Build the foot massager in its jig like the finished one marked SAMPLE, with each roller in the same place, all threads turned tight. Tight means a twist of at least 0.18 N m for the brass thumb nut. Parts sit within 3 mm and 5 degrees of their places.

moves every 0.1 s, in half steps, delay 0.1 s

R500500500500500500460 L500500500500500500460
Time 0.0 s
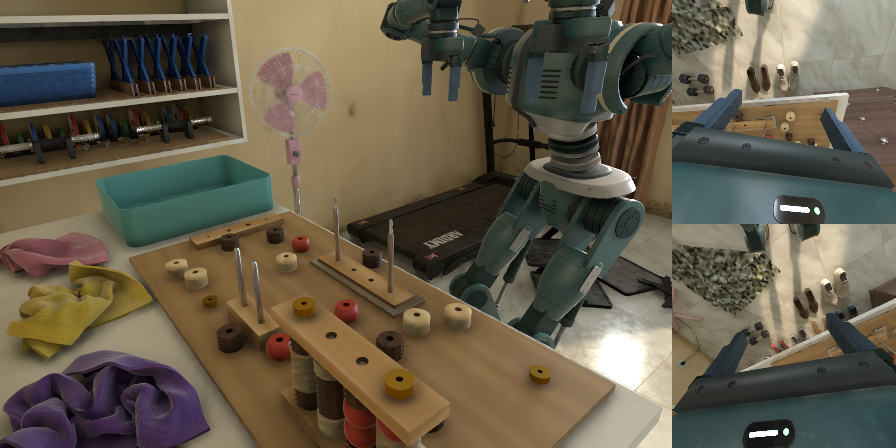C523 R561539525499600501530501405110e547495597 L591532436501600500531500405110e664479422

R499504504500514500460 L487500482495498512460
R498512509499536501460 L467498453486494528460
R496522513497562500460 L443490420475490551460
R494530519494584500465 L422474393463488572464
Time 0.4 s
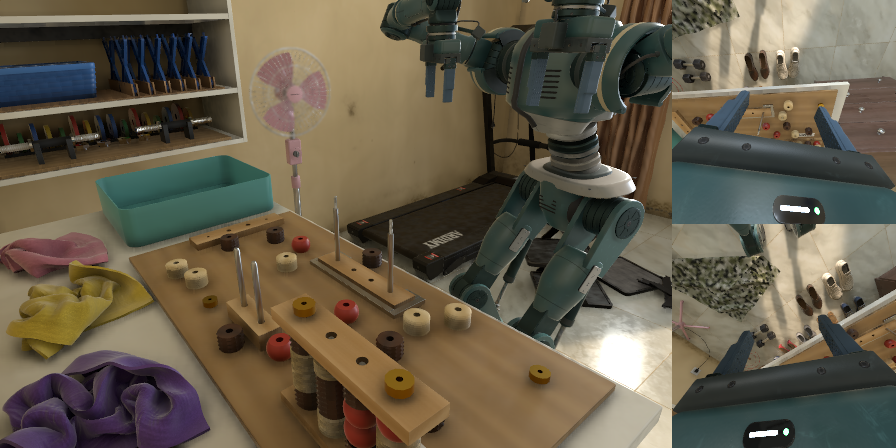C523 R561541526499600500513500401086e547495598 L586532429488599493534498406087e666480421

R491534522494596500500 L413452388457494585500
R490534523494602500500e509492538 L408426394454500591500
R490530520494590500500 L422420423458506581500
R489520515493566502500 L445430460466510561500
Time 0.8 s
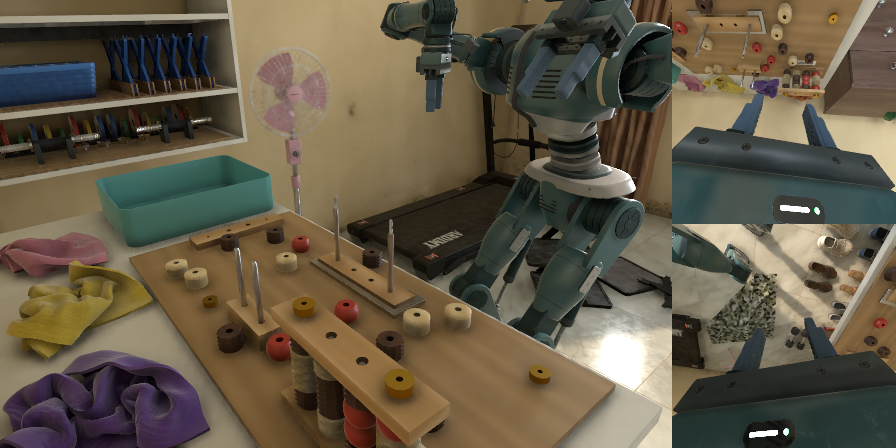C523 R559548530497600497448496415056e548495605 L569521407437570466540492409055e675496415

R489516512496550502500 L463440485471512547500
R491514510496546502500 L467442491473512541500
R489516512493552502500 L465438500472516542500e458628475
R481518515489570503500 L459420527461528554500e440650486
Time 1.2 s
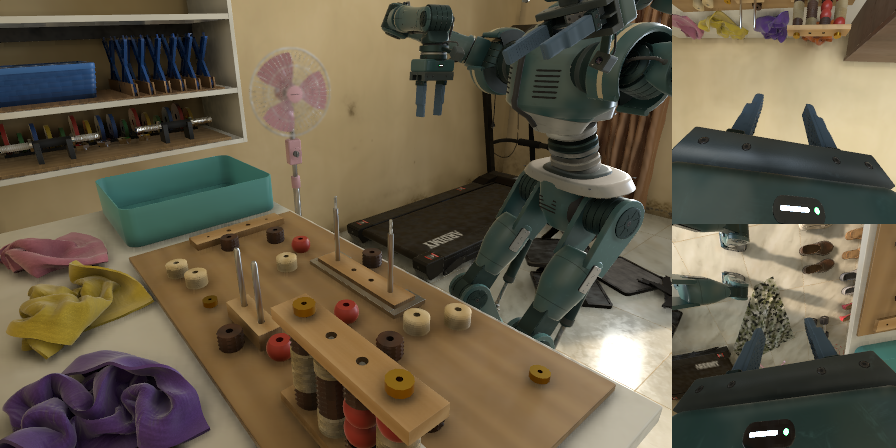C523 R557551533494600494420492440056e549494609 L560509403415537462535486408055e676514411

R472524518486586503500 L457406558450538563500
R465524520482594505500 L469410593442544561500
R458522522478596507500 L478424627437550554500
R447516522475596510500e514502538 L489452645438552544500
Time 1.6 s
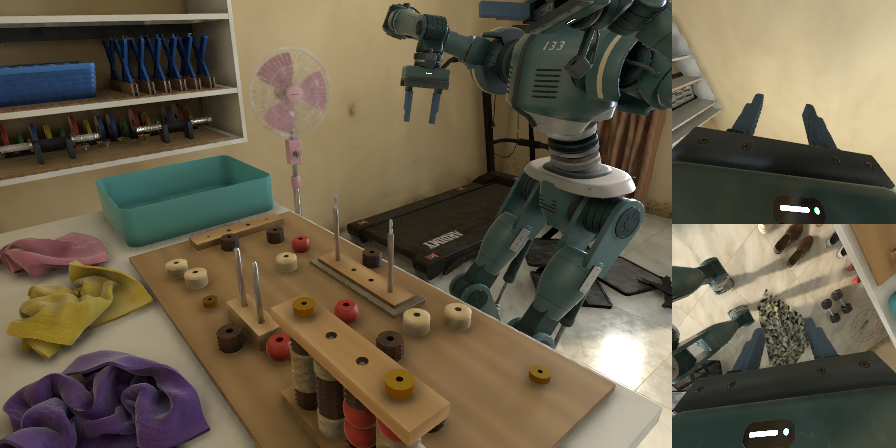C523 R551556536485598489401485498056e550495616 L552491418402488484519463409055e666539409

R440512521471592511500e516502533 L495476645442550534500
R450504516475570512500 L501496612454538520500
R458498513479550511500 L503506582466526510500
R461496510482538511500 L503514565472520507500
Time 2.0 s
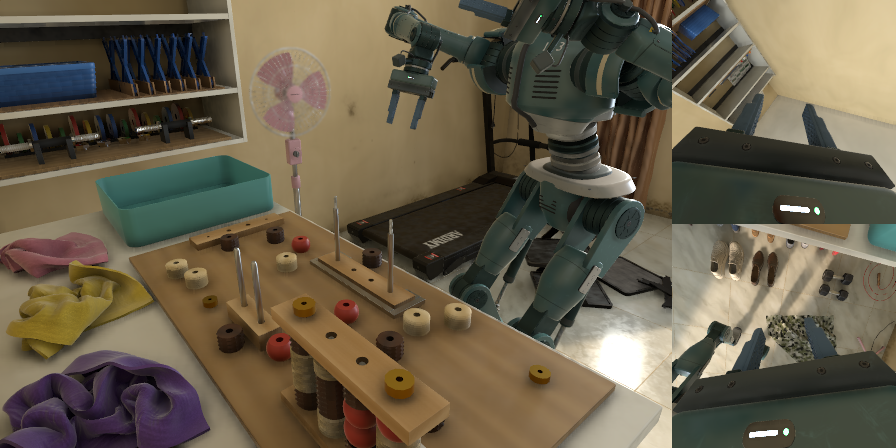C523 R541558540471594484416483552056e553496623 L551486442407469520505436423055e665537409

R462498512483536509500 L503514559475518507500
R465498511485534508500 L504514555478516507500
R469494510486526509500 L503514544480512504500
R472492507489518509500 L503514532485510502500
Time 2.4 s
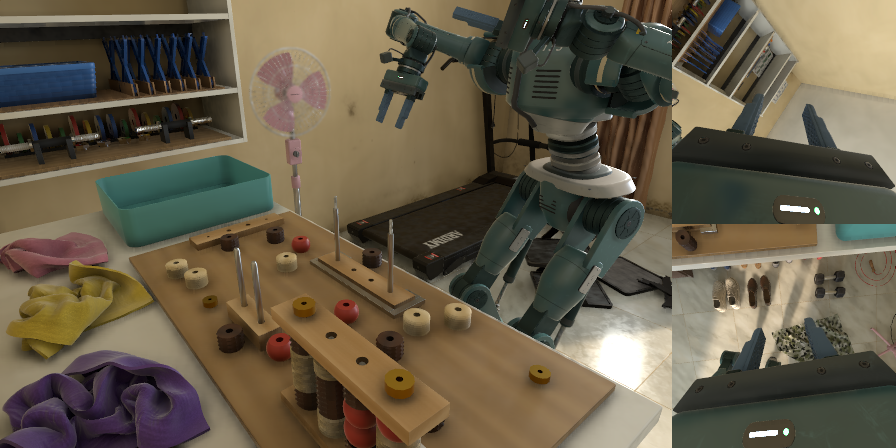C523 R532557543459589481436486576056e554497627 L551489456413470539499422438055e665530408

R473492508489516509500 L504514525486508501500
R473492508489516509500 L504518525486508501500
R473492508490514507500 L504516528486508501500
R473490508492514509500 L503516530486510501500
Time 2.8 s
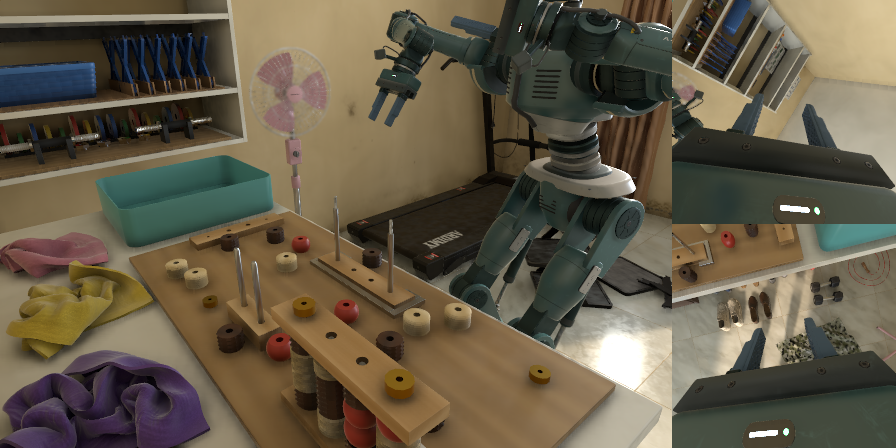C523 R527555544451585480446489584056e555499629 L552492462416474547497415447055e665525408

R473490508491516510500 L503516530486508501500
R473492508489516509500 L501516528486508501500
R473492508490516507500e503500508 L503518530486508501500
R464484513488518513500e506498508 L502532542475512501500
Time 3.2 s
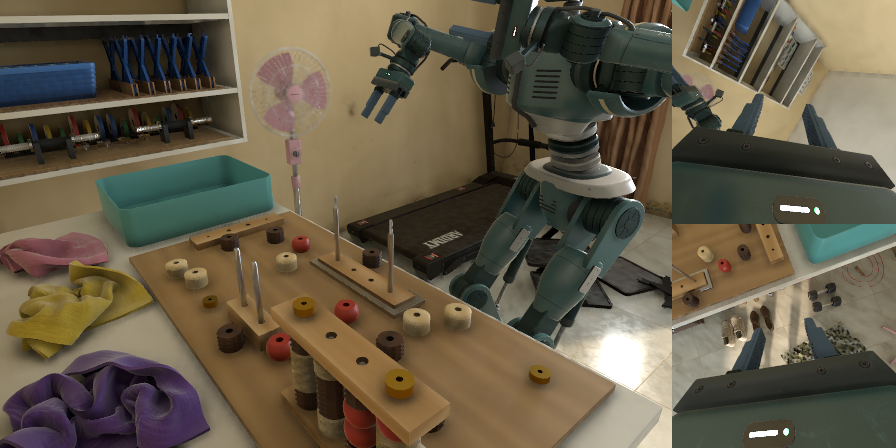C523 R522554546445581480455492589056e555500631 L552494468418478553495411455055e664522407

R454476518485520519500 L504552561460516502500
R447472522483522522500 L506566571452520502500
R453474519485518519500 L504588572439520501500
R467480513491512513500 L503610568428518502500
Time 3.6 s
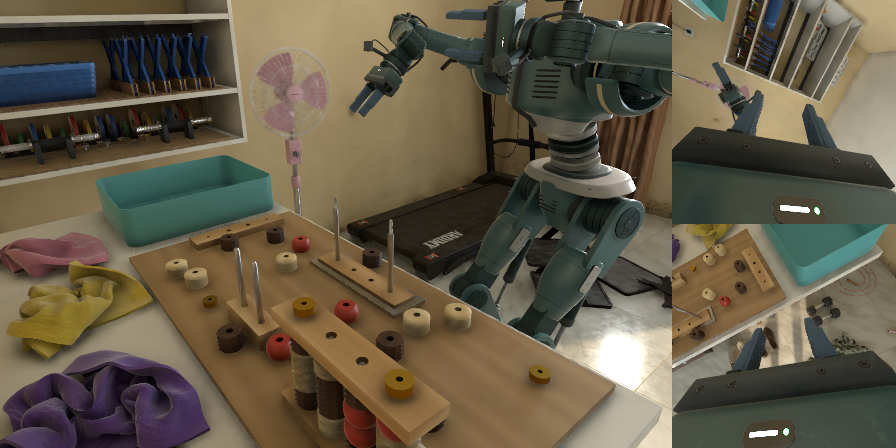C523 R512549549431570480471498596056e557501634 L553506481427495568492402484055e660517407

R483488506493506507500 L497622551419514502500e456406519
R493494505 L488630525411508502500e452378535
L482616499415502504500e454370547
L485578486441498503500e468412538
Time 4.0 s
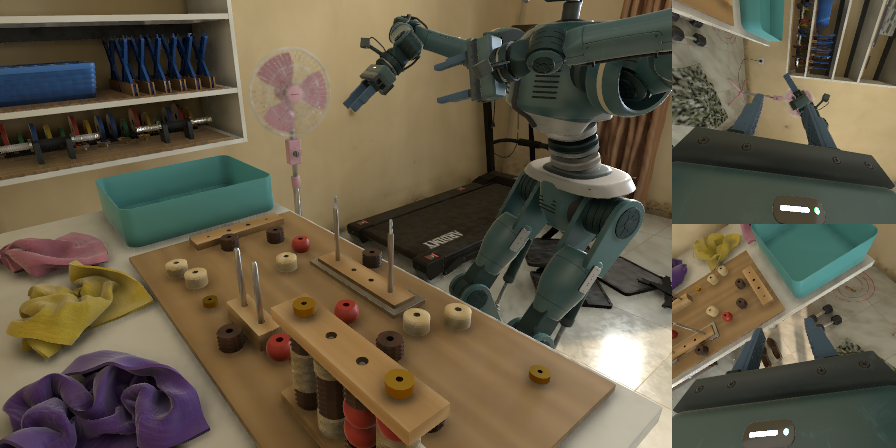C523 R508546551427566480474500597056e557502636 L552531489432535565494410543055e652500411

L489542482465496503500e484460521
L491526481475496504500e490486507
L489524482476496502500e489490506
L489522482476496502500e489496503
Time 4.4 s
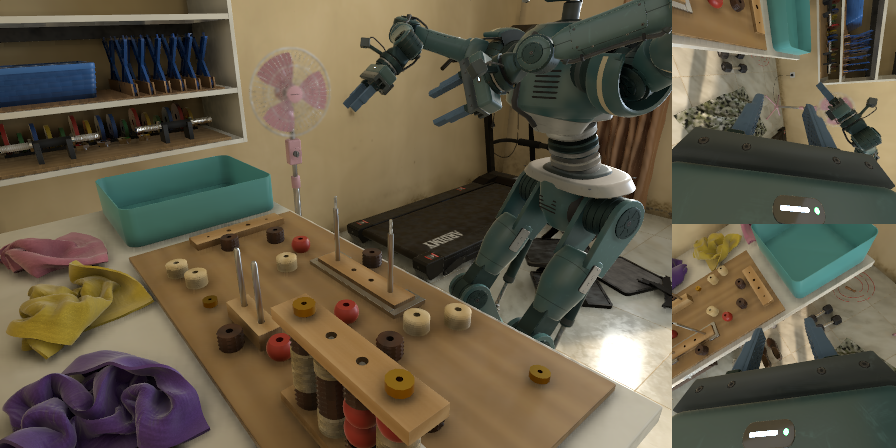C523 R508546551427566480474500597056e557502636 L550540486430549552495424565055e647488416

L489522482478496504500e489506498
L489522482478496504500e487514493
L489522482478496504500e487522491
L483522465465494509500e487530488
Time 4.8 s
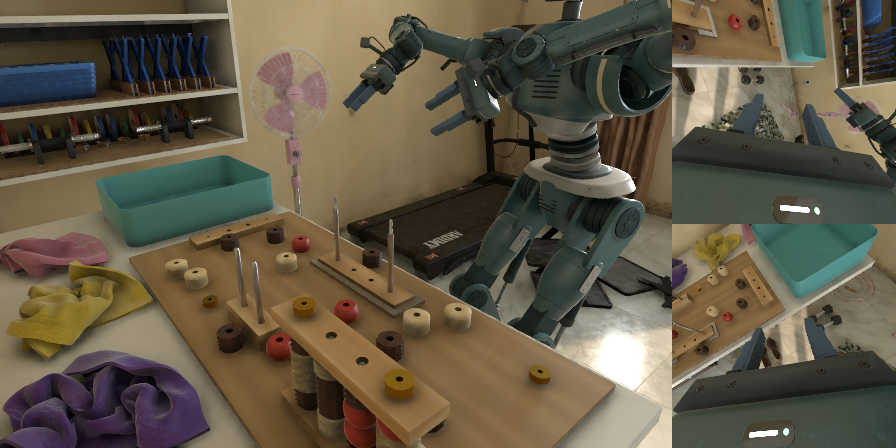C523 R508546551427566480474500597056e557502636 L548545482428556541495436577055e644489416

L469526428437486518500e481546482
L456518397419478526500e472564480
L457496393422476532500e478562483
R499500499 L468478411438480530500e488550486
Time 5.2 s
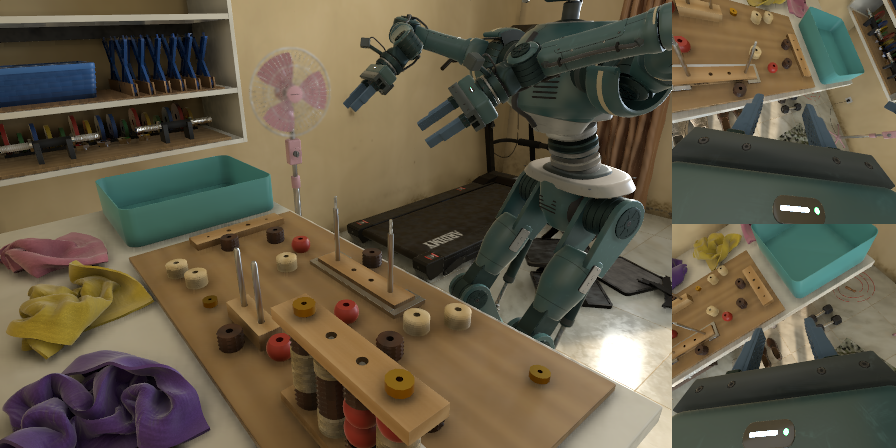C523 R508546551427566480474500597056e557502636 L542549470420558513493469595055e640498412

L482476440458486522500e494534492
L490484466478492512500
L497494486489496506500
hold
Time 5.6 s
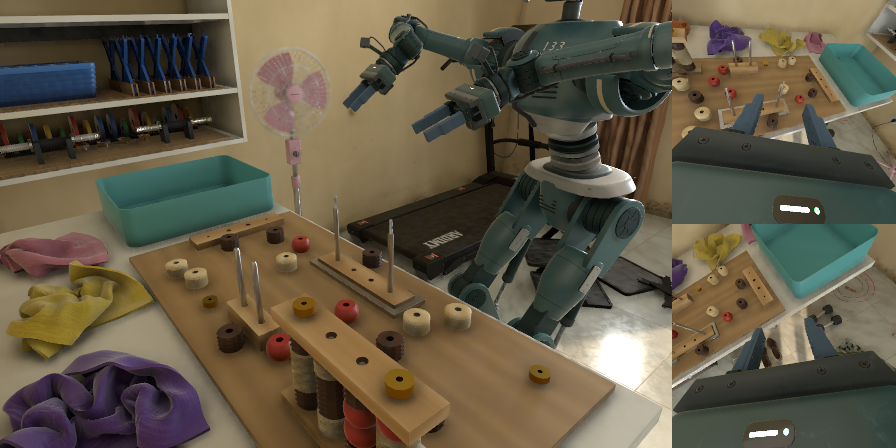C523 R508546551427566480474500597056e557502636 L537545456411544487485499599055e638505410

L499500501500500500500
hold
hold
hold
B502500501
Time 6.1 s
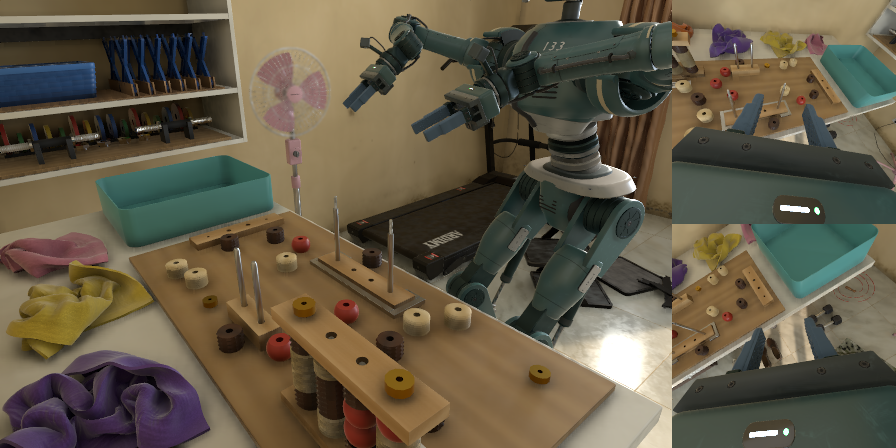C523 R508546551427566480474500597056e557502636 L537545456411544486485500599055e638505411

B509501507
B522503515
B535505524
L497504497 B547507532
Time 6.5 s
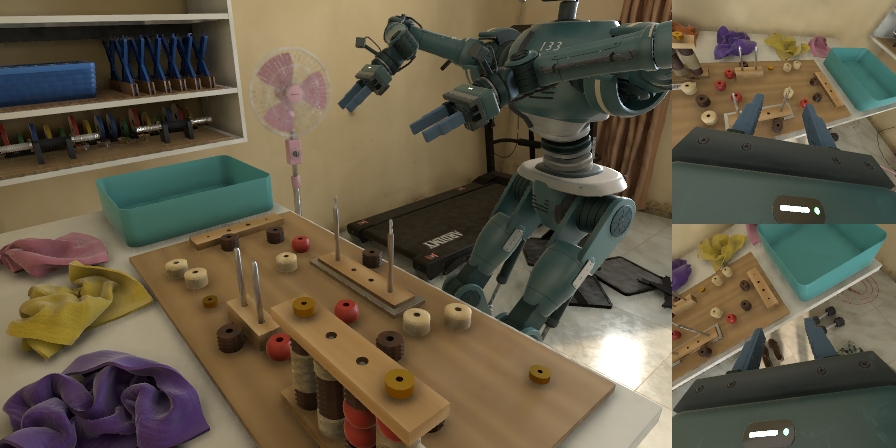C523 R503546545428565478472500596056e552502632 L535544451412544484482500598055e637505409

B555509539
B561510543
B564511545
B565511546
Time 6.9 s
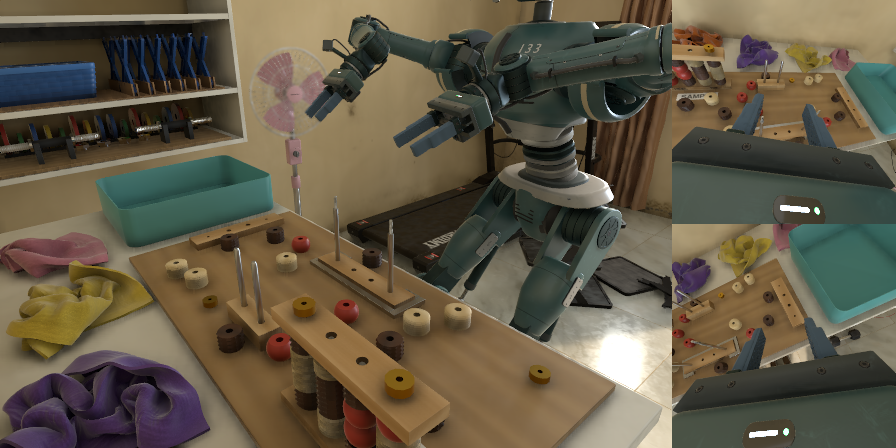C523 R483546517431566470461500592056e524502611 L525545427414544474471500596055e632505398

B562510543
B556509539
B548508534
B537506527
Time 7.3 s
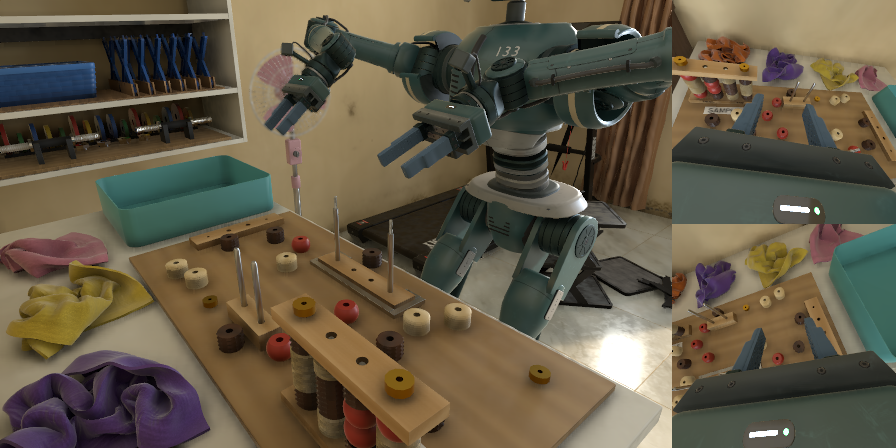C523 R464547484435566462450500587056e492502582 L517545400418544464459500591055e627505384

B526504518
B513502509
hold
hold
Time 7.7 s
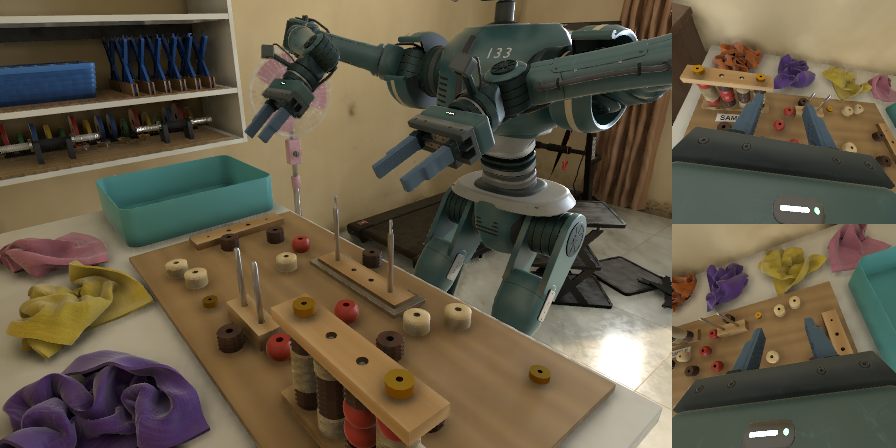C523 R459547471437566459446500584056e480502567 L516545390420544460455500589055e626505378

hold
hold
hold
hold
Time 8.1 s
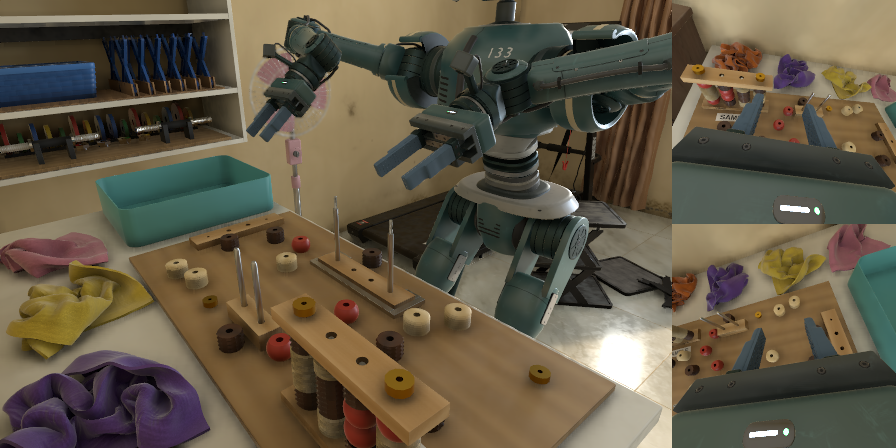C523 R459546472437566459446500584056e480502568 L516545391420544460455500589055e626505378

L482506502
L462516503
L438528505501498496500
L424536506504496490500
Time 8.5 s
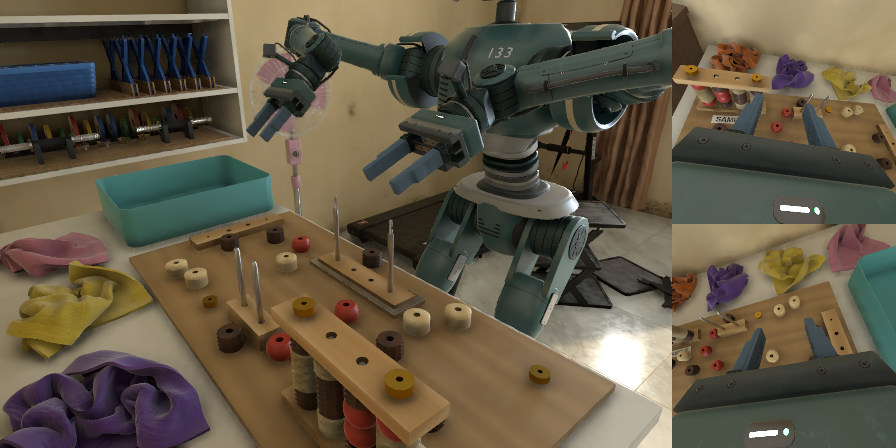C523 R459546472437566459446500584056e480502568 L512546391420544460455500590055e621505378

L411542508508492483500e386482518
L407546510512488478480e377480531
L407548510513488477500e380488539
L407550510515488475500e386500544
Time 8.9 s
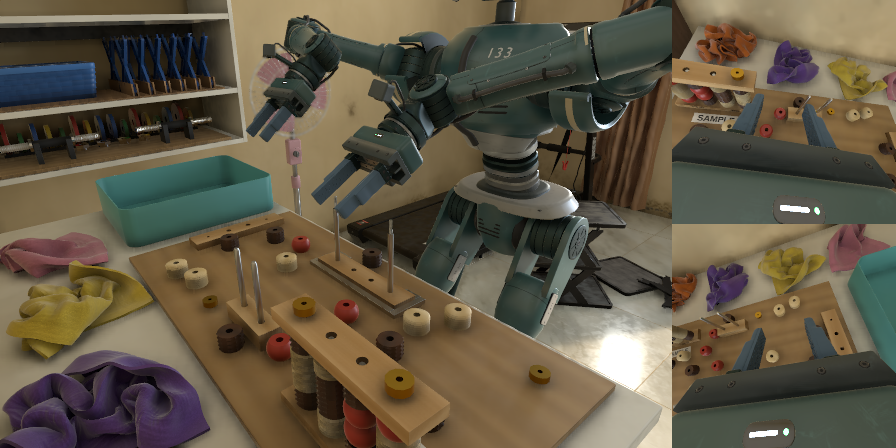C523 R459546472437566459446500584056e480502568 L492556392429556458450501586050e598502381

L407550510515488478500e392512550
L410548509513490482500
L422542508508494488500
L438534505505498494500
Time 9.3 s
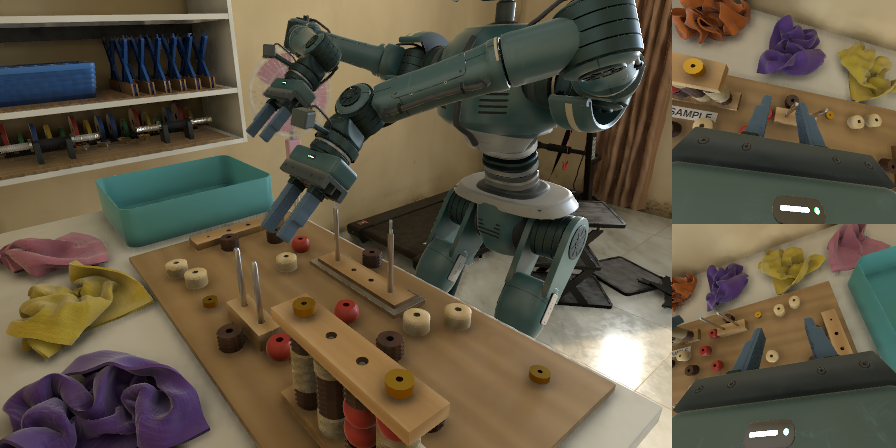C523 R459547472437566459446500584056e480502568 L473566394441570459443501582035e576504391

L456524503
L472516501500500500500
L484510499
L493508499
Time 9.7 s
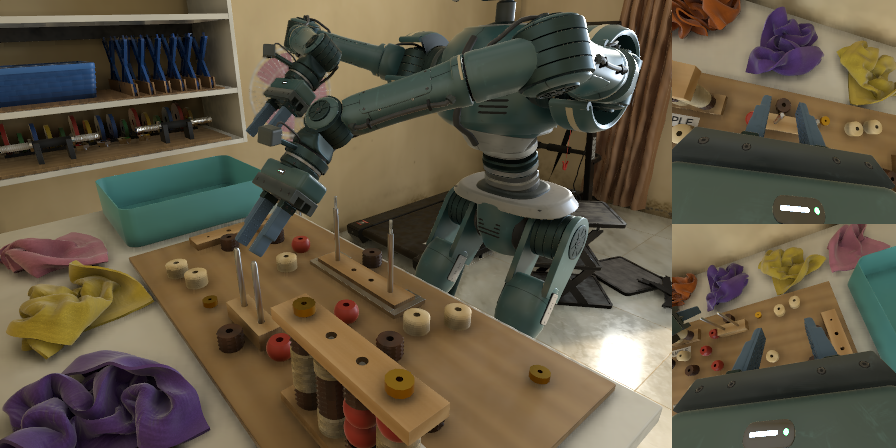C523 R459546472437566459446500584056e480502568 L465570395443571459442500582035e566509397

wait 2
L500500500
hold
L500504500
L501524501
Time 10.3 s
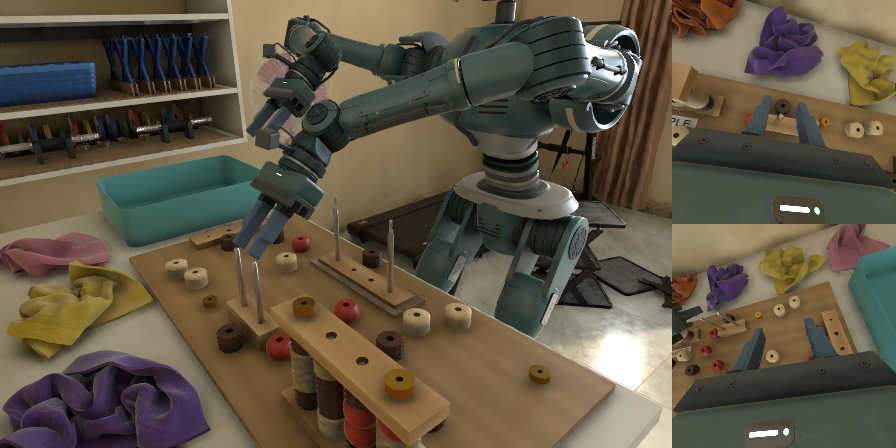C523 R459546472437566459446500584056e480502568 L464571395442571459443500582035e566510397

L503544503499500499500
L501556501
L500552500
L501540501e493516505
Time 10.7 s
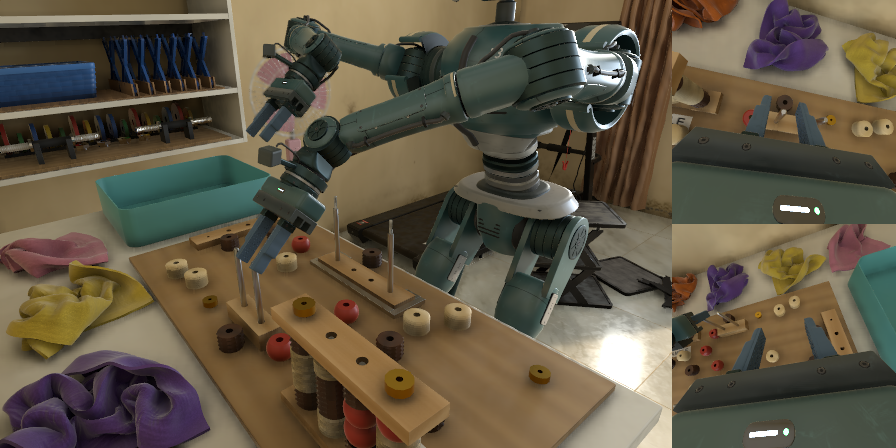C523 R459546472437566459446500584056e480502568 L465577395443571459443501582035e564514398

L500522500
L500508500
hold
hold
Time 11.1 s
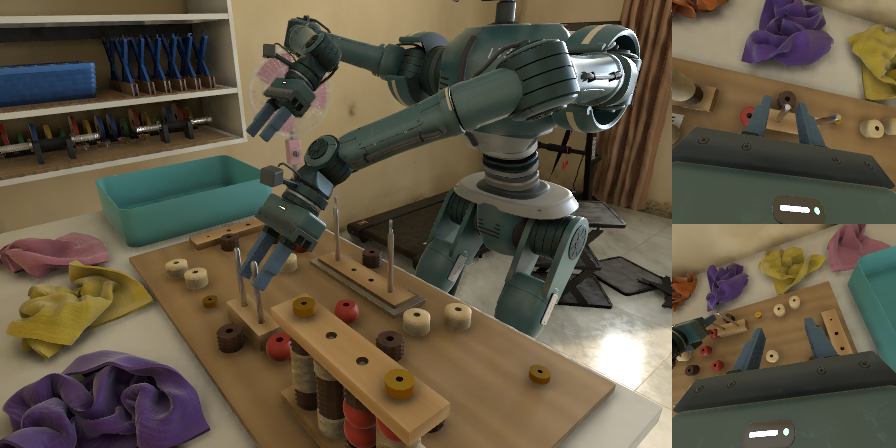C523 R459546472437566459446500584056e480502568 L465584395443571459443501582035e563517398

hold
R500500500501500501500 L500500500500498500465
R500500500503500503500
L500500500500500500500
hold
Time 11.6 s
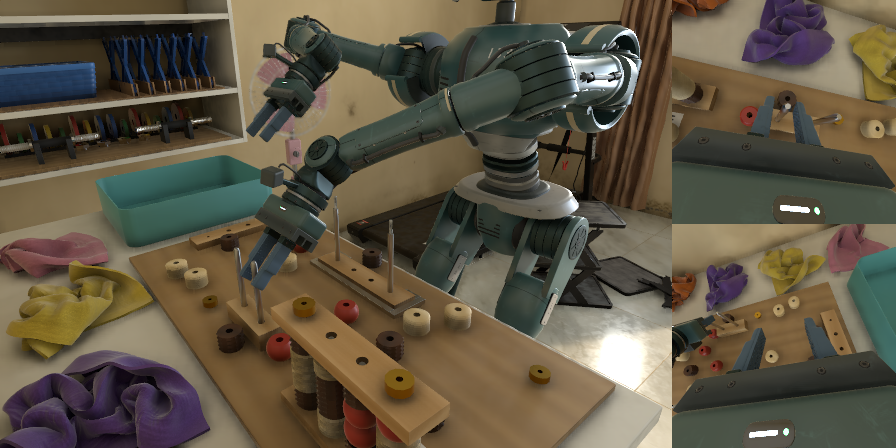C523 R459546472436565460446499584056e480502567 L465585395443571458442501581023e563517398

hold
hold
hold
L500496500
L500478500
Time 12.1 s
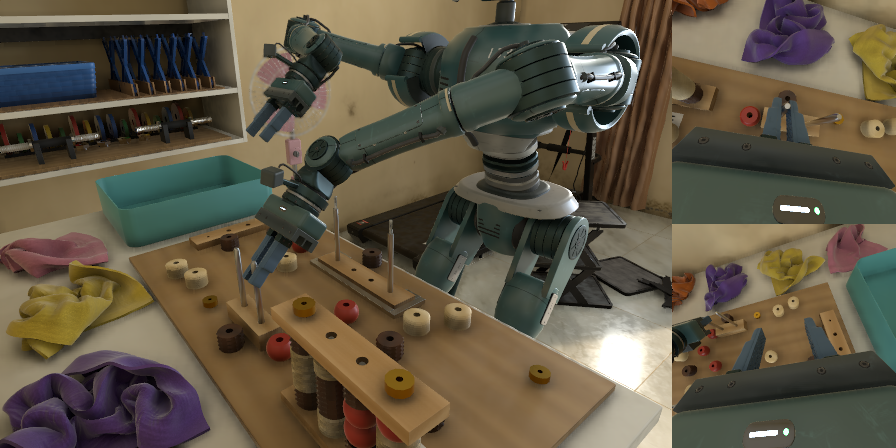C523 R459546472436565460446499584056e480502567 L465585395443571459442501582009e563517398

R500500497 L500454500
R498506485 L500432500
R499512466 L503426503
R496520442 L519442512
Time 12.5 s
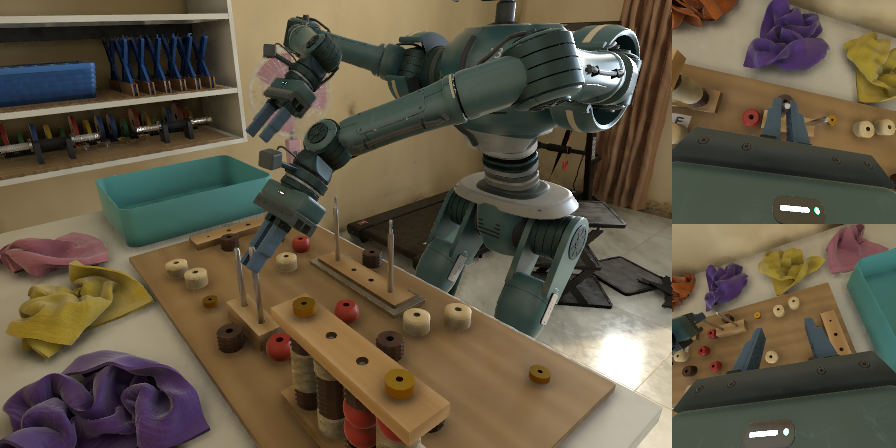C523 R459546471436565460446499584056e479502566 L465578395443571458442501582009e565513398

R494526424 L536466525e524462489
R493532407 L561486546
R493536398e494506394 L583500560
R495538393501498499500 L598514571
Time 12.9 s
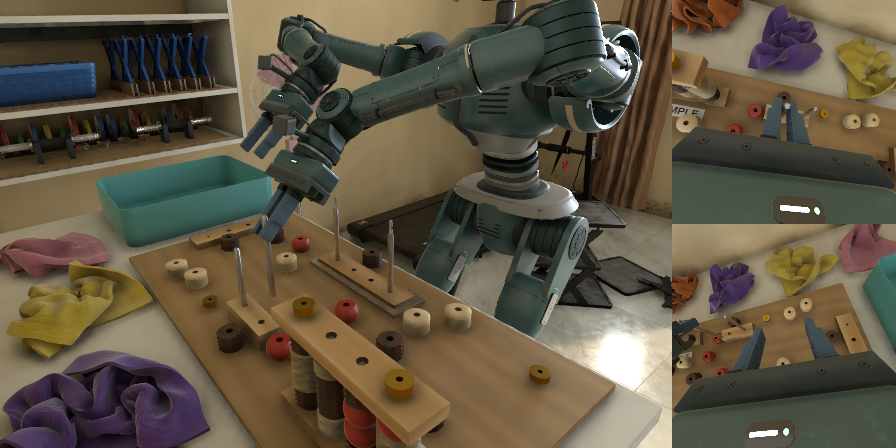C523 R458552456436566460446498584056e477502550 L472568400443571458442501582009e569505395

R494536391503496497480 L604520573
R494538394503494494500 L604524576e518492489
R493538396503494494500 L601526574e507498495
R494538400503494494500 L589526566500500500500e499504499
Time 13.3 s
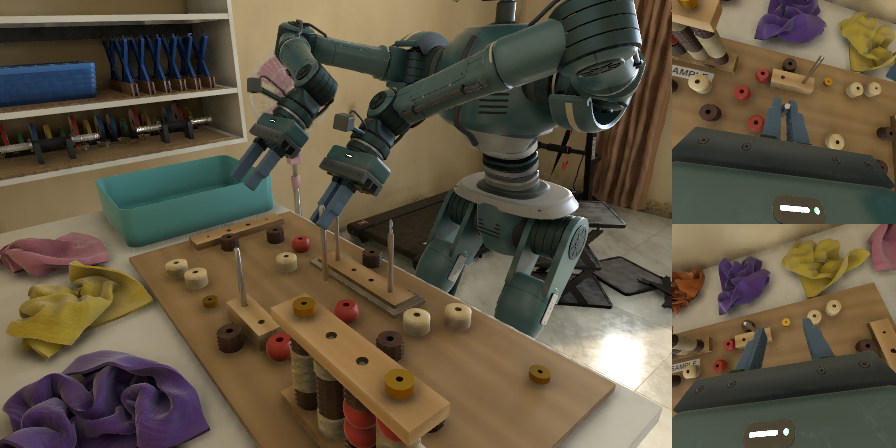C523 R457560433438568460444498583046e478506528 L493571416443571459442501582009e576503392

R495536405 L576526553e493508502
R495532422501498499500 L554522539e489508506
R496526439500498500500 L534518525e489508506
R495516461 L516512515
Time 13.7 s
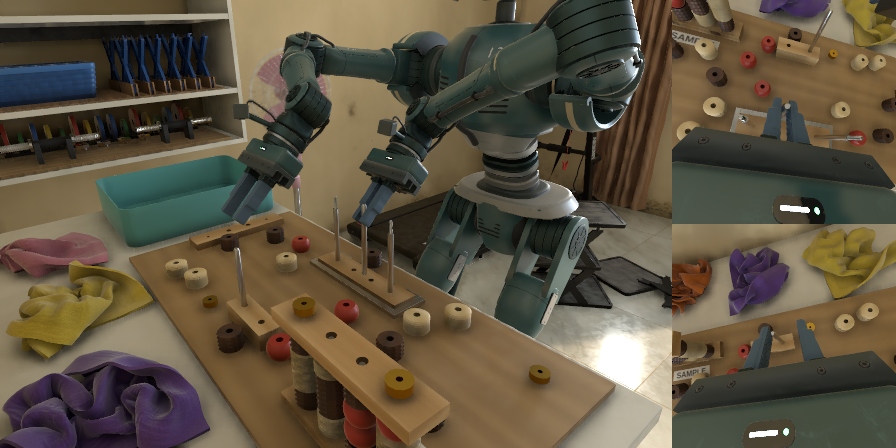C523 R456568414441570460442498582036e484512509 L509576427443571459442501582009e575504392

R496512475 L509510508
R497508486
R500506492
hold
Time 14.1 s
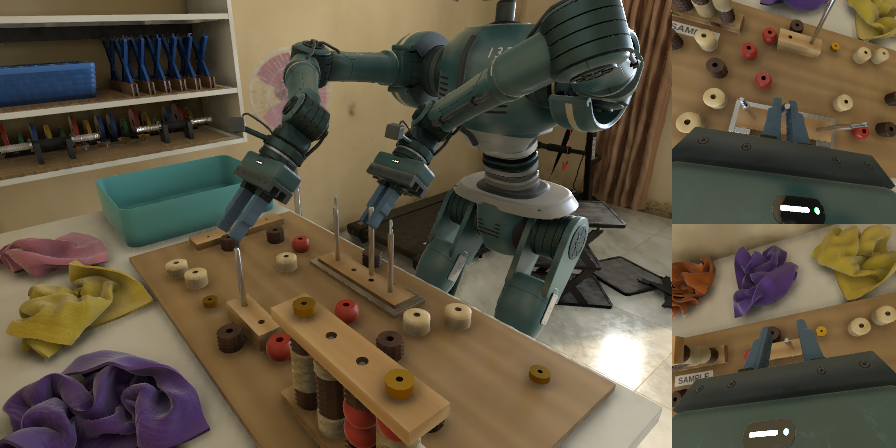C523 R455571408441570460442498581036e487516504 L511578429443571459442501582009e573505392

hold
hold
hold
R501524501 L499500501
R503550503 L497504503
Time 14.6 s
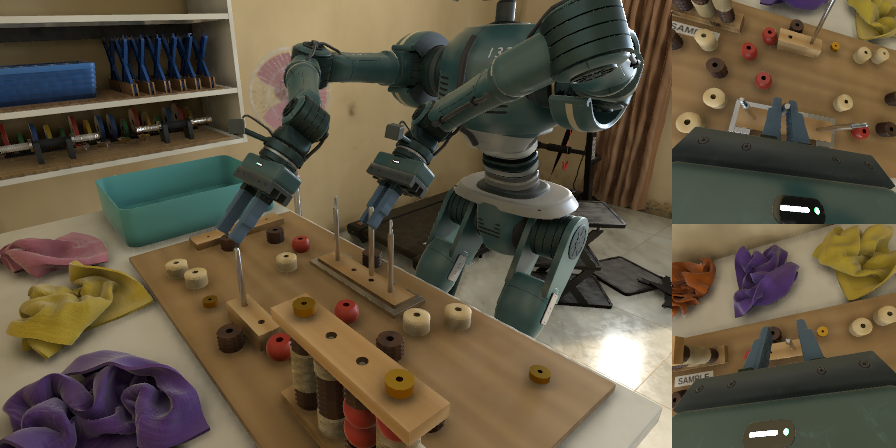C523 R455571408441570460442498581036e487516503 L511578429443571459442501582009e573505392

R503562503 L497510503
R501554501 L499514501
R501540501 L501514501
R500524500 L501514501
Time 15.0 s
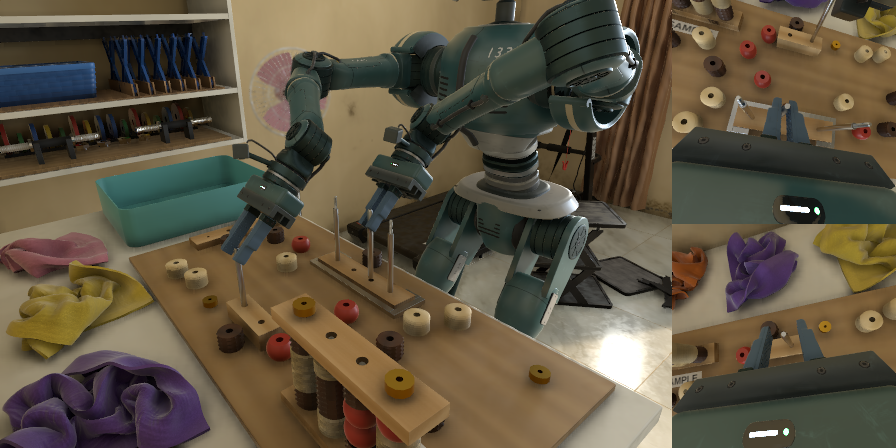C523 R456582408441570460442498581036e487522502 L511580430443571459442501582009e572506393

R500510500
L500504500
hold
hold
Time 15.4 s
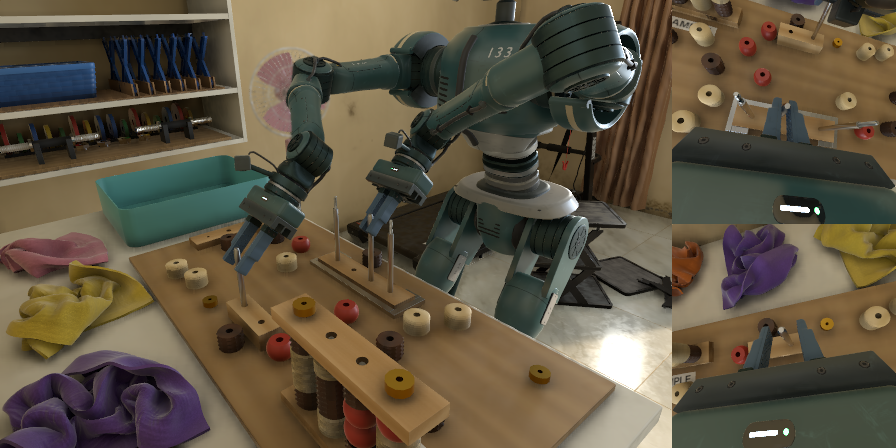C523 R456585408441570459441498581036e487524502 L511582430443571459442501582009e572507393

hold
R500500500500500500464 L500504500
L500510500500500500519
hold
hold
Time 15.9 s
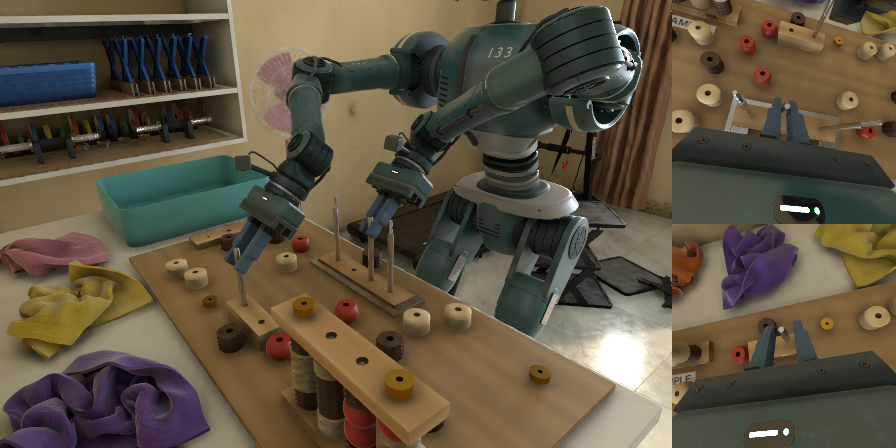C523 R456585408441570459441498581026e487524502 L511583430443571459442501582009e572508393

hold
hold
hold
hold
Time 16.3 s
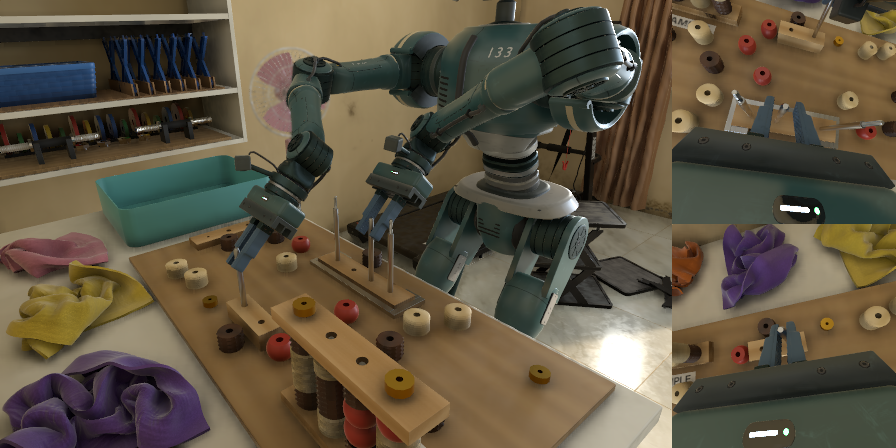C523 R456585408441570459441498581009e487524502 L511583430443571459442501582028e572508393

hold
hold
hold
R500496500 L500498500
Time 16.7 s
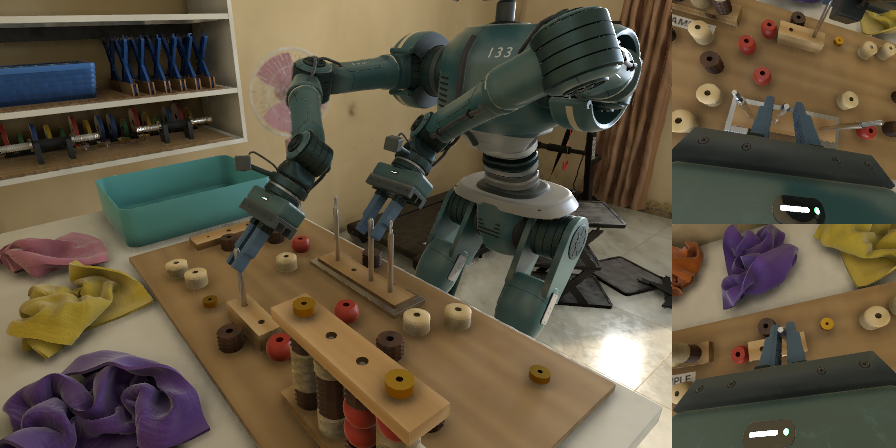C523 R456585408441570459441498581009e487524502 L511583430443571459442501582028e572508393

R500478500 L500480500
R500454500 L500458500e511464502
R500432500499500499500 L501436499e520452502
R503424503 L501430490500500497500
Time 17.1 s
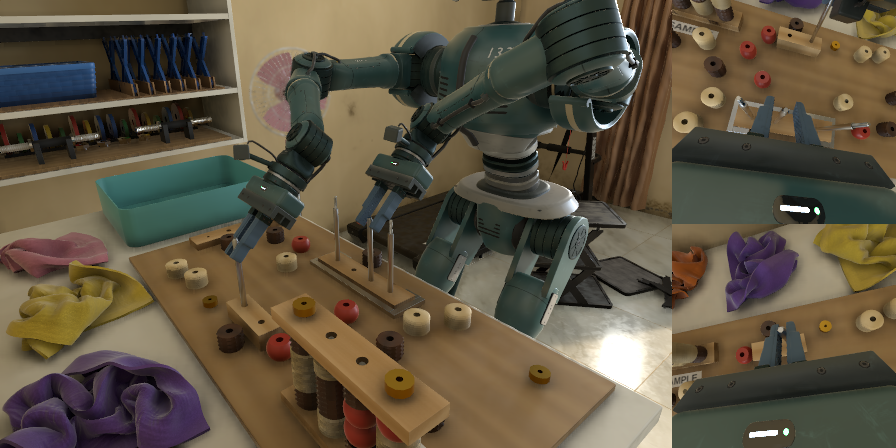C523 R456579408442570459441498581009e487521503 L511578430443571459442501582028e573505393

R518440513e495454514 L503442464501500496500
R538466524e492462520 L503462438504500496500
R564488543 L506488408505500494500
R586502557 L507510389504500493528
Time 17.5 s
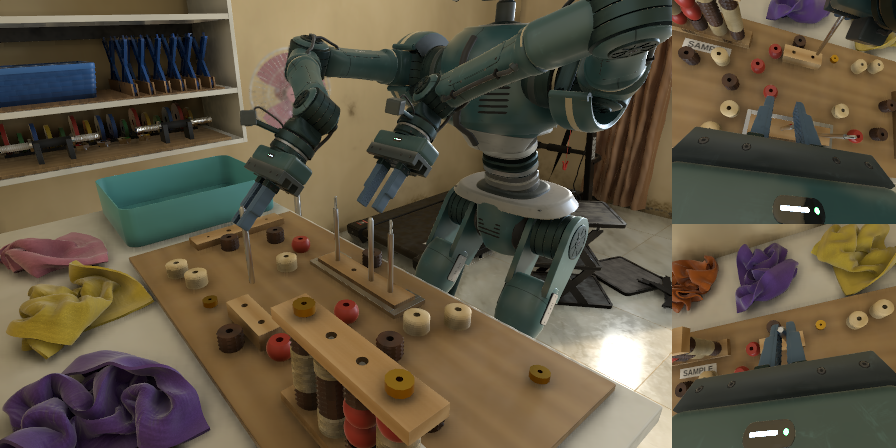C523 R461568412442570459442499581009e486513506 L511567421445573460442501582028e583498389

R598512568 L508536385505500491500e575528463
R603522571 L508556391505500491500e558532472
R605526572 L507574401507500493500e542540478
R603528571 L508584412505498494500e526544483
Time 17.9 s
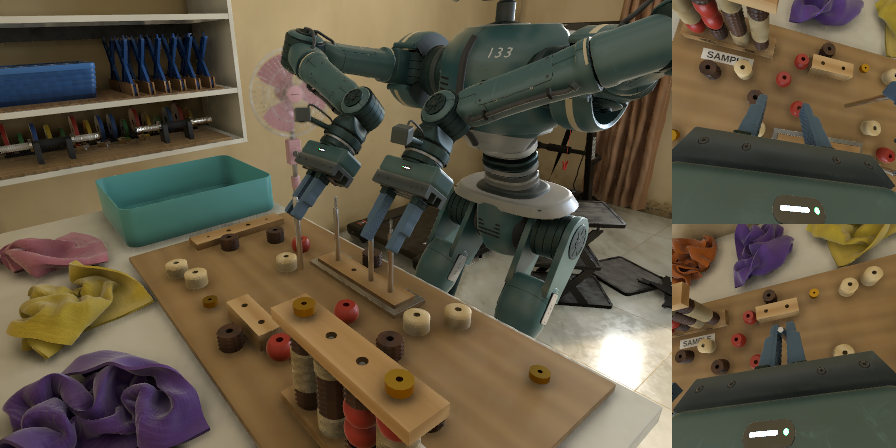C523 R482571426442570458441500581009e483509513 L513575397450578463442501582051e599503381

R592526563 L507582430e515548487
R576524551 L505570450500500497500e515556487
R554522536 L502552472
R534518523 L501538484500500500500
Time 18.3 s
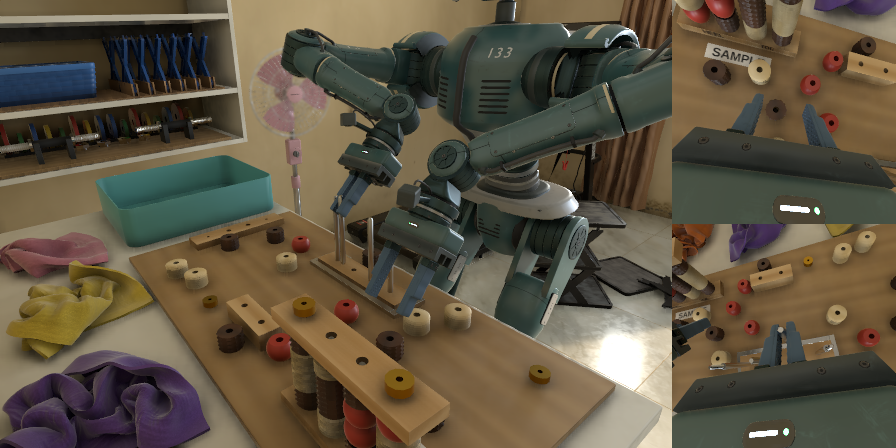C523 R498575437442570458441500581009e483510512 L514590385452580465442501582056e603513378

R519512512 L498520496
R510508507 L500512500
R504506501 L500504500
hold
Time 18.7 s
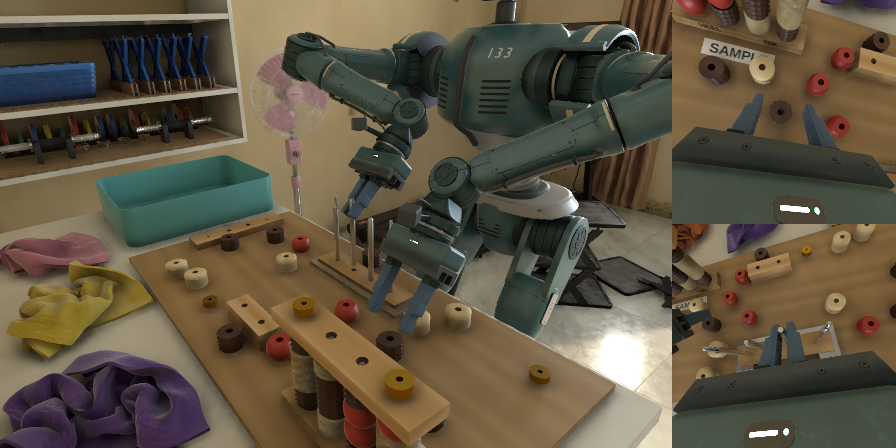C523 R503578440442570458442500581009e483512510 L514596383452580465442501582056e603517377

R500500500
hold
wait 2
R499500501 L500520500
R499502501 L500538500
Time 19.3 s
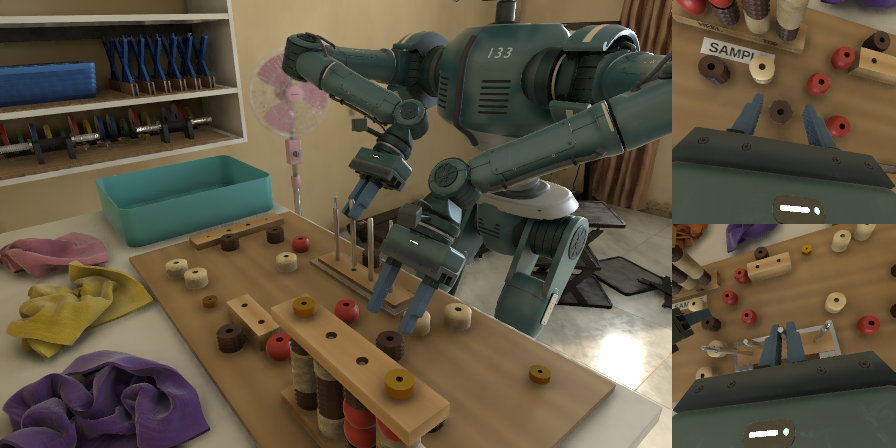C523 R503578440442570458441500581009e483512510 L514596383452580465442501582056e603517377

R497508500 L500546500
R500514500 L500540500
R500516500 L500530500
R500514500 L500518500e493508502
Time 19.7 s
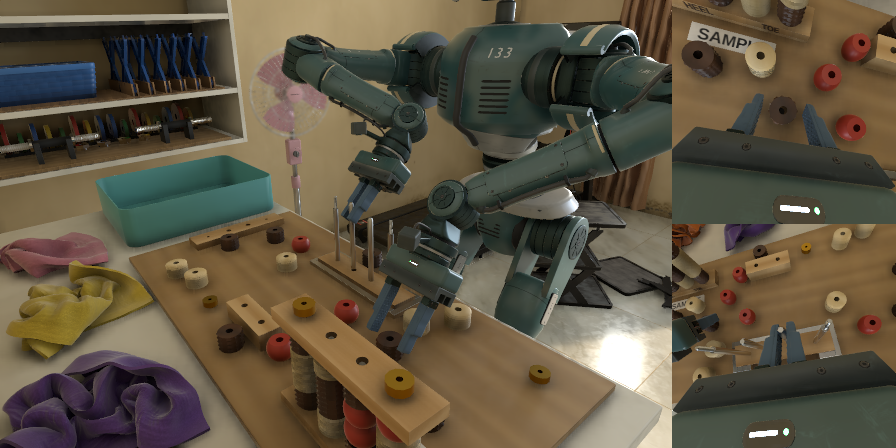C523 R503580440442570458441500581009e483513510 L514605383452580465442501582056e601522377

R500508500 Le497498500
R500504500
L500500500
hold
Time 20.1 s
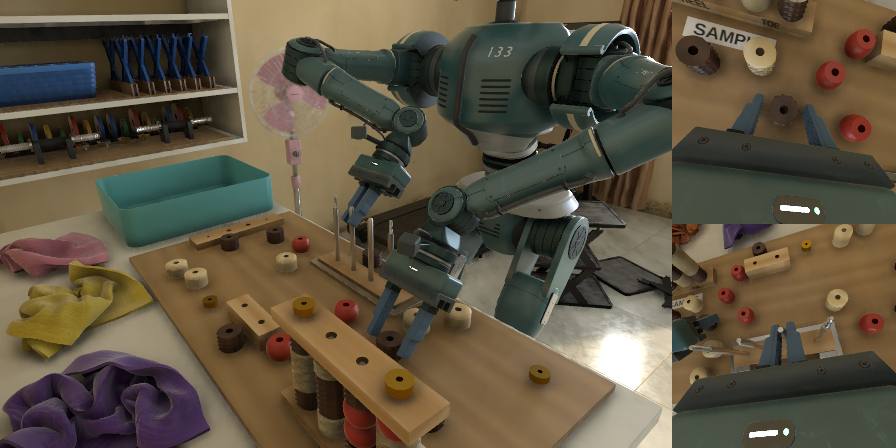C523 R503582440442570458441500581009e483514510 L514606383452580465442501582056e601523377

L500500500500500500460
R500504500 L500500500500500500460
R500510500500500500520 L500500500500500500460
L500500500500500500460
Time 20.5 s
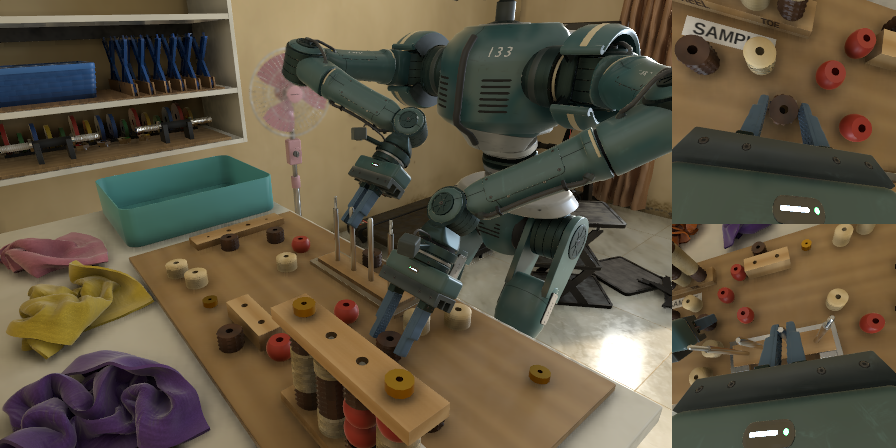C523 R503583440442570458441500581009e483514510 L514607383452580465442501582039e600523377

L500500500500500500490
L500500500500500500490
L500500500500500500490
hold
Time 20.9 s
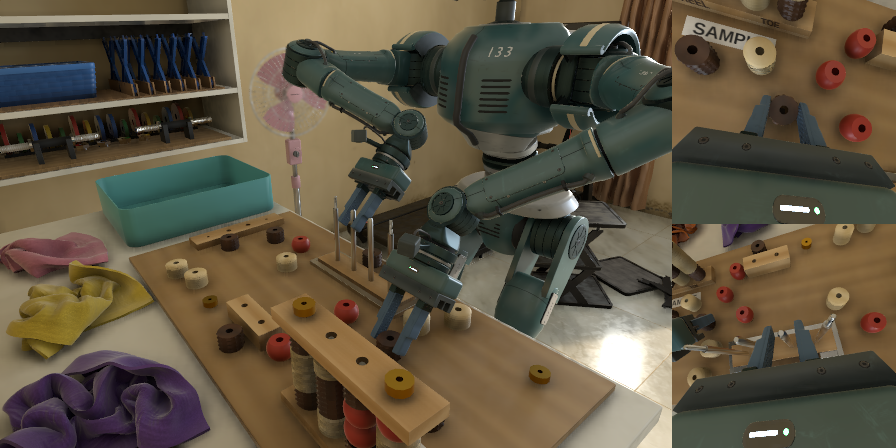C523 R503583440442570458441500581029e483515510 L514607383452580465442501582037e600523377

hold
hold
R500498500 L500498500
R500480500 L500486500
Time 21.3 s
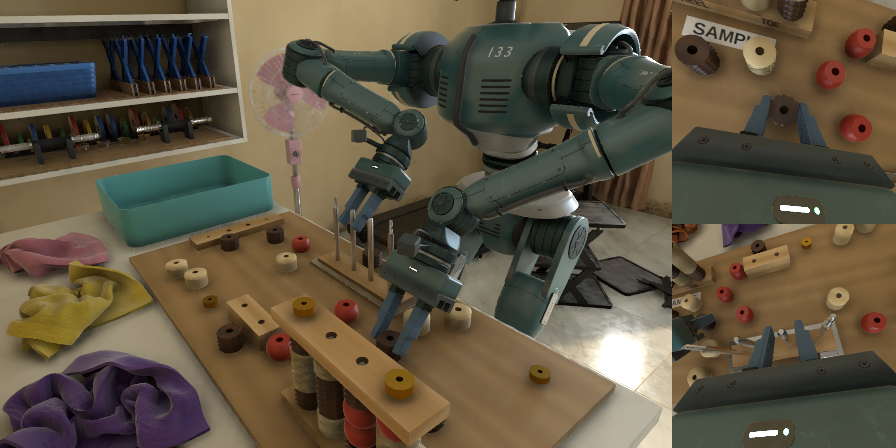C523 R503583440442570458441500581029e483515510 L514607383452580465442501582037e600523377

R500460500 L500472500
R500444500e502464510 L499456510
R493442502500502500500e501462514 L499444521
R471458505500504500500e495470526 L498430531
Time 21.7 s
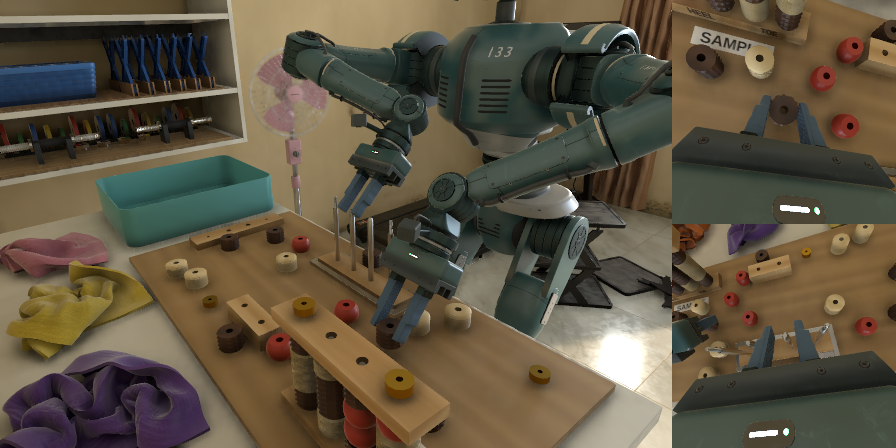C523 R503574440442570458441500581029e483511511 L514600384451580465442501582037e602521377

R447482508501506499500 L499424537e502458504
R418504512503510497500 L498418541e496456507
R399516516503516497500 L495416544e496454507
R390526519504522496500 L496418545e495456509
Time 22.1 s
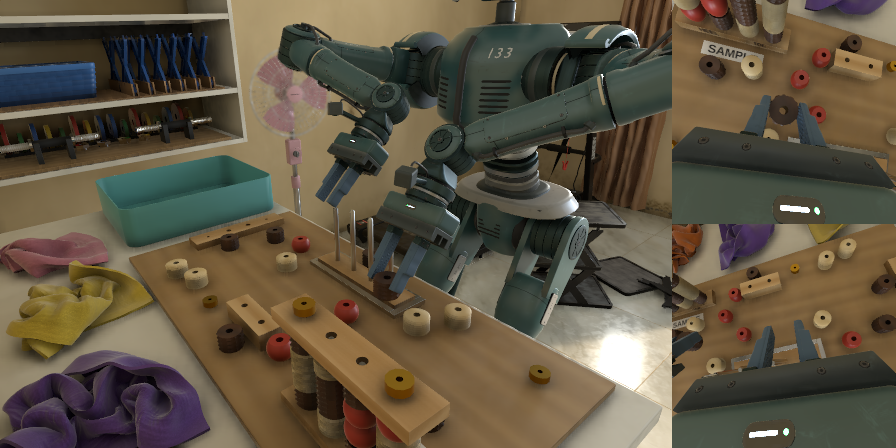C523 R490572442441571463447499585029e481507518 L514583392452580465442501582037e602512378

R388530519503524494500 L496420548e489456512
R388532519503526494500 L497424554e484456515
R390534519503528494527 L497432560e477458519
R390534519502528491500 L496448564e470464521
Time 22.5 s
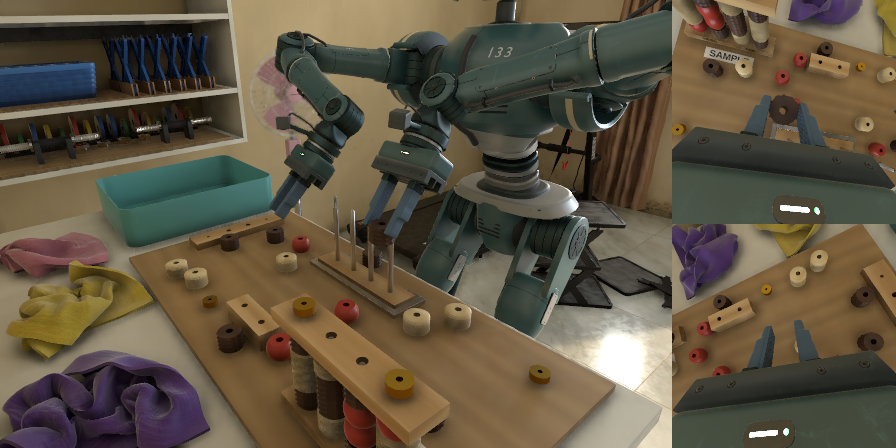C523 R466578446438575476463499593029e477511526 L513567403452580464442501582037e600503380

R389536517501528493500 L496462567e463470523
R389534515501526493500 L496488567e456482522
R389538515503524494500 L494506568e447494522
R387536513501518496500 L496522564e446500524
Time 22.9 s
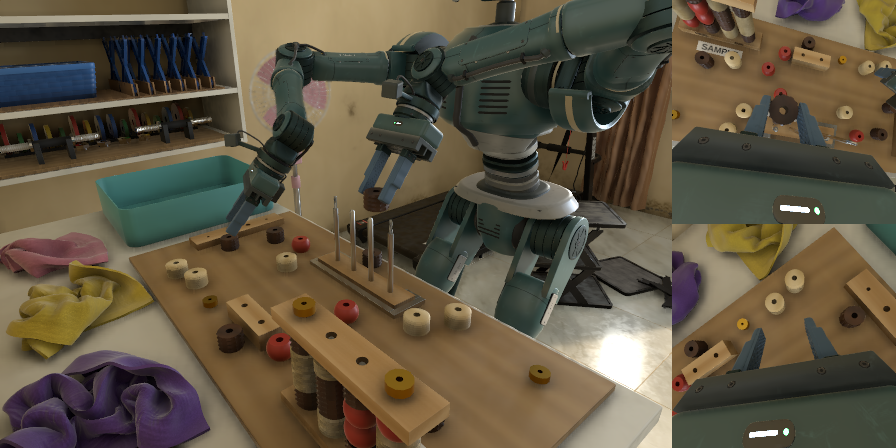C523 R446585449439578488479499598056e476517527 L512561415452580464442501581037e593497385

R391536509500512497500 L495526558e449502523
R404532504499506499500 L498524547
R424526500 L499520534
R448520498 L499516521
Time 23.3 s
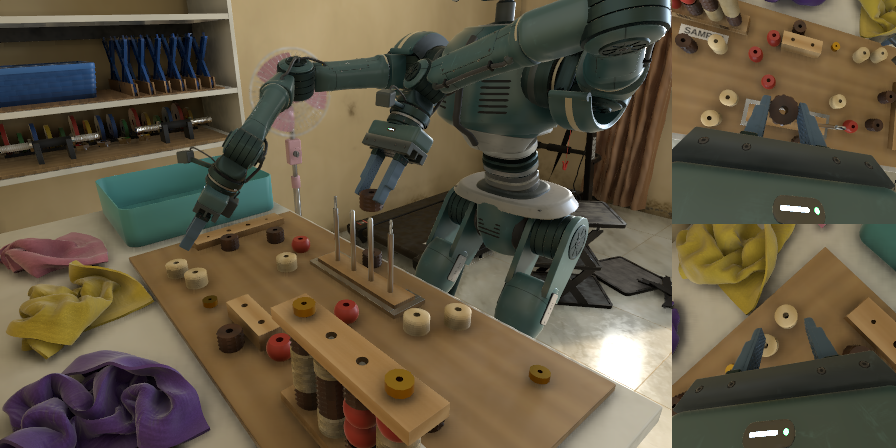C523 R421593452440580495490498599056e477524522 L511566428452580464442501581037e582497390

R466512496 L499512510
R479508497 L500510506
R487504499 L500508503
R496502499
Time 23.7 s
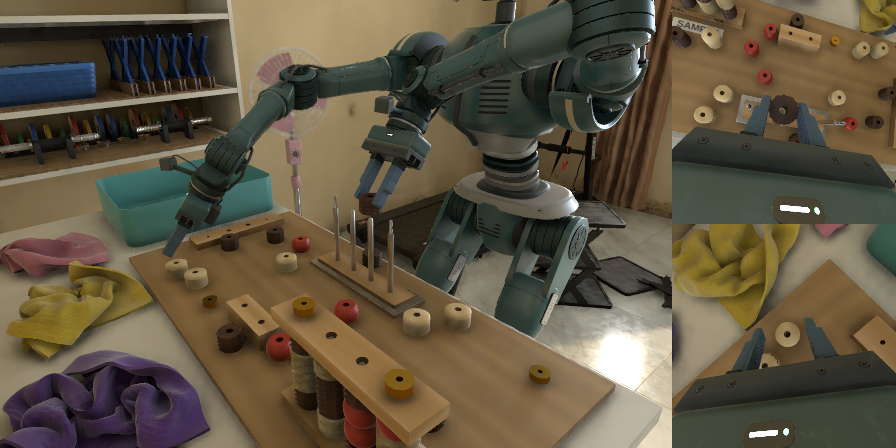C523 R415596452440580495489498599056e479528519 L511568430452580464442501582037e578499391

hold
hold
hold
R500518500 L499500499
R501534499500502500500 L499504499
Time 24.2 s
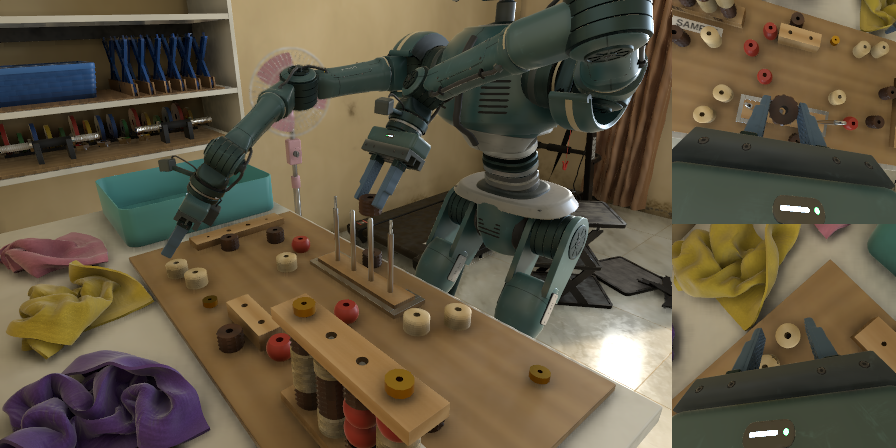C523 R414596452440580495489498599056e479529518 L511569430452580464442501582037e578499391

R501542499 L499510499
R499536499 L500514500
R500526500 L500516500
R500518500 L500518500
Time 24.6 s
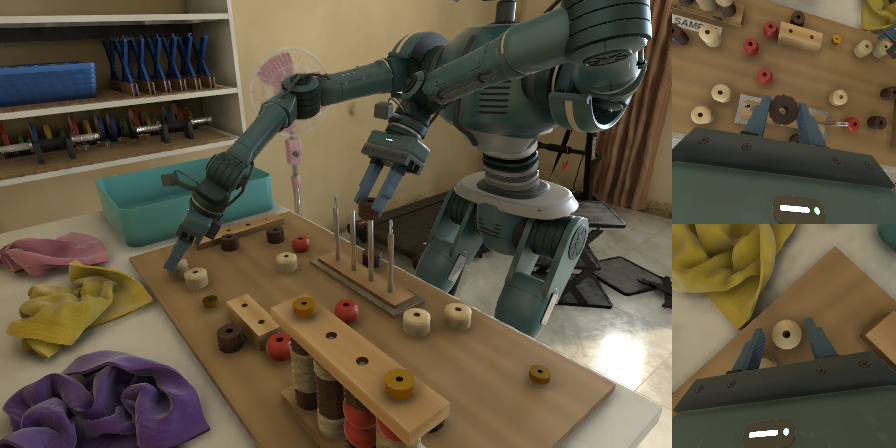C523 R414604451440580495490498599056e480533516 L511571430452580464442501582037e578500391

L500512500
hold
hold
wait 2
R500500500501500501460 L500518500
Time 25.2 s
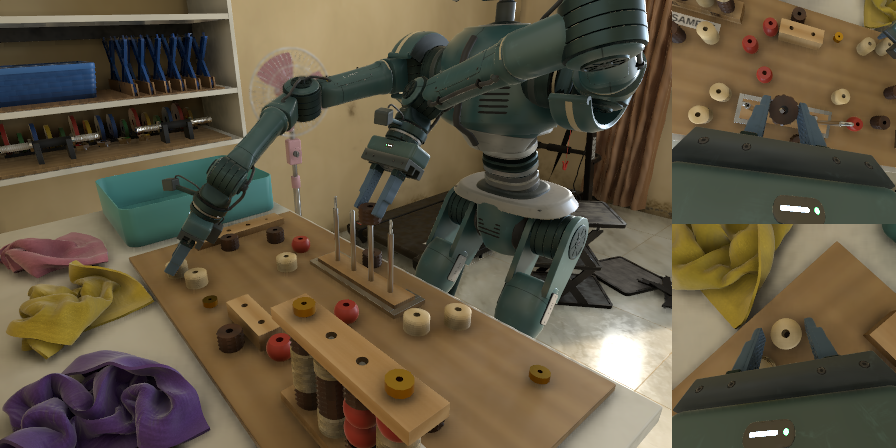C523 R414606451440580495490498599056e481534515 L511573430452580464442501582037e577501391

R500500500501500501460 L500538500
R500500500500500500460 L500562500e482534502
R500500500500500500460 L500578500e478542504
R500500500500500500490 L501588501e475552507
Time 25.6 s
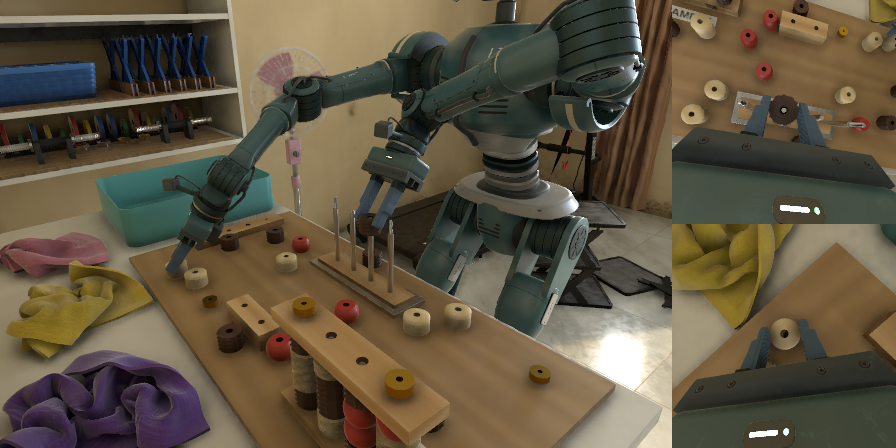C523 R414606451440580496490498599040e481534515 L511580430452580464442501582037e575506391

R500500500500500500490 L501586501e478556507
R500500500500500500490 L500572500e483550506
R500498500 L500554500e489534503
R500486500 L500534500
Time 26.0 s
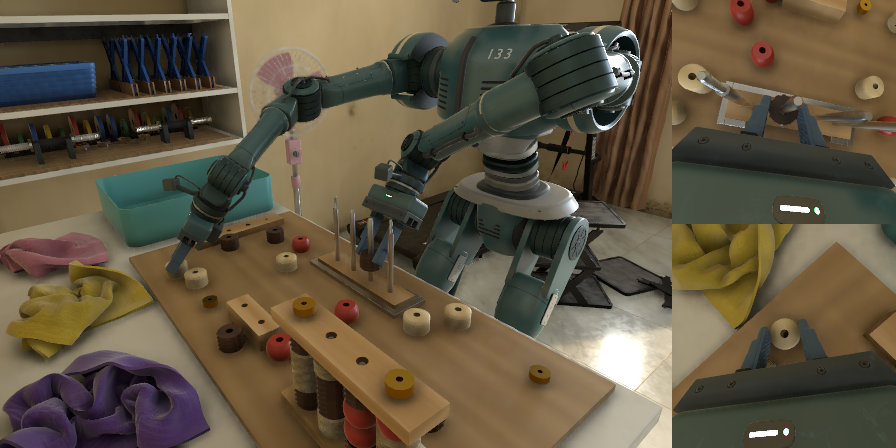C523 R414606451440580496490498599040e481535515 L511597430452580465442501582037e570516392

R500472500 L500520500501500501510
R504458501 L500510500500500500508
R513450501 L500504500
R528450502500496500500 L500500500500500500500
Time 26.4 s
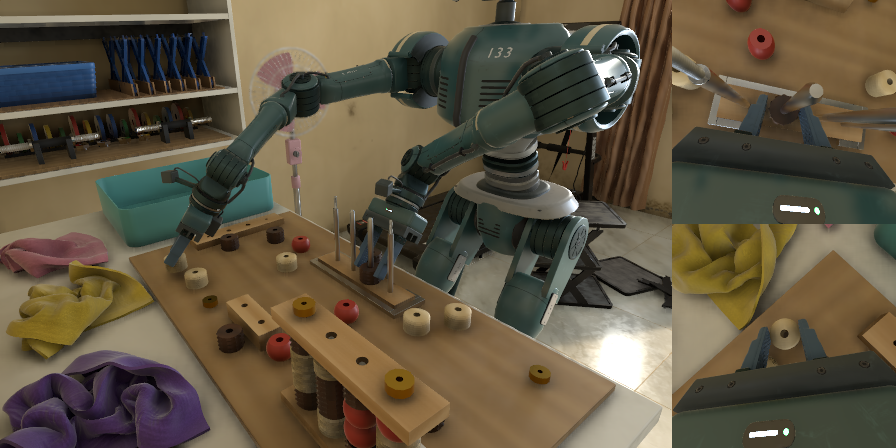C523 R414602451439579496490498599040e480531517 L511602430451580465442501582045e569520393

R548454504500494500500 L500496500
R567456504500490500500 L500480500
R578454504500488500500 L500458500
R582456505500484497500e492456541 L500434500500508500500
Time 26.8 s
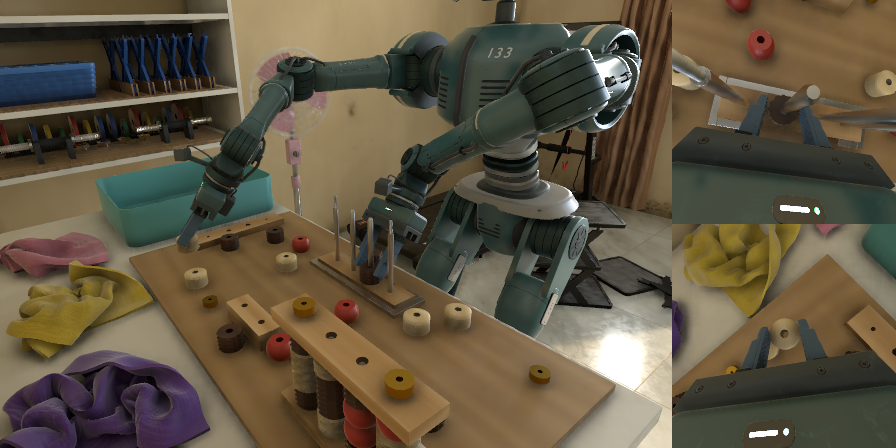C523 R424590452439579493486498599040e477523524 L511601430451580465442501582045e570519392

R586458503500480497500 L499416501500520500500e535436486
R586460503501478499500 L497408506500536500500e551428479
R586460503500476500500 L496410507500548500500e568434473
R585462502500476500500 L494418500500556500500e580444473
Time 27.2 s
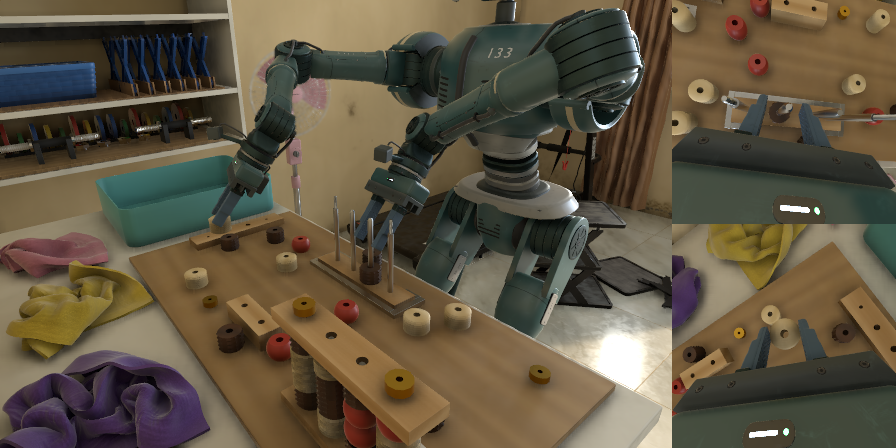C523 R439582453441580486475499597040e475515533 L511588430448580469450501587045e577507389

R586464503500476500500 L491428492500558500500e584450477
R585464502501478499500 L485450478500558500500
R586464503501478499500 L479472464500556500511
R581468501501480499500 L477498460500552500500
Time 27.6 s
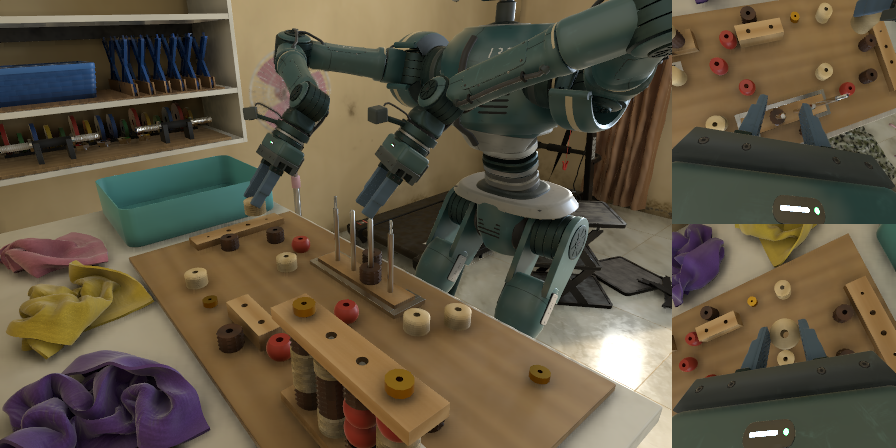C523 R459573454445579475457499590040e475509539 L509570429441580495493501600045e593497384

R574474503500484500500 L478514458500550500500
R568476503500488500500 L480524460500548500500
R570476504500488500500e507476493 L480532460499548501500e512566478
R575476504501490499500 L481540458499548501500e506594476
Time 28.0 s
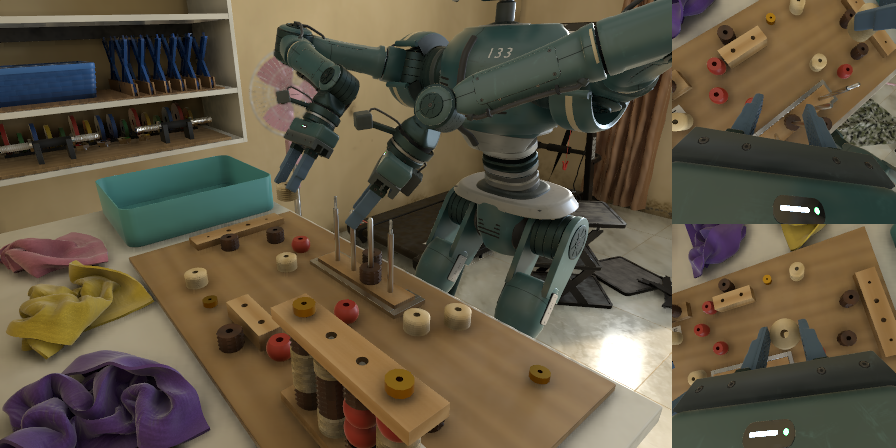C523 R473568454448579469447499585040e476505540 L505571421442580514524500597056e600501381

R575478504501494499500 L483556457500548500500e496596483
R572482504500496500500 L483568457500544500500
R558492505 L486572468499532501500
R545500504 L491568478499518501500
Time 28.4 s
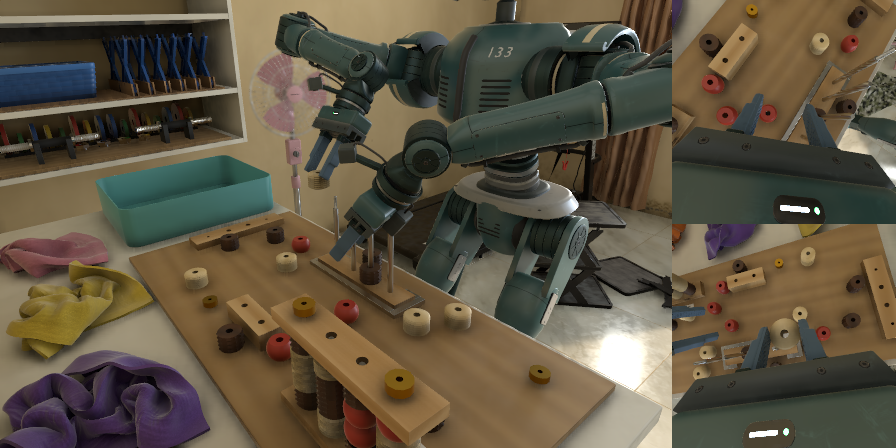C523 R490562455450580465442499581040e478500535 L501583411451580534557499582056e599519378

R530506503 L494554489
R517510502 L497538494
R507510501 L499522499
R504508501 L500512500
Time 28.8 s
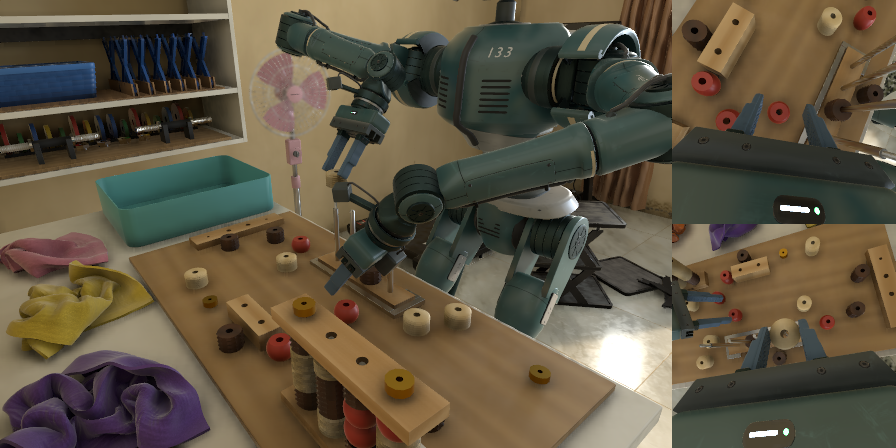C523 R497563456450579465442499581040e479500531 L499594408454580538564500577056e596527379

L500506500
hold
hold
hold
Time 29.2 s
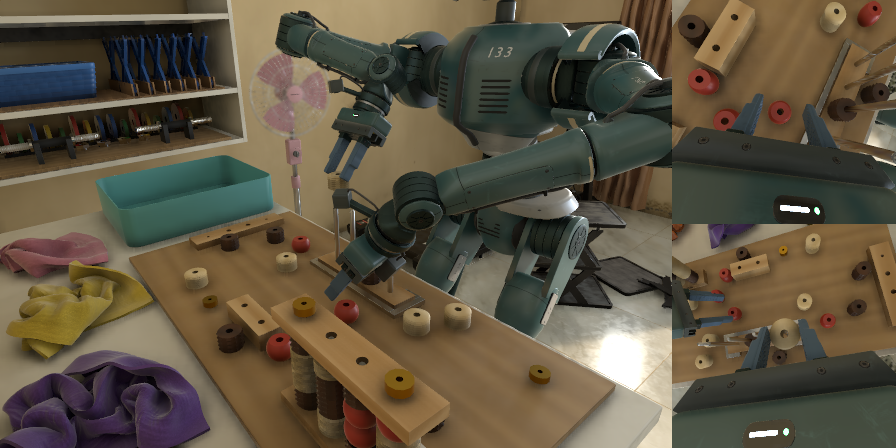C523 R498564456450579465441499581040e479501531 L499596408454580538564500577056e596528379

R508500477 L500518500
R517502455 L500538500
R524506435 L500548500
R525510434e521506433 L500540497
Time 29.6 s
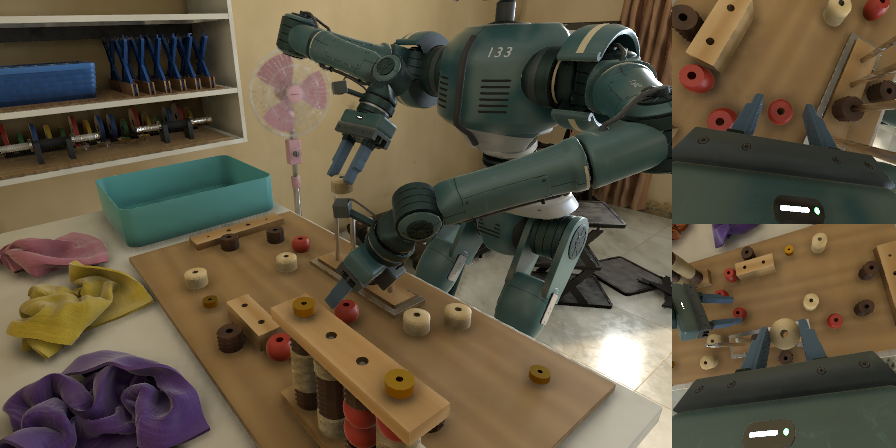C523 R500564450450580465442499581040e480501526 L499601408454580538564500577056e595530379

R519514450e518506448 L500528500
R512518473e510508471 L500516500
R504518490e502508489 L499508501
R500520497
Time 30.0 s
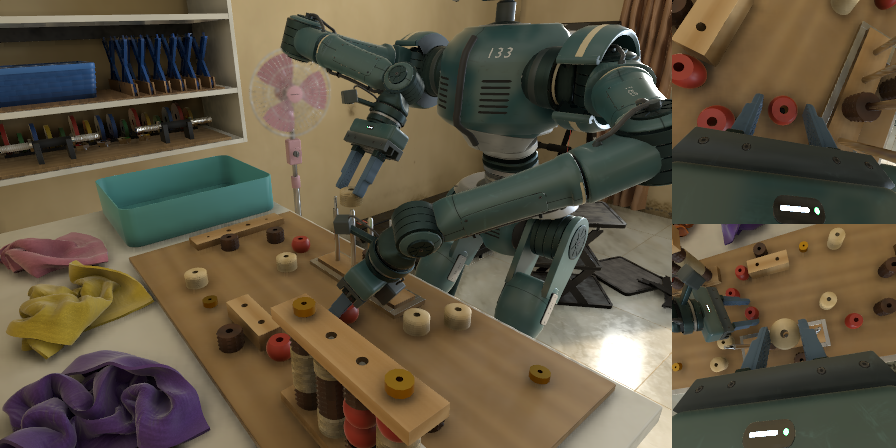C523 R503567441450580465442499581040e483502515 L499606408454580538564500577056e594534380

R499518499 L500500500
R500518500
R501512501
hold
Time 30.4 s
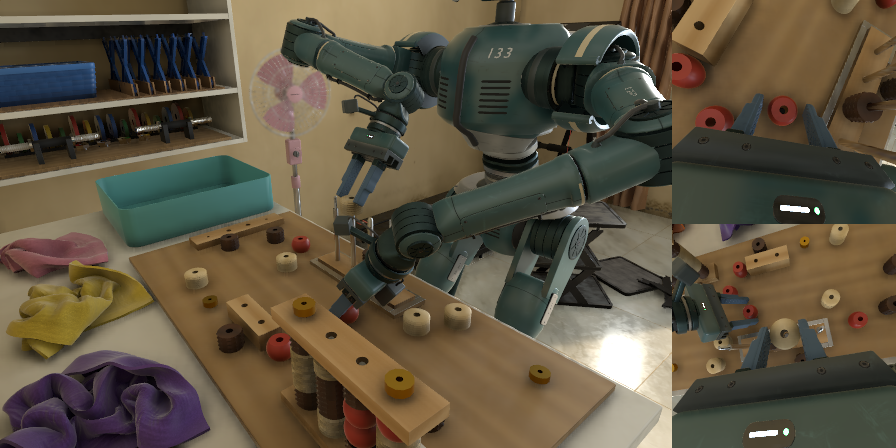C523 R503571441450579465442499581040e483504514 L499607408454580538564500577056e594534380

R500500500
hold
R500502500 L500500500500500500460
R500516500 L500500500500500500460
R500536500 L500500500500500500460
R500560500 L500500500500500500460
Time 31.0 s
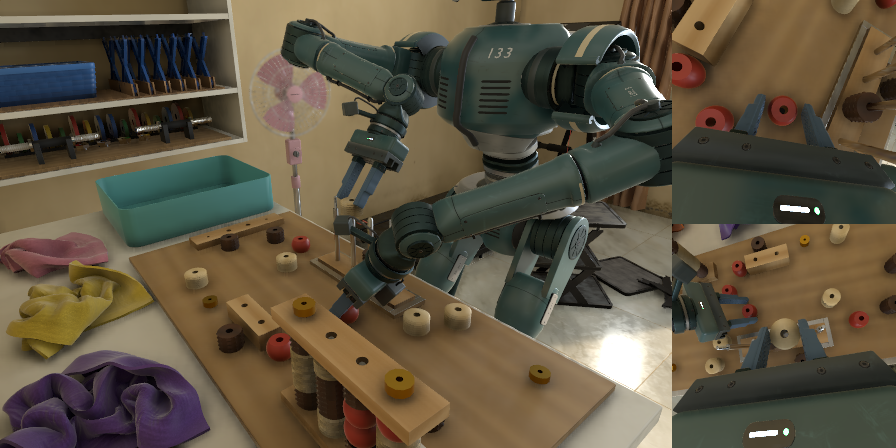C523 R503573441450579465441499581040e483506514 L499607408454580538564500577047e594534380

R500576500 L500500500500500500461
R500584500e499546483
R501584501500500497500e501546487
R501570501e501540490 L500500500e500498500
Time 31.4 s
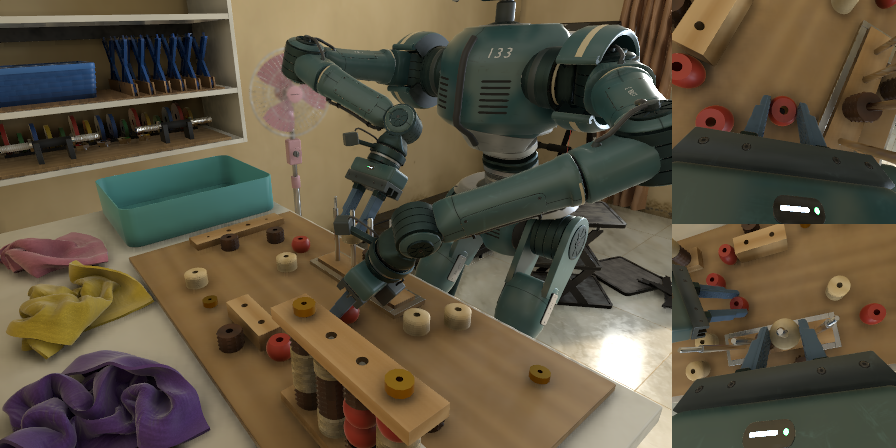C523 R503587441450579465441499581040e483514510 L499607408454580538564500577037e594534380

R501552501 L500498500e500494500
R499530499 L500486500
R499522501500500500510 L501474501
R499510501500500500506 L499452499
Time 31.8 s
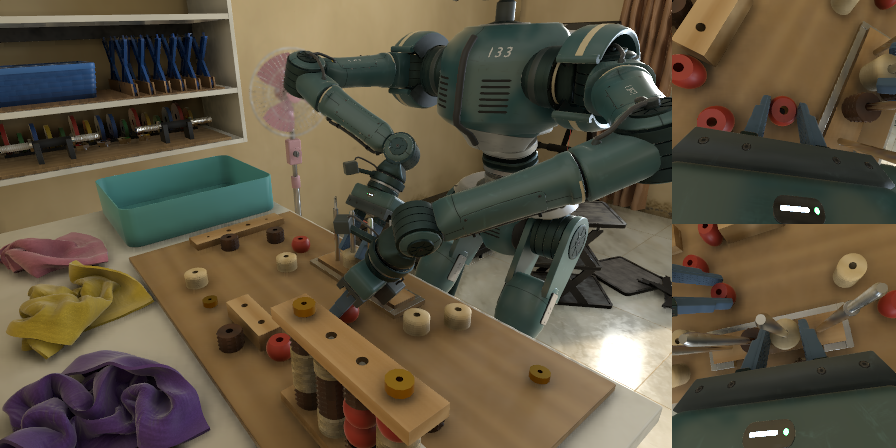C523 R504599441451580465441500581040e483521508 L499606408454580538564500577037e594533380

L500438500500496500500
L503422500500492500500
R500496503 L504414501500486500500
R506480505 L510412507500482500500
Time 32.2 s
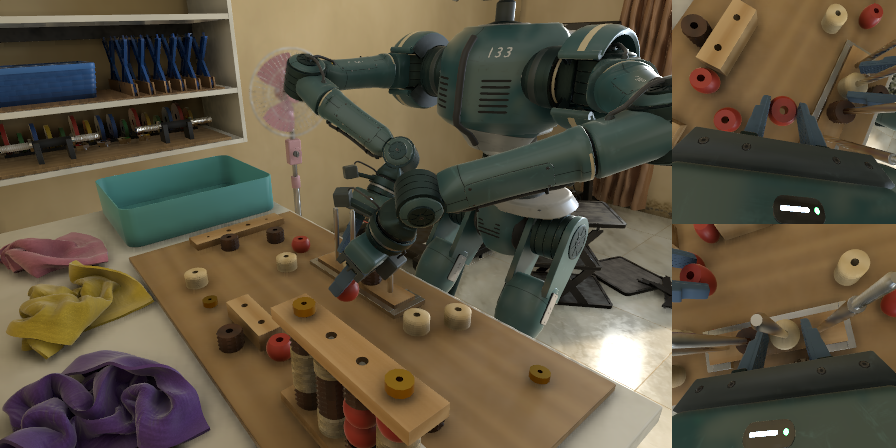C523 R503600441451580465441500581046e483522508 L499593408453580536561501579037e597526378

R515462511 L517412511500480500500e531440496
R531450523500498500500 L526416516500480500500e534438499
R543450536500494500500 L532422521500480500500e537440501
R533458547500490500500 L539432528500482500500e538450503
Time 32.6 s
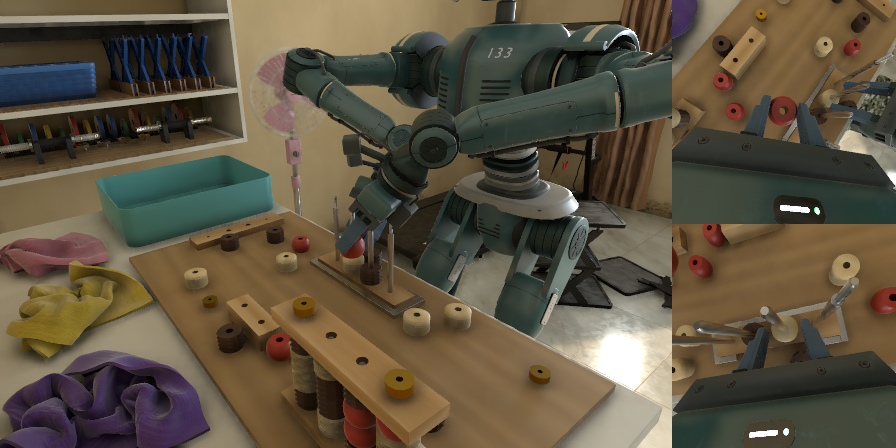C523 R507594444452580465441500581046e483518510 L503575410448580529550501587037e603514378

R512470555501488501500 L545444531501484499500
R480484563501480501500 L547466532501490499500
R453494571500472500500e465476618 L545486531500494500500
R438502571500464500500e467476651 L538502527
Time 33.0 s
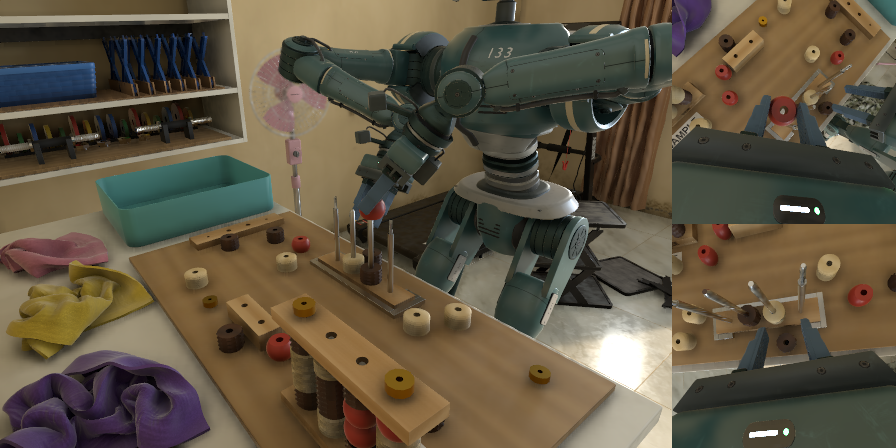C523 R509587455455580460433499574046e479513519 L512563416445580523539501592037e612506378

R432506568500460500500e482486665 L529508521
R429510560500456500500e496514679 L520512513501500499500
R422510553500454500510e513532681 L512510508
R417512546500452500500e529536652 L504510504
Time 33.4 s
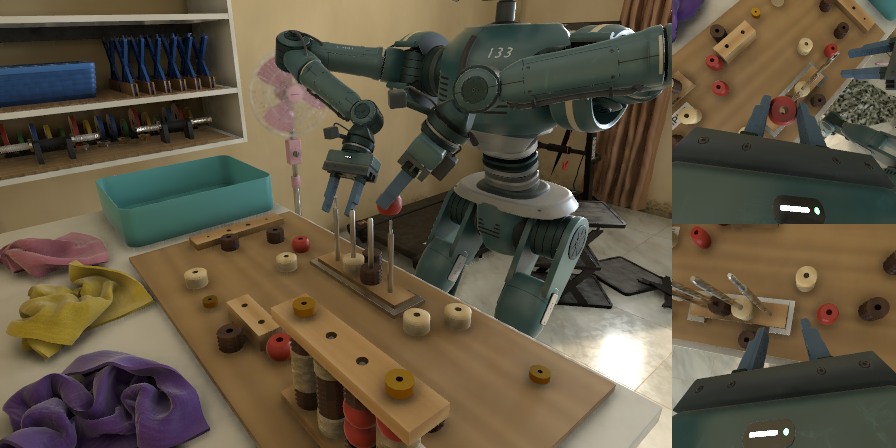C523 R496588469468580449415499553046e475511552 L518564421444580522538501592037e616505378

R415510539500454500500 L501508501
R423506527500458500500
R431504516499466501500
R435504511500470503500
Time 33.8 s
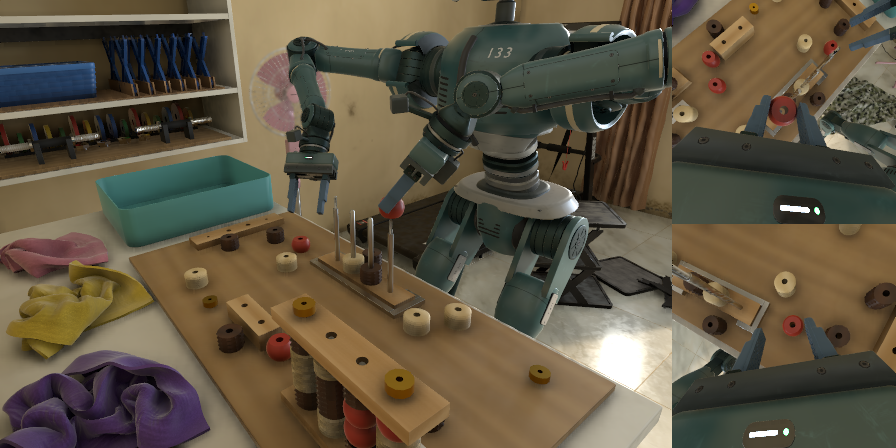C523 R479590477486581443403500523056e480513576 L519566421445580523538500592037e616506378

R432506509500472503500e500498500
R428506504500474500500e496530502
R425508505500476500500e493548499
R412508501500476500500
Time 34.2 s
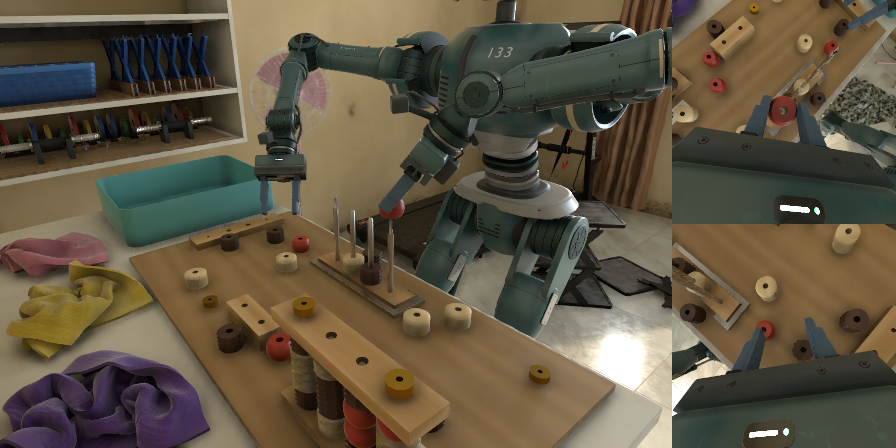C523 R465592479498581441400500504056e481513577 L519566421445580523538500592037e616506378

R402510500500480500500
R408512497499486501500
R422512499
R446512499
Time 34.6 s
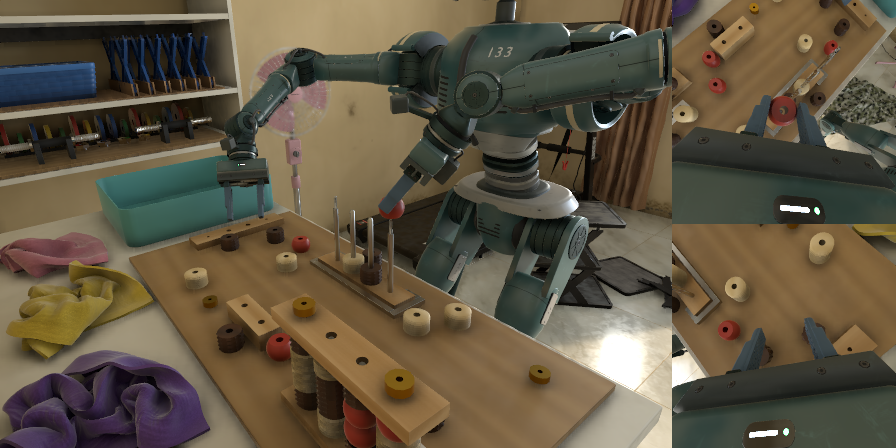C523 R446594479506581441401500490056e478522572 L519566421445580523538500592037e616506378

R465510500
R480508501
R489506500
hold
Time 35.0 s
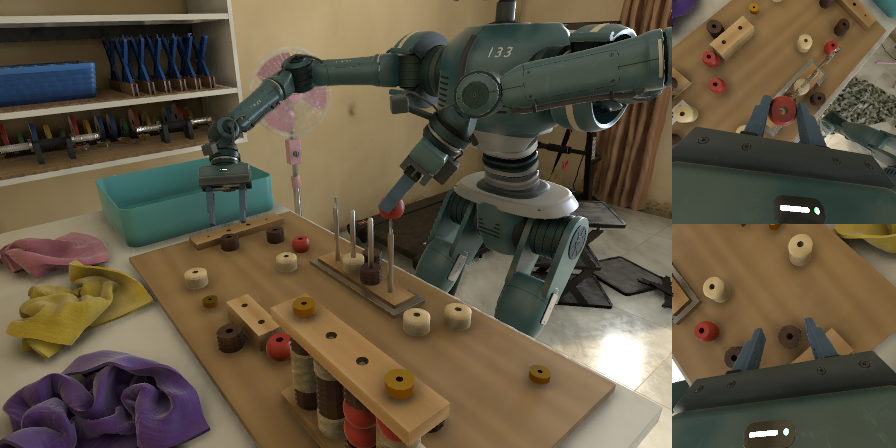C523 R438596479507581441401500489056e476525567 L519566421445580523539500592037e616506378

hold
hold
R500520500 L499502501
R500540500501500499500 L499504501
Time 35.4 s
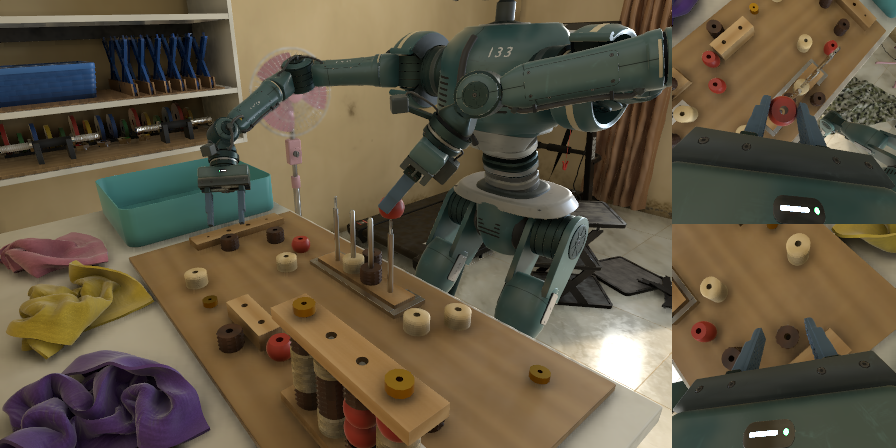C523 R437597479506581441401500489056e476525567 L519566421445580523539500592037e616506378

R501548501 L499512501
R500540500 L500522500
R500528500 L500530500
R500518500 L500534500
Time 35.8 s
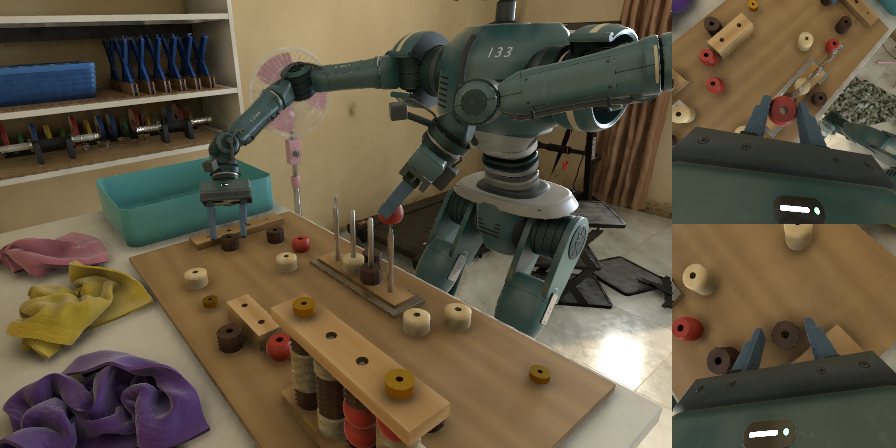C523 R437606479507581442401501489056e476529565 L519569421445580523539500592037e615507377

R500508500 L500534500
L500528500
L501516499
hold
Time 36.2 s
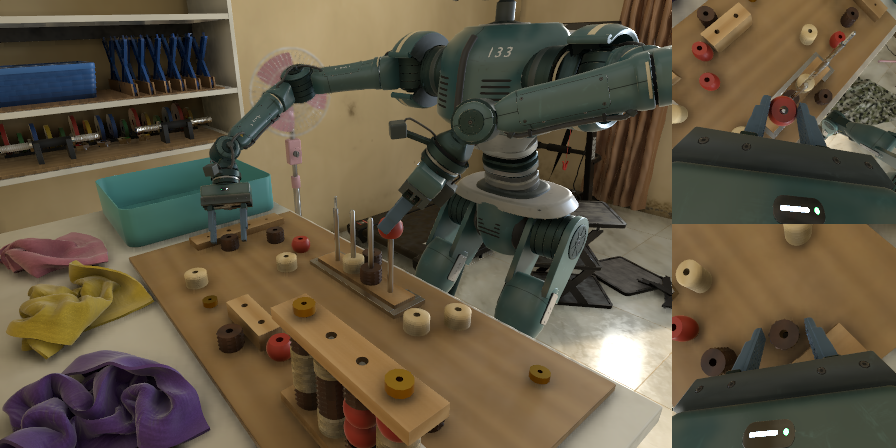C523 R437608479507581442401500489056e476531564 L519576422445580523539500592037e614509377

L500500500
hold
R500500500500500500460 L500504500
R500500500500500500460 L500522500
R500500500500500500460 L500548500
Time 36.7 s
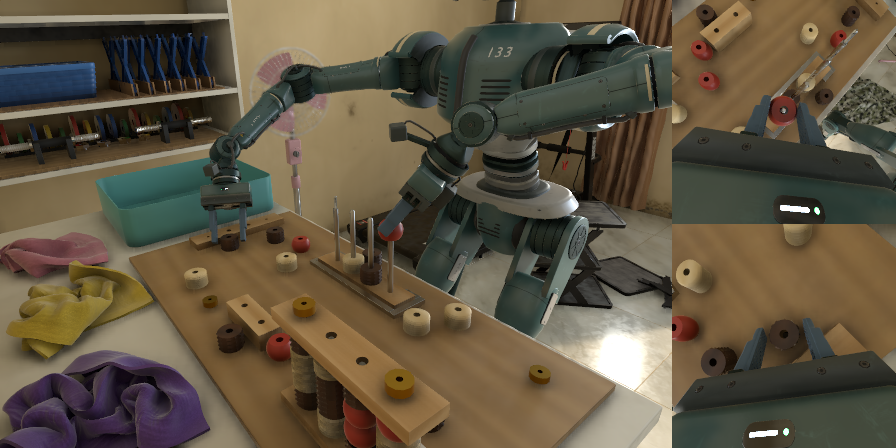C523 R437607479507581442401500489047e476531564 L519576421445580523539500592037e614510377

R500500500500500500460 L500578500e481528497
R500500500500500500490 L500594500e474540498
R500500500500500500490 L500592500e473546500
R500500500500500500490 L500576500e483538498
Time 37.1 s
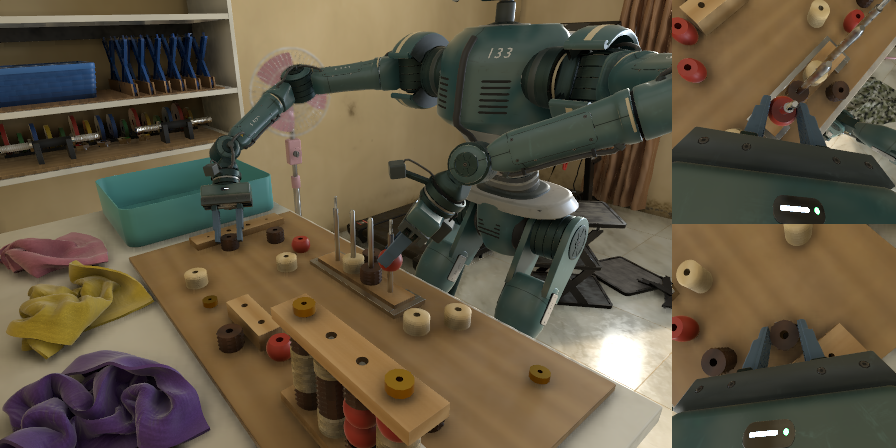C523 R437607479507581442401500489037e476531564 L519590422445580523539500592037e610516376

L500550500
R500498500 L500530500500498500510
R500486500 L500512500500500500509
R503472500
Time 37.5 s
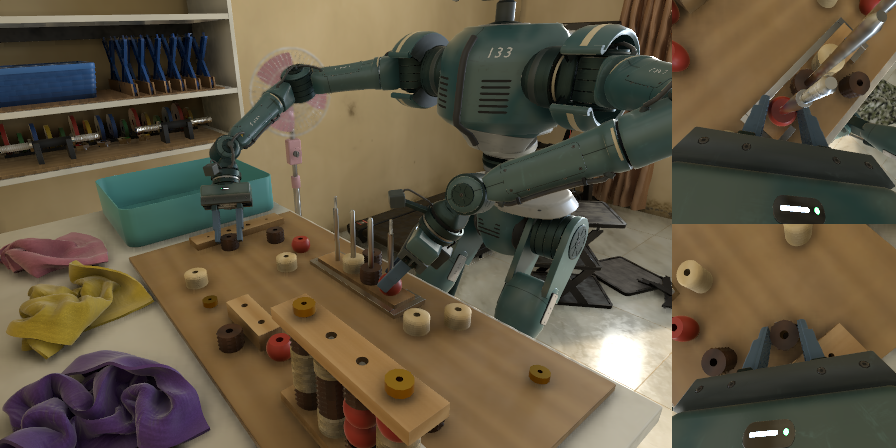C523 R437607479507581442401500489037e476531564 L519603422445580523538500592045e607522376

R514462494 L501500499
R529454486e500464511 L501496499
R544446478 L506480497
R556440475 L513462495500498500500
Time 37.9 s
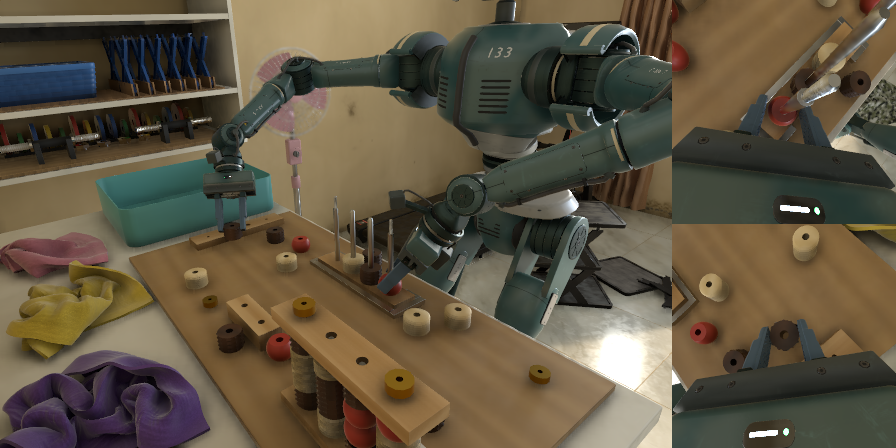C523 R441599477506581441401500489037e476526566 L519602422445580523539500592046e607522376

R563436473 L528448485499492501500
R565436470 L540444474500484500500
R568436467 L536454455500474500500e568486500
R569438466500500500500 L521470438500464500500e552492502
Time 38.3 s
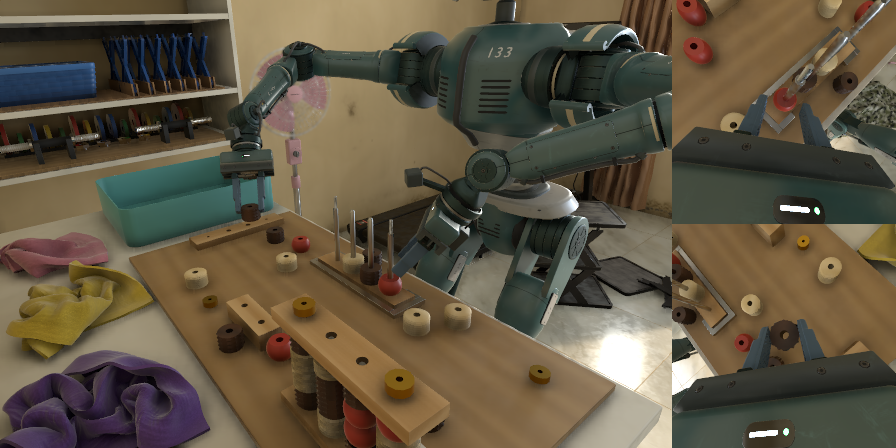C523 R454585471506581441401500489037e477517569 L525592418443580519531500595046e617519376

R571444467500502500500 L502488421500454500500
R572450466 L489500411500448500510
R578454463500502500500e505450477 L472508412500444500500
R581458463500502500500 L458512421499442499500
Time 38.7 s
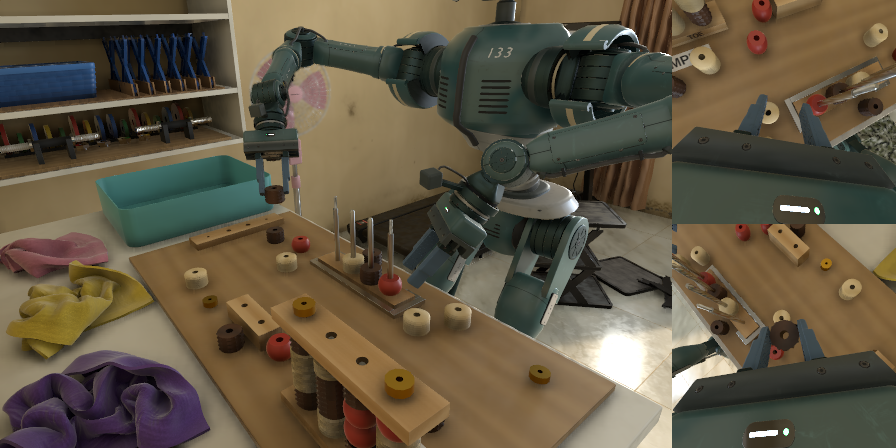C523 R469574464505581441400499491037e478508568 L525589401440580498498500600050e624519376

R581468463501504499500 L444512437499442499500
R581474463 L430510452500442500500e403508506
R575480466 L417508470500448500500
R565486470499500499500 L409508481499456501500
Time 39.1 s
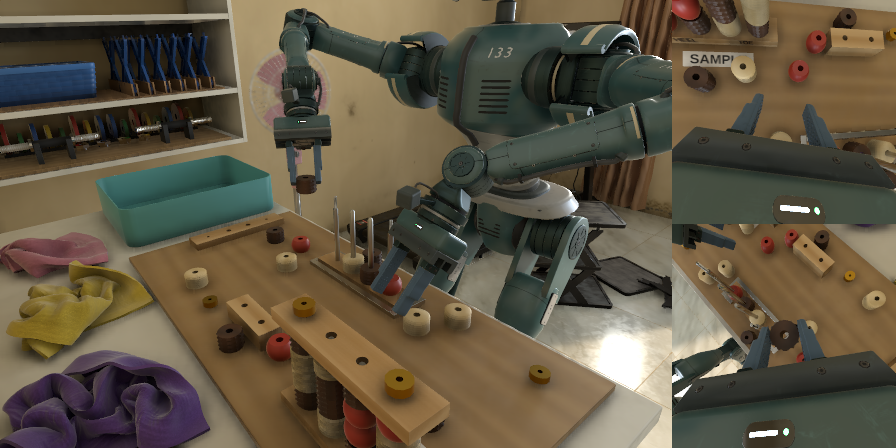C523 R486567456504581441400499493037e479498560 L513592388446580474458501591056e611521376

R551492477 L413512491499472501500
R537496483 L426514495500486500500
R528500487 L445512498
R515504492 L466510499
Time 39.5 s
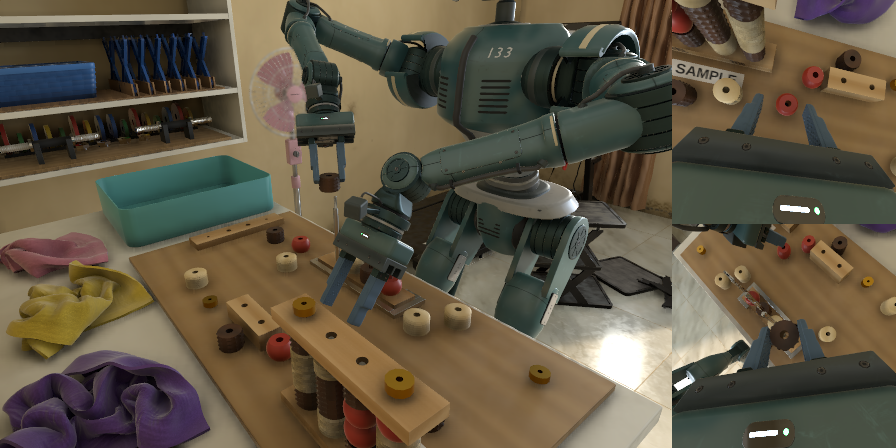C523 R496565452504581441400500493037e480493553 L496594386452580465442501582056e591524380

R510504495 L482510499
R506504497 L492510500
hold
hold
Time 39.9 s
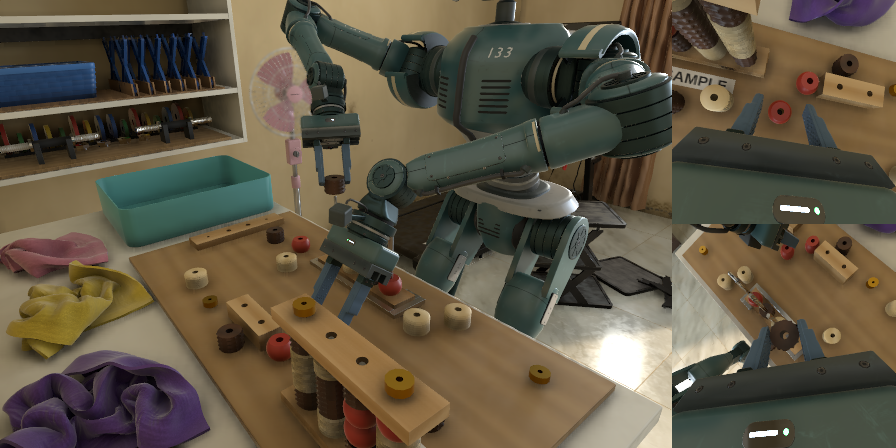C523 R498566451504580441400500493037e481492551 L492596386451580465443501582056e586526382

hold
hold
R500502500 L499518499e494504503
R501506499 L499538499e490514505
R501514499 L500546500500498500500e489522506
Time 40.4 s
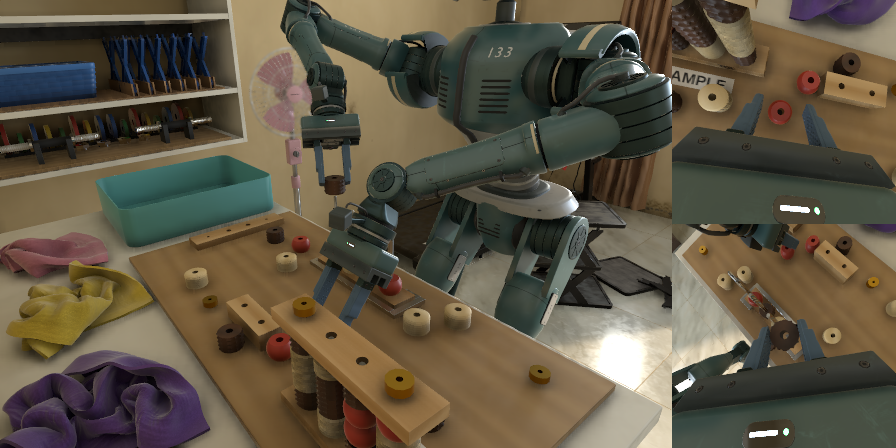C523 R498566451504580441400500493037e481492551 L492599386451580465443501582056e586526382

R500522500 L500540500e496522504
R500528500e487522493 L500528500e496514502
R500534500e487530496 L500520500
R497534500e491528495
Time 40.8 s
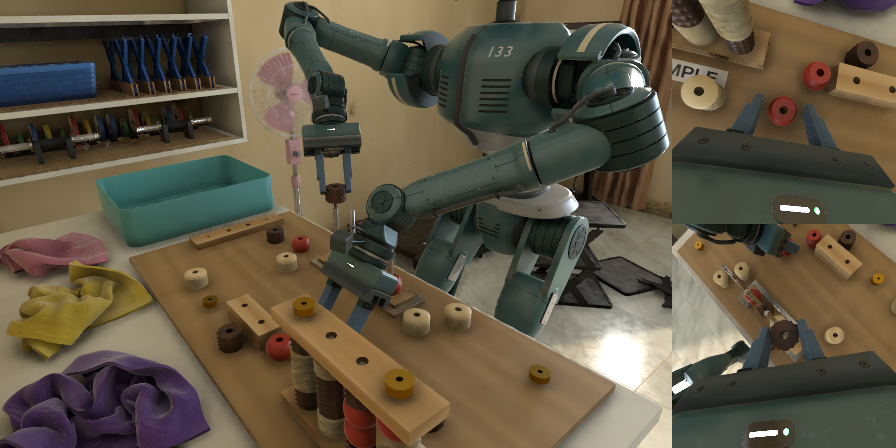C523 R498572451504581441400500493037e479494549 L492606386452580464442501581056e584530384

R500528500
R503518500
R500506500
hold
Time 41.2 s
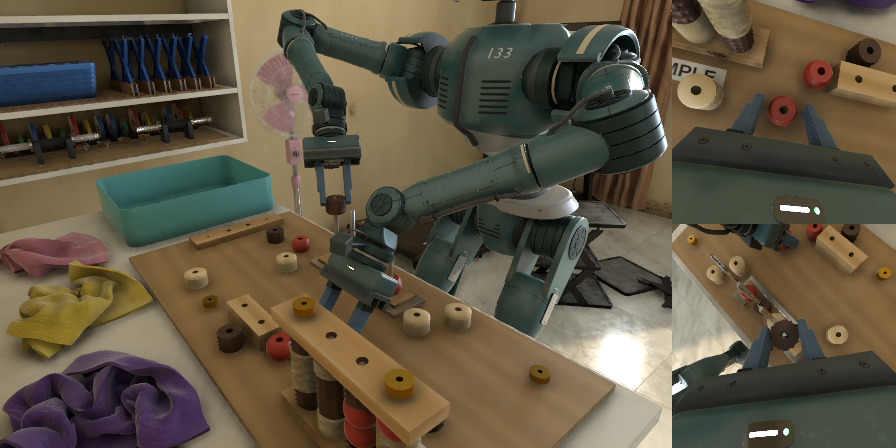C523 R498576451504580441400499493037e478499548 L492606386452580464442501581056e584531384

hold
R500522500 L500500500500500500460
R500548500e487540493 L500500500500500500460
R500580500e481570488 L500502500500500500460
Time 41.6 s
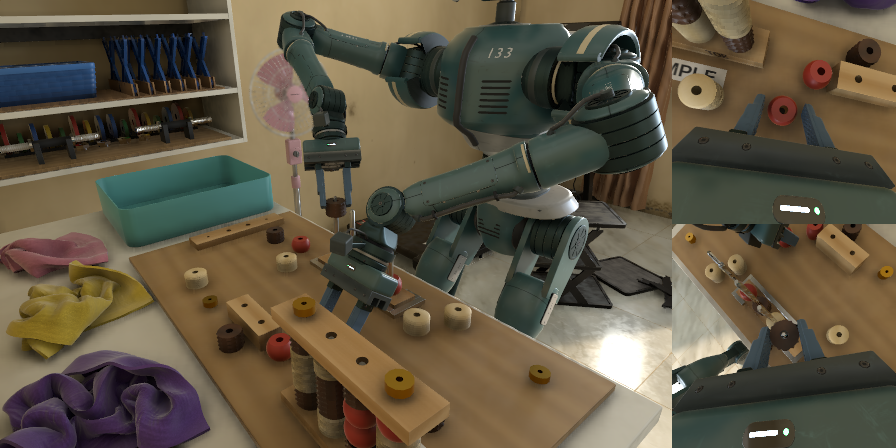C523 R498579451504580441400499493037e478499548 L492606386452580464442501581047e584531384

R500594500 L500502500500500500460
R500590500 L500500500500500500490
R500574500 L500500500501500501490
R500552500 L500500500501500501490
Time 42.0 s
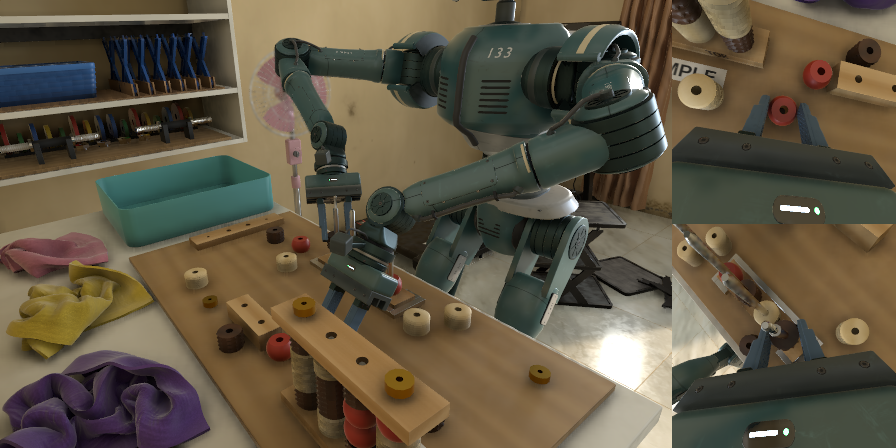C523 R498595451504580441400500493037e474514545 L492606386452580464442501581040e584531384

R500530500499500501510 L500498500
R500512500500500500509 L500486500
L501470501
L506456514
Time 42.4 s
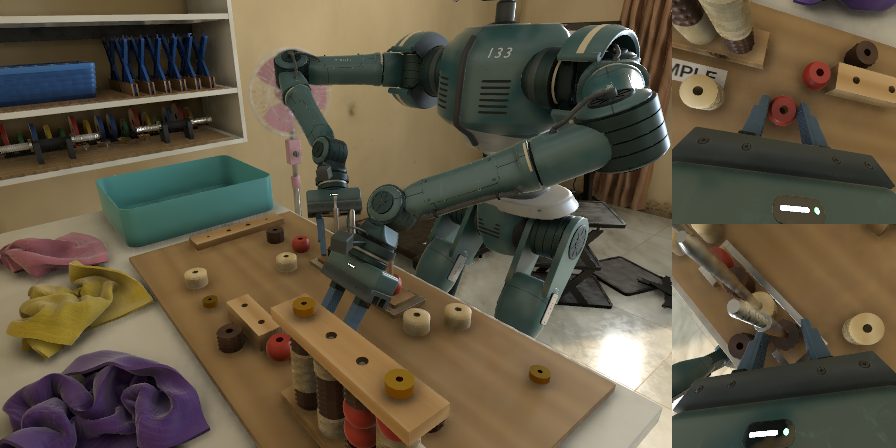C523 R498603451504580440400499493046e474521545 L492606386451580465442501581040e584531383

R501498501 L513448531
R500482506e500482508 L517436543e507464493
R499462513e502466515 L523426551e508456497
R497448530e504456537 L526424557e507456498
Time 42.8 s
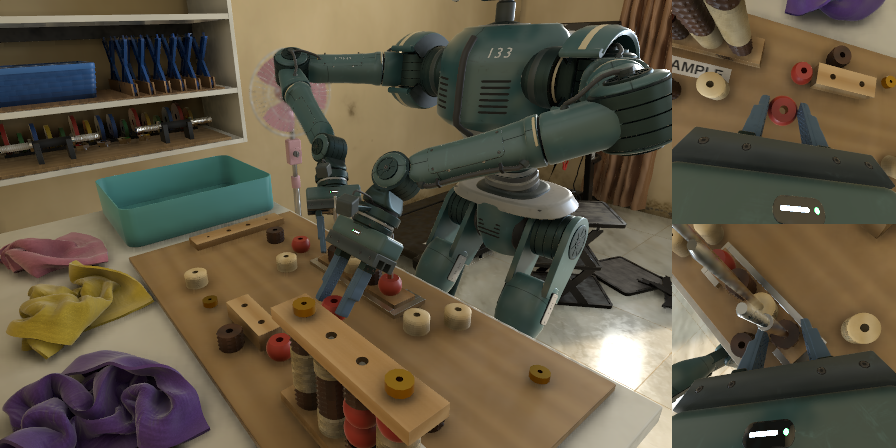C523 R498601451504580441400500493046e474520545 L495593392451580464442500581040e586525382

R493444546e507466561 L527426563e504460501
R478456548500504500500e509484570 L527432565e499464504
R459470541500510500510 L530434571e493464507
R439490525500526500500 L533444576e489466509
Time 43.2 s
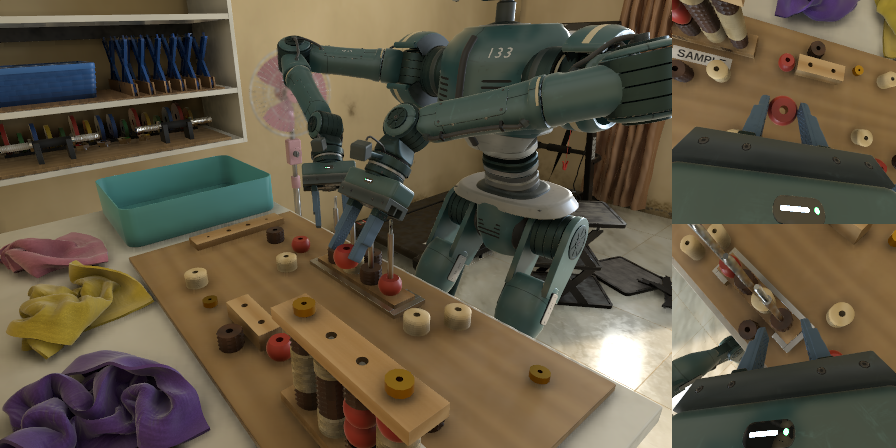C523 R495591460503580440400500495047e475513556 L501578406451580464442500581040e587516382

R425504510500540500500 L534454578
R420516492500550500500 L531468575
R428522478500550500500 L527480565
R443524467501540501500 L522490553
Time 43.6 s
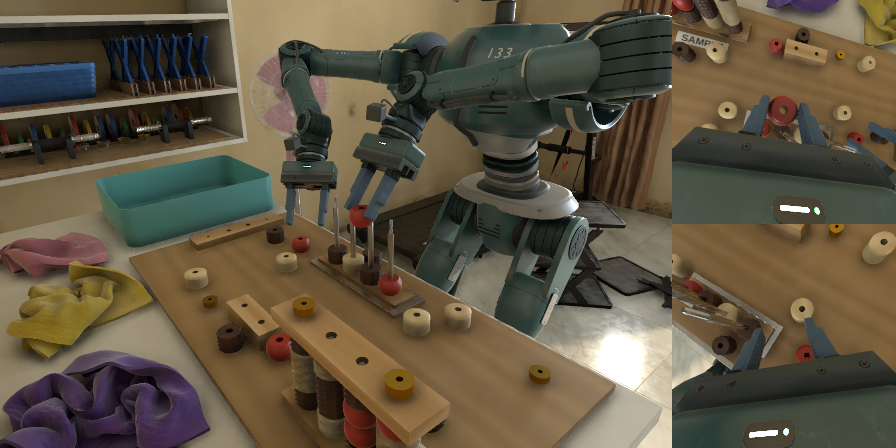C523 R479592461486580442403500524056e475516561 L507569421451580464442501581040e584510385

R459522462501528501500 L519496542
R473516467499516501500 L513500528
R485510475e497504473 L506504517
R491506483 L503504511
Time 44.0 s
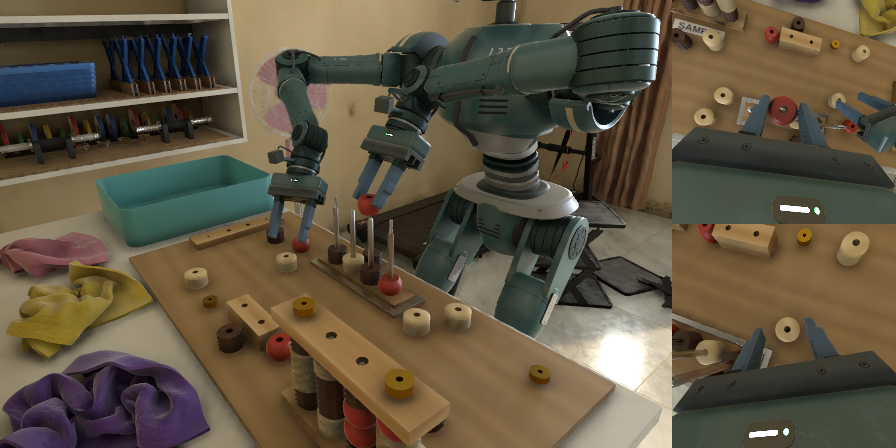C523 R472596454475580446409499541056e474521552 L511568429451580464442501581040e580509387

R494502489 L503506506
hold
hold
hold
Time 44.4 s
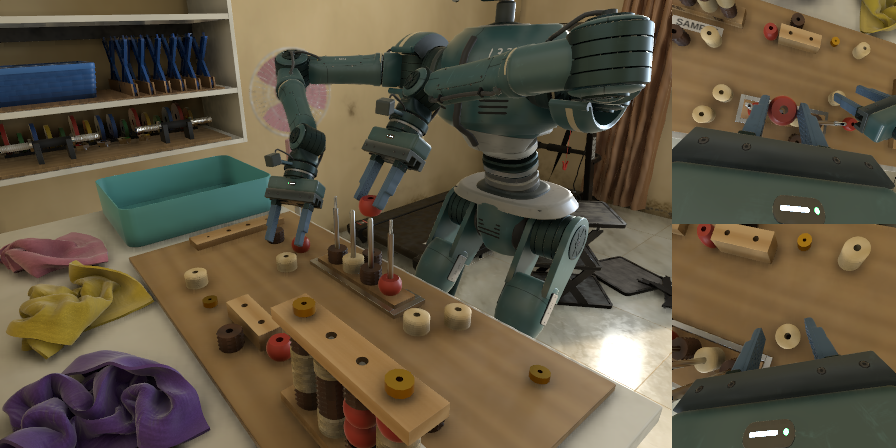C523 R471596452475580446409499541056e474521549 L511569430451580465442501581040e579510388

hold
R500520500 L499500501500502500500
R500540500 L499502501
R500548500 L497510500
R500540500 L500516500
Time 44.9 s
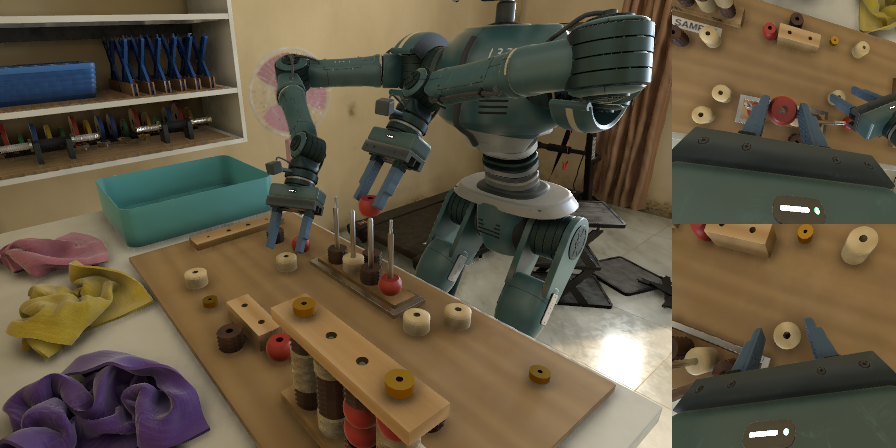C523 R471600452475580446409499541056e474524549 L511569430451580465442501582040e579510388

R500528500 L500518500e494502503
R500518500 L501516501
R500508500 L500510500
hold
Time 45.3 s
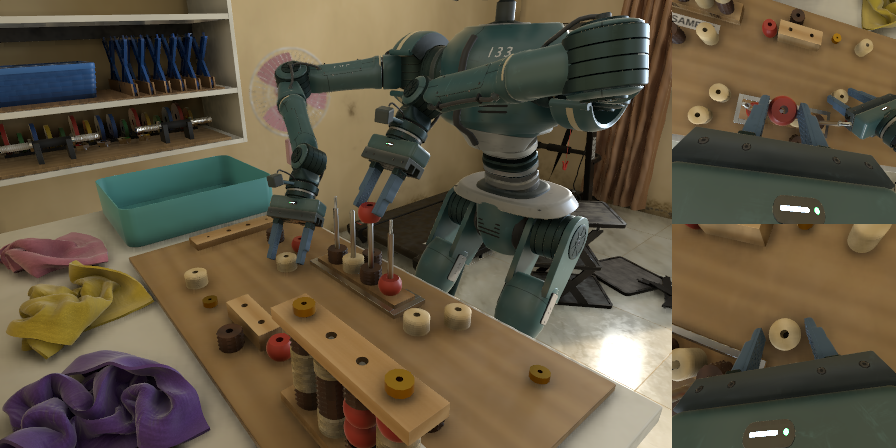C523 R471607452475580446409499541056e474528548 L511572430451580465442501582040e578511388

hold
hold
R500500500500500500460 L500520500
R500500500501500499460 L500542500
R500500500501500499460 L500568500
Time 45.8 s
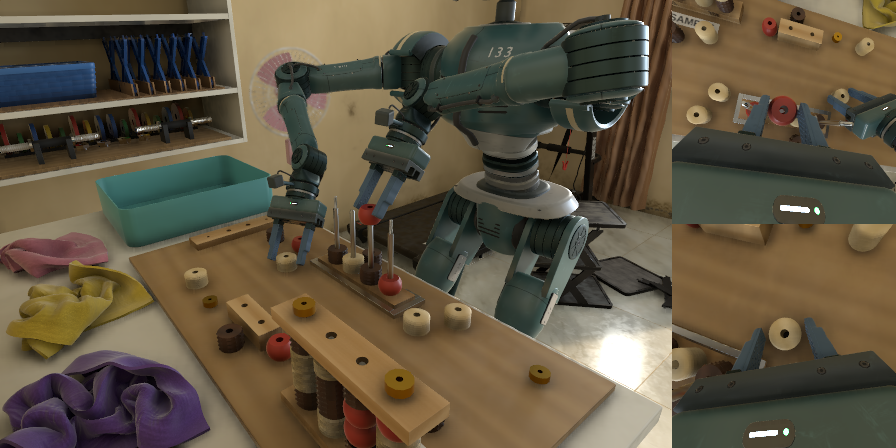C523 R471607452475580445409499541052e474528548 L511574430451580465442501582040e578512388

R500500500500500500460 L500580500
R500500500500500500490 L501576501e487540505
R500500500500500500490 L501562501
R500500500500500500490 L500542500
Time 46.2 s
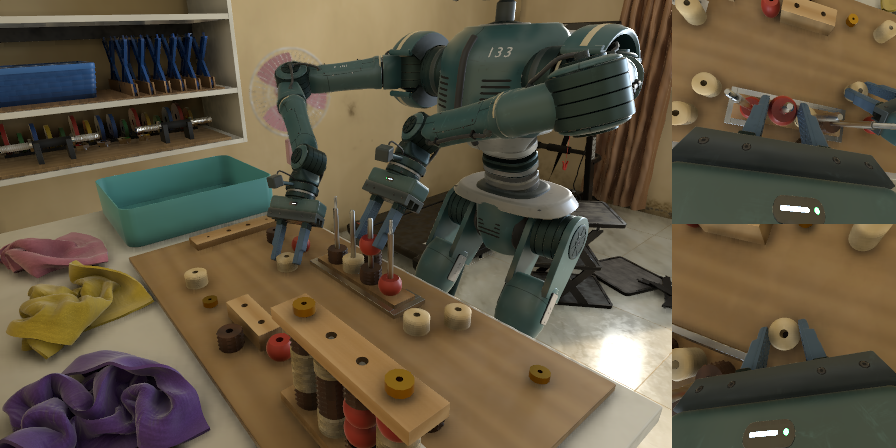C523 R471607452475580446409499541040e474528548 L511589430451580465443501582040e575521388

R500498500 L500526500499500499510
R500486500 L500510500500500500509
R500470500
R500450500500498500500e499464507 Le501502499
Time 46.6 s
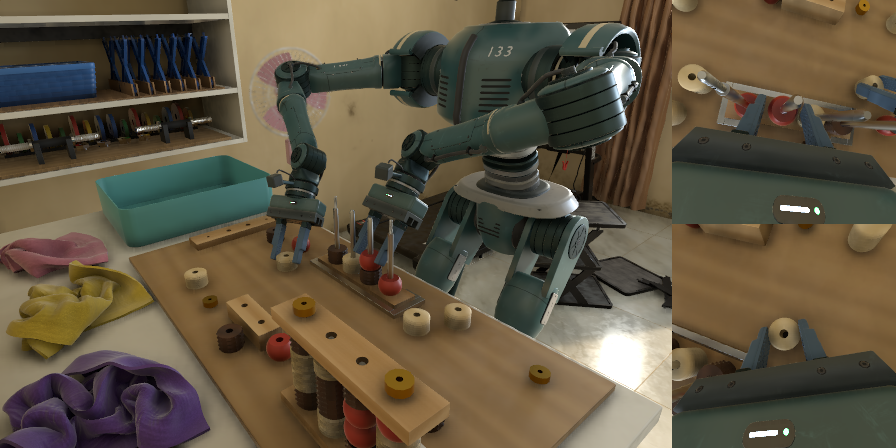C523 R471606452475580446409499541040e474527548 L511596430451580465443501582049e574525389

R500436500500492500500e501450514 L501496501
R506424500500484500500e504442517 L507480504
R510416498500478500500e506440520 L515462511
R518414498500472500500e509442519 L532450524500502500500
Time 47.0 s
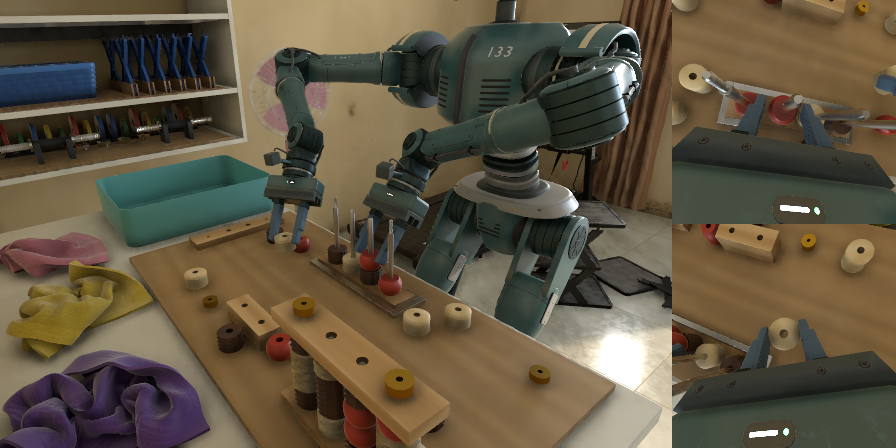C523 R471594452478580444406499535040e474518550 L512594431451580465443501582049e574524389

R527416497500468500500e511446521 L549446529499506499500
R537422498500466500500 L553458513499512499500
R544426497500466500500 L549474485500516500500
R552432496500470500500 L542492452500524500500e597482453
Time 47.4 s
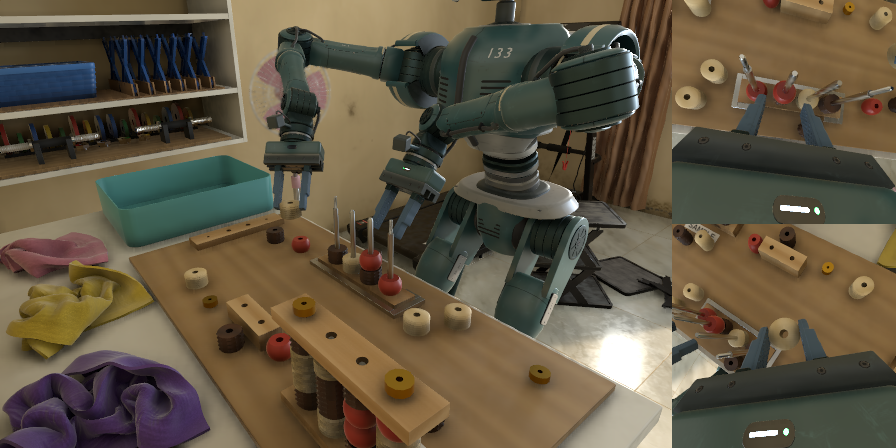C523 R476576452491580441401499514040e476507555 L520584435450580467446501584049e577518387

R559442497500474500500 L534502425500532500500e635484448
R561462499500482500500 L525510411500540500500e661492452
R559482497500488500500 L517516407501546499500e660498471
R551500498500494500500 L509518408500550497500e634498490
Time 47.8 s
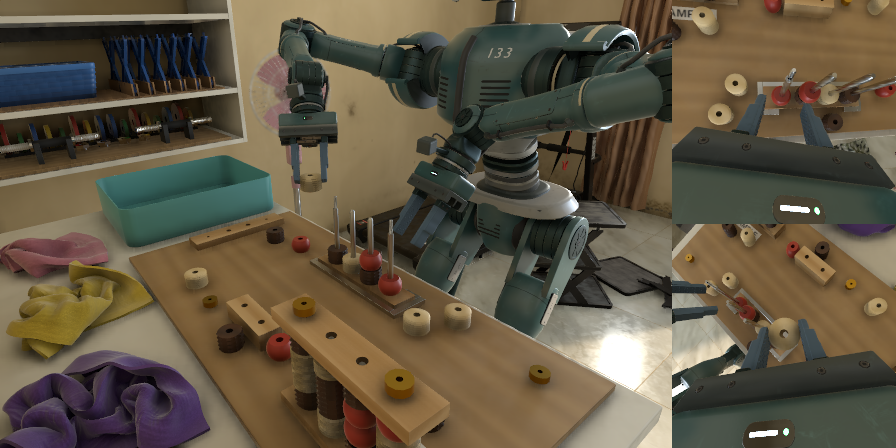C523 R488564451502580440400499496040e477503557 L528584422444580479466501594049e603516377

R540508498 L499516409500552500507e602490501
R525510499 L488512421499548501500e558486505
R514510499 L482512431499542501500
R506508500 L477512436500536500500
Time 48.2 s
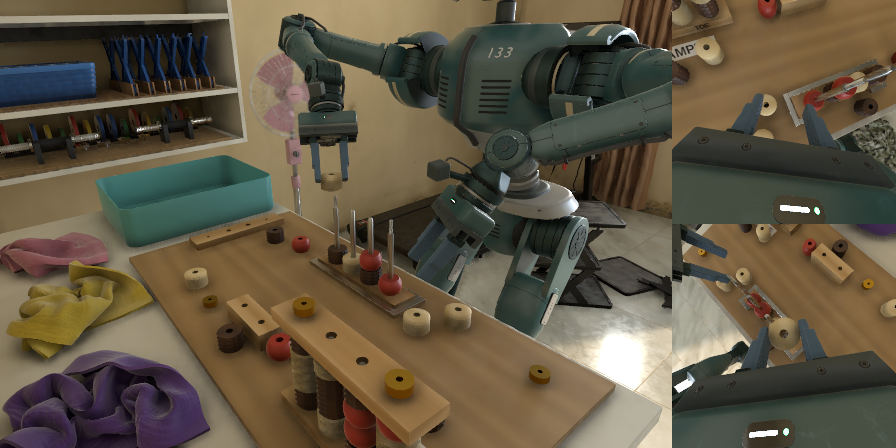C523 R496565451503580440400499493040e477501554 L528587403441580500500501600056e625514376

R503506500 L472510436500534500500e489506498
R503506500 L466510436500532500500e484534494
L460514431500532500500e470544494
L450516421500532500500e447546495
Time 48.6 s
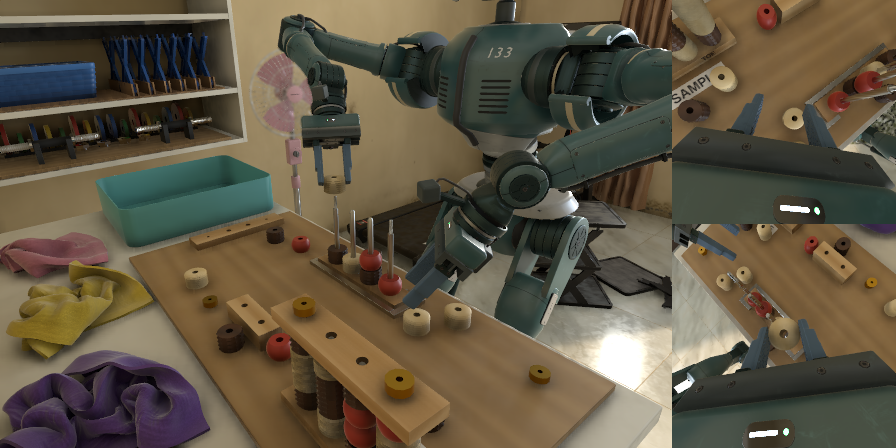C523 R497566451503580440400499493040e477501553 L524589391442580512522501598056e624516376

L441516419499526501500e433542499
L443516423499516501500
L456518438499506501500
R500500500 L470514456
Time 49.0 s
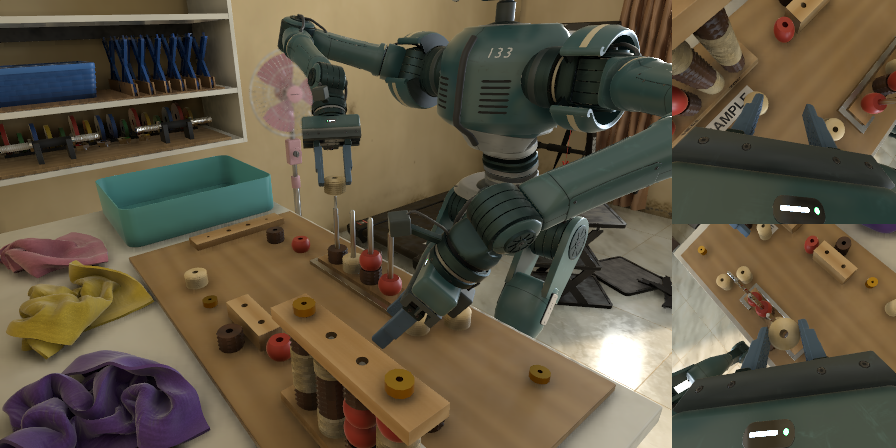C523 R497567451503580440400499493040e477502553 L512593373446580524541500591056e611524376

L483514471
L491510483
L495508493
hold
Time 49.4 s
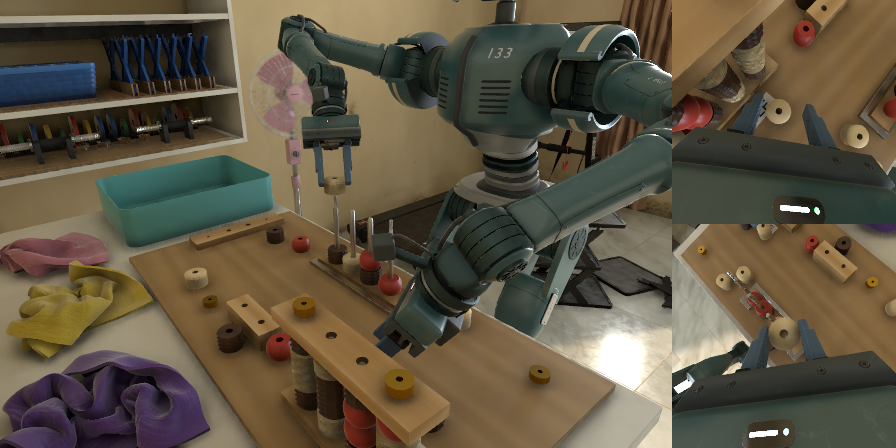C523 R497567451503580440400499493040e477502553 L507596366446580524542501591056e605528377

hold
hold
R500502500 L500518497
R499504501 L500538500
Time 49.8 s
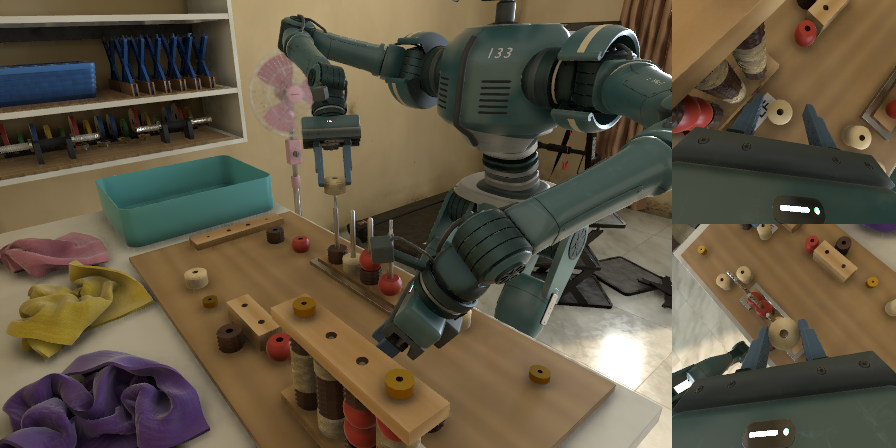C523 R497567451503580440400499493040e477502553 L507596366445580524541501591056e604528377

R499512501 L500548500
R500522500 L499540501
R500530500 L500528500
R500534500 L500518500
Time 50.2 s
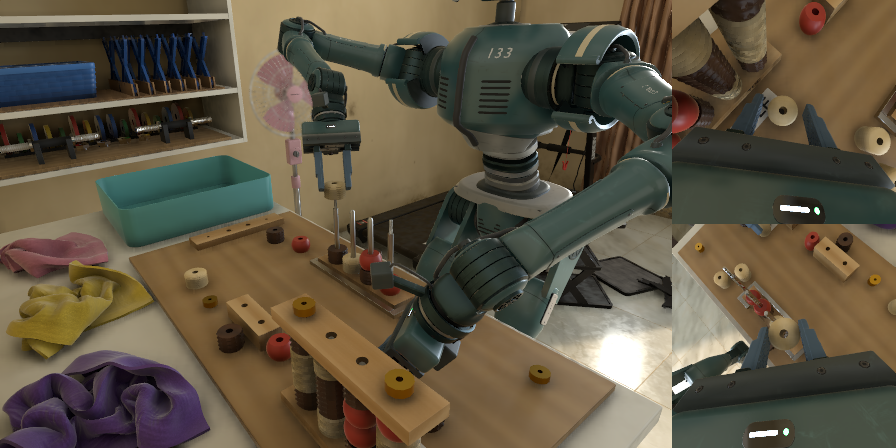C523 R497570451503580440400499493040e477503553 L507605366445580524542501591056e603533377

R500532500
R500528500 L500502500
R500518500
hold
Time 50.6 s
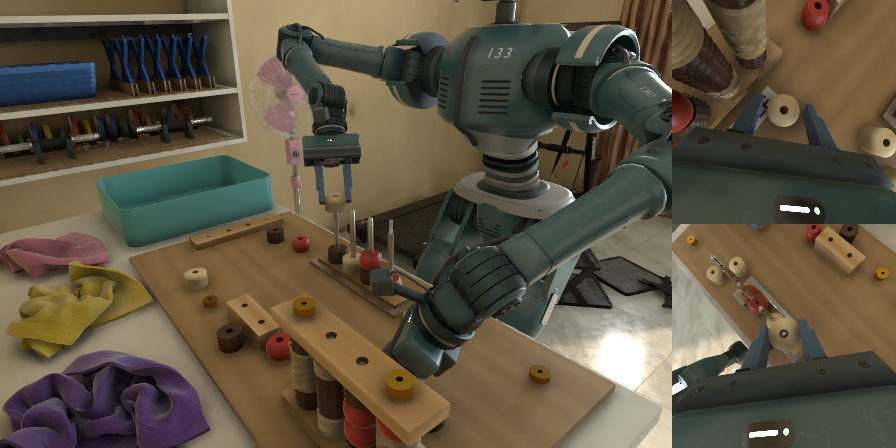C523 R497576451503580440400499493040e476506552 L507607366445580524542501591056e602534378

hold
hold
R500516500e498502496 L500500500500500500460
R500538500e497512489 L500500500500500500460
R500560500 L500502500500500500460
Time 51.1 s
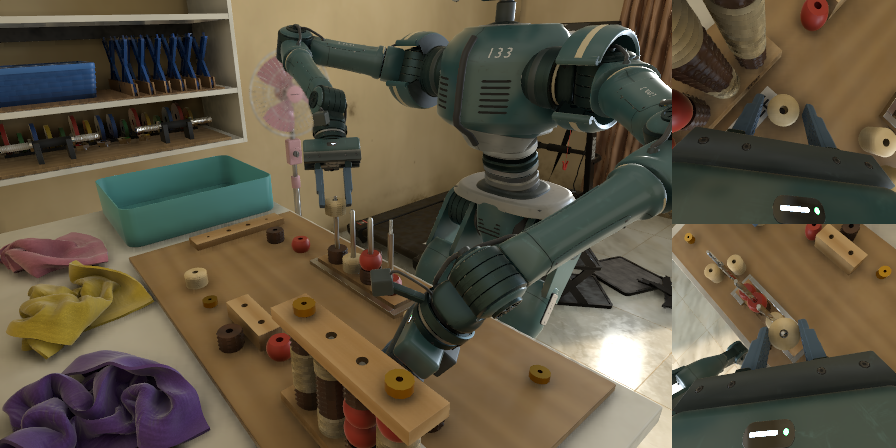C523 R497579451503580440400499493040e476507551 L507607366445580524541501591050e602534378

R500572500 L500500500500500500460
R500566500 L500500500500500500490
R500552500 L500500500500500500490
R500534500 L500500500500500500490
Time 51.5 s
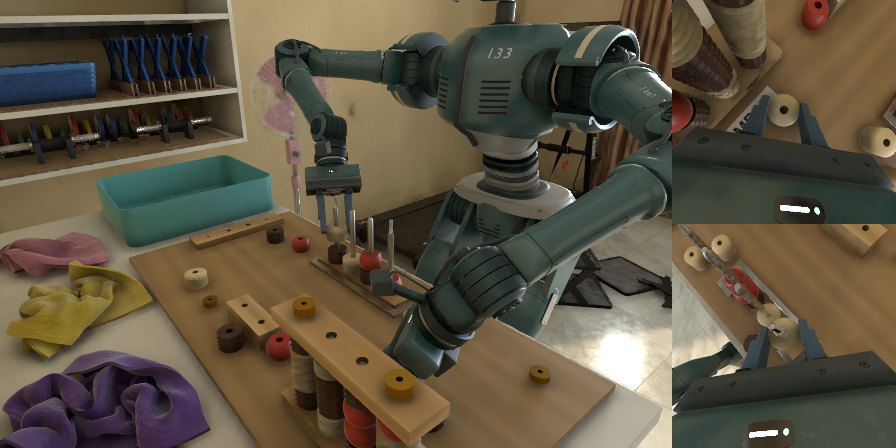C523 R498592451503580440400499493040e474515548 L507607366445580524541501591040e602534378

R500522500500498500510 L500498500
R500508500500498500508 L500486500
R500502500 L500470503
L505458515
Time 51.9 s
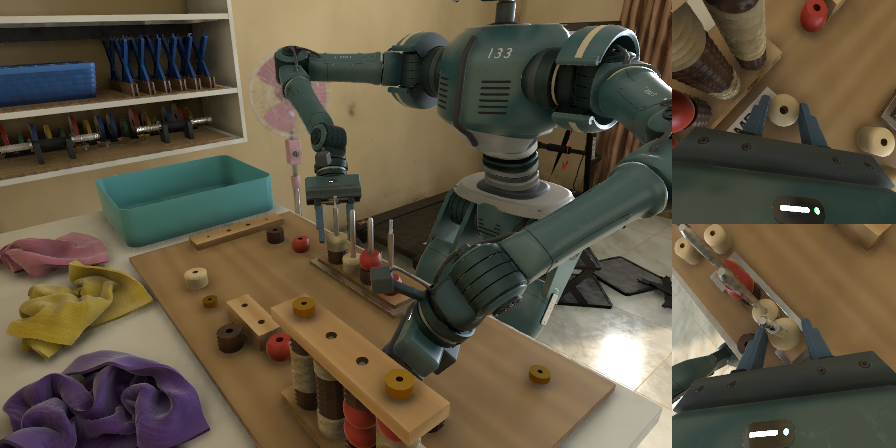C523 R498596451504580440400499492048e474519548 L507605366445580524541501591040e602534378

R501496501 L507450531
R500480508 L509440546
R498462520e505468521 L511432556e529448492
R498450541 L515430563
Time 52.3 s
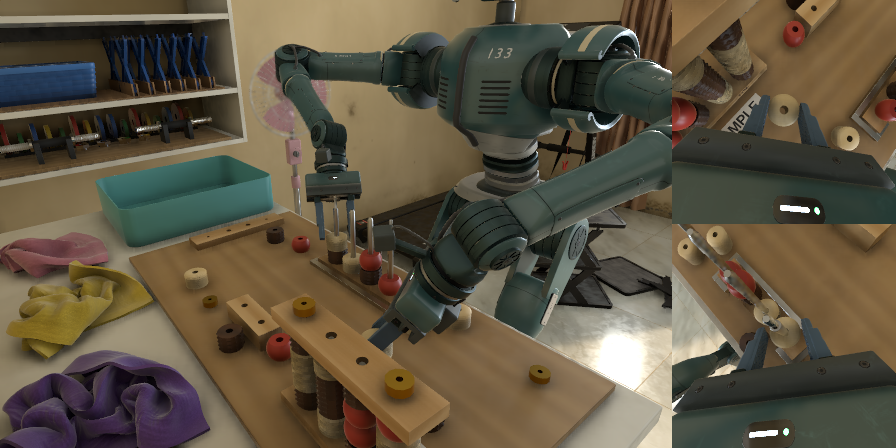C523 R498594452504580440400499492048e474518549 L508594373445580524541501591040e607527376

R500450557500502500500 L516430566
R509462552501510499500 L516432572501500499500
R520482532501518499508 L514434573501498499500
R527502509501534499500 L517440576
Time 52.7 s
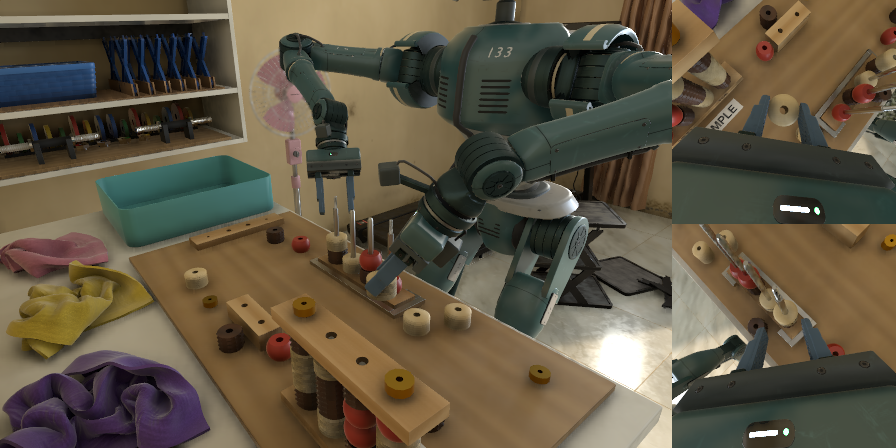C523 R499585462501580440400499497048e476512560 L511579387445580524541501591040e614517376

R529514492500550500500 L517448579500498500500
R529518480500564500500e486542411 L519456583500498500500e510462507
R524518476500574500500e492542381 L519464586501498499500e503462508
R524520476500578500500e501544365 L518474581503498500500
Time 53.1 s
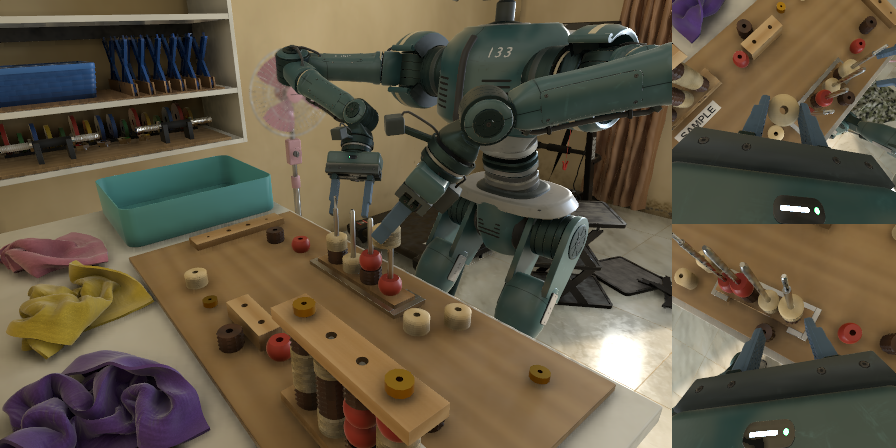C523 R504587460479580444406499534056e474519552 L515569404445580522539501592040e618509377

R525522479500576500500e517548363 L514482570
R527522479499566501500 L511488556
R528522482499550501500 L510494542
R522522485500530500500 L507500528500500500500
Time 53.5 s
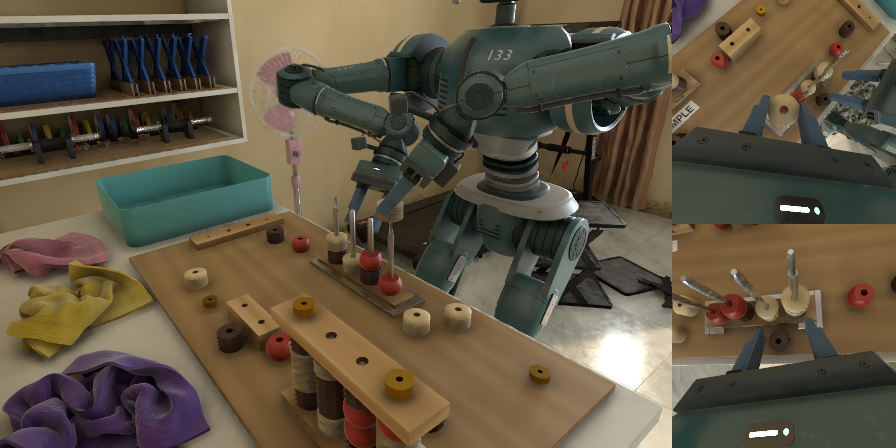C523 R510591455454580460434500575056e477528525 L518565417445580523538500592040e617504378

R518522487500514500500 L504502520
R511518491 L502504510
R506512497 L500504506
L500504503
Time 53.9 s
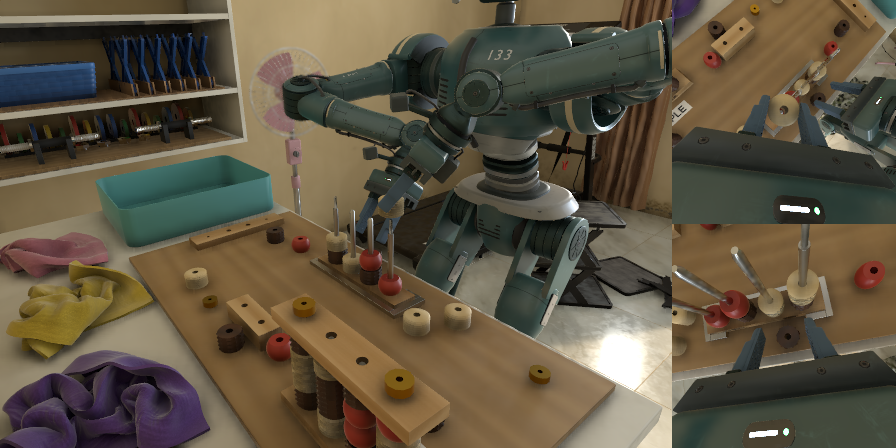C523 R513595453451579465441500581056e481534515 L519566421444580522538501592040e616503379

R500502500
hold
hold
R500518500 L501502499
R500534500 L500504497
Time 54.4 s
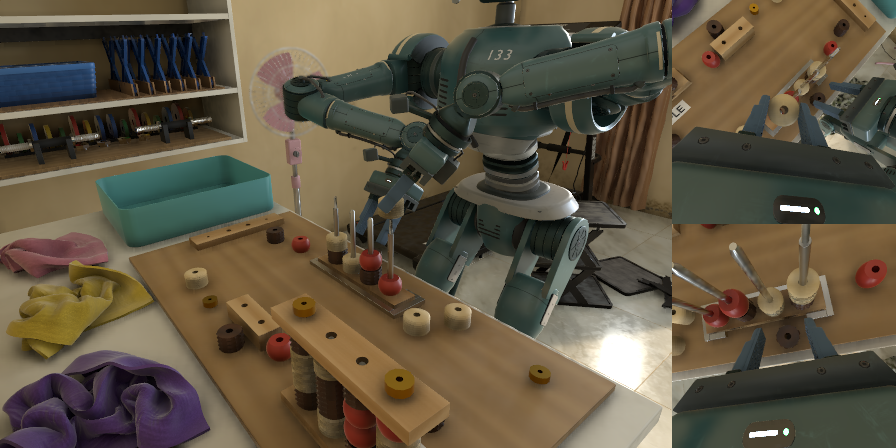C523 R513596453451579464441500581056e481534515 L519566421445580523538500592040e616503379

R501540501 L499512499
R501536501 L500520500e493496499
R500526500 L501530501e491502498
R500516500 L500534500
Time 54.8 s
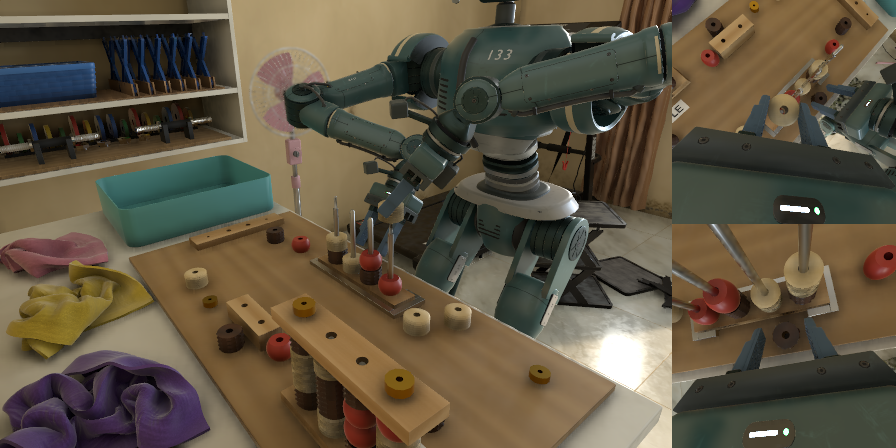C523 R513602453451579464441500581056e482538515 L519568421445580523538500592040e615503378

R500508500 L500534500
L500526500
L501516501
L500508500
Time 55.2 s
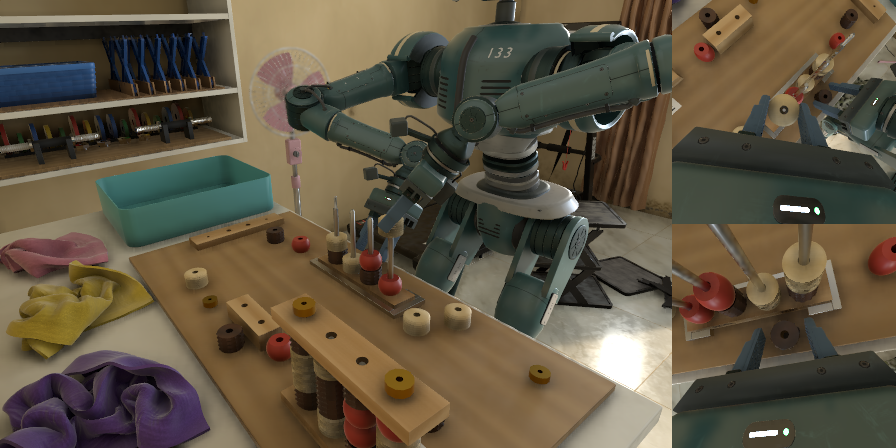C523 R513605453451579464441500581056e482539515 L519575421445580523538500592040e613505378

hold
L500500500
R500500500500500500460 L500502500
R500500500500500500460 L500516500
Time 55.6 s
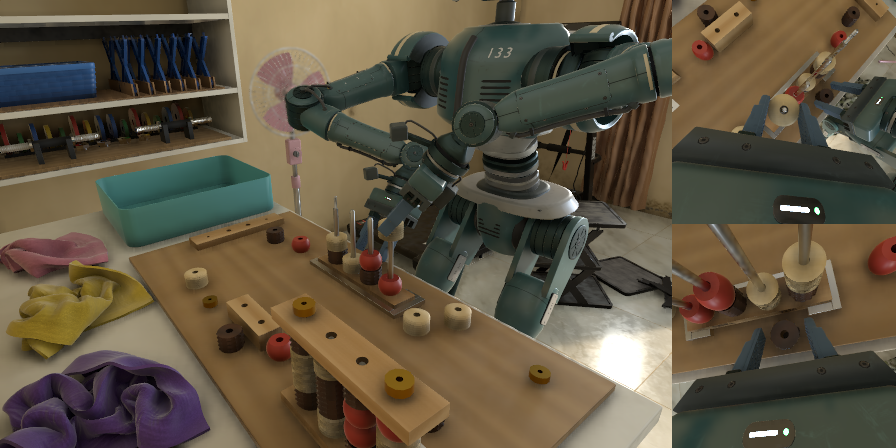C523 R514605453451579464441500581056e482539515 L519576421445580523538500592040e613506378

R500500500500500500460 L500536500
R500500500500500500460 L500558500e487536493
R500500500500500500460 L500572500e484548494
L499566499e486544495
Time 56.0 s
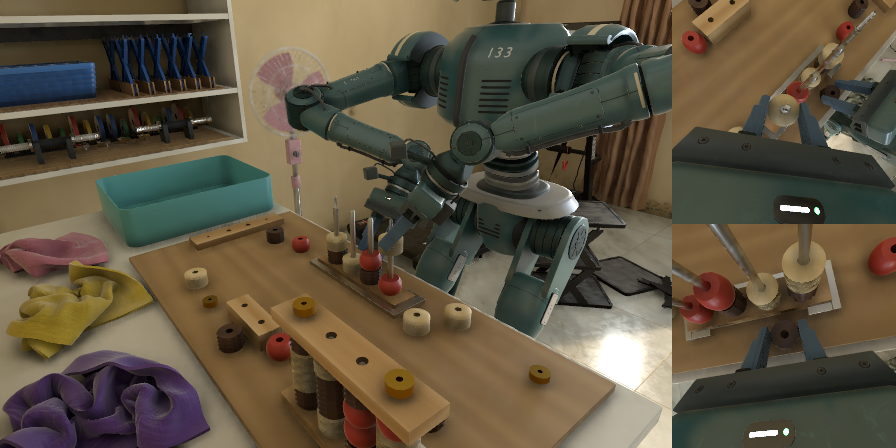C523 R513605453451579464441500581039e482539515 L519585421445580523539500592040e611510377

L501552499e489530498
L500534500
R501498499 L500524500500500500510
R501486499 L500510500500500500508
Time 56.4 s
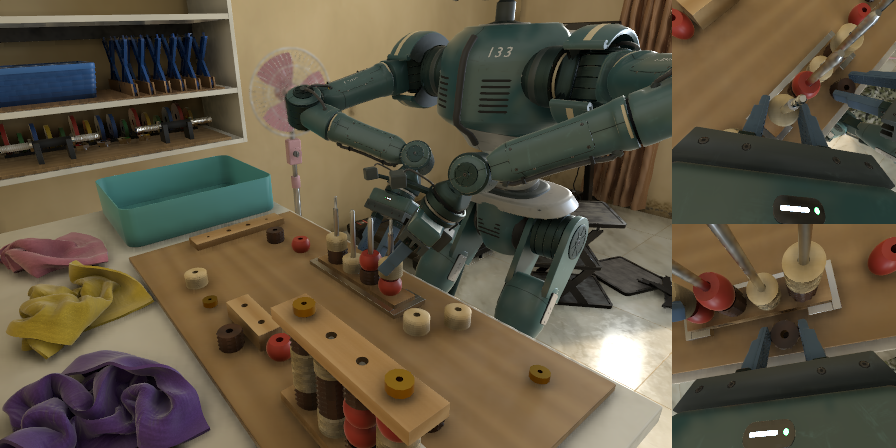C523 R514605453451579464441500581039e482539515 L519595421445580523539500592040e609517376

R500470500
R499450501
R499432499 L500496500
R500416497e490448502 L507480498
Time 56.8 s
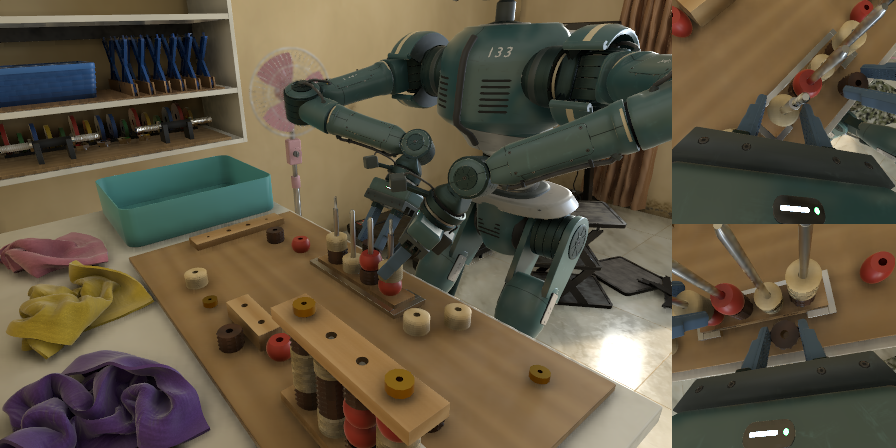C523 R514597453451579464441500581039e481536515 L519595421445580523539500592048e609517376

R501406496 L514460494
R501400493 L529446483500494500500
R500406489 L538446470500486500500
R495420482 L533464446499476499500e564488502
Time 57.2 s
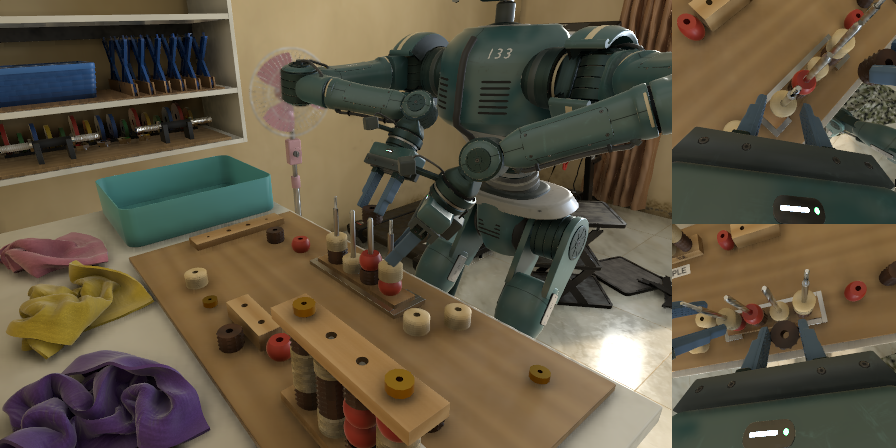C523 R514580452451579464441500581039e480526515 L522589420444580522537500593048e614515376

R490436475 L519484426499468499500e550496502
R479458470 L505500406500458500500e537506501
R469478466 L499508398500448500500e524512500
R465494470 L494514397500442500500e508516500
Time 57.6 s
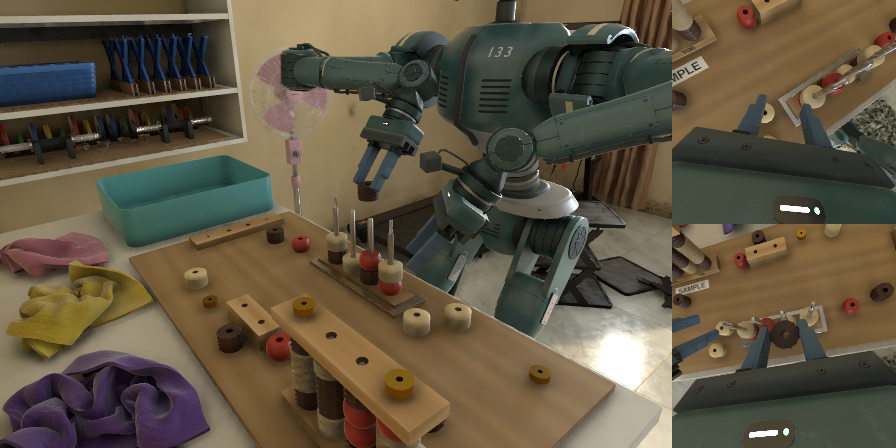C523 R511566446451580465441500581039e481518514 L526584403440580506511501599048e626514376

R466502475 L491516397500440500508e493512499
R475506483 L490518399500442500500
R484508488 L490520399500444500500
R491506492 L490522393500446500500
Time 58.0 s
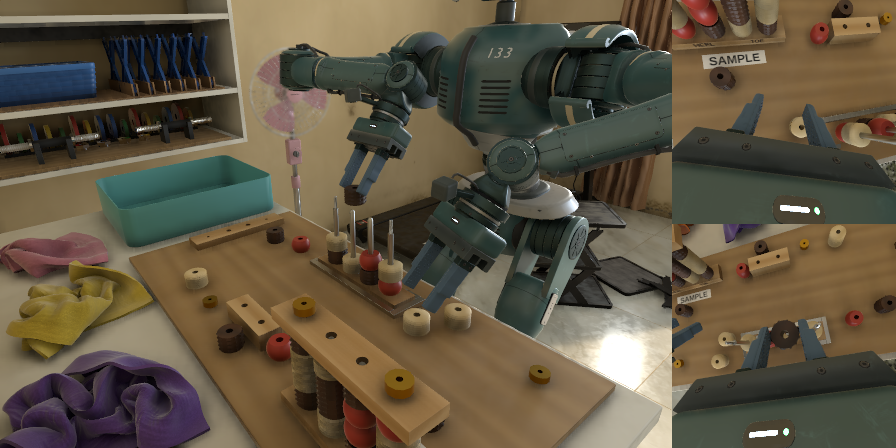C523 R504567442451580465441500581039e480518515 L525587381443580481469501595056e626516376

R494504495 L490524393500454500500
L490524401497468500500e472506498
L492524411497482500500e476502500
L492520435500494500500
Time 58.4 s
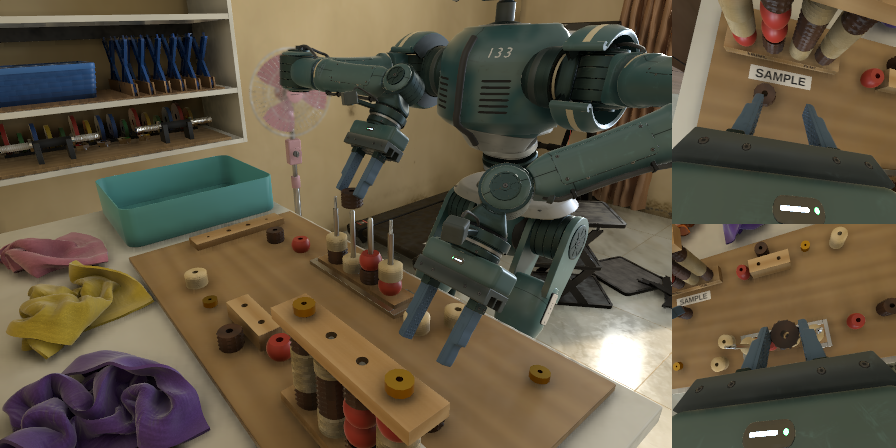C523 R503567441451579465441500581039e480519516 L523592360451580465444501583056e620519376

L495516458
L498510479
L498508490
hold
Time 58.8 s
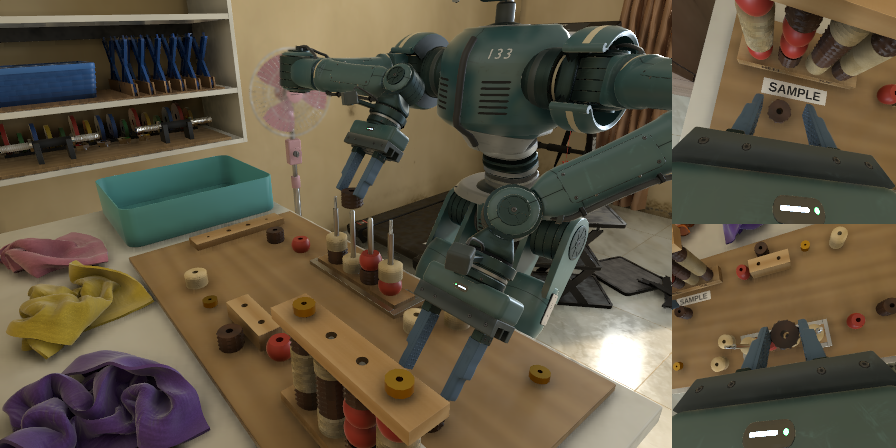C523 R503567441451579465441500581039e480519516 L522595352451580465443501582056e617520376

L500502500
hold
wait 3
L500520500
R499504499 L500538500
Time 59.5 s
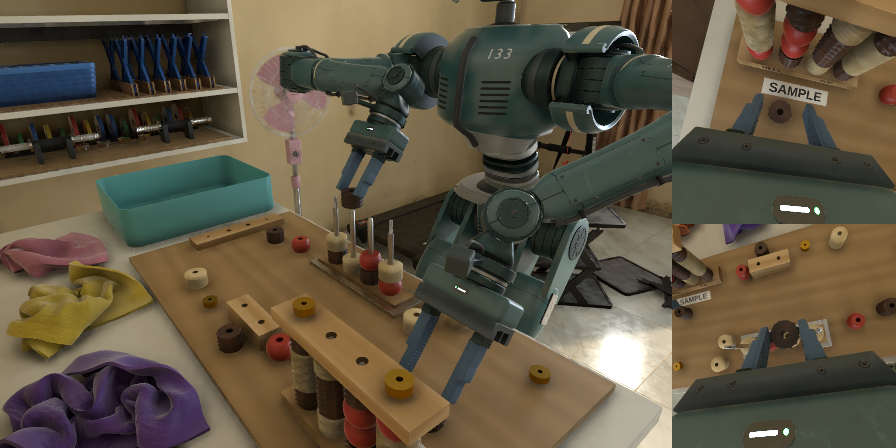C523 R503567441451579465441500581039e480519516 L522596352451580465443501582056e617520376

R499510499 L500546500
R500516500 L500538500
R501518501 L500528500
R500516500 L500518500
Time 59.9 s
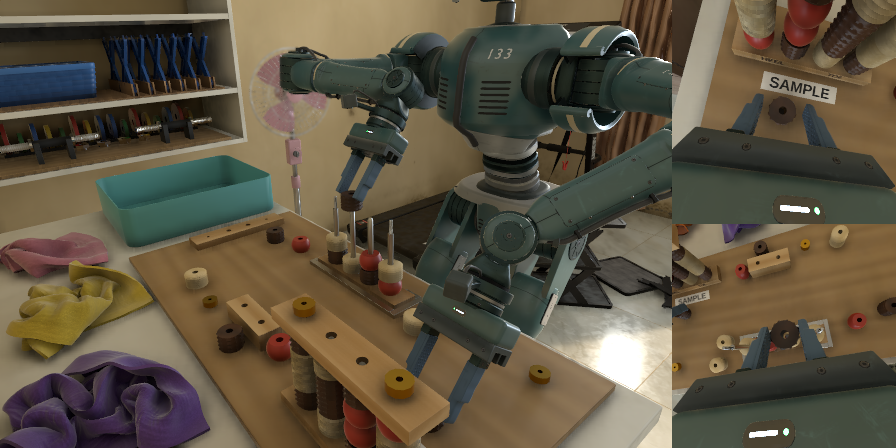C523 R503569441451579465441500581039e480520516 L522604352451580465443501582056e615524376

R500510500
hold
R500500500
hold
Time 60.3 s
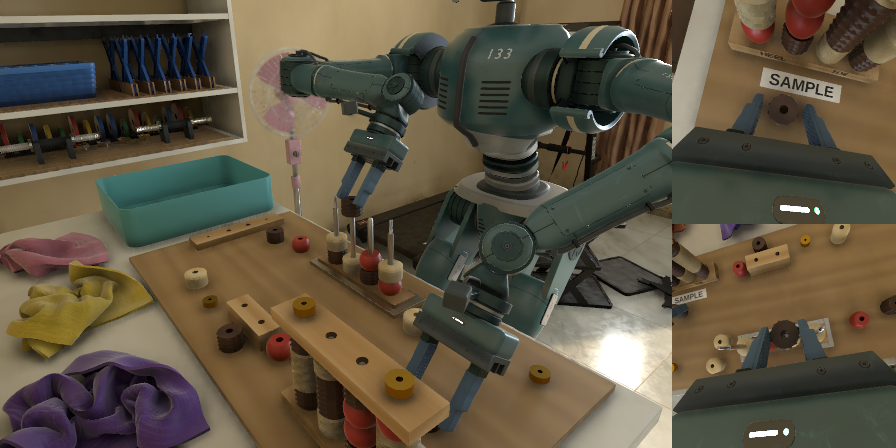C523 R503572441451579465441500581039e480521515 L522606352451580465443501582056e614525376

R500502500 L500500500500500500460
R500518500 L500500500500500500460
R500540500 L500500500500498500460
R500564500e503528494 L500500500500500500460e499500501
R500578500e505532491 L500500500500500500490e496494499
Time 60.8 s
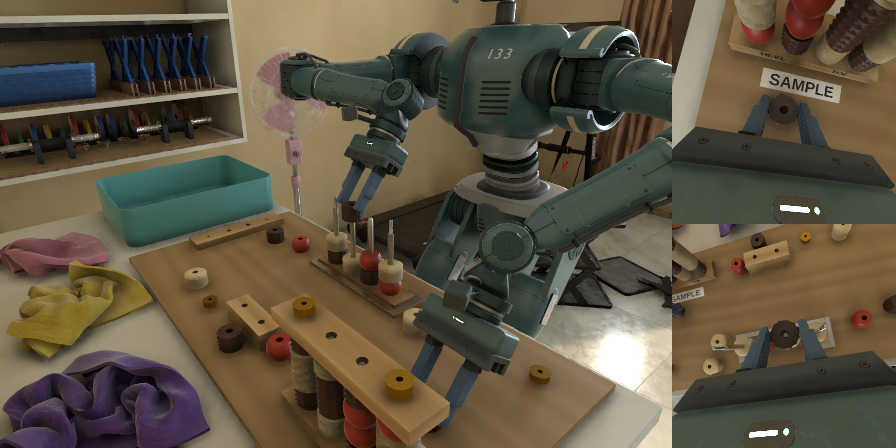C523 R503575441451579465441500581039e480524515 L522606352452580465442501582038e614525376

R500574500e504536496 L500500500500500500490e497496500
R500560503 L500500500500500500490
R499538501 L500500500500500500490
R500524500500500500510 L500498500
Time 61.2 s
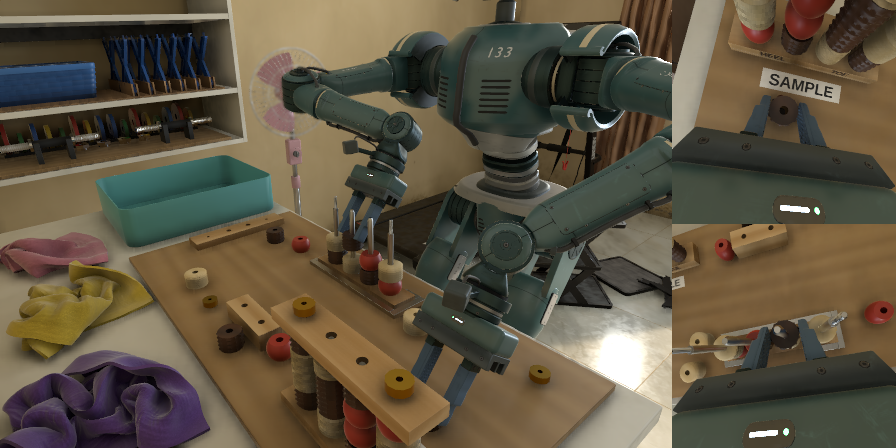C523 R503590441451579465441500581039e481531514 L522606352452580465442501582037e614524376

R501512499500500500503 L500482503
L499460510
L496442534
R501496501 L494432560
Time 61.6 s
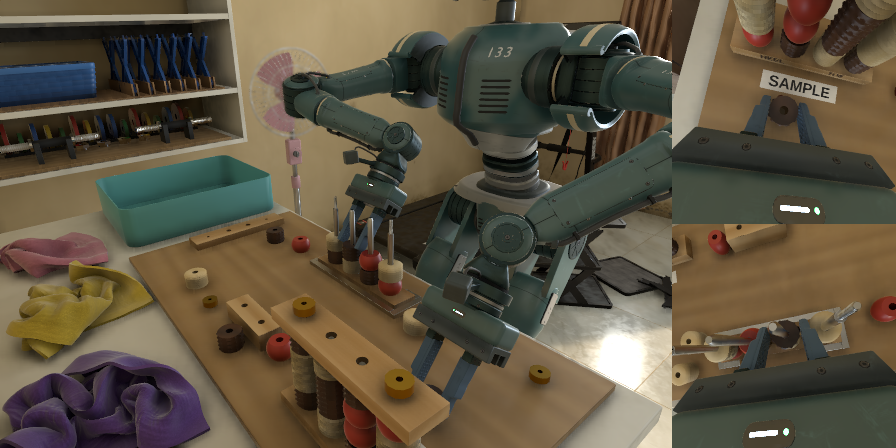C523 R503593441451579465441500581042e481533514 L522603352451580465442501582037e615523376

R506478505 L492424580e510468501
R516460512 L491418590e497464503
R534448525500496500500 L490418597e492462503
R544450538501490499500 L490422600e482462505
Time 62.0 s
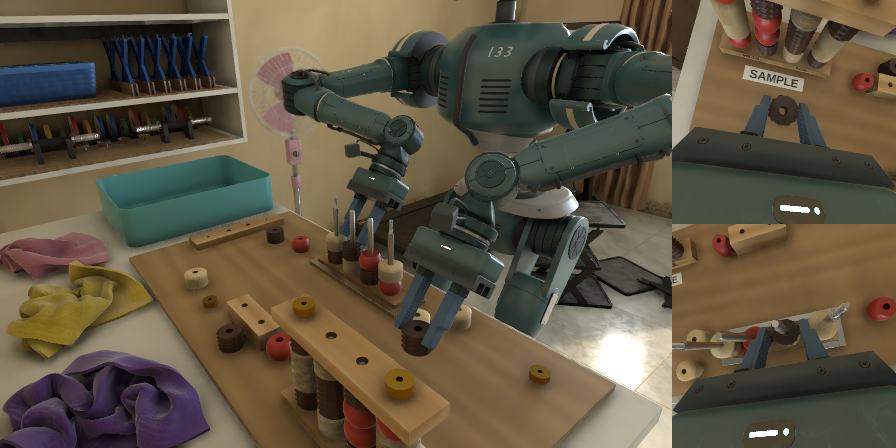C523 R505589442451579464441500581042e481531514 L520587367451580465442501582037e617517376

R530462550500486500500 L489426601
R504480561501482501500 L489430607
R470500571501474501500 L489438612
R447514579501468499514e470486649 L488446617e433460520
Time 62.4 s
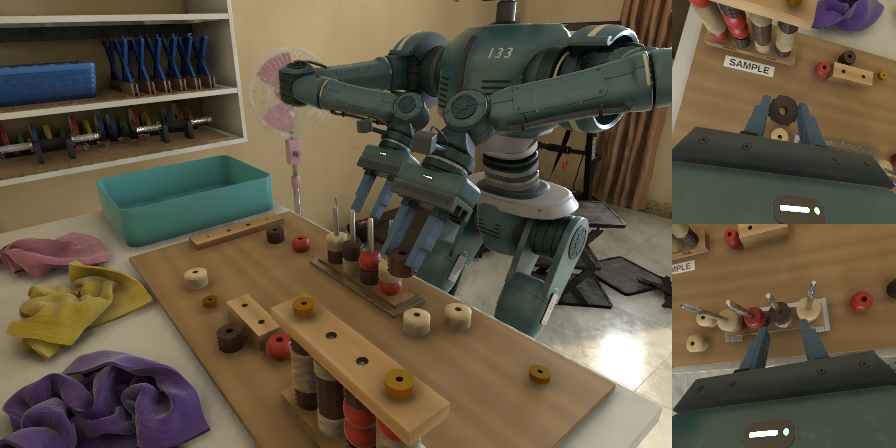C523 R511581452454579460434499575042e478526520 L518571388451580465442501582037e611509377

R431522581501462499500e481488678 L487458618e423454527
R427526577500460500500e502492684 L488468617e415464533
R421532568500464500500e523496670 L492486601e422474534
R415536557500470500500e534498640 L492500582e431488531
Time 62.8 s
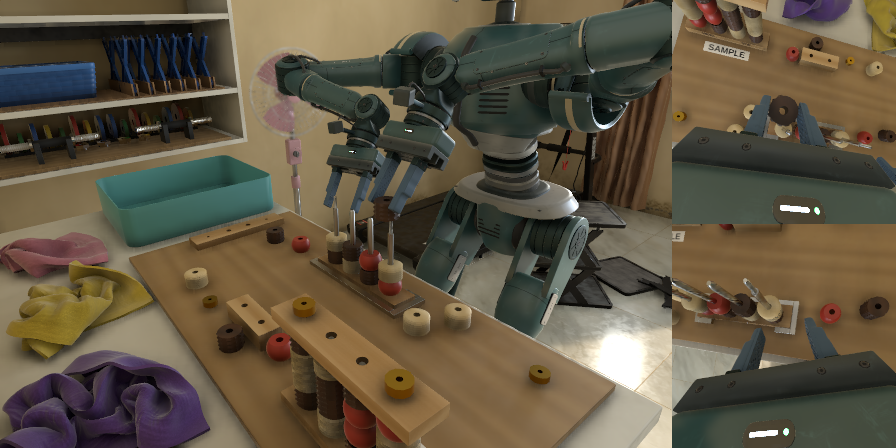C523 R498585468466580450417499555056e474524555 L515562413452580464442501581037e596501382

R415538536500480500500e528500588 L494514554e450500522
R425538510500490500500e513502533 L497520530e469506513
R447530490500496500500 L499520510
R471520481500498500500 L500512503
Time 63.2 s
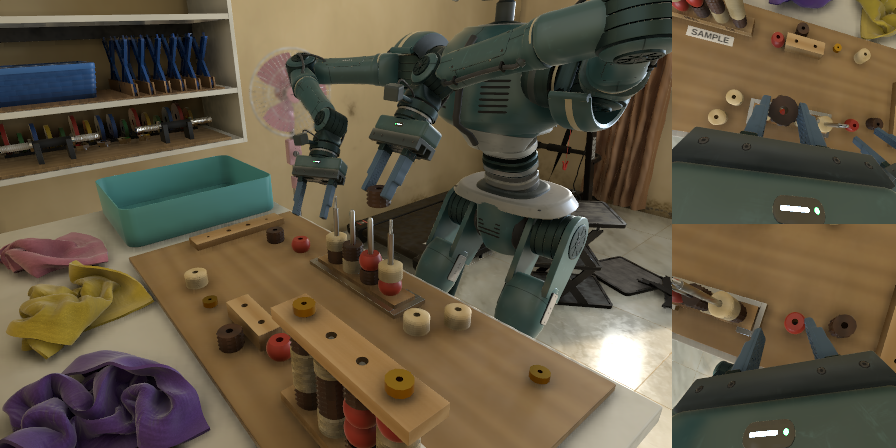C523 R483592476474580446409499542056e479524575 L514563425452580464442501581037e585500387

R487510482 L500506500
R494506489
R497502494
L500500500
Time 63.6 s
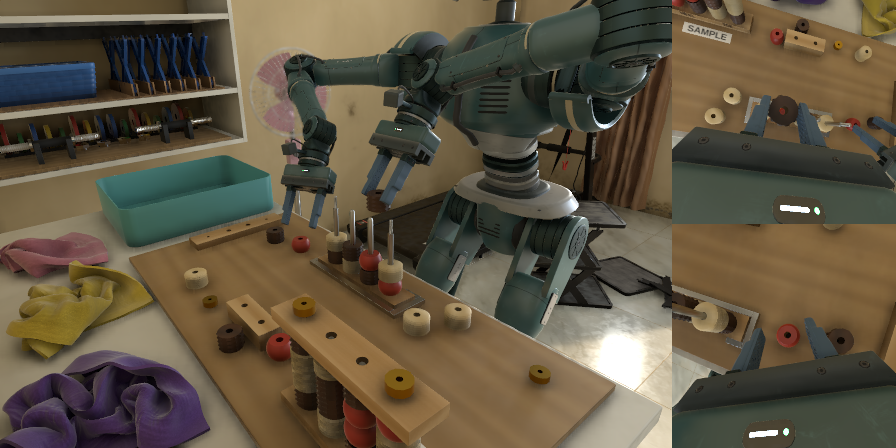C523 R477596473475580446409499540056e478525572 L514565426452580465442501582037e584501387

hold
hold
R500520500 L491500513
R500538500 L480500528
R500546500 L467502545
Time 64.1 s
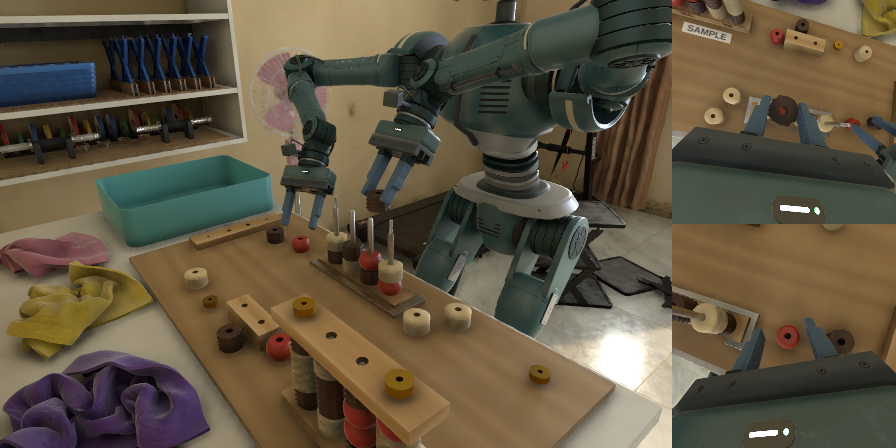C523 R477598472475580446409499541056e478526571 L514565427451580465442501581037e583501388

R500540500 L460504555
R500528500e498512493 L463508553
R500518500e498504493 L469512542
L481514526
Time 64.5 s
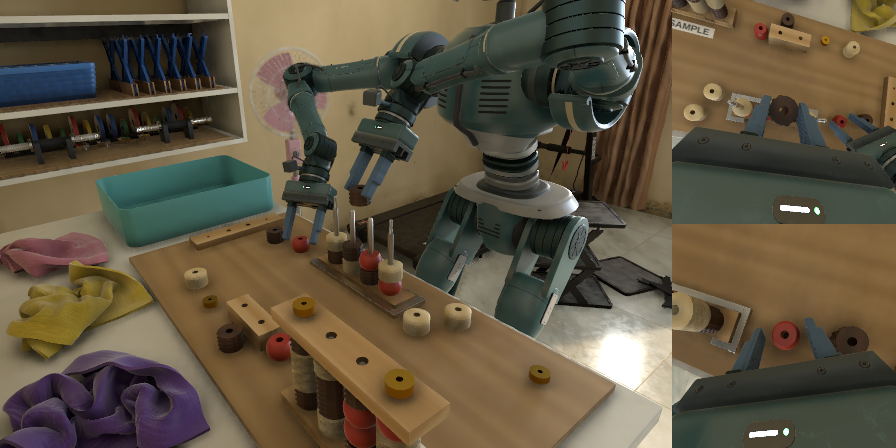C523 R477606473475580446409499541056e477530569 L506566437452580464442501581037e572502395

L489514515
L496516504
L499518501
L500520500
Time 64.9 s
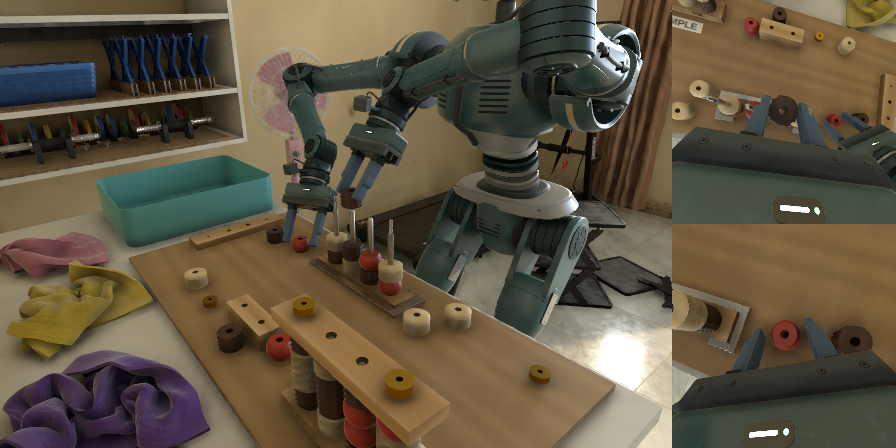C523 R477607472475580446409499540056e477530569 L503569441451580464442501581037e567503398

L500518500
L500512500
hold
hold
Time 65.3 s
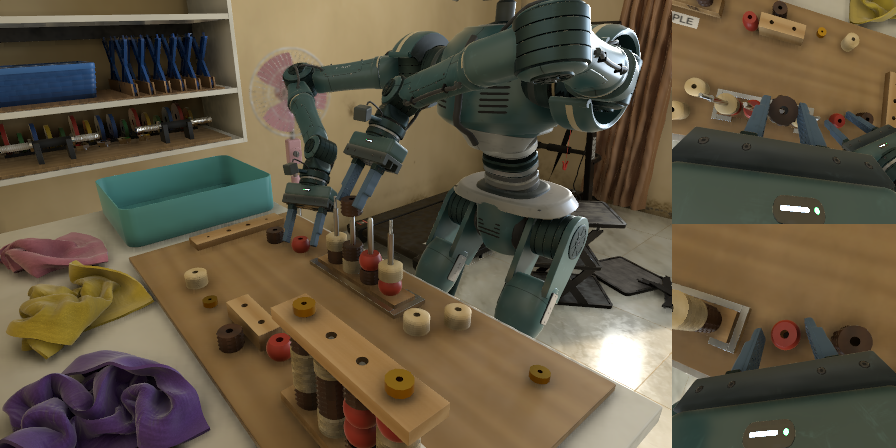C523 R477607472475580446409499541056e477530569 L503573441451580465442501582037e566506398

hold
R500500500500500500460 L501522499e496508502
R500500500500500500460 L501546499e489518506
R500502500500500500460 L500564500
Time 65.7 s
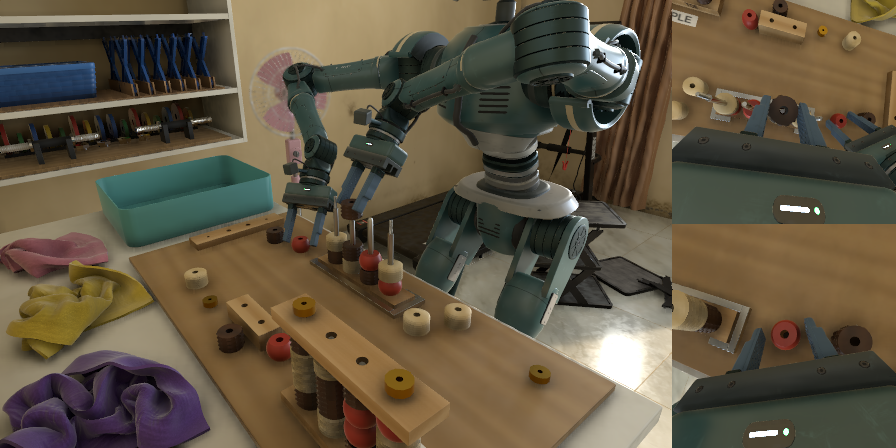C523 R477607472475580446409499541051e477530569 L503576440451580465442501582037e566506398

R500502500500500500460 L500564500
R500500500500500500490 L500550500
R500500500500500500490 L501532501500500500510
R500500500500500500490 L501514501500500500508
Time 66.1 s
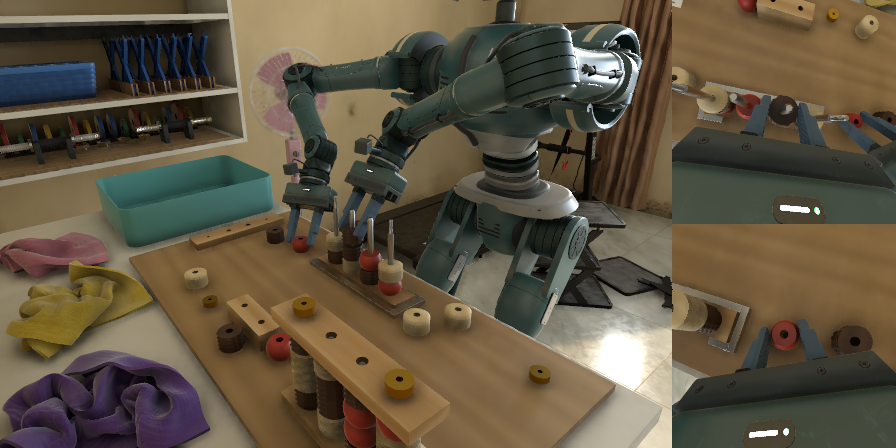C523 R477607472475580446409499541040e477530569 L503587440451580465442501582038e563513399

hold
hold
R500498500
R500486500
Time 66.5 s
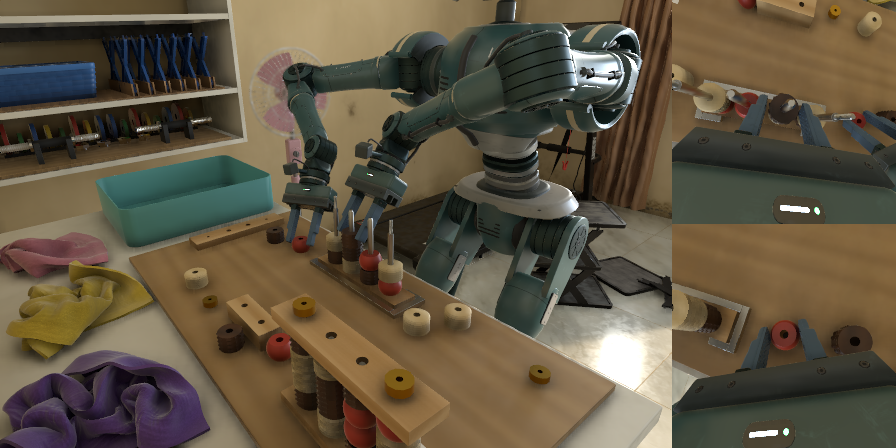C523 R477607472475580446409499541040e477530569 L504589441451580465442501582045e563514399

R500470500 L500496500
R504452498500502500500 L500478500
R511442497 L499458499
R527436492500506500500e497472494 L498442496500506500500e518460492
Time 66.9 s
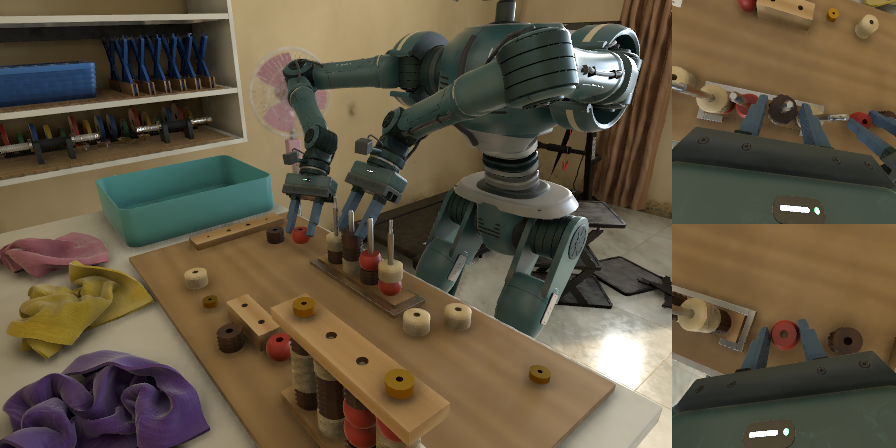C523 R477600472475580446409499541040e477528570 L504586441451580465442501582045e563513399

R542434487500512500500e492474479 L497438489500512500500
R554434482500518500500 L493448466500524500500
R561436478500522500500 L489464444500534500500
R563442476500524500500e485474424 L487482428500546500500
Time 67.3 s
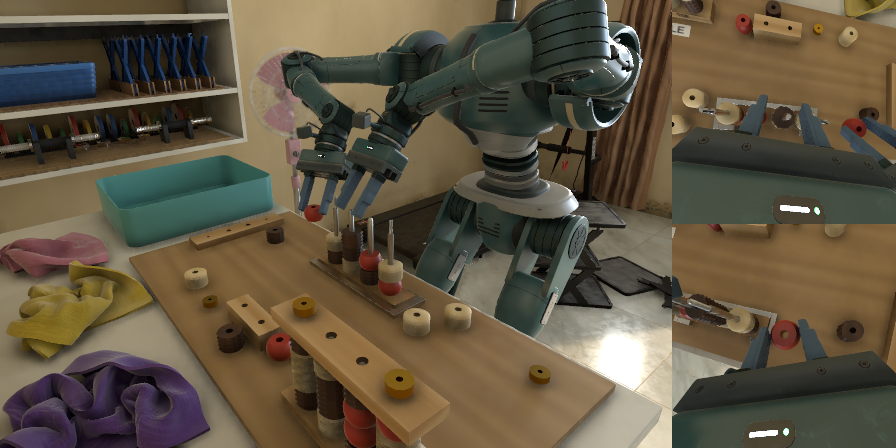C523 R486586470469580448413499550040e476523567 L502574436448580471453501588045e570505395

R563442473500526500500 L487490423500556500500
R562446468500528500500 L494498427500562500500
R559450459500528500500 L504504430500564500511e593506461
R549462453500526500500 L515514443500560500500e575500474
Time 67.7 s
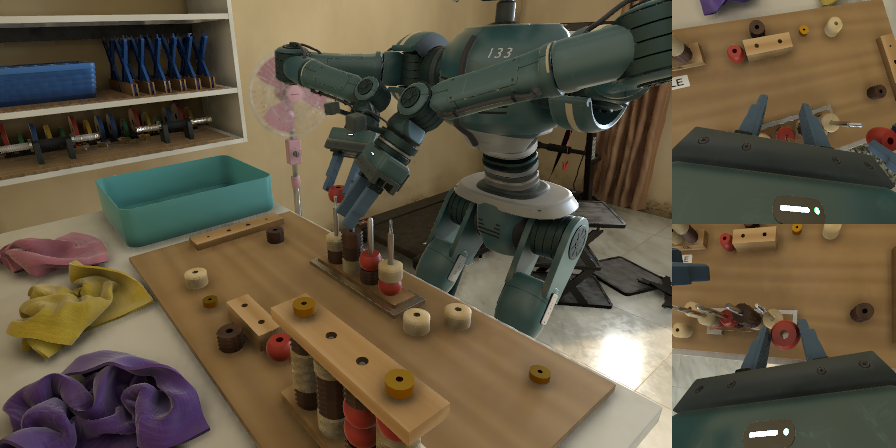C523 R499574463460580455425500566040e474517548 L501573421441580494491501600046e590506383

R539468446500524500500 L522520450499556501500e563502482
R531476439500520500500 L531526458499554501500e557522482
R524484430500516500500 L541532461499554501500e560554479
R518490424500514500500 L549540464500554500500e559576481
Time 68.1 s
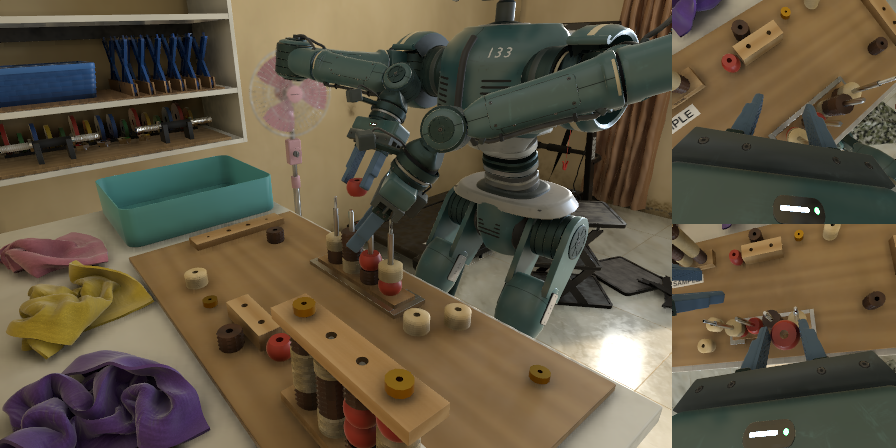C523 R507568452453580462436499577040e477513525 L506577410443580517529501596056e604508378

R515496422500510500500 L562552465500554500500
R511500429500506500500 L568556467499546501500
R507502442 L567556469499532501500
R505504456 L555550472500516500500
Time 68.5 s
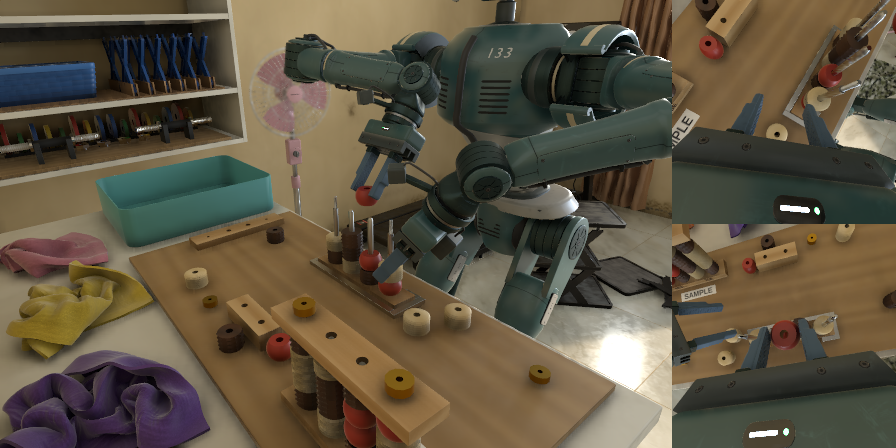C523 R510567436451580466442499581040e484513509 L519588403452580535560501580056e616521376

R503506473 L537538480500506500500
R502508483 L522528488
R500506492 L511518494
R500506494 L506510497
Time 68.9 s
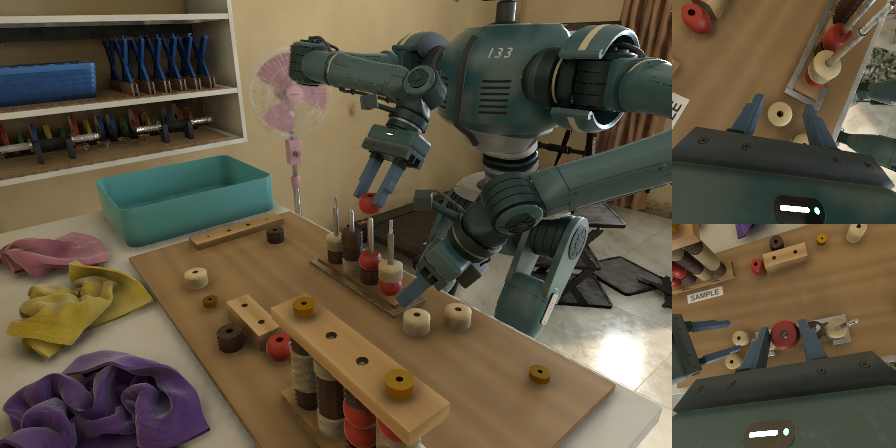C523 R511568431450580465442499581040e487514504 L526595399453580538563501577056e623526376

L501504499
hold
hold
L499520501
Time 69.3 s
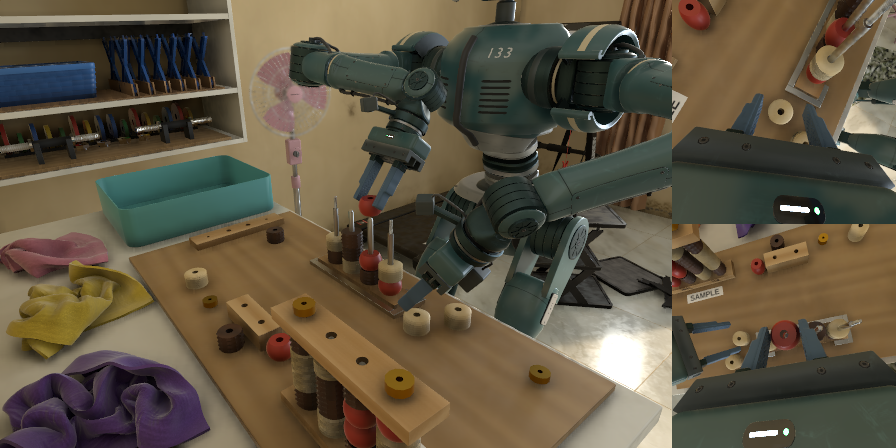C523 R511569430451580465442499581040e487515503 L527596399453580538563501577056e624526376

R497502500 L499538501
R497510500 L501548501
R500516500 L500540500
R500518500 L500528500500502500500
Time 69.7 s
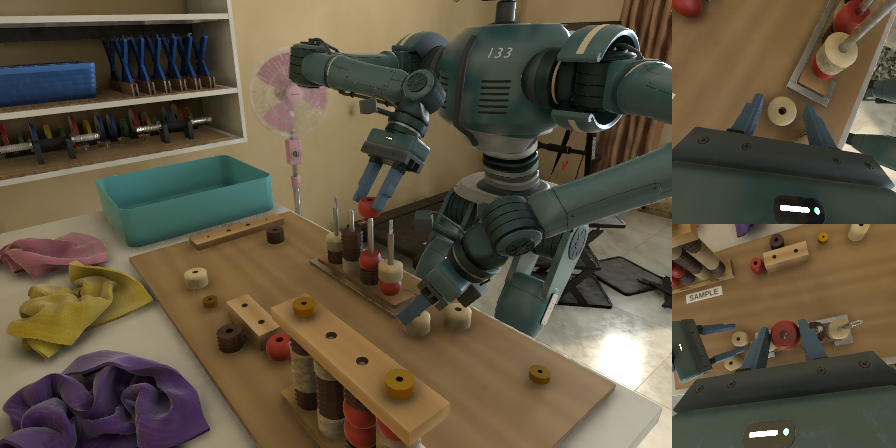C523 R510570430451580465442499581040e487515504 L527604399453580538563500577056e622529376

R500516500 L500516500
R500510500 L500508500
hold
hold
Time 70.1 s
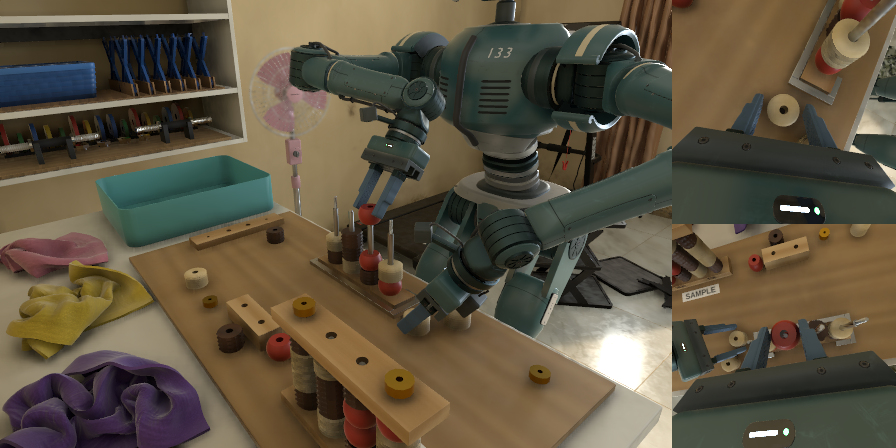C523 R511573430451580465441499581040e487517503 L527607399454580538564500577056e621531376

hold
R500522500 L500500500500500500460
R500546500 L500500500500500500460
R500560500 L500500500500500500460
R501560501e501526496 L500500500500500500460
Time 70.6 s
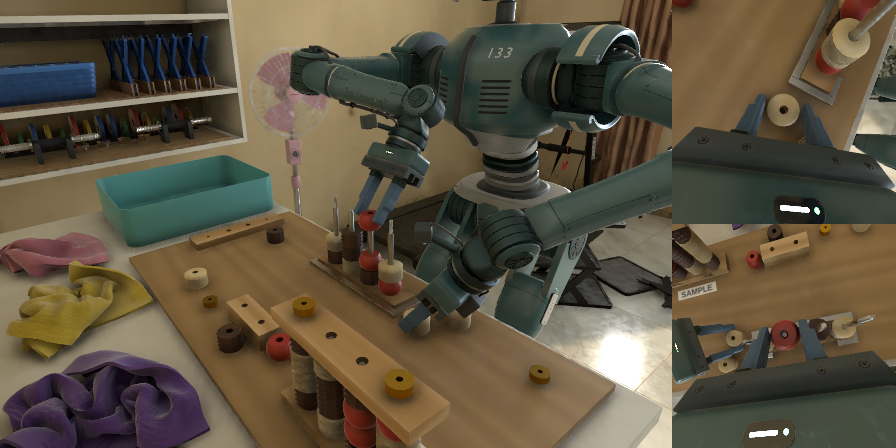C523 R511577430451580465442499581040e487520503 L527607399454580538564500577046e621531376

R501548501 L500500500500500500461
R501530499500500500510
R501512499500500500506
hold
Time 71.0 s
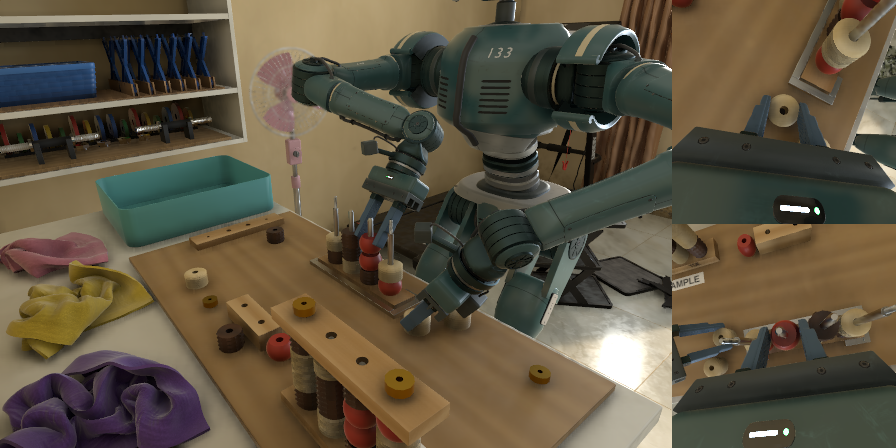C523 R511587430451580465441499581040e488524502 L527607399454580538564501577037e621531376

R500500500
L500496500
L500486500
R501496499 L500470500
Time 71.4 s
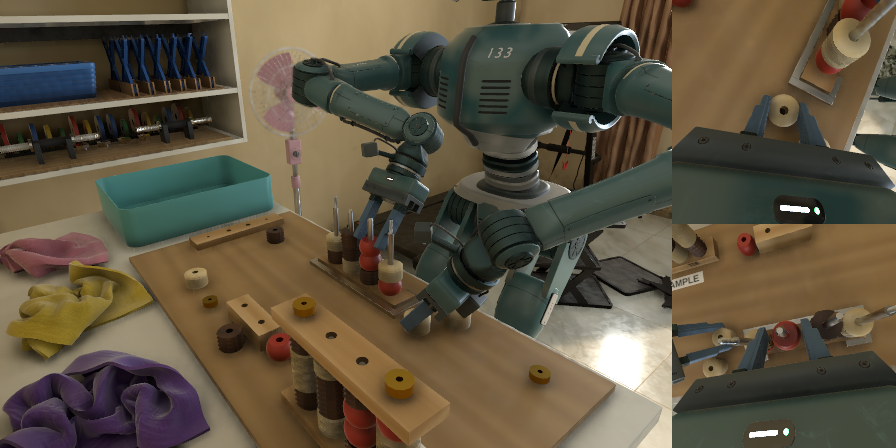C523 R511588430451580465441499581046e488525502 L527607399454580538564500577037e621531376

R501480499 L500454500500498500500
R500460500 L500438500500496500500e513466498
R496444502 L499424501500492500500e517462499
R487440502500498500500 L496414504500486500500
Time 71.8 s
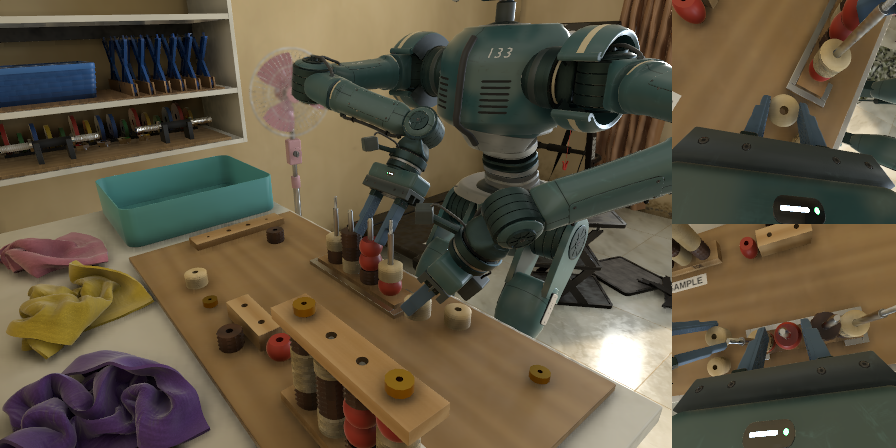C523 R511584430451580465441499581046e488523502 L527598399453580537563501578037e623527376

R462450503500494500500 L493410510500482500500
R435470508500488500500 L492416520500480500500
R408482511500480500500 L487416529500478500500
R397490511500472500500 L486420536501478499500
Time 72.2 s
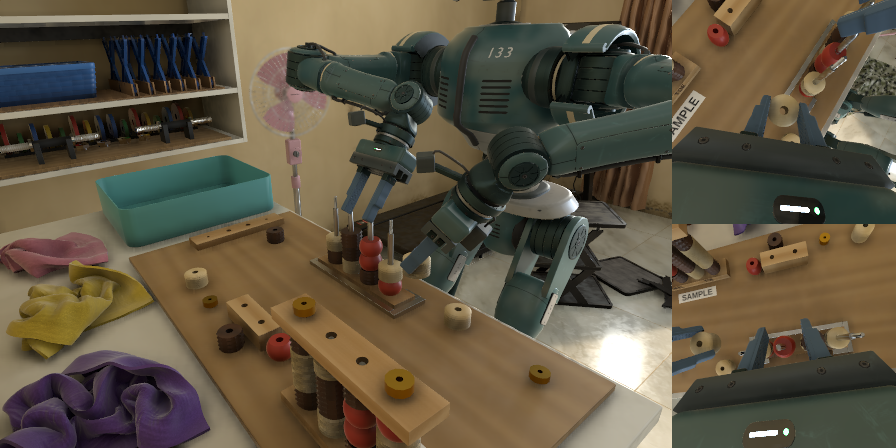C523 R506574430452580464439499579046e484517509 L526582401449580532555501584037e627520376

R390498510500466500500e466496593 L483428545501482499500
R393504510500462500500 L484444550500486500500
R397510511500460500500 L484466553500490500500e470468503
R397516511500460500510 L482484552501492501500
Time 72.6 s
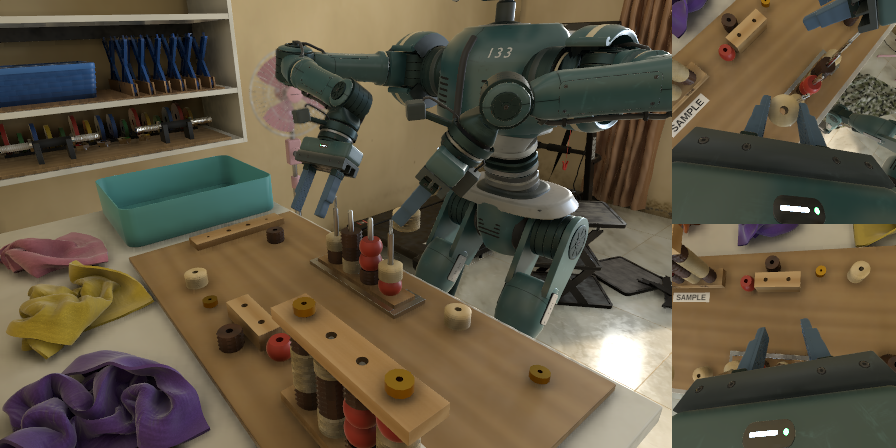C523 R482573433462580454422499562046e476516527 L522565410446580524541501591037e625514376

R399524510499460501500 L485500546
R401532510499460501500 L489510536
R403540511500462500500 L494514521
R401544513500466500500 L496512513
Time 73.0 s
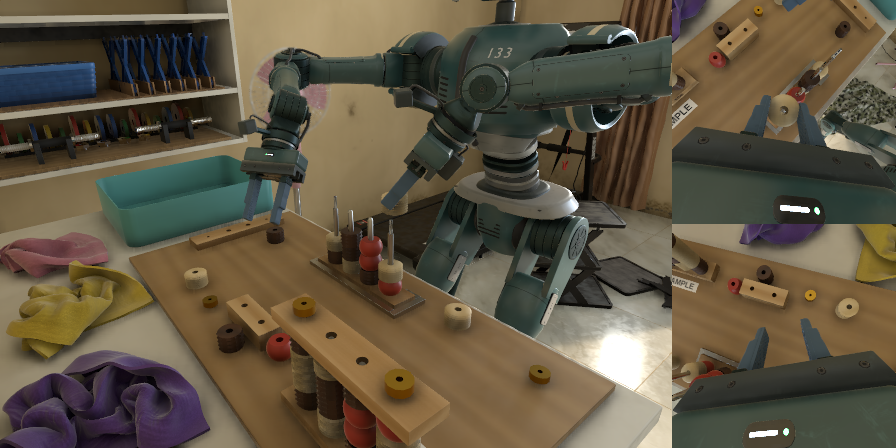C523 R461578435477581445407499538046e474521539 L519564419444580522538501593037e618510377

R401550513499472501500 L497510506
R401552513499478501500 L499506501
R414548511 L500504500
R430542509501494501500
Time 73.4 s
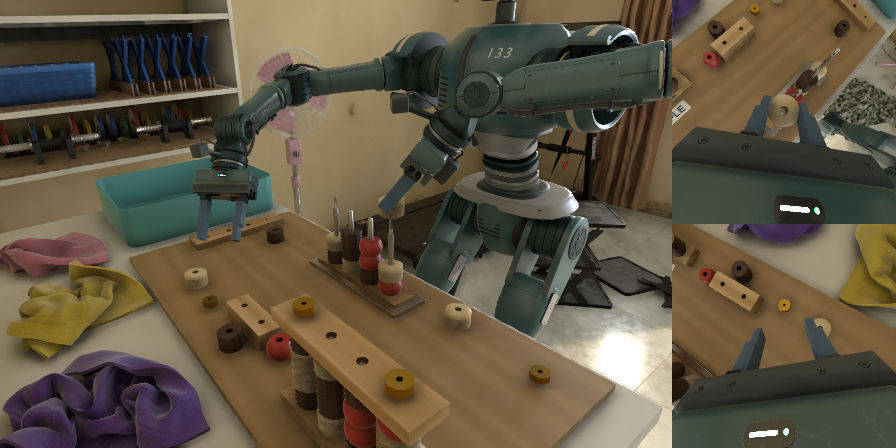C523 R441589438489581442402500518056e474531538 L519566421444580523538500592037e617510377

R451532506
R469522504
R483516504
R492510500
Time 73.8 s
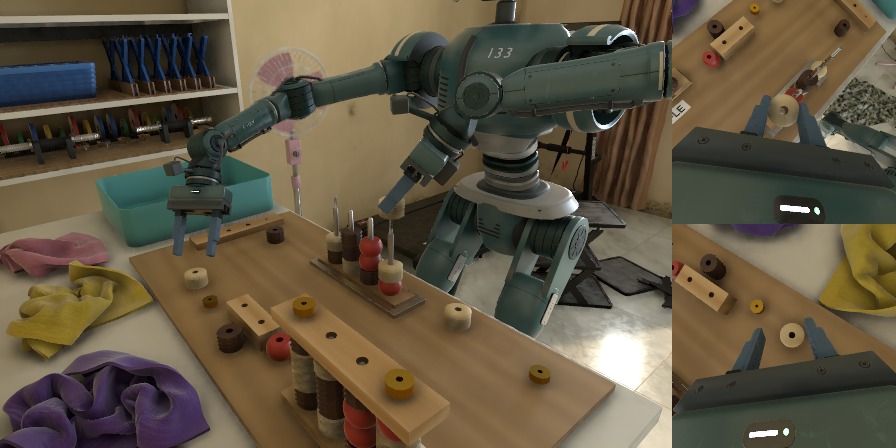C523 R429596439491581442401500515056e476537532 L519566421444580523538500592037e617510377

R497506500
hold
hold
hold
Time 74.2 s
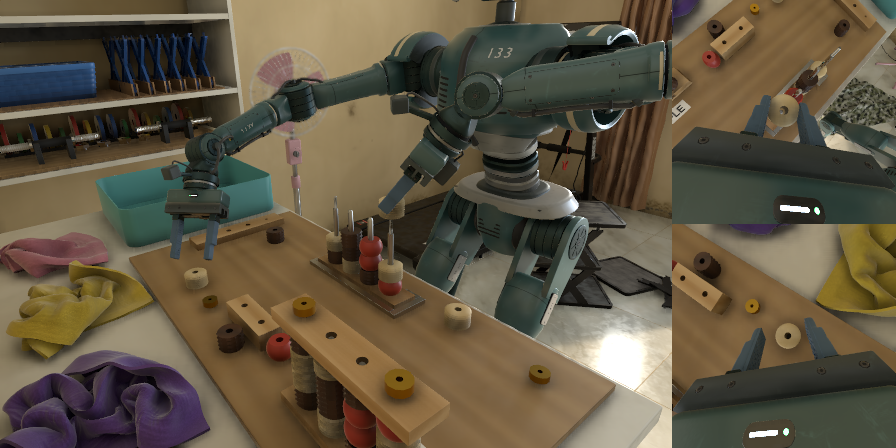C523 R428597440491581442401500515056e476538531 L519566421444580523538500592037e617510377

R500518500 L499502501
R500538500 L499504501
R501546499 L499512501
R500540497499500501500 L500522500
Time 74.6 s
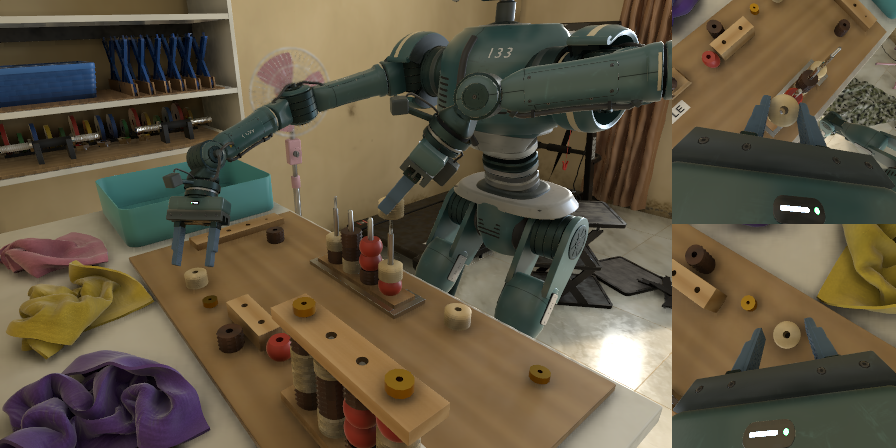C523 R429602440491581442401500515056e477540530 L518567421444580523538500592037e616510377

R500528500 L501530499
R500518500 L500532500
L500532500
R500502500 L500528500
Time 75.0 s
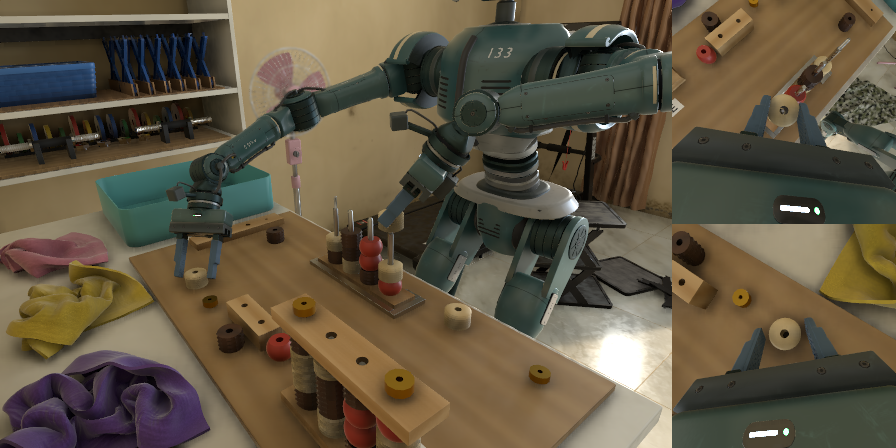C523 R429608439490581442401499515056e478543529 L518573422444580523538500592037e616513376

L500518500
hold
hold
hold
R500500500500500500460 L501518499
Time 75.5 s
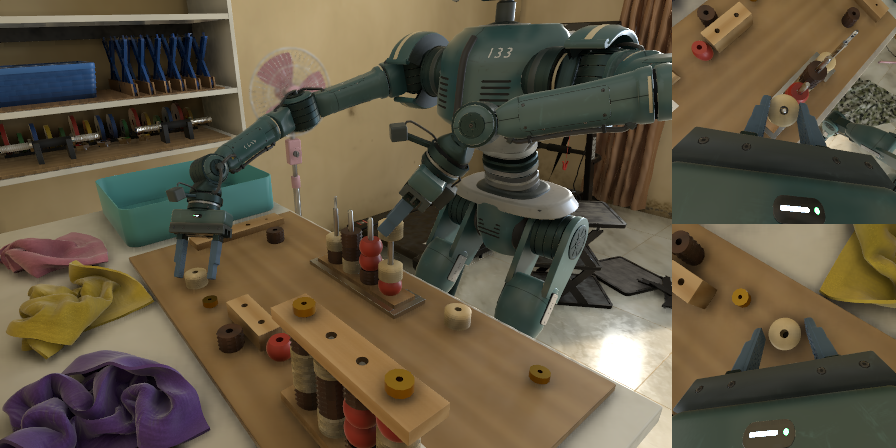C523 R429608440490581442401499515056e478543529 L518576421444580523538500592037e615515376

R500500500500500500460 L501538499e492508500
R500500500500500500460 L500552500
R500500500500500500460 L500552500499500499500
R500500500500500500490 L500540500
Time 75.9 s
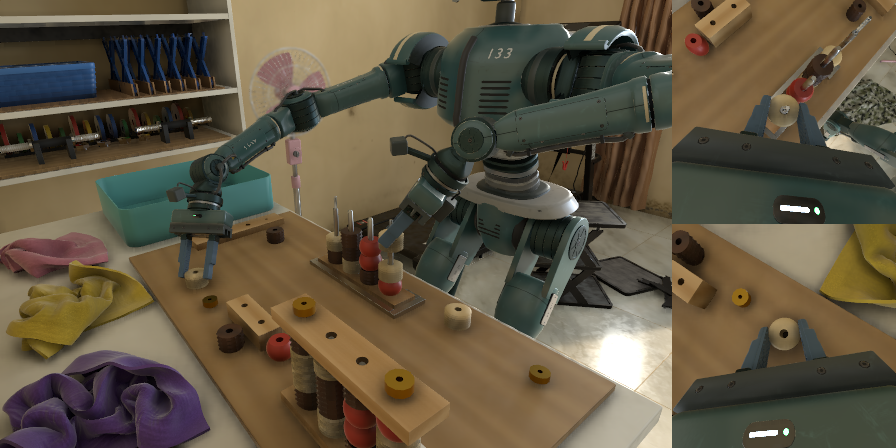C523 R429608440490581442401499515039e478544529 L519583421444580523538500592037e614516376

R500500500500500500490 L500526500500500500511
R500500500500500500490
R500500500500500500490 L500504500
hold
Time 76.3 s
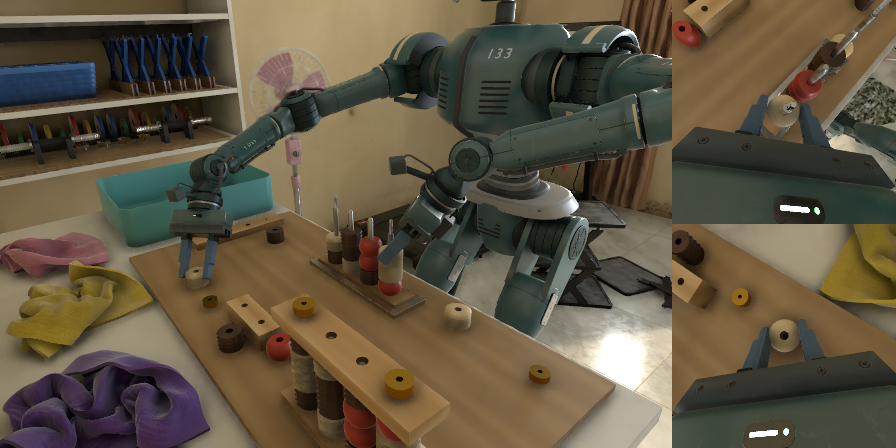C523 R429608440490581442401499515037e478543529 L519589421445580523538500592044e612519376

R500496500
R501486499
R503470500 L500496500
R516460504 L500478500
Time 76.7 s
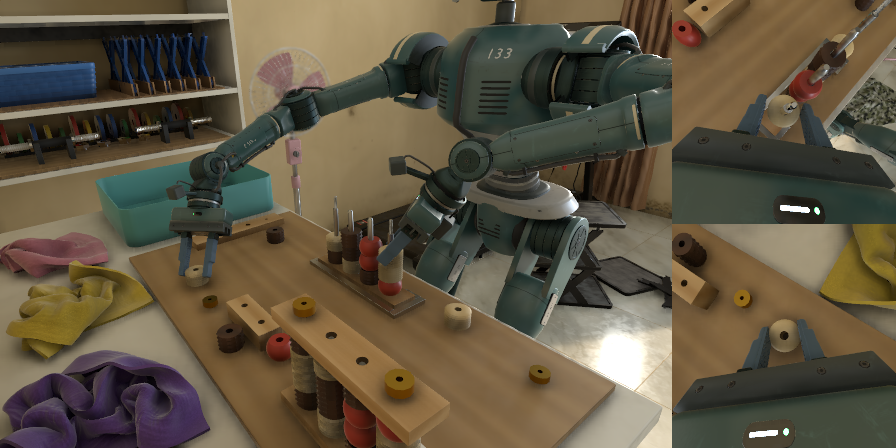C523 R429606439490581442401499515037e478543529 L519589421445580523538500592048e612519376

R534454507 L500456500
R551446509499496499500e485454549 L500432500500496500500
R564438510500494497500e488448551 L499418499500492500500
R571436511501492499500e492454550 L488424495499488501500
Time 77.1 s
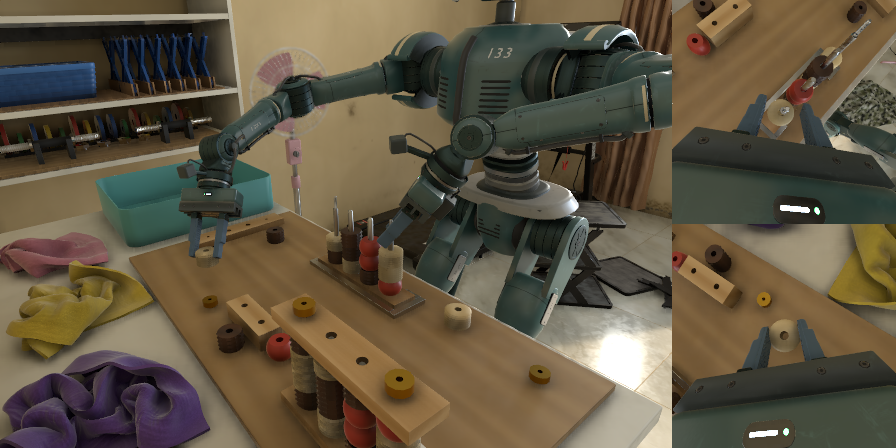C523 R436595441491580441401499514037e475536537 L518578421444580522537500593048e614516376

R576438512501490499500 L477442490500484503500
R576436512500488500500 L454468482500476503500
R578440512500488500500 L432494476502470504500
R583446513500488500500 L417516470502462504500e428496510
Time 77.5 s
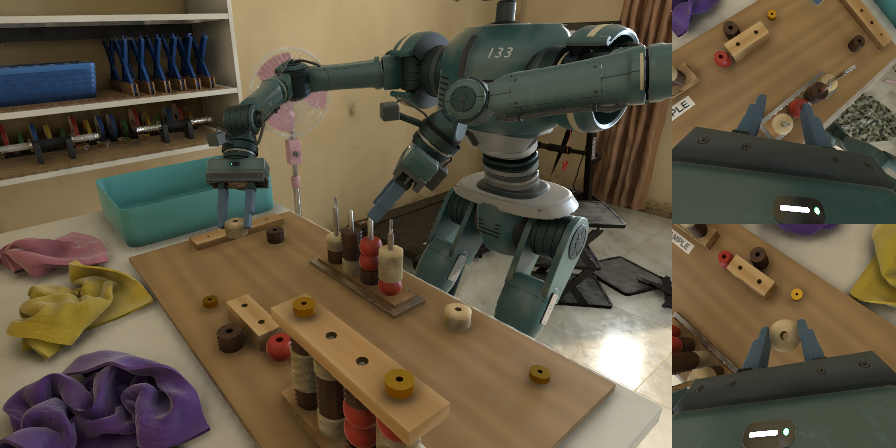C523 R450584443494581441400499509037e474527547 L514568419441579515526501597048e612511377

R585450513500486497500 L411530464500456506500
R588454513500486497500 L414536464500450506500
R590458515500488500500 L415540465500448506508
R591468516500490500500 L419542464499450507500
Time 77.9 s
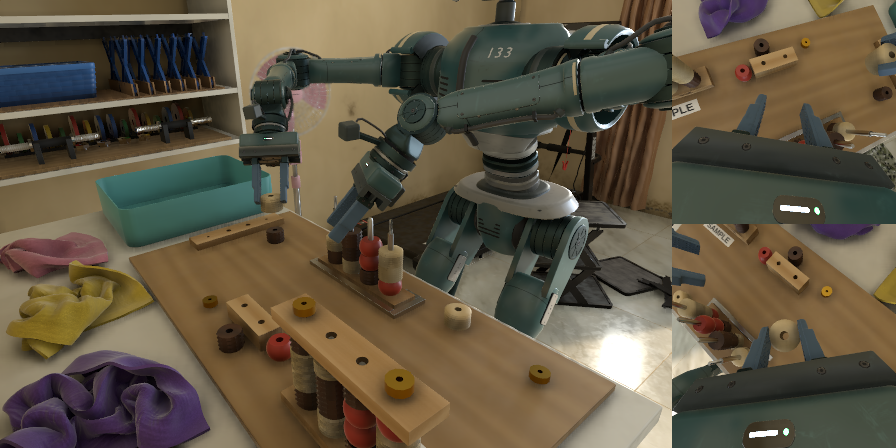C523 R470572446500580441400499499037e474522553 L494574411436577494491501600049e596512380

R593474514500492500500e502476513 L419544464496450507500e414534538
R583480513501494499500 L418544462497452506500e413536545
R573486512 L415546460497456506500e414542552
R558494510e500496500 L413550458497464506500e419544559
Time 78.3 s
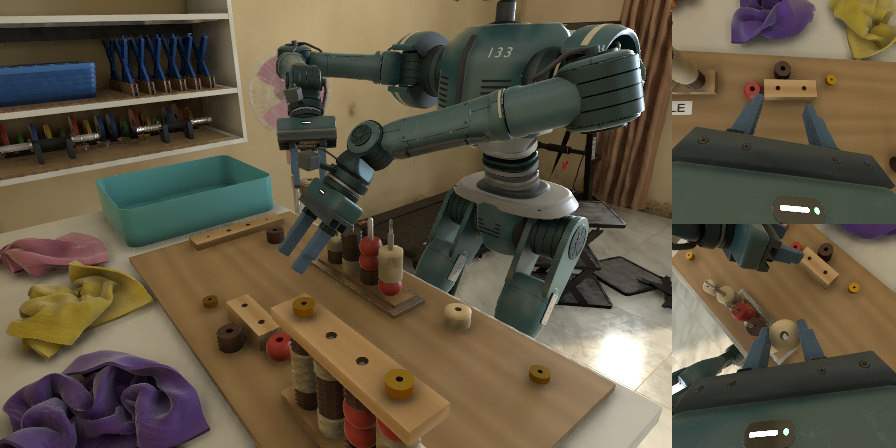C523 R488566449503580441400499494037e474517556 L476583404439574471458501591056e577519387

R546496507e500494500 L413550458497472503500
R528500504e500496500 L422542461499482501500
R517502502 L435536465
R511504502 L455524472
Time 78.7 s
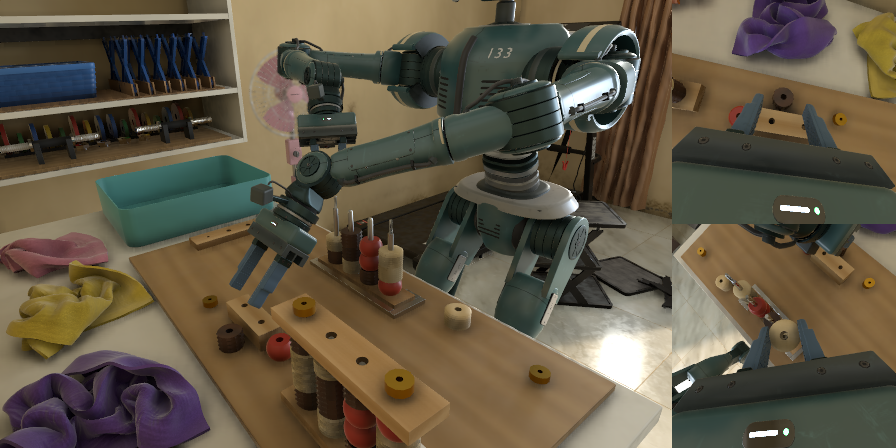C523 R496566451503580441400499494037e475515556 L459592396444572460442501582056e562528400

R507504501 L471516481
R504504501 L481508488
L490508493
L496504496
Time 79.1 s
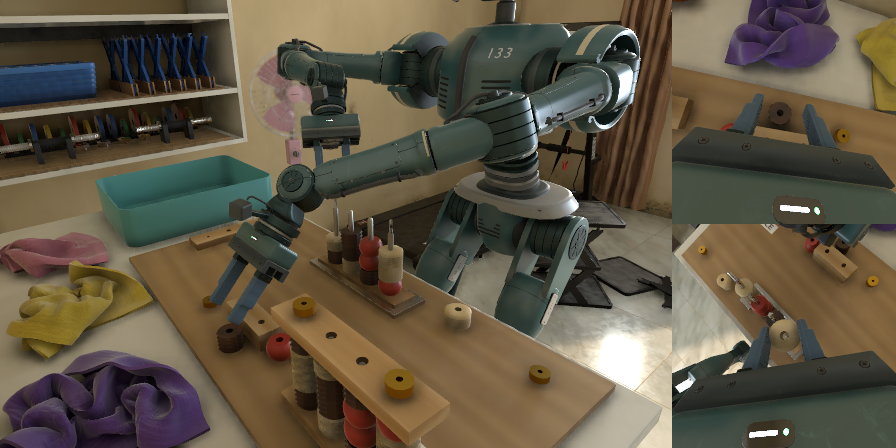C523 R497566451503580441400500494037e475516555 L453595392444572460442501582056e557533406

hold
hold
R498502496 L500518500
R500504494 L500534500
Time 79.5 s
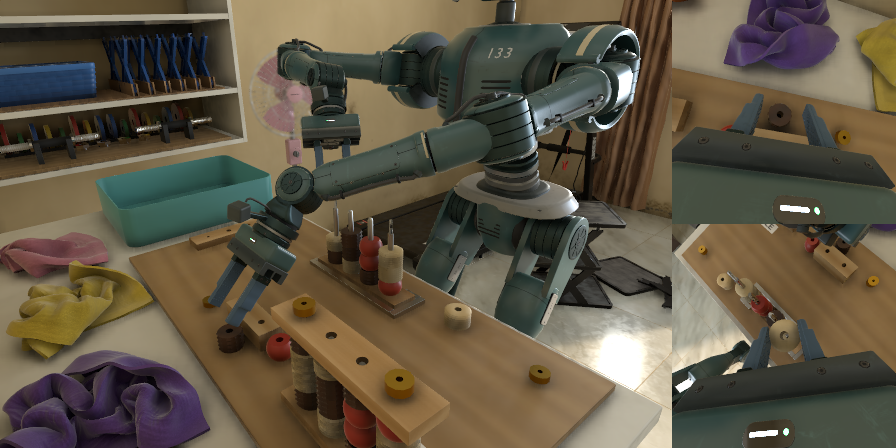C523 R497566451503580441400500494037e475516555 L453595392443572460443501582056e556534407

R498512496 L500542500
R499520499499500501500 L499536499499500501500
R500530500 L499526501
R501534501 L500516500
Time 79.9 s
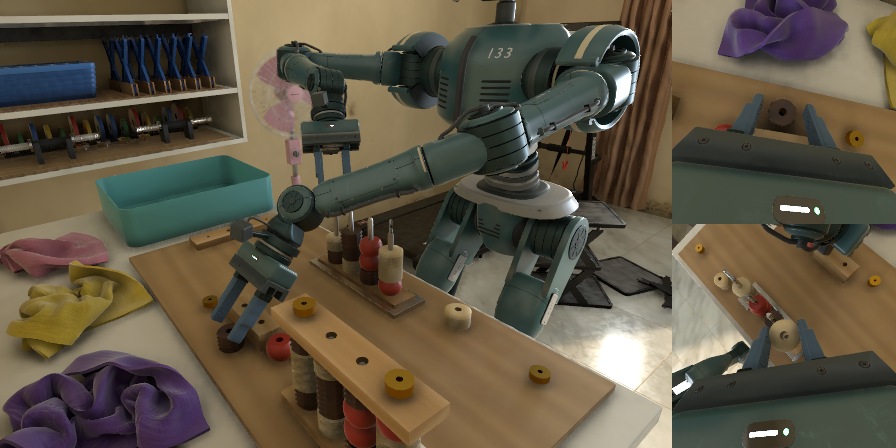C523 R497569450503580440400499494037e474517555 L453603392443572459443501582056e555538409

R501534501
R500528500
R500516500
L500502500
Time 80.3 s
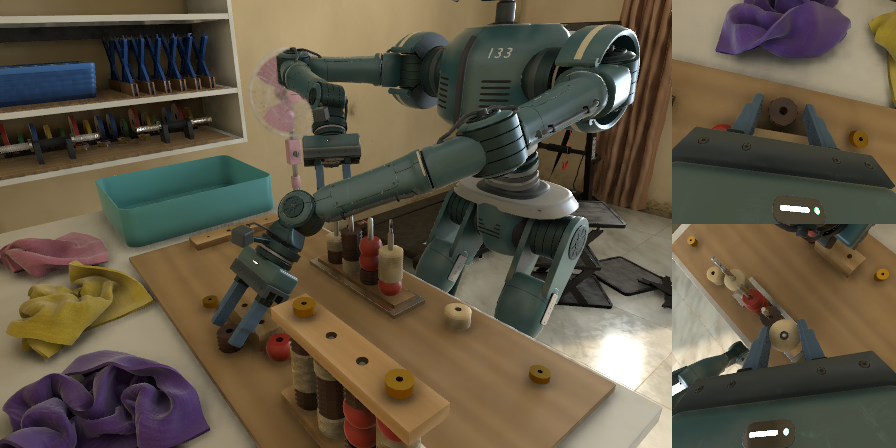C523 R497576450503580440400499494037e474521554 L453604392443571459443501582056e555539410

hold
R500500500
R500504500 L500500500500500500460
R500520500 L501500501500500500460
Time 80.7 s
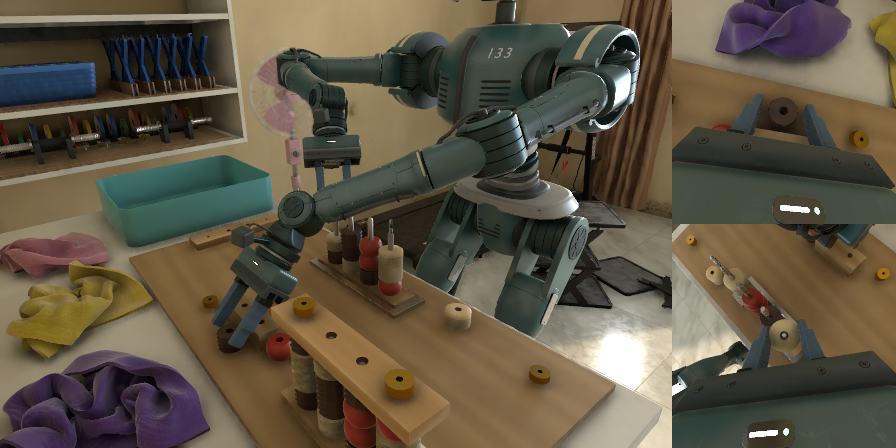C523 R497576450503580440400499494037e474521554 L453604392443571459443501582056e555540410

R500538500 L500500500500500500460
R500552500 L500500500500500500460
R500552500 L500500500500500500461
R500540500e500514494
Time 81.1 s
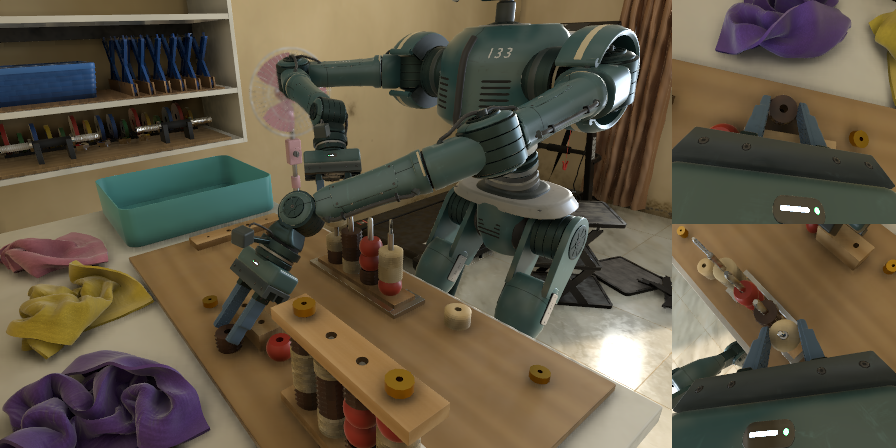C523 R497584450503580440400499493037e474525554 L453604392443571459443501582037e555539410

R500524500500500500511
R500512500
hold
hold
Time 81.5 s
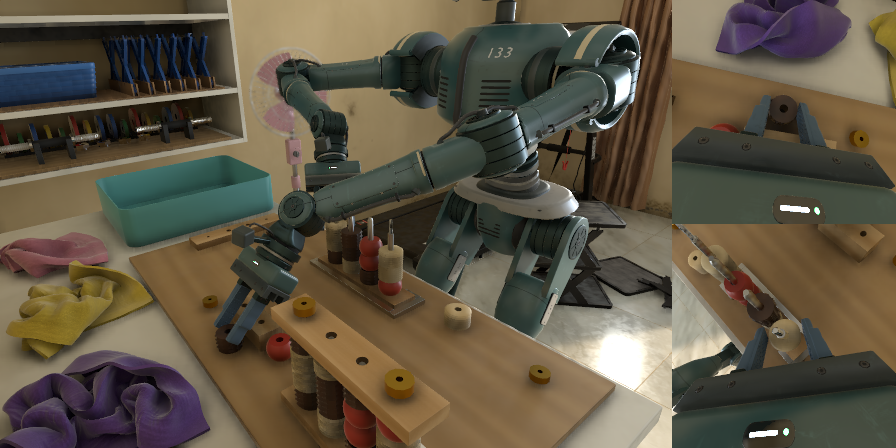C523 R498589450503580440400499493048e474527553 L453604392443571459443501582037e555539410

L500496500
L500480500
R500496500 L500458500
R500478506 L500432500
R499458516 L500410500
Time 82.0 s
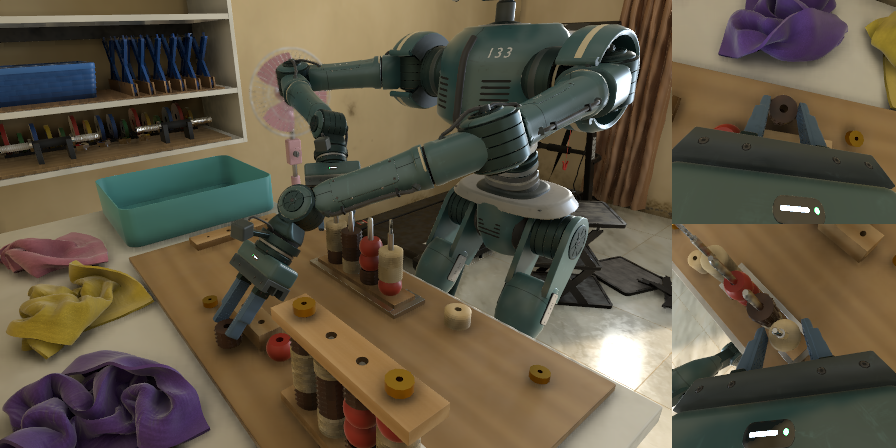C523 R498589450503580440400499493048e474527553 L453601392443571459443501582037e556537408

R496446534500496500500 L503396503
R491450551500492500500 L510394509
R472470563501488499500 L531404520
R451496569501484499508 L552422535e535438462
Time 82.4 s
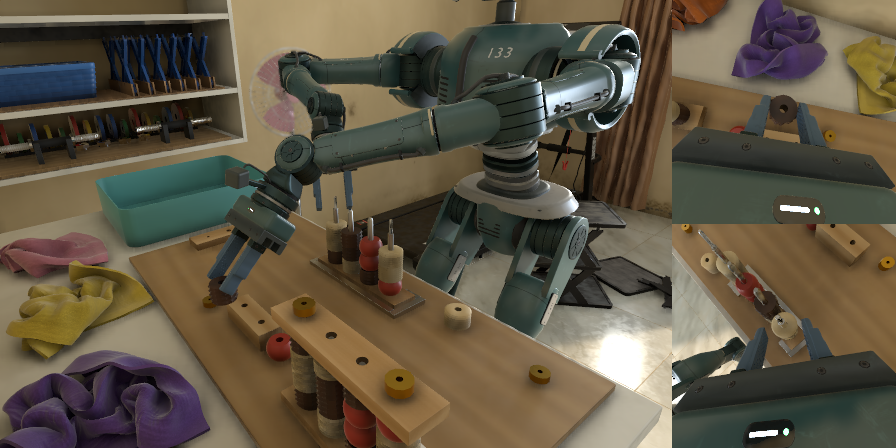C523 R496579457505580440400499491048e475522561 L454580392443571459443501582037e558526403

R428522570500478500500 L573442548e546440458
R417540570500474500500 L590458558
R410550569500474500500 L600474565
R414550565500476500500 L599486567
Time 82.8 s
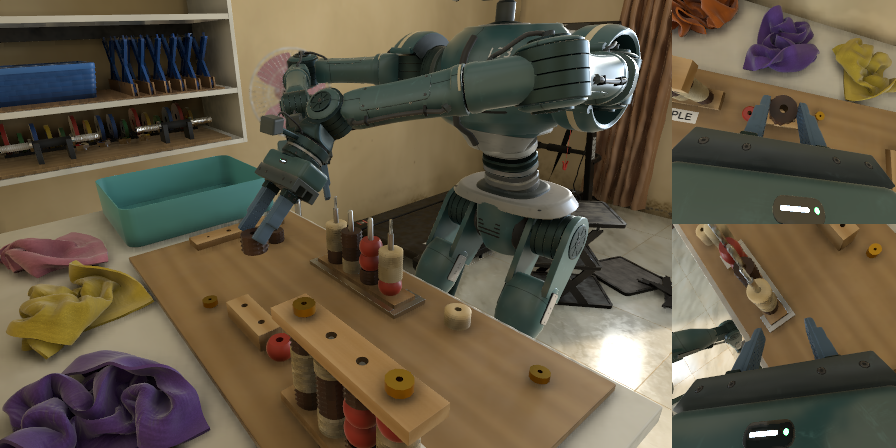C523 R483582472514581442403500476056e480524577 L468567402443571459443501582037e568514394

R422548556500482500500 L599496567
R435542547 L602500566e526484486
R453536533500496503500 L602502566e522480491
R470524521e500502500 L595504563
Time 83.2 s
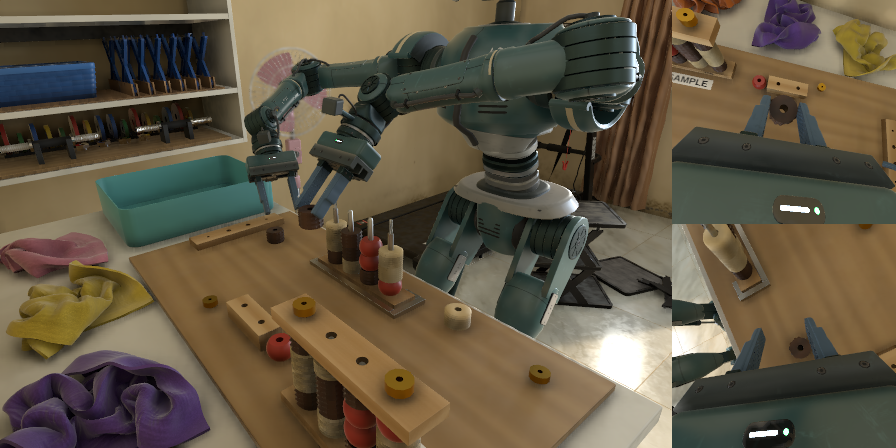C523 R467592484522580445407501465056e482529581 L489565416443571459443501582037e576510389

R485516511 L582508553
R492510503 L565508541
L545508531
L529508521
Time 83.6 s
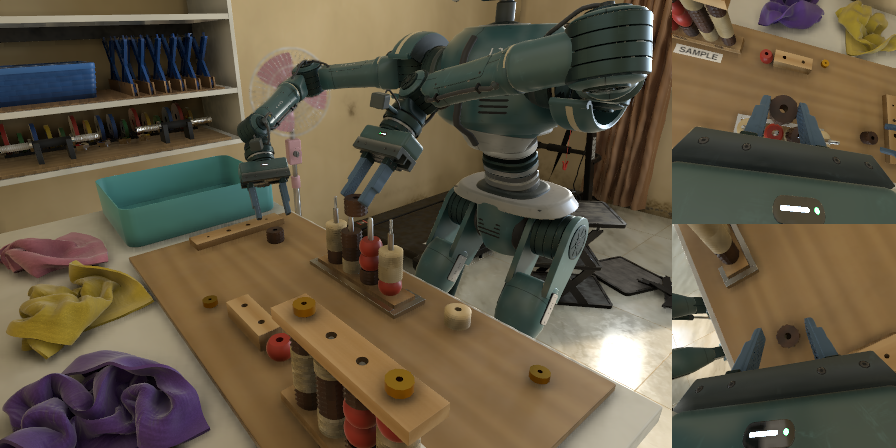C523 R463596487522581445407500464056e482530581 L507565427443571459442501582037e578508388

R500500500 L516508512
L509508505
hold
hold
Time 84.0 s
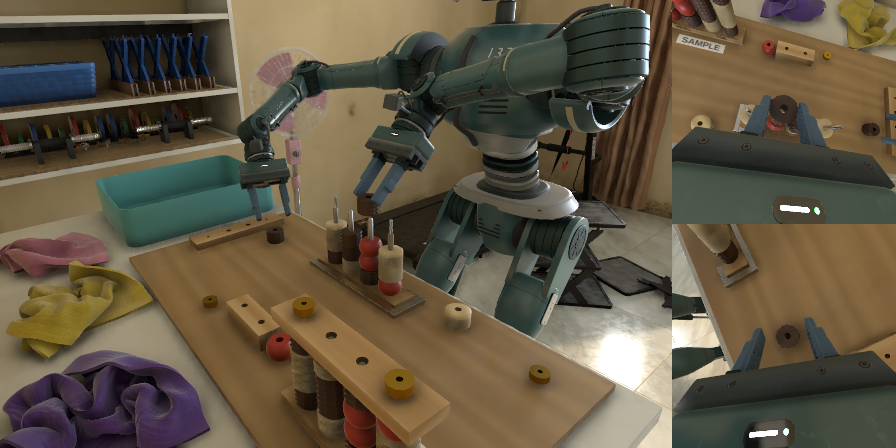C523 R463597487521581445407500464056e482530581 L511567430443572459442501582037e578509388

hold
R500518500 L502502504
R500536500 L503504506
R500542500 L503510503
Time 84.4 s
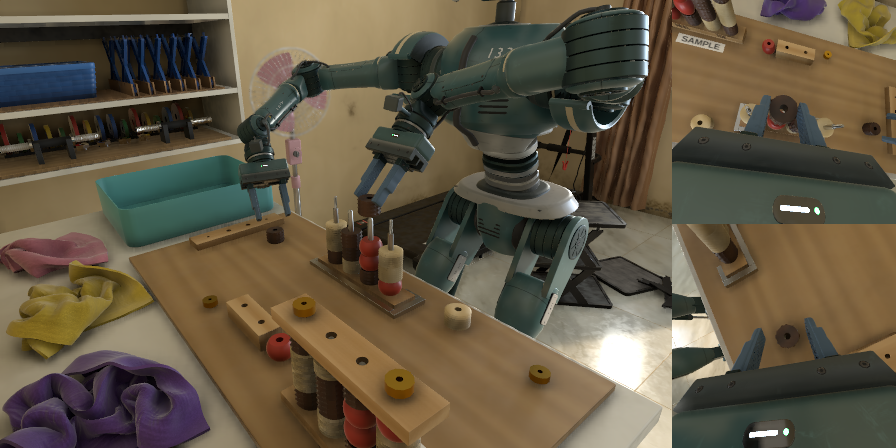C523 R463598487521581445407500464056e482530581 L511567430444572459442501582037e577509388

R500536500 L500516500
R500524500 L500518500
R500516500 L500516500
R500508500 L500510500
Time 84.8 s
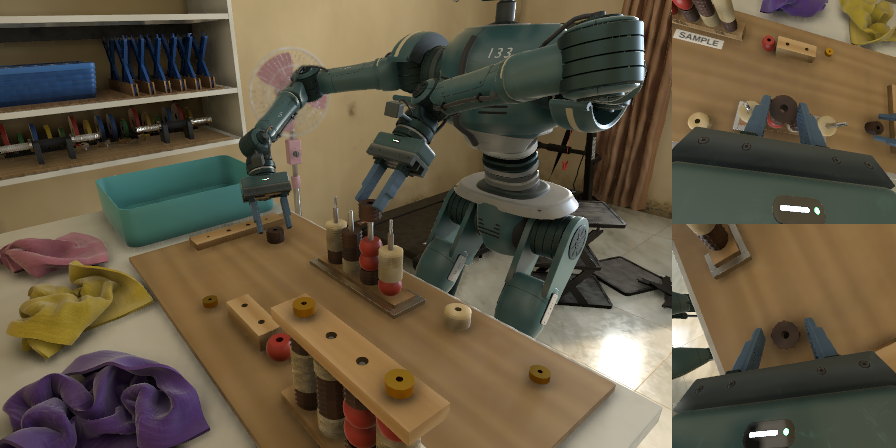C523 R463605487522581445407500464056e482533579 L511570431444572459442501582037e577511389

hold
hold
hold
R500500500501500499460 L500514500
R500500500501500499460 L501528501
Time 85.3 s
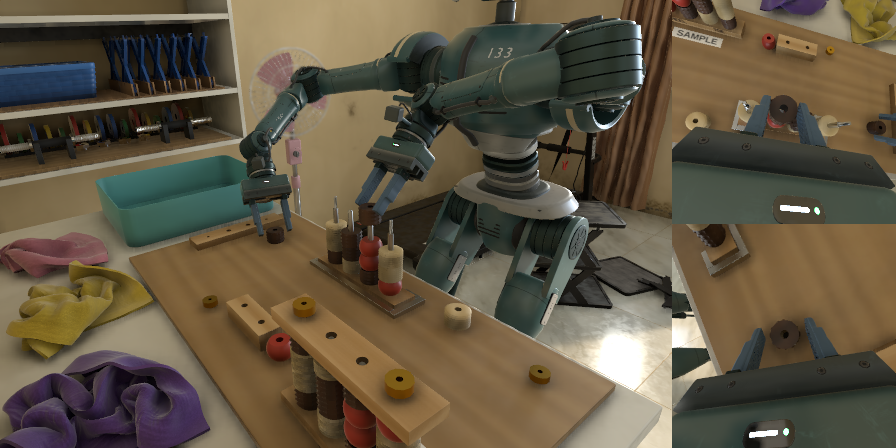C523 R463606487522581445407500464056e481533579 L511571431444572459442501582037e577511389

R500500500500500500460 L501536501e490516505
R500498500500500500460 L500532500
R500500500500500500460 L501526499
R500500500 L501516499500500500510
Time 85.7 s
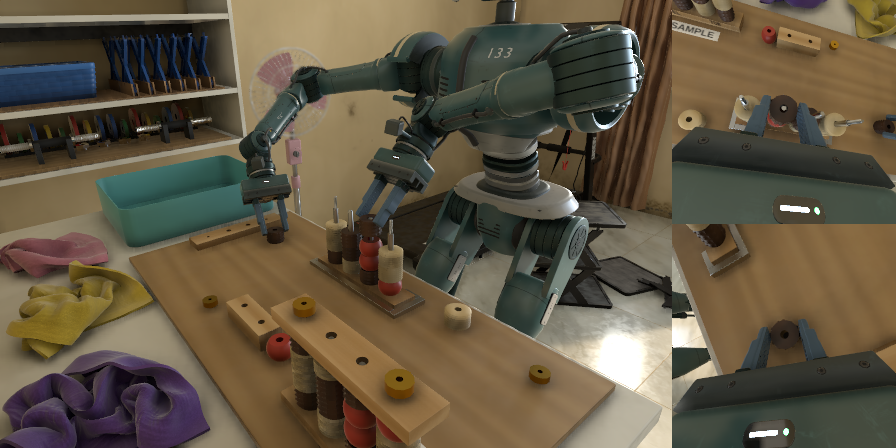C523 R463606487522581445407501464040e481533579 L512578431443572459442501582037e575515389

R500500500 L500508500500500500508
hold
hold
R500496500
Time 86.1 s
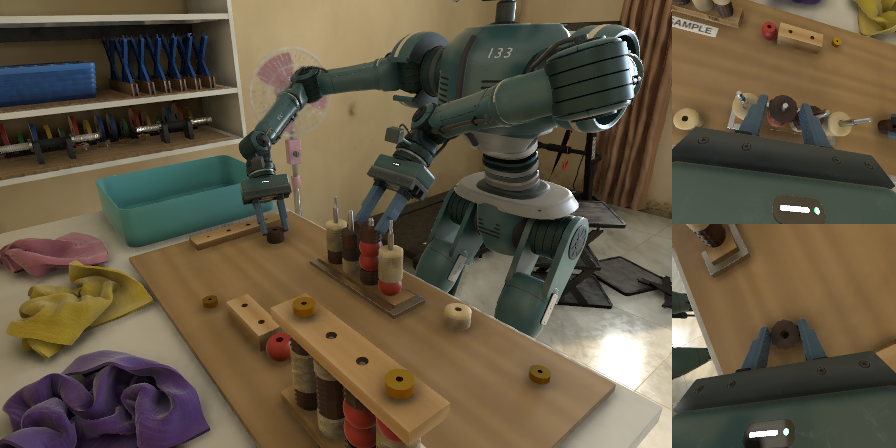C523 R463606487522581445407501464039e481533579 L512580431443572459442501582045e575516389

R504480498
R511460494 L500496500
R529438480500504500500 L500480500
R550426467500508500500 L501460499
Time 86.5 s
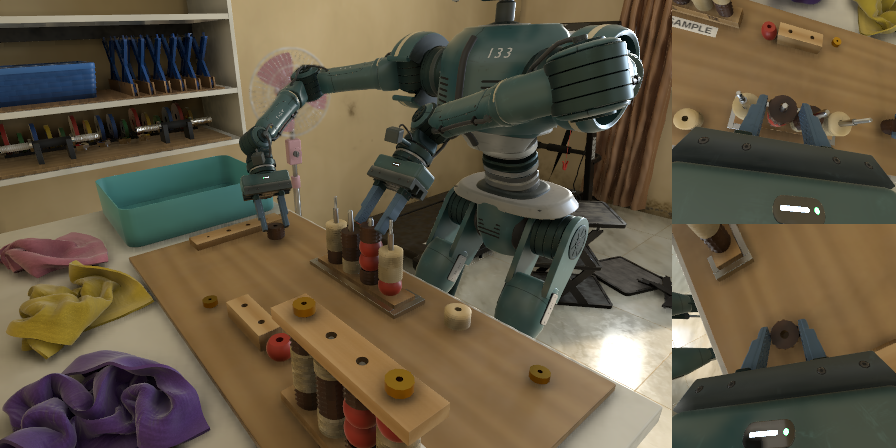C523 R464602486522581445407501464039e482532580 L512580431444572459442501582045e575516389

R565418456500514500500 L501436496
R570414453499520499500e497462497 L502422491501502499511e528450493
R574410449499524499500 L506420484505516491500
R574416446499524499500 L510430477508534483500
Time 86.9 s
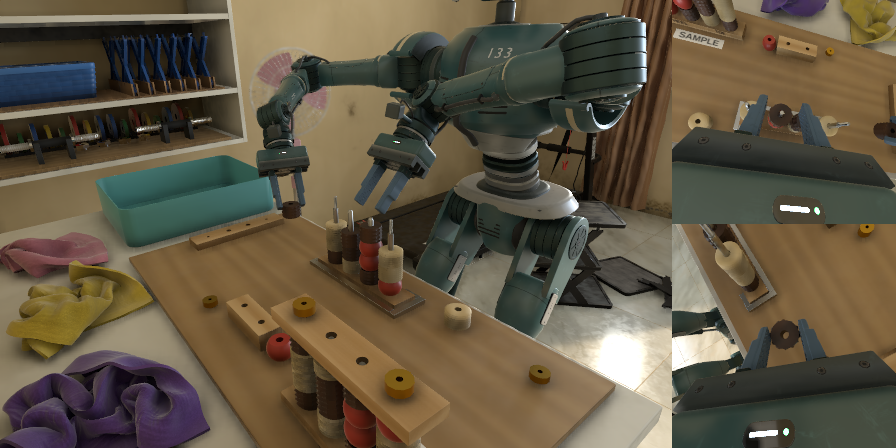C523 R475585478516581443404500473039e482525581 L512568430444572460443501582045e578509388

R575420436500524500500 L513438474510546477500
R571426429501522499500 L513446474512548475500
R559446427500514497500 L512456475509540478500
R547470429499508499500 L512462475504530484500
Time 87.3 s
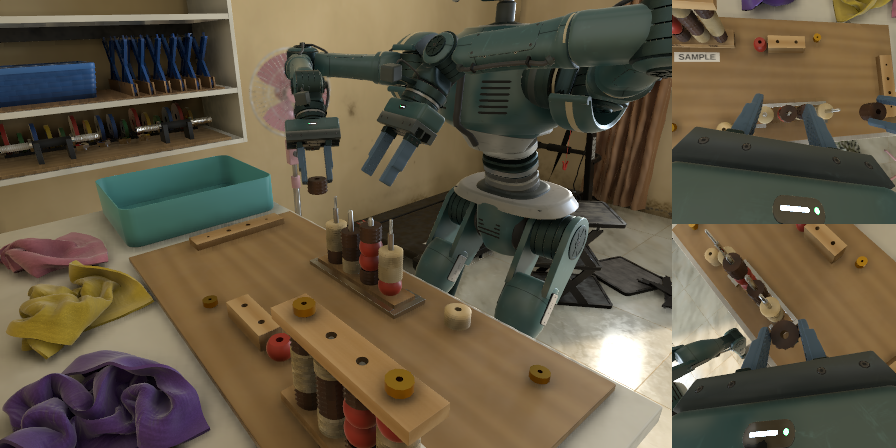C523 R490568465505581441401499490039e478517572 L514555425447583481468501595056e596503382

R527488441 L510472480501518490500
R514500458e492488452 L508478483
R505506477 L504492490
R501504487 L501500493
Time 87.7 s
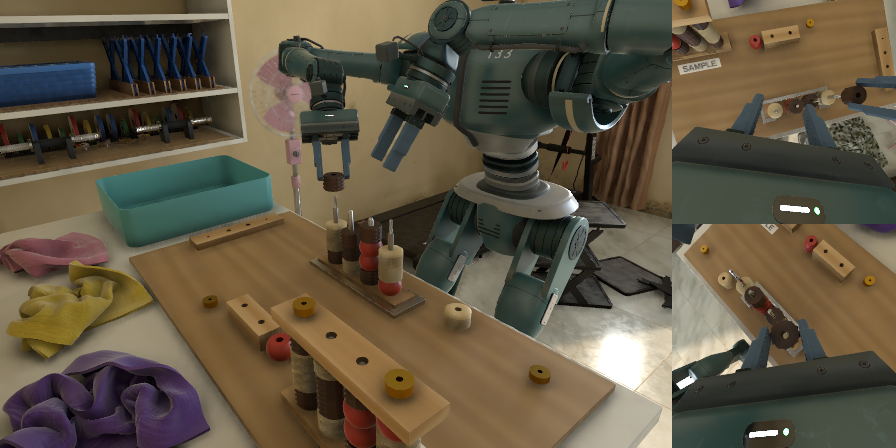C523 R497565453504580440400499493039e475514557 L516548421451587490482501598056e603502380

hold
hold
hold
hold
hold
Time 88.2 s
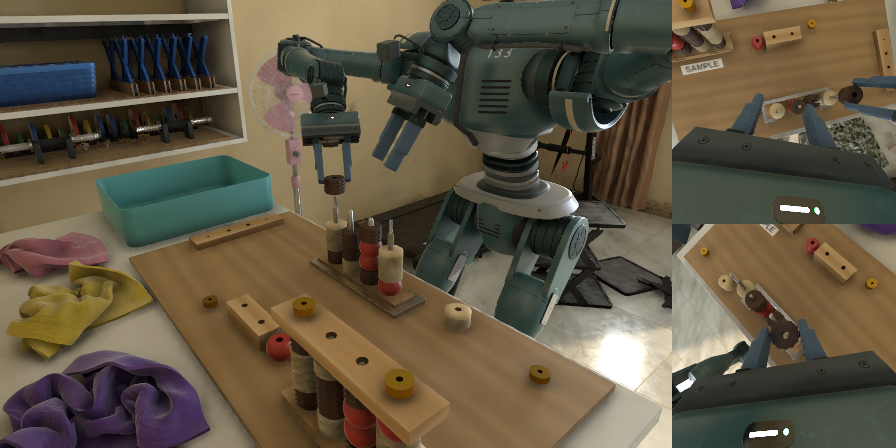C523 R497565451504580440400499493039e475513556 L517548420451587490482501598056e604502380

R499502499
R499506499
R499514499
R500522500
R500528500
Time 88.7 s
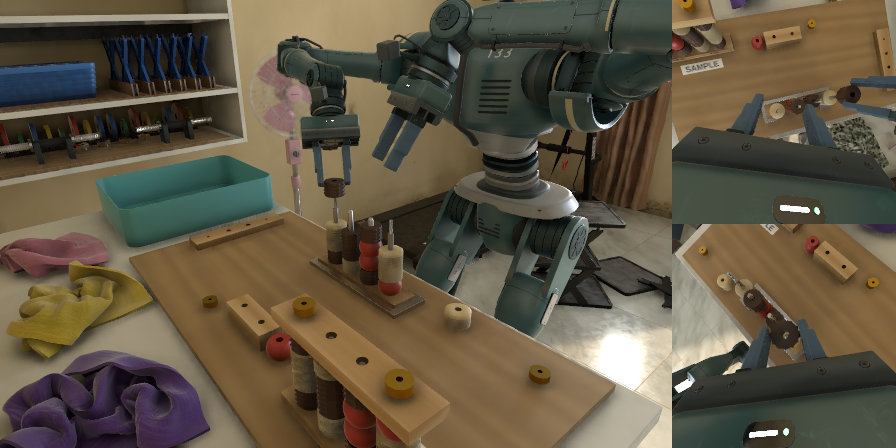C523 R497566451504580440400499493039e475514555 L517548420451587490482501598056e604502380

R500532500
R500534500
R500530500
R500516500
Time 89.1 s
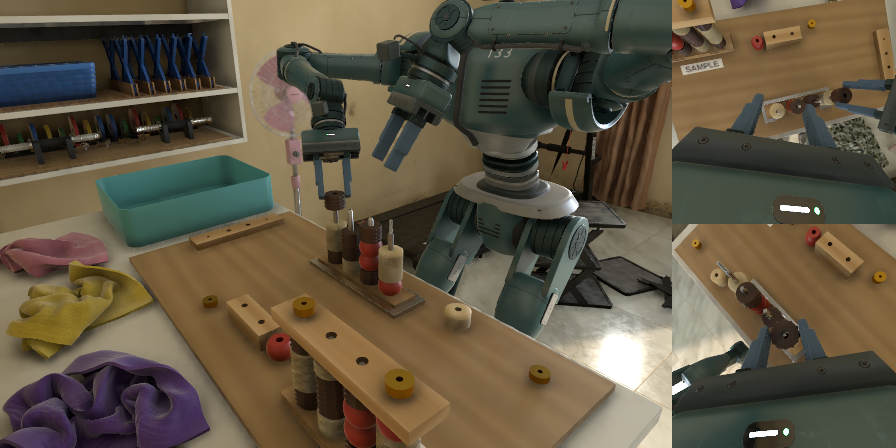C523 R497574451504580440400499493039e474517555 L517548420451587490482501598056e604502380

hold
R500500500
hold
R500502500
R500514500
R500528500
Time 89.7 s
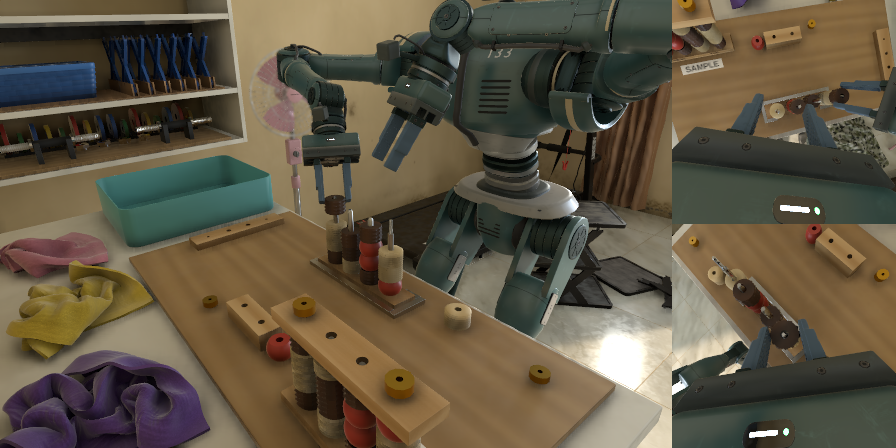C523 R497575451504580440400499493039e474519555 L517548420451587490482501598056e604502380

R500530500
R500522500501500499510
R500510500503500500509
R500504500
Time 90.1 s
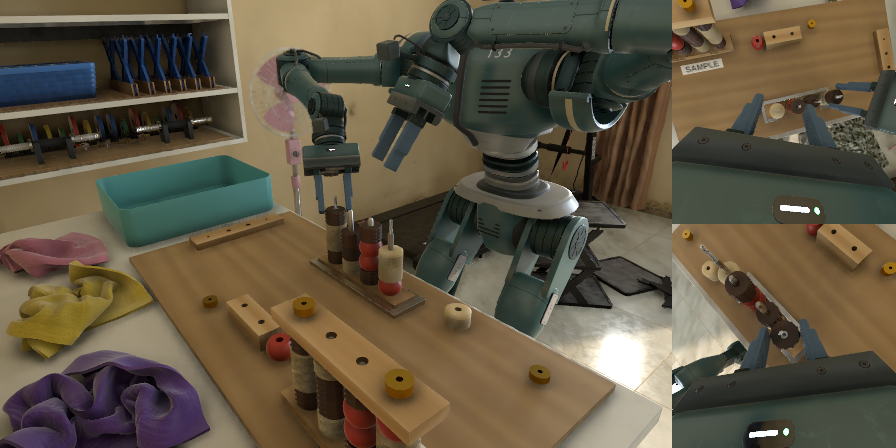C523 R497581451504580441400500493046e474521554 L517548420451587490482501598056e604502380

hold
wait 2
R500496500
R500480500
R500460500e502474504
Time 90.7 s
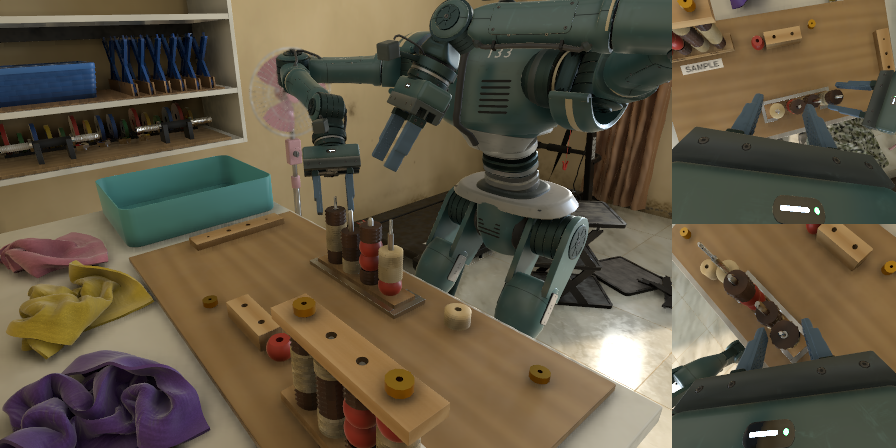C523 R497581451504581441400500493048e474521554 L517548420451587490482501598056e604502380

R497434503500502500500e503462511
R495420506500508500508e506456511
R486422512504526498500
R481432518508544500500
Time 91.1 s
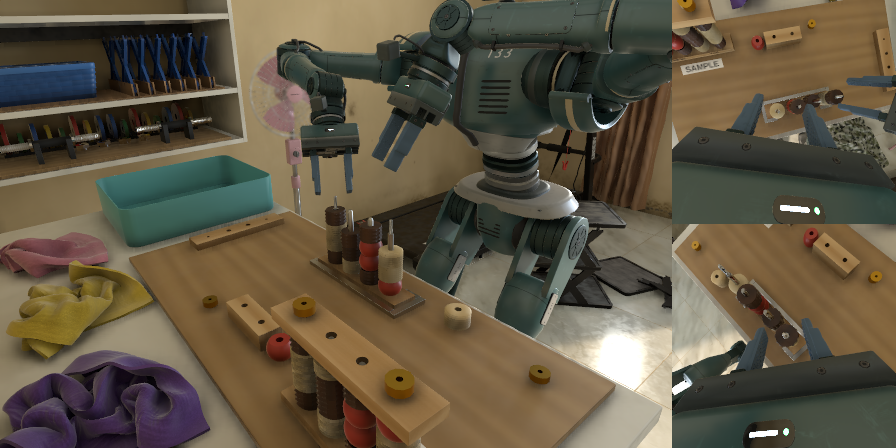C523 R497569451502581441400500495049e475515555 L517548420451587490482501598056e604503380

R475442521513556498500
R476450524513558498500
R477456522511550497500
R481460521508538497500
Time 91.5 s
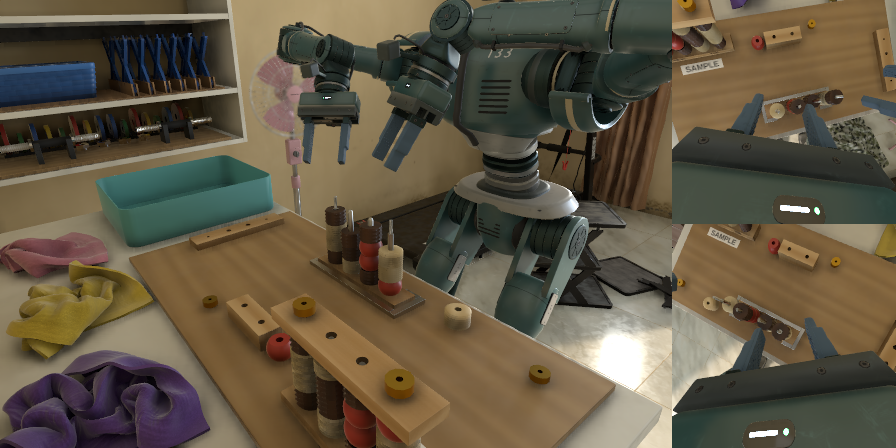C523 R492556455483585450405500531056e476505554 L517548420451587490482501598056e604503380

R484468518504522498500
R488478513501510499500
R489488509
hold
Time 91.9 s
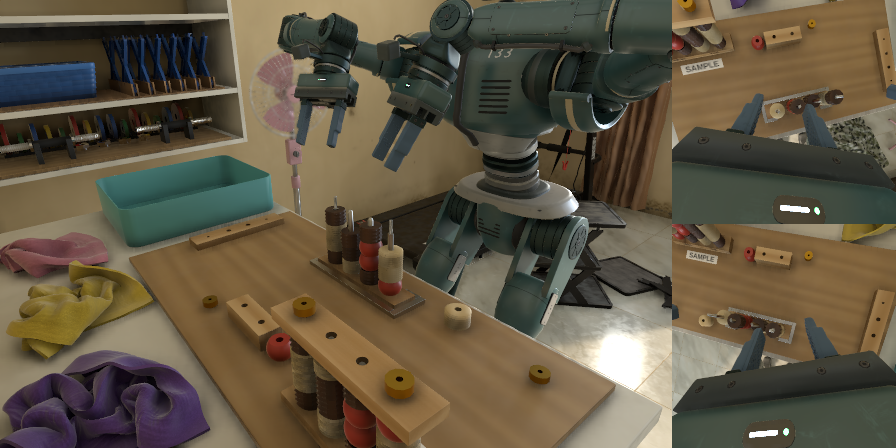C523 R488549459475587457413500549056e477501554 L517548420451587490482501598056e604503380

R499502501
hold
hold
hold
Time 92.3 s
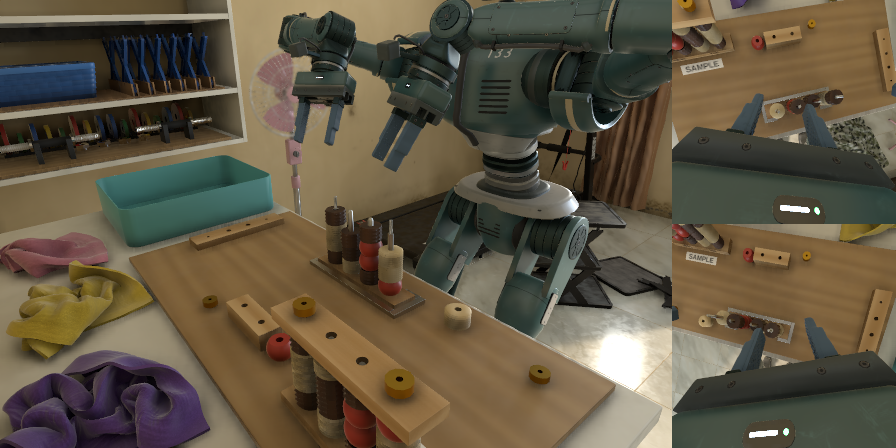C523 R488548460475587457413500549056e477501555 L517548420451587490482501598056e604503380

B499500504
B499501518
B499501536
B499502552
B499502562
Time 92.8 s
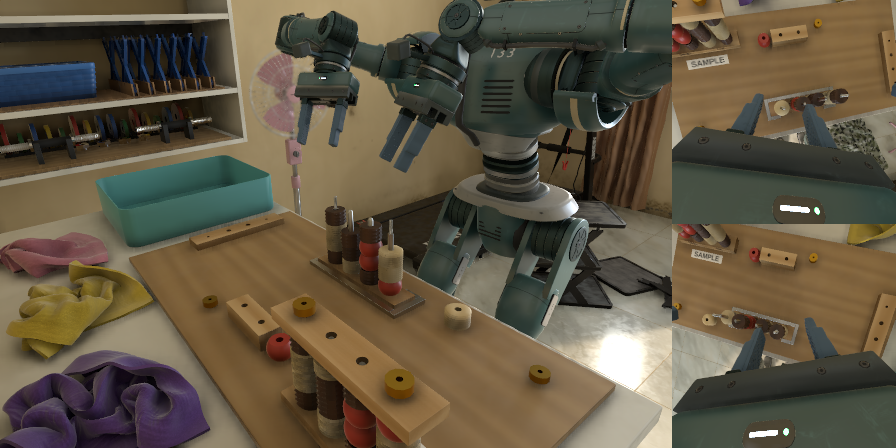C523 R489548457477587456411500546056e476501549 L520548417452587488478501598056e610502380

B499502566
B499502562
B499502550
B499501534
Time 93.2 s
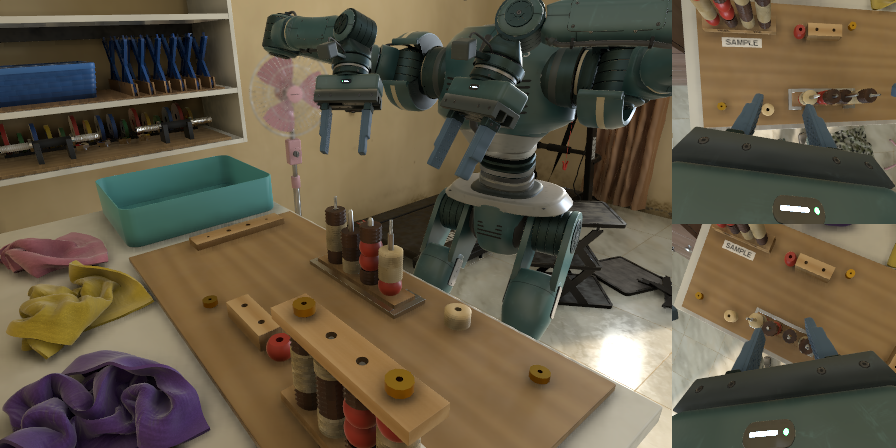C523 R503548436486587452404500528056e471501526 L540548404455587479460501591056e634503385

B500500515
hold
hold
hold
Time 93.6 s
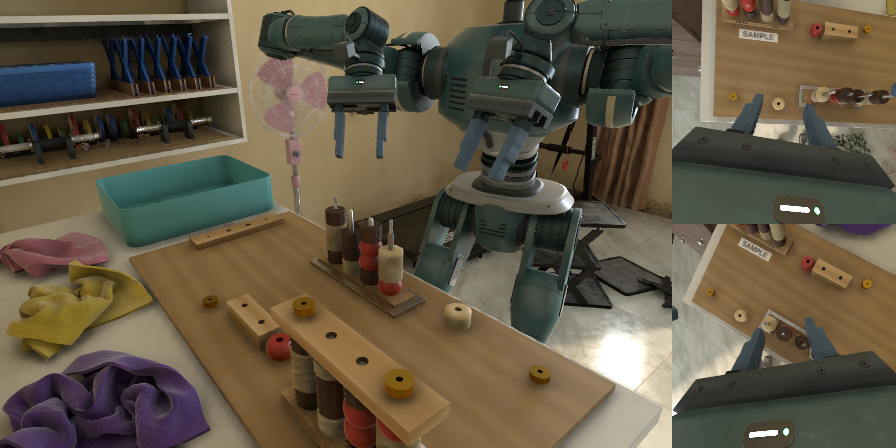C523 R507548430489587452402500522056e470501518 L547548400456587476454501589056e642503387

hold
R490514488 L499520499
R478530471 L496540499501504501500
R463548452499492501500 L494560497500518503500
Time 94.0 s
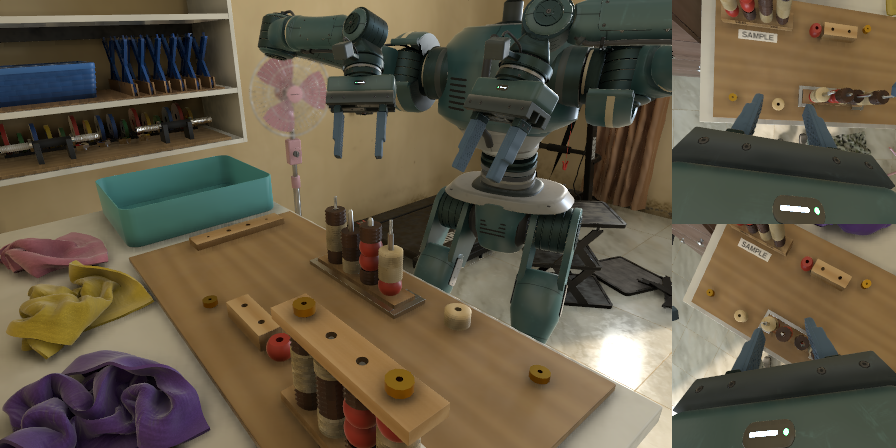C523 R506549430489587451402500522056e470501518 L546549400456587476454501589056e641503387

R455560440497484503500 L494564497499534504500
R452566434496474502500 L493566502499550504500
R453568433494464500500 L492564503500560506500
R453568433492456500500e498548479 L493560505499566507500e528538499
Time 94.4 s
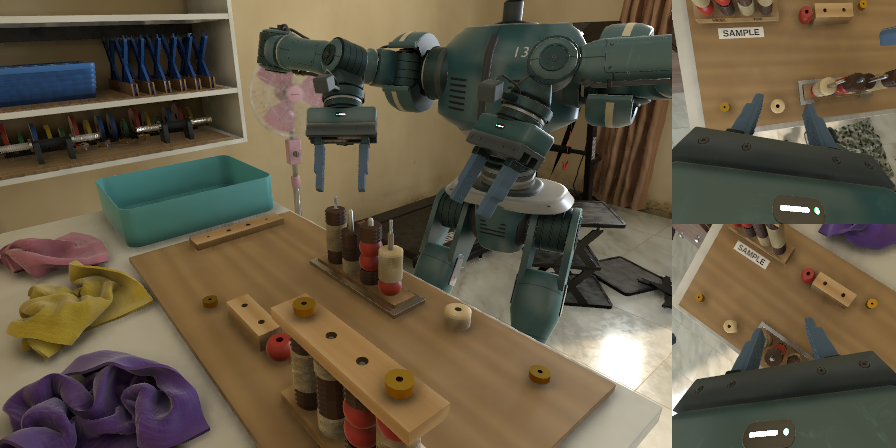C523 R498561418494586450401499511056e469509513 L545562400450586487475500597056e645512386

R455566434490452499493 L496556504499568507500
R455564434490452499500 L497556506500568508500
R458566434490454499500 L496556504502566507500
R456568433493458499500 L497560503502564507500
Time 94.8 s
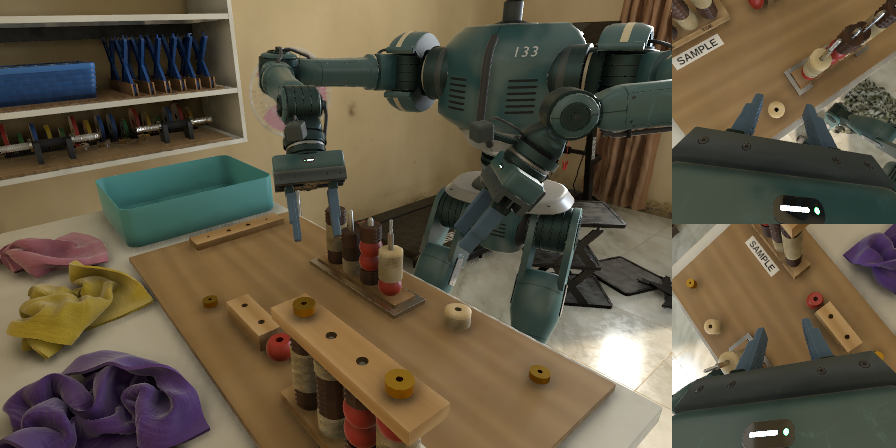C523 R489575405512584446402500478049e470521507 L544575402446583513523500597056e648520385

R453570433493464499500 L499562504502560507500
R456564441494476497500 L499562501502544504500
R462558449496488499500 L499560501500528503500
R472542463 L497546500500514503500
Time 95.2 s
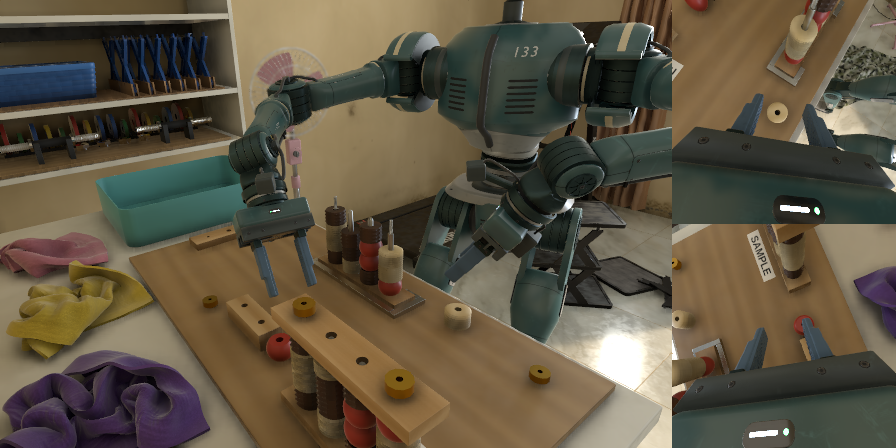C523 R480590391527581448411500454049e477534493 L544588402452581535559500581056e644530385

R483528477 L500532500
R491516486500500500500 L501520499
R494508492 L499512499
hold
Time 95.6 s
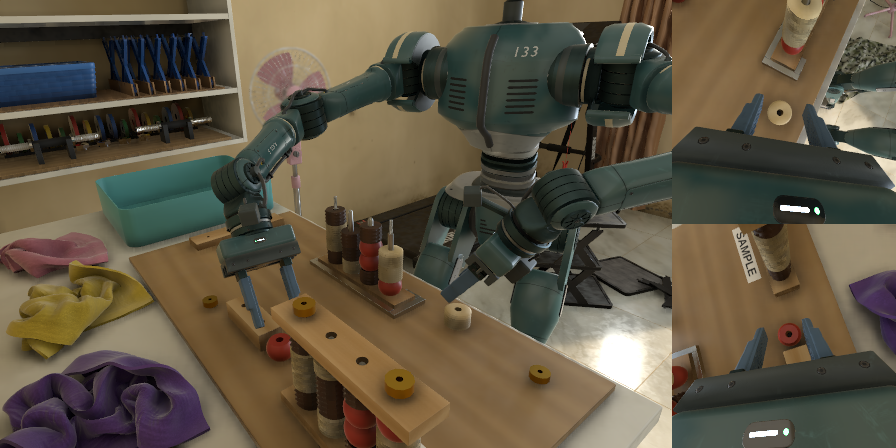C523 R476597386528581448412500452049e484539484 L543595402454580538564500577056e643534385

R499502499 L500502500
hold
hold
R501520499
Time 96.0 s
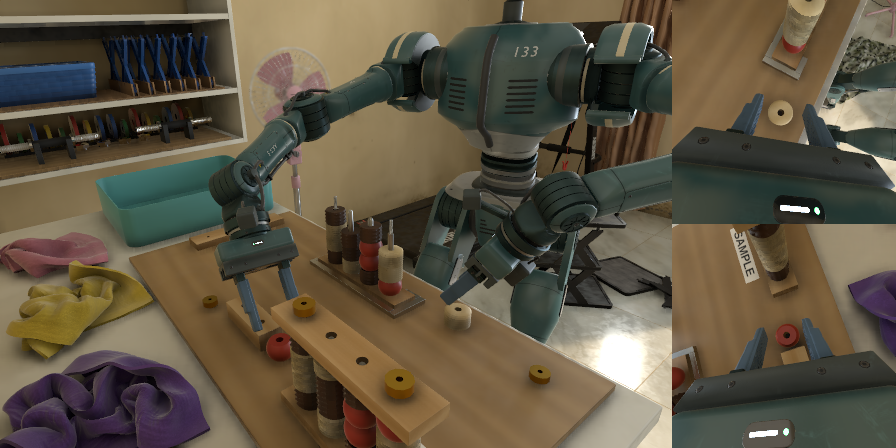C523 R475597385528581448412500452049e485539483 L543596402454580538564500577056e642535385

R503538500
R503546500
R500538500
R500528500
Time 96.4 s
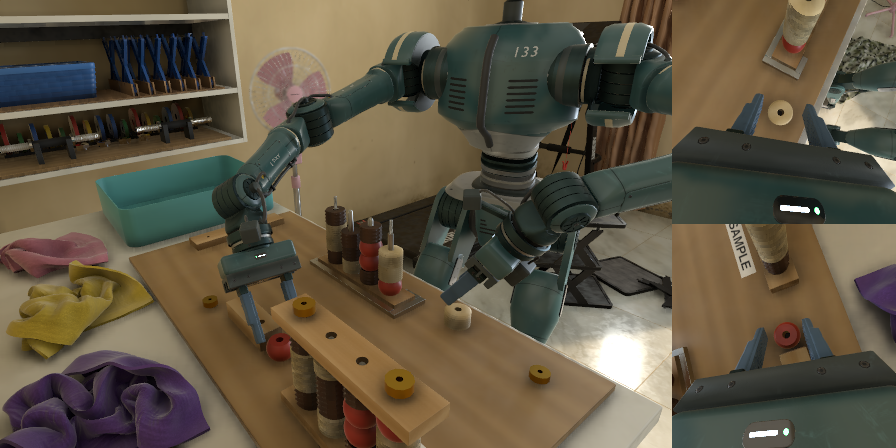C523 R476604385528581449412500452049e487543482 L543596402454580538564500577056e642535385

R499518499
hold
hold
hold
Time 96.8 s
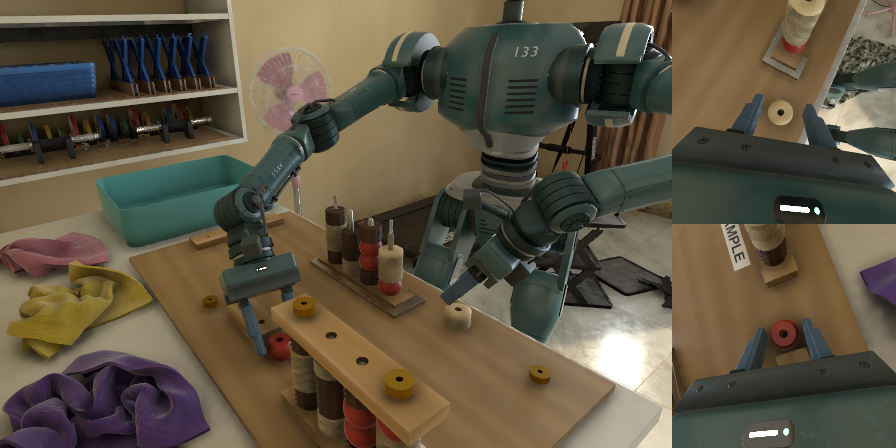C523 R476608385528581449412500452049e489545480 L543596402454580538564500577056e642535385

R500500500500500500460
R500500500500500500460
R500500500500500500460
R500500500500500500461
hold
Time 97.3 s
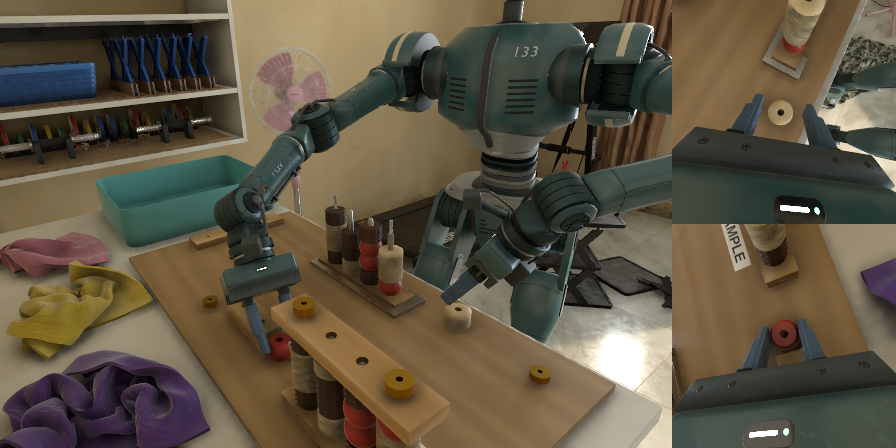C523 R476608385528581449412500452038e489545480 L543596402454580538564500577056e642535385

hold
R500496500
R500478500
R500456500
R500430500500508500500
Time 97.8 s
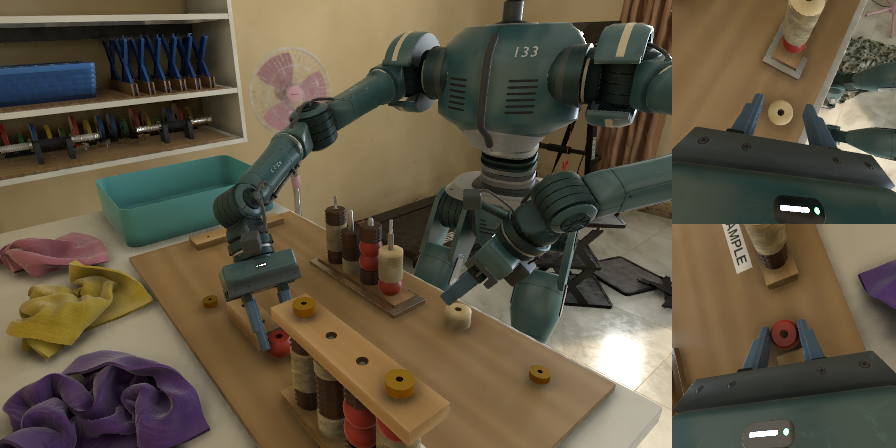C523 R476606385528581448412500452037e488544481 L543596402454580538564500577056e642535385

R501416501500520500500
R513418512501534501500
R526428522500544500500
R537444528500550500500
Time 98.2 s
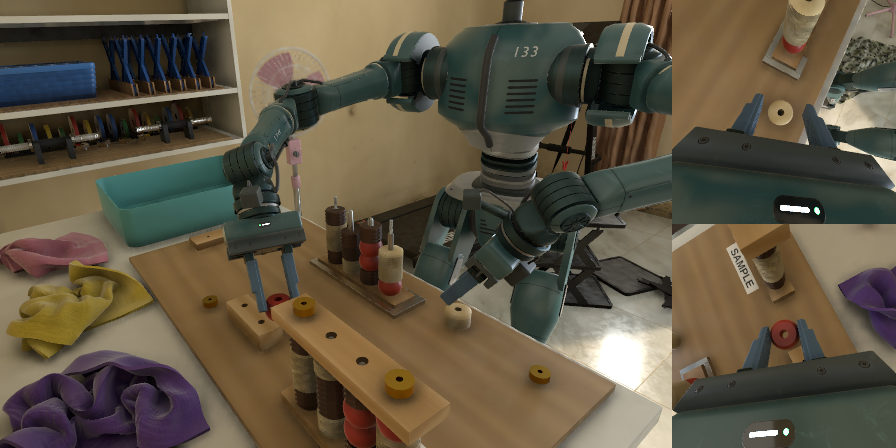C523 R477589386517581444405499469037e480535489 L543596402454580538564500577056e642535385

R542458531500552497500
R545468533500552497500
R544472535501556499500e496462510
R543474536501560499500e501474501
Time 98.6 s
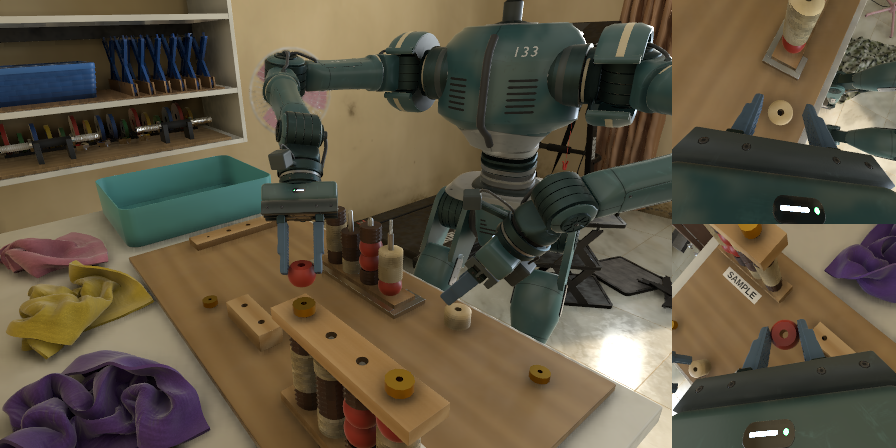C523 R485580393496580441400498505037e474520497 L543596402454580538564500577056e642535385

R544472538499564499500e509474487
R548472542500564500500
R553474546500564500500
R557474550500564500500
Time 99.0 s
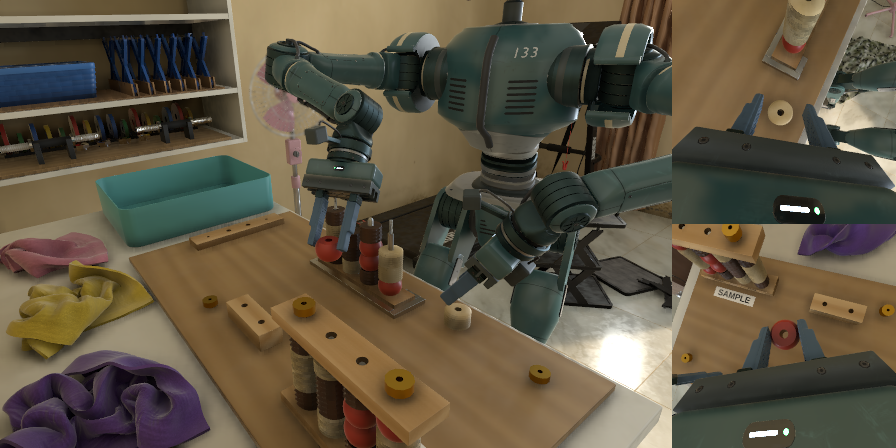C523 R495574401470580448412498548037e475515495 L543596402454580538564500577056e642535385

R566474555500560500500
R570472556501550499500
R570476554501534499500e534468463
R564482545501518499500e530464473
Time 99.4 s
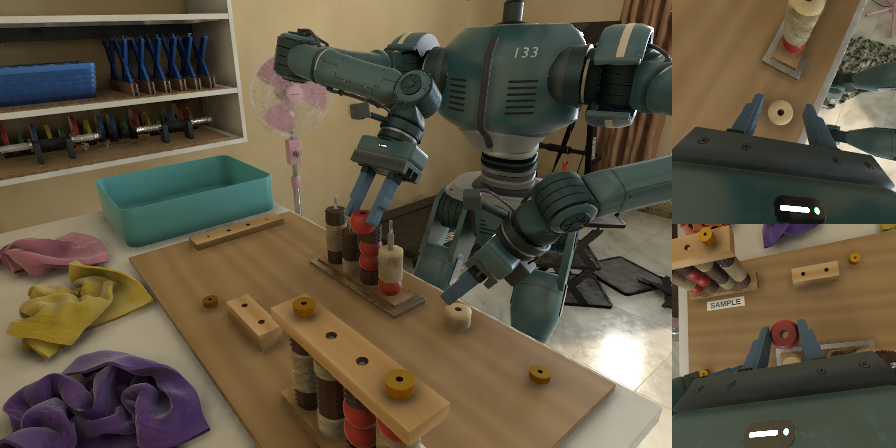C523 R506568411453579460435499576037e482510487 L543596402454580538564500577056e642535385

R551488536e521476484
R532496524e508498491
R519502512e507500493
R510504507e505500494
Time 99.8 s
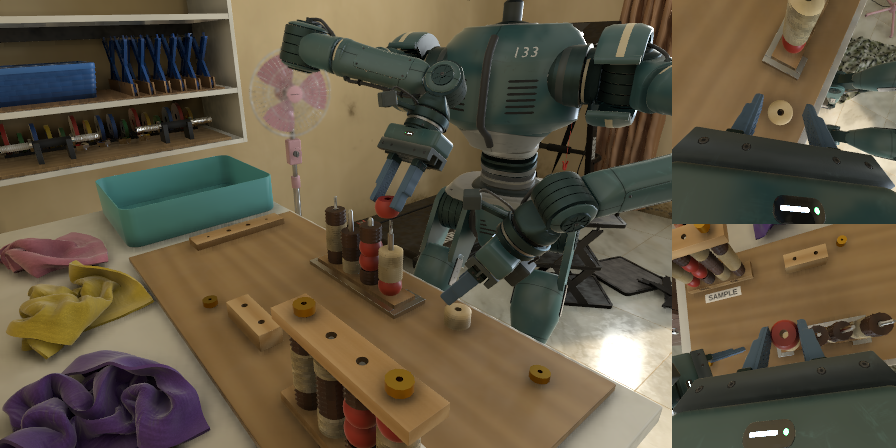C523 R517565419451579464441499581037e486506483 L543596402454580538564500577056e642535385

hold
hold
hold
R501502499500502500500 L501518501
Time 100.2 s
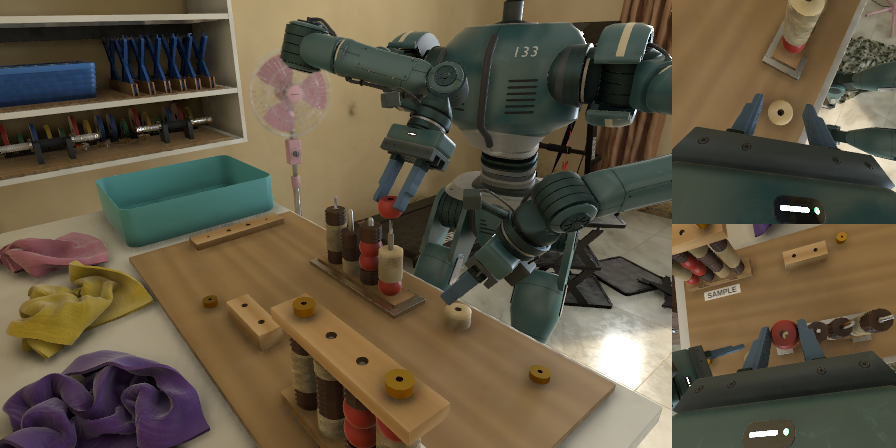C523 R518566420451579464441499581037e486506482 L543596402454580538564500577056e642535385

R501506499 L503534500
R501514499 L503542500
R500522500 L500534500
R500528500 L500526500
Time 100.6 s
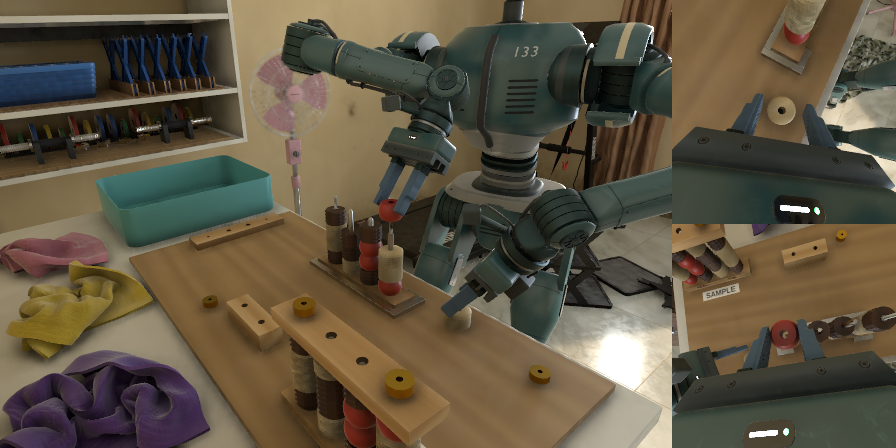C523 R518568419450579465442499581037e486506482 L544603402454580538564500577056e642537385

R500532500 L500516500
R500534500 L501508501
R500530500 L500502500
R500518500
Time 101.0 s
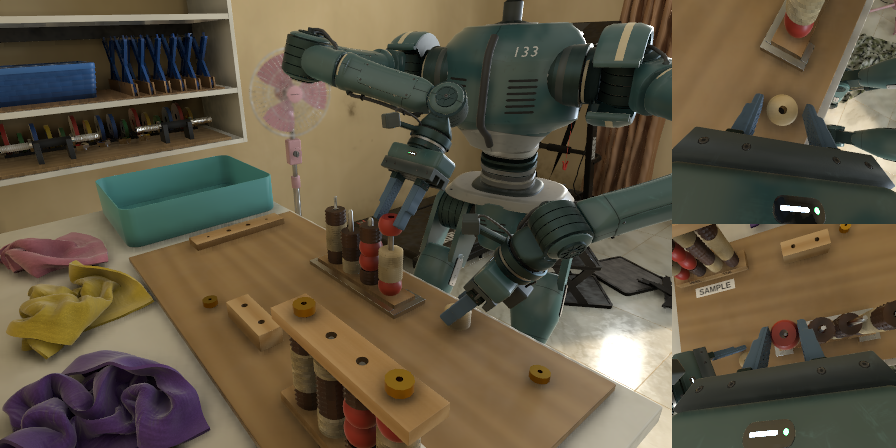C523 R518574419450579465441499581037e487510480 L544606402454580538564500577056e641539386

hold
hold
R500512500 L500500500500500500460
R500524500 L500500500500500500460
R500524500 L500500500500500500460
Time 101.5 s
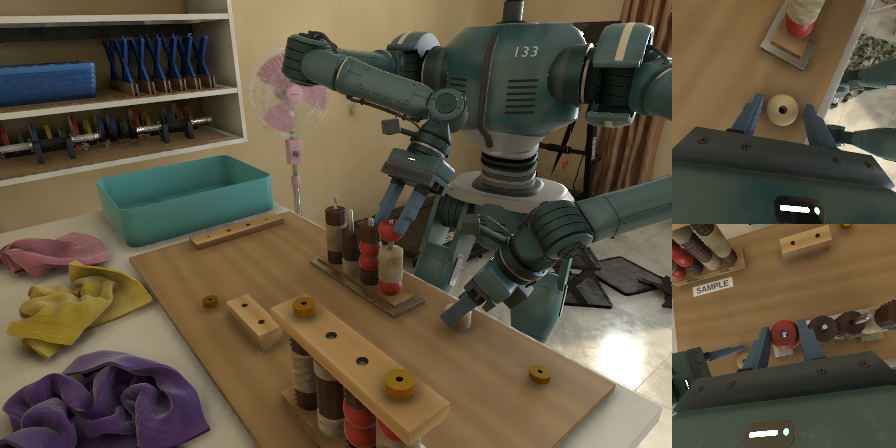C523 R518577419450579465441499581037e487512480 L544606402454580538564500577056e641539386

R500518500500500500510
R501510499500500500507
L500500500500500500460
L500500500500500500460
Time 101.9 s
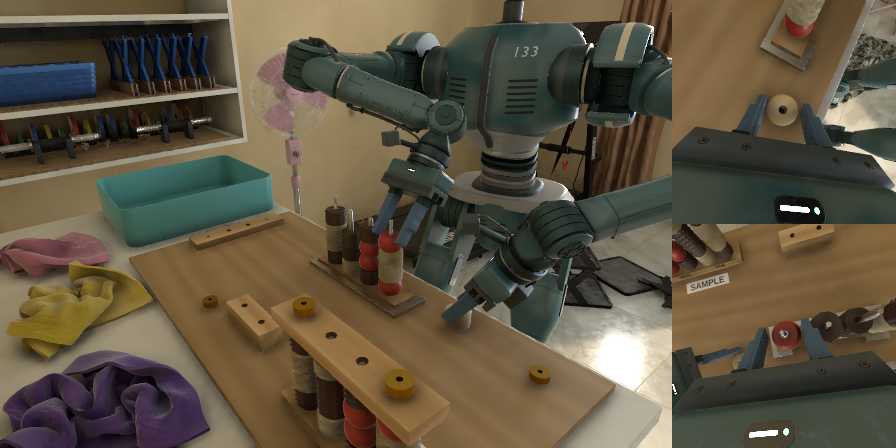C523 R519581419450579465441499581047e487514479 L544606402454580538564500577044e641539386

L500500500500500500490
L500500500500500500490
R501496499 L500498500500500500490
R501478499 L500486500e500486497
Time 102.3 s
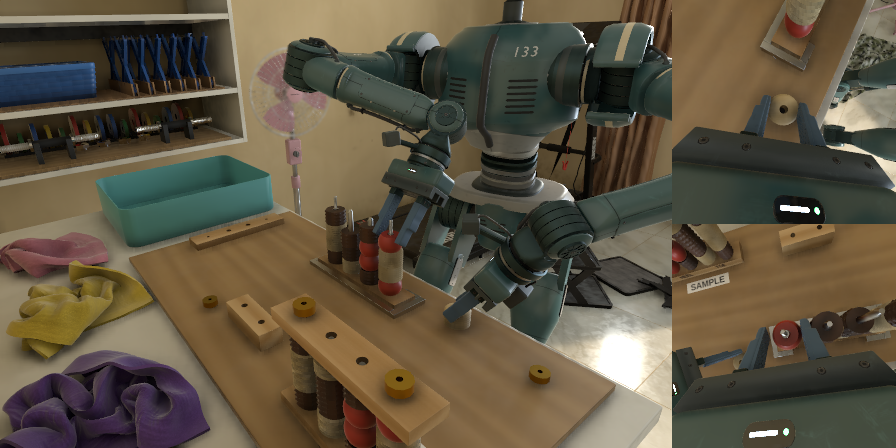C523 R519581419451579465441499581044e487514479 L544606402454580538564500577037e641539386

R500458500 L500470503
R499434501 L501456517
R499422501 L499448534500498500500
R492428509e494456521 L498440550500496500500
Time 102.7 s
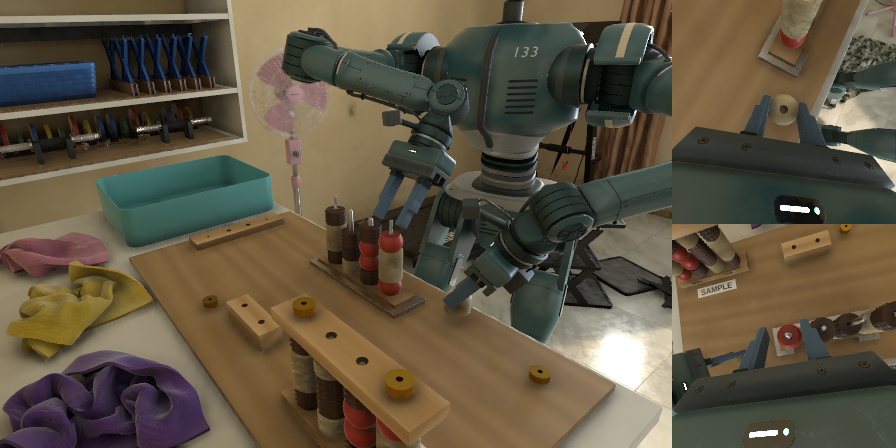C523 R519571419450579465441499581044e487510480 L544599404454580538564500577037e642536385

R480446519 L497434560501492499500
R456470539 L496430564501490499500
R436492555 L493430567500488500500
R419510570 L487432567500486500500
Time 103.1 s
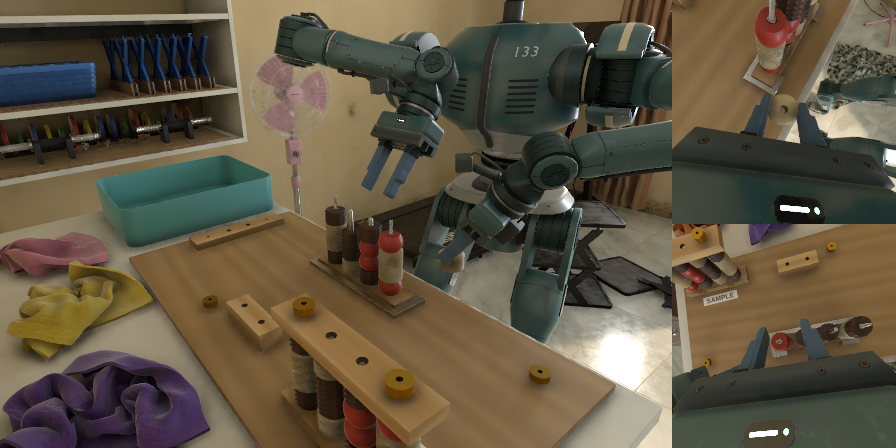C523 R512561425450579465441499581044e483503487 L543585416452580535559500581037e643529385

R413522577500498500500 L479434565500484500500
R414530579500492500500e449520624 L467438559500484500500e453456501
R420532573501482499500e458522638 L453442554501484501500e438456503
R433530561503464497500e472530646 L438454544503484500500
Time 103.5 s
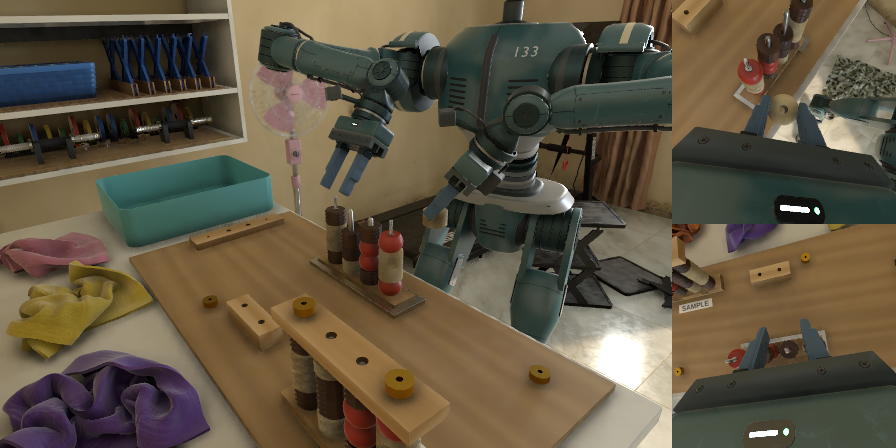C523 R495566441452580463438499578044e471507510 L538571430448580529550501587037e637520384

R446526550504448496500e487532653 L425466534503486500500
R456524541506438497500 L415480528500488500500
R463520537506432497500 L411488526499490501500
R469520534507432498500 L416498523499492501500
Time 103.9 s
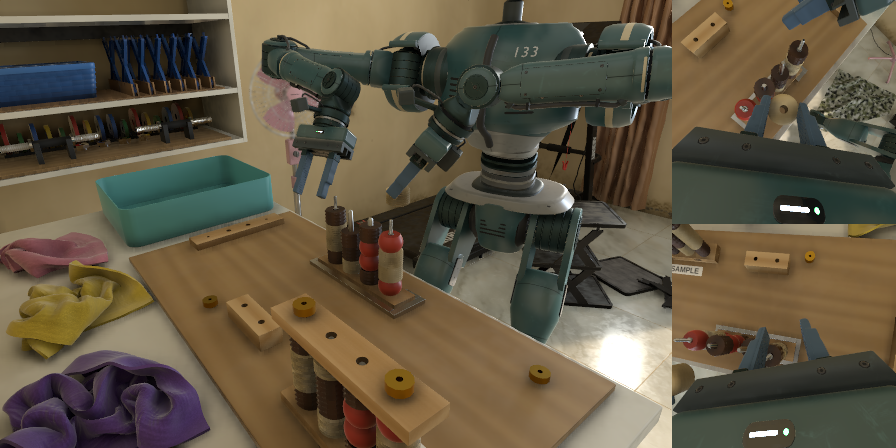C523 R484571451471582451413499550044e467513541 L521565437446580524541500591037e620514386

R472518531506430500526 L429506521
R476518529506430500500 L446510518
R476516529506430500500 L460510514
R477514531504428501500 L472508510
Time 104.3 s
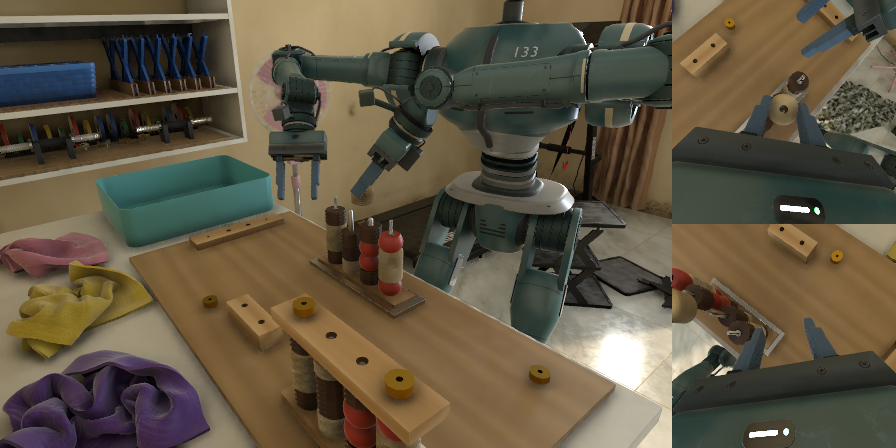C523 R478576458498585448400499503059e471519559 L507566441445580522539501592037e604514390

R479516532506426503500 L482508508
R477518534506424503500 L487506505
R477516534506424503500e492494476 L493504502
R476516535506424503500
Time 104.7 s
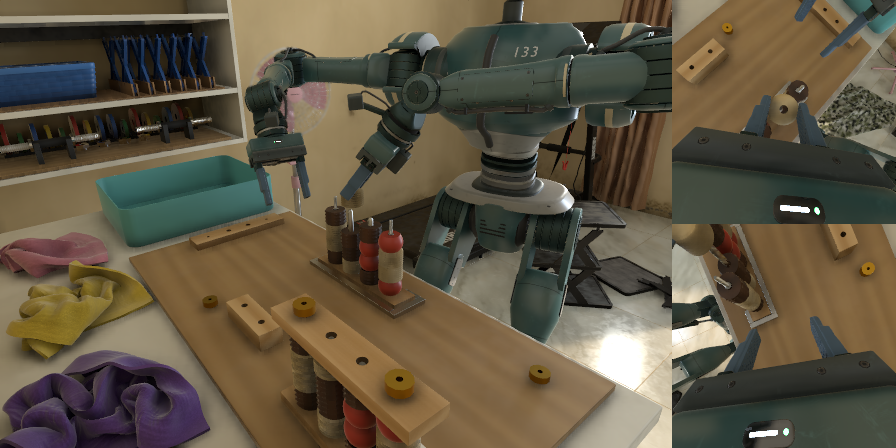C523 R473579465523587457412500452070e472521562 L504568442444580522539501592037e600516392

R475514536506424505500 L499500501
R475516536505424507500
R472518537503426506500
R469518537503426506500
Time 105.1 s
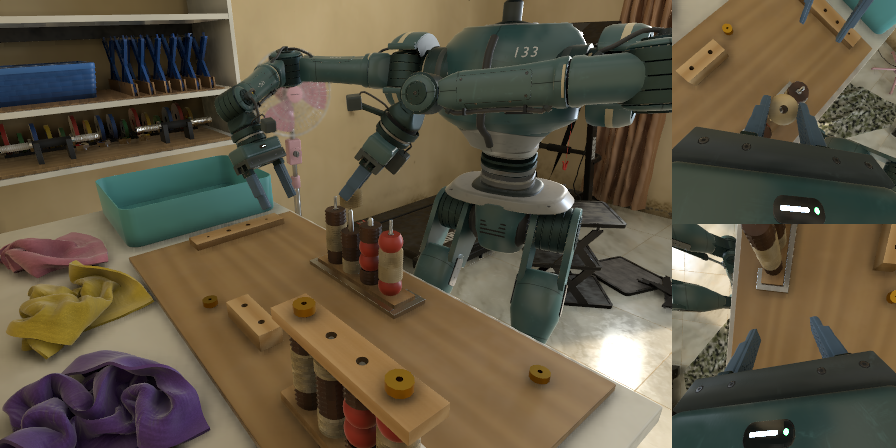C523 R468582472539590478449501414070e469520556 L503568443444580522539501592037e599516393

R468518538502426507500e490494461
R465520541500426508500
R461520543500428508500
R459522544500428506500
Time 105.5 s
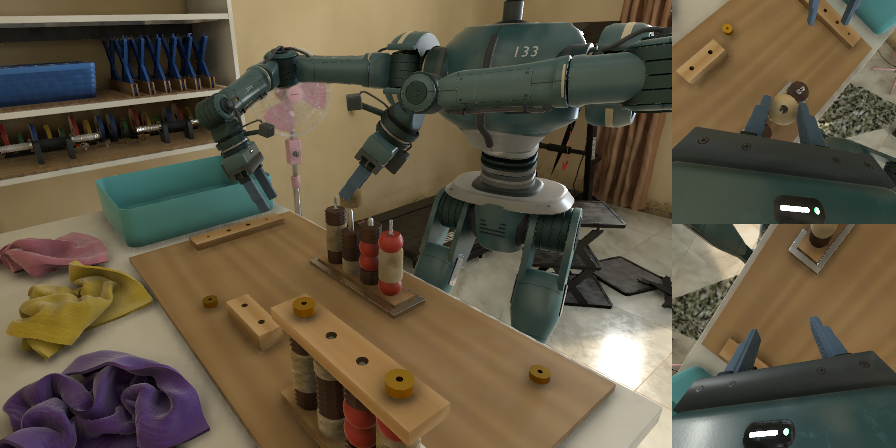C523 R461586481541591501500501400070e467519548 L503568443444580522539501592037e599516393

R455522543500430506500
R450526549497434506500
R443528553497442506500
R441532555499456504500e500504500
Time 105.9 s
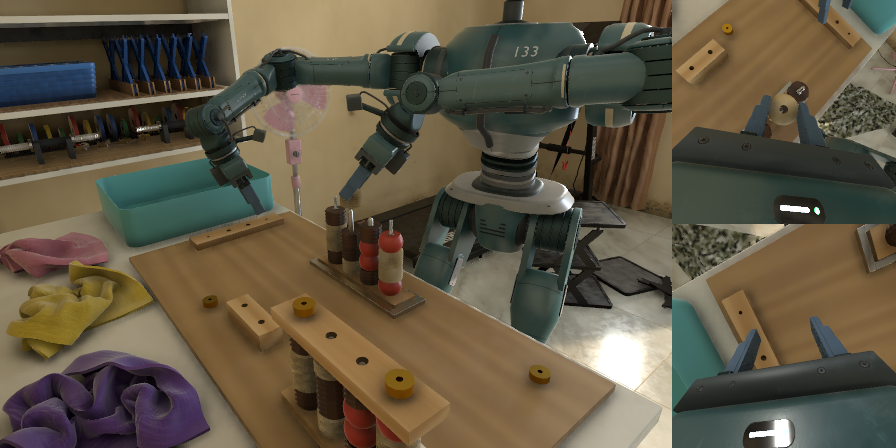C523 R451591490533592519546501411070e467521544 L503568443444580522539501592037e599516393

R446532550500474503500e499504499
R455526537499488501500
R469520528
R482514516
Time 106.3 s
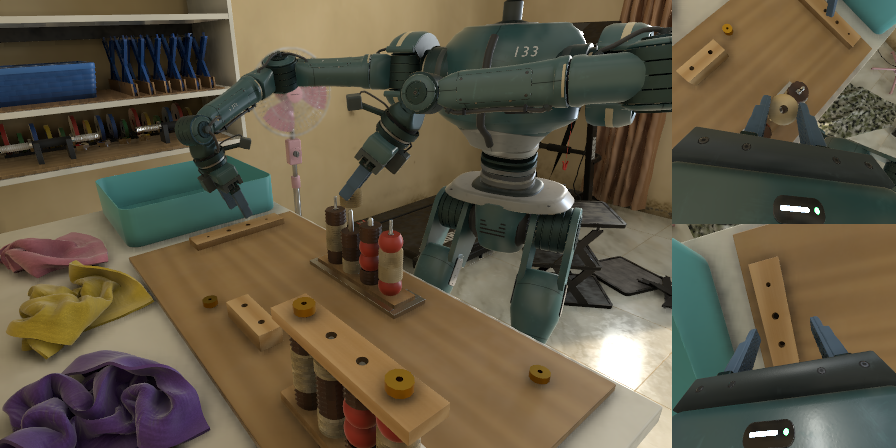C523 R440597500529593524561501421070e467522544 L503568443444580522539501592037e599516393

R489510509
hold
R499502501
hold
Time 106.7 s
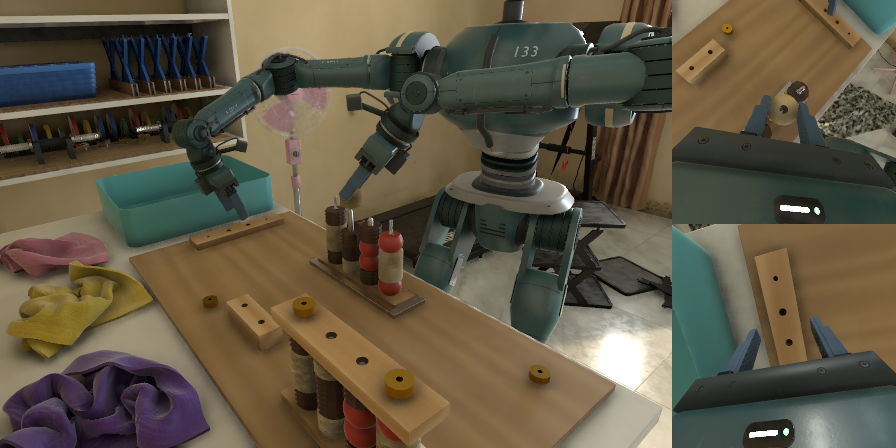C523 R438598502529593523561501421070e467523544 L503568443444580522539501592037e599516393

hold
R501520499 L497502500
R503538500 L496504499
R501546501 L496510499
R501540501 L497514500
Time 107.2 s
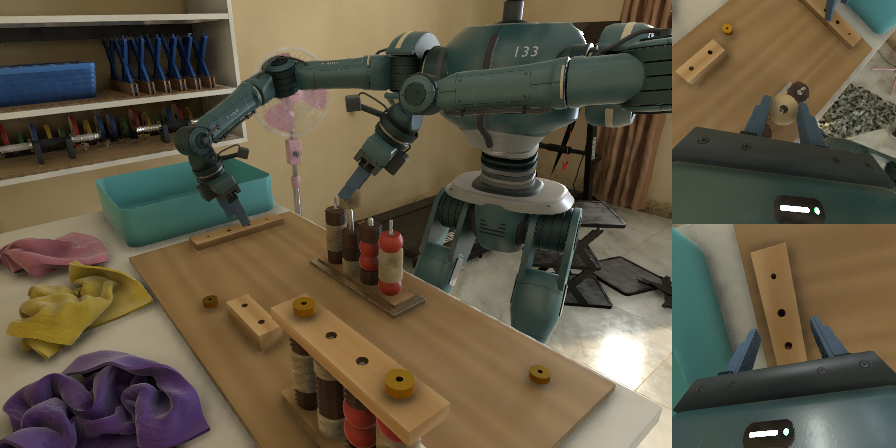C523 R439603502529593524561501421070e467524544 L503568442444580522539501592037e599516393

R500530500 L500518500
R500518500 L500518500
hold
L500504500
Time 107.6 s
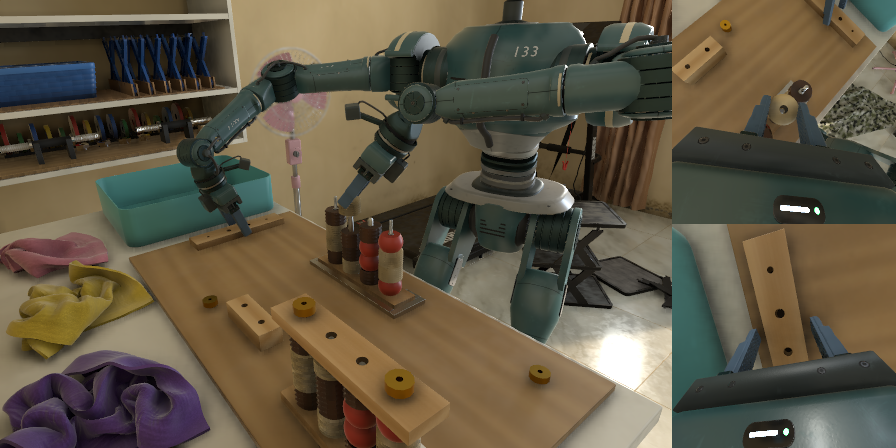C523 R439609502529593524561501421070e466527542 L503572443444580523539501592037e598518393

R500500500
hold
R500500500500502500460 L501502499
R500500500500502500460 L503514500
R500500500500500500460 L506526500
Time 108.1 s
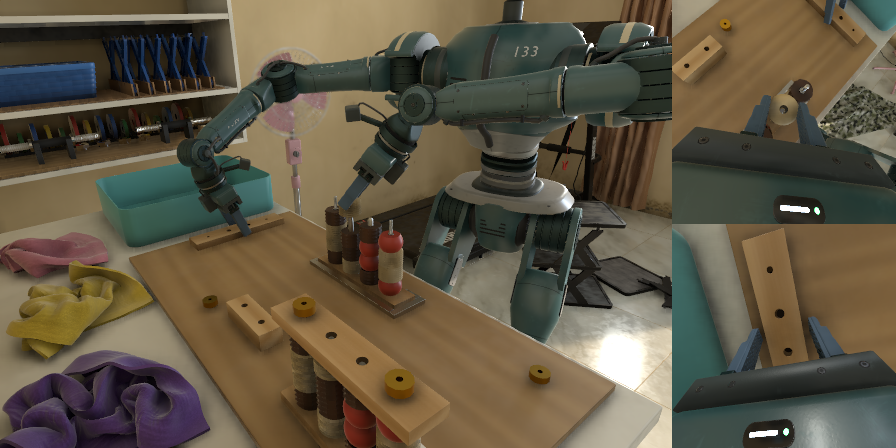C523 R439609502529593523560501420061e466527542 L503572442444580522539501592037e598518393

R500500500500500500460 L504534501e501510499
R500500500500500500490 L503532500
R500500500500500500490 L501526501
R500500500500500500490 L500516500501500499511
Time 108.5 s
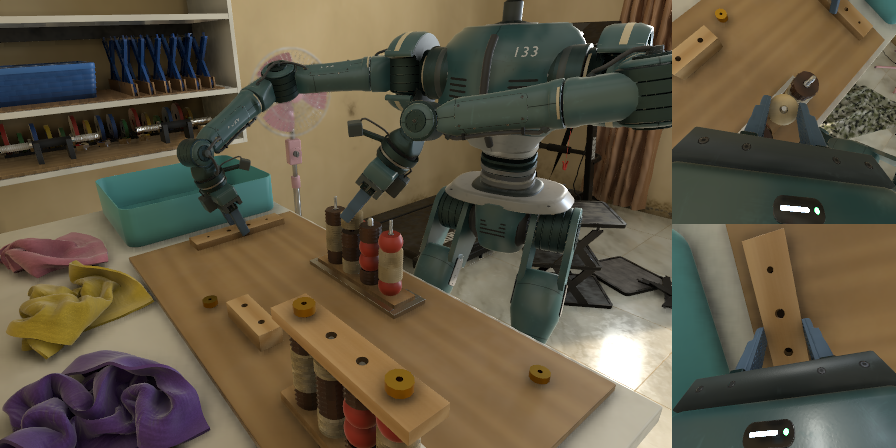C523 R439609502529593523560502420049e466527542 L504578442444580523539501592037e598520392

L500508500
hold
hold
R500498500
R501484499
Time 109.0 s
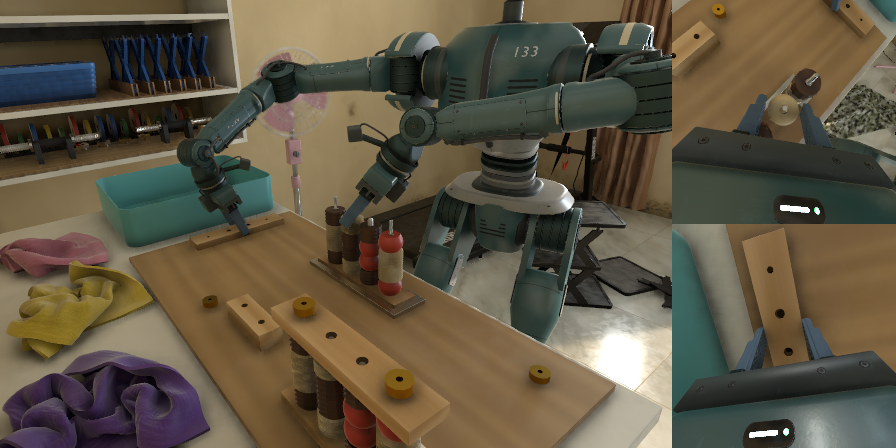C523 R439609502529593523560502420049e466527542 L504580443445580523539500592048e598522393

R504468496 L501498499
R516452485 L506480497
R530444473500504500500 L515460492500498500500
R542436463500512500500 L532444483499492499500
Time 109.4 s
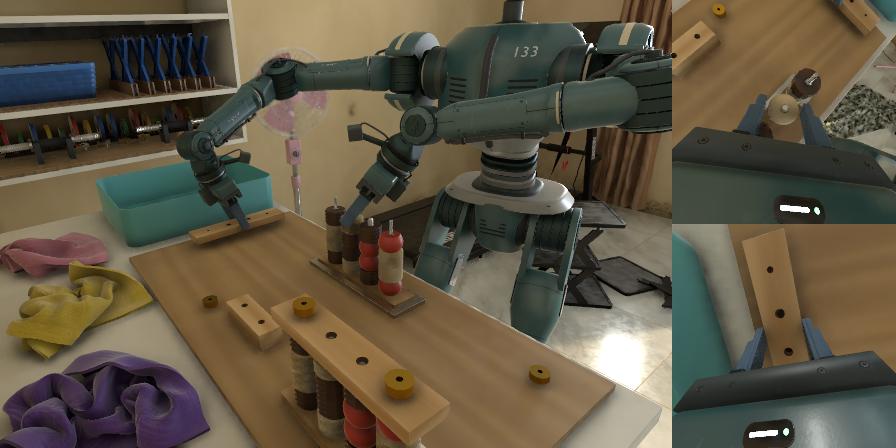C523 R440603501529593523560502420049e467525544 L504579442445580523539500592048e599521392

R549430455500522500500e503472508 L551440471497484497500
R552432455500530500500 L560456452498472493500
R549434455501536499500 L564476436498458487500
R548440457501540499500 L559492427498446485500e545462492
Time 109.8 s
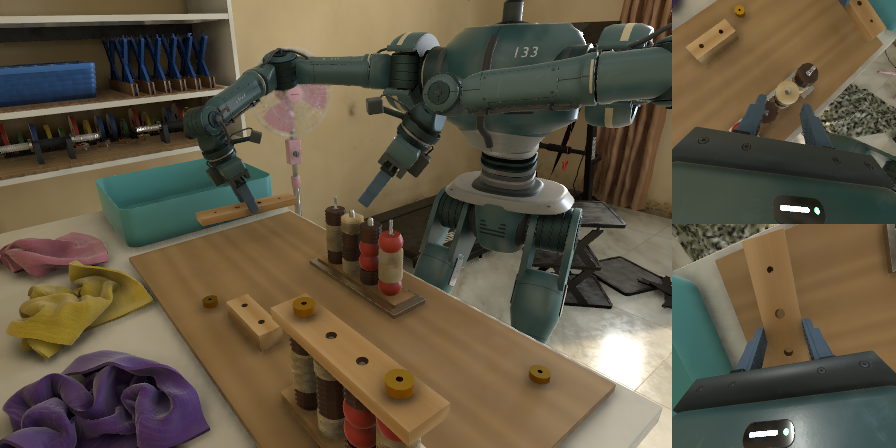C523 R449590492530593519548502412049e467520546 L513568436444582516528501596048e608513389

R544444459500544500500 L554502430499440483500
R544446459499546499500 L548508433501438482500
R544448459499548499500 L547512434502436480500
R544454459500548500500 L546516439503434481500
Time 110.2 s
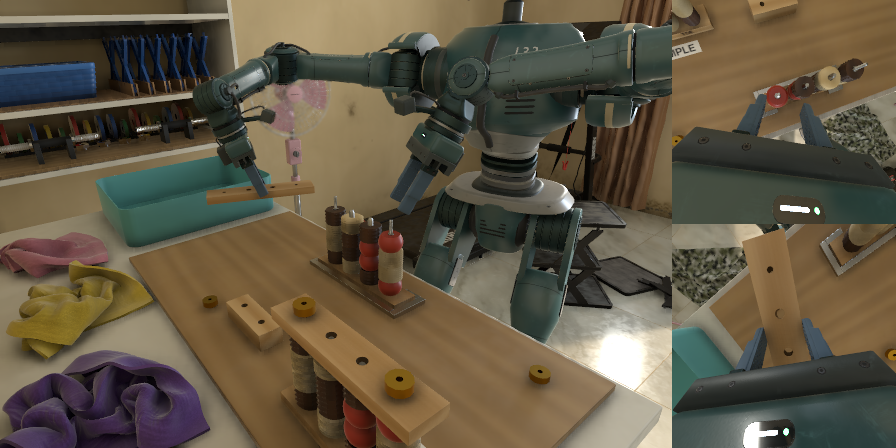C523 R458579484534594510523502403049e468517548 L524567423451587496492500600048e616507388

R543456456500550500500 L544518443508432483500
R546460456500550500500 L542520446509432484500e501492501
R548462454499552499500 L543524447512430484497
R548468454499550499500e503480500 L542526452514432485500
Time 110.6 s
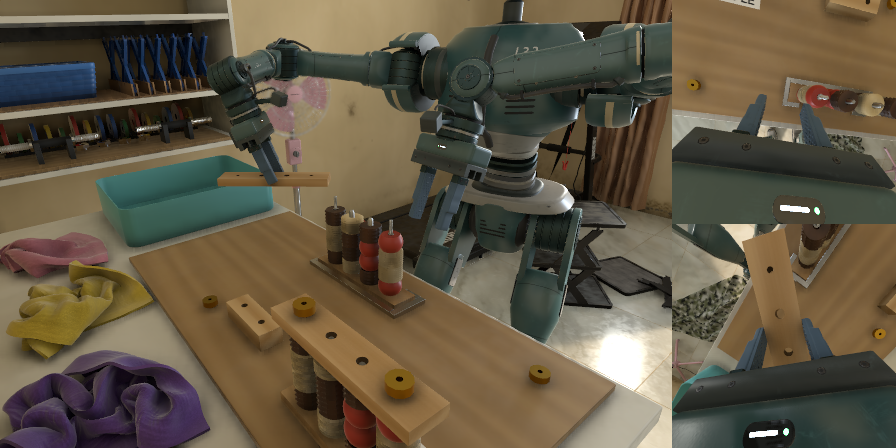C523 R468569474534594496483502401049e468515549 L534571409471593479442500581048e617506388

R549470450500550500500e501480493 L542530454515432487500
R552476447500548500500e499482486 L539532454515432489500
R554482447501546499500 L538534456517434491500
R559490445500546500500 L538538456517434494500
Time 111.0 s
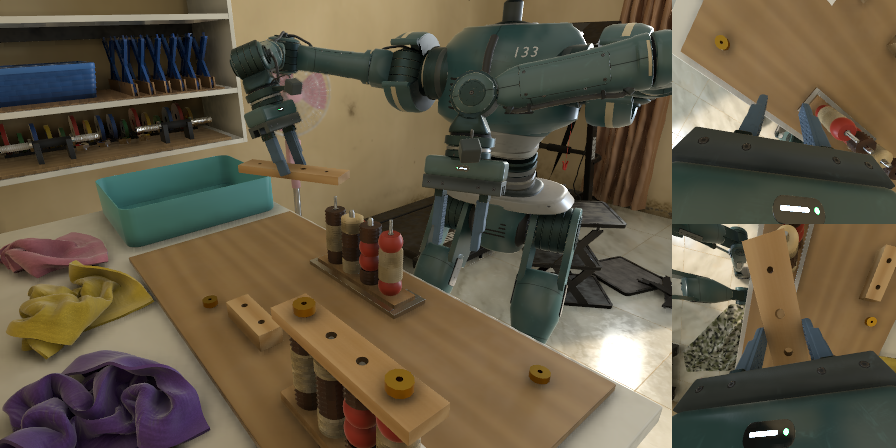C523 R479563464530594483450501413049e468511548 L543577399490597479410500544045e618508387

R561496442500542500500 L538540456517436496500
R564506439499538499500 L539544454517436499500
R565512438499532499500 L539548449517440502500
R567518439500524500500e501476433 L540552439514448502500
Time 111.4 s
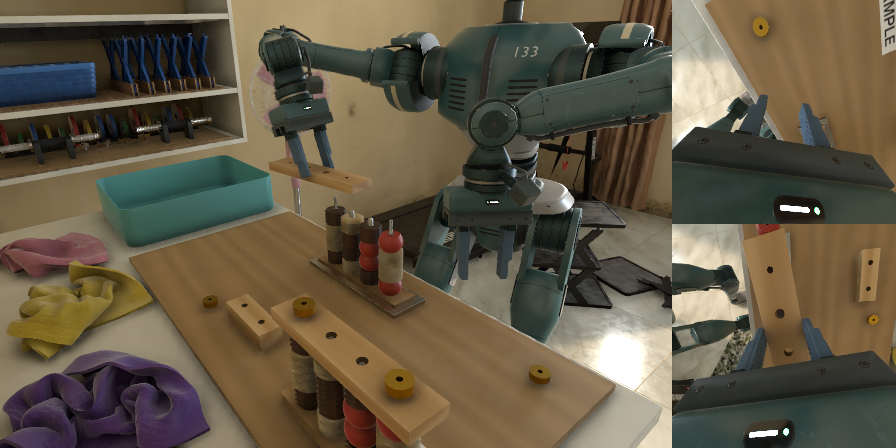C523 R491562451523594475426500432049e468508539 L551585390501599490400500498045e624514385

R564518445500514500500e505478429 L542552433511456502500
R555516452e506486437 L540550430507472501500
R541516464e505494450 L534542433504488501500
R526512478 L523528448
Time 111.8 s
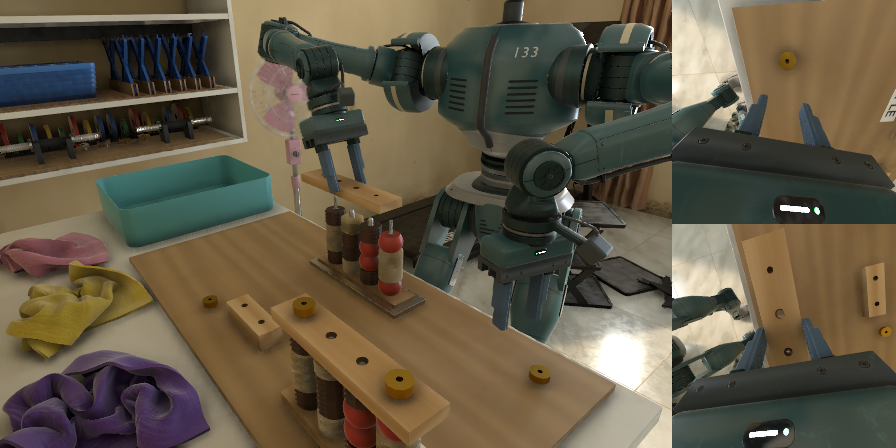C523 R503565441520594472419500441049e469504525 L559595378501600499405500468045e632521384

R516510488 L517518464
R510508493 L509510478
R505506494 L505506488
L501502496
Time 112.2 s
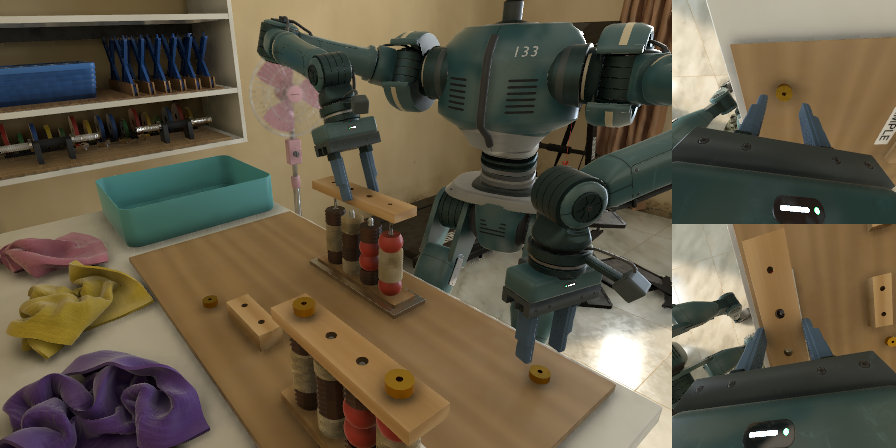C523 R509568436520594472419500441049e469503520 L564601368500600500406500466045e634523384

R500500500
hold
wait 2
L500500500500498500500
L500504500
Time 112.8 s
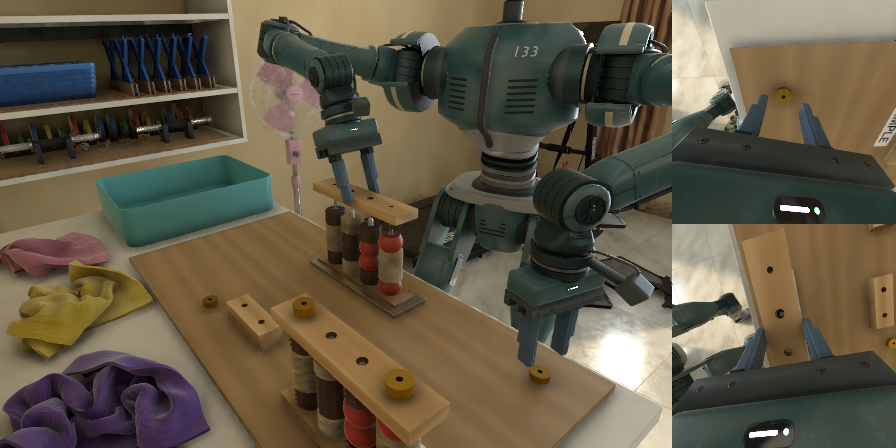C523 R509569436520594472419500441049e469504519 L564601368500600500406500466045e634523384

L500510500
R500500500 L500512500
L501512499
L501512499
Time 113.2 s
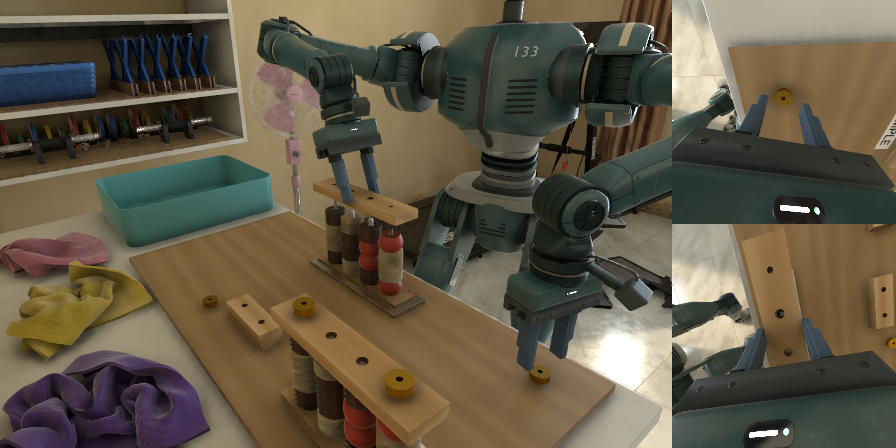C523 R509569436520594472419500441049e469504519 L564603368500600500406500465045e634524384

R500500500 L500512500
R500502500 L500512500
R500504500 L500512500
R500506500 L501512501
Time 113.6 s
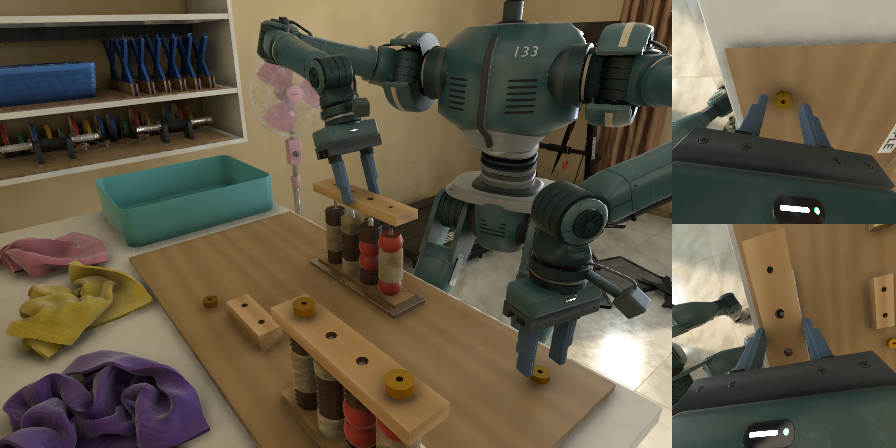C523 R509569436520594472419500441049e469504519 L564606367500600500406500465045e633525384

R500508500 L500512500
R500508500 L500512500
R500508500 L500512500
R500508500 L501510501
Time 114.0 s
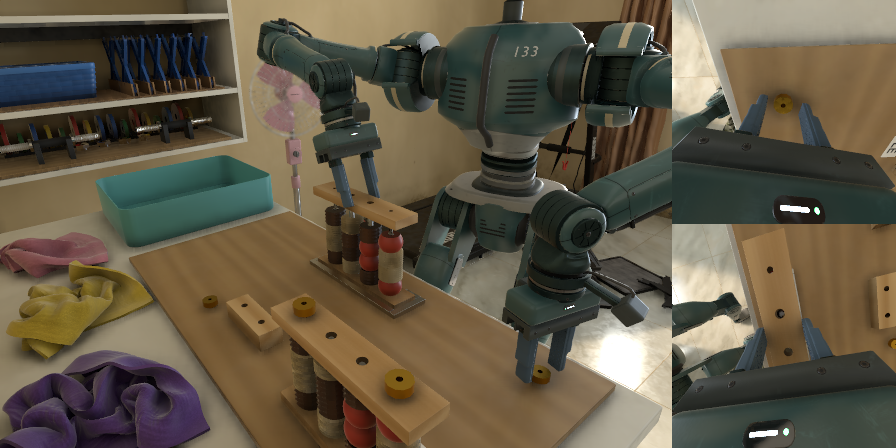C523 R509571436520594472419500441049e469504519 L564608368500600500406500465045e633526384

R500508500 L500508500
R500510500
R500512500 L500504500
R499512501 L500504500
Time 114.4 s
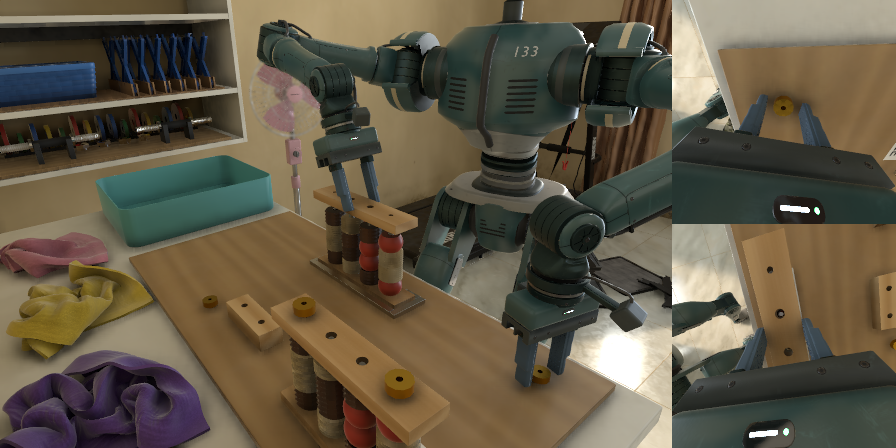C523 R509573436520594472419500441049e469505519 L564609368500600500406500465045e632527384

R499512501
R500512500 L500502500
R500510500
R500510500
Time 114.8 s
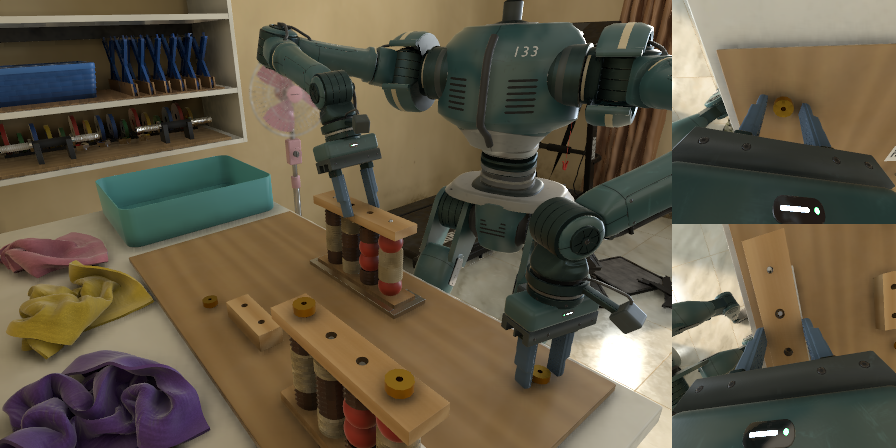C523 R509576436520594472419500441049e469506519 L564610368500600500406500465045e632528384

R500510500
hold
hold
R501502501500500500512 L500500500499500499460
L500500500499500499460
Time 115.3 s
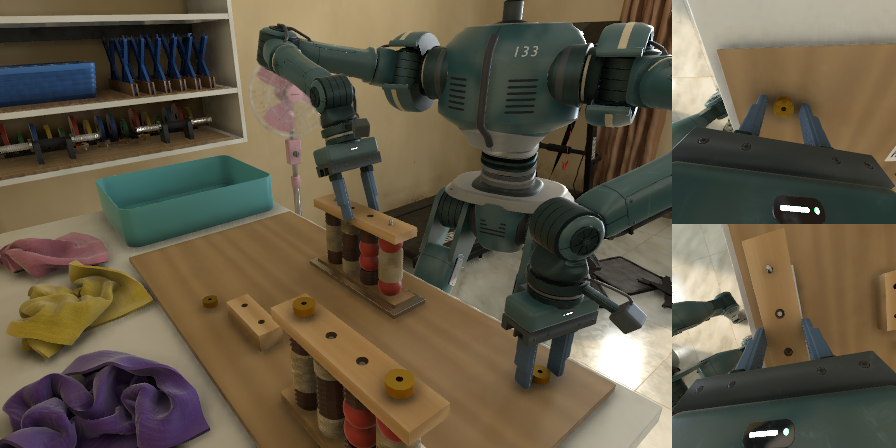C523 R509577436520594472419500441049e469507518 L564610368500600500406500465045e632528384

L500500500500500500460
hold
hold
hold
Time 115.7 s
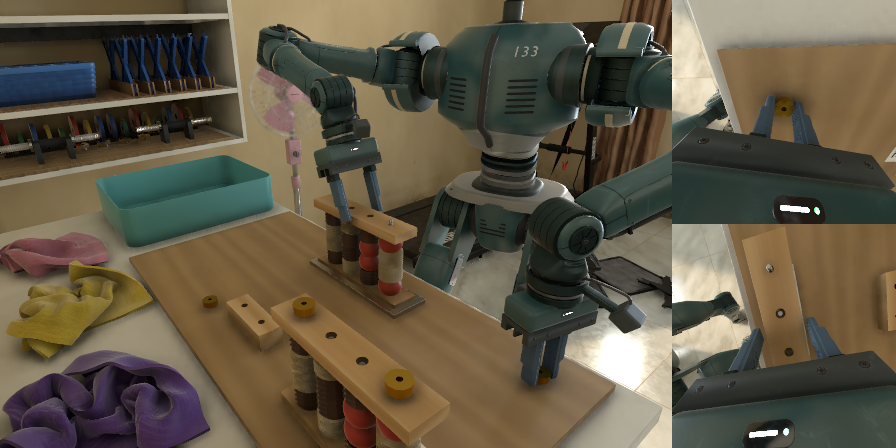C523 R509577436520594472419500441061e469507518 L564610368501600499406500465024e632528384

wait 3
R499486499
R499466499
R494452497500502500500
R487450496500504500500e505476510 L500498500
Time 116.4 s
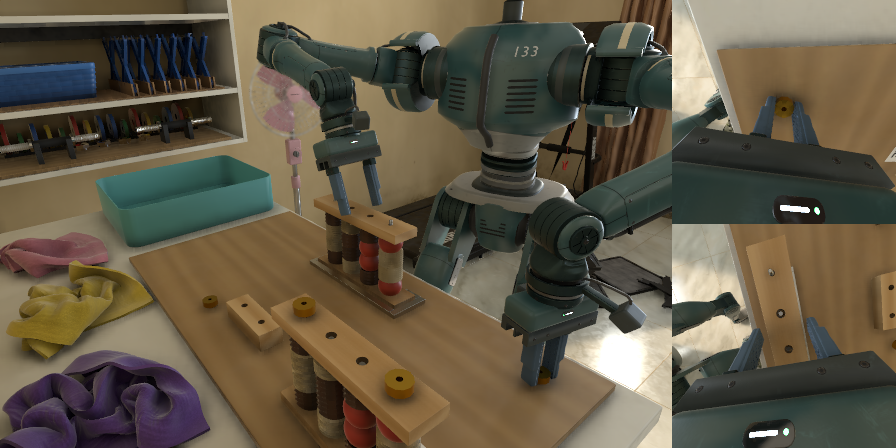C523 R509573436520594472419500441061e469506519 L564610368501600499406500465024e632528384

R464462492500510500500 L499486501
R439480487500518500500 L496468504
R419498482499530499500 L484450518e496470499
R408508478497540497500 L470438535
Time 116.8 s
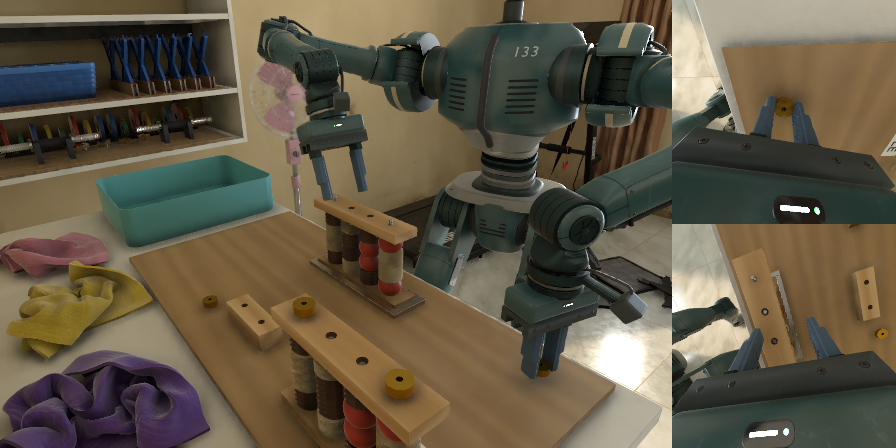C523 R500566434517594470414500450061e469503521 L563606368501600499406500465024e633526384

R406516479496548499500 L457426553500496500500
R410524480497552500500 L452422562500492500500
R413528480497554500500 L445416566500488500500
R417534481497556500476 L442418572501488499500
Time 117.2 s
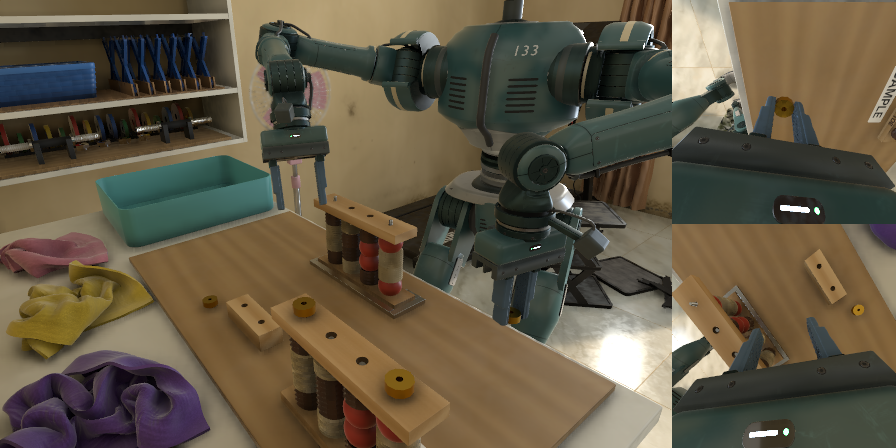C523 R483569430508593464403500478061e468505523 L556593377500600499407500462024e629519384

R419540485496556502500 L439422575501486499500
R422542485496554502500 L439430575500486500500
R422548485496554502500e504508472 L435436579501486501500e433460523
R422554485497552503500 L430442582501486501500
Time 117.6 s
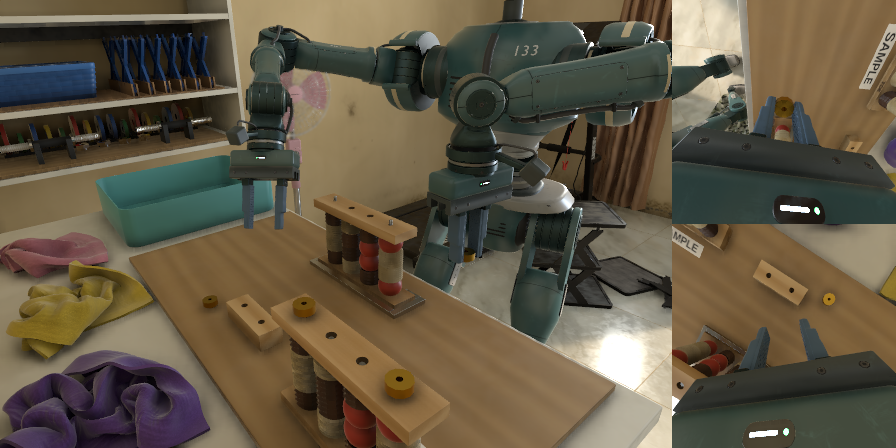C523 R464578426491592462402499522038e468508520 L542575395501600499412500452024e618511387

R420560484497544503500 L430454585500488500500
R420564484499536501500 L429464587500492500500
R427564488499524501500 L435482579501494501500
R440556488499512501500 L447498563
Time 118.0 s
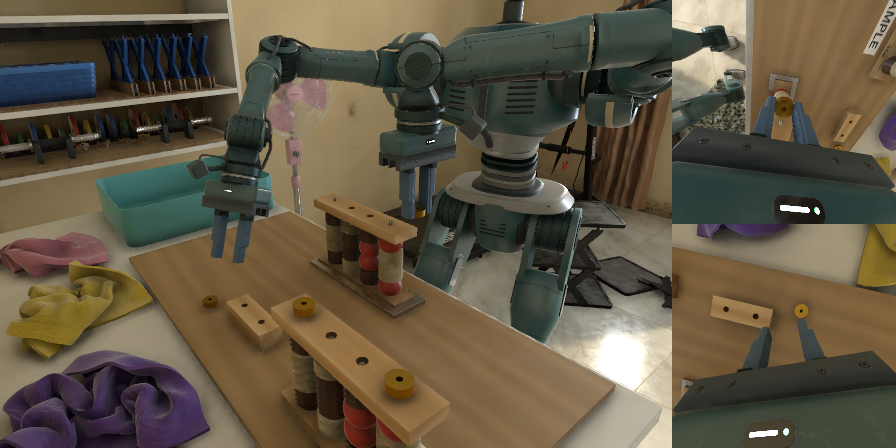C523 R447591423478591465413499550037e469513512 L527566412501600499416500445024e602505394

R459544492 L466510542
R474530493 L480518525
R487520496 L492520512
R491512498 L497514503
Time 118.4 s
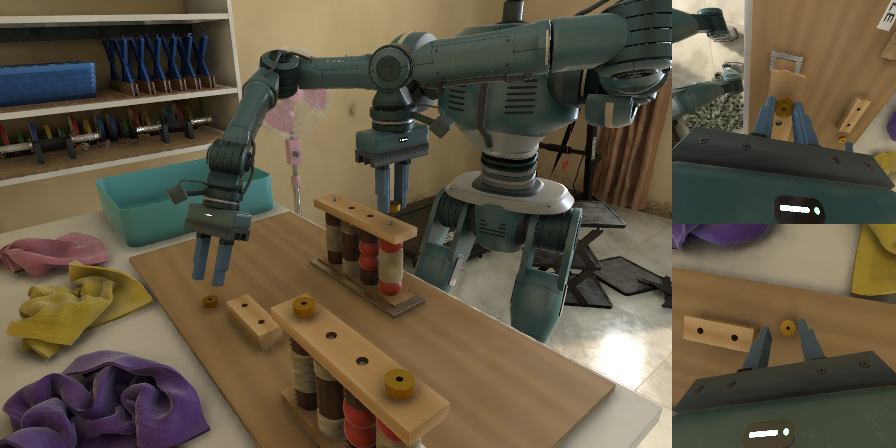C523 R440600421477591466415498552037e470520507 L520568420500600500417500445024e593505398

L500506500
hold
hold
R500516500 L500502500
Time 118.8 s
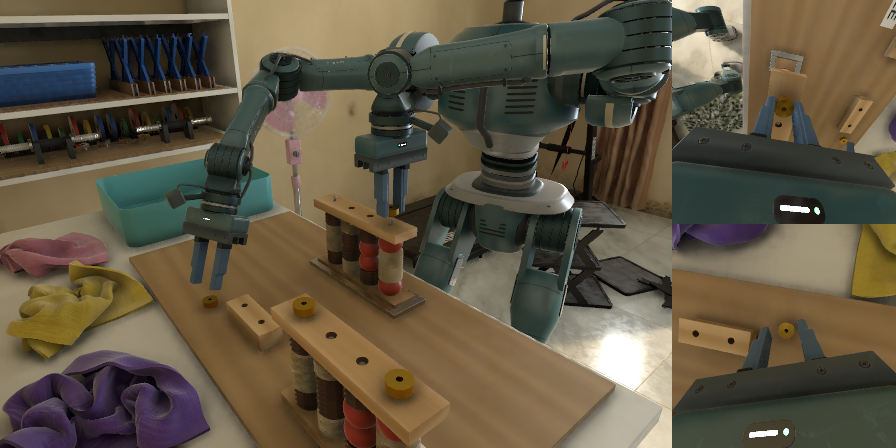C523 R439601421477591466415498552037e470521506 L520570421500600500417500445024e592506398

R500534500 L500504500
R500540500 L500508500
R500534500 L500512500
R500522500 L500514500
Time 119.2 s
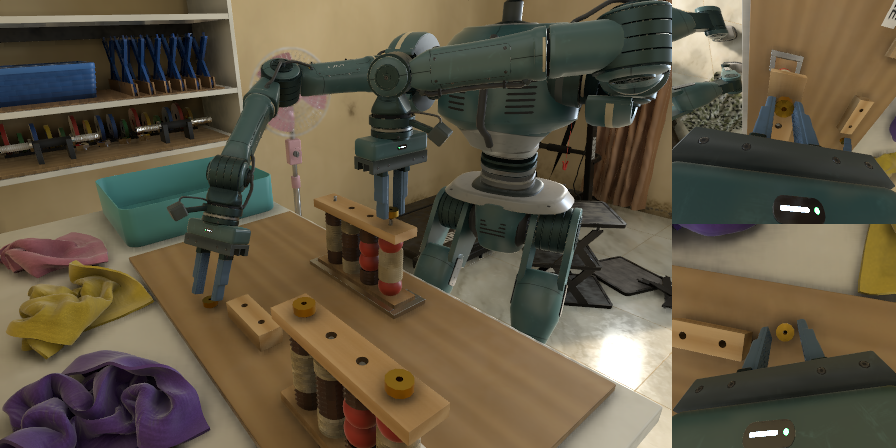C523 R439607421477591466415498552037e470524505 L520571420500600499417500445024e592507398

R501516501 L500514500
hold
hold
hold
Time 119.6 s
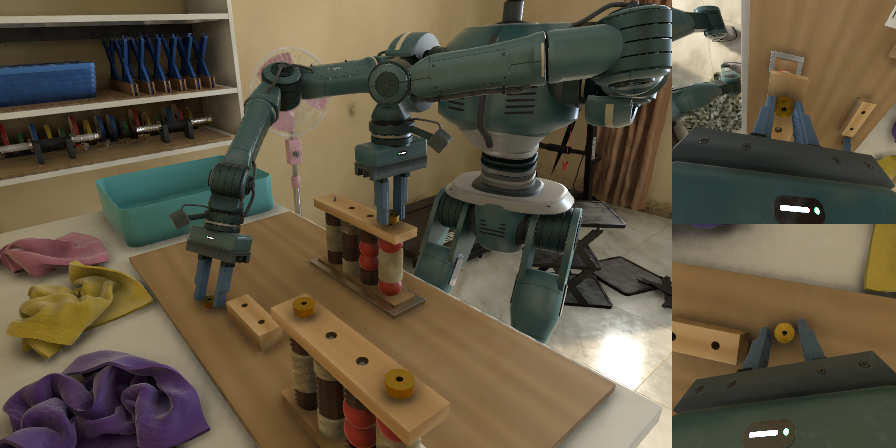C523 R439610421477591466415498552037e471526504 L520573420500600499417500445024e592508398

R500500500500500500463
hold
hold
hold
hold
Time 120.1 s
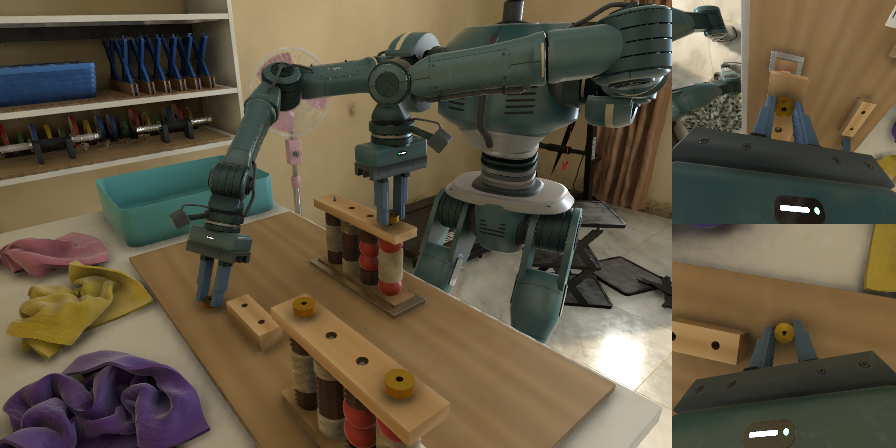C523 R439610421477591466415498552026e471526504 L520573420500600499417500445024e592508398

hold
R501490501
R503472503
R517450511
R541434521e490446537
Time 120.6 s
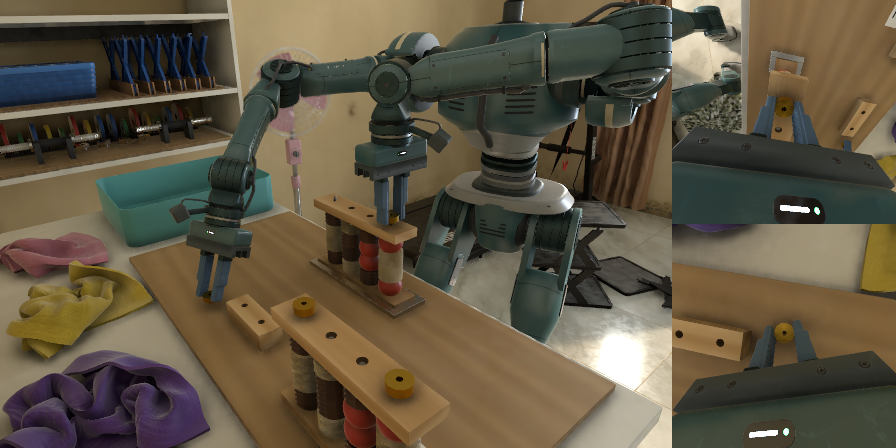C523 R439608421477591466415498552026e470524505 L520573420500600500417500445024e592508398

R561426531e491438549
R575420539e494436557
R583416543e497442560
R590416547500498497500e501446558
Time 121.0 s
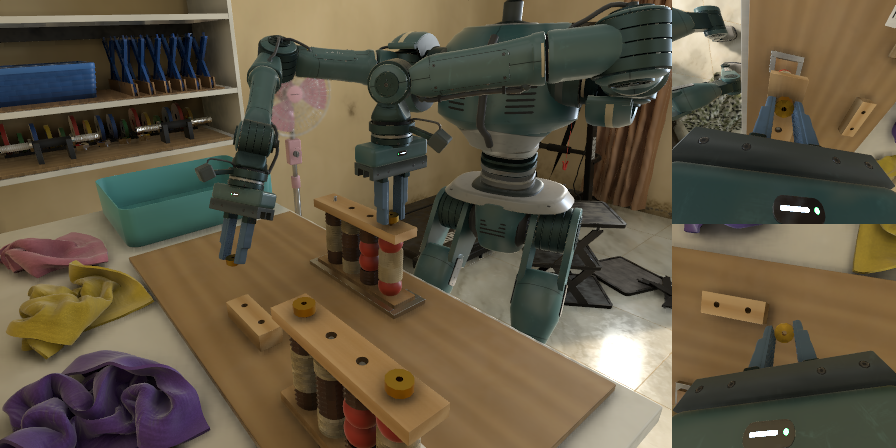C523 R453590428477591465415498552026e468512515 L520573420500600500417500445024e592508398

R594424548501496499500
R598432552501496499500
R601444552501496499500
R604456555501496499500
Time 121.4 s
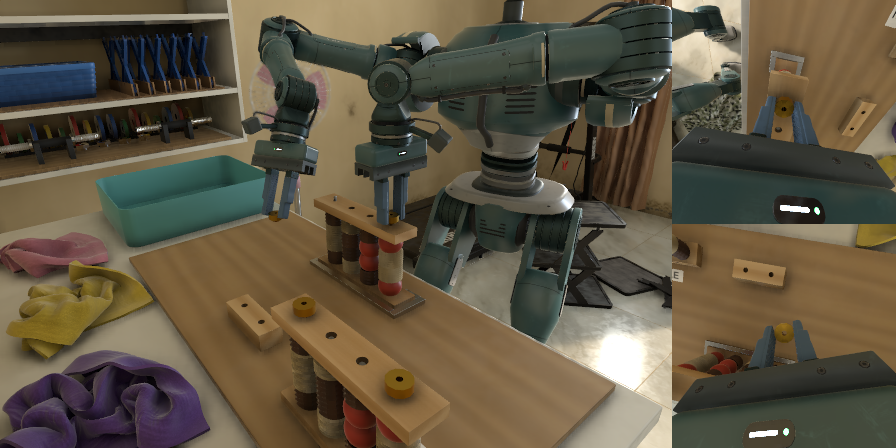C523 R472575439478591464414499551026e469503527 L520573420500600500417500445024e592508398

R600468554501496499500e508476527
R587478547
R568490535
R545498522
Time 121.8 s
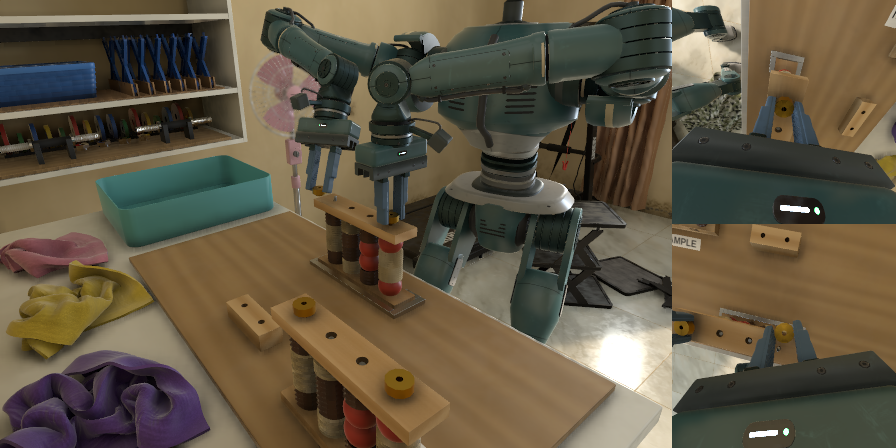C523 R489568448479591463413499549026e470498533 L520573420500600499417500445024e592508398

R526502513
R516504506
R509506502
hold
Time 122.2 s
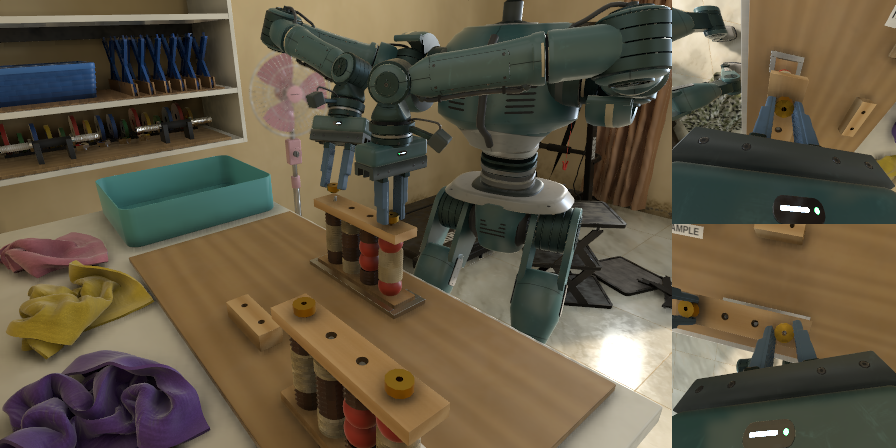C523 R496568451479591464413499549026e470498533 L520573420500600499417500445024e592508398

hold
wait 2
R499502499
R499508499
R500512500
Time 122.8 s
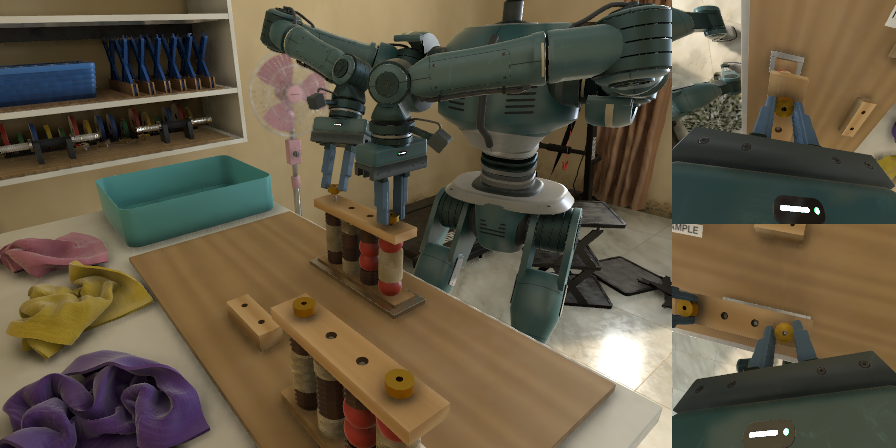C523 R496569451479591464413499549026e470498533 L520573420500600499417500445024e592508398

R500514500
R500512500
R500508500
R500502500499500501500
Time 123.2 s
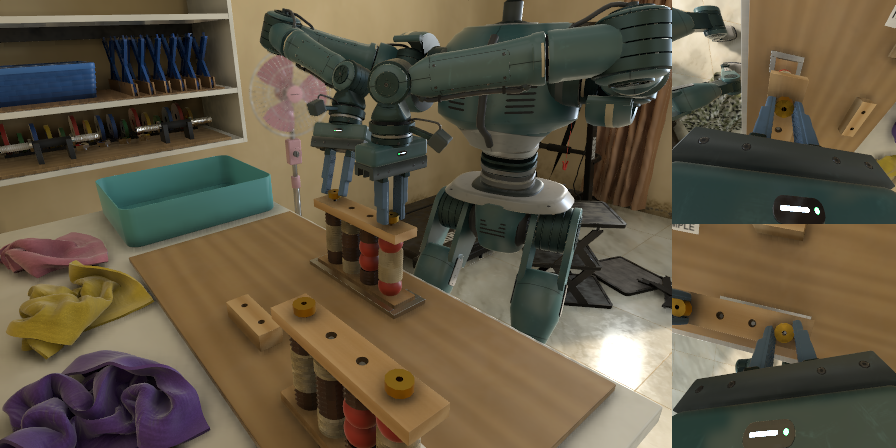C523 R496572451479591464413499549026e470499532 L520573420500600500417500445024e592508398

hold
hold
R500502500500500500510
hold
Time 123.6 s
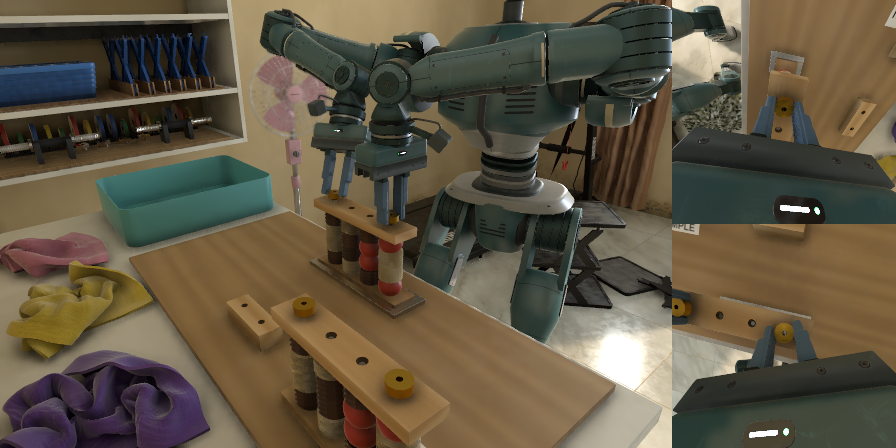C523 R497572451479591463413499549027e470499532 L520573420500600500417500445024e592508398

hold
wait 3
R500498500500498500500
R500498500504486498500
R500498500508474497500e502496510
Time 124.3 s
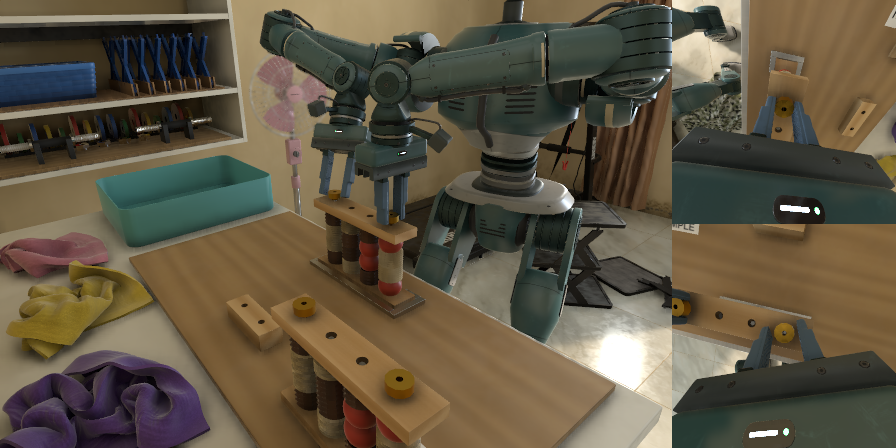C523 R497572451479591463412499548036e470499532 L520573420500600500417500445024e592508398

R500498500515456495500
R503498500520442494500
R501498501524430495500
R501500501525424499500
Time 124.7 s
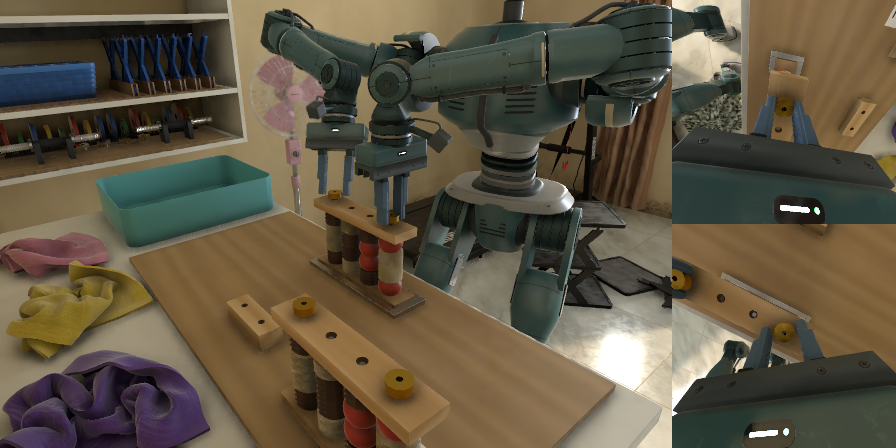C523 R497572452489594467404498527036e470499534 L520573420500600500417500445024e592508398

R503502503527422503500e503494464
R503504503527422506500
R500506503524426509500
R500506503520432510500
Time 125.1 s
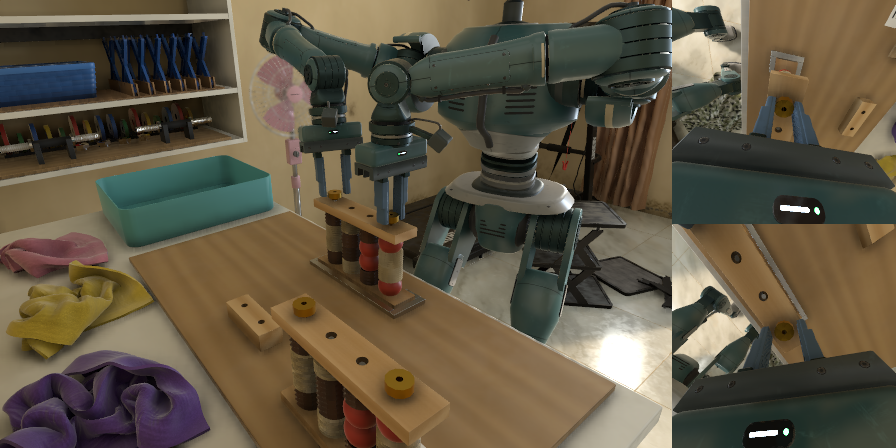C523 R497572452504599487405499467036e470499528 L520573420500600500417500445024e592508398

R499504501516446509500
R499504501510462507500e506490476
R499502501504478504500
hold
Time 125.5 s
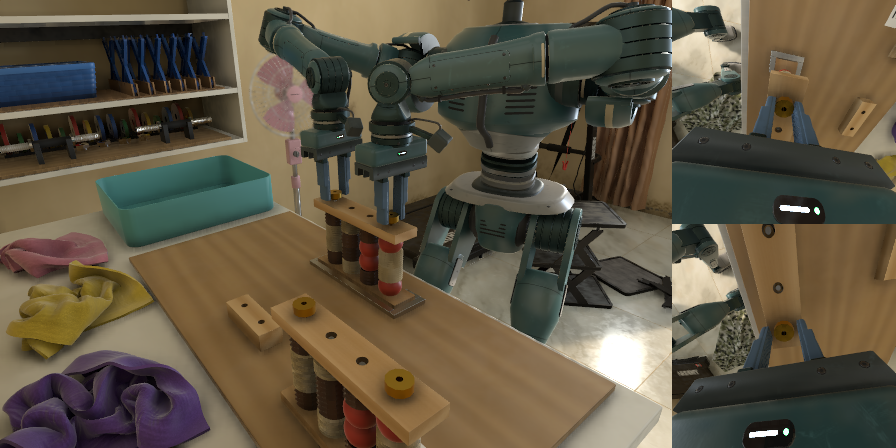C523 R497573453500600500426500433036e471498520 L520573420500600500417500445024e592508398

hold
hold
R500500500500522500464 L500502500500522500500
R500500500500548500500 L500502500500548500500
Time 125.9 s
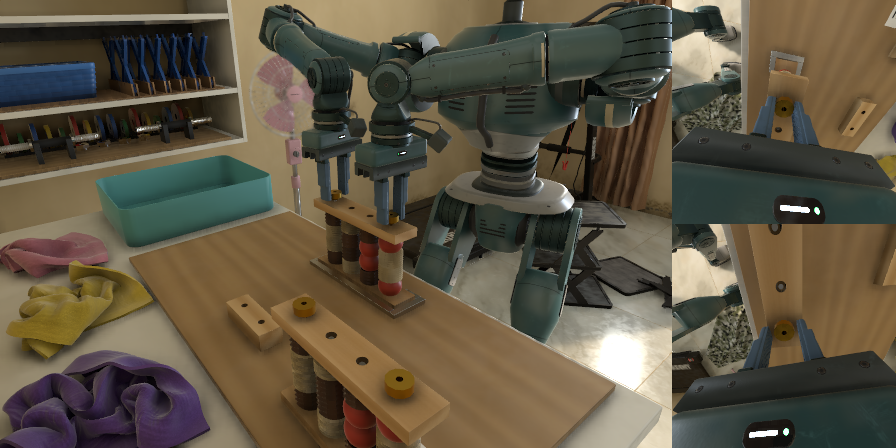C523 R497573453499600501428500430036e471497520 L520573420500600500417500445024e592508398

R500502500500576500500 L500502500500576500500
R500502500500598500500 L500502500499598501500
R500502500500608500500e508482494 L500502500499608501500
R500502500500612500500 L500502500500610500500
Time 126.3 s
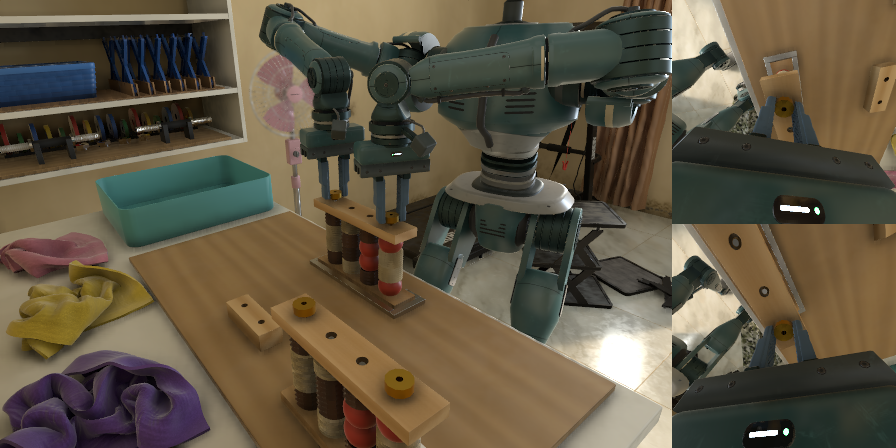C523 R497573453499600501404500473025e472496520 L520573421500600499400500491024e592510398

R500502500500612500500 L500502500500612500500
R499502499500610500500 L500502500499610501500
R499502499500610500500e501500499 L500502500499612501500
R499502499500610500500 L499502499500610500500
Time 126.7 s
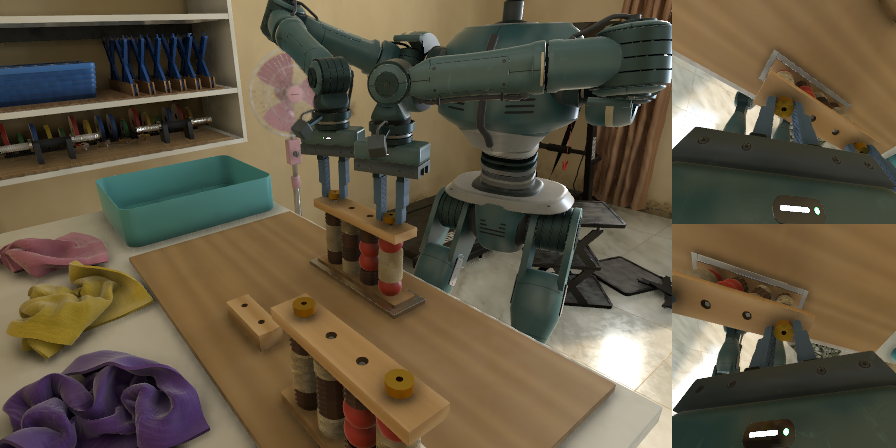C523 R497573453499600501413499549025e473493519 L520573421500600499423501564024e592512397

R499502499500610500500 L499502499500610500500
R500502500500610500500 L500502500500610500500
R500502500500612500500e497506500 L500502500500612500500
R499502501501610499500 L500502500500610500500
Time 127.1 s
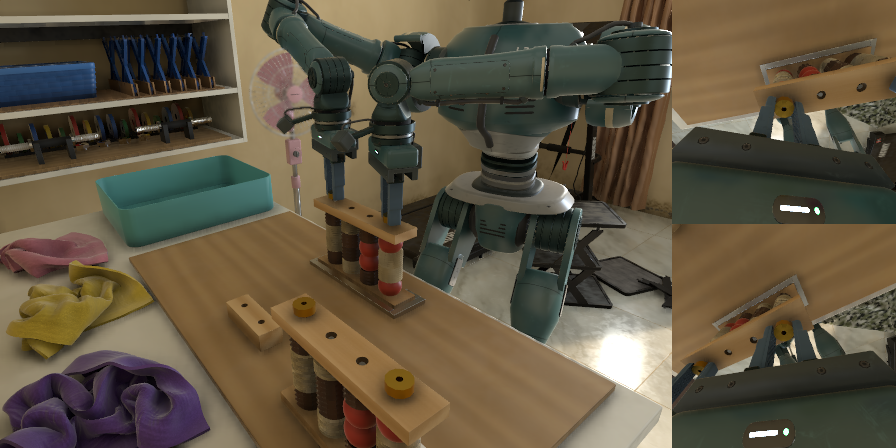C523 R497573453499600501464499593025e474492519 L520573421500600499482501598024e592514397

R497502500500610500500 L499502499500610500500
R499502501500608500500 L500502500500606500500
R500502500500590500500 L500502500500588500500
R500500500500562500510 L500502500500562500510
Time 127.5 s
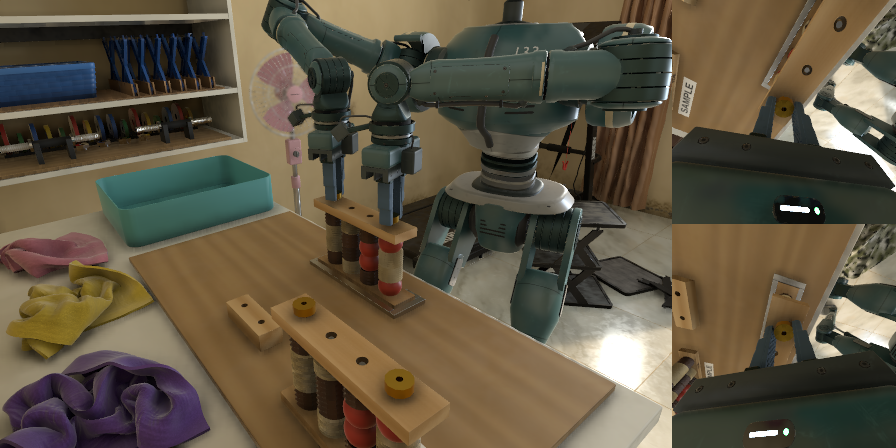C523 R497573453499600500549500587024e474492519 L520573421500600499564500577024e592516397

R500500500500512500508 L500502500500512500508
R500500500500464500500 L499500499500466500500
R500500500500422500500 L500498500500426500500e503490500
R500500500500396500500 L499500501500400500500
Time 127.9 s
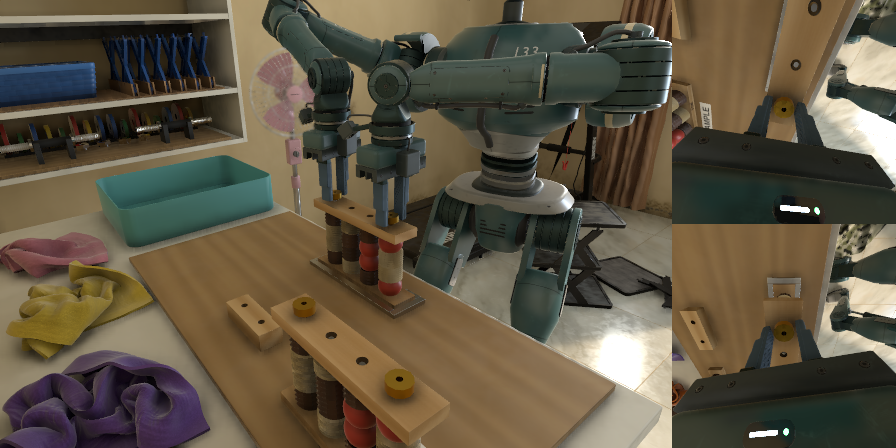C523 R497573453499600501561500579032e474491519 L520573420500600499575500566032e592516397

R500500500500386500500e494514500 L500500500500388500500
R500500500500384500500 L500500500500386500500
R500500500500384500500 L500498500500386500500
R500500500500384500500e494514500 L500500500500386500500
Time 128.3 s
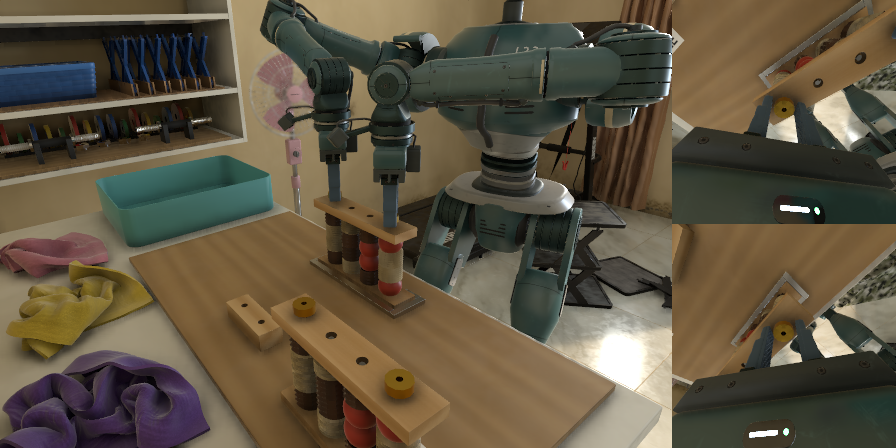C523 R497573453499600501488499599032e472495519 L520573420500600499509501600032e592514397

R499502499500386500500 L500500500500388500500
R499500499500386500500 L500500500500388500500
R500500500500384500500e494512503 L500500500500386500500e499484504
R500500500500384500500 L499500501500386500500
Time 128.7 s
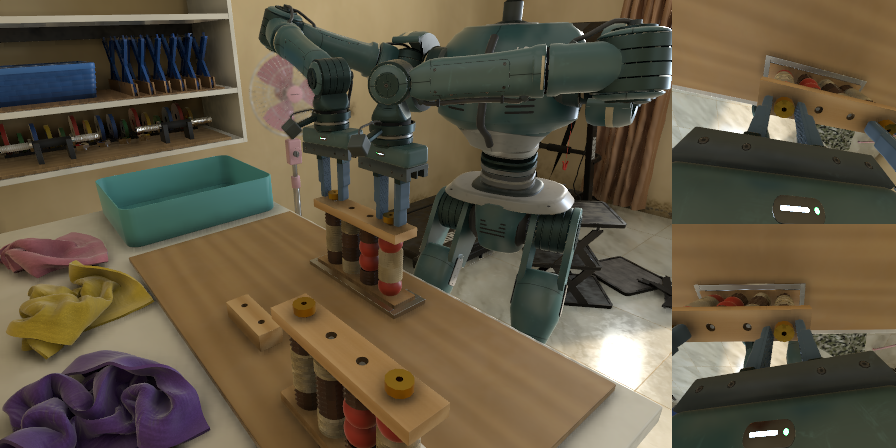C523 R497573453499600501419499558032e471498520 L520573420500600499433501575032e592513397

R501500501500382500500 L500500500500386500500
R500500500500382500500e496514502 L500500500500386500500
R500500500500386500500 L500500500500388500500
R500500500500390500500e497508503 L500500500501390499500
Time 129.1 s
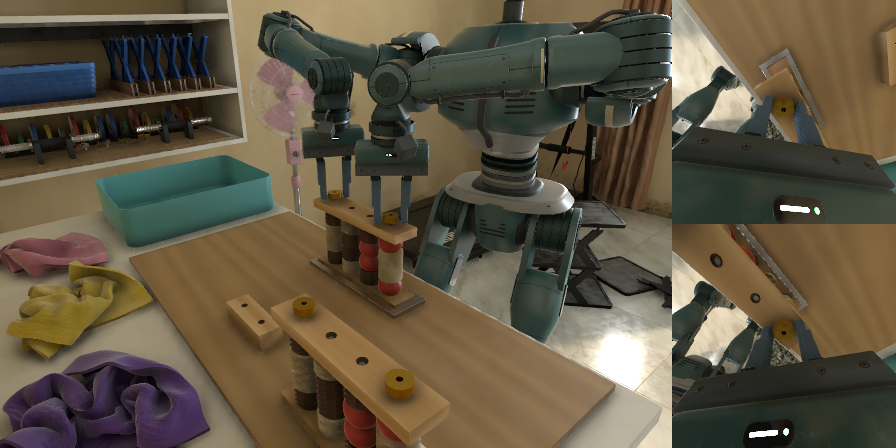C523 R497573453499600501402499478032e470501520 L520573420500600499400500502032e592510398

R500500500500406500500 L500500500501408499500
R500500500500434500468 L500500500500436500468
R500500500500486500500 L500500500500488500500
R500500500500534500500 L500500500500536500500
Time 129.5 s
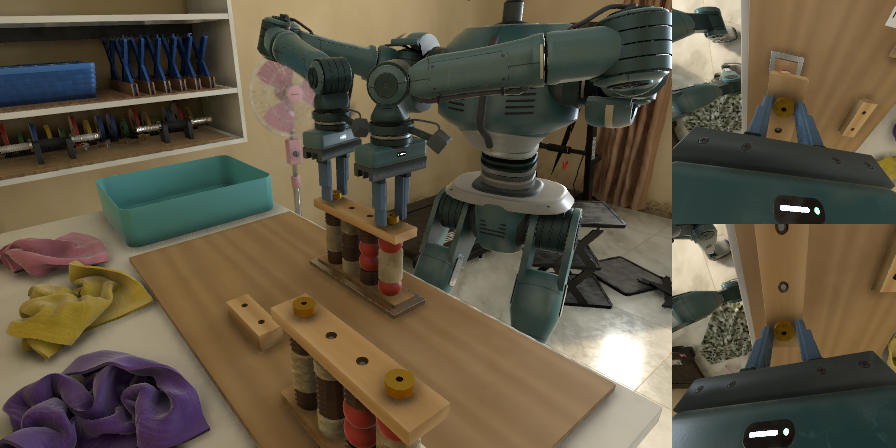C523 R497573453499600501436500423031e470502520 L520573420500600499419500442028e591508398

R500500500500576500500e503488500 L500500500500576500500
R500500500500602500500 L500500500500602500500
R500500500500614500500 L500500500500614500500
R500500500500618500500e504486498 L500500500500616500500
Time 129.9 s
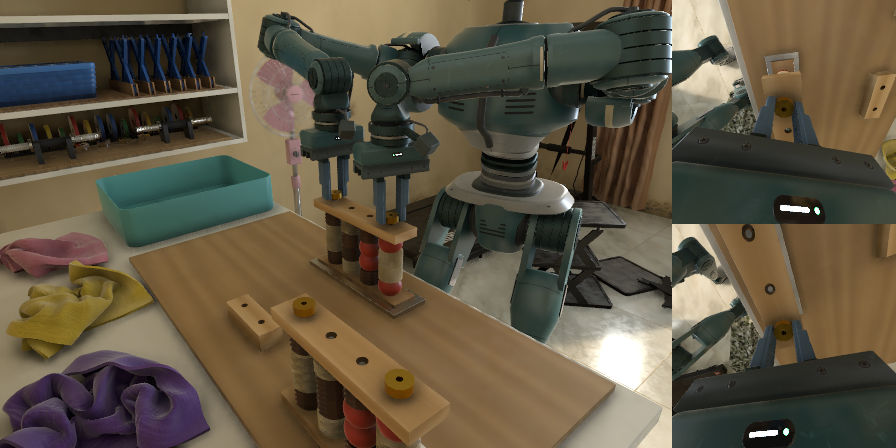C523 R497573453499600501409499459024e470501520 L520573421501600499401500483024e591510398

R500500500500616500500 L500500500500616500500
R500500500500618500500 L500500500501618501500
R500500500500616500500e506486500 L500500500501616501500
R500500500500616500500 L500500500500614500500
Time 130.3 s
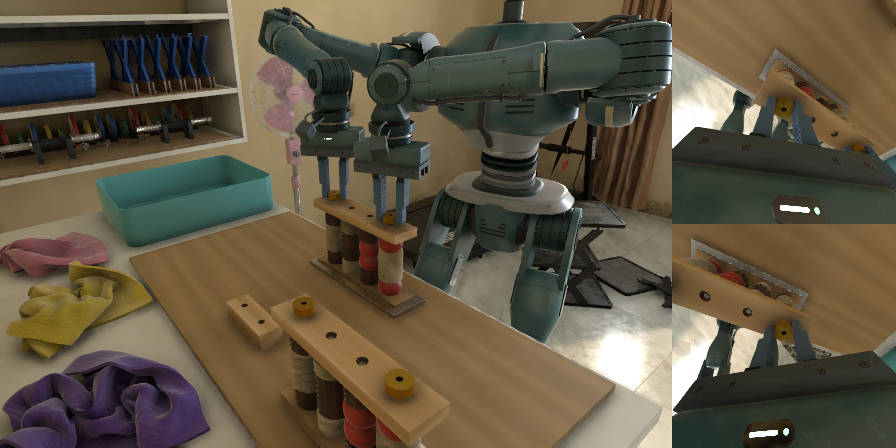C523 R497573453499600501409499541024e471499520 L520573421500600499422501562024e592512397

R500500500500616500500 L499500499500616500500
R499500499500616500500 L499500499501616501500
R500500500500616500500e508480497 L500500500501616501500
R500500500499618501500 L500500500501618501500
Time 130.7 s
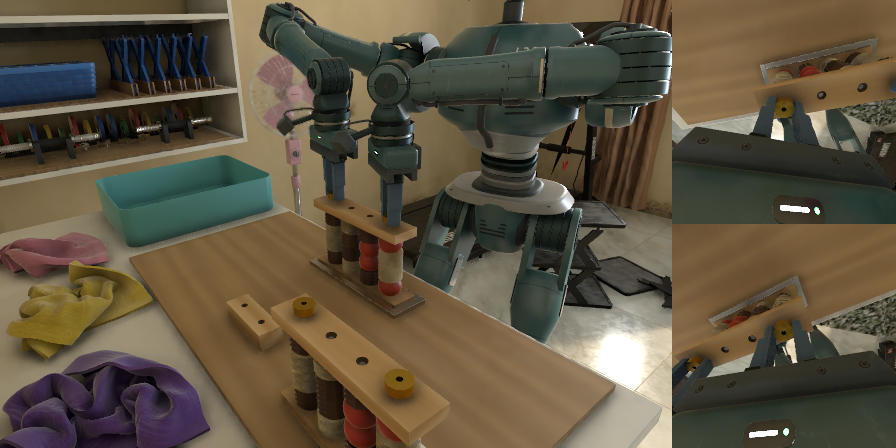C523 R497573453500600501468499595024e472496519 L520573421500600499493501600024e592514397

R499500501499616501500 L500500500501618501500
R499500501500610500500 L500500500500610500500
R499500501500594500500 L500500500500594500500
R499500501500570500500 L500500500500570500500e500498500
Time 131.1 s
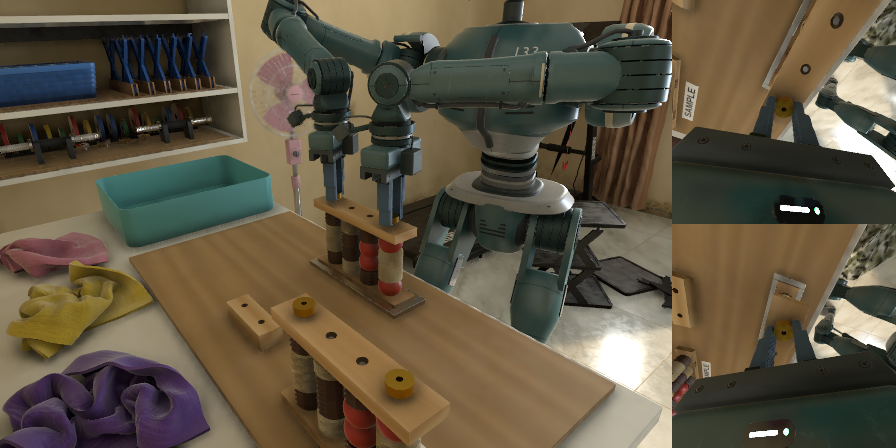C523 R497573453500600501547499588024e474492519 L520573421500600499568500573024e592516397

R499500501500538500500 L500500500500536500500
L500500500500514500500
hold
hold
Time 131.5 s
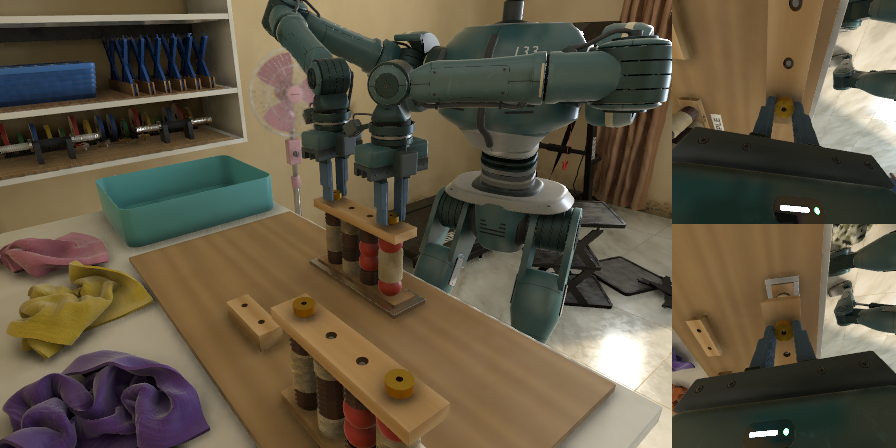C523 R497573453500600501573500568024e474491519 L520573421500600500588500548024e592516397

R499500501501476501510 L500500500500476500510
R499500501500448500508 L500500500500448500508
R500500500500418500500e496510502 L500500500500418500500
R500500500500398500500 L500500500500398500500
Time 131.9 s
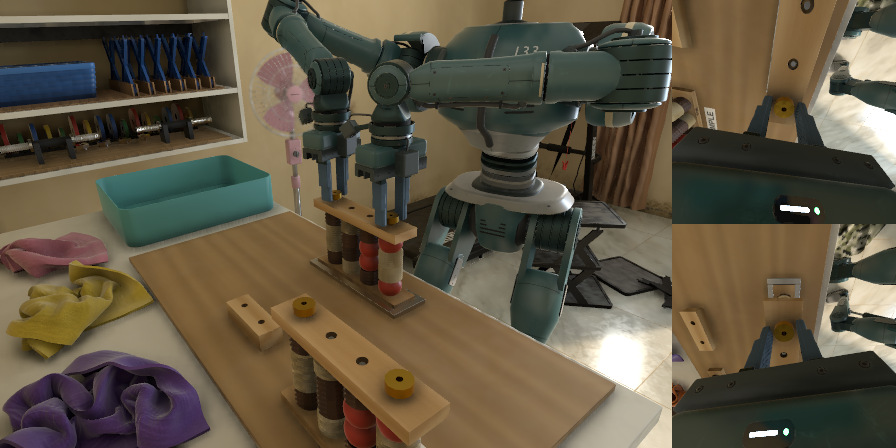C523 R497573453499600501561500579032e474492519 L520573421500600500579500562034e592516397

R500500500500386500500 L500500500500388500500
R500500500500384500500e492516506 L499500501500386500500
R500500500500384500500 L499500501500384500500
R500500500500384500500 L500500500500382500500
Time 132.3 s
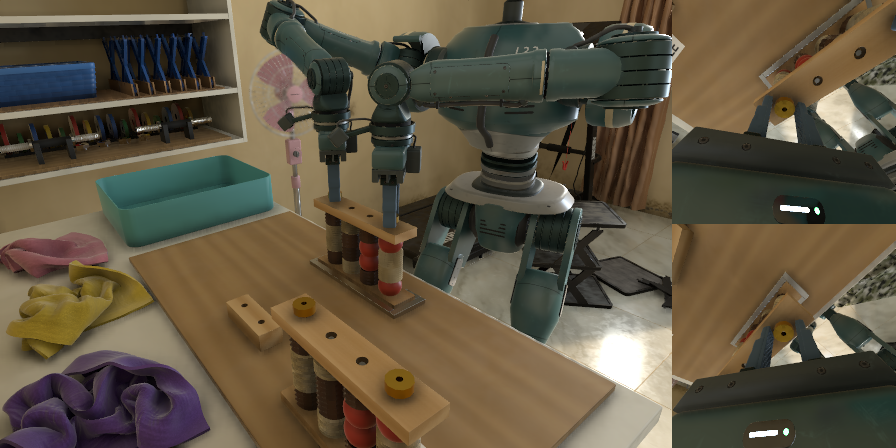C523 R497573453499600501489499599032e472495519 L520573421500600499514501599032e592515397

R500502500500384500500e494512503 L500500500500384500500
R500500500500382500500 L500500500500384500500
R500500500500382500500 L500500500500384500500e500484503
R500500500500384500500 L500500500500384500500
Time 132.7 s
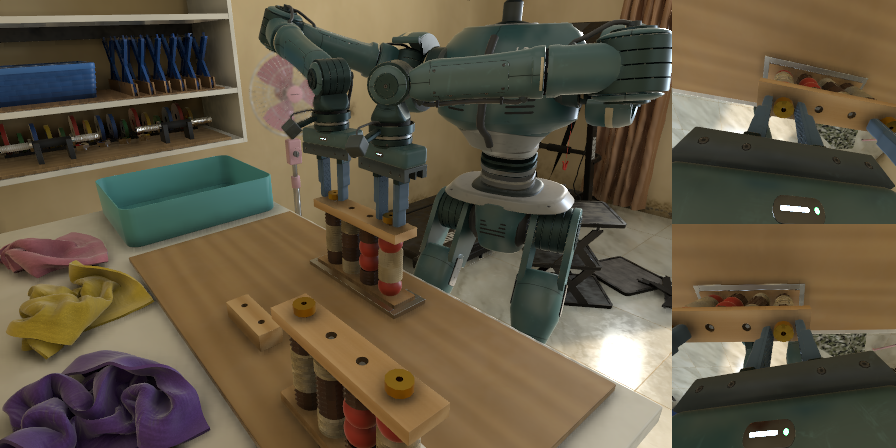C523 R497573453499600501425499566032e471498520 L520573421500600499444501583032e592513397

R500500500500386500500e496510502 L500500500500386500500
R500500500500384500500 L500500500500384500500
R500500500500384500500 L500498500500384500500
R500500500501388499500e497510500 L499500501501388499500
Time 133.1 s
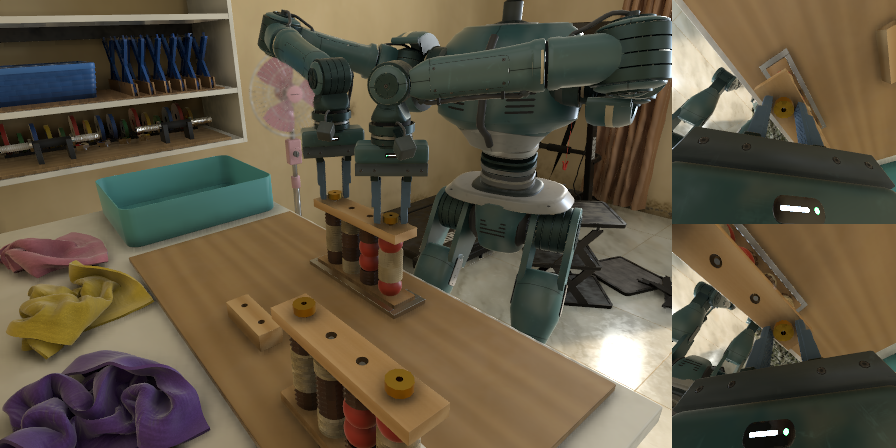C523 R497573453499600501402499478032e470501520 L520573420500600499400500504032e592510398

R500500500501406499500 L500500500501406499500
R500500500500436500468 L501500501500436500468
R500500500500486500500 L500500500500486500500
R500500500500536500500 L500500500500536500500
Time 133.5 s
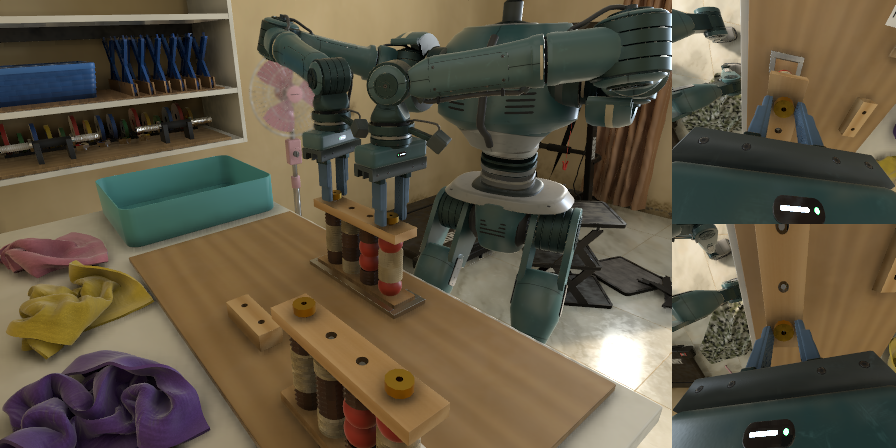C523 R497573453499600501436500423026e469503520 L520573420500600499419500442028e591508398

R500500500500578500500e503488500 L500500500500578500500
R500500500500602500500 L500500500500602500500
R500500500500614500500 L500500500500614500500
R500500500500618500500e506486500 L500500500500618500500
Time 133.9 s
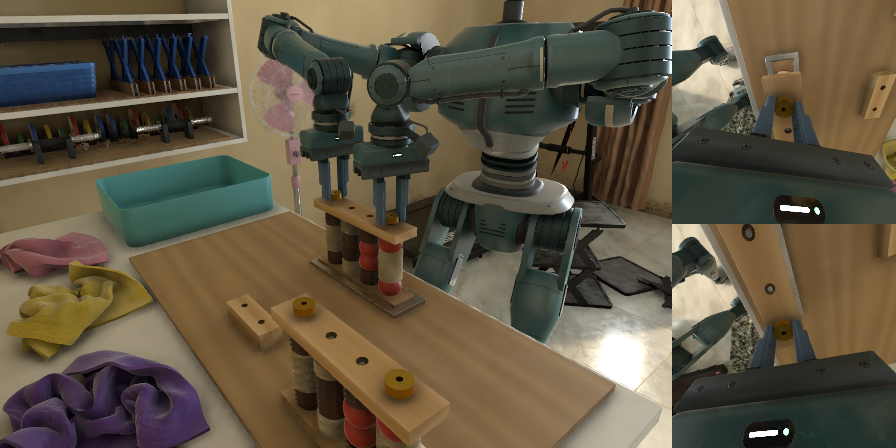C523 R497573453499600501414500450024e470501520 L520573421500600499404500473024e591510398

R500500500500618500500 L500500500500618500500
R500500500500616500500 L500500500500616500500
R500500500500616500500 L500500500500616500500
R500500500500614500500e506484497 L500500500501614501500
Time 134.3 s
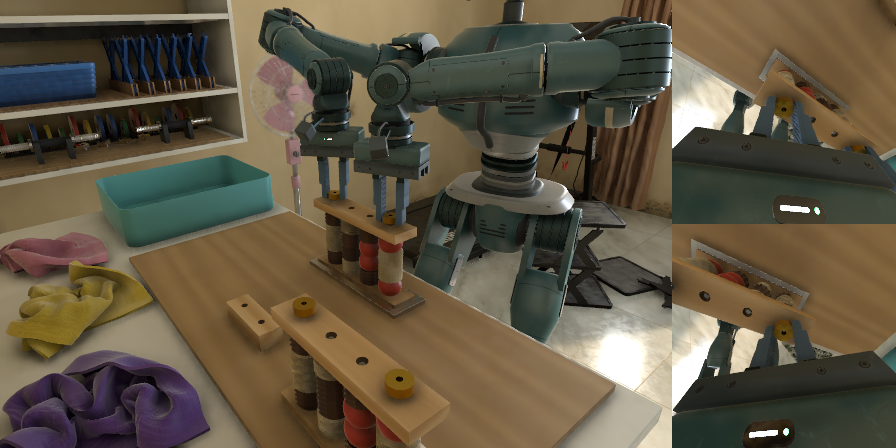C523 R497573453500600501409499541024e471499520 L520573421500600499422501562024e592513397

R499500499500618500500 L499500499501616501500
R499500499501616501500 L500500500500616500500
R500500500501618501500 L500500500500618500500
R499500501499618501500e510480498 L500500500501618501500
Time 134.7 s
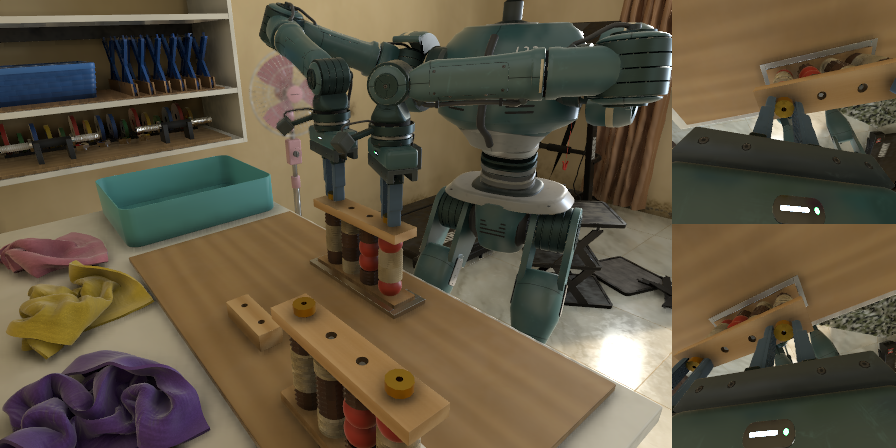C523 R497573453500600501467499595024e472496519 L520573421500600499492501600024e592514397

R499500501500616500500 L500500500501616501500
R499500501501612501500 L500500500500612500500
R499500501501594501500 L500500500500594500500e500498500
R499500501500564500510 L500500500500564500510
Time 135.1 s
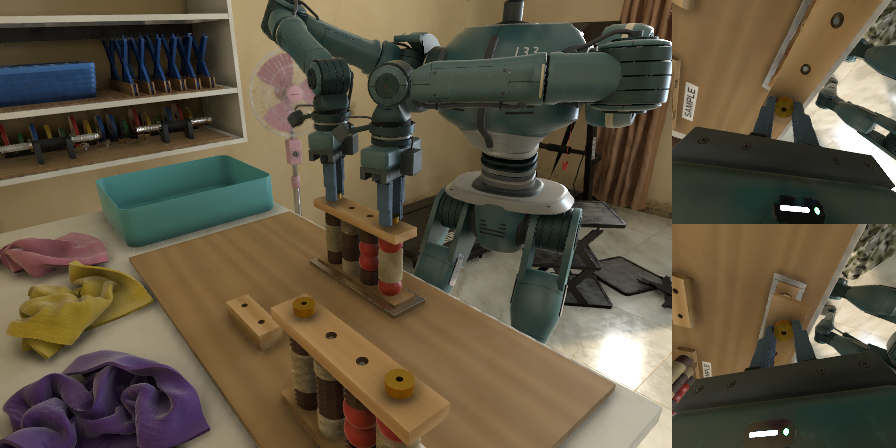C523 R497573453500600501539500592024e474492519 L520573421500600500561500579024e592516397

R499500501500516500508 L500500500500516500508
R499500501501466501500 L500500500500466500500
R500500500501422501500 L500500500500422500500
R500500500500398500500e494512503 L500500500500398500500
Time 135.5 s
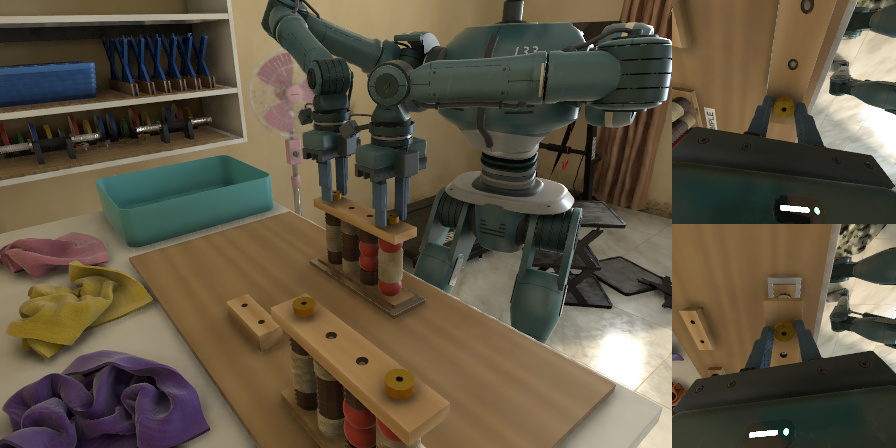C523 R497573453499600501561500579032e474492519 L520573421500600500579500561032e592516397

R500500500500388500500 L499500501500388500500
R500500500500384500500 L499500501500386500500
R500502500500382500500 L500500500500382500500
R500500500500384500500e494514503 L500500500500384500500
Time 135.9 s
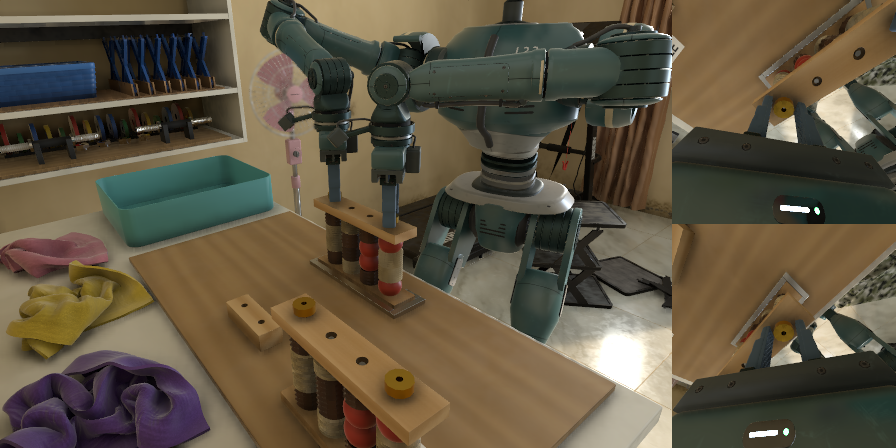C523 R497573453499600501488499599032e472495519 L520573421500600499514501599032e592515397

R501500501500384500500 L500500500500384500500
R500500500500384500500 L500500500500384500500
R500500500500382500500e494512503 L500500500500382500500
R500500500500384500500 L500500500500384500500
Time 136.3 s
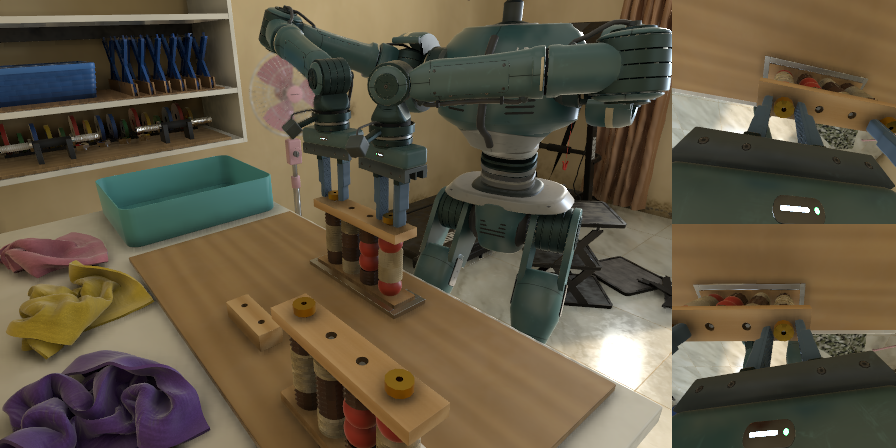C523 R497574453499600501418499558032e471499520 L520574421500600499436501577032e592513397

R500500500500384500500 L500500500500384500500
R500500500500384500500e497510500 L500500500500384500500e499484504
R500500500500384500500 L500500500500384500500
R500500500500388500500 L500498500500388500500
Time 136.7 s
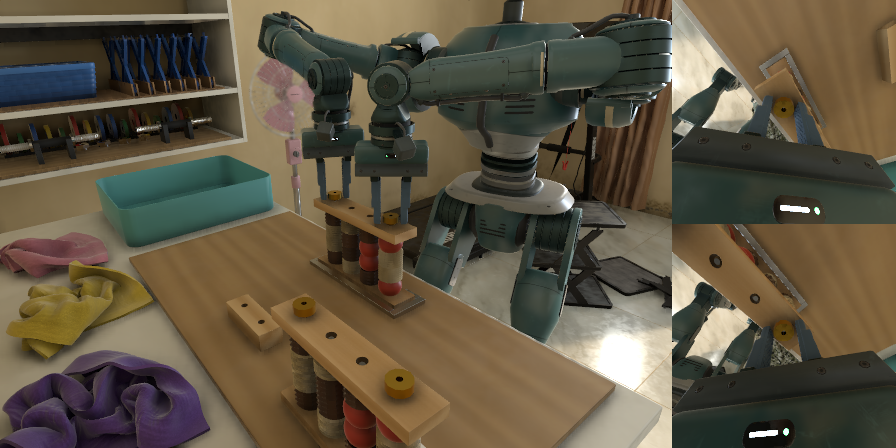C523 R497573453499600501402499479032e470501520 L520574420500600499400500504032e592511398

R500500500500406500500 L500500500501406499500
R500500500500432500500e500504497 L500500500501432499500
R500500500500462500500 L501500501500462500500
hold
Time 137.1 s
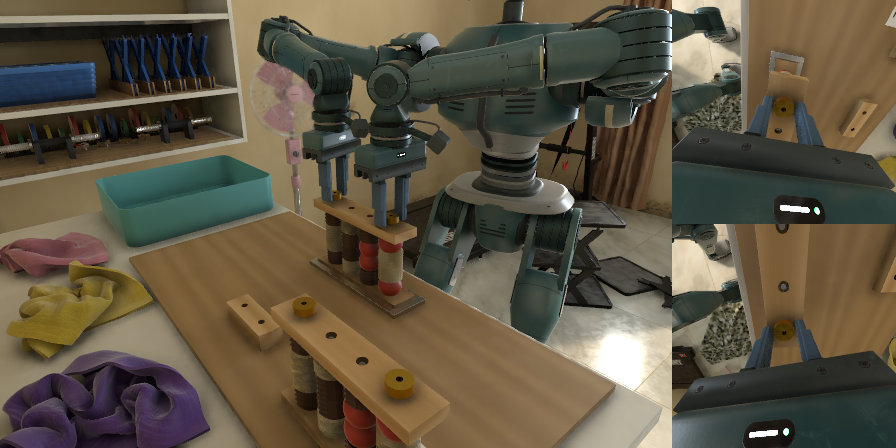C523 R497574453499600501437500423032e469503520 L520574420501600499419500441032e591509398

R500500500
hold
R500502500500504500468 L499500499500504500468
R500500500500524500500 L500500500500524500500
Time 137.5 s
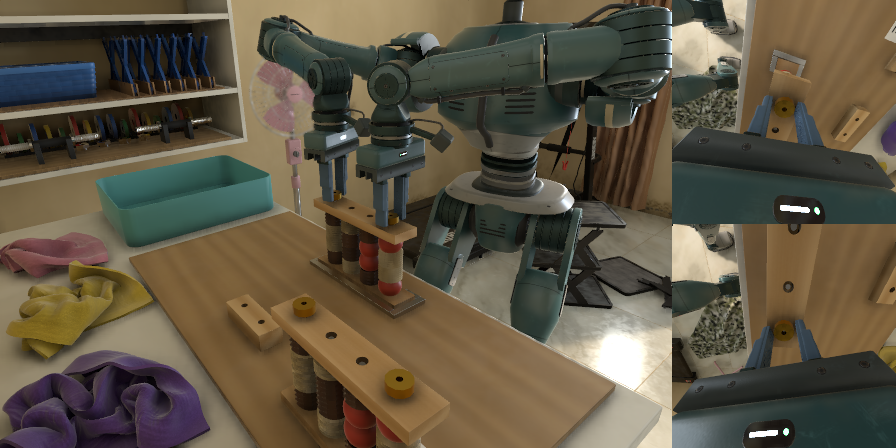C523 R497573453499600501441500419032e469503520 L520573421500600499423500437032e591508398

R500500500500548500500 L500500500500548500500
R500500500500578500500 L500500500500578500500
R500500500500602500500e506486497 L500500500500602500500
R500500500500614500500 L500500500500614500500
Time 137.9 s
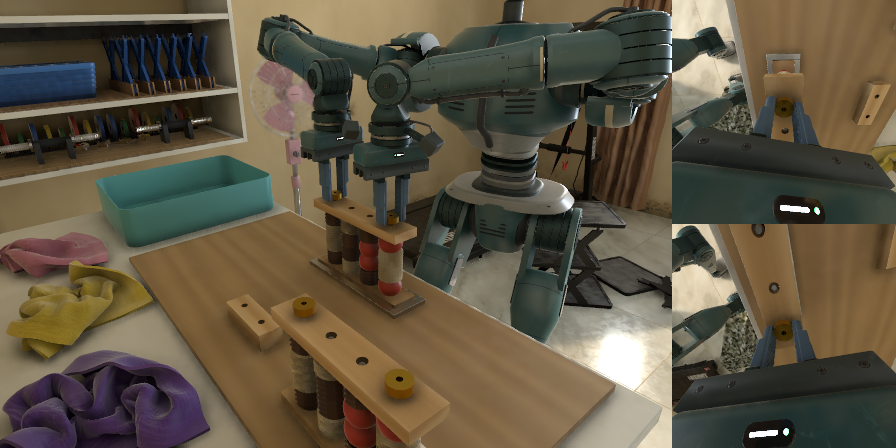C523 R497574453499600501413500450024e469503520 L520573421500600499404500473024e591509398

R500500500500616500500 L500500500500616500500
R500500500500616500500 L500500500500616500500
R500500500500616500500e506484497 L500500500500616500500
R500500500500616500500 L500500500500614500500
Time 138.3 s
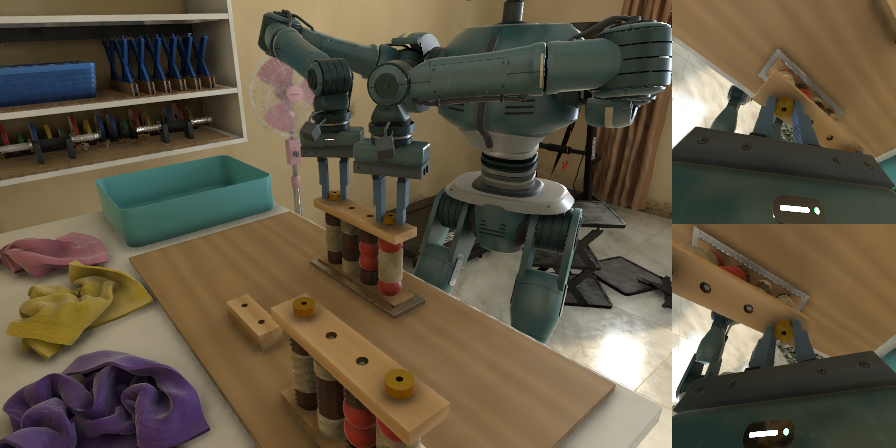C523 R497574453499600501405499530024e470500520 L520573421500600499416501554024e592512397

R500500500500616500500 L500500500500616500500
R499500499500616500500e506484497 L500500500500616500500
R499500499500616500500 L500500500500618500500
R500500500500618500500 L500500500500618500500
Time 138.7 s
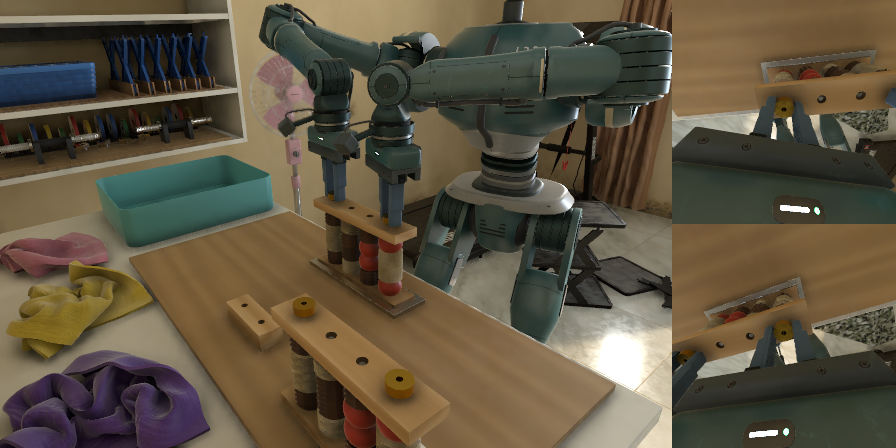C523 R497574453499600501459499591024e472497519 L520573421500600499483501599024e592514397

R500500500500616500500 L500500500500614500500
R497500500500616500500e510482495 L500500500500616500500
R499500501500612500500 L500500500500614500500
R499500501500594500500 L500500500500594500500
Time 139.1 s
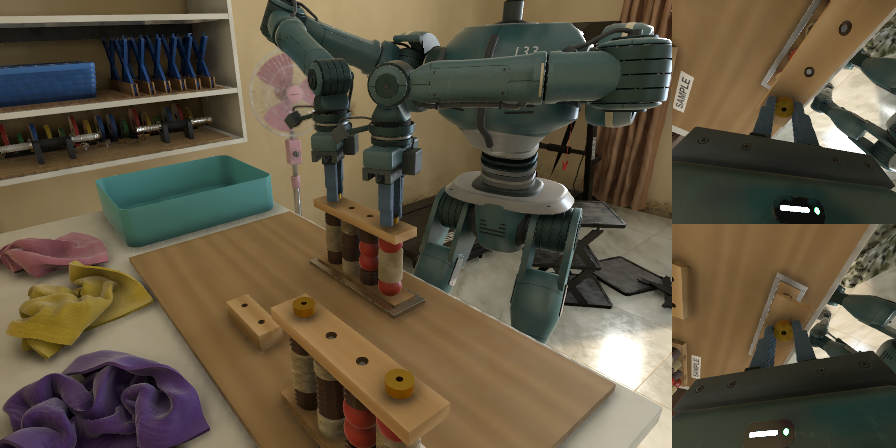C523 R497574453499600501539499592024e473494519 L520573421500600499561500579024e592516397

R499500501500566500510 L500500500500564500510
R499500501500516500508 L500500500500514500508
R500500500500466500500 L500500500500466500500
R500500500500422500500 L500500500500424500500e503490500
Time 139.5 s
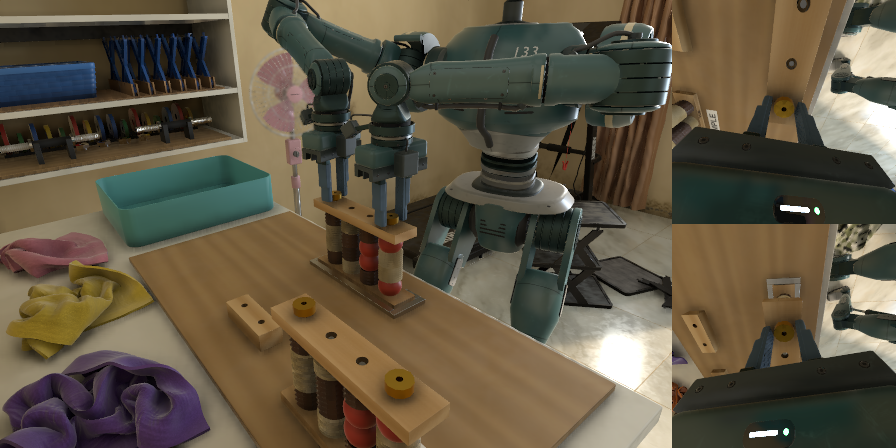C523 R497574453499600501568500573032e474492519 L520573421500600499584500554033e592517397

R500500500500396500500 L500500500500398500500
R500500500500386500500e494512503 L500500500500386500500
R500500500500386500500 L499500501500384500500
R500500500500384500500 L500500500500384500500
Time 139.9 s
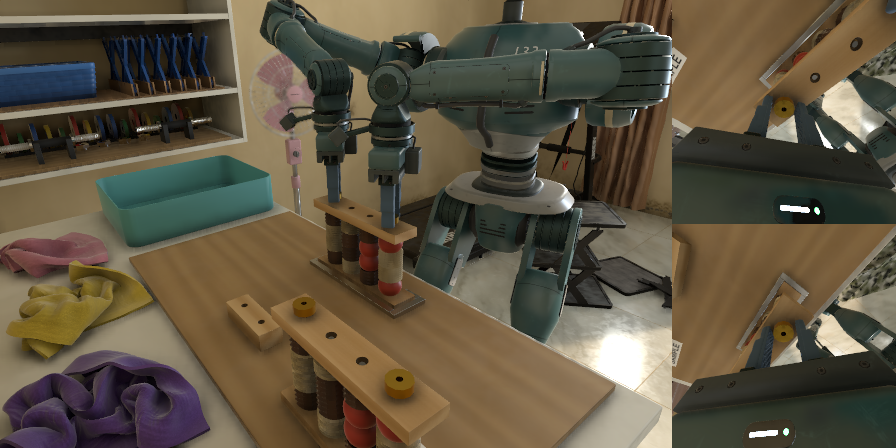C523 R497574453499600501499499600032e472495519 L520574421500600499524501597032e592515397

R500500500500384500500 L500500500500384500500
R500500500500384500500e496510502 L500500500500384500500
R500500500500384500500 L500500500500384500500
R500500500500384500500 L500500500500384500500
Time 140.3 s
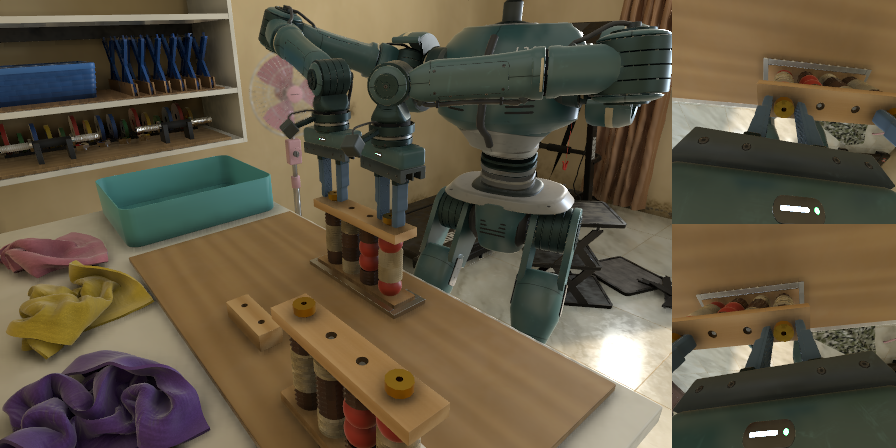C523 R497574453499600501425499566032e471498520 L520574421500600499444501583032e592514397

R500500500500384500500e496512502 L500500500500384500500
R500500500500384500500 L500500500500384500500e500484503
R500500500500384500500 L500500500500384500500
R500500500500382500500 L500500500500384500500
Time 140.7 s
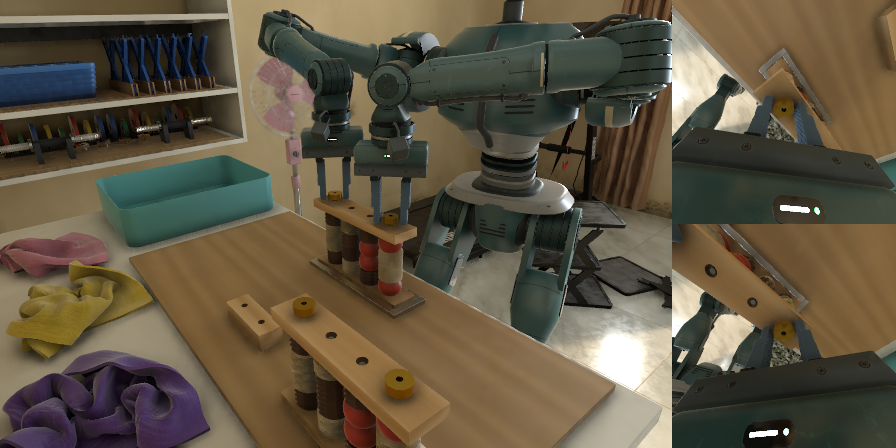C523 R497574453499600501400499500032e470500520 L520574420500600499403500525032e592512397

R500500500500388500500e497512500 L499500501500388500500
R500500500500408500500 L500500500500406500500
R501500501500436500468 L500500500501436499468
R500500500501486499500 L500500500501486499500
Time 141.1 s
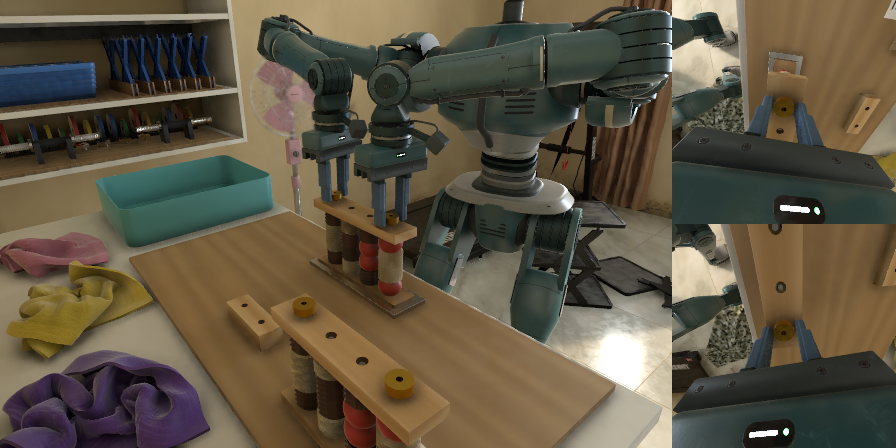C523 R497574453499600501432500426032e469503520 L520574420500600499416499445032e591509398

R500500500500534500500 L500500500500534500500
R500500500500578500500e504488498 L500500500499578501500
R500500500500604500500 L500500500500604500500
R500500500500614500500 L500500500500614500500
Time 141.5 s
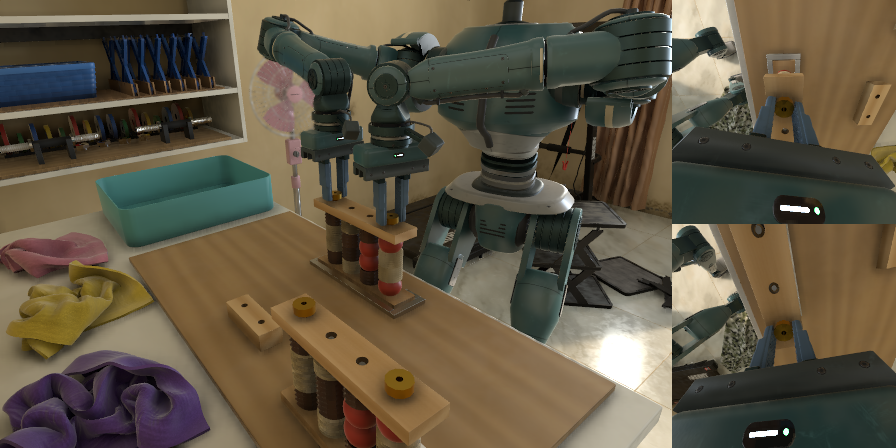C523 R497574453499600501413500451024e470502520 L520574421500600499403500474024e591510398

R500500500500614500500e504486498 L500500500501614501500
R500500500500616500500 L500500500501616501500
R500500500500618500500 L500500500501618501500
R500500500500618500500 L499500499501618501500
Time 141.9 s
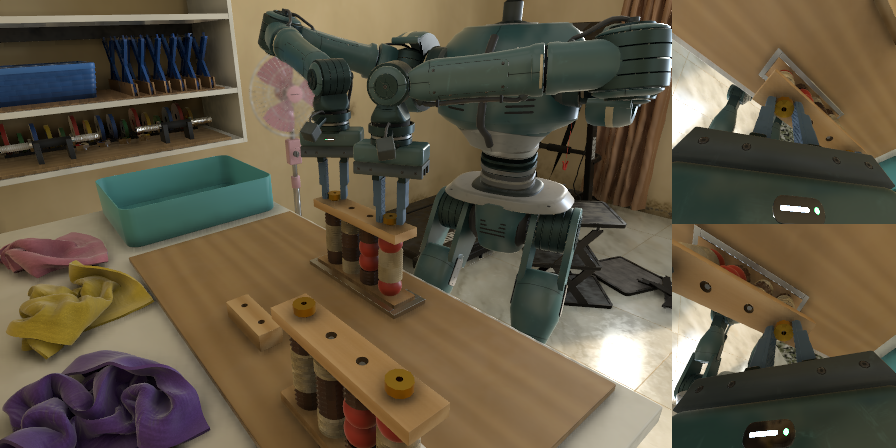C523 R497574453499600501405499530024e470500520 L520574421500600499415501553024e591512397

R500500500500616500500e506484500 L499500499501616501500
R500500500500618500500 L499500499501616501500
R500500500500616500500 L500500500500616503500
R500500500500616500500e507482498 L500500500501616501500
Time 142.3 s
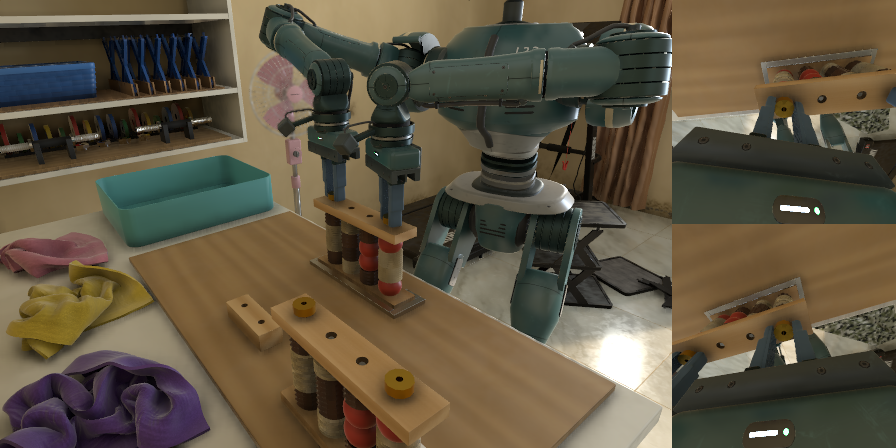C523 R497574453500600501459499591024e471497520 L520574421500600499482501598024e592514397

R500500500500616500500 L500500500501616501500
R500500500500618500500 L500500500500616500500
R499500501500612500500 L500500500500612500500
R499500501500592500500 L500500500500594500500
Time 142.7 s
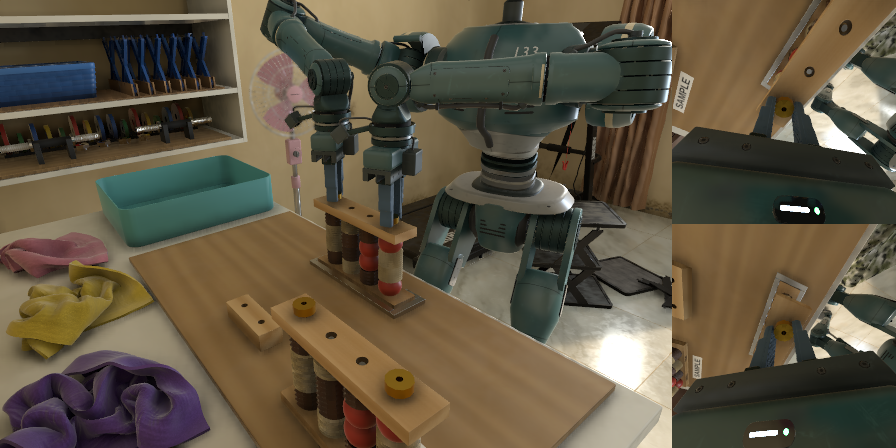C523 R497574453499600501530500595024e473494519 L520574421500600499552501585024e592516397

R499500501500568500500 L500500500500570500500
R499500501500538500500e506488497 L500500500500538500500e500494500
R499500501500514500500
L500500500500502500500
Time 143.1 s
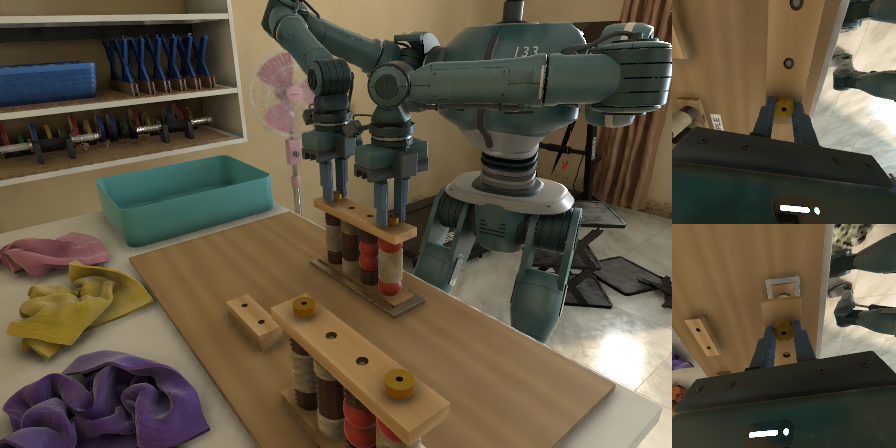C523 R497574453499600501573500568024e474491519 L520574421500600500588500548024e592517397

hold
hold
R499500501500476500510 L500500500500476500510
R499500501500450500508 L500500500500450500508
R500500500500418500500 L500500500500420500500
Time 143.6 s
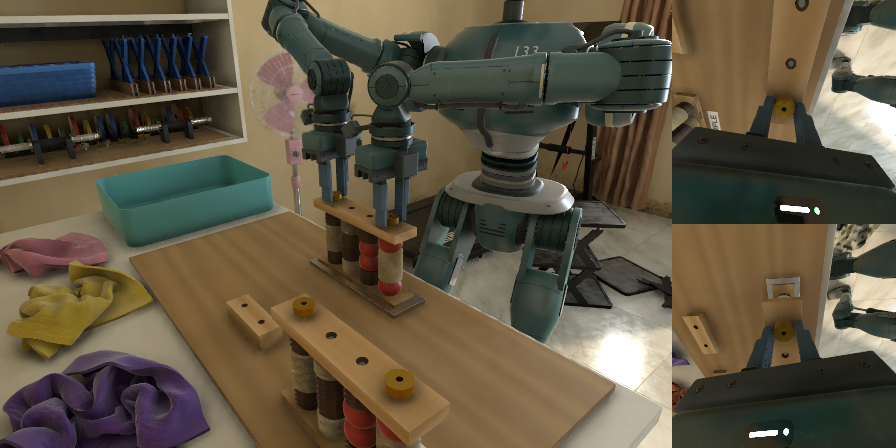C523 R497574453499600501566500575033e474491519 L520574420500600499582500557033e592516397

R500500500500396500500 L500500500500398500500
R500500500500386500500e494514503 L500500500500386500500
R500500500500384500500 L499500501500382500500
R501500499500384500500 L499500501500384500500
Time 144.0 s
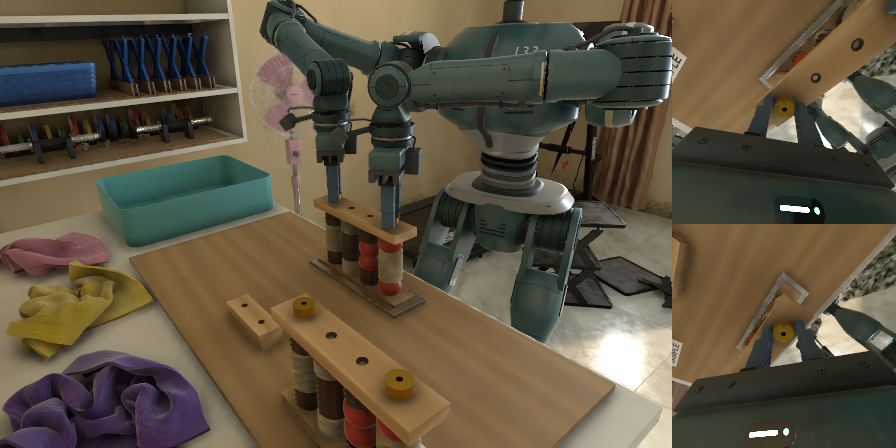C523 R497574453499600501509499600032e472495519 L520574420500600499534501594032e592515397

R500500500500384500500 L500500500500384500500
R500500500500384500500e496512502 L500500500500384500500
R500500500500384500500 L500500500500384500500
R500500500500382500500 L500500500500384500500
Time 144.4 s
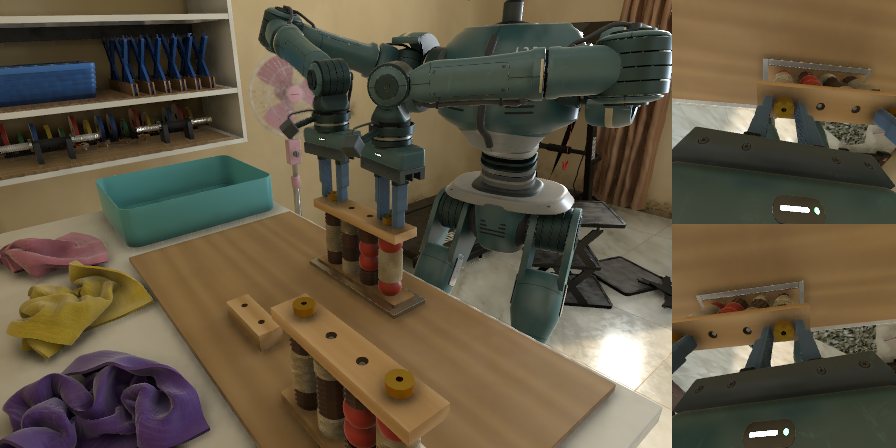C523 R497574453499600501426499567032e471498520 L520574421500600499445501583032e592514397

R500500500500382500500e496512502 L500500500500382500500e499484501
R500502500500382500500 L500500500500382500500
R500500500500384500500 L500500500500384500500
R500500500500384500500e496510504 L500500500500384500500
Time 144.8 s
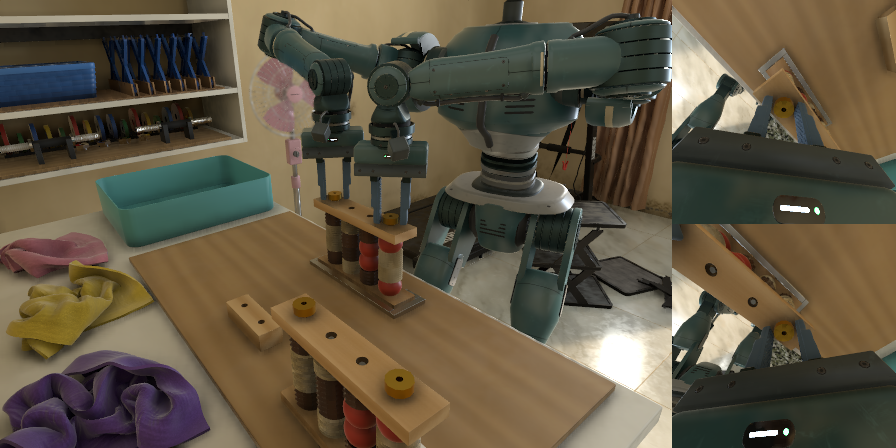C523 R497574453499600501401499489032e470501520 L520574420500600499401500514032e592511398

R500500500500388500500 L500500500500388500500
R500500500500408500500 L501500501500408500500
R500500500500436500468 L501500501501436499468
R500500500500486500500e501496499 L500500500501486499500
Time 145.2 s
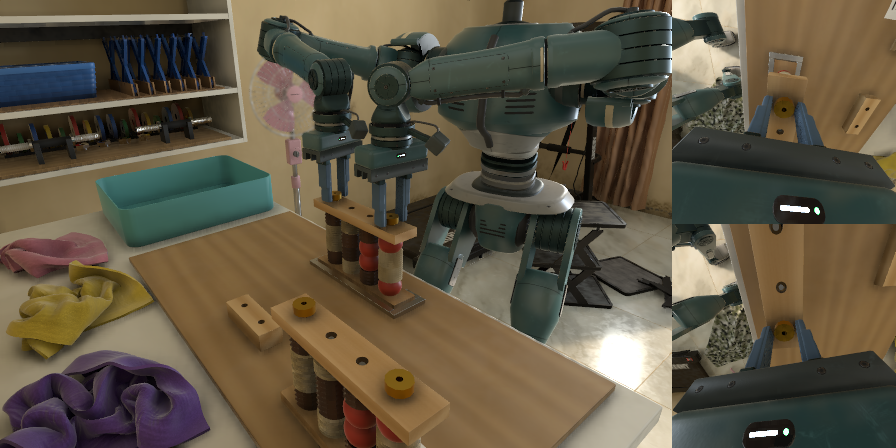C523 R497574453499600501433500426032e469503520 L520574420500600499416499445032e592509398

R500500500500534500500 L500500500500534500500
R500500500500578500500 L500500500500578500500
R500500500500602500500 L500500500500604500500
R500500500500612500500e504486498 L500500500500614500500
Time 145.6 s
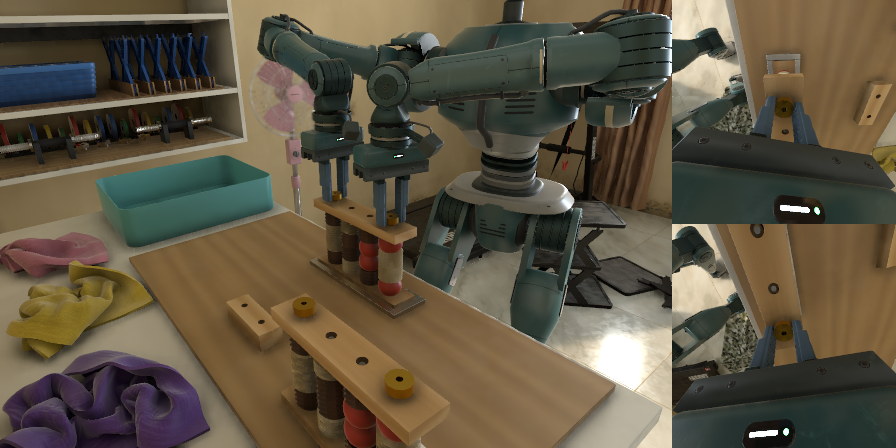C523 R497574453499600501413499450024e470502520 L520574420501600499403500474024e591510398

R500500500500616500500 L500500500501616501500
R500500500500618500500 L500500500501616501500
R500500500500618500500e504486501 L500500500500616500500
R500500500500616500500 L500500500500614500500
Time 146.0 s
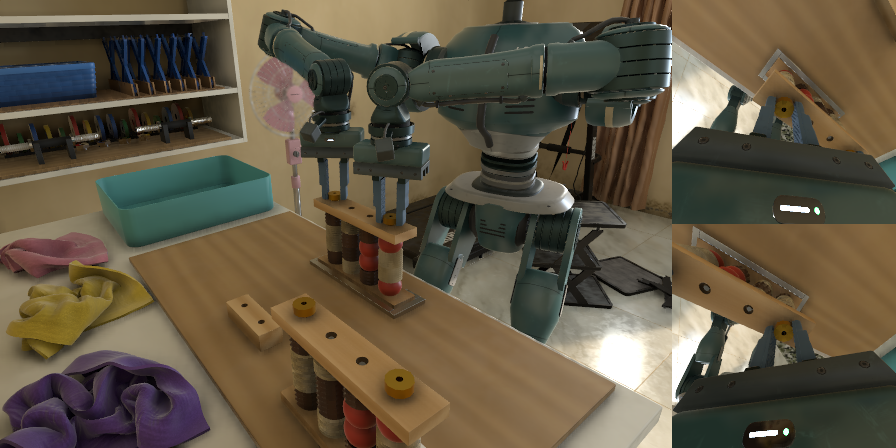C523 R497574453499600501405499530024e470500520 L520574421501600499415501553024e591513397

R500500500500616500500 L500500500501616501500
R500500500500616500500 L500500500501616501500
R500500500500614500500e507482498 L500500500501616501500
R500500500500618500500 L500500500501618501500
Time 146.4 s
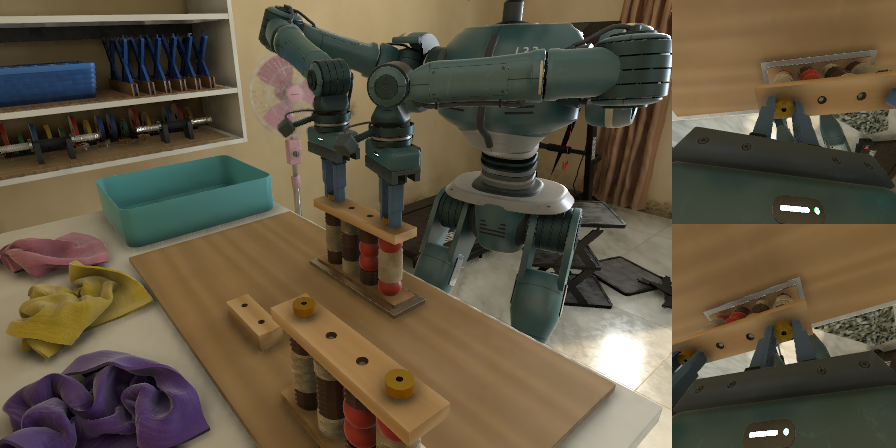C523 R497574453499600501458499591024e471498519 L520574421500600499483501598024e592515397

R500500500500616500500 L500500500501616501500
R500500500500616500500 L500500500500616500500e500498500
R500500500500612500500 L500500500500612500500
R500500500500594500500 L500500500500594500500
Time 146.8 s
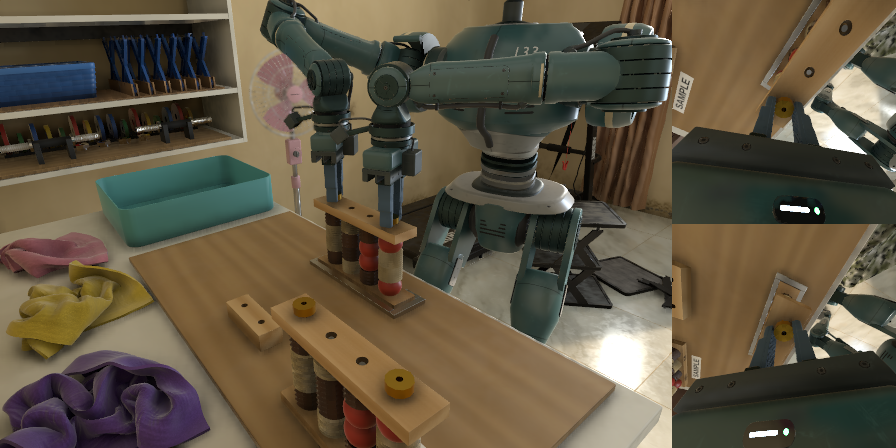C523 R497574453500600501529499596024e473494519 L520574421500600499553501585024e592516397

R500500500500564500510 L500500500500564500510
R500500500500514500508 L500500500500514500508
R500500500500466500500 L500500500500466500500
R499500501500422500500e497508500 L500500500500422500500
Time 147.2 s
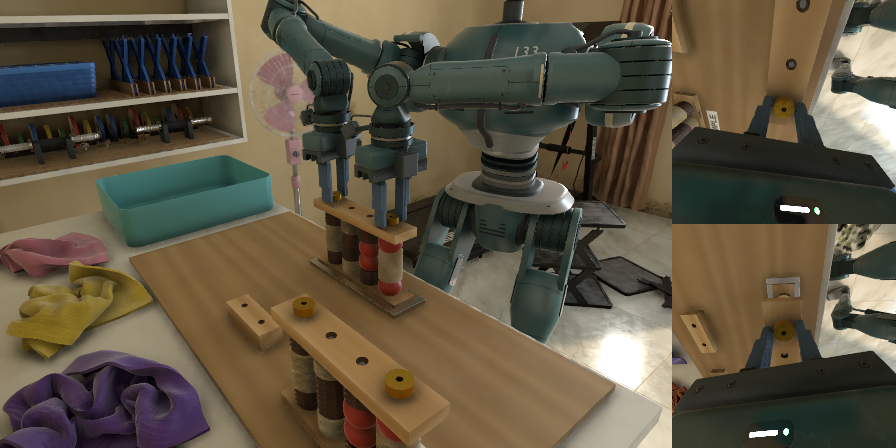C523 R497574453500600501568500573032e473492519 L520574421500600499585500553032e592516397

R499500501500396500500 L500500500500398500500
R500500500500384500500 L500500500500386500500
R500500500500384500500 L500500500500384500500
R500500500500384500500e496510502 L500500500500384500500
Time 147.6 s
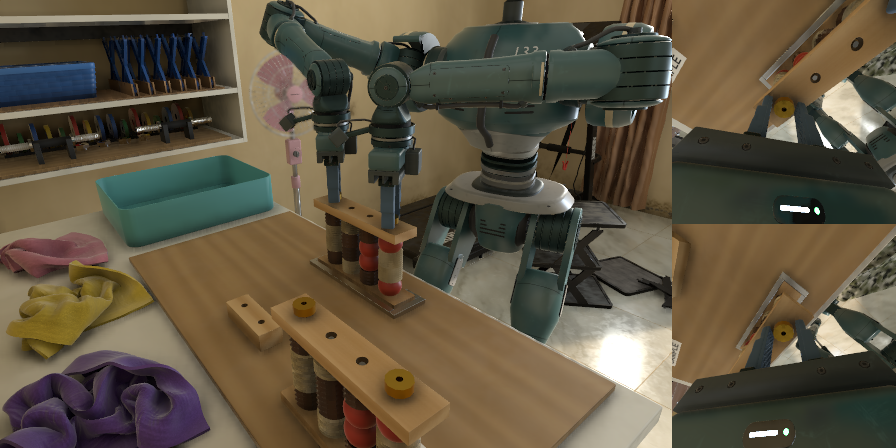C523 R497574453500600501498499600032e472495519 L520574420500600499524501597032e592515397

R500500500500384500500 L500500500500384500500
R501500499500384500500 L500500500500382500500
R500500500500386500500 L500500500500384500500
R500500500500384500500e495510506 L500500500500384500500
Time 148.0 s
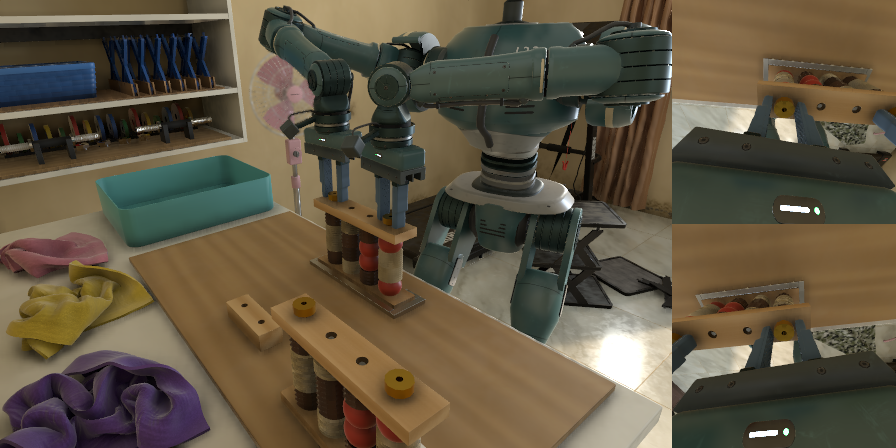C523 R497574453499600501426499567032e471498519 L520574420500600499445501583032e592514397

R500500500500382500500 L499500501500382500500
R500500500500384500500 L499500501500384500500
R500500500500384500500e496508504 L500500500500384500500
R500500500499384499500 L500500500500384500500
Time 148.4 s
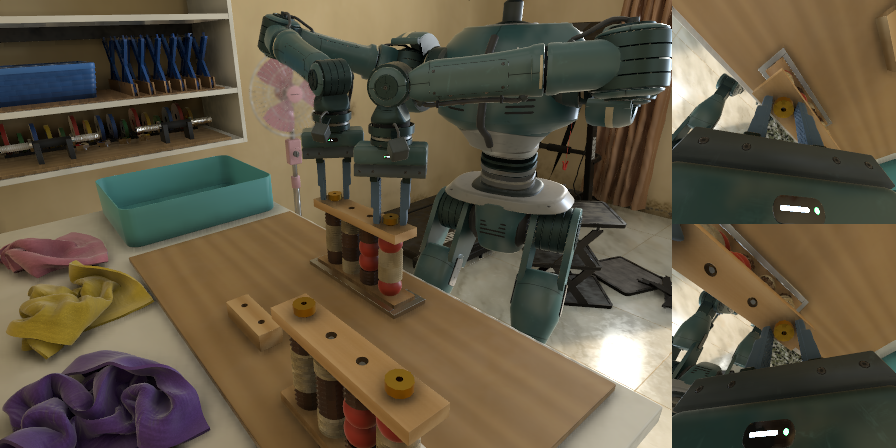C523 R497574453499600501401499489032e470501520 L520574421500600499401500515032e592512397

R500500500500386500500 L500498500500388500500e499482504
R500502500500408500500 L500500500501408499500
R500500500500432500500 L500500500501432499500
R500500500500462500500 L501502501500462500500
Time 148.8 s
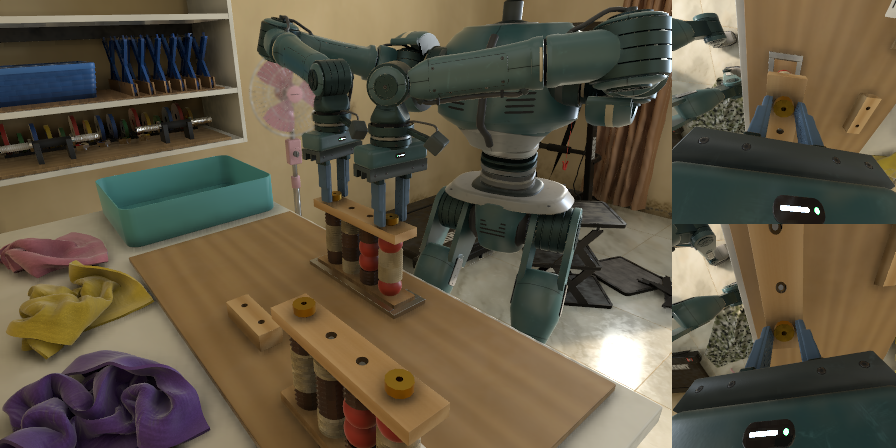C523 R497574453499600501433500426032e469503520 L520574420501600499416500445032e591509398

L500500500
hold
hold
R500500500500524500468 L500500500500524500468
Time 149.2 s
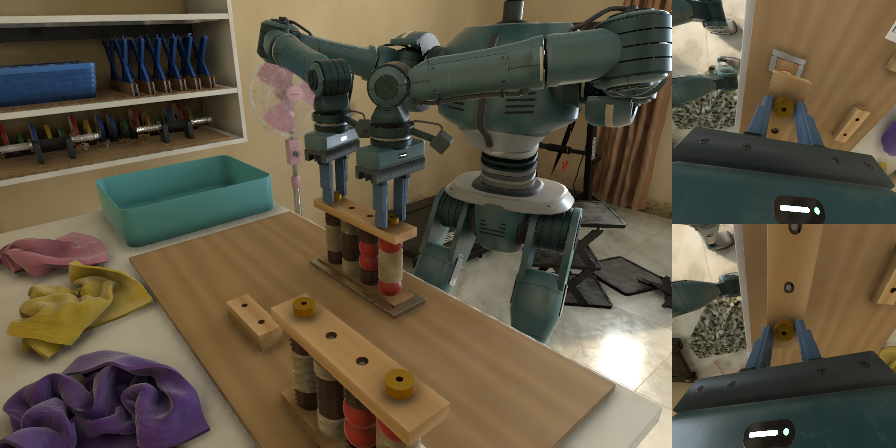C523 R497574453499600501441500419032e469504520 L520574420500600499423500437032e591509398

R500500500500550500500e503490500 L500500500500550500500
R500500500500580500500 L500500500500580500500
R500500500500602500500 L500500500500602500500
R500500500500614500500e504488498 L500500500500614500500
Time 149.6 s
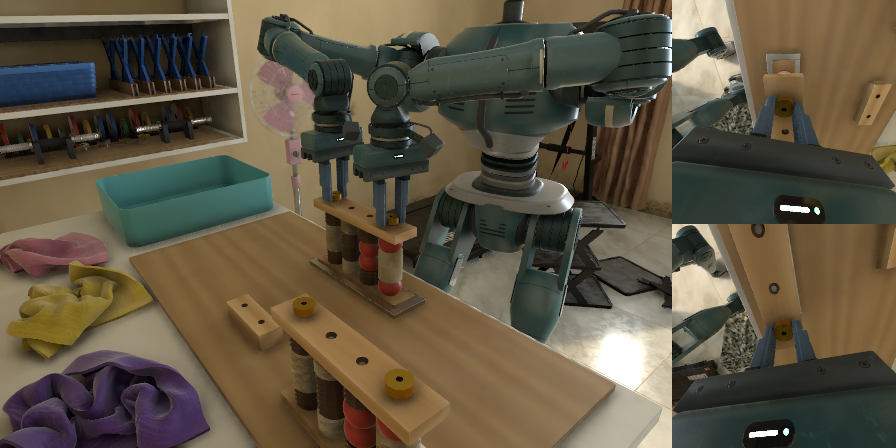C523 R497574453499600501414499450024e470502520 L520574421500600499404500474024e591510398

R500500500500618500500 L500500500500616500500
R500500500500616500500 L500500500500614500500
R500500500500618500500e504486498 L500500500500618500500
R500500500500616500500 L500500500500616500500
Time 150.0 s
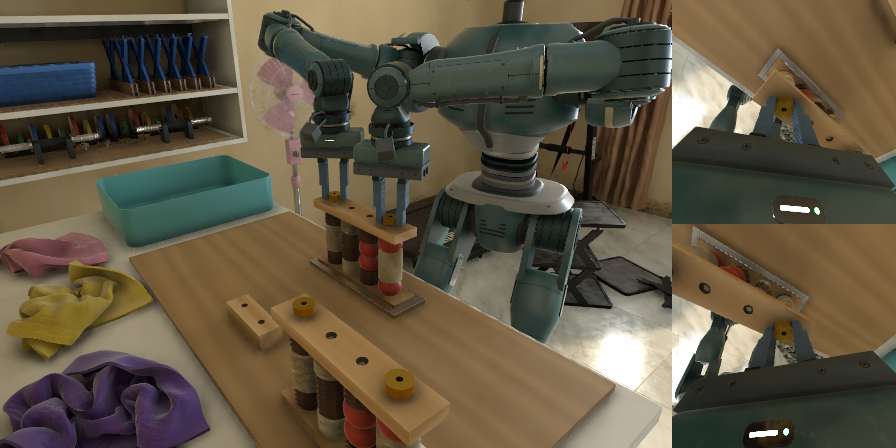C523 R497574453499600501402499520024e470500520 L520574421500600499410501544024e592513397

R500500500500616500500 L500500500500618500500
R500500500500614500500e506484500 L499500499500616500500
R500500500500616500500 L500500500500616500500
R500500500500616500500 L500500500500616500500
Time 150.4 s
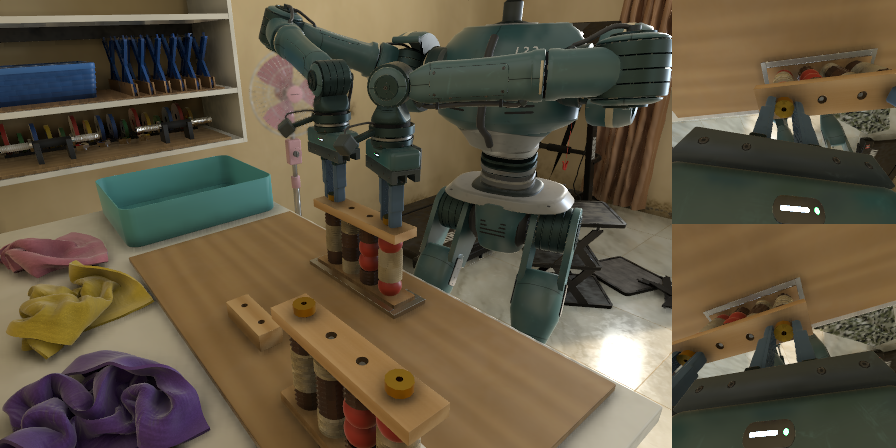C523 R497574453499600501458499591024e471497519 L520574421500600499483501599024e592515397

R500500500500616500500 L500500500500616500500
R500500500500618500500e508482497 L500500500500616500500
R500500500500614500500 L500500500500612500500
R500500500500594500500 L500500500500594500500
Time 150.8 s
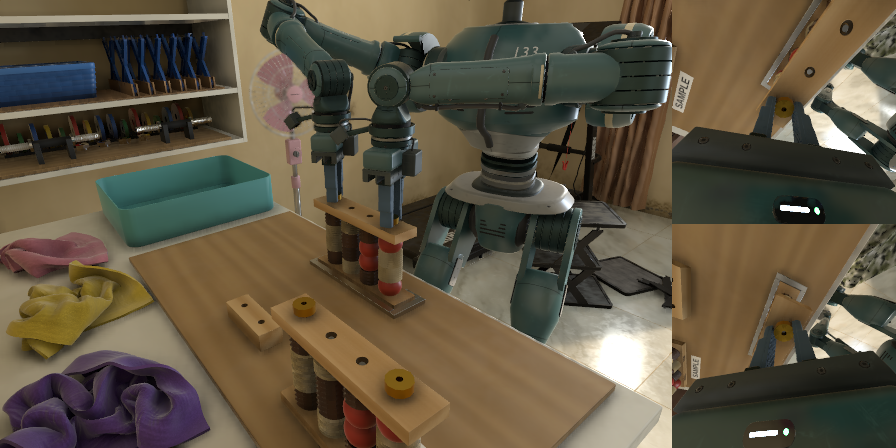C523 R497574453499600501539499592024e473494519 L520574421500600499560501580024e592516397

R500500500500566500510 L500500500500566500510
R500500500500516500508 L500500500500516500508
R500500500500466500500 L500500500500466500500
R499500501500422500500 L500500500500422500500e499490501
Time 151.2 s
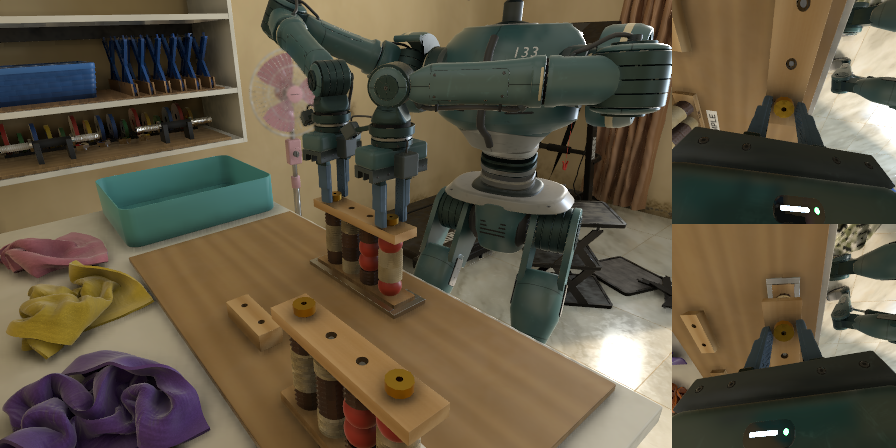C523 R497574453499600501565500576032e474492519 L520574421500600499582500557032e592517397

R499500501500398500500 L499500501500398500500
R500500500500386500500e496512499 L499500501500386500500
R500500500500384500500 L500500500500386500500
R501500499500384500500 L501500499500384500500
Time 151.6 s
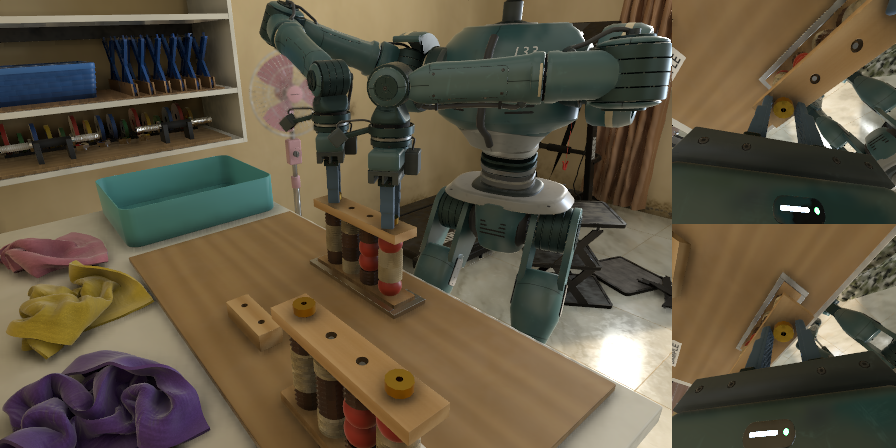C523 R497574453499600501498499600032e472495519 L520574421500600499524501597032e592516397

R500500500500386500500 L500500500500384500500
R500500500500384500500e496510502 L500500500500384500500
R499500501500384500500 L500500500500384500500
R500500500500384500500 L500500500500384500500
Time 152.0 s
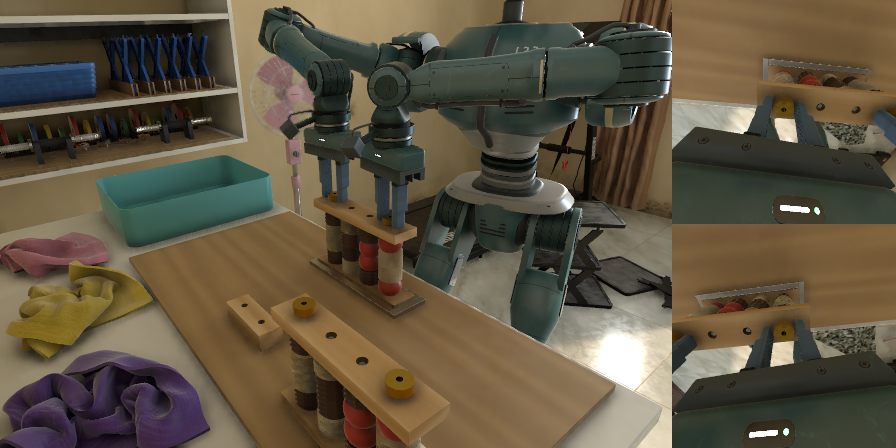C523 R497574453499600501425498567032e471498519 L520574421500600499445501583032e592514397

R500500500500382500500e496512502 L500500500500382500500
R500500500500382500500 L500500500500384500500
R500500500500386500500 L500500500500386500500e499482504
R500500500499384499500 L500500500500384500500
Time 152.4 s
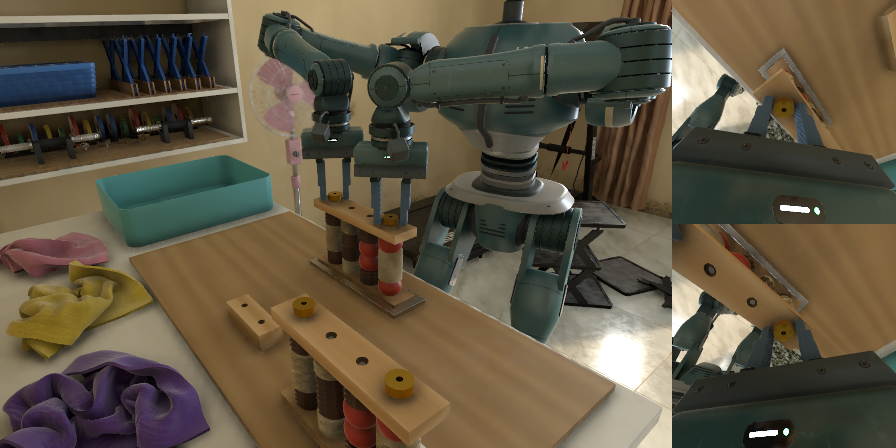C523 R497574453499600501401499489032e470501520 L520574420500600499401500515032e592513397

R500500500500388500500e499508499 L499498501500388500500
R500500500500408500500 L500500503500408500500
R500500500500436500468 L500500500500436500468
R500502500501486499500 L500500500501486499500
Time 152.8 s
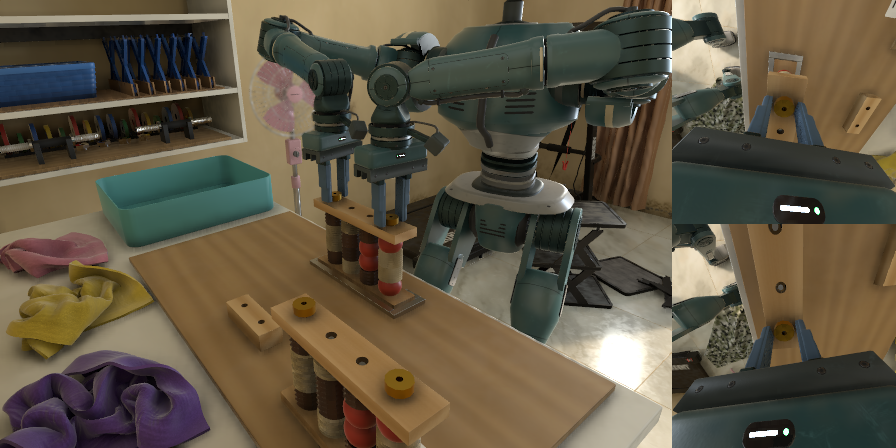C523 R497574453499600501433500426032e469503520 L520574421500600499416499445032e591509398

R500500500500534500500 L500500500500534500500
R500500500500576500500e504488498 L500500500500576500500
R500500500500602500500 L500500500500602500500
R500500500500614500500 L500500500500614500500
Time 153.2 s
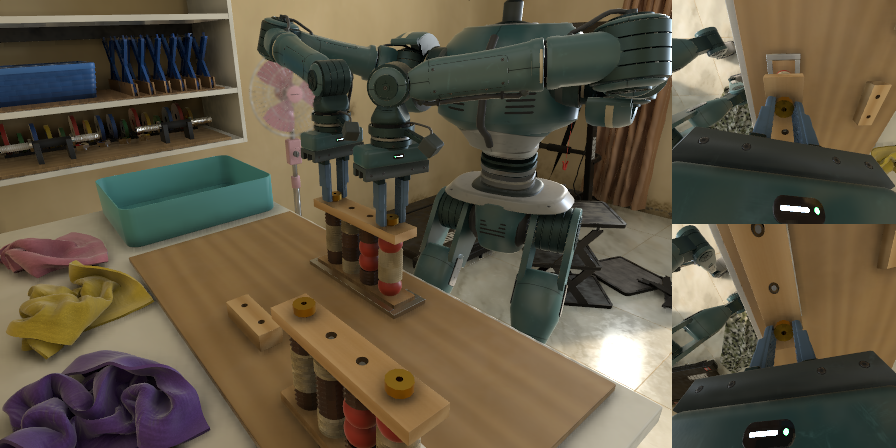C523 R497574453499600501414500450024e469503520 L520574421500600499404500473024e591510398

R500500500500618500500 L500500500500618500500
R500500500500616500500e506484497 L500500500500616500500
R500500500500618500500 L500500500500618500500
R500500500500616500500 L500500500500616500500
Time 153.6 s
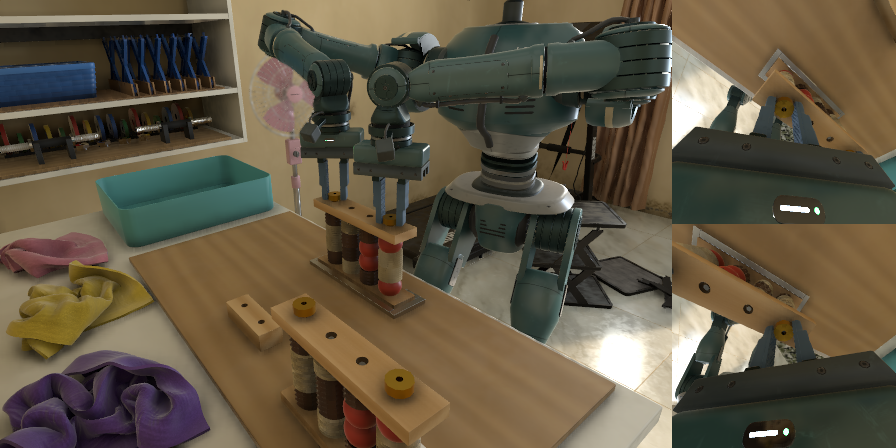C523 R497574453499600501402499520024e470500520 L520574421500600499410501544024e592512397

R500500500500616500500 L500500500500616500500
R500500500500616500500e507484495 L500500500500614500500
R499500499500616500500 L500500500500616500500
R499500499500616500500 L500500500500616500500
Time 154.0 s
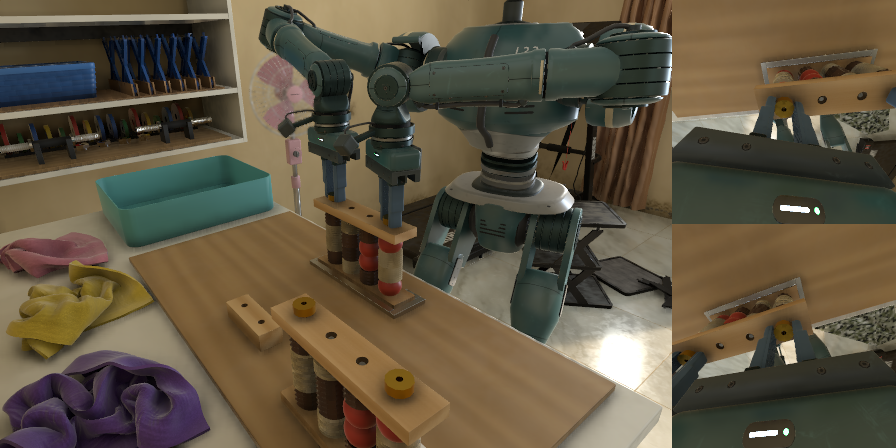C523 R497574453499600501449499586024e471498520 L520574421500600499472501596024e592515397

R499500499500616500500 L500500500500616500500
R499500501500616500500e508482497 L500500500500616500500
R499500501500612500500 L500500500500612500500
R499500501500594500500 L500500500500594500500
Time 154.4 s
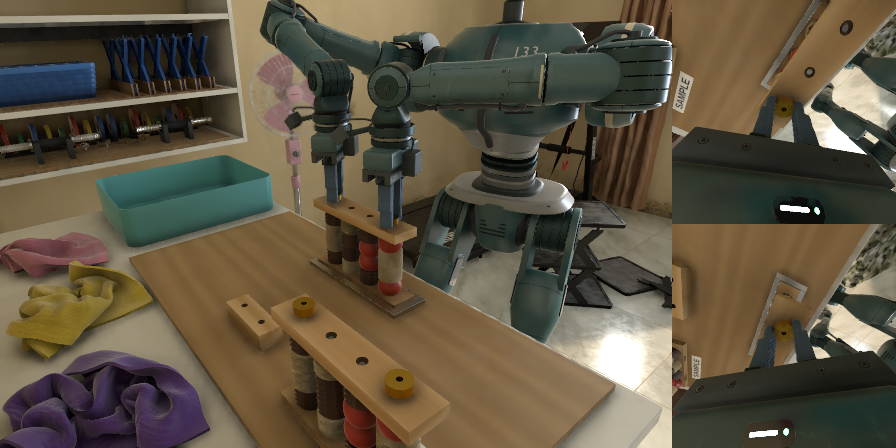C523 R497574453499600501539500592024e473494519 L520574421500600499561501579024e592516397

R499500501500570500500 L500500500500570500500
R499500501500538500500 L500500500500538500500
hold
R500500500500498500500 L500500500500498500500
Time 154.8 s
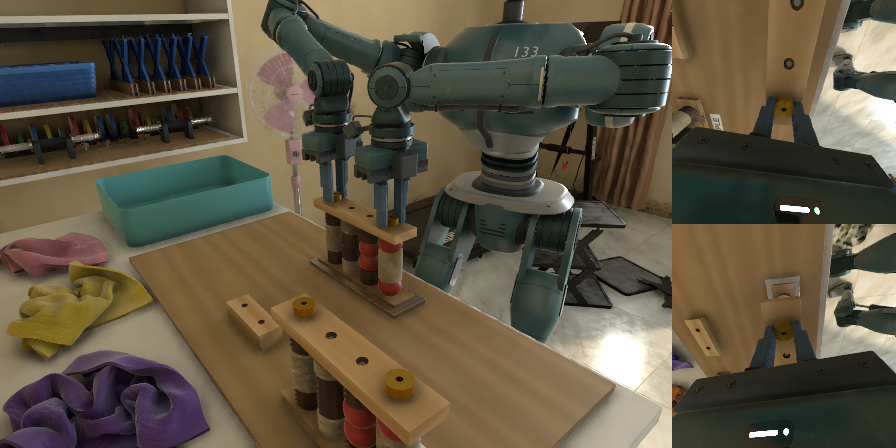C523 R497574453499600501573500568024e473492519 L520574421500600499588500548024e592517397

hold
hold
hold
hold
R500500500500500500510 L500500500500498500510
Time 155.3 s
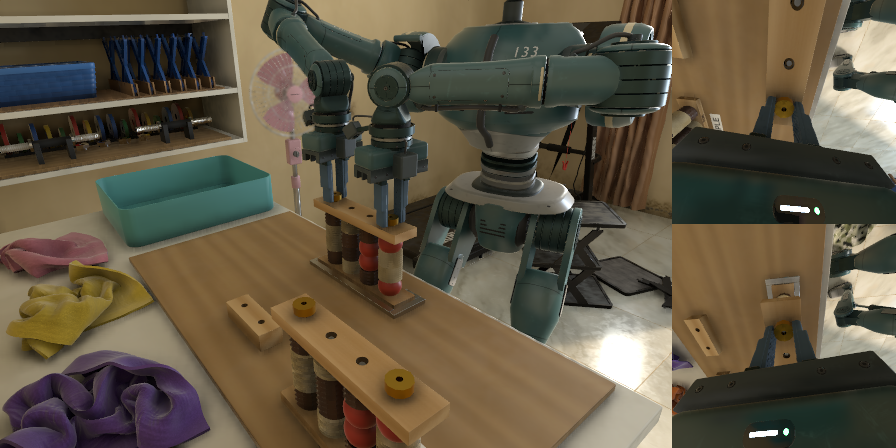C523 R497574453499600501572500569024e473492519 L520574421500600499587500549024e592517397

R500500500500500500509 L500500500500500500509
hold
hold
R500500500500496500500 L500500500500496500500
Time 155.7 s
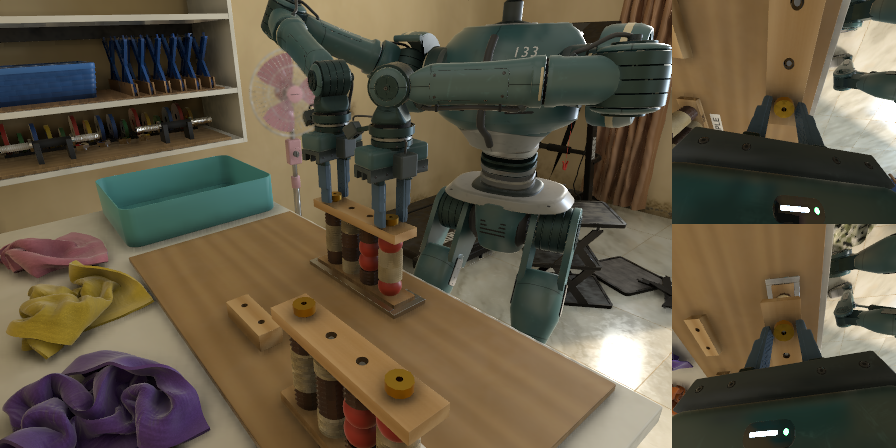C523 R497574453499600501572500569033e473492519 L520574421500600499587500549033e592517397

R500500500500480500500 L500500500500478500500
R500500500500458500500 L500500500500456500500
R500500500500428500500 L500500500500428500500
R500500500500404500500 L500500500500406500500
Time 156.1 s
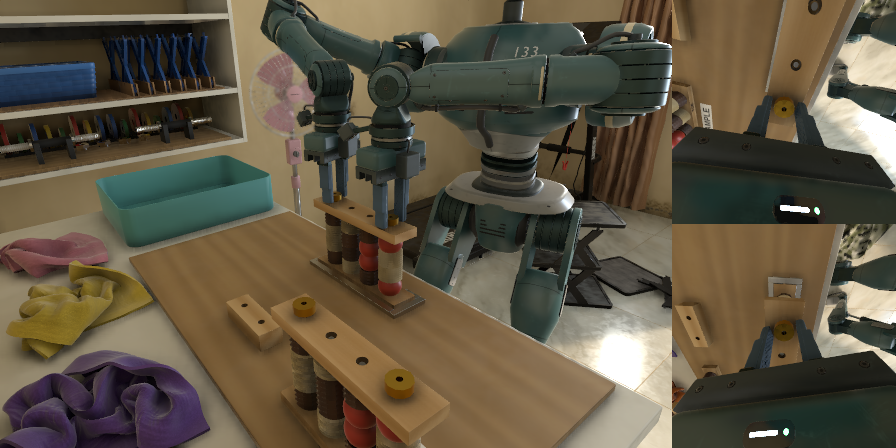C523 R497574453499600501556500583033e473493519 L520574420500600499574501567033e592517397

R500500500500394500500e494510503 L499500501500396500500
R500500500500392500500 L499500501500392500500
R500500500500410500500 L500500500500410500500
R500500500500434500500 L501500499500432500500
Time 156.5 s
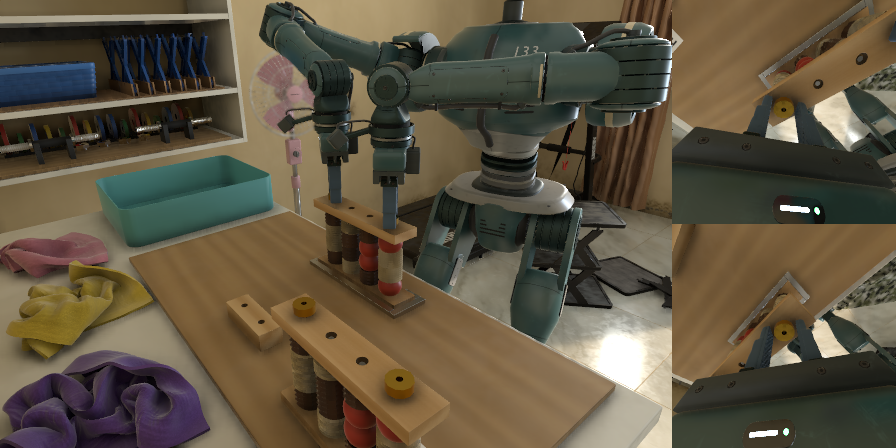C523 R497574453499600501494499600033e472496519 L520574421500600499519501598033e592516397

R500500500500462500500 L500500500500462500500
R500500500499486501500 L500500500500486500500
R500500500
R500500500500500500500
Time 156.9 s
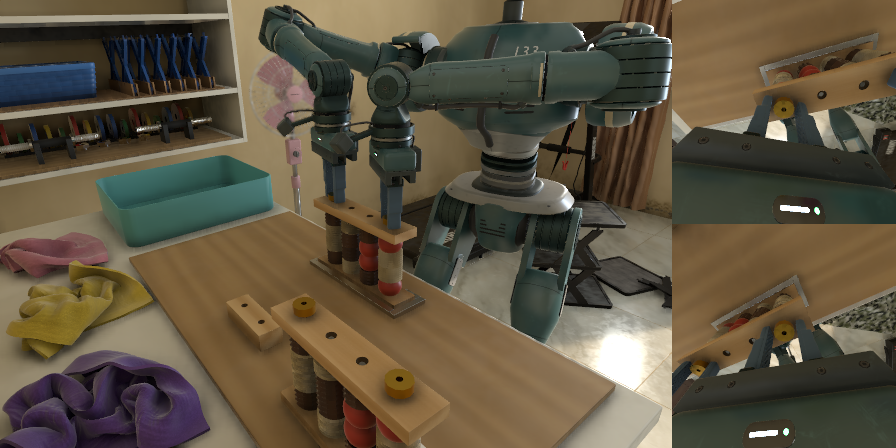C523 R497574453499600500463499593033e471498519 L520574421500600499487501599033e592516397

hold
hold
R500500500500500500467 L500500500500500500467
hold
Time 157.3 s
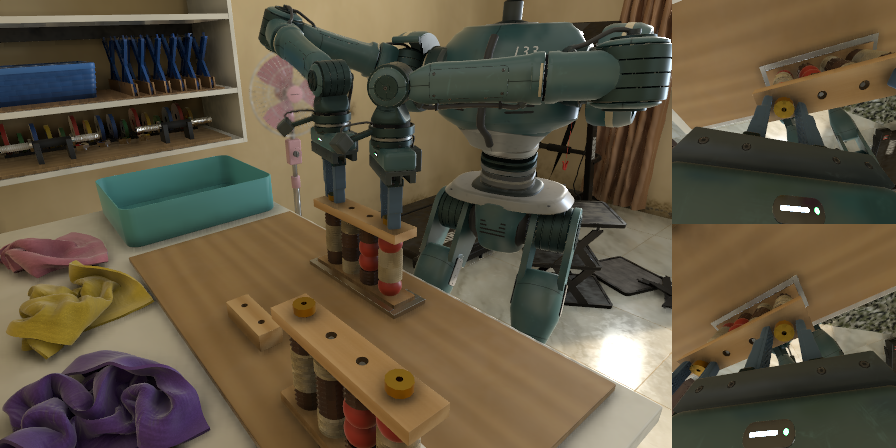C523 R497574453499600501463499593033e471498519 L520574421500600499487501599033e592516397

hold
hold
R500500500500502500500 L500500500500502500500
R500500500500510500500 L500500500500510500500
R500500500500522500500 L500500500500522500500
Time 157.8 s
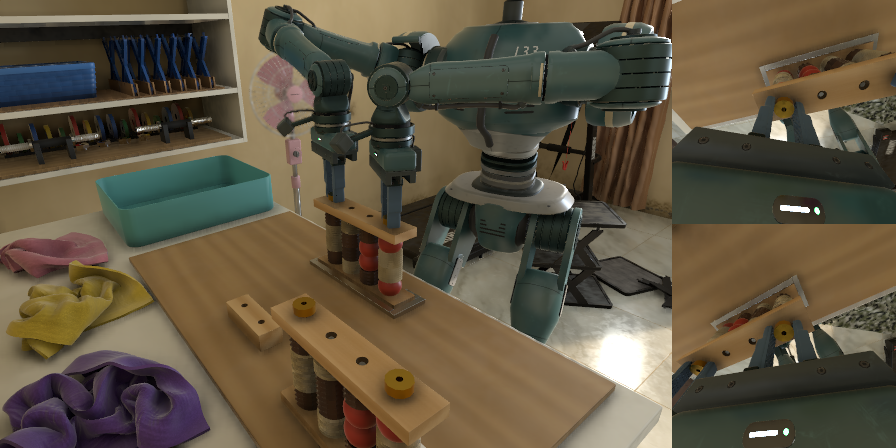C523 R497574453499600501462499593026e471498519 L520574421500600499487501599026e592516397

R500500500500530500500 L500500500500530500500
R500500500500530500500 L500500500500530500500
R500500500500520500500 L500500500500520500500
hold
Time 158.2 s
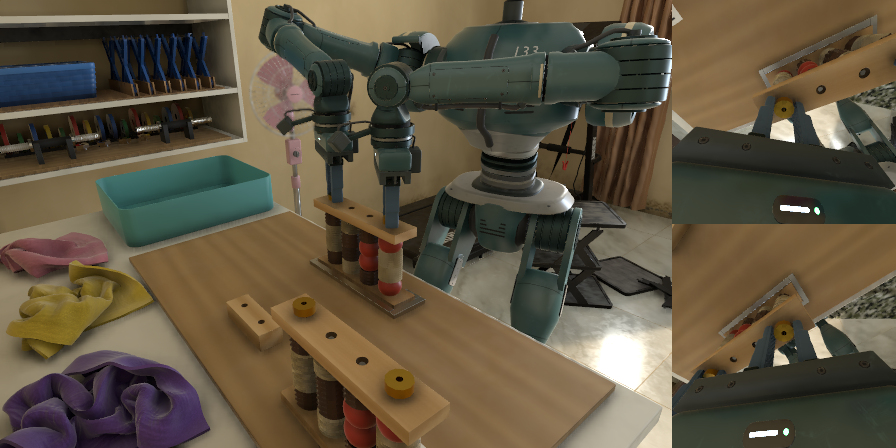C523 R497574453499600501477499597026e471497519 L520574421500600499502501600026e592516397

hold
R500500500500524500500e504490498 L500500500500522500500
R500500500500546500500 L500500500500546500500
R500500500500558500500 L500500500500558500500
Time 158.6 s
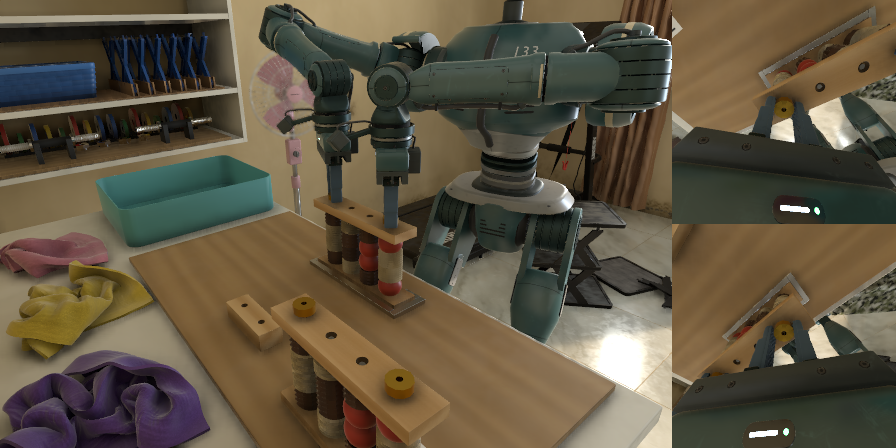C523 R497574453499600501489499599026e472496519 L520574421500600499514501599025e592516397

R500500500500554500500 L500500500500554500500
R500500500500534500500 L500500500500536500500
R500500500500514500500
hold
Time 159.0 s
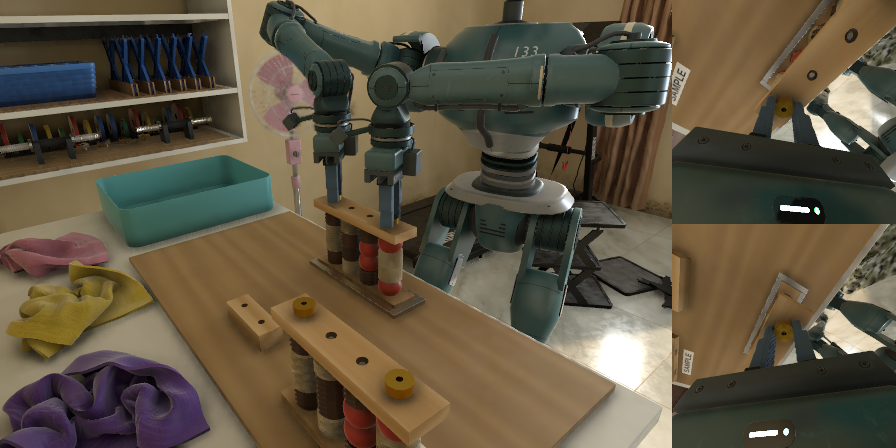C523 R497574453499600501522500597024e472495519 L520574421500600499546501589024e592517397

hold
R500500500500502500518 L500500500500502500518
hold
hold
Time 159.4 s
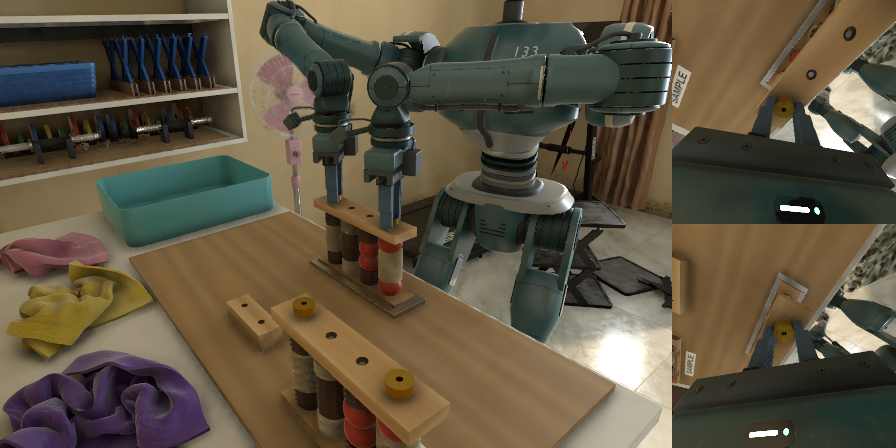C523 R497574453499600501524500597032e472495519 L520574421500600499547501588031e592517397

hold
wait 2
R500490500 L500490500
R500470500 L500468500
R497460506500494503500 L507456493502500504500
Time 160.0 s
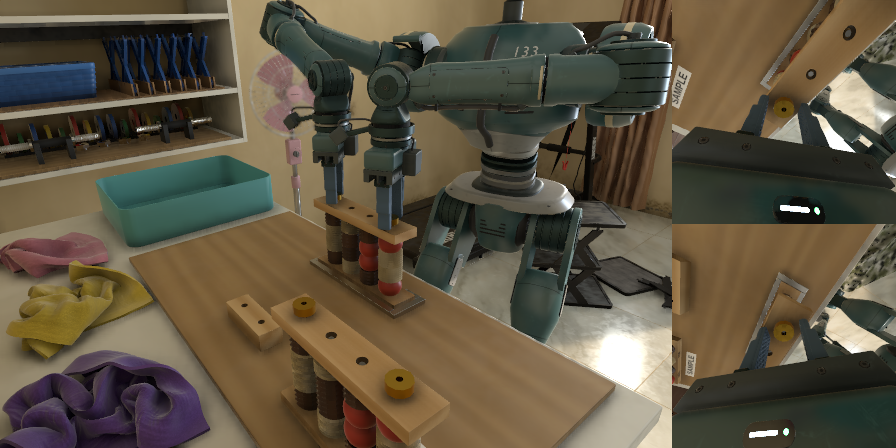C523 R497574453499600501524499597042e472495519 L520573421500600499548501588042e592516397

R491462519503486506500 L519462482505500507500
R483472533503472511500 L535472465509500517500
R475480545502460515500 L549476450514500526500
R471486552499448521500e501496555 L561478439518500533514
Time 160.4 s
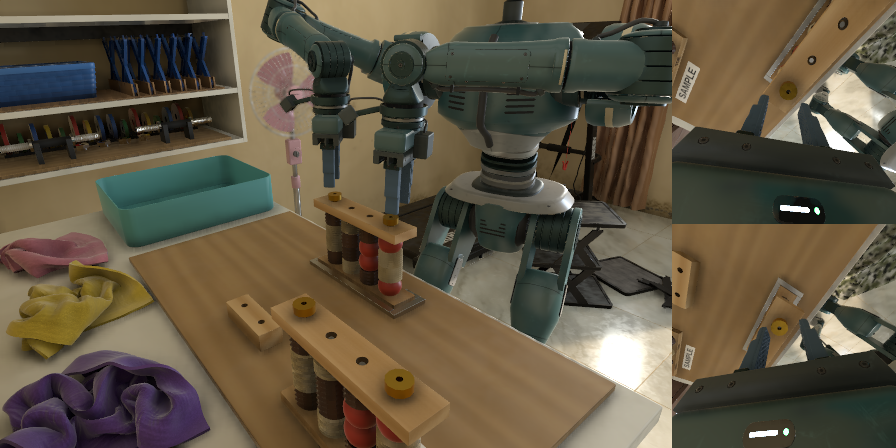C523 R495566456495600501514499599042e473492524 L524566417494600503548501588042e599514393

R470488551498440526500 L567480433523500537500
R470488551497436527514 L568484432520500535500
R471490549494436527500 L562488435514500526500
R470490551491438524500e496560602 L550492451509500514500e581510498
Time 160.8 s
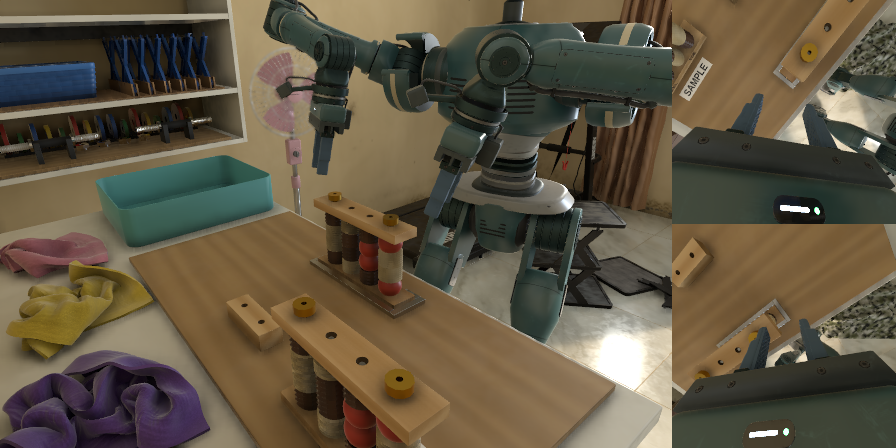C523 R489563467479598495473499596043e472493538 L537562404469594516547500588056e628520384

R468490552488438522500 L537500463
R467492557488448519500 L523504478
R470494556491462513500 L514506488
R477496549496478507500 L505504494
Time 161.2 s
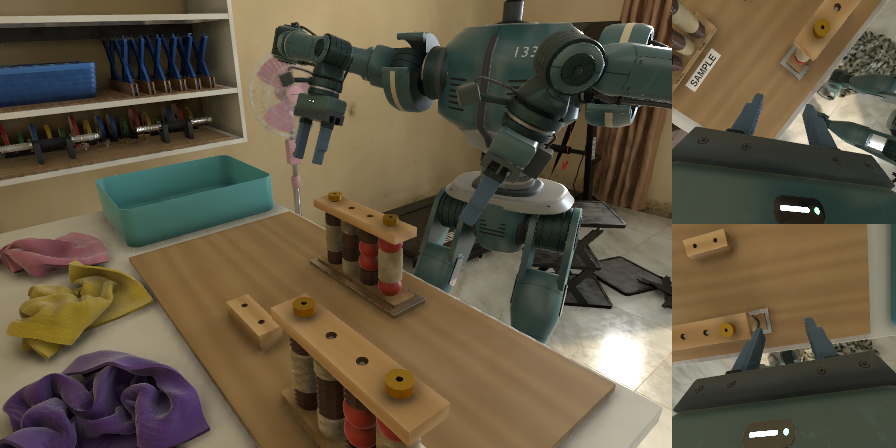C523 R482561478470592476435499576056e473509562 L545561396463591520548500588056e640522384

R482500538 L501504496
R488504525
R493506513500500500500
R497506506
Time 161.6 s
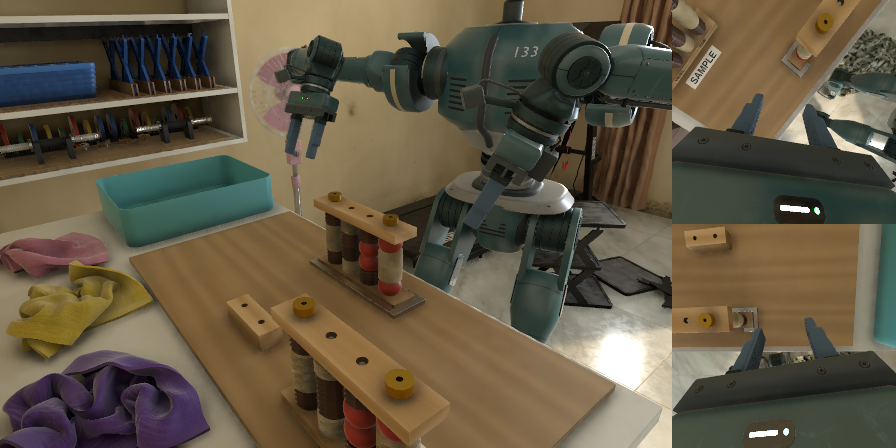C523 R478561486470591471428499570056e478521574 L546562395464591520547500588056e641523384

hold
hold
R500500500
hold
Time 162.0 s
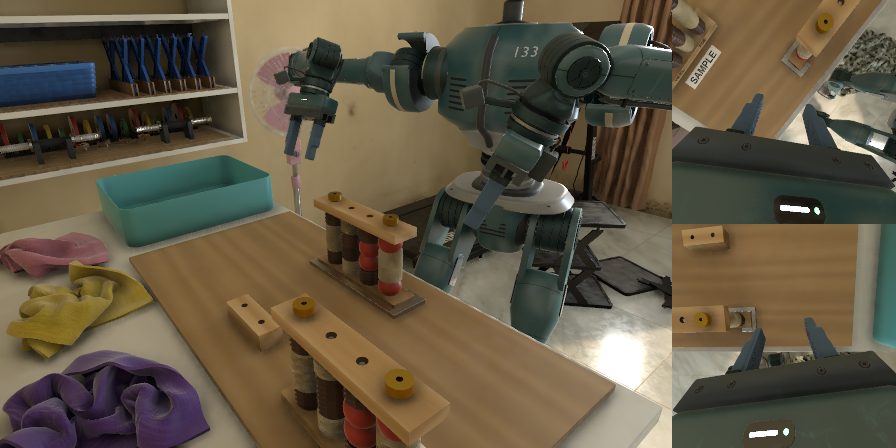C523 R478562487470591471428499570056e479523575 L546562395464591520547500588056e641523384

hold
hold
hold
hold
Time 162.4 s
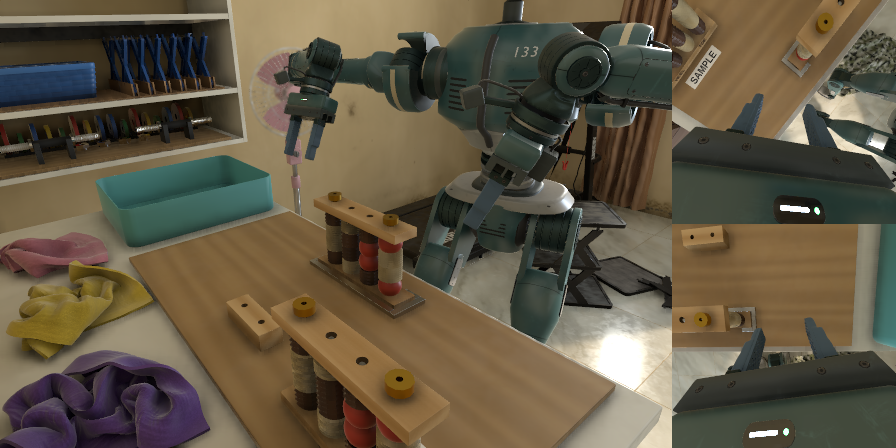C523 R478562487470591471428499570056e479523575 L546562395464591520547500588056e641523384

hold
hold
hold
hold
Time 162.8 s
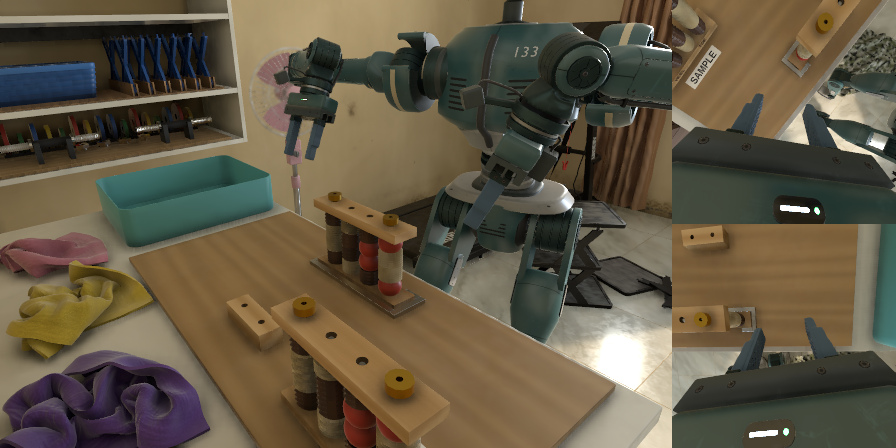C523 R478562487470591471428499570056e479523575 L546562395464591520547500588056e641523384

done
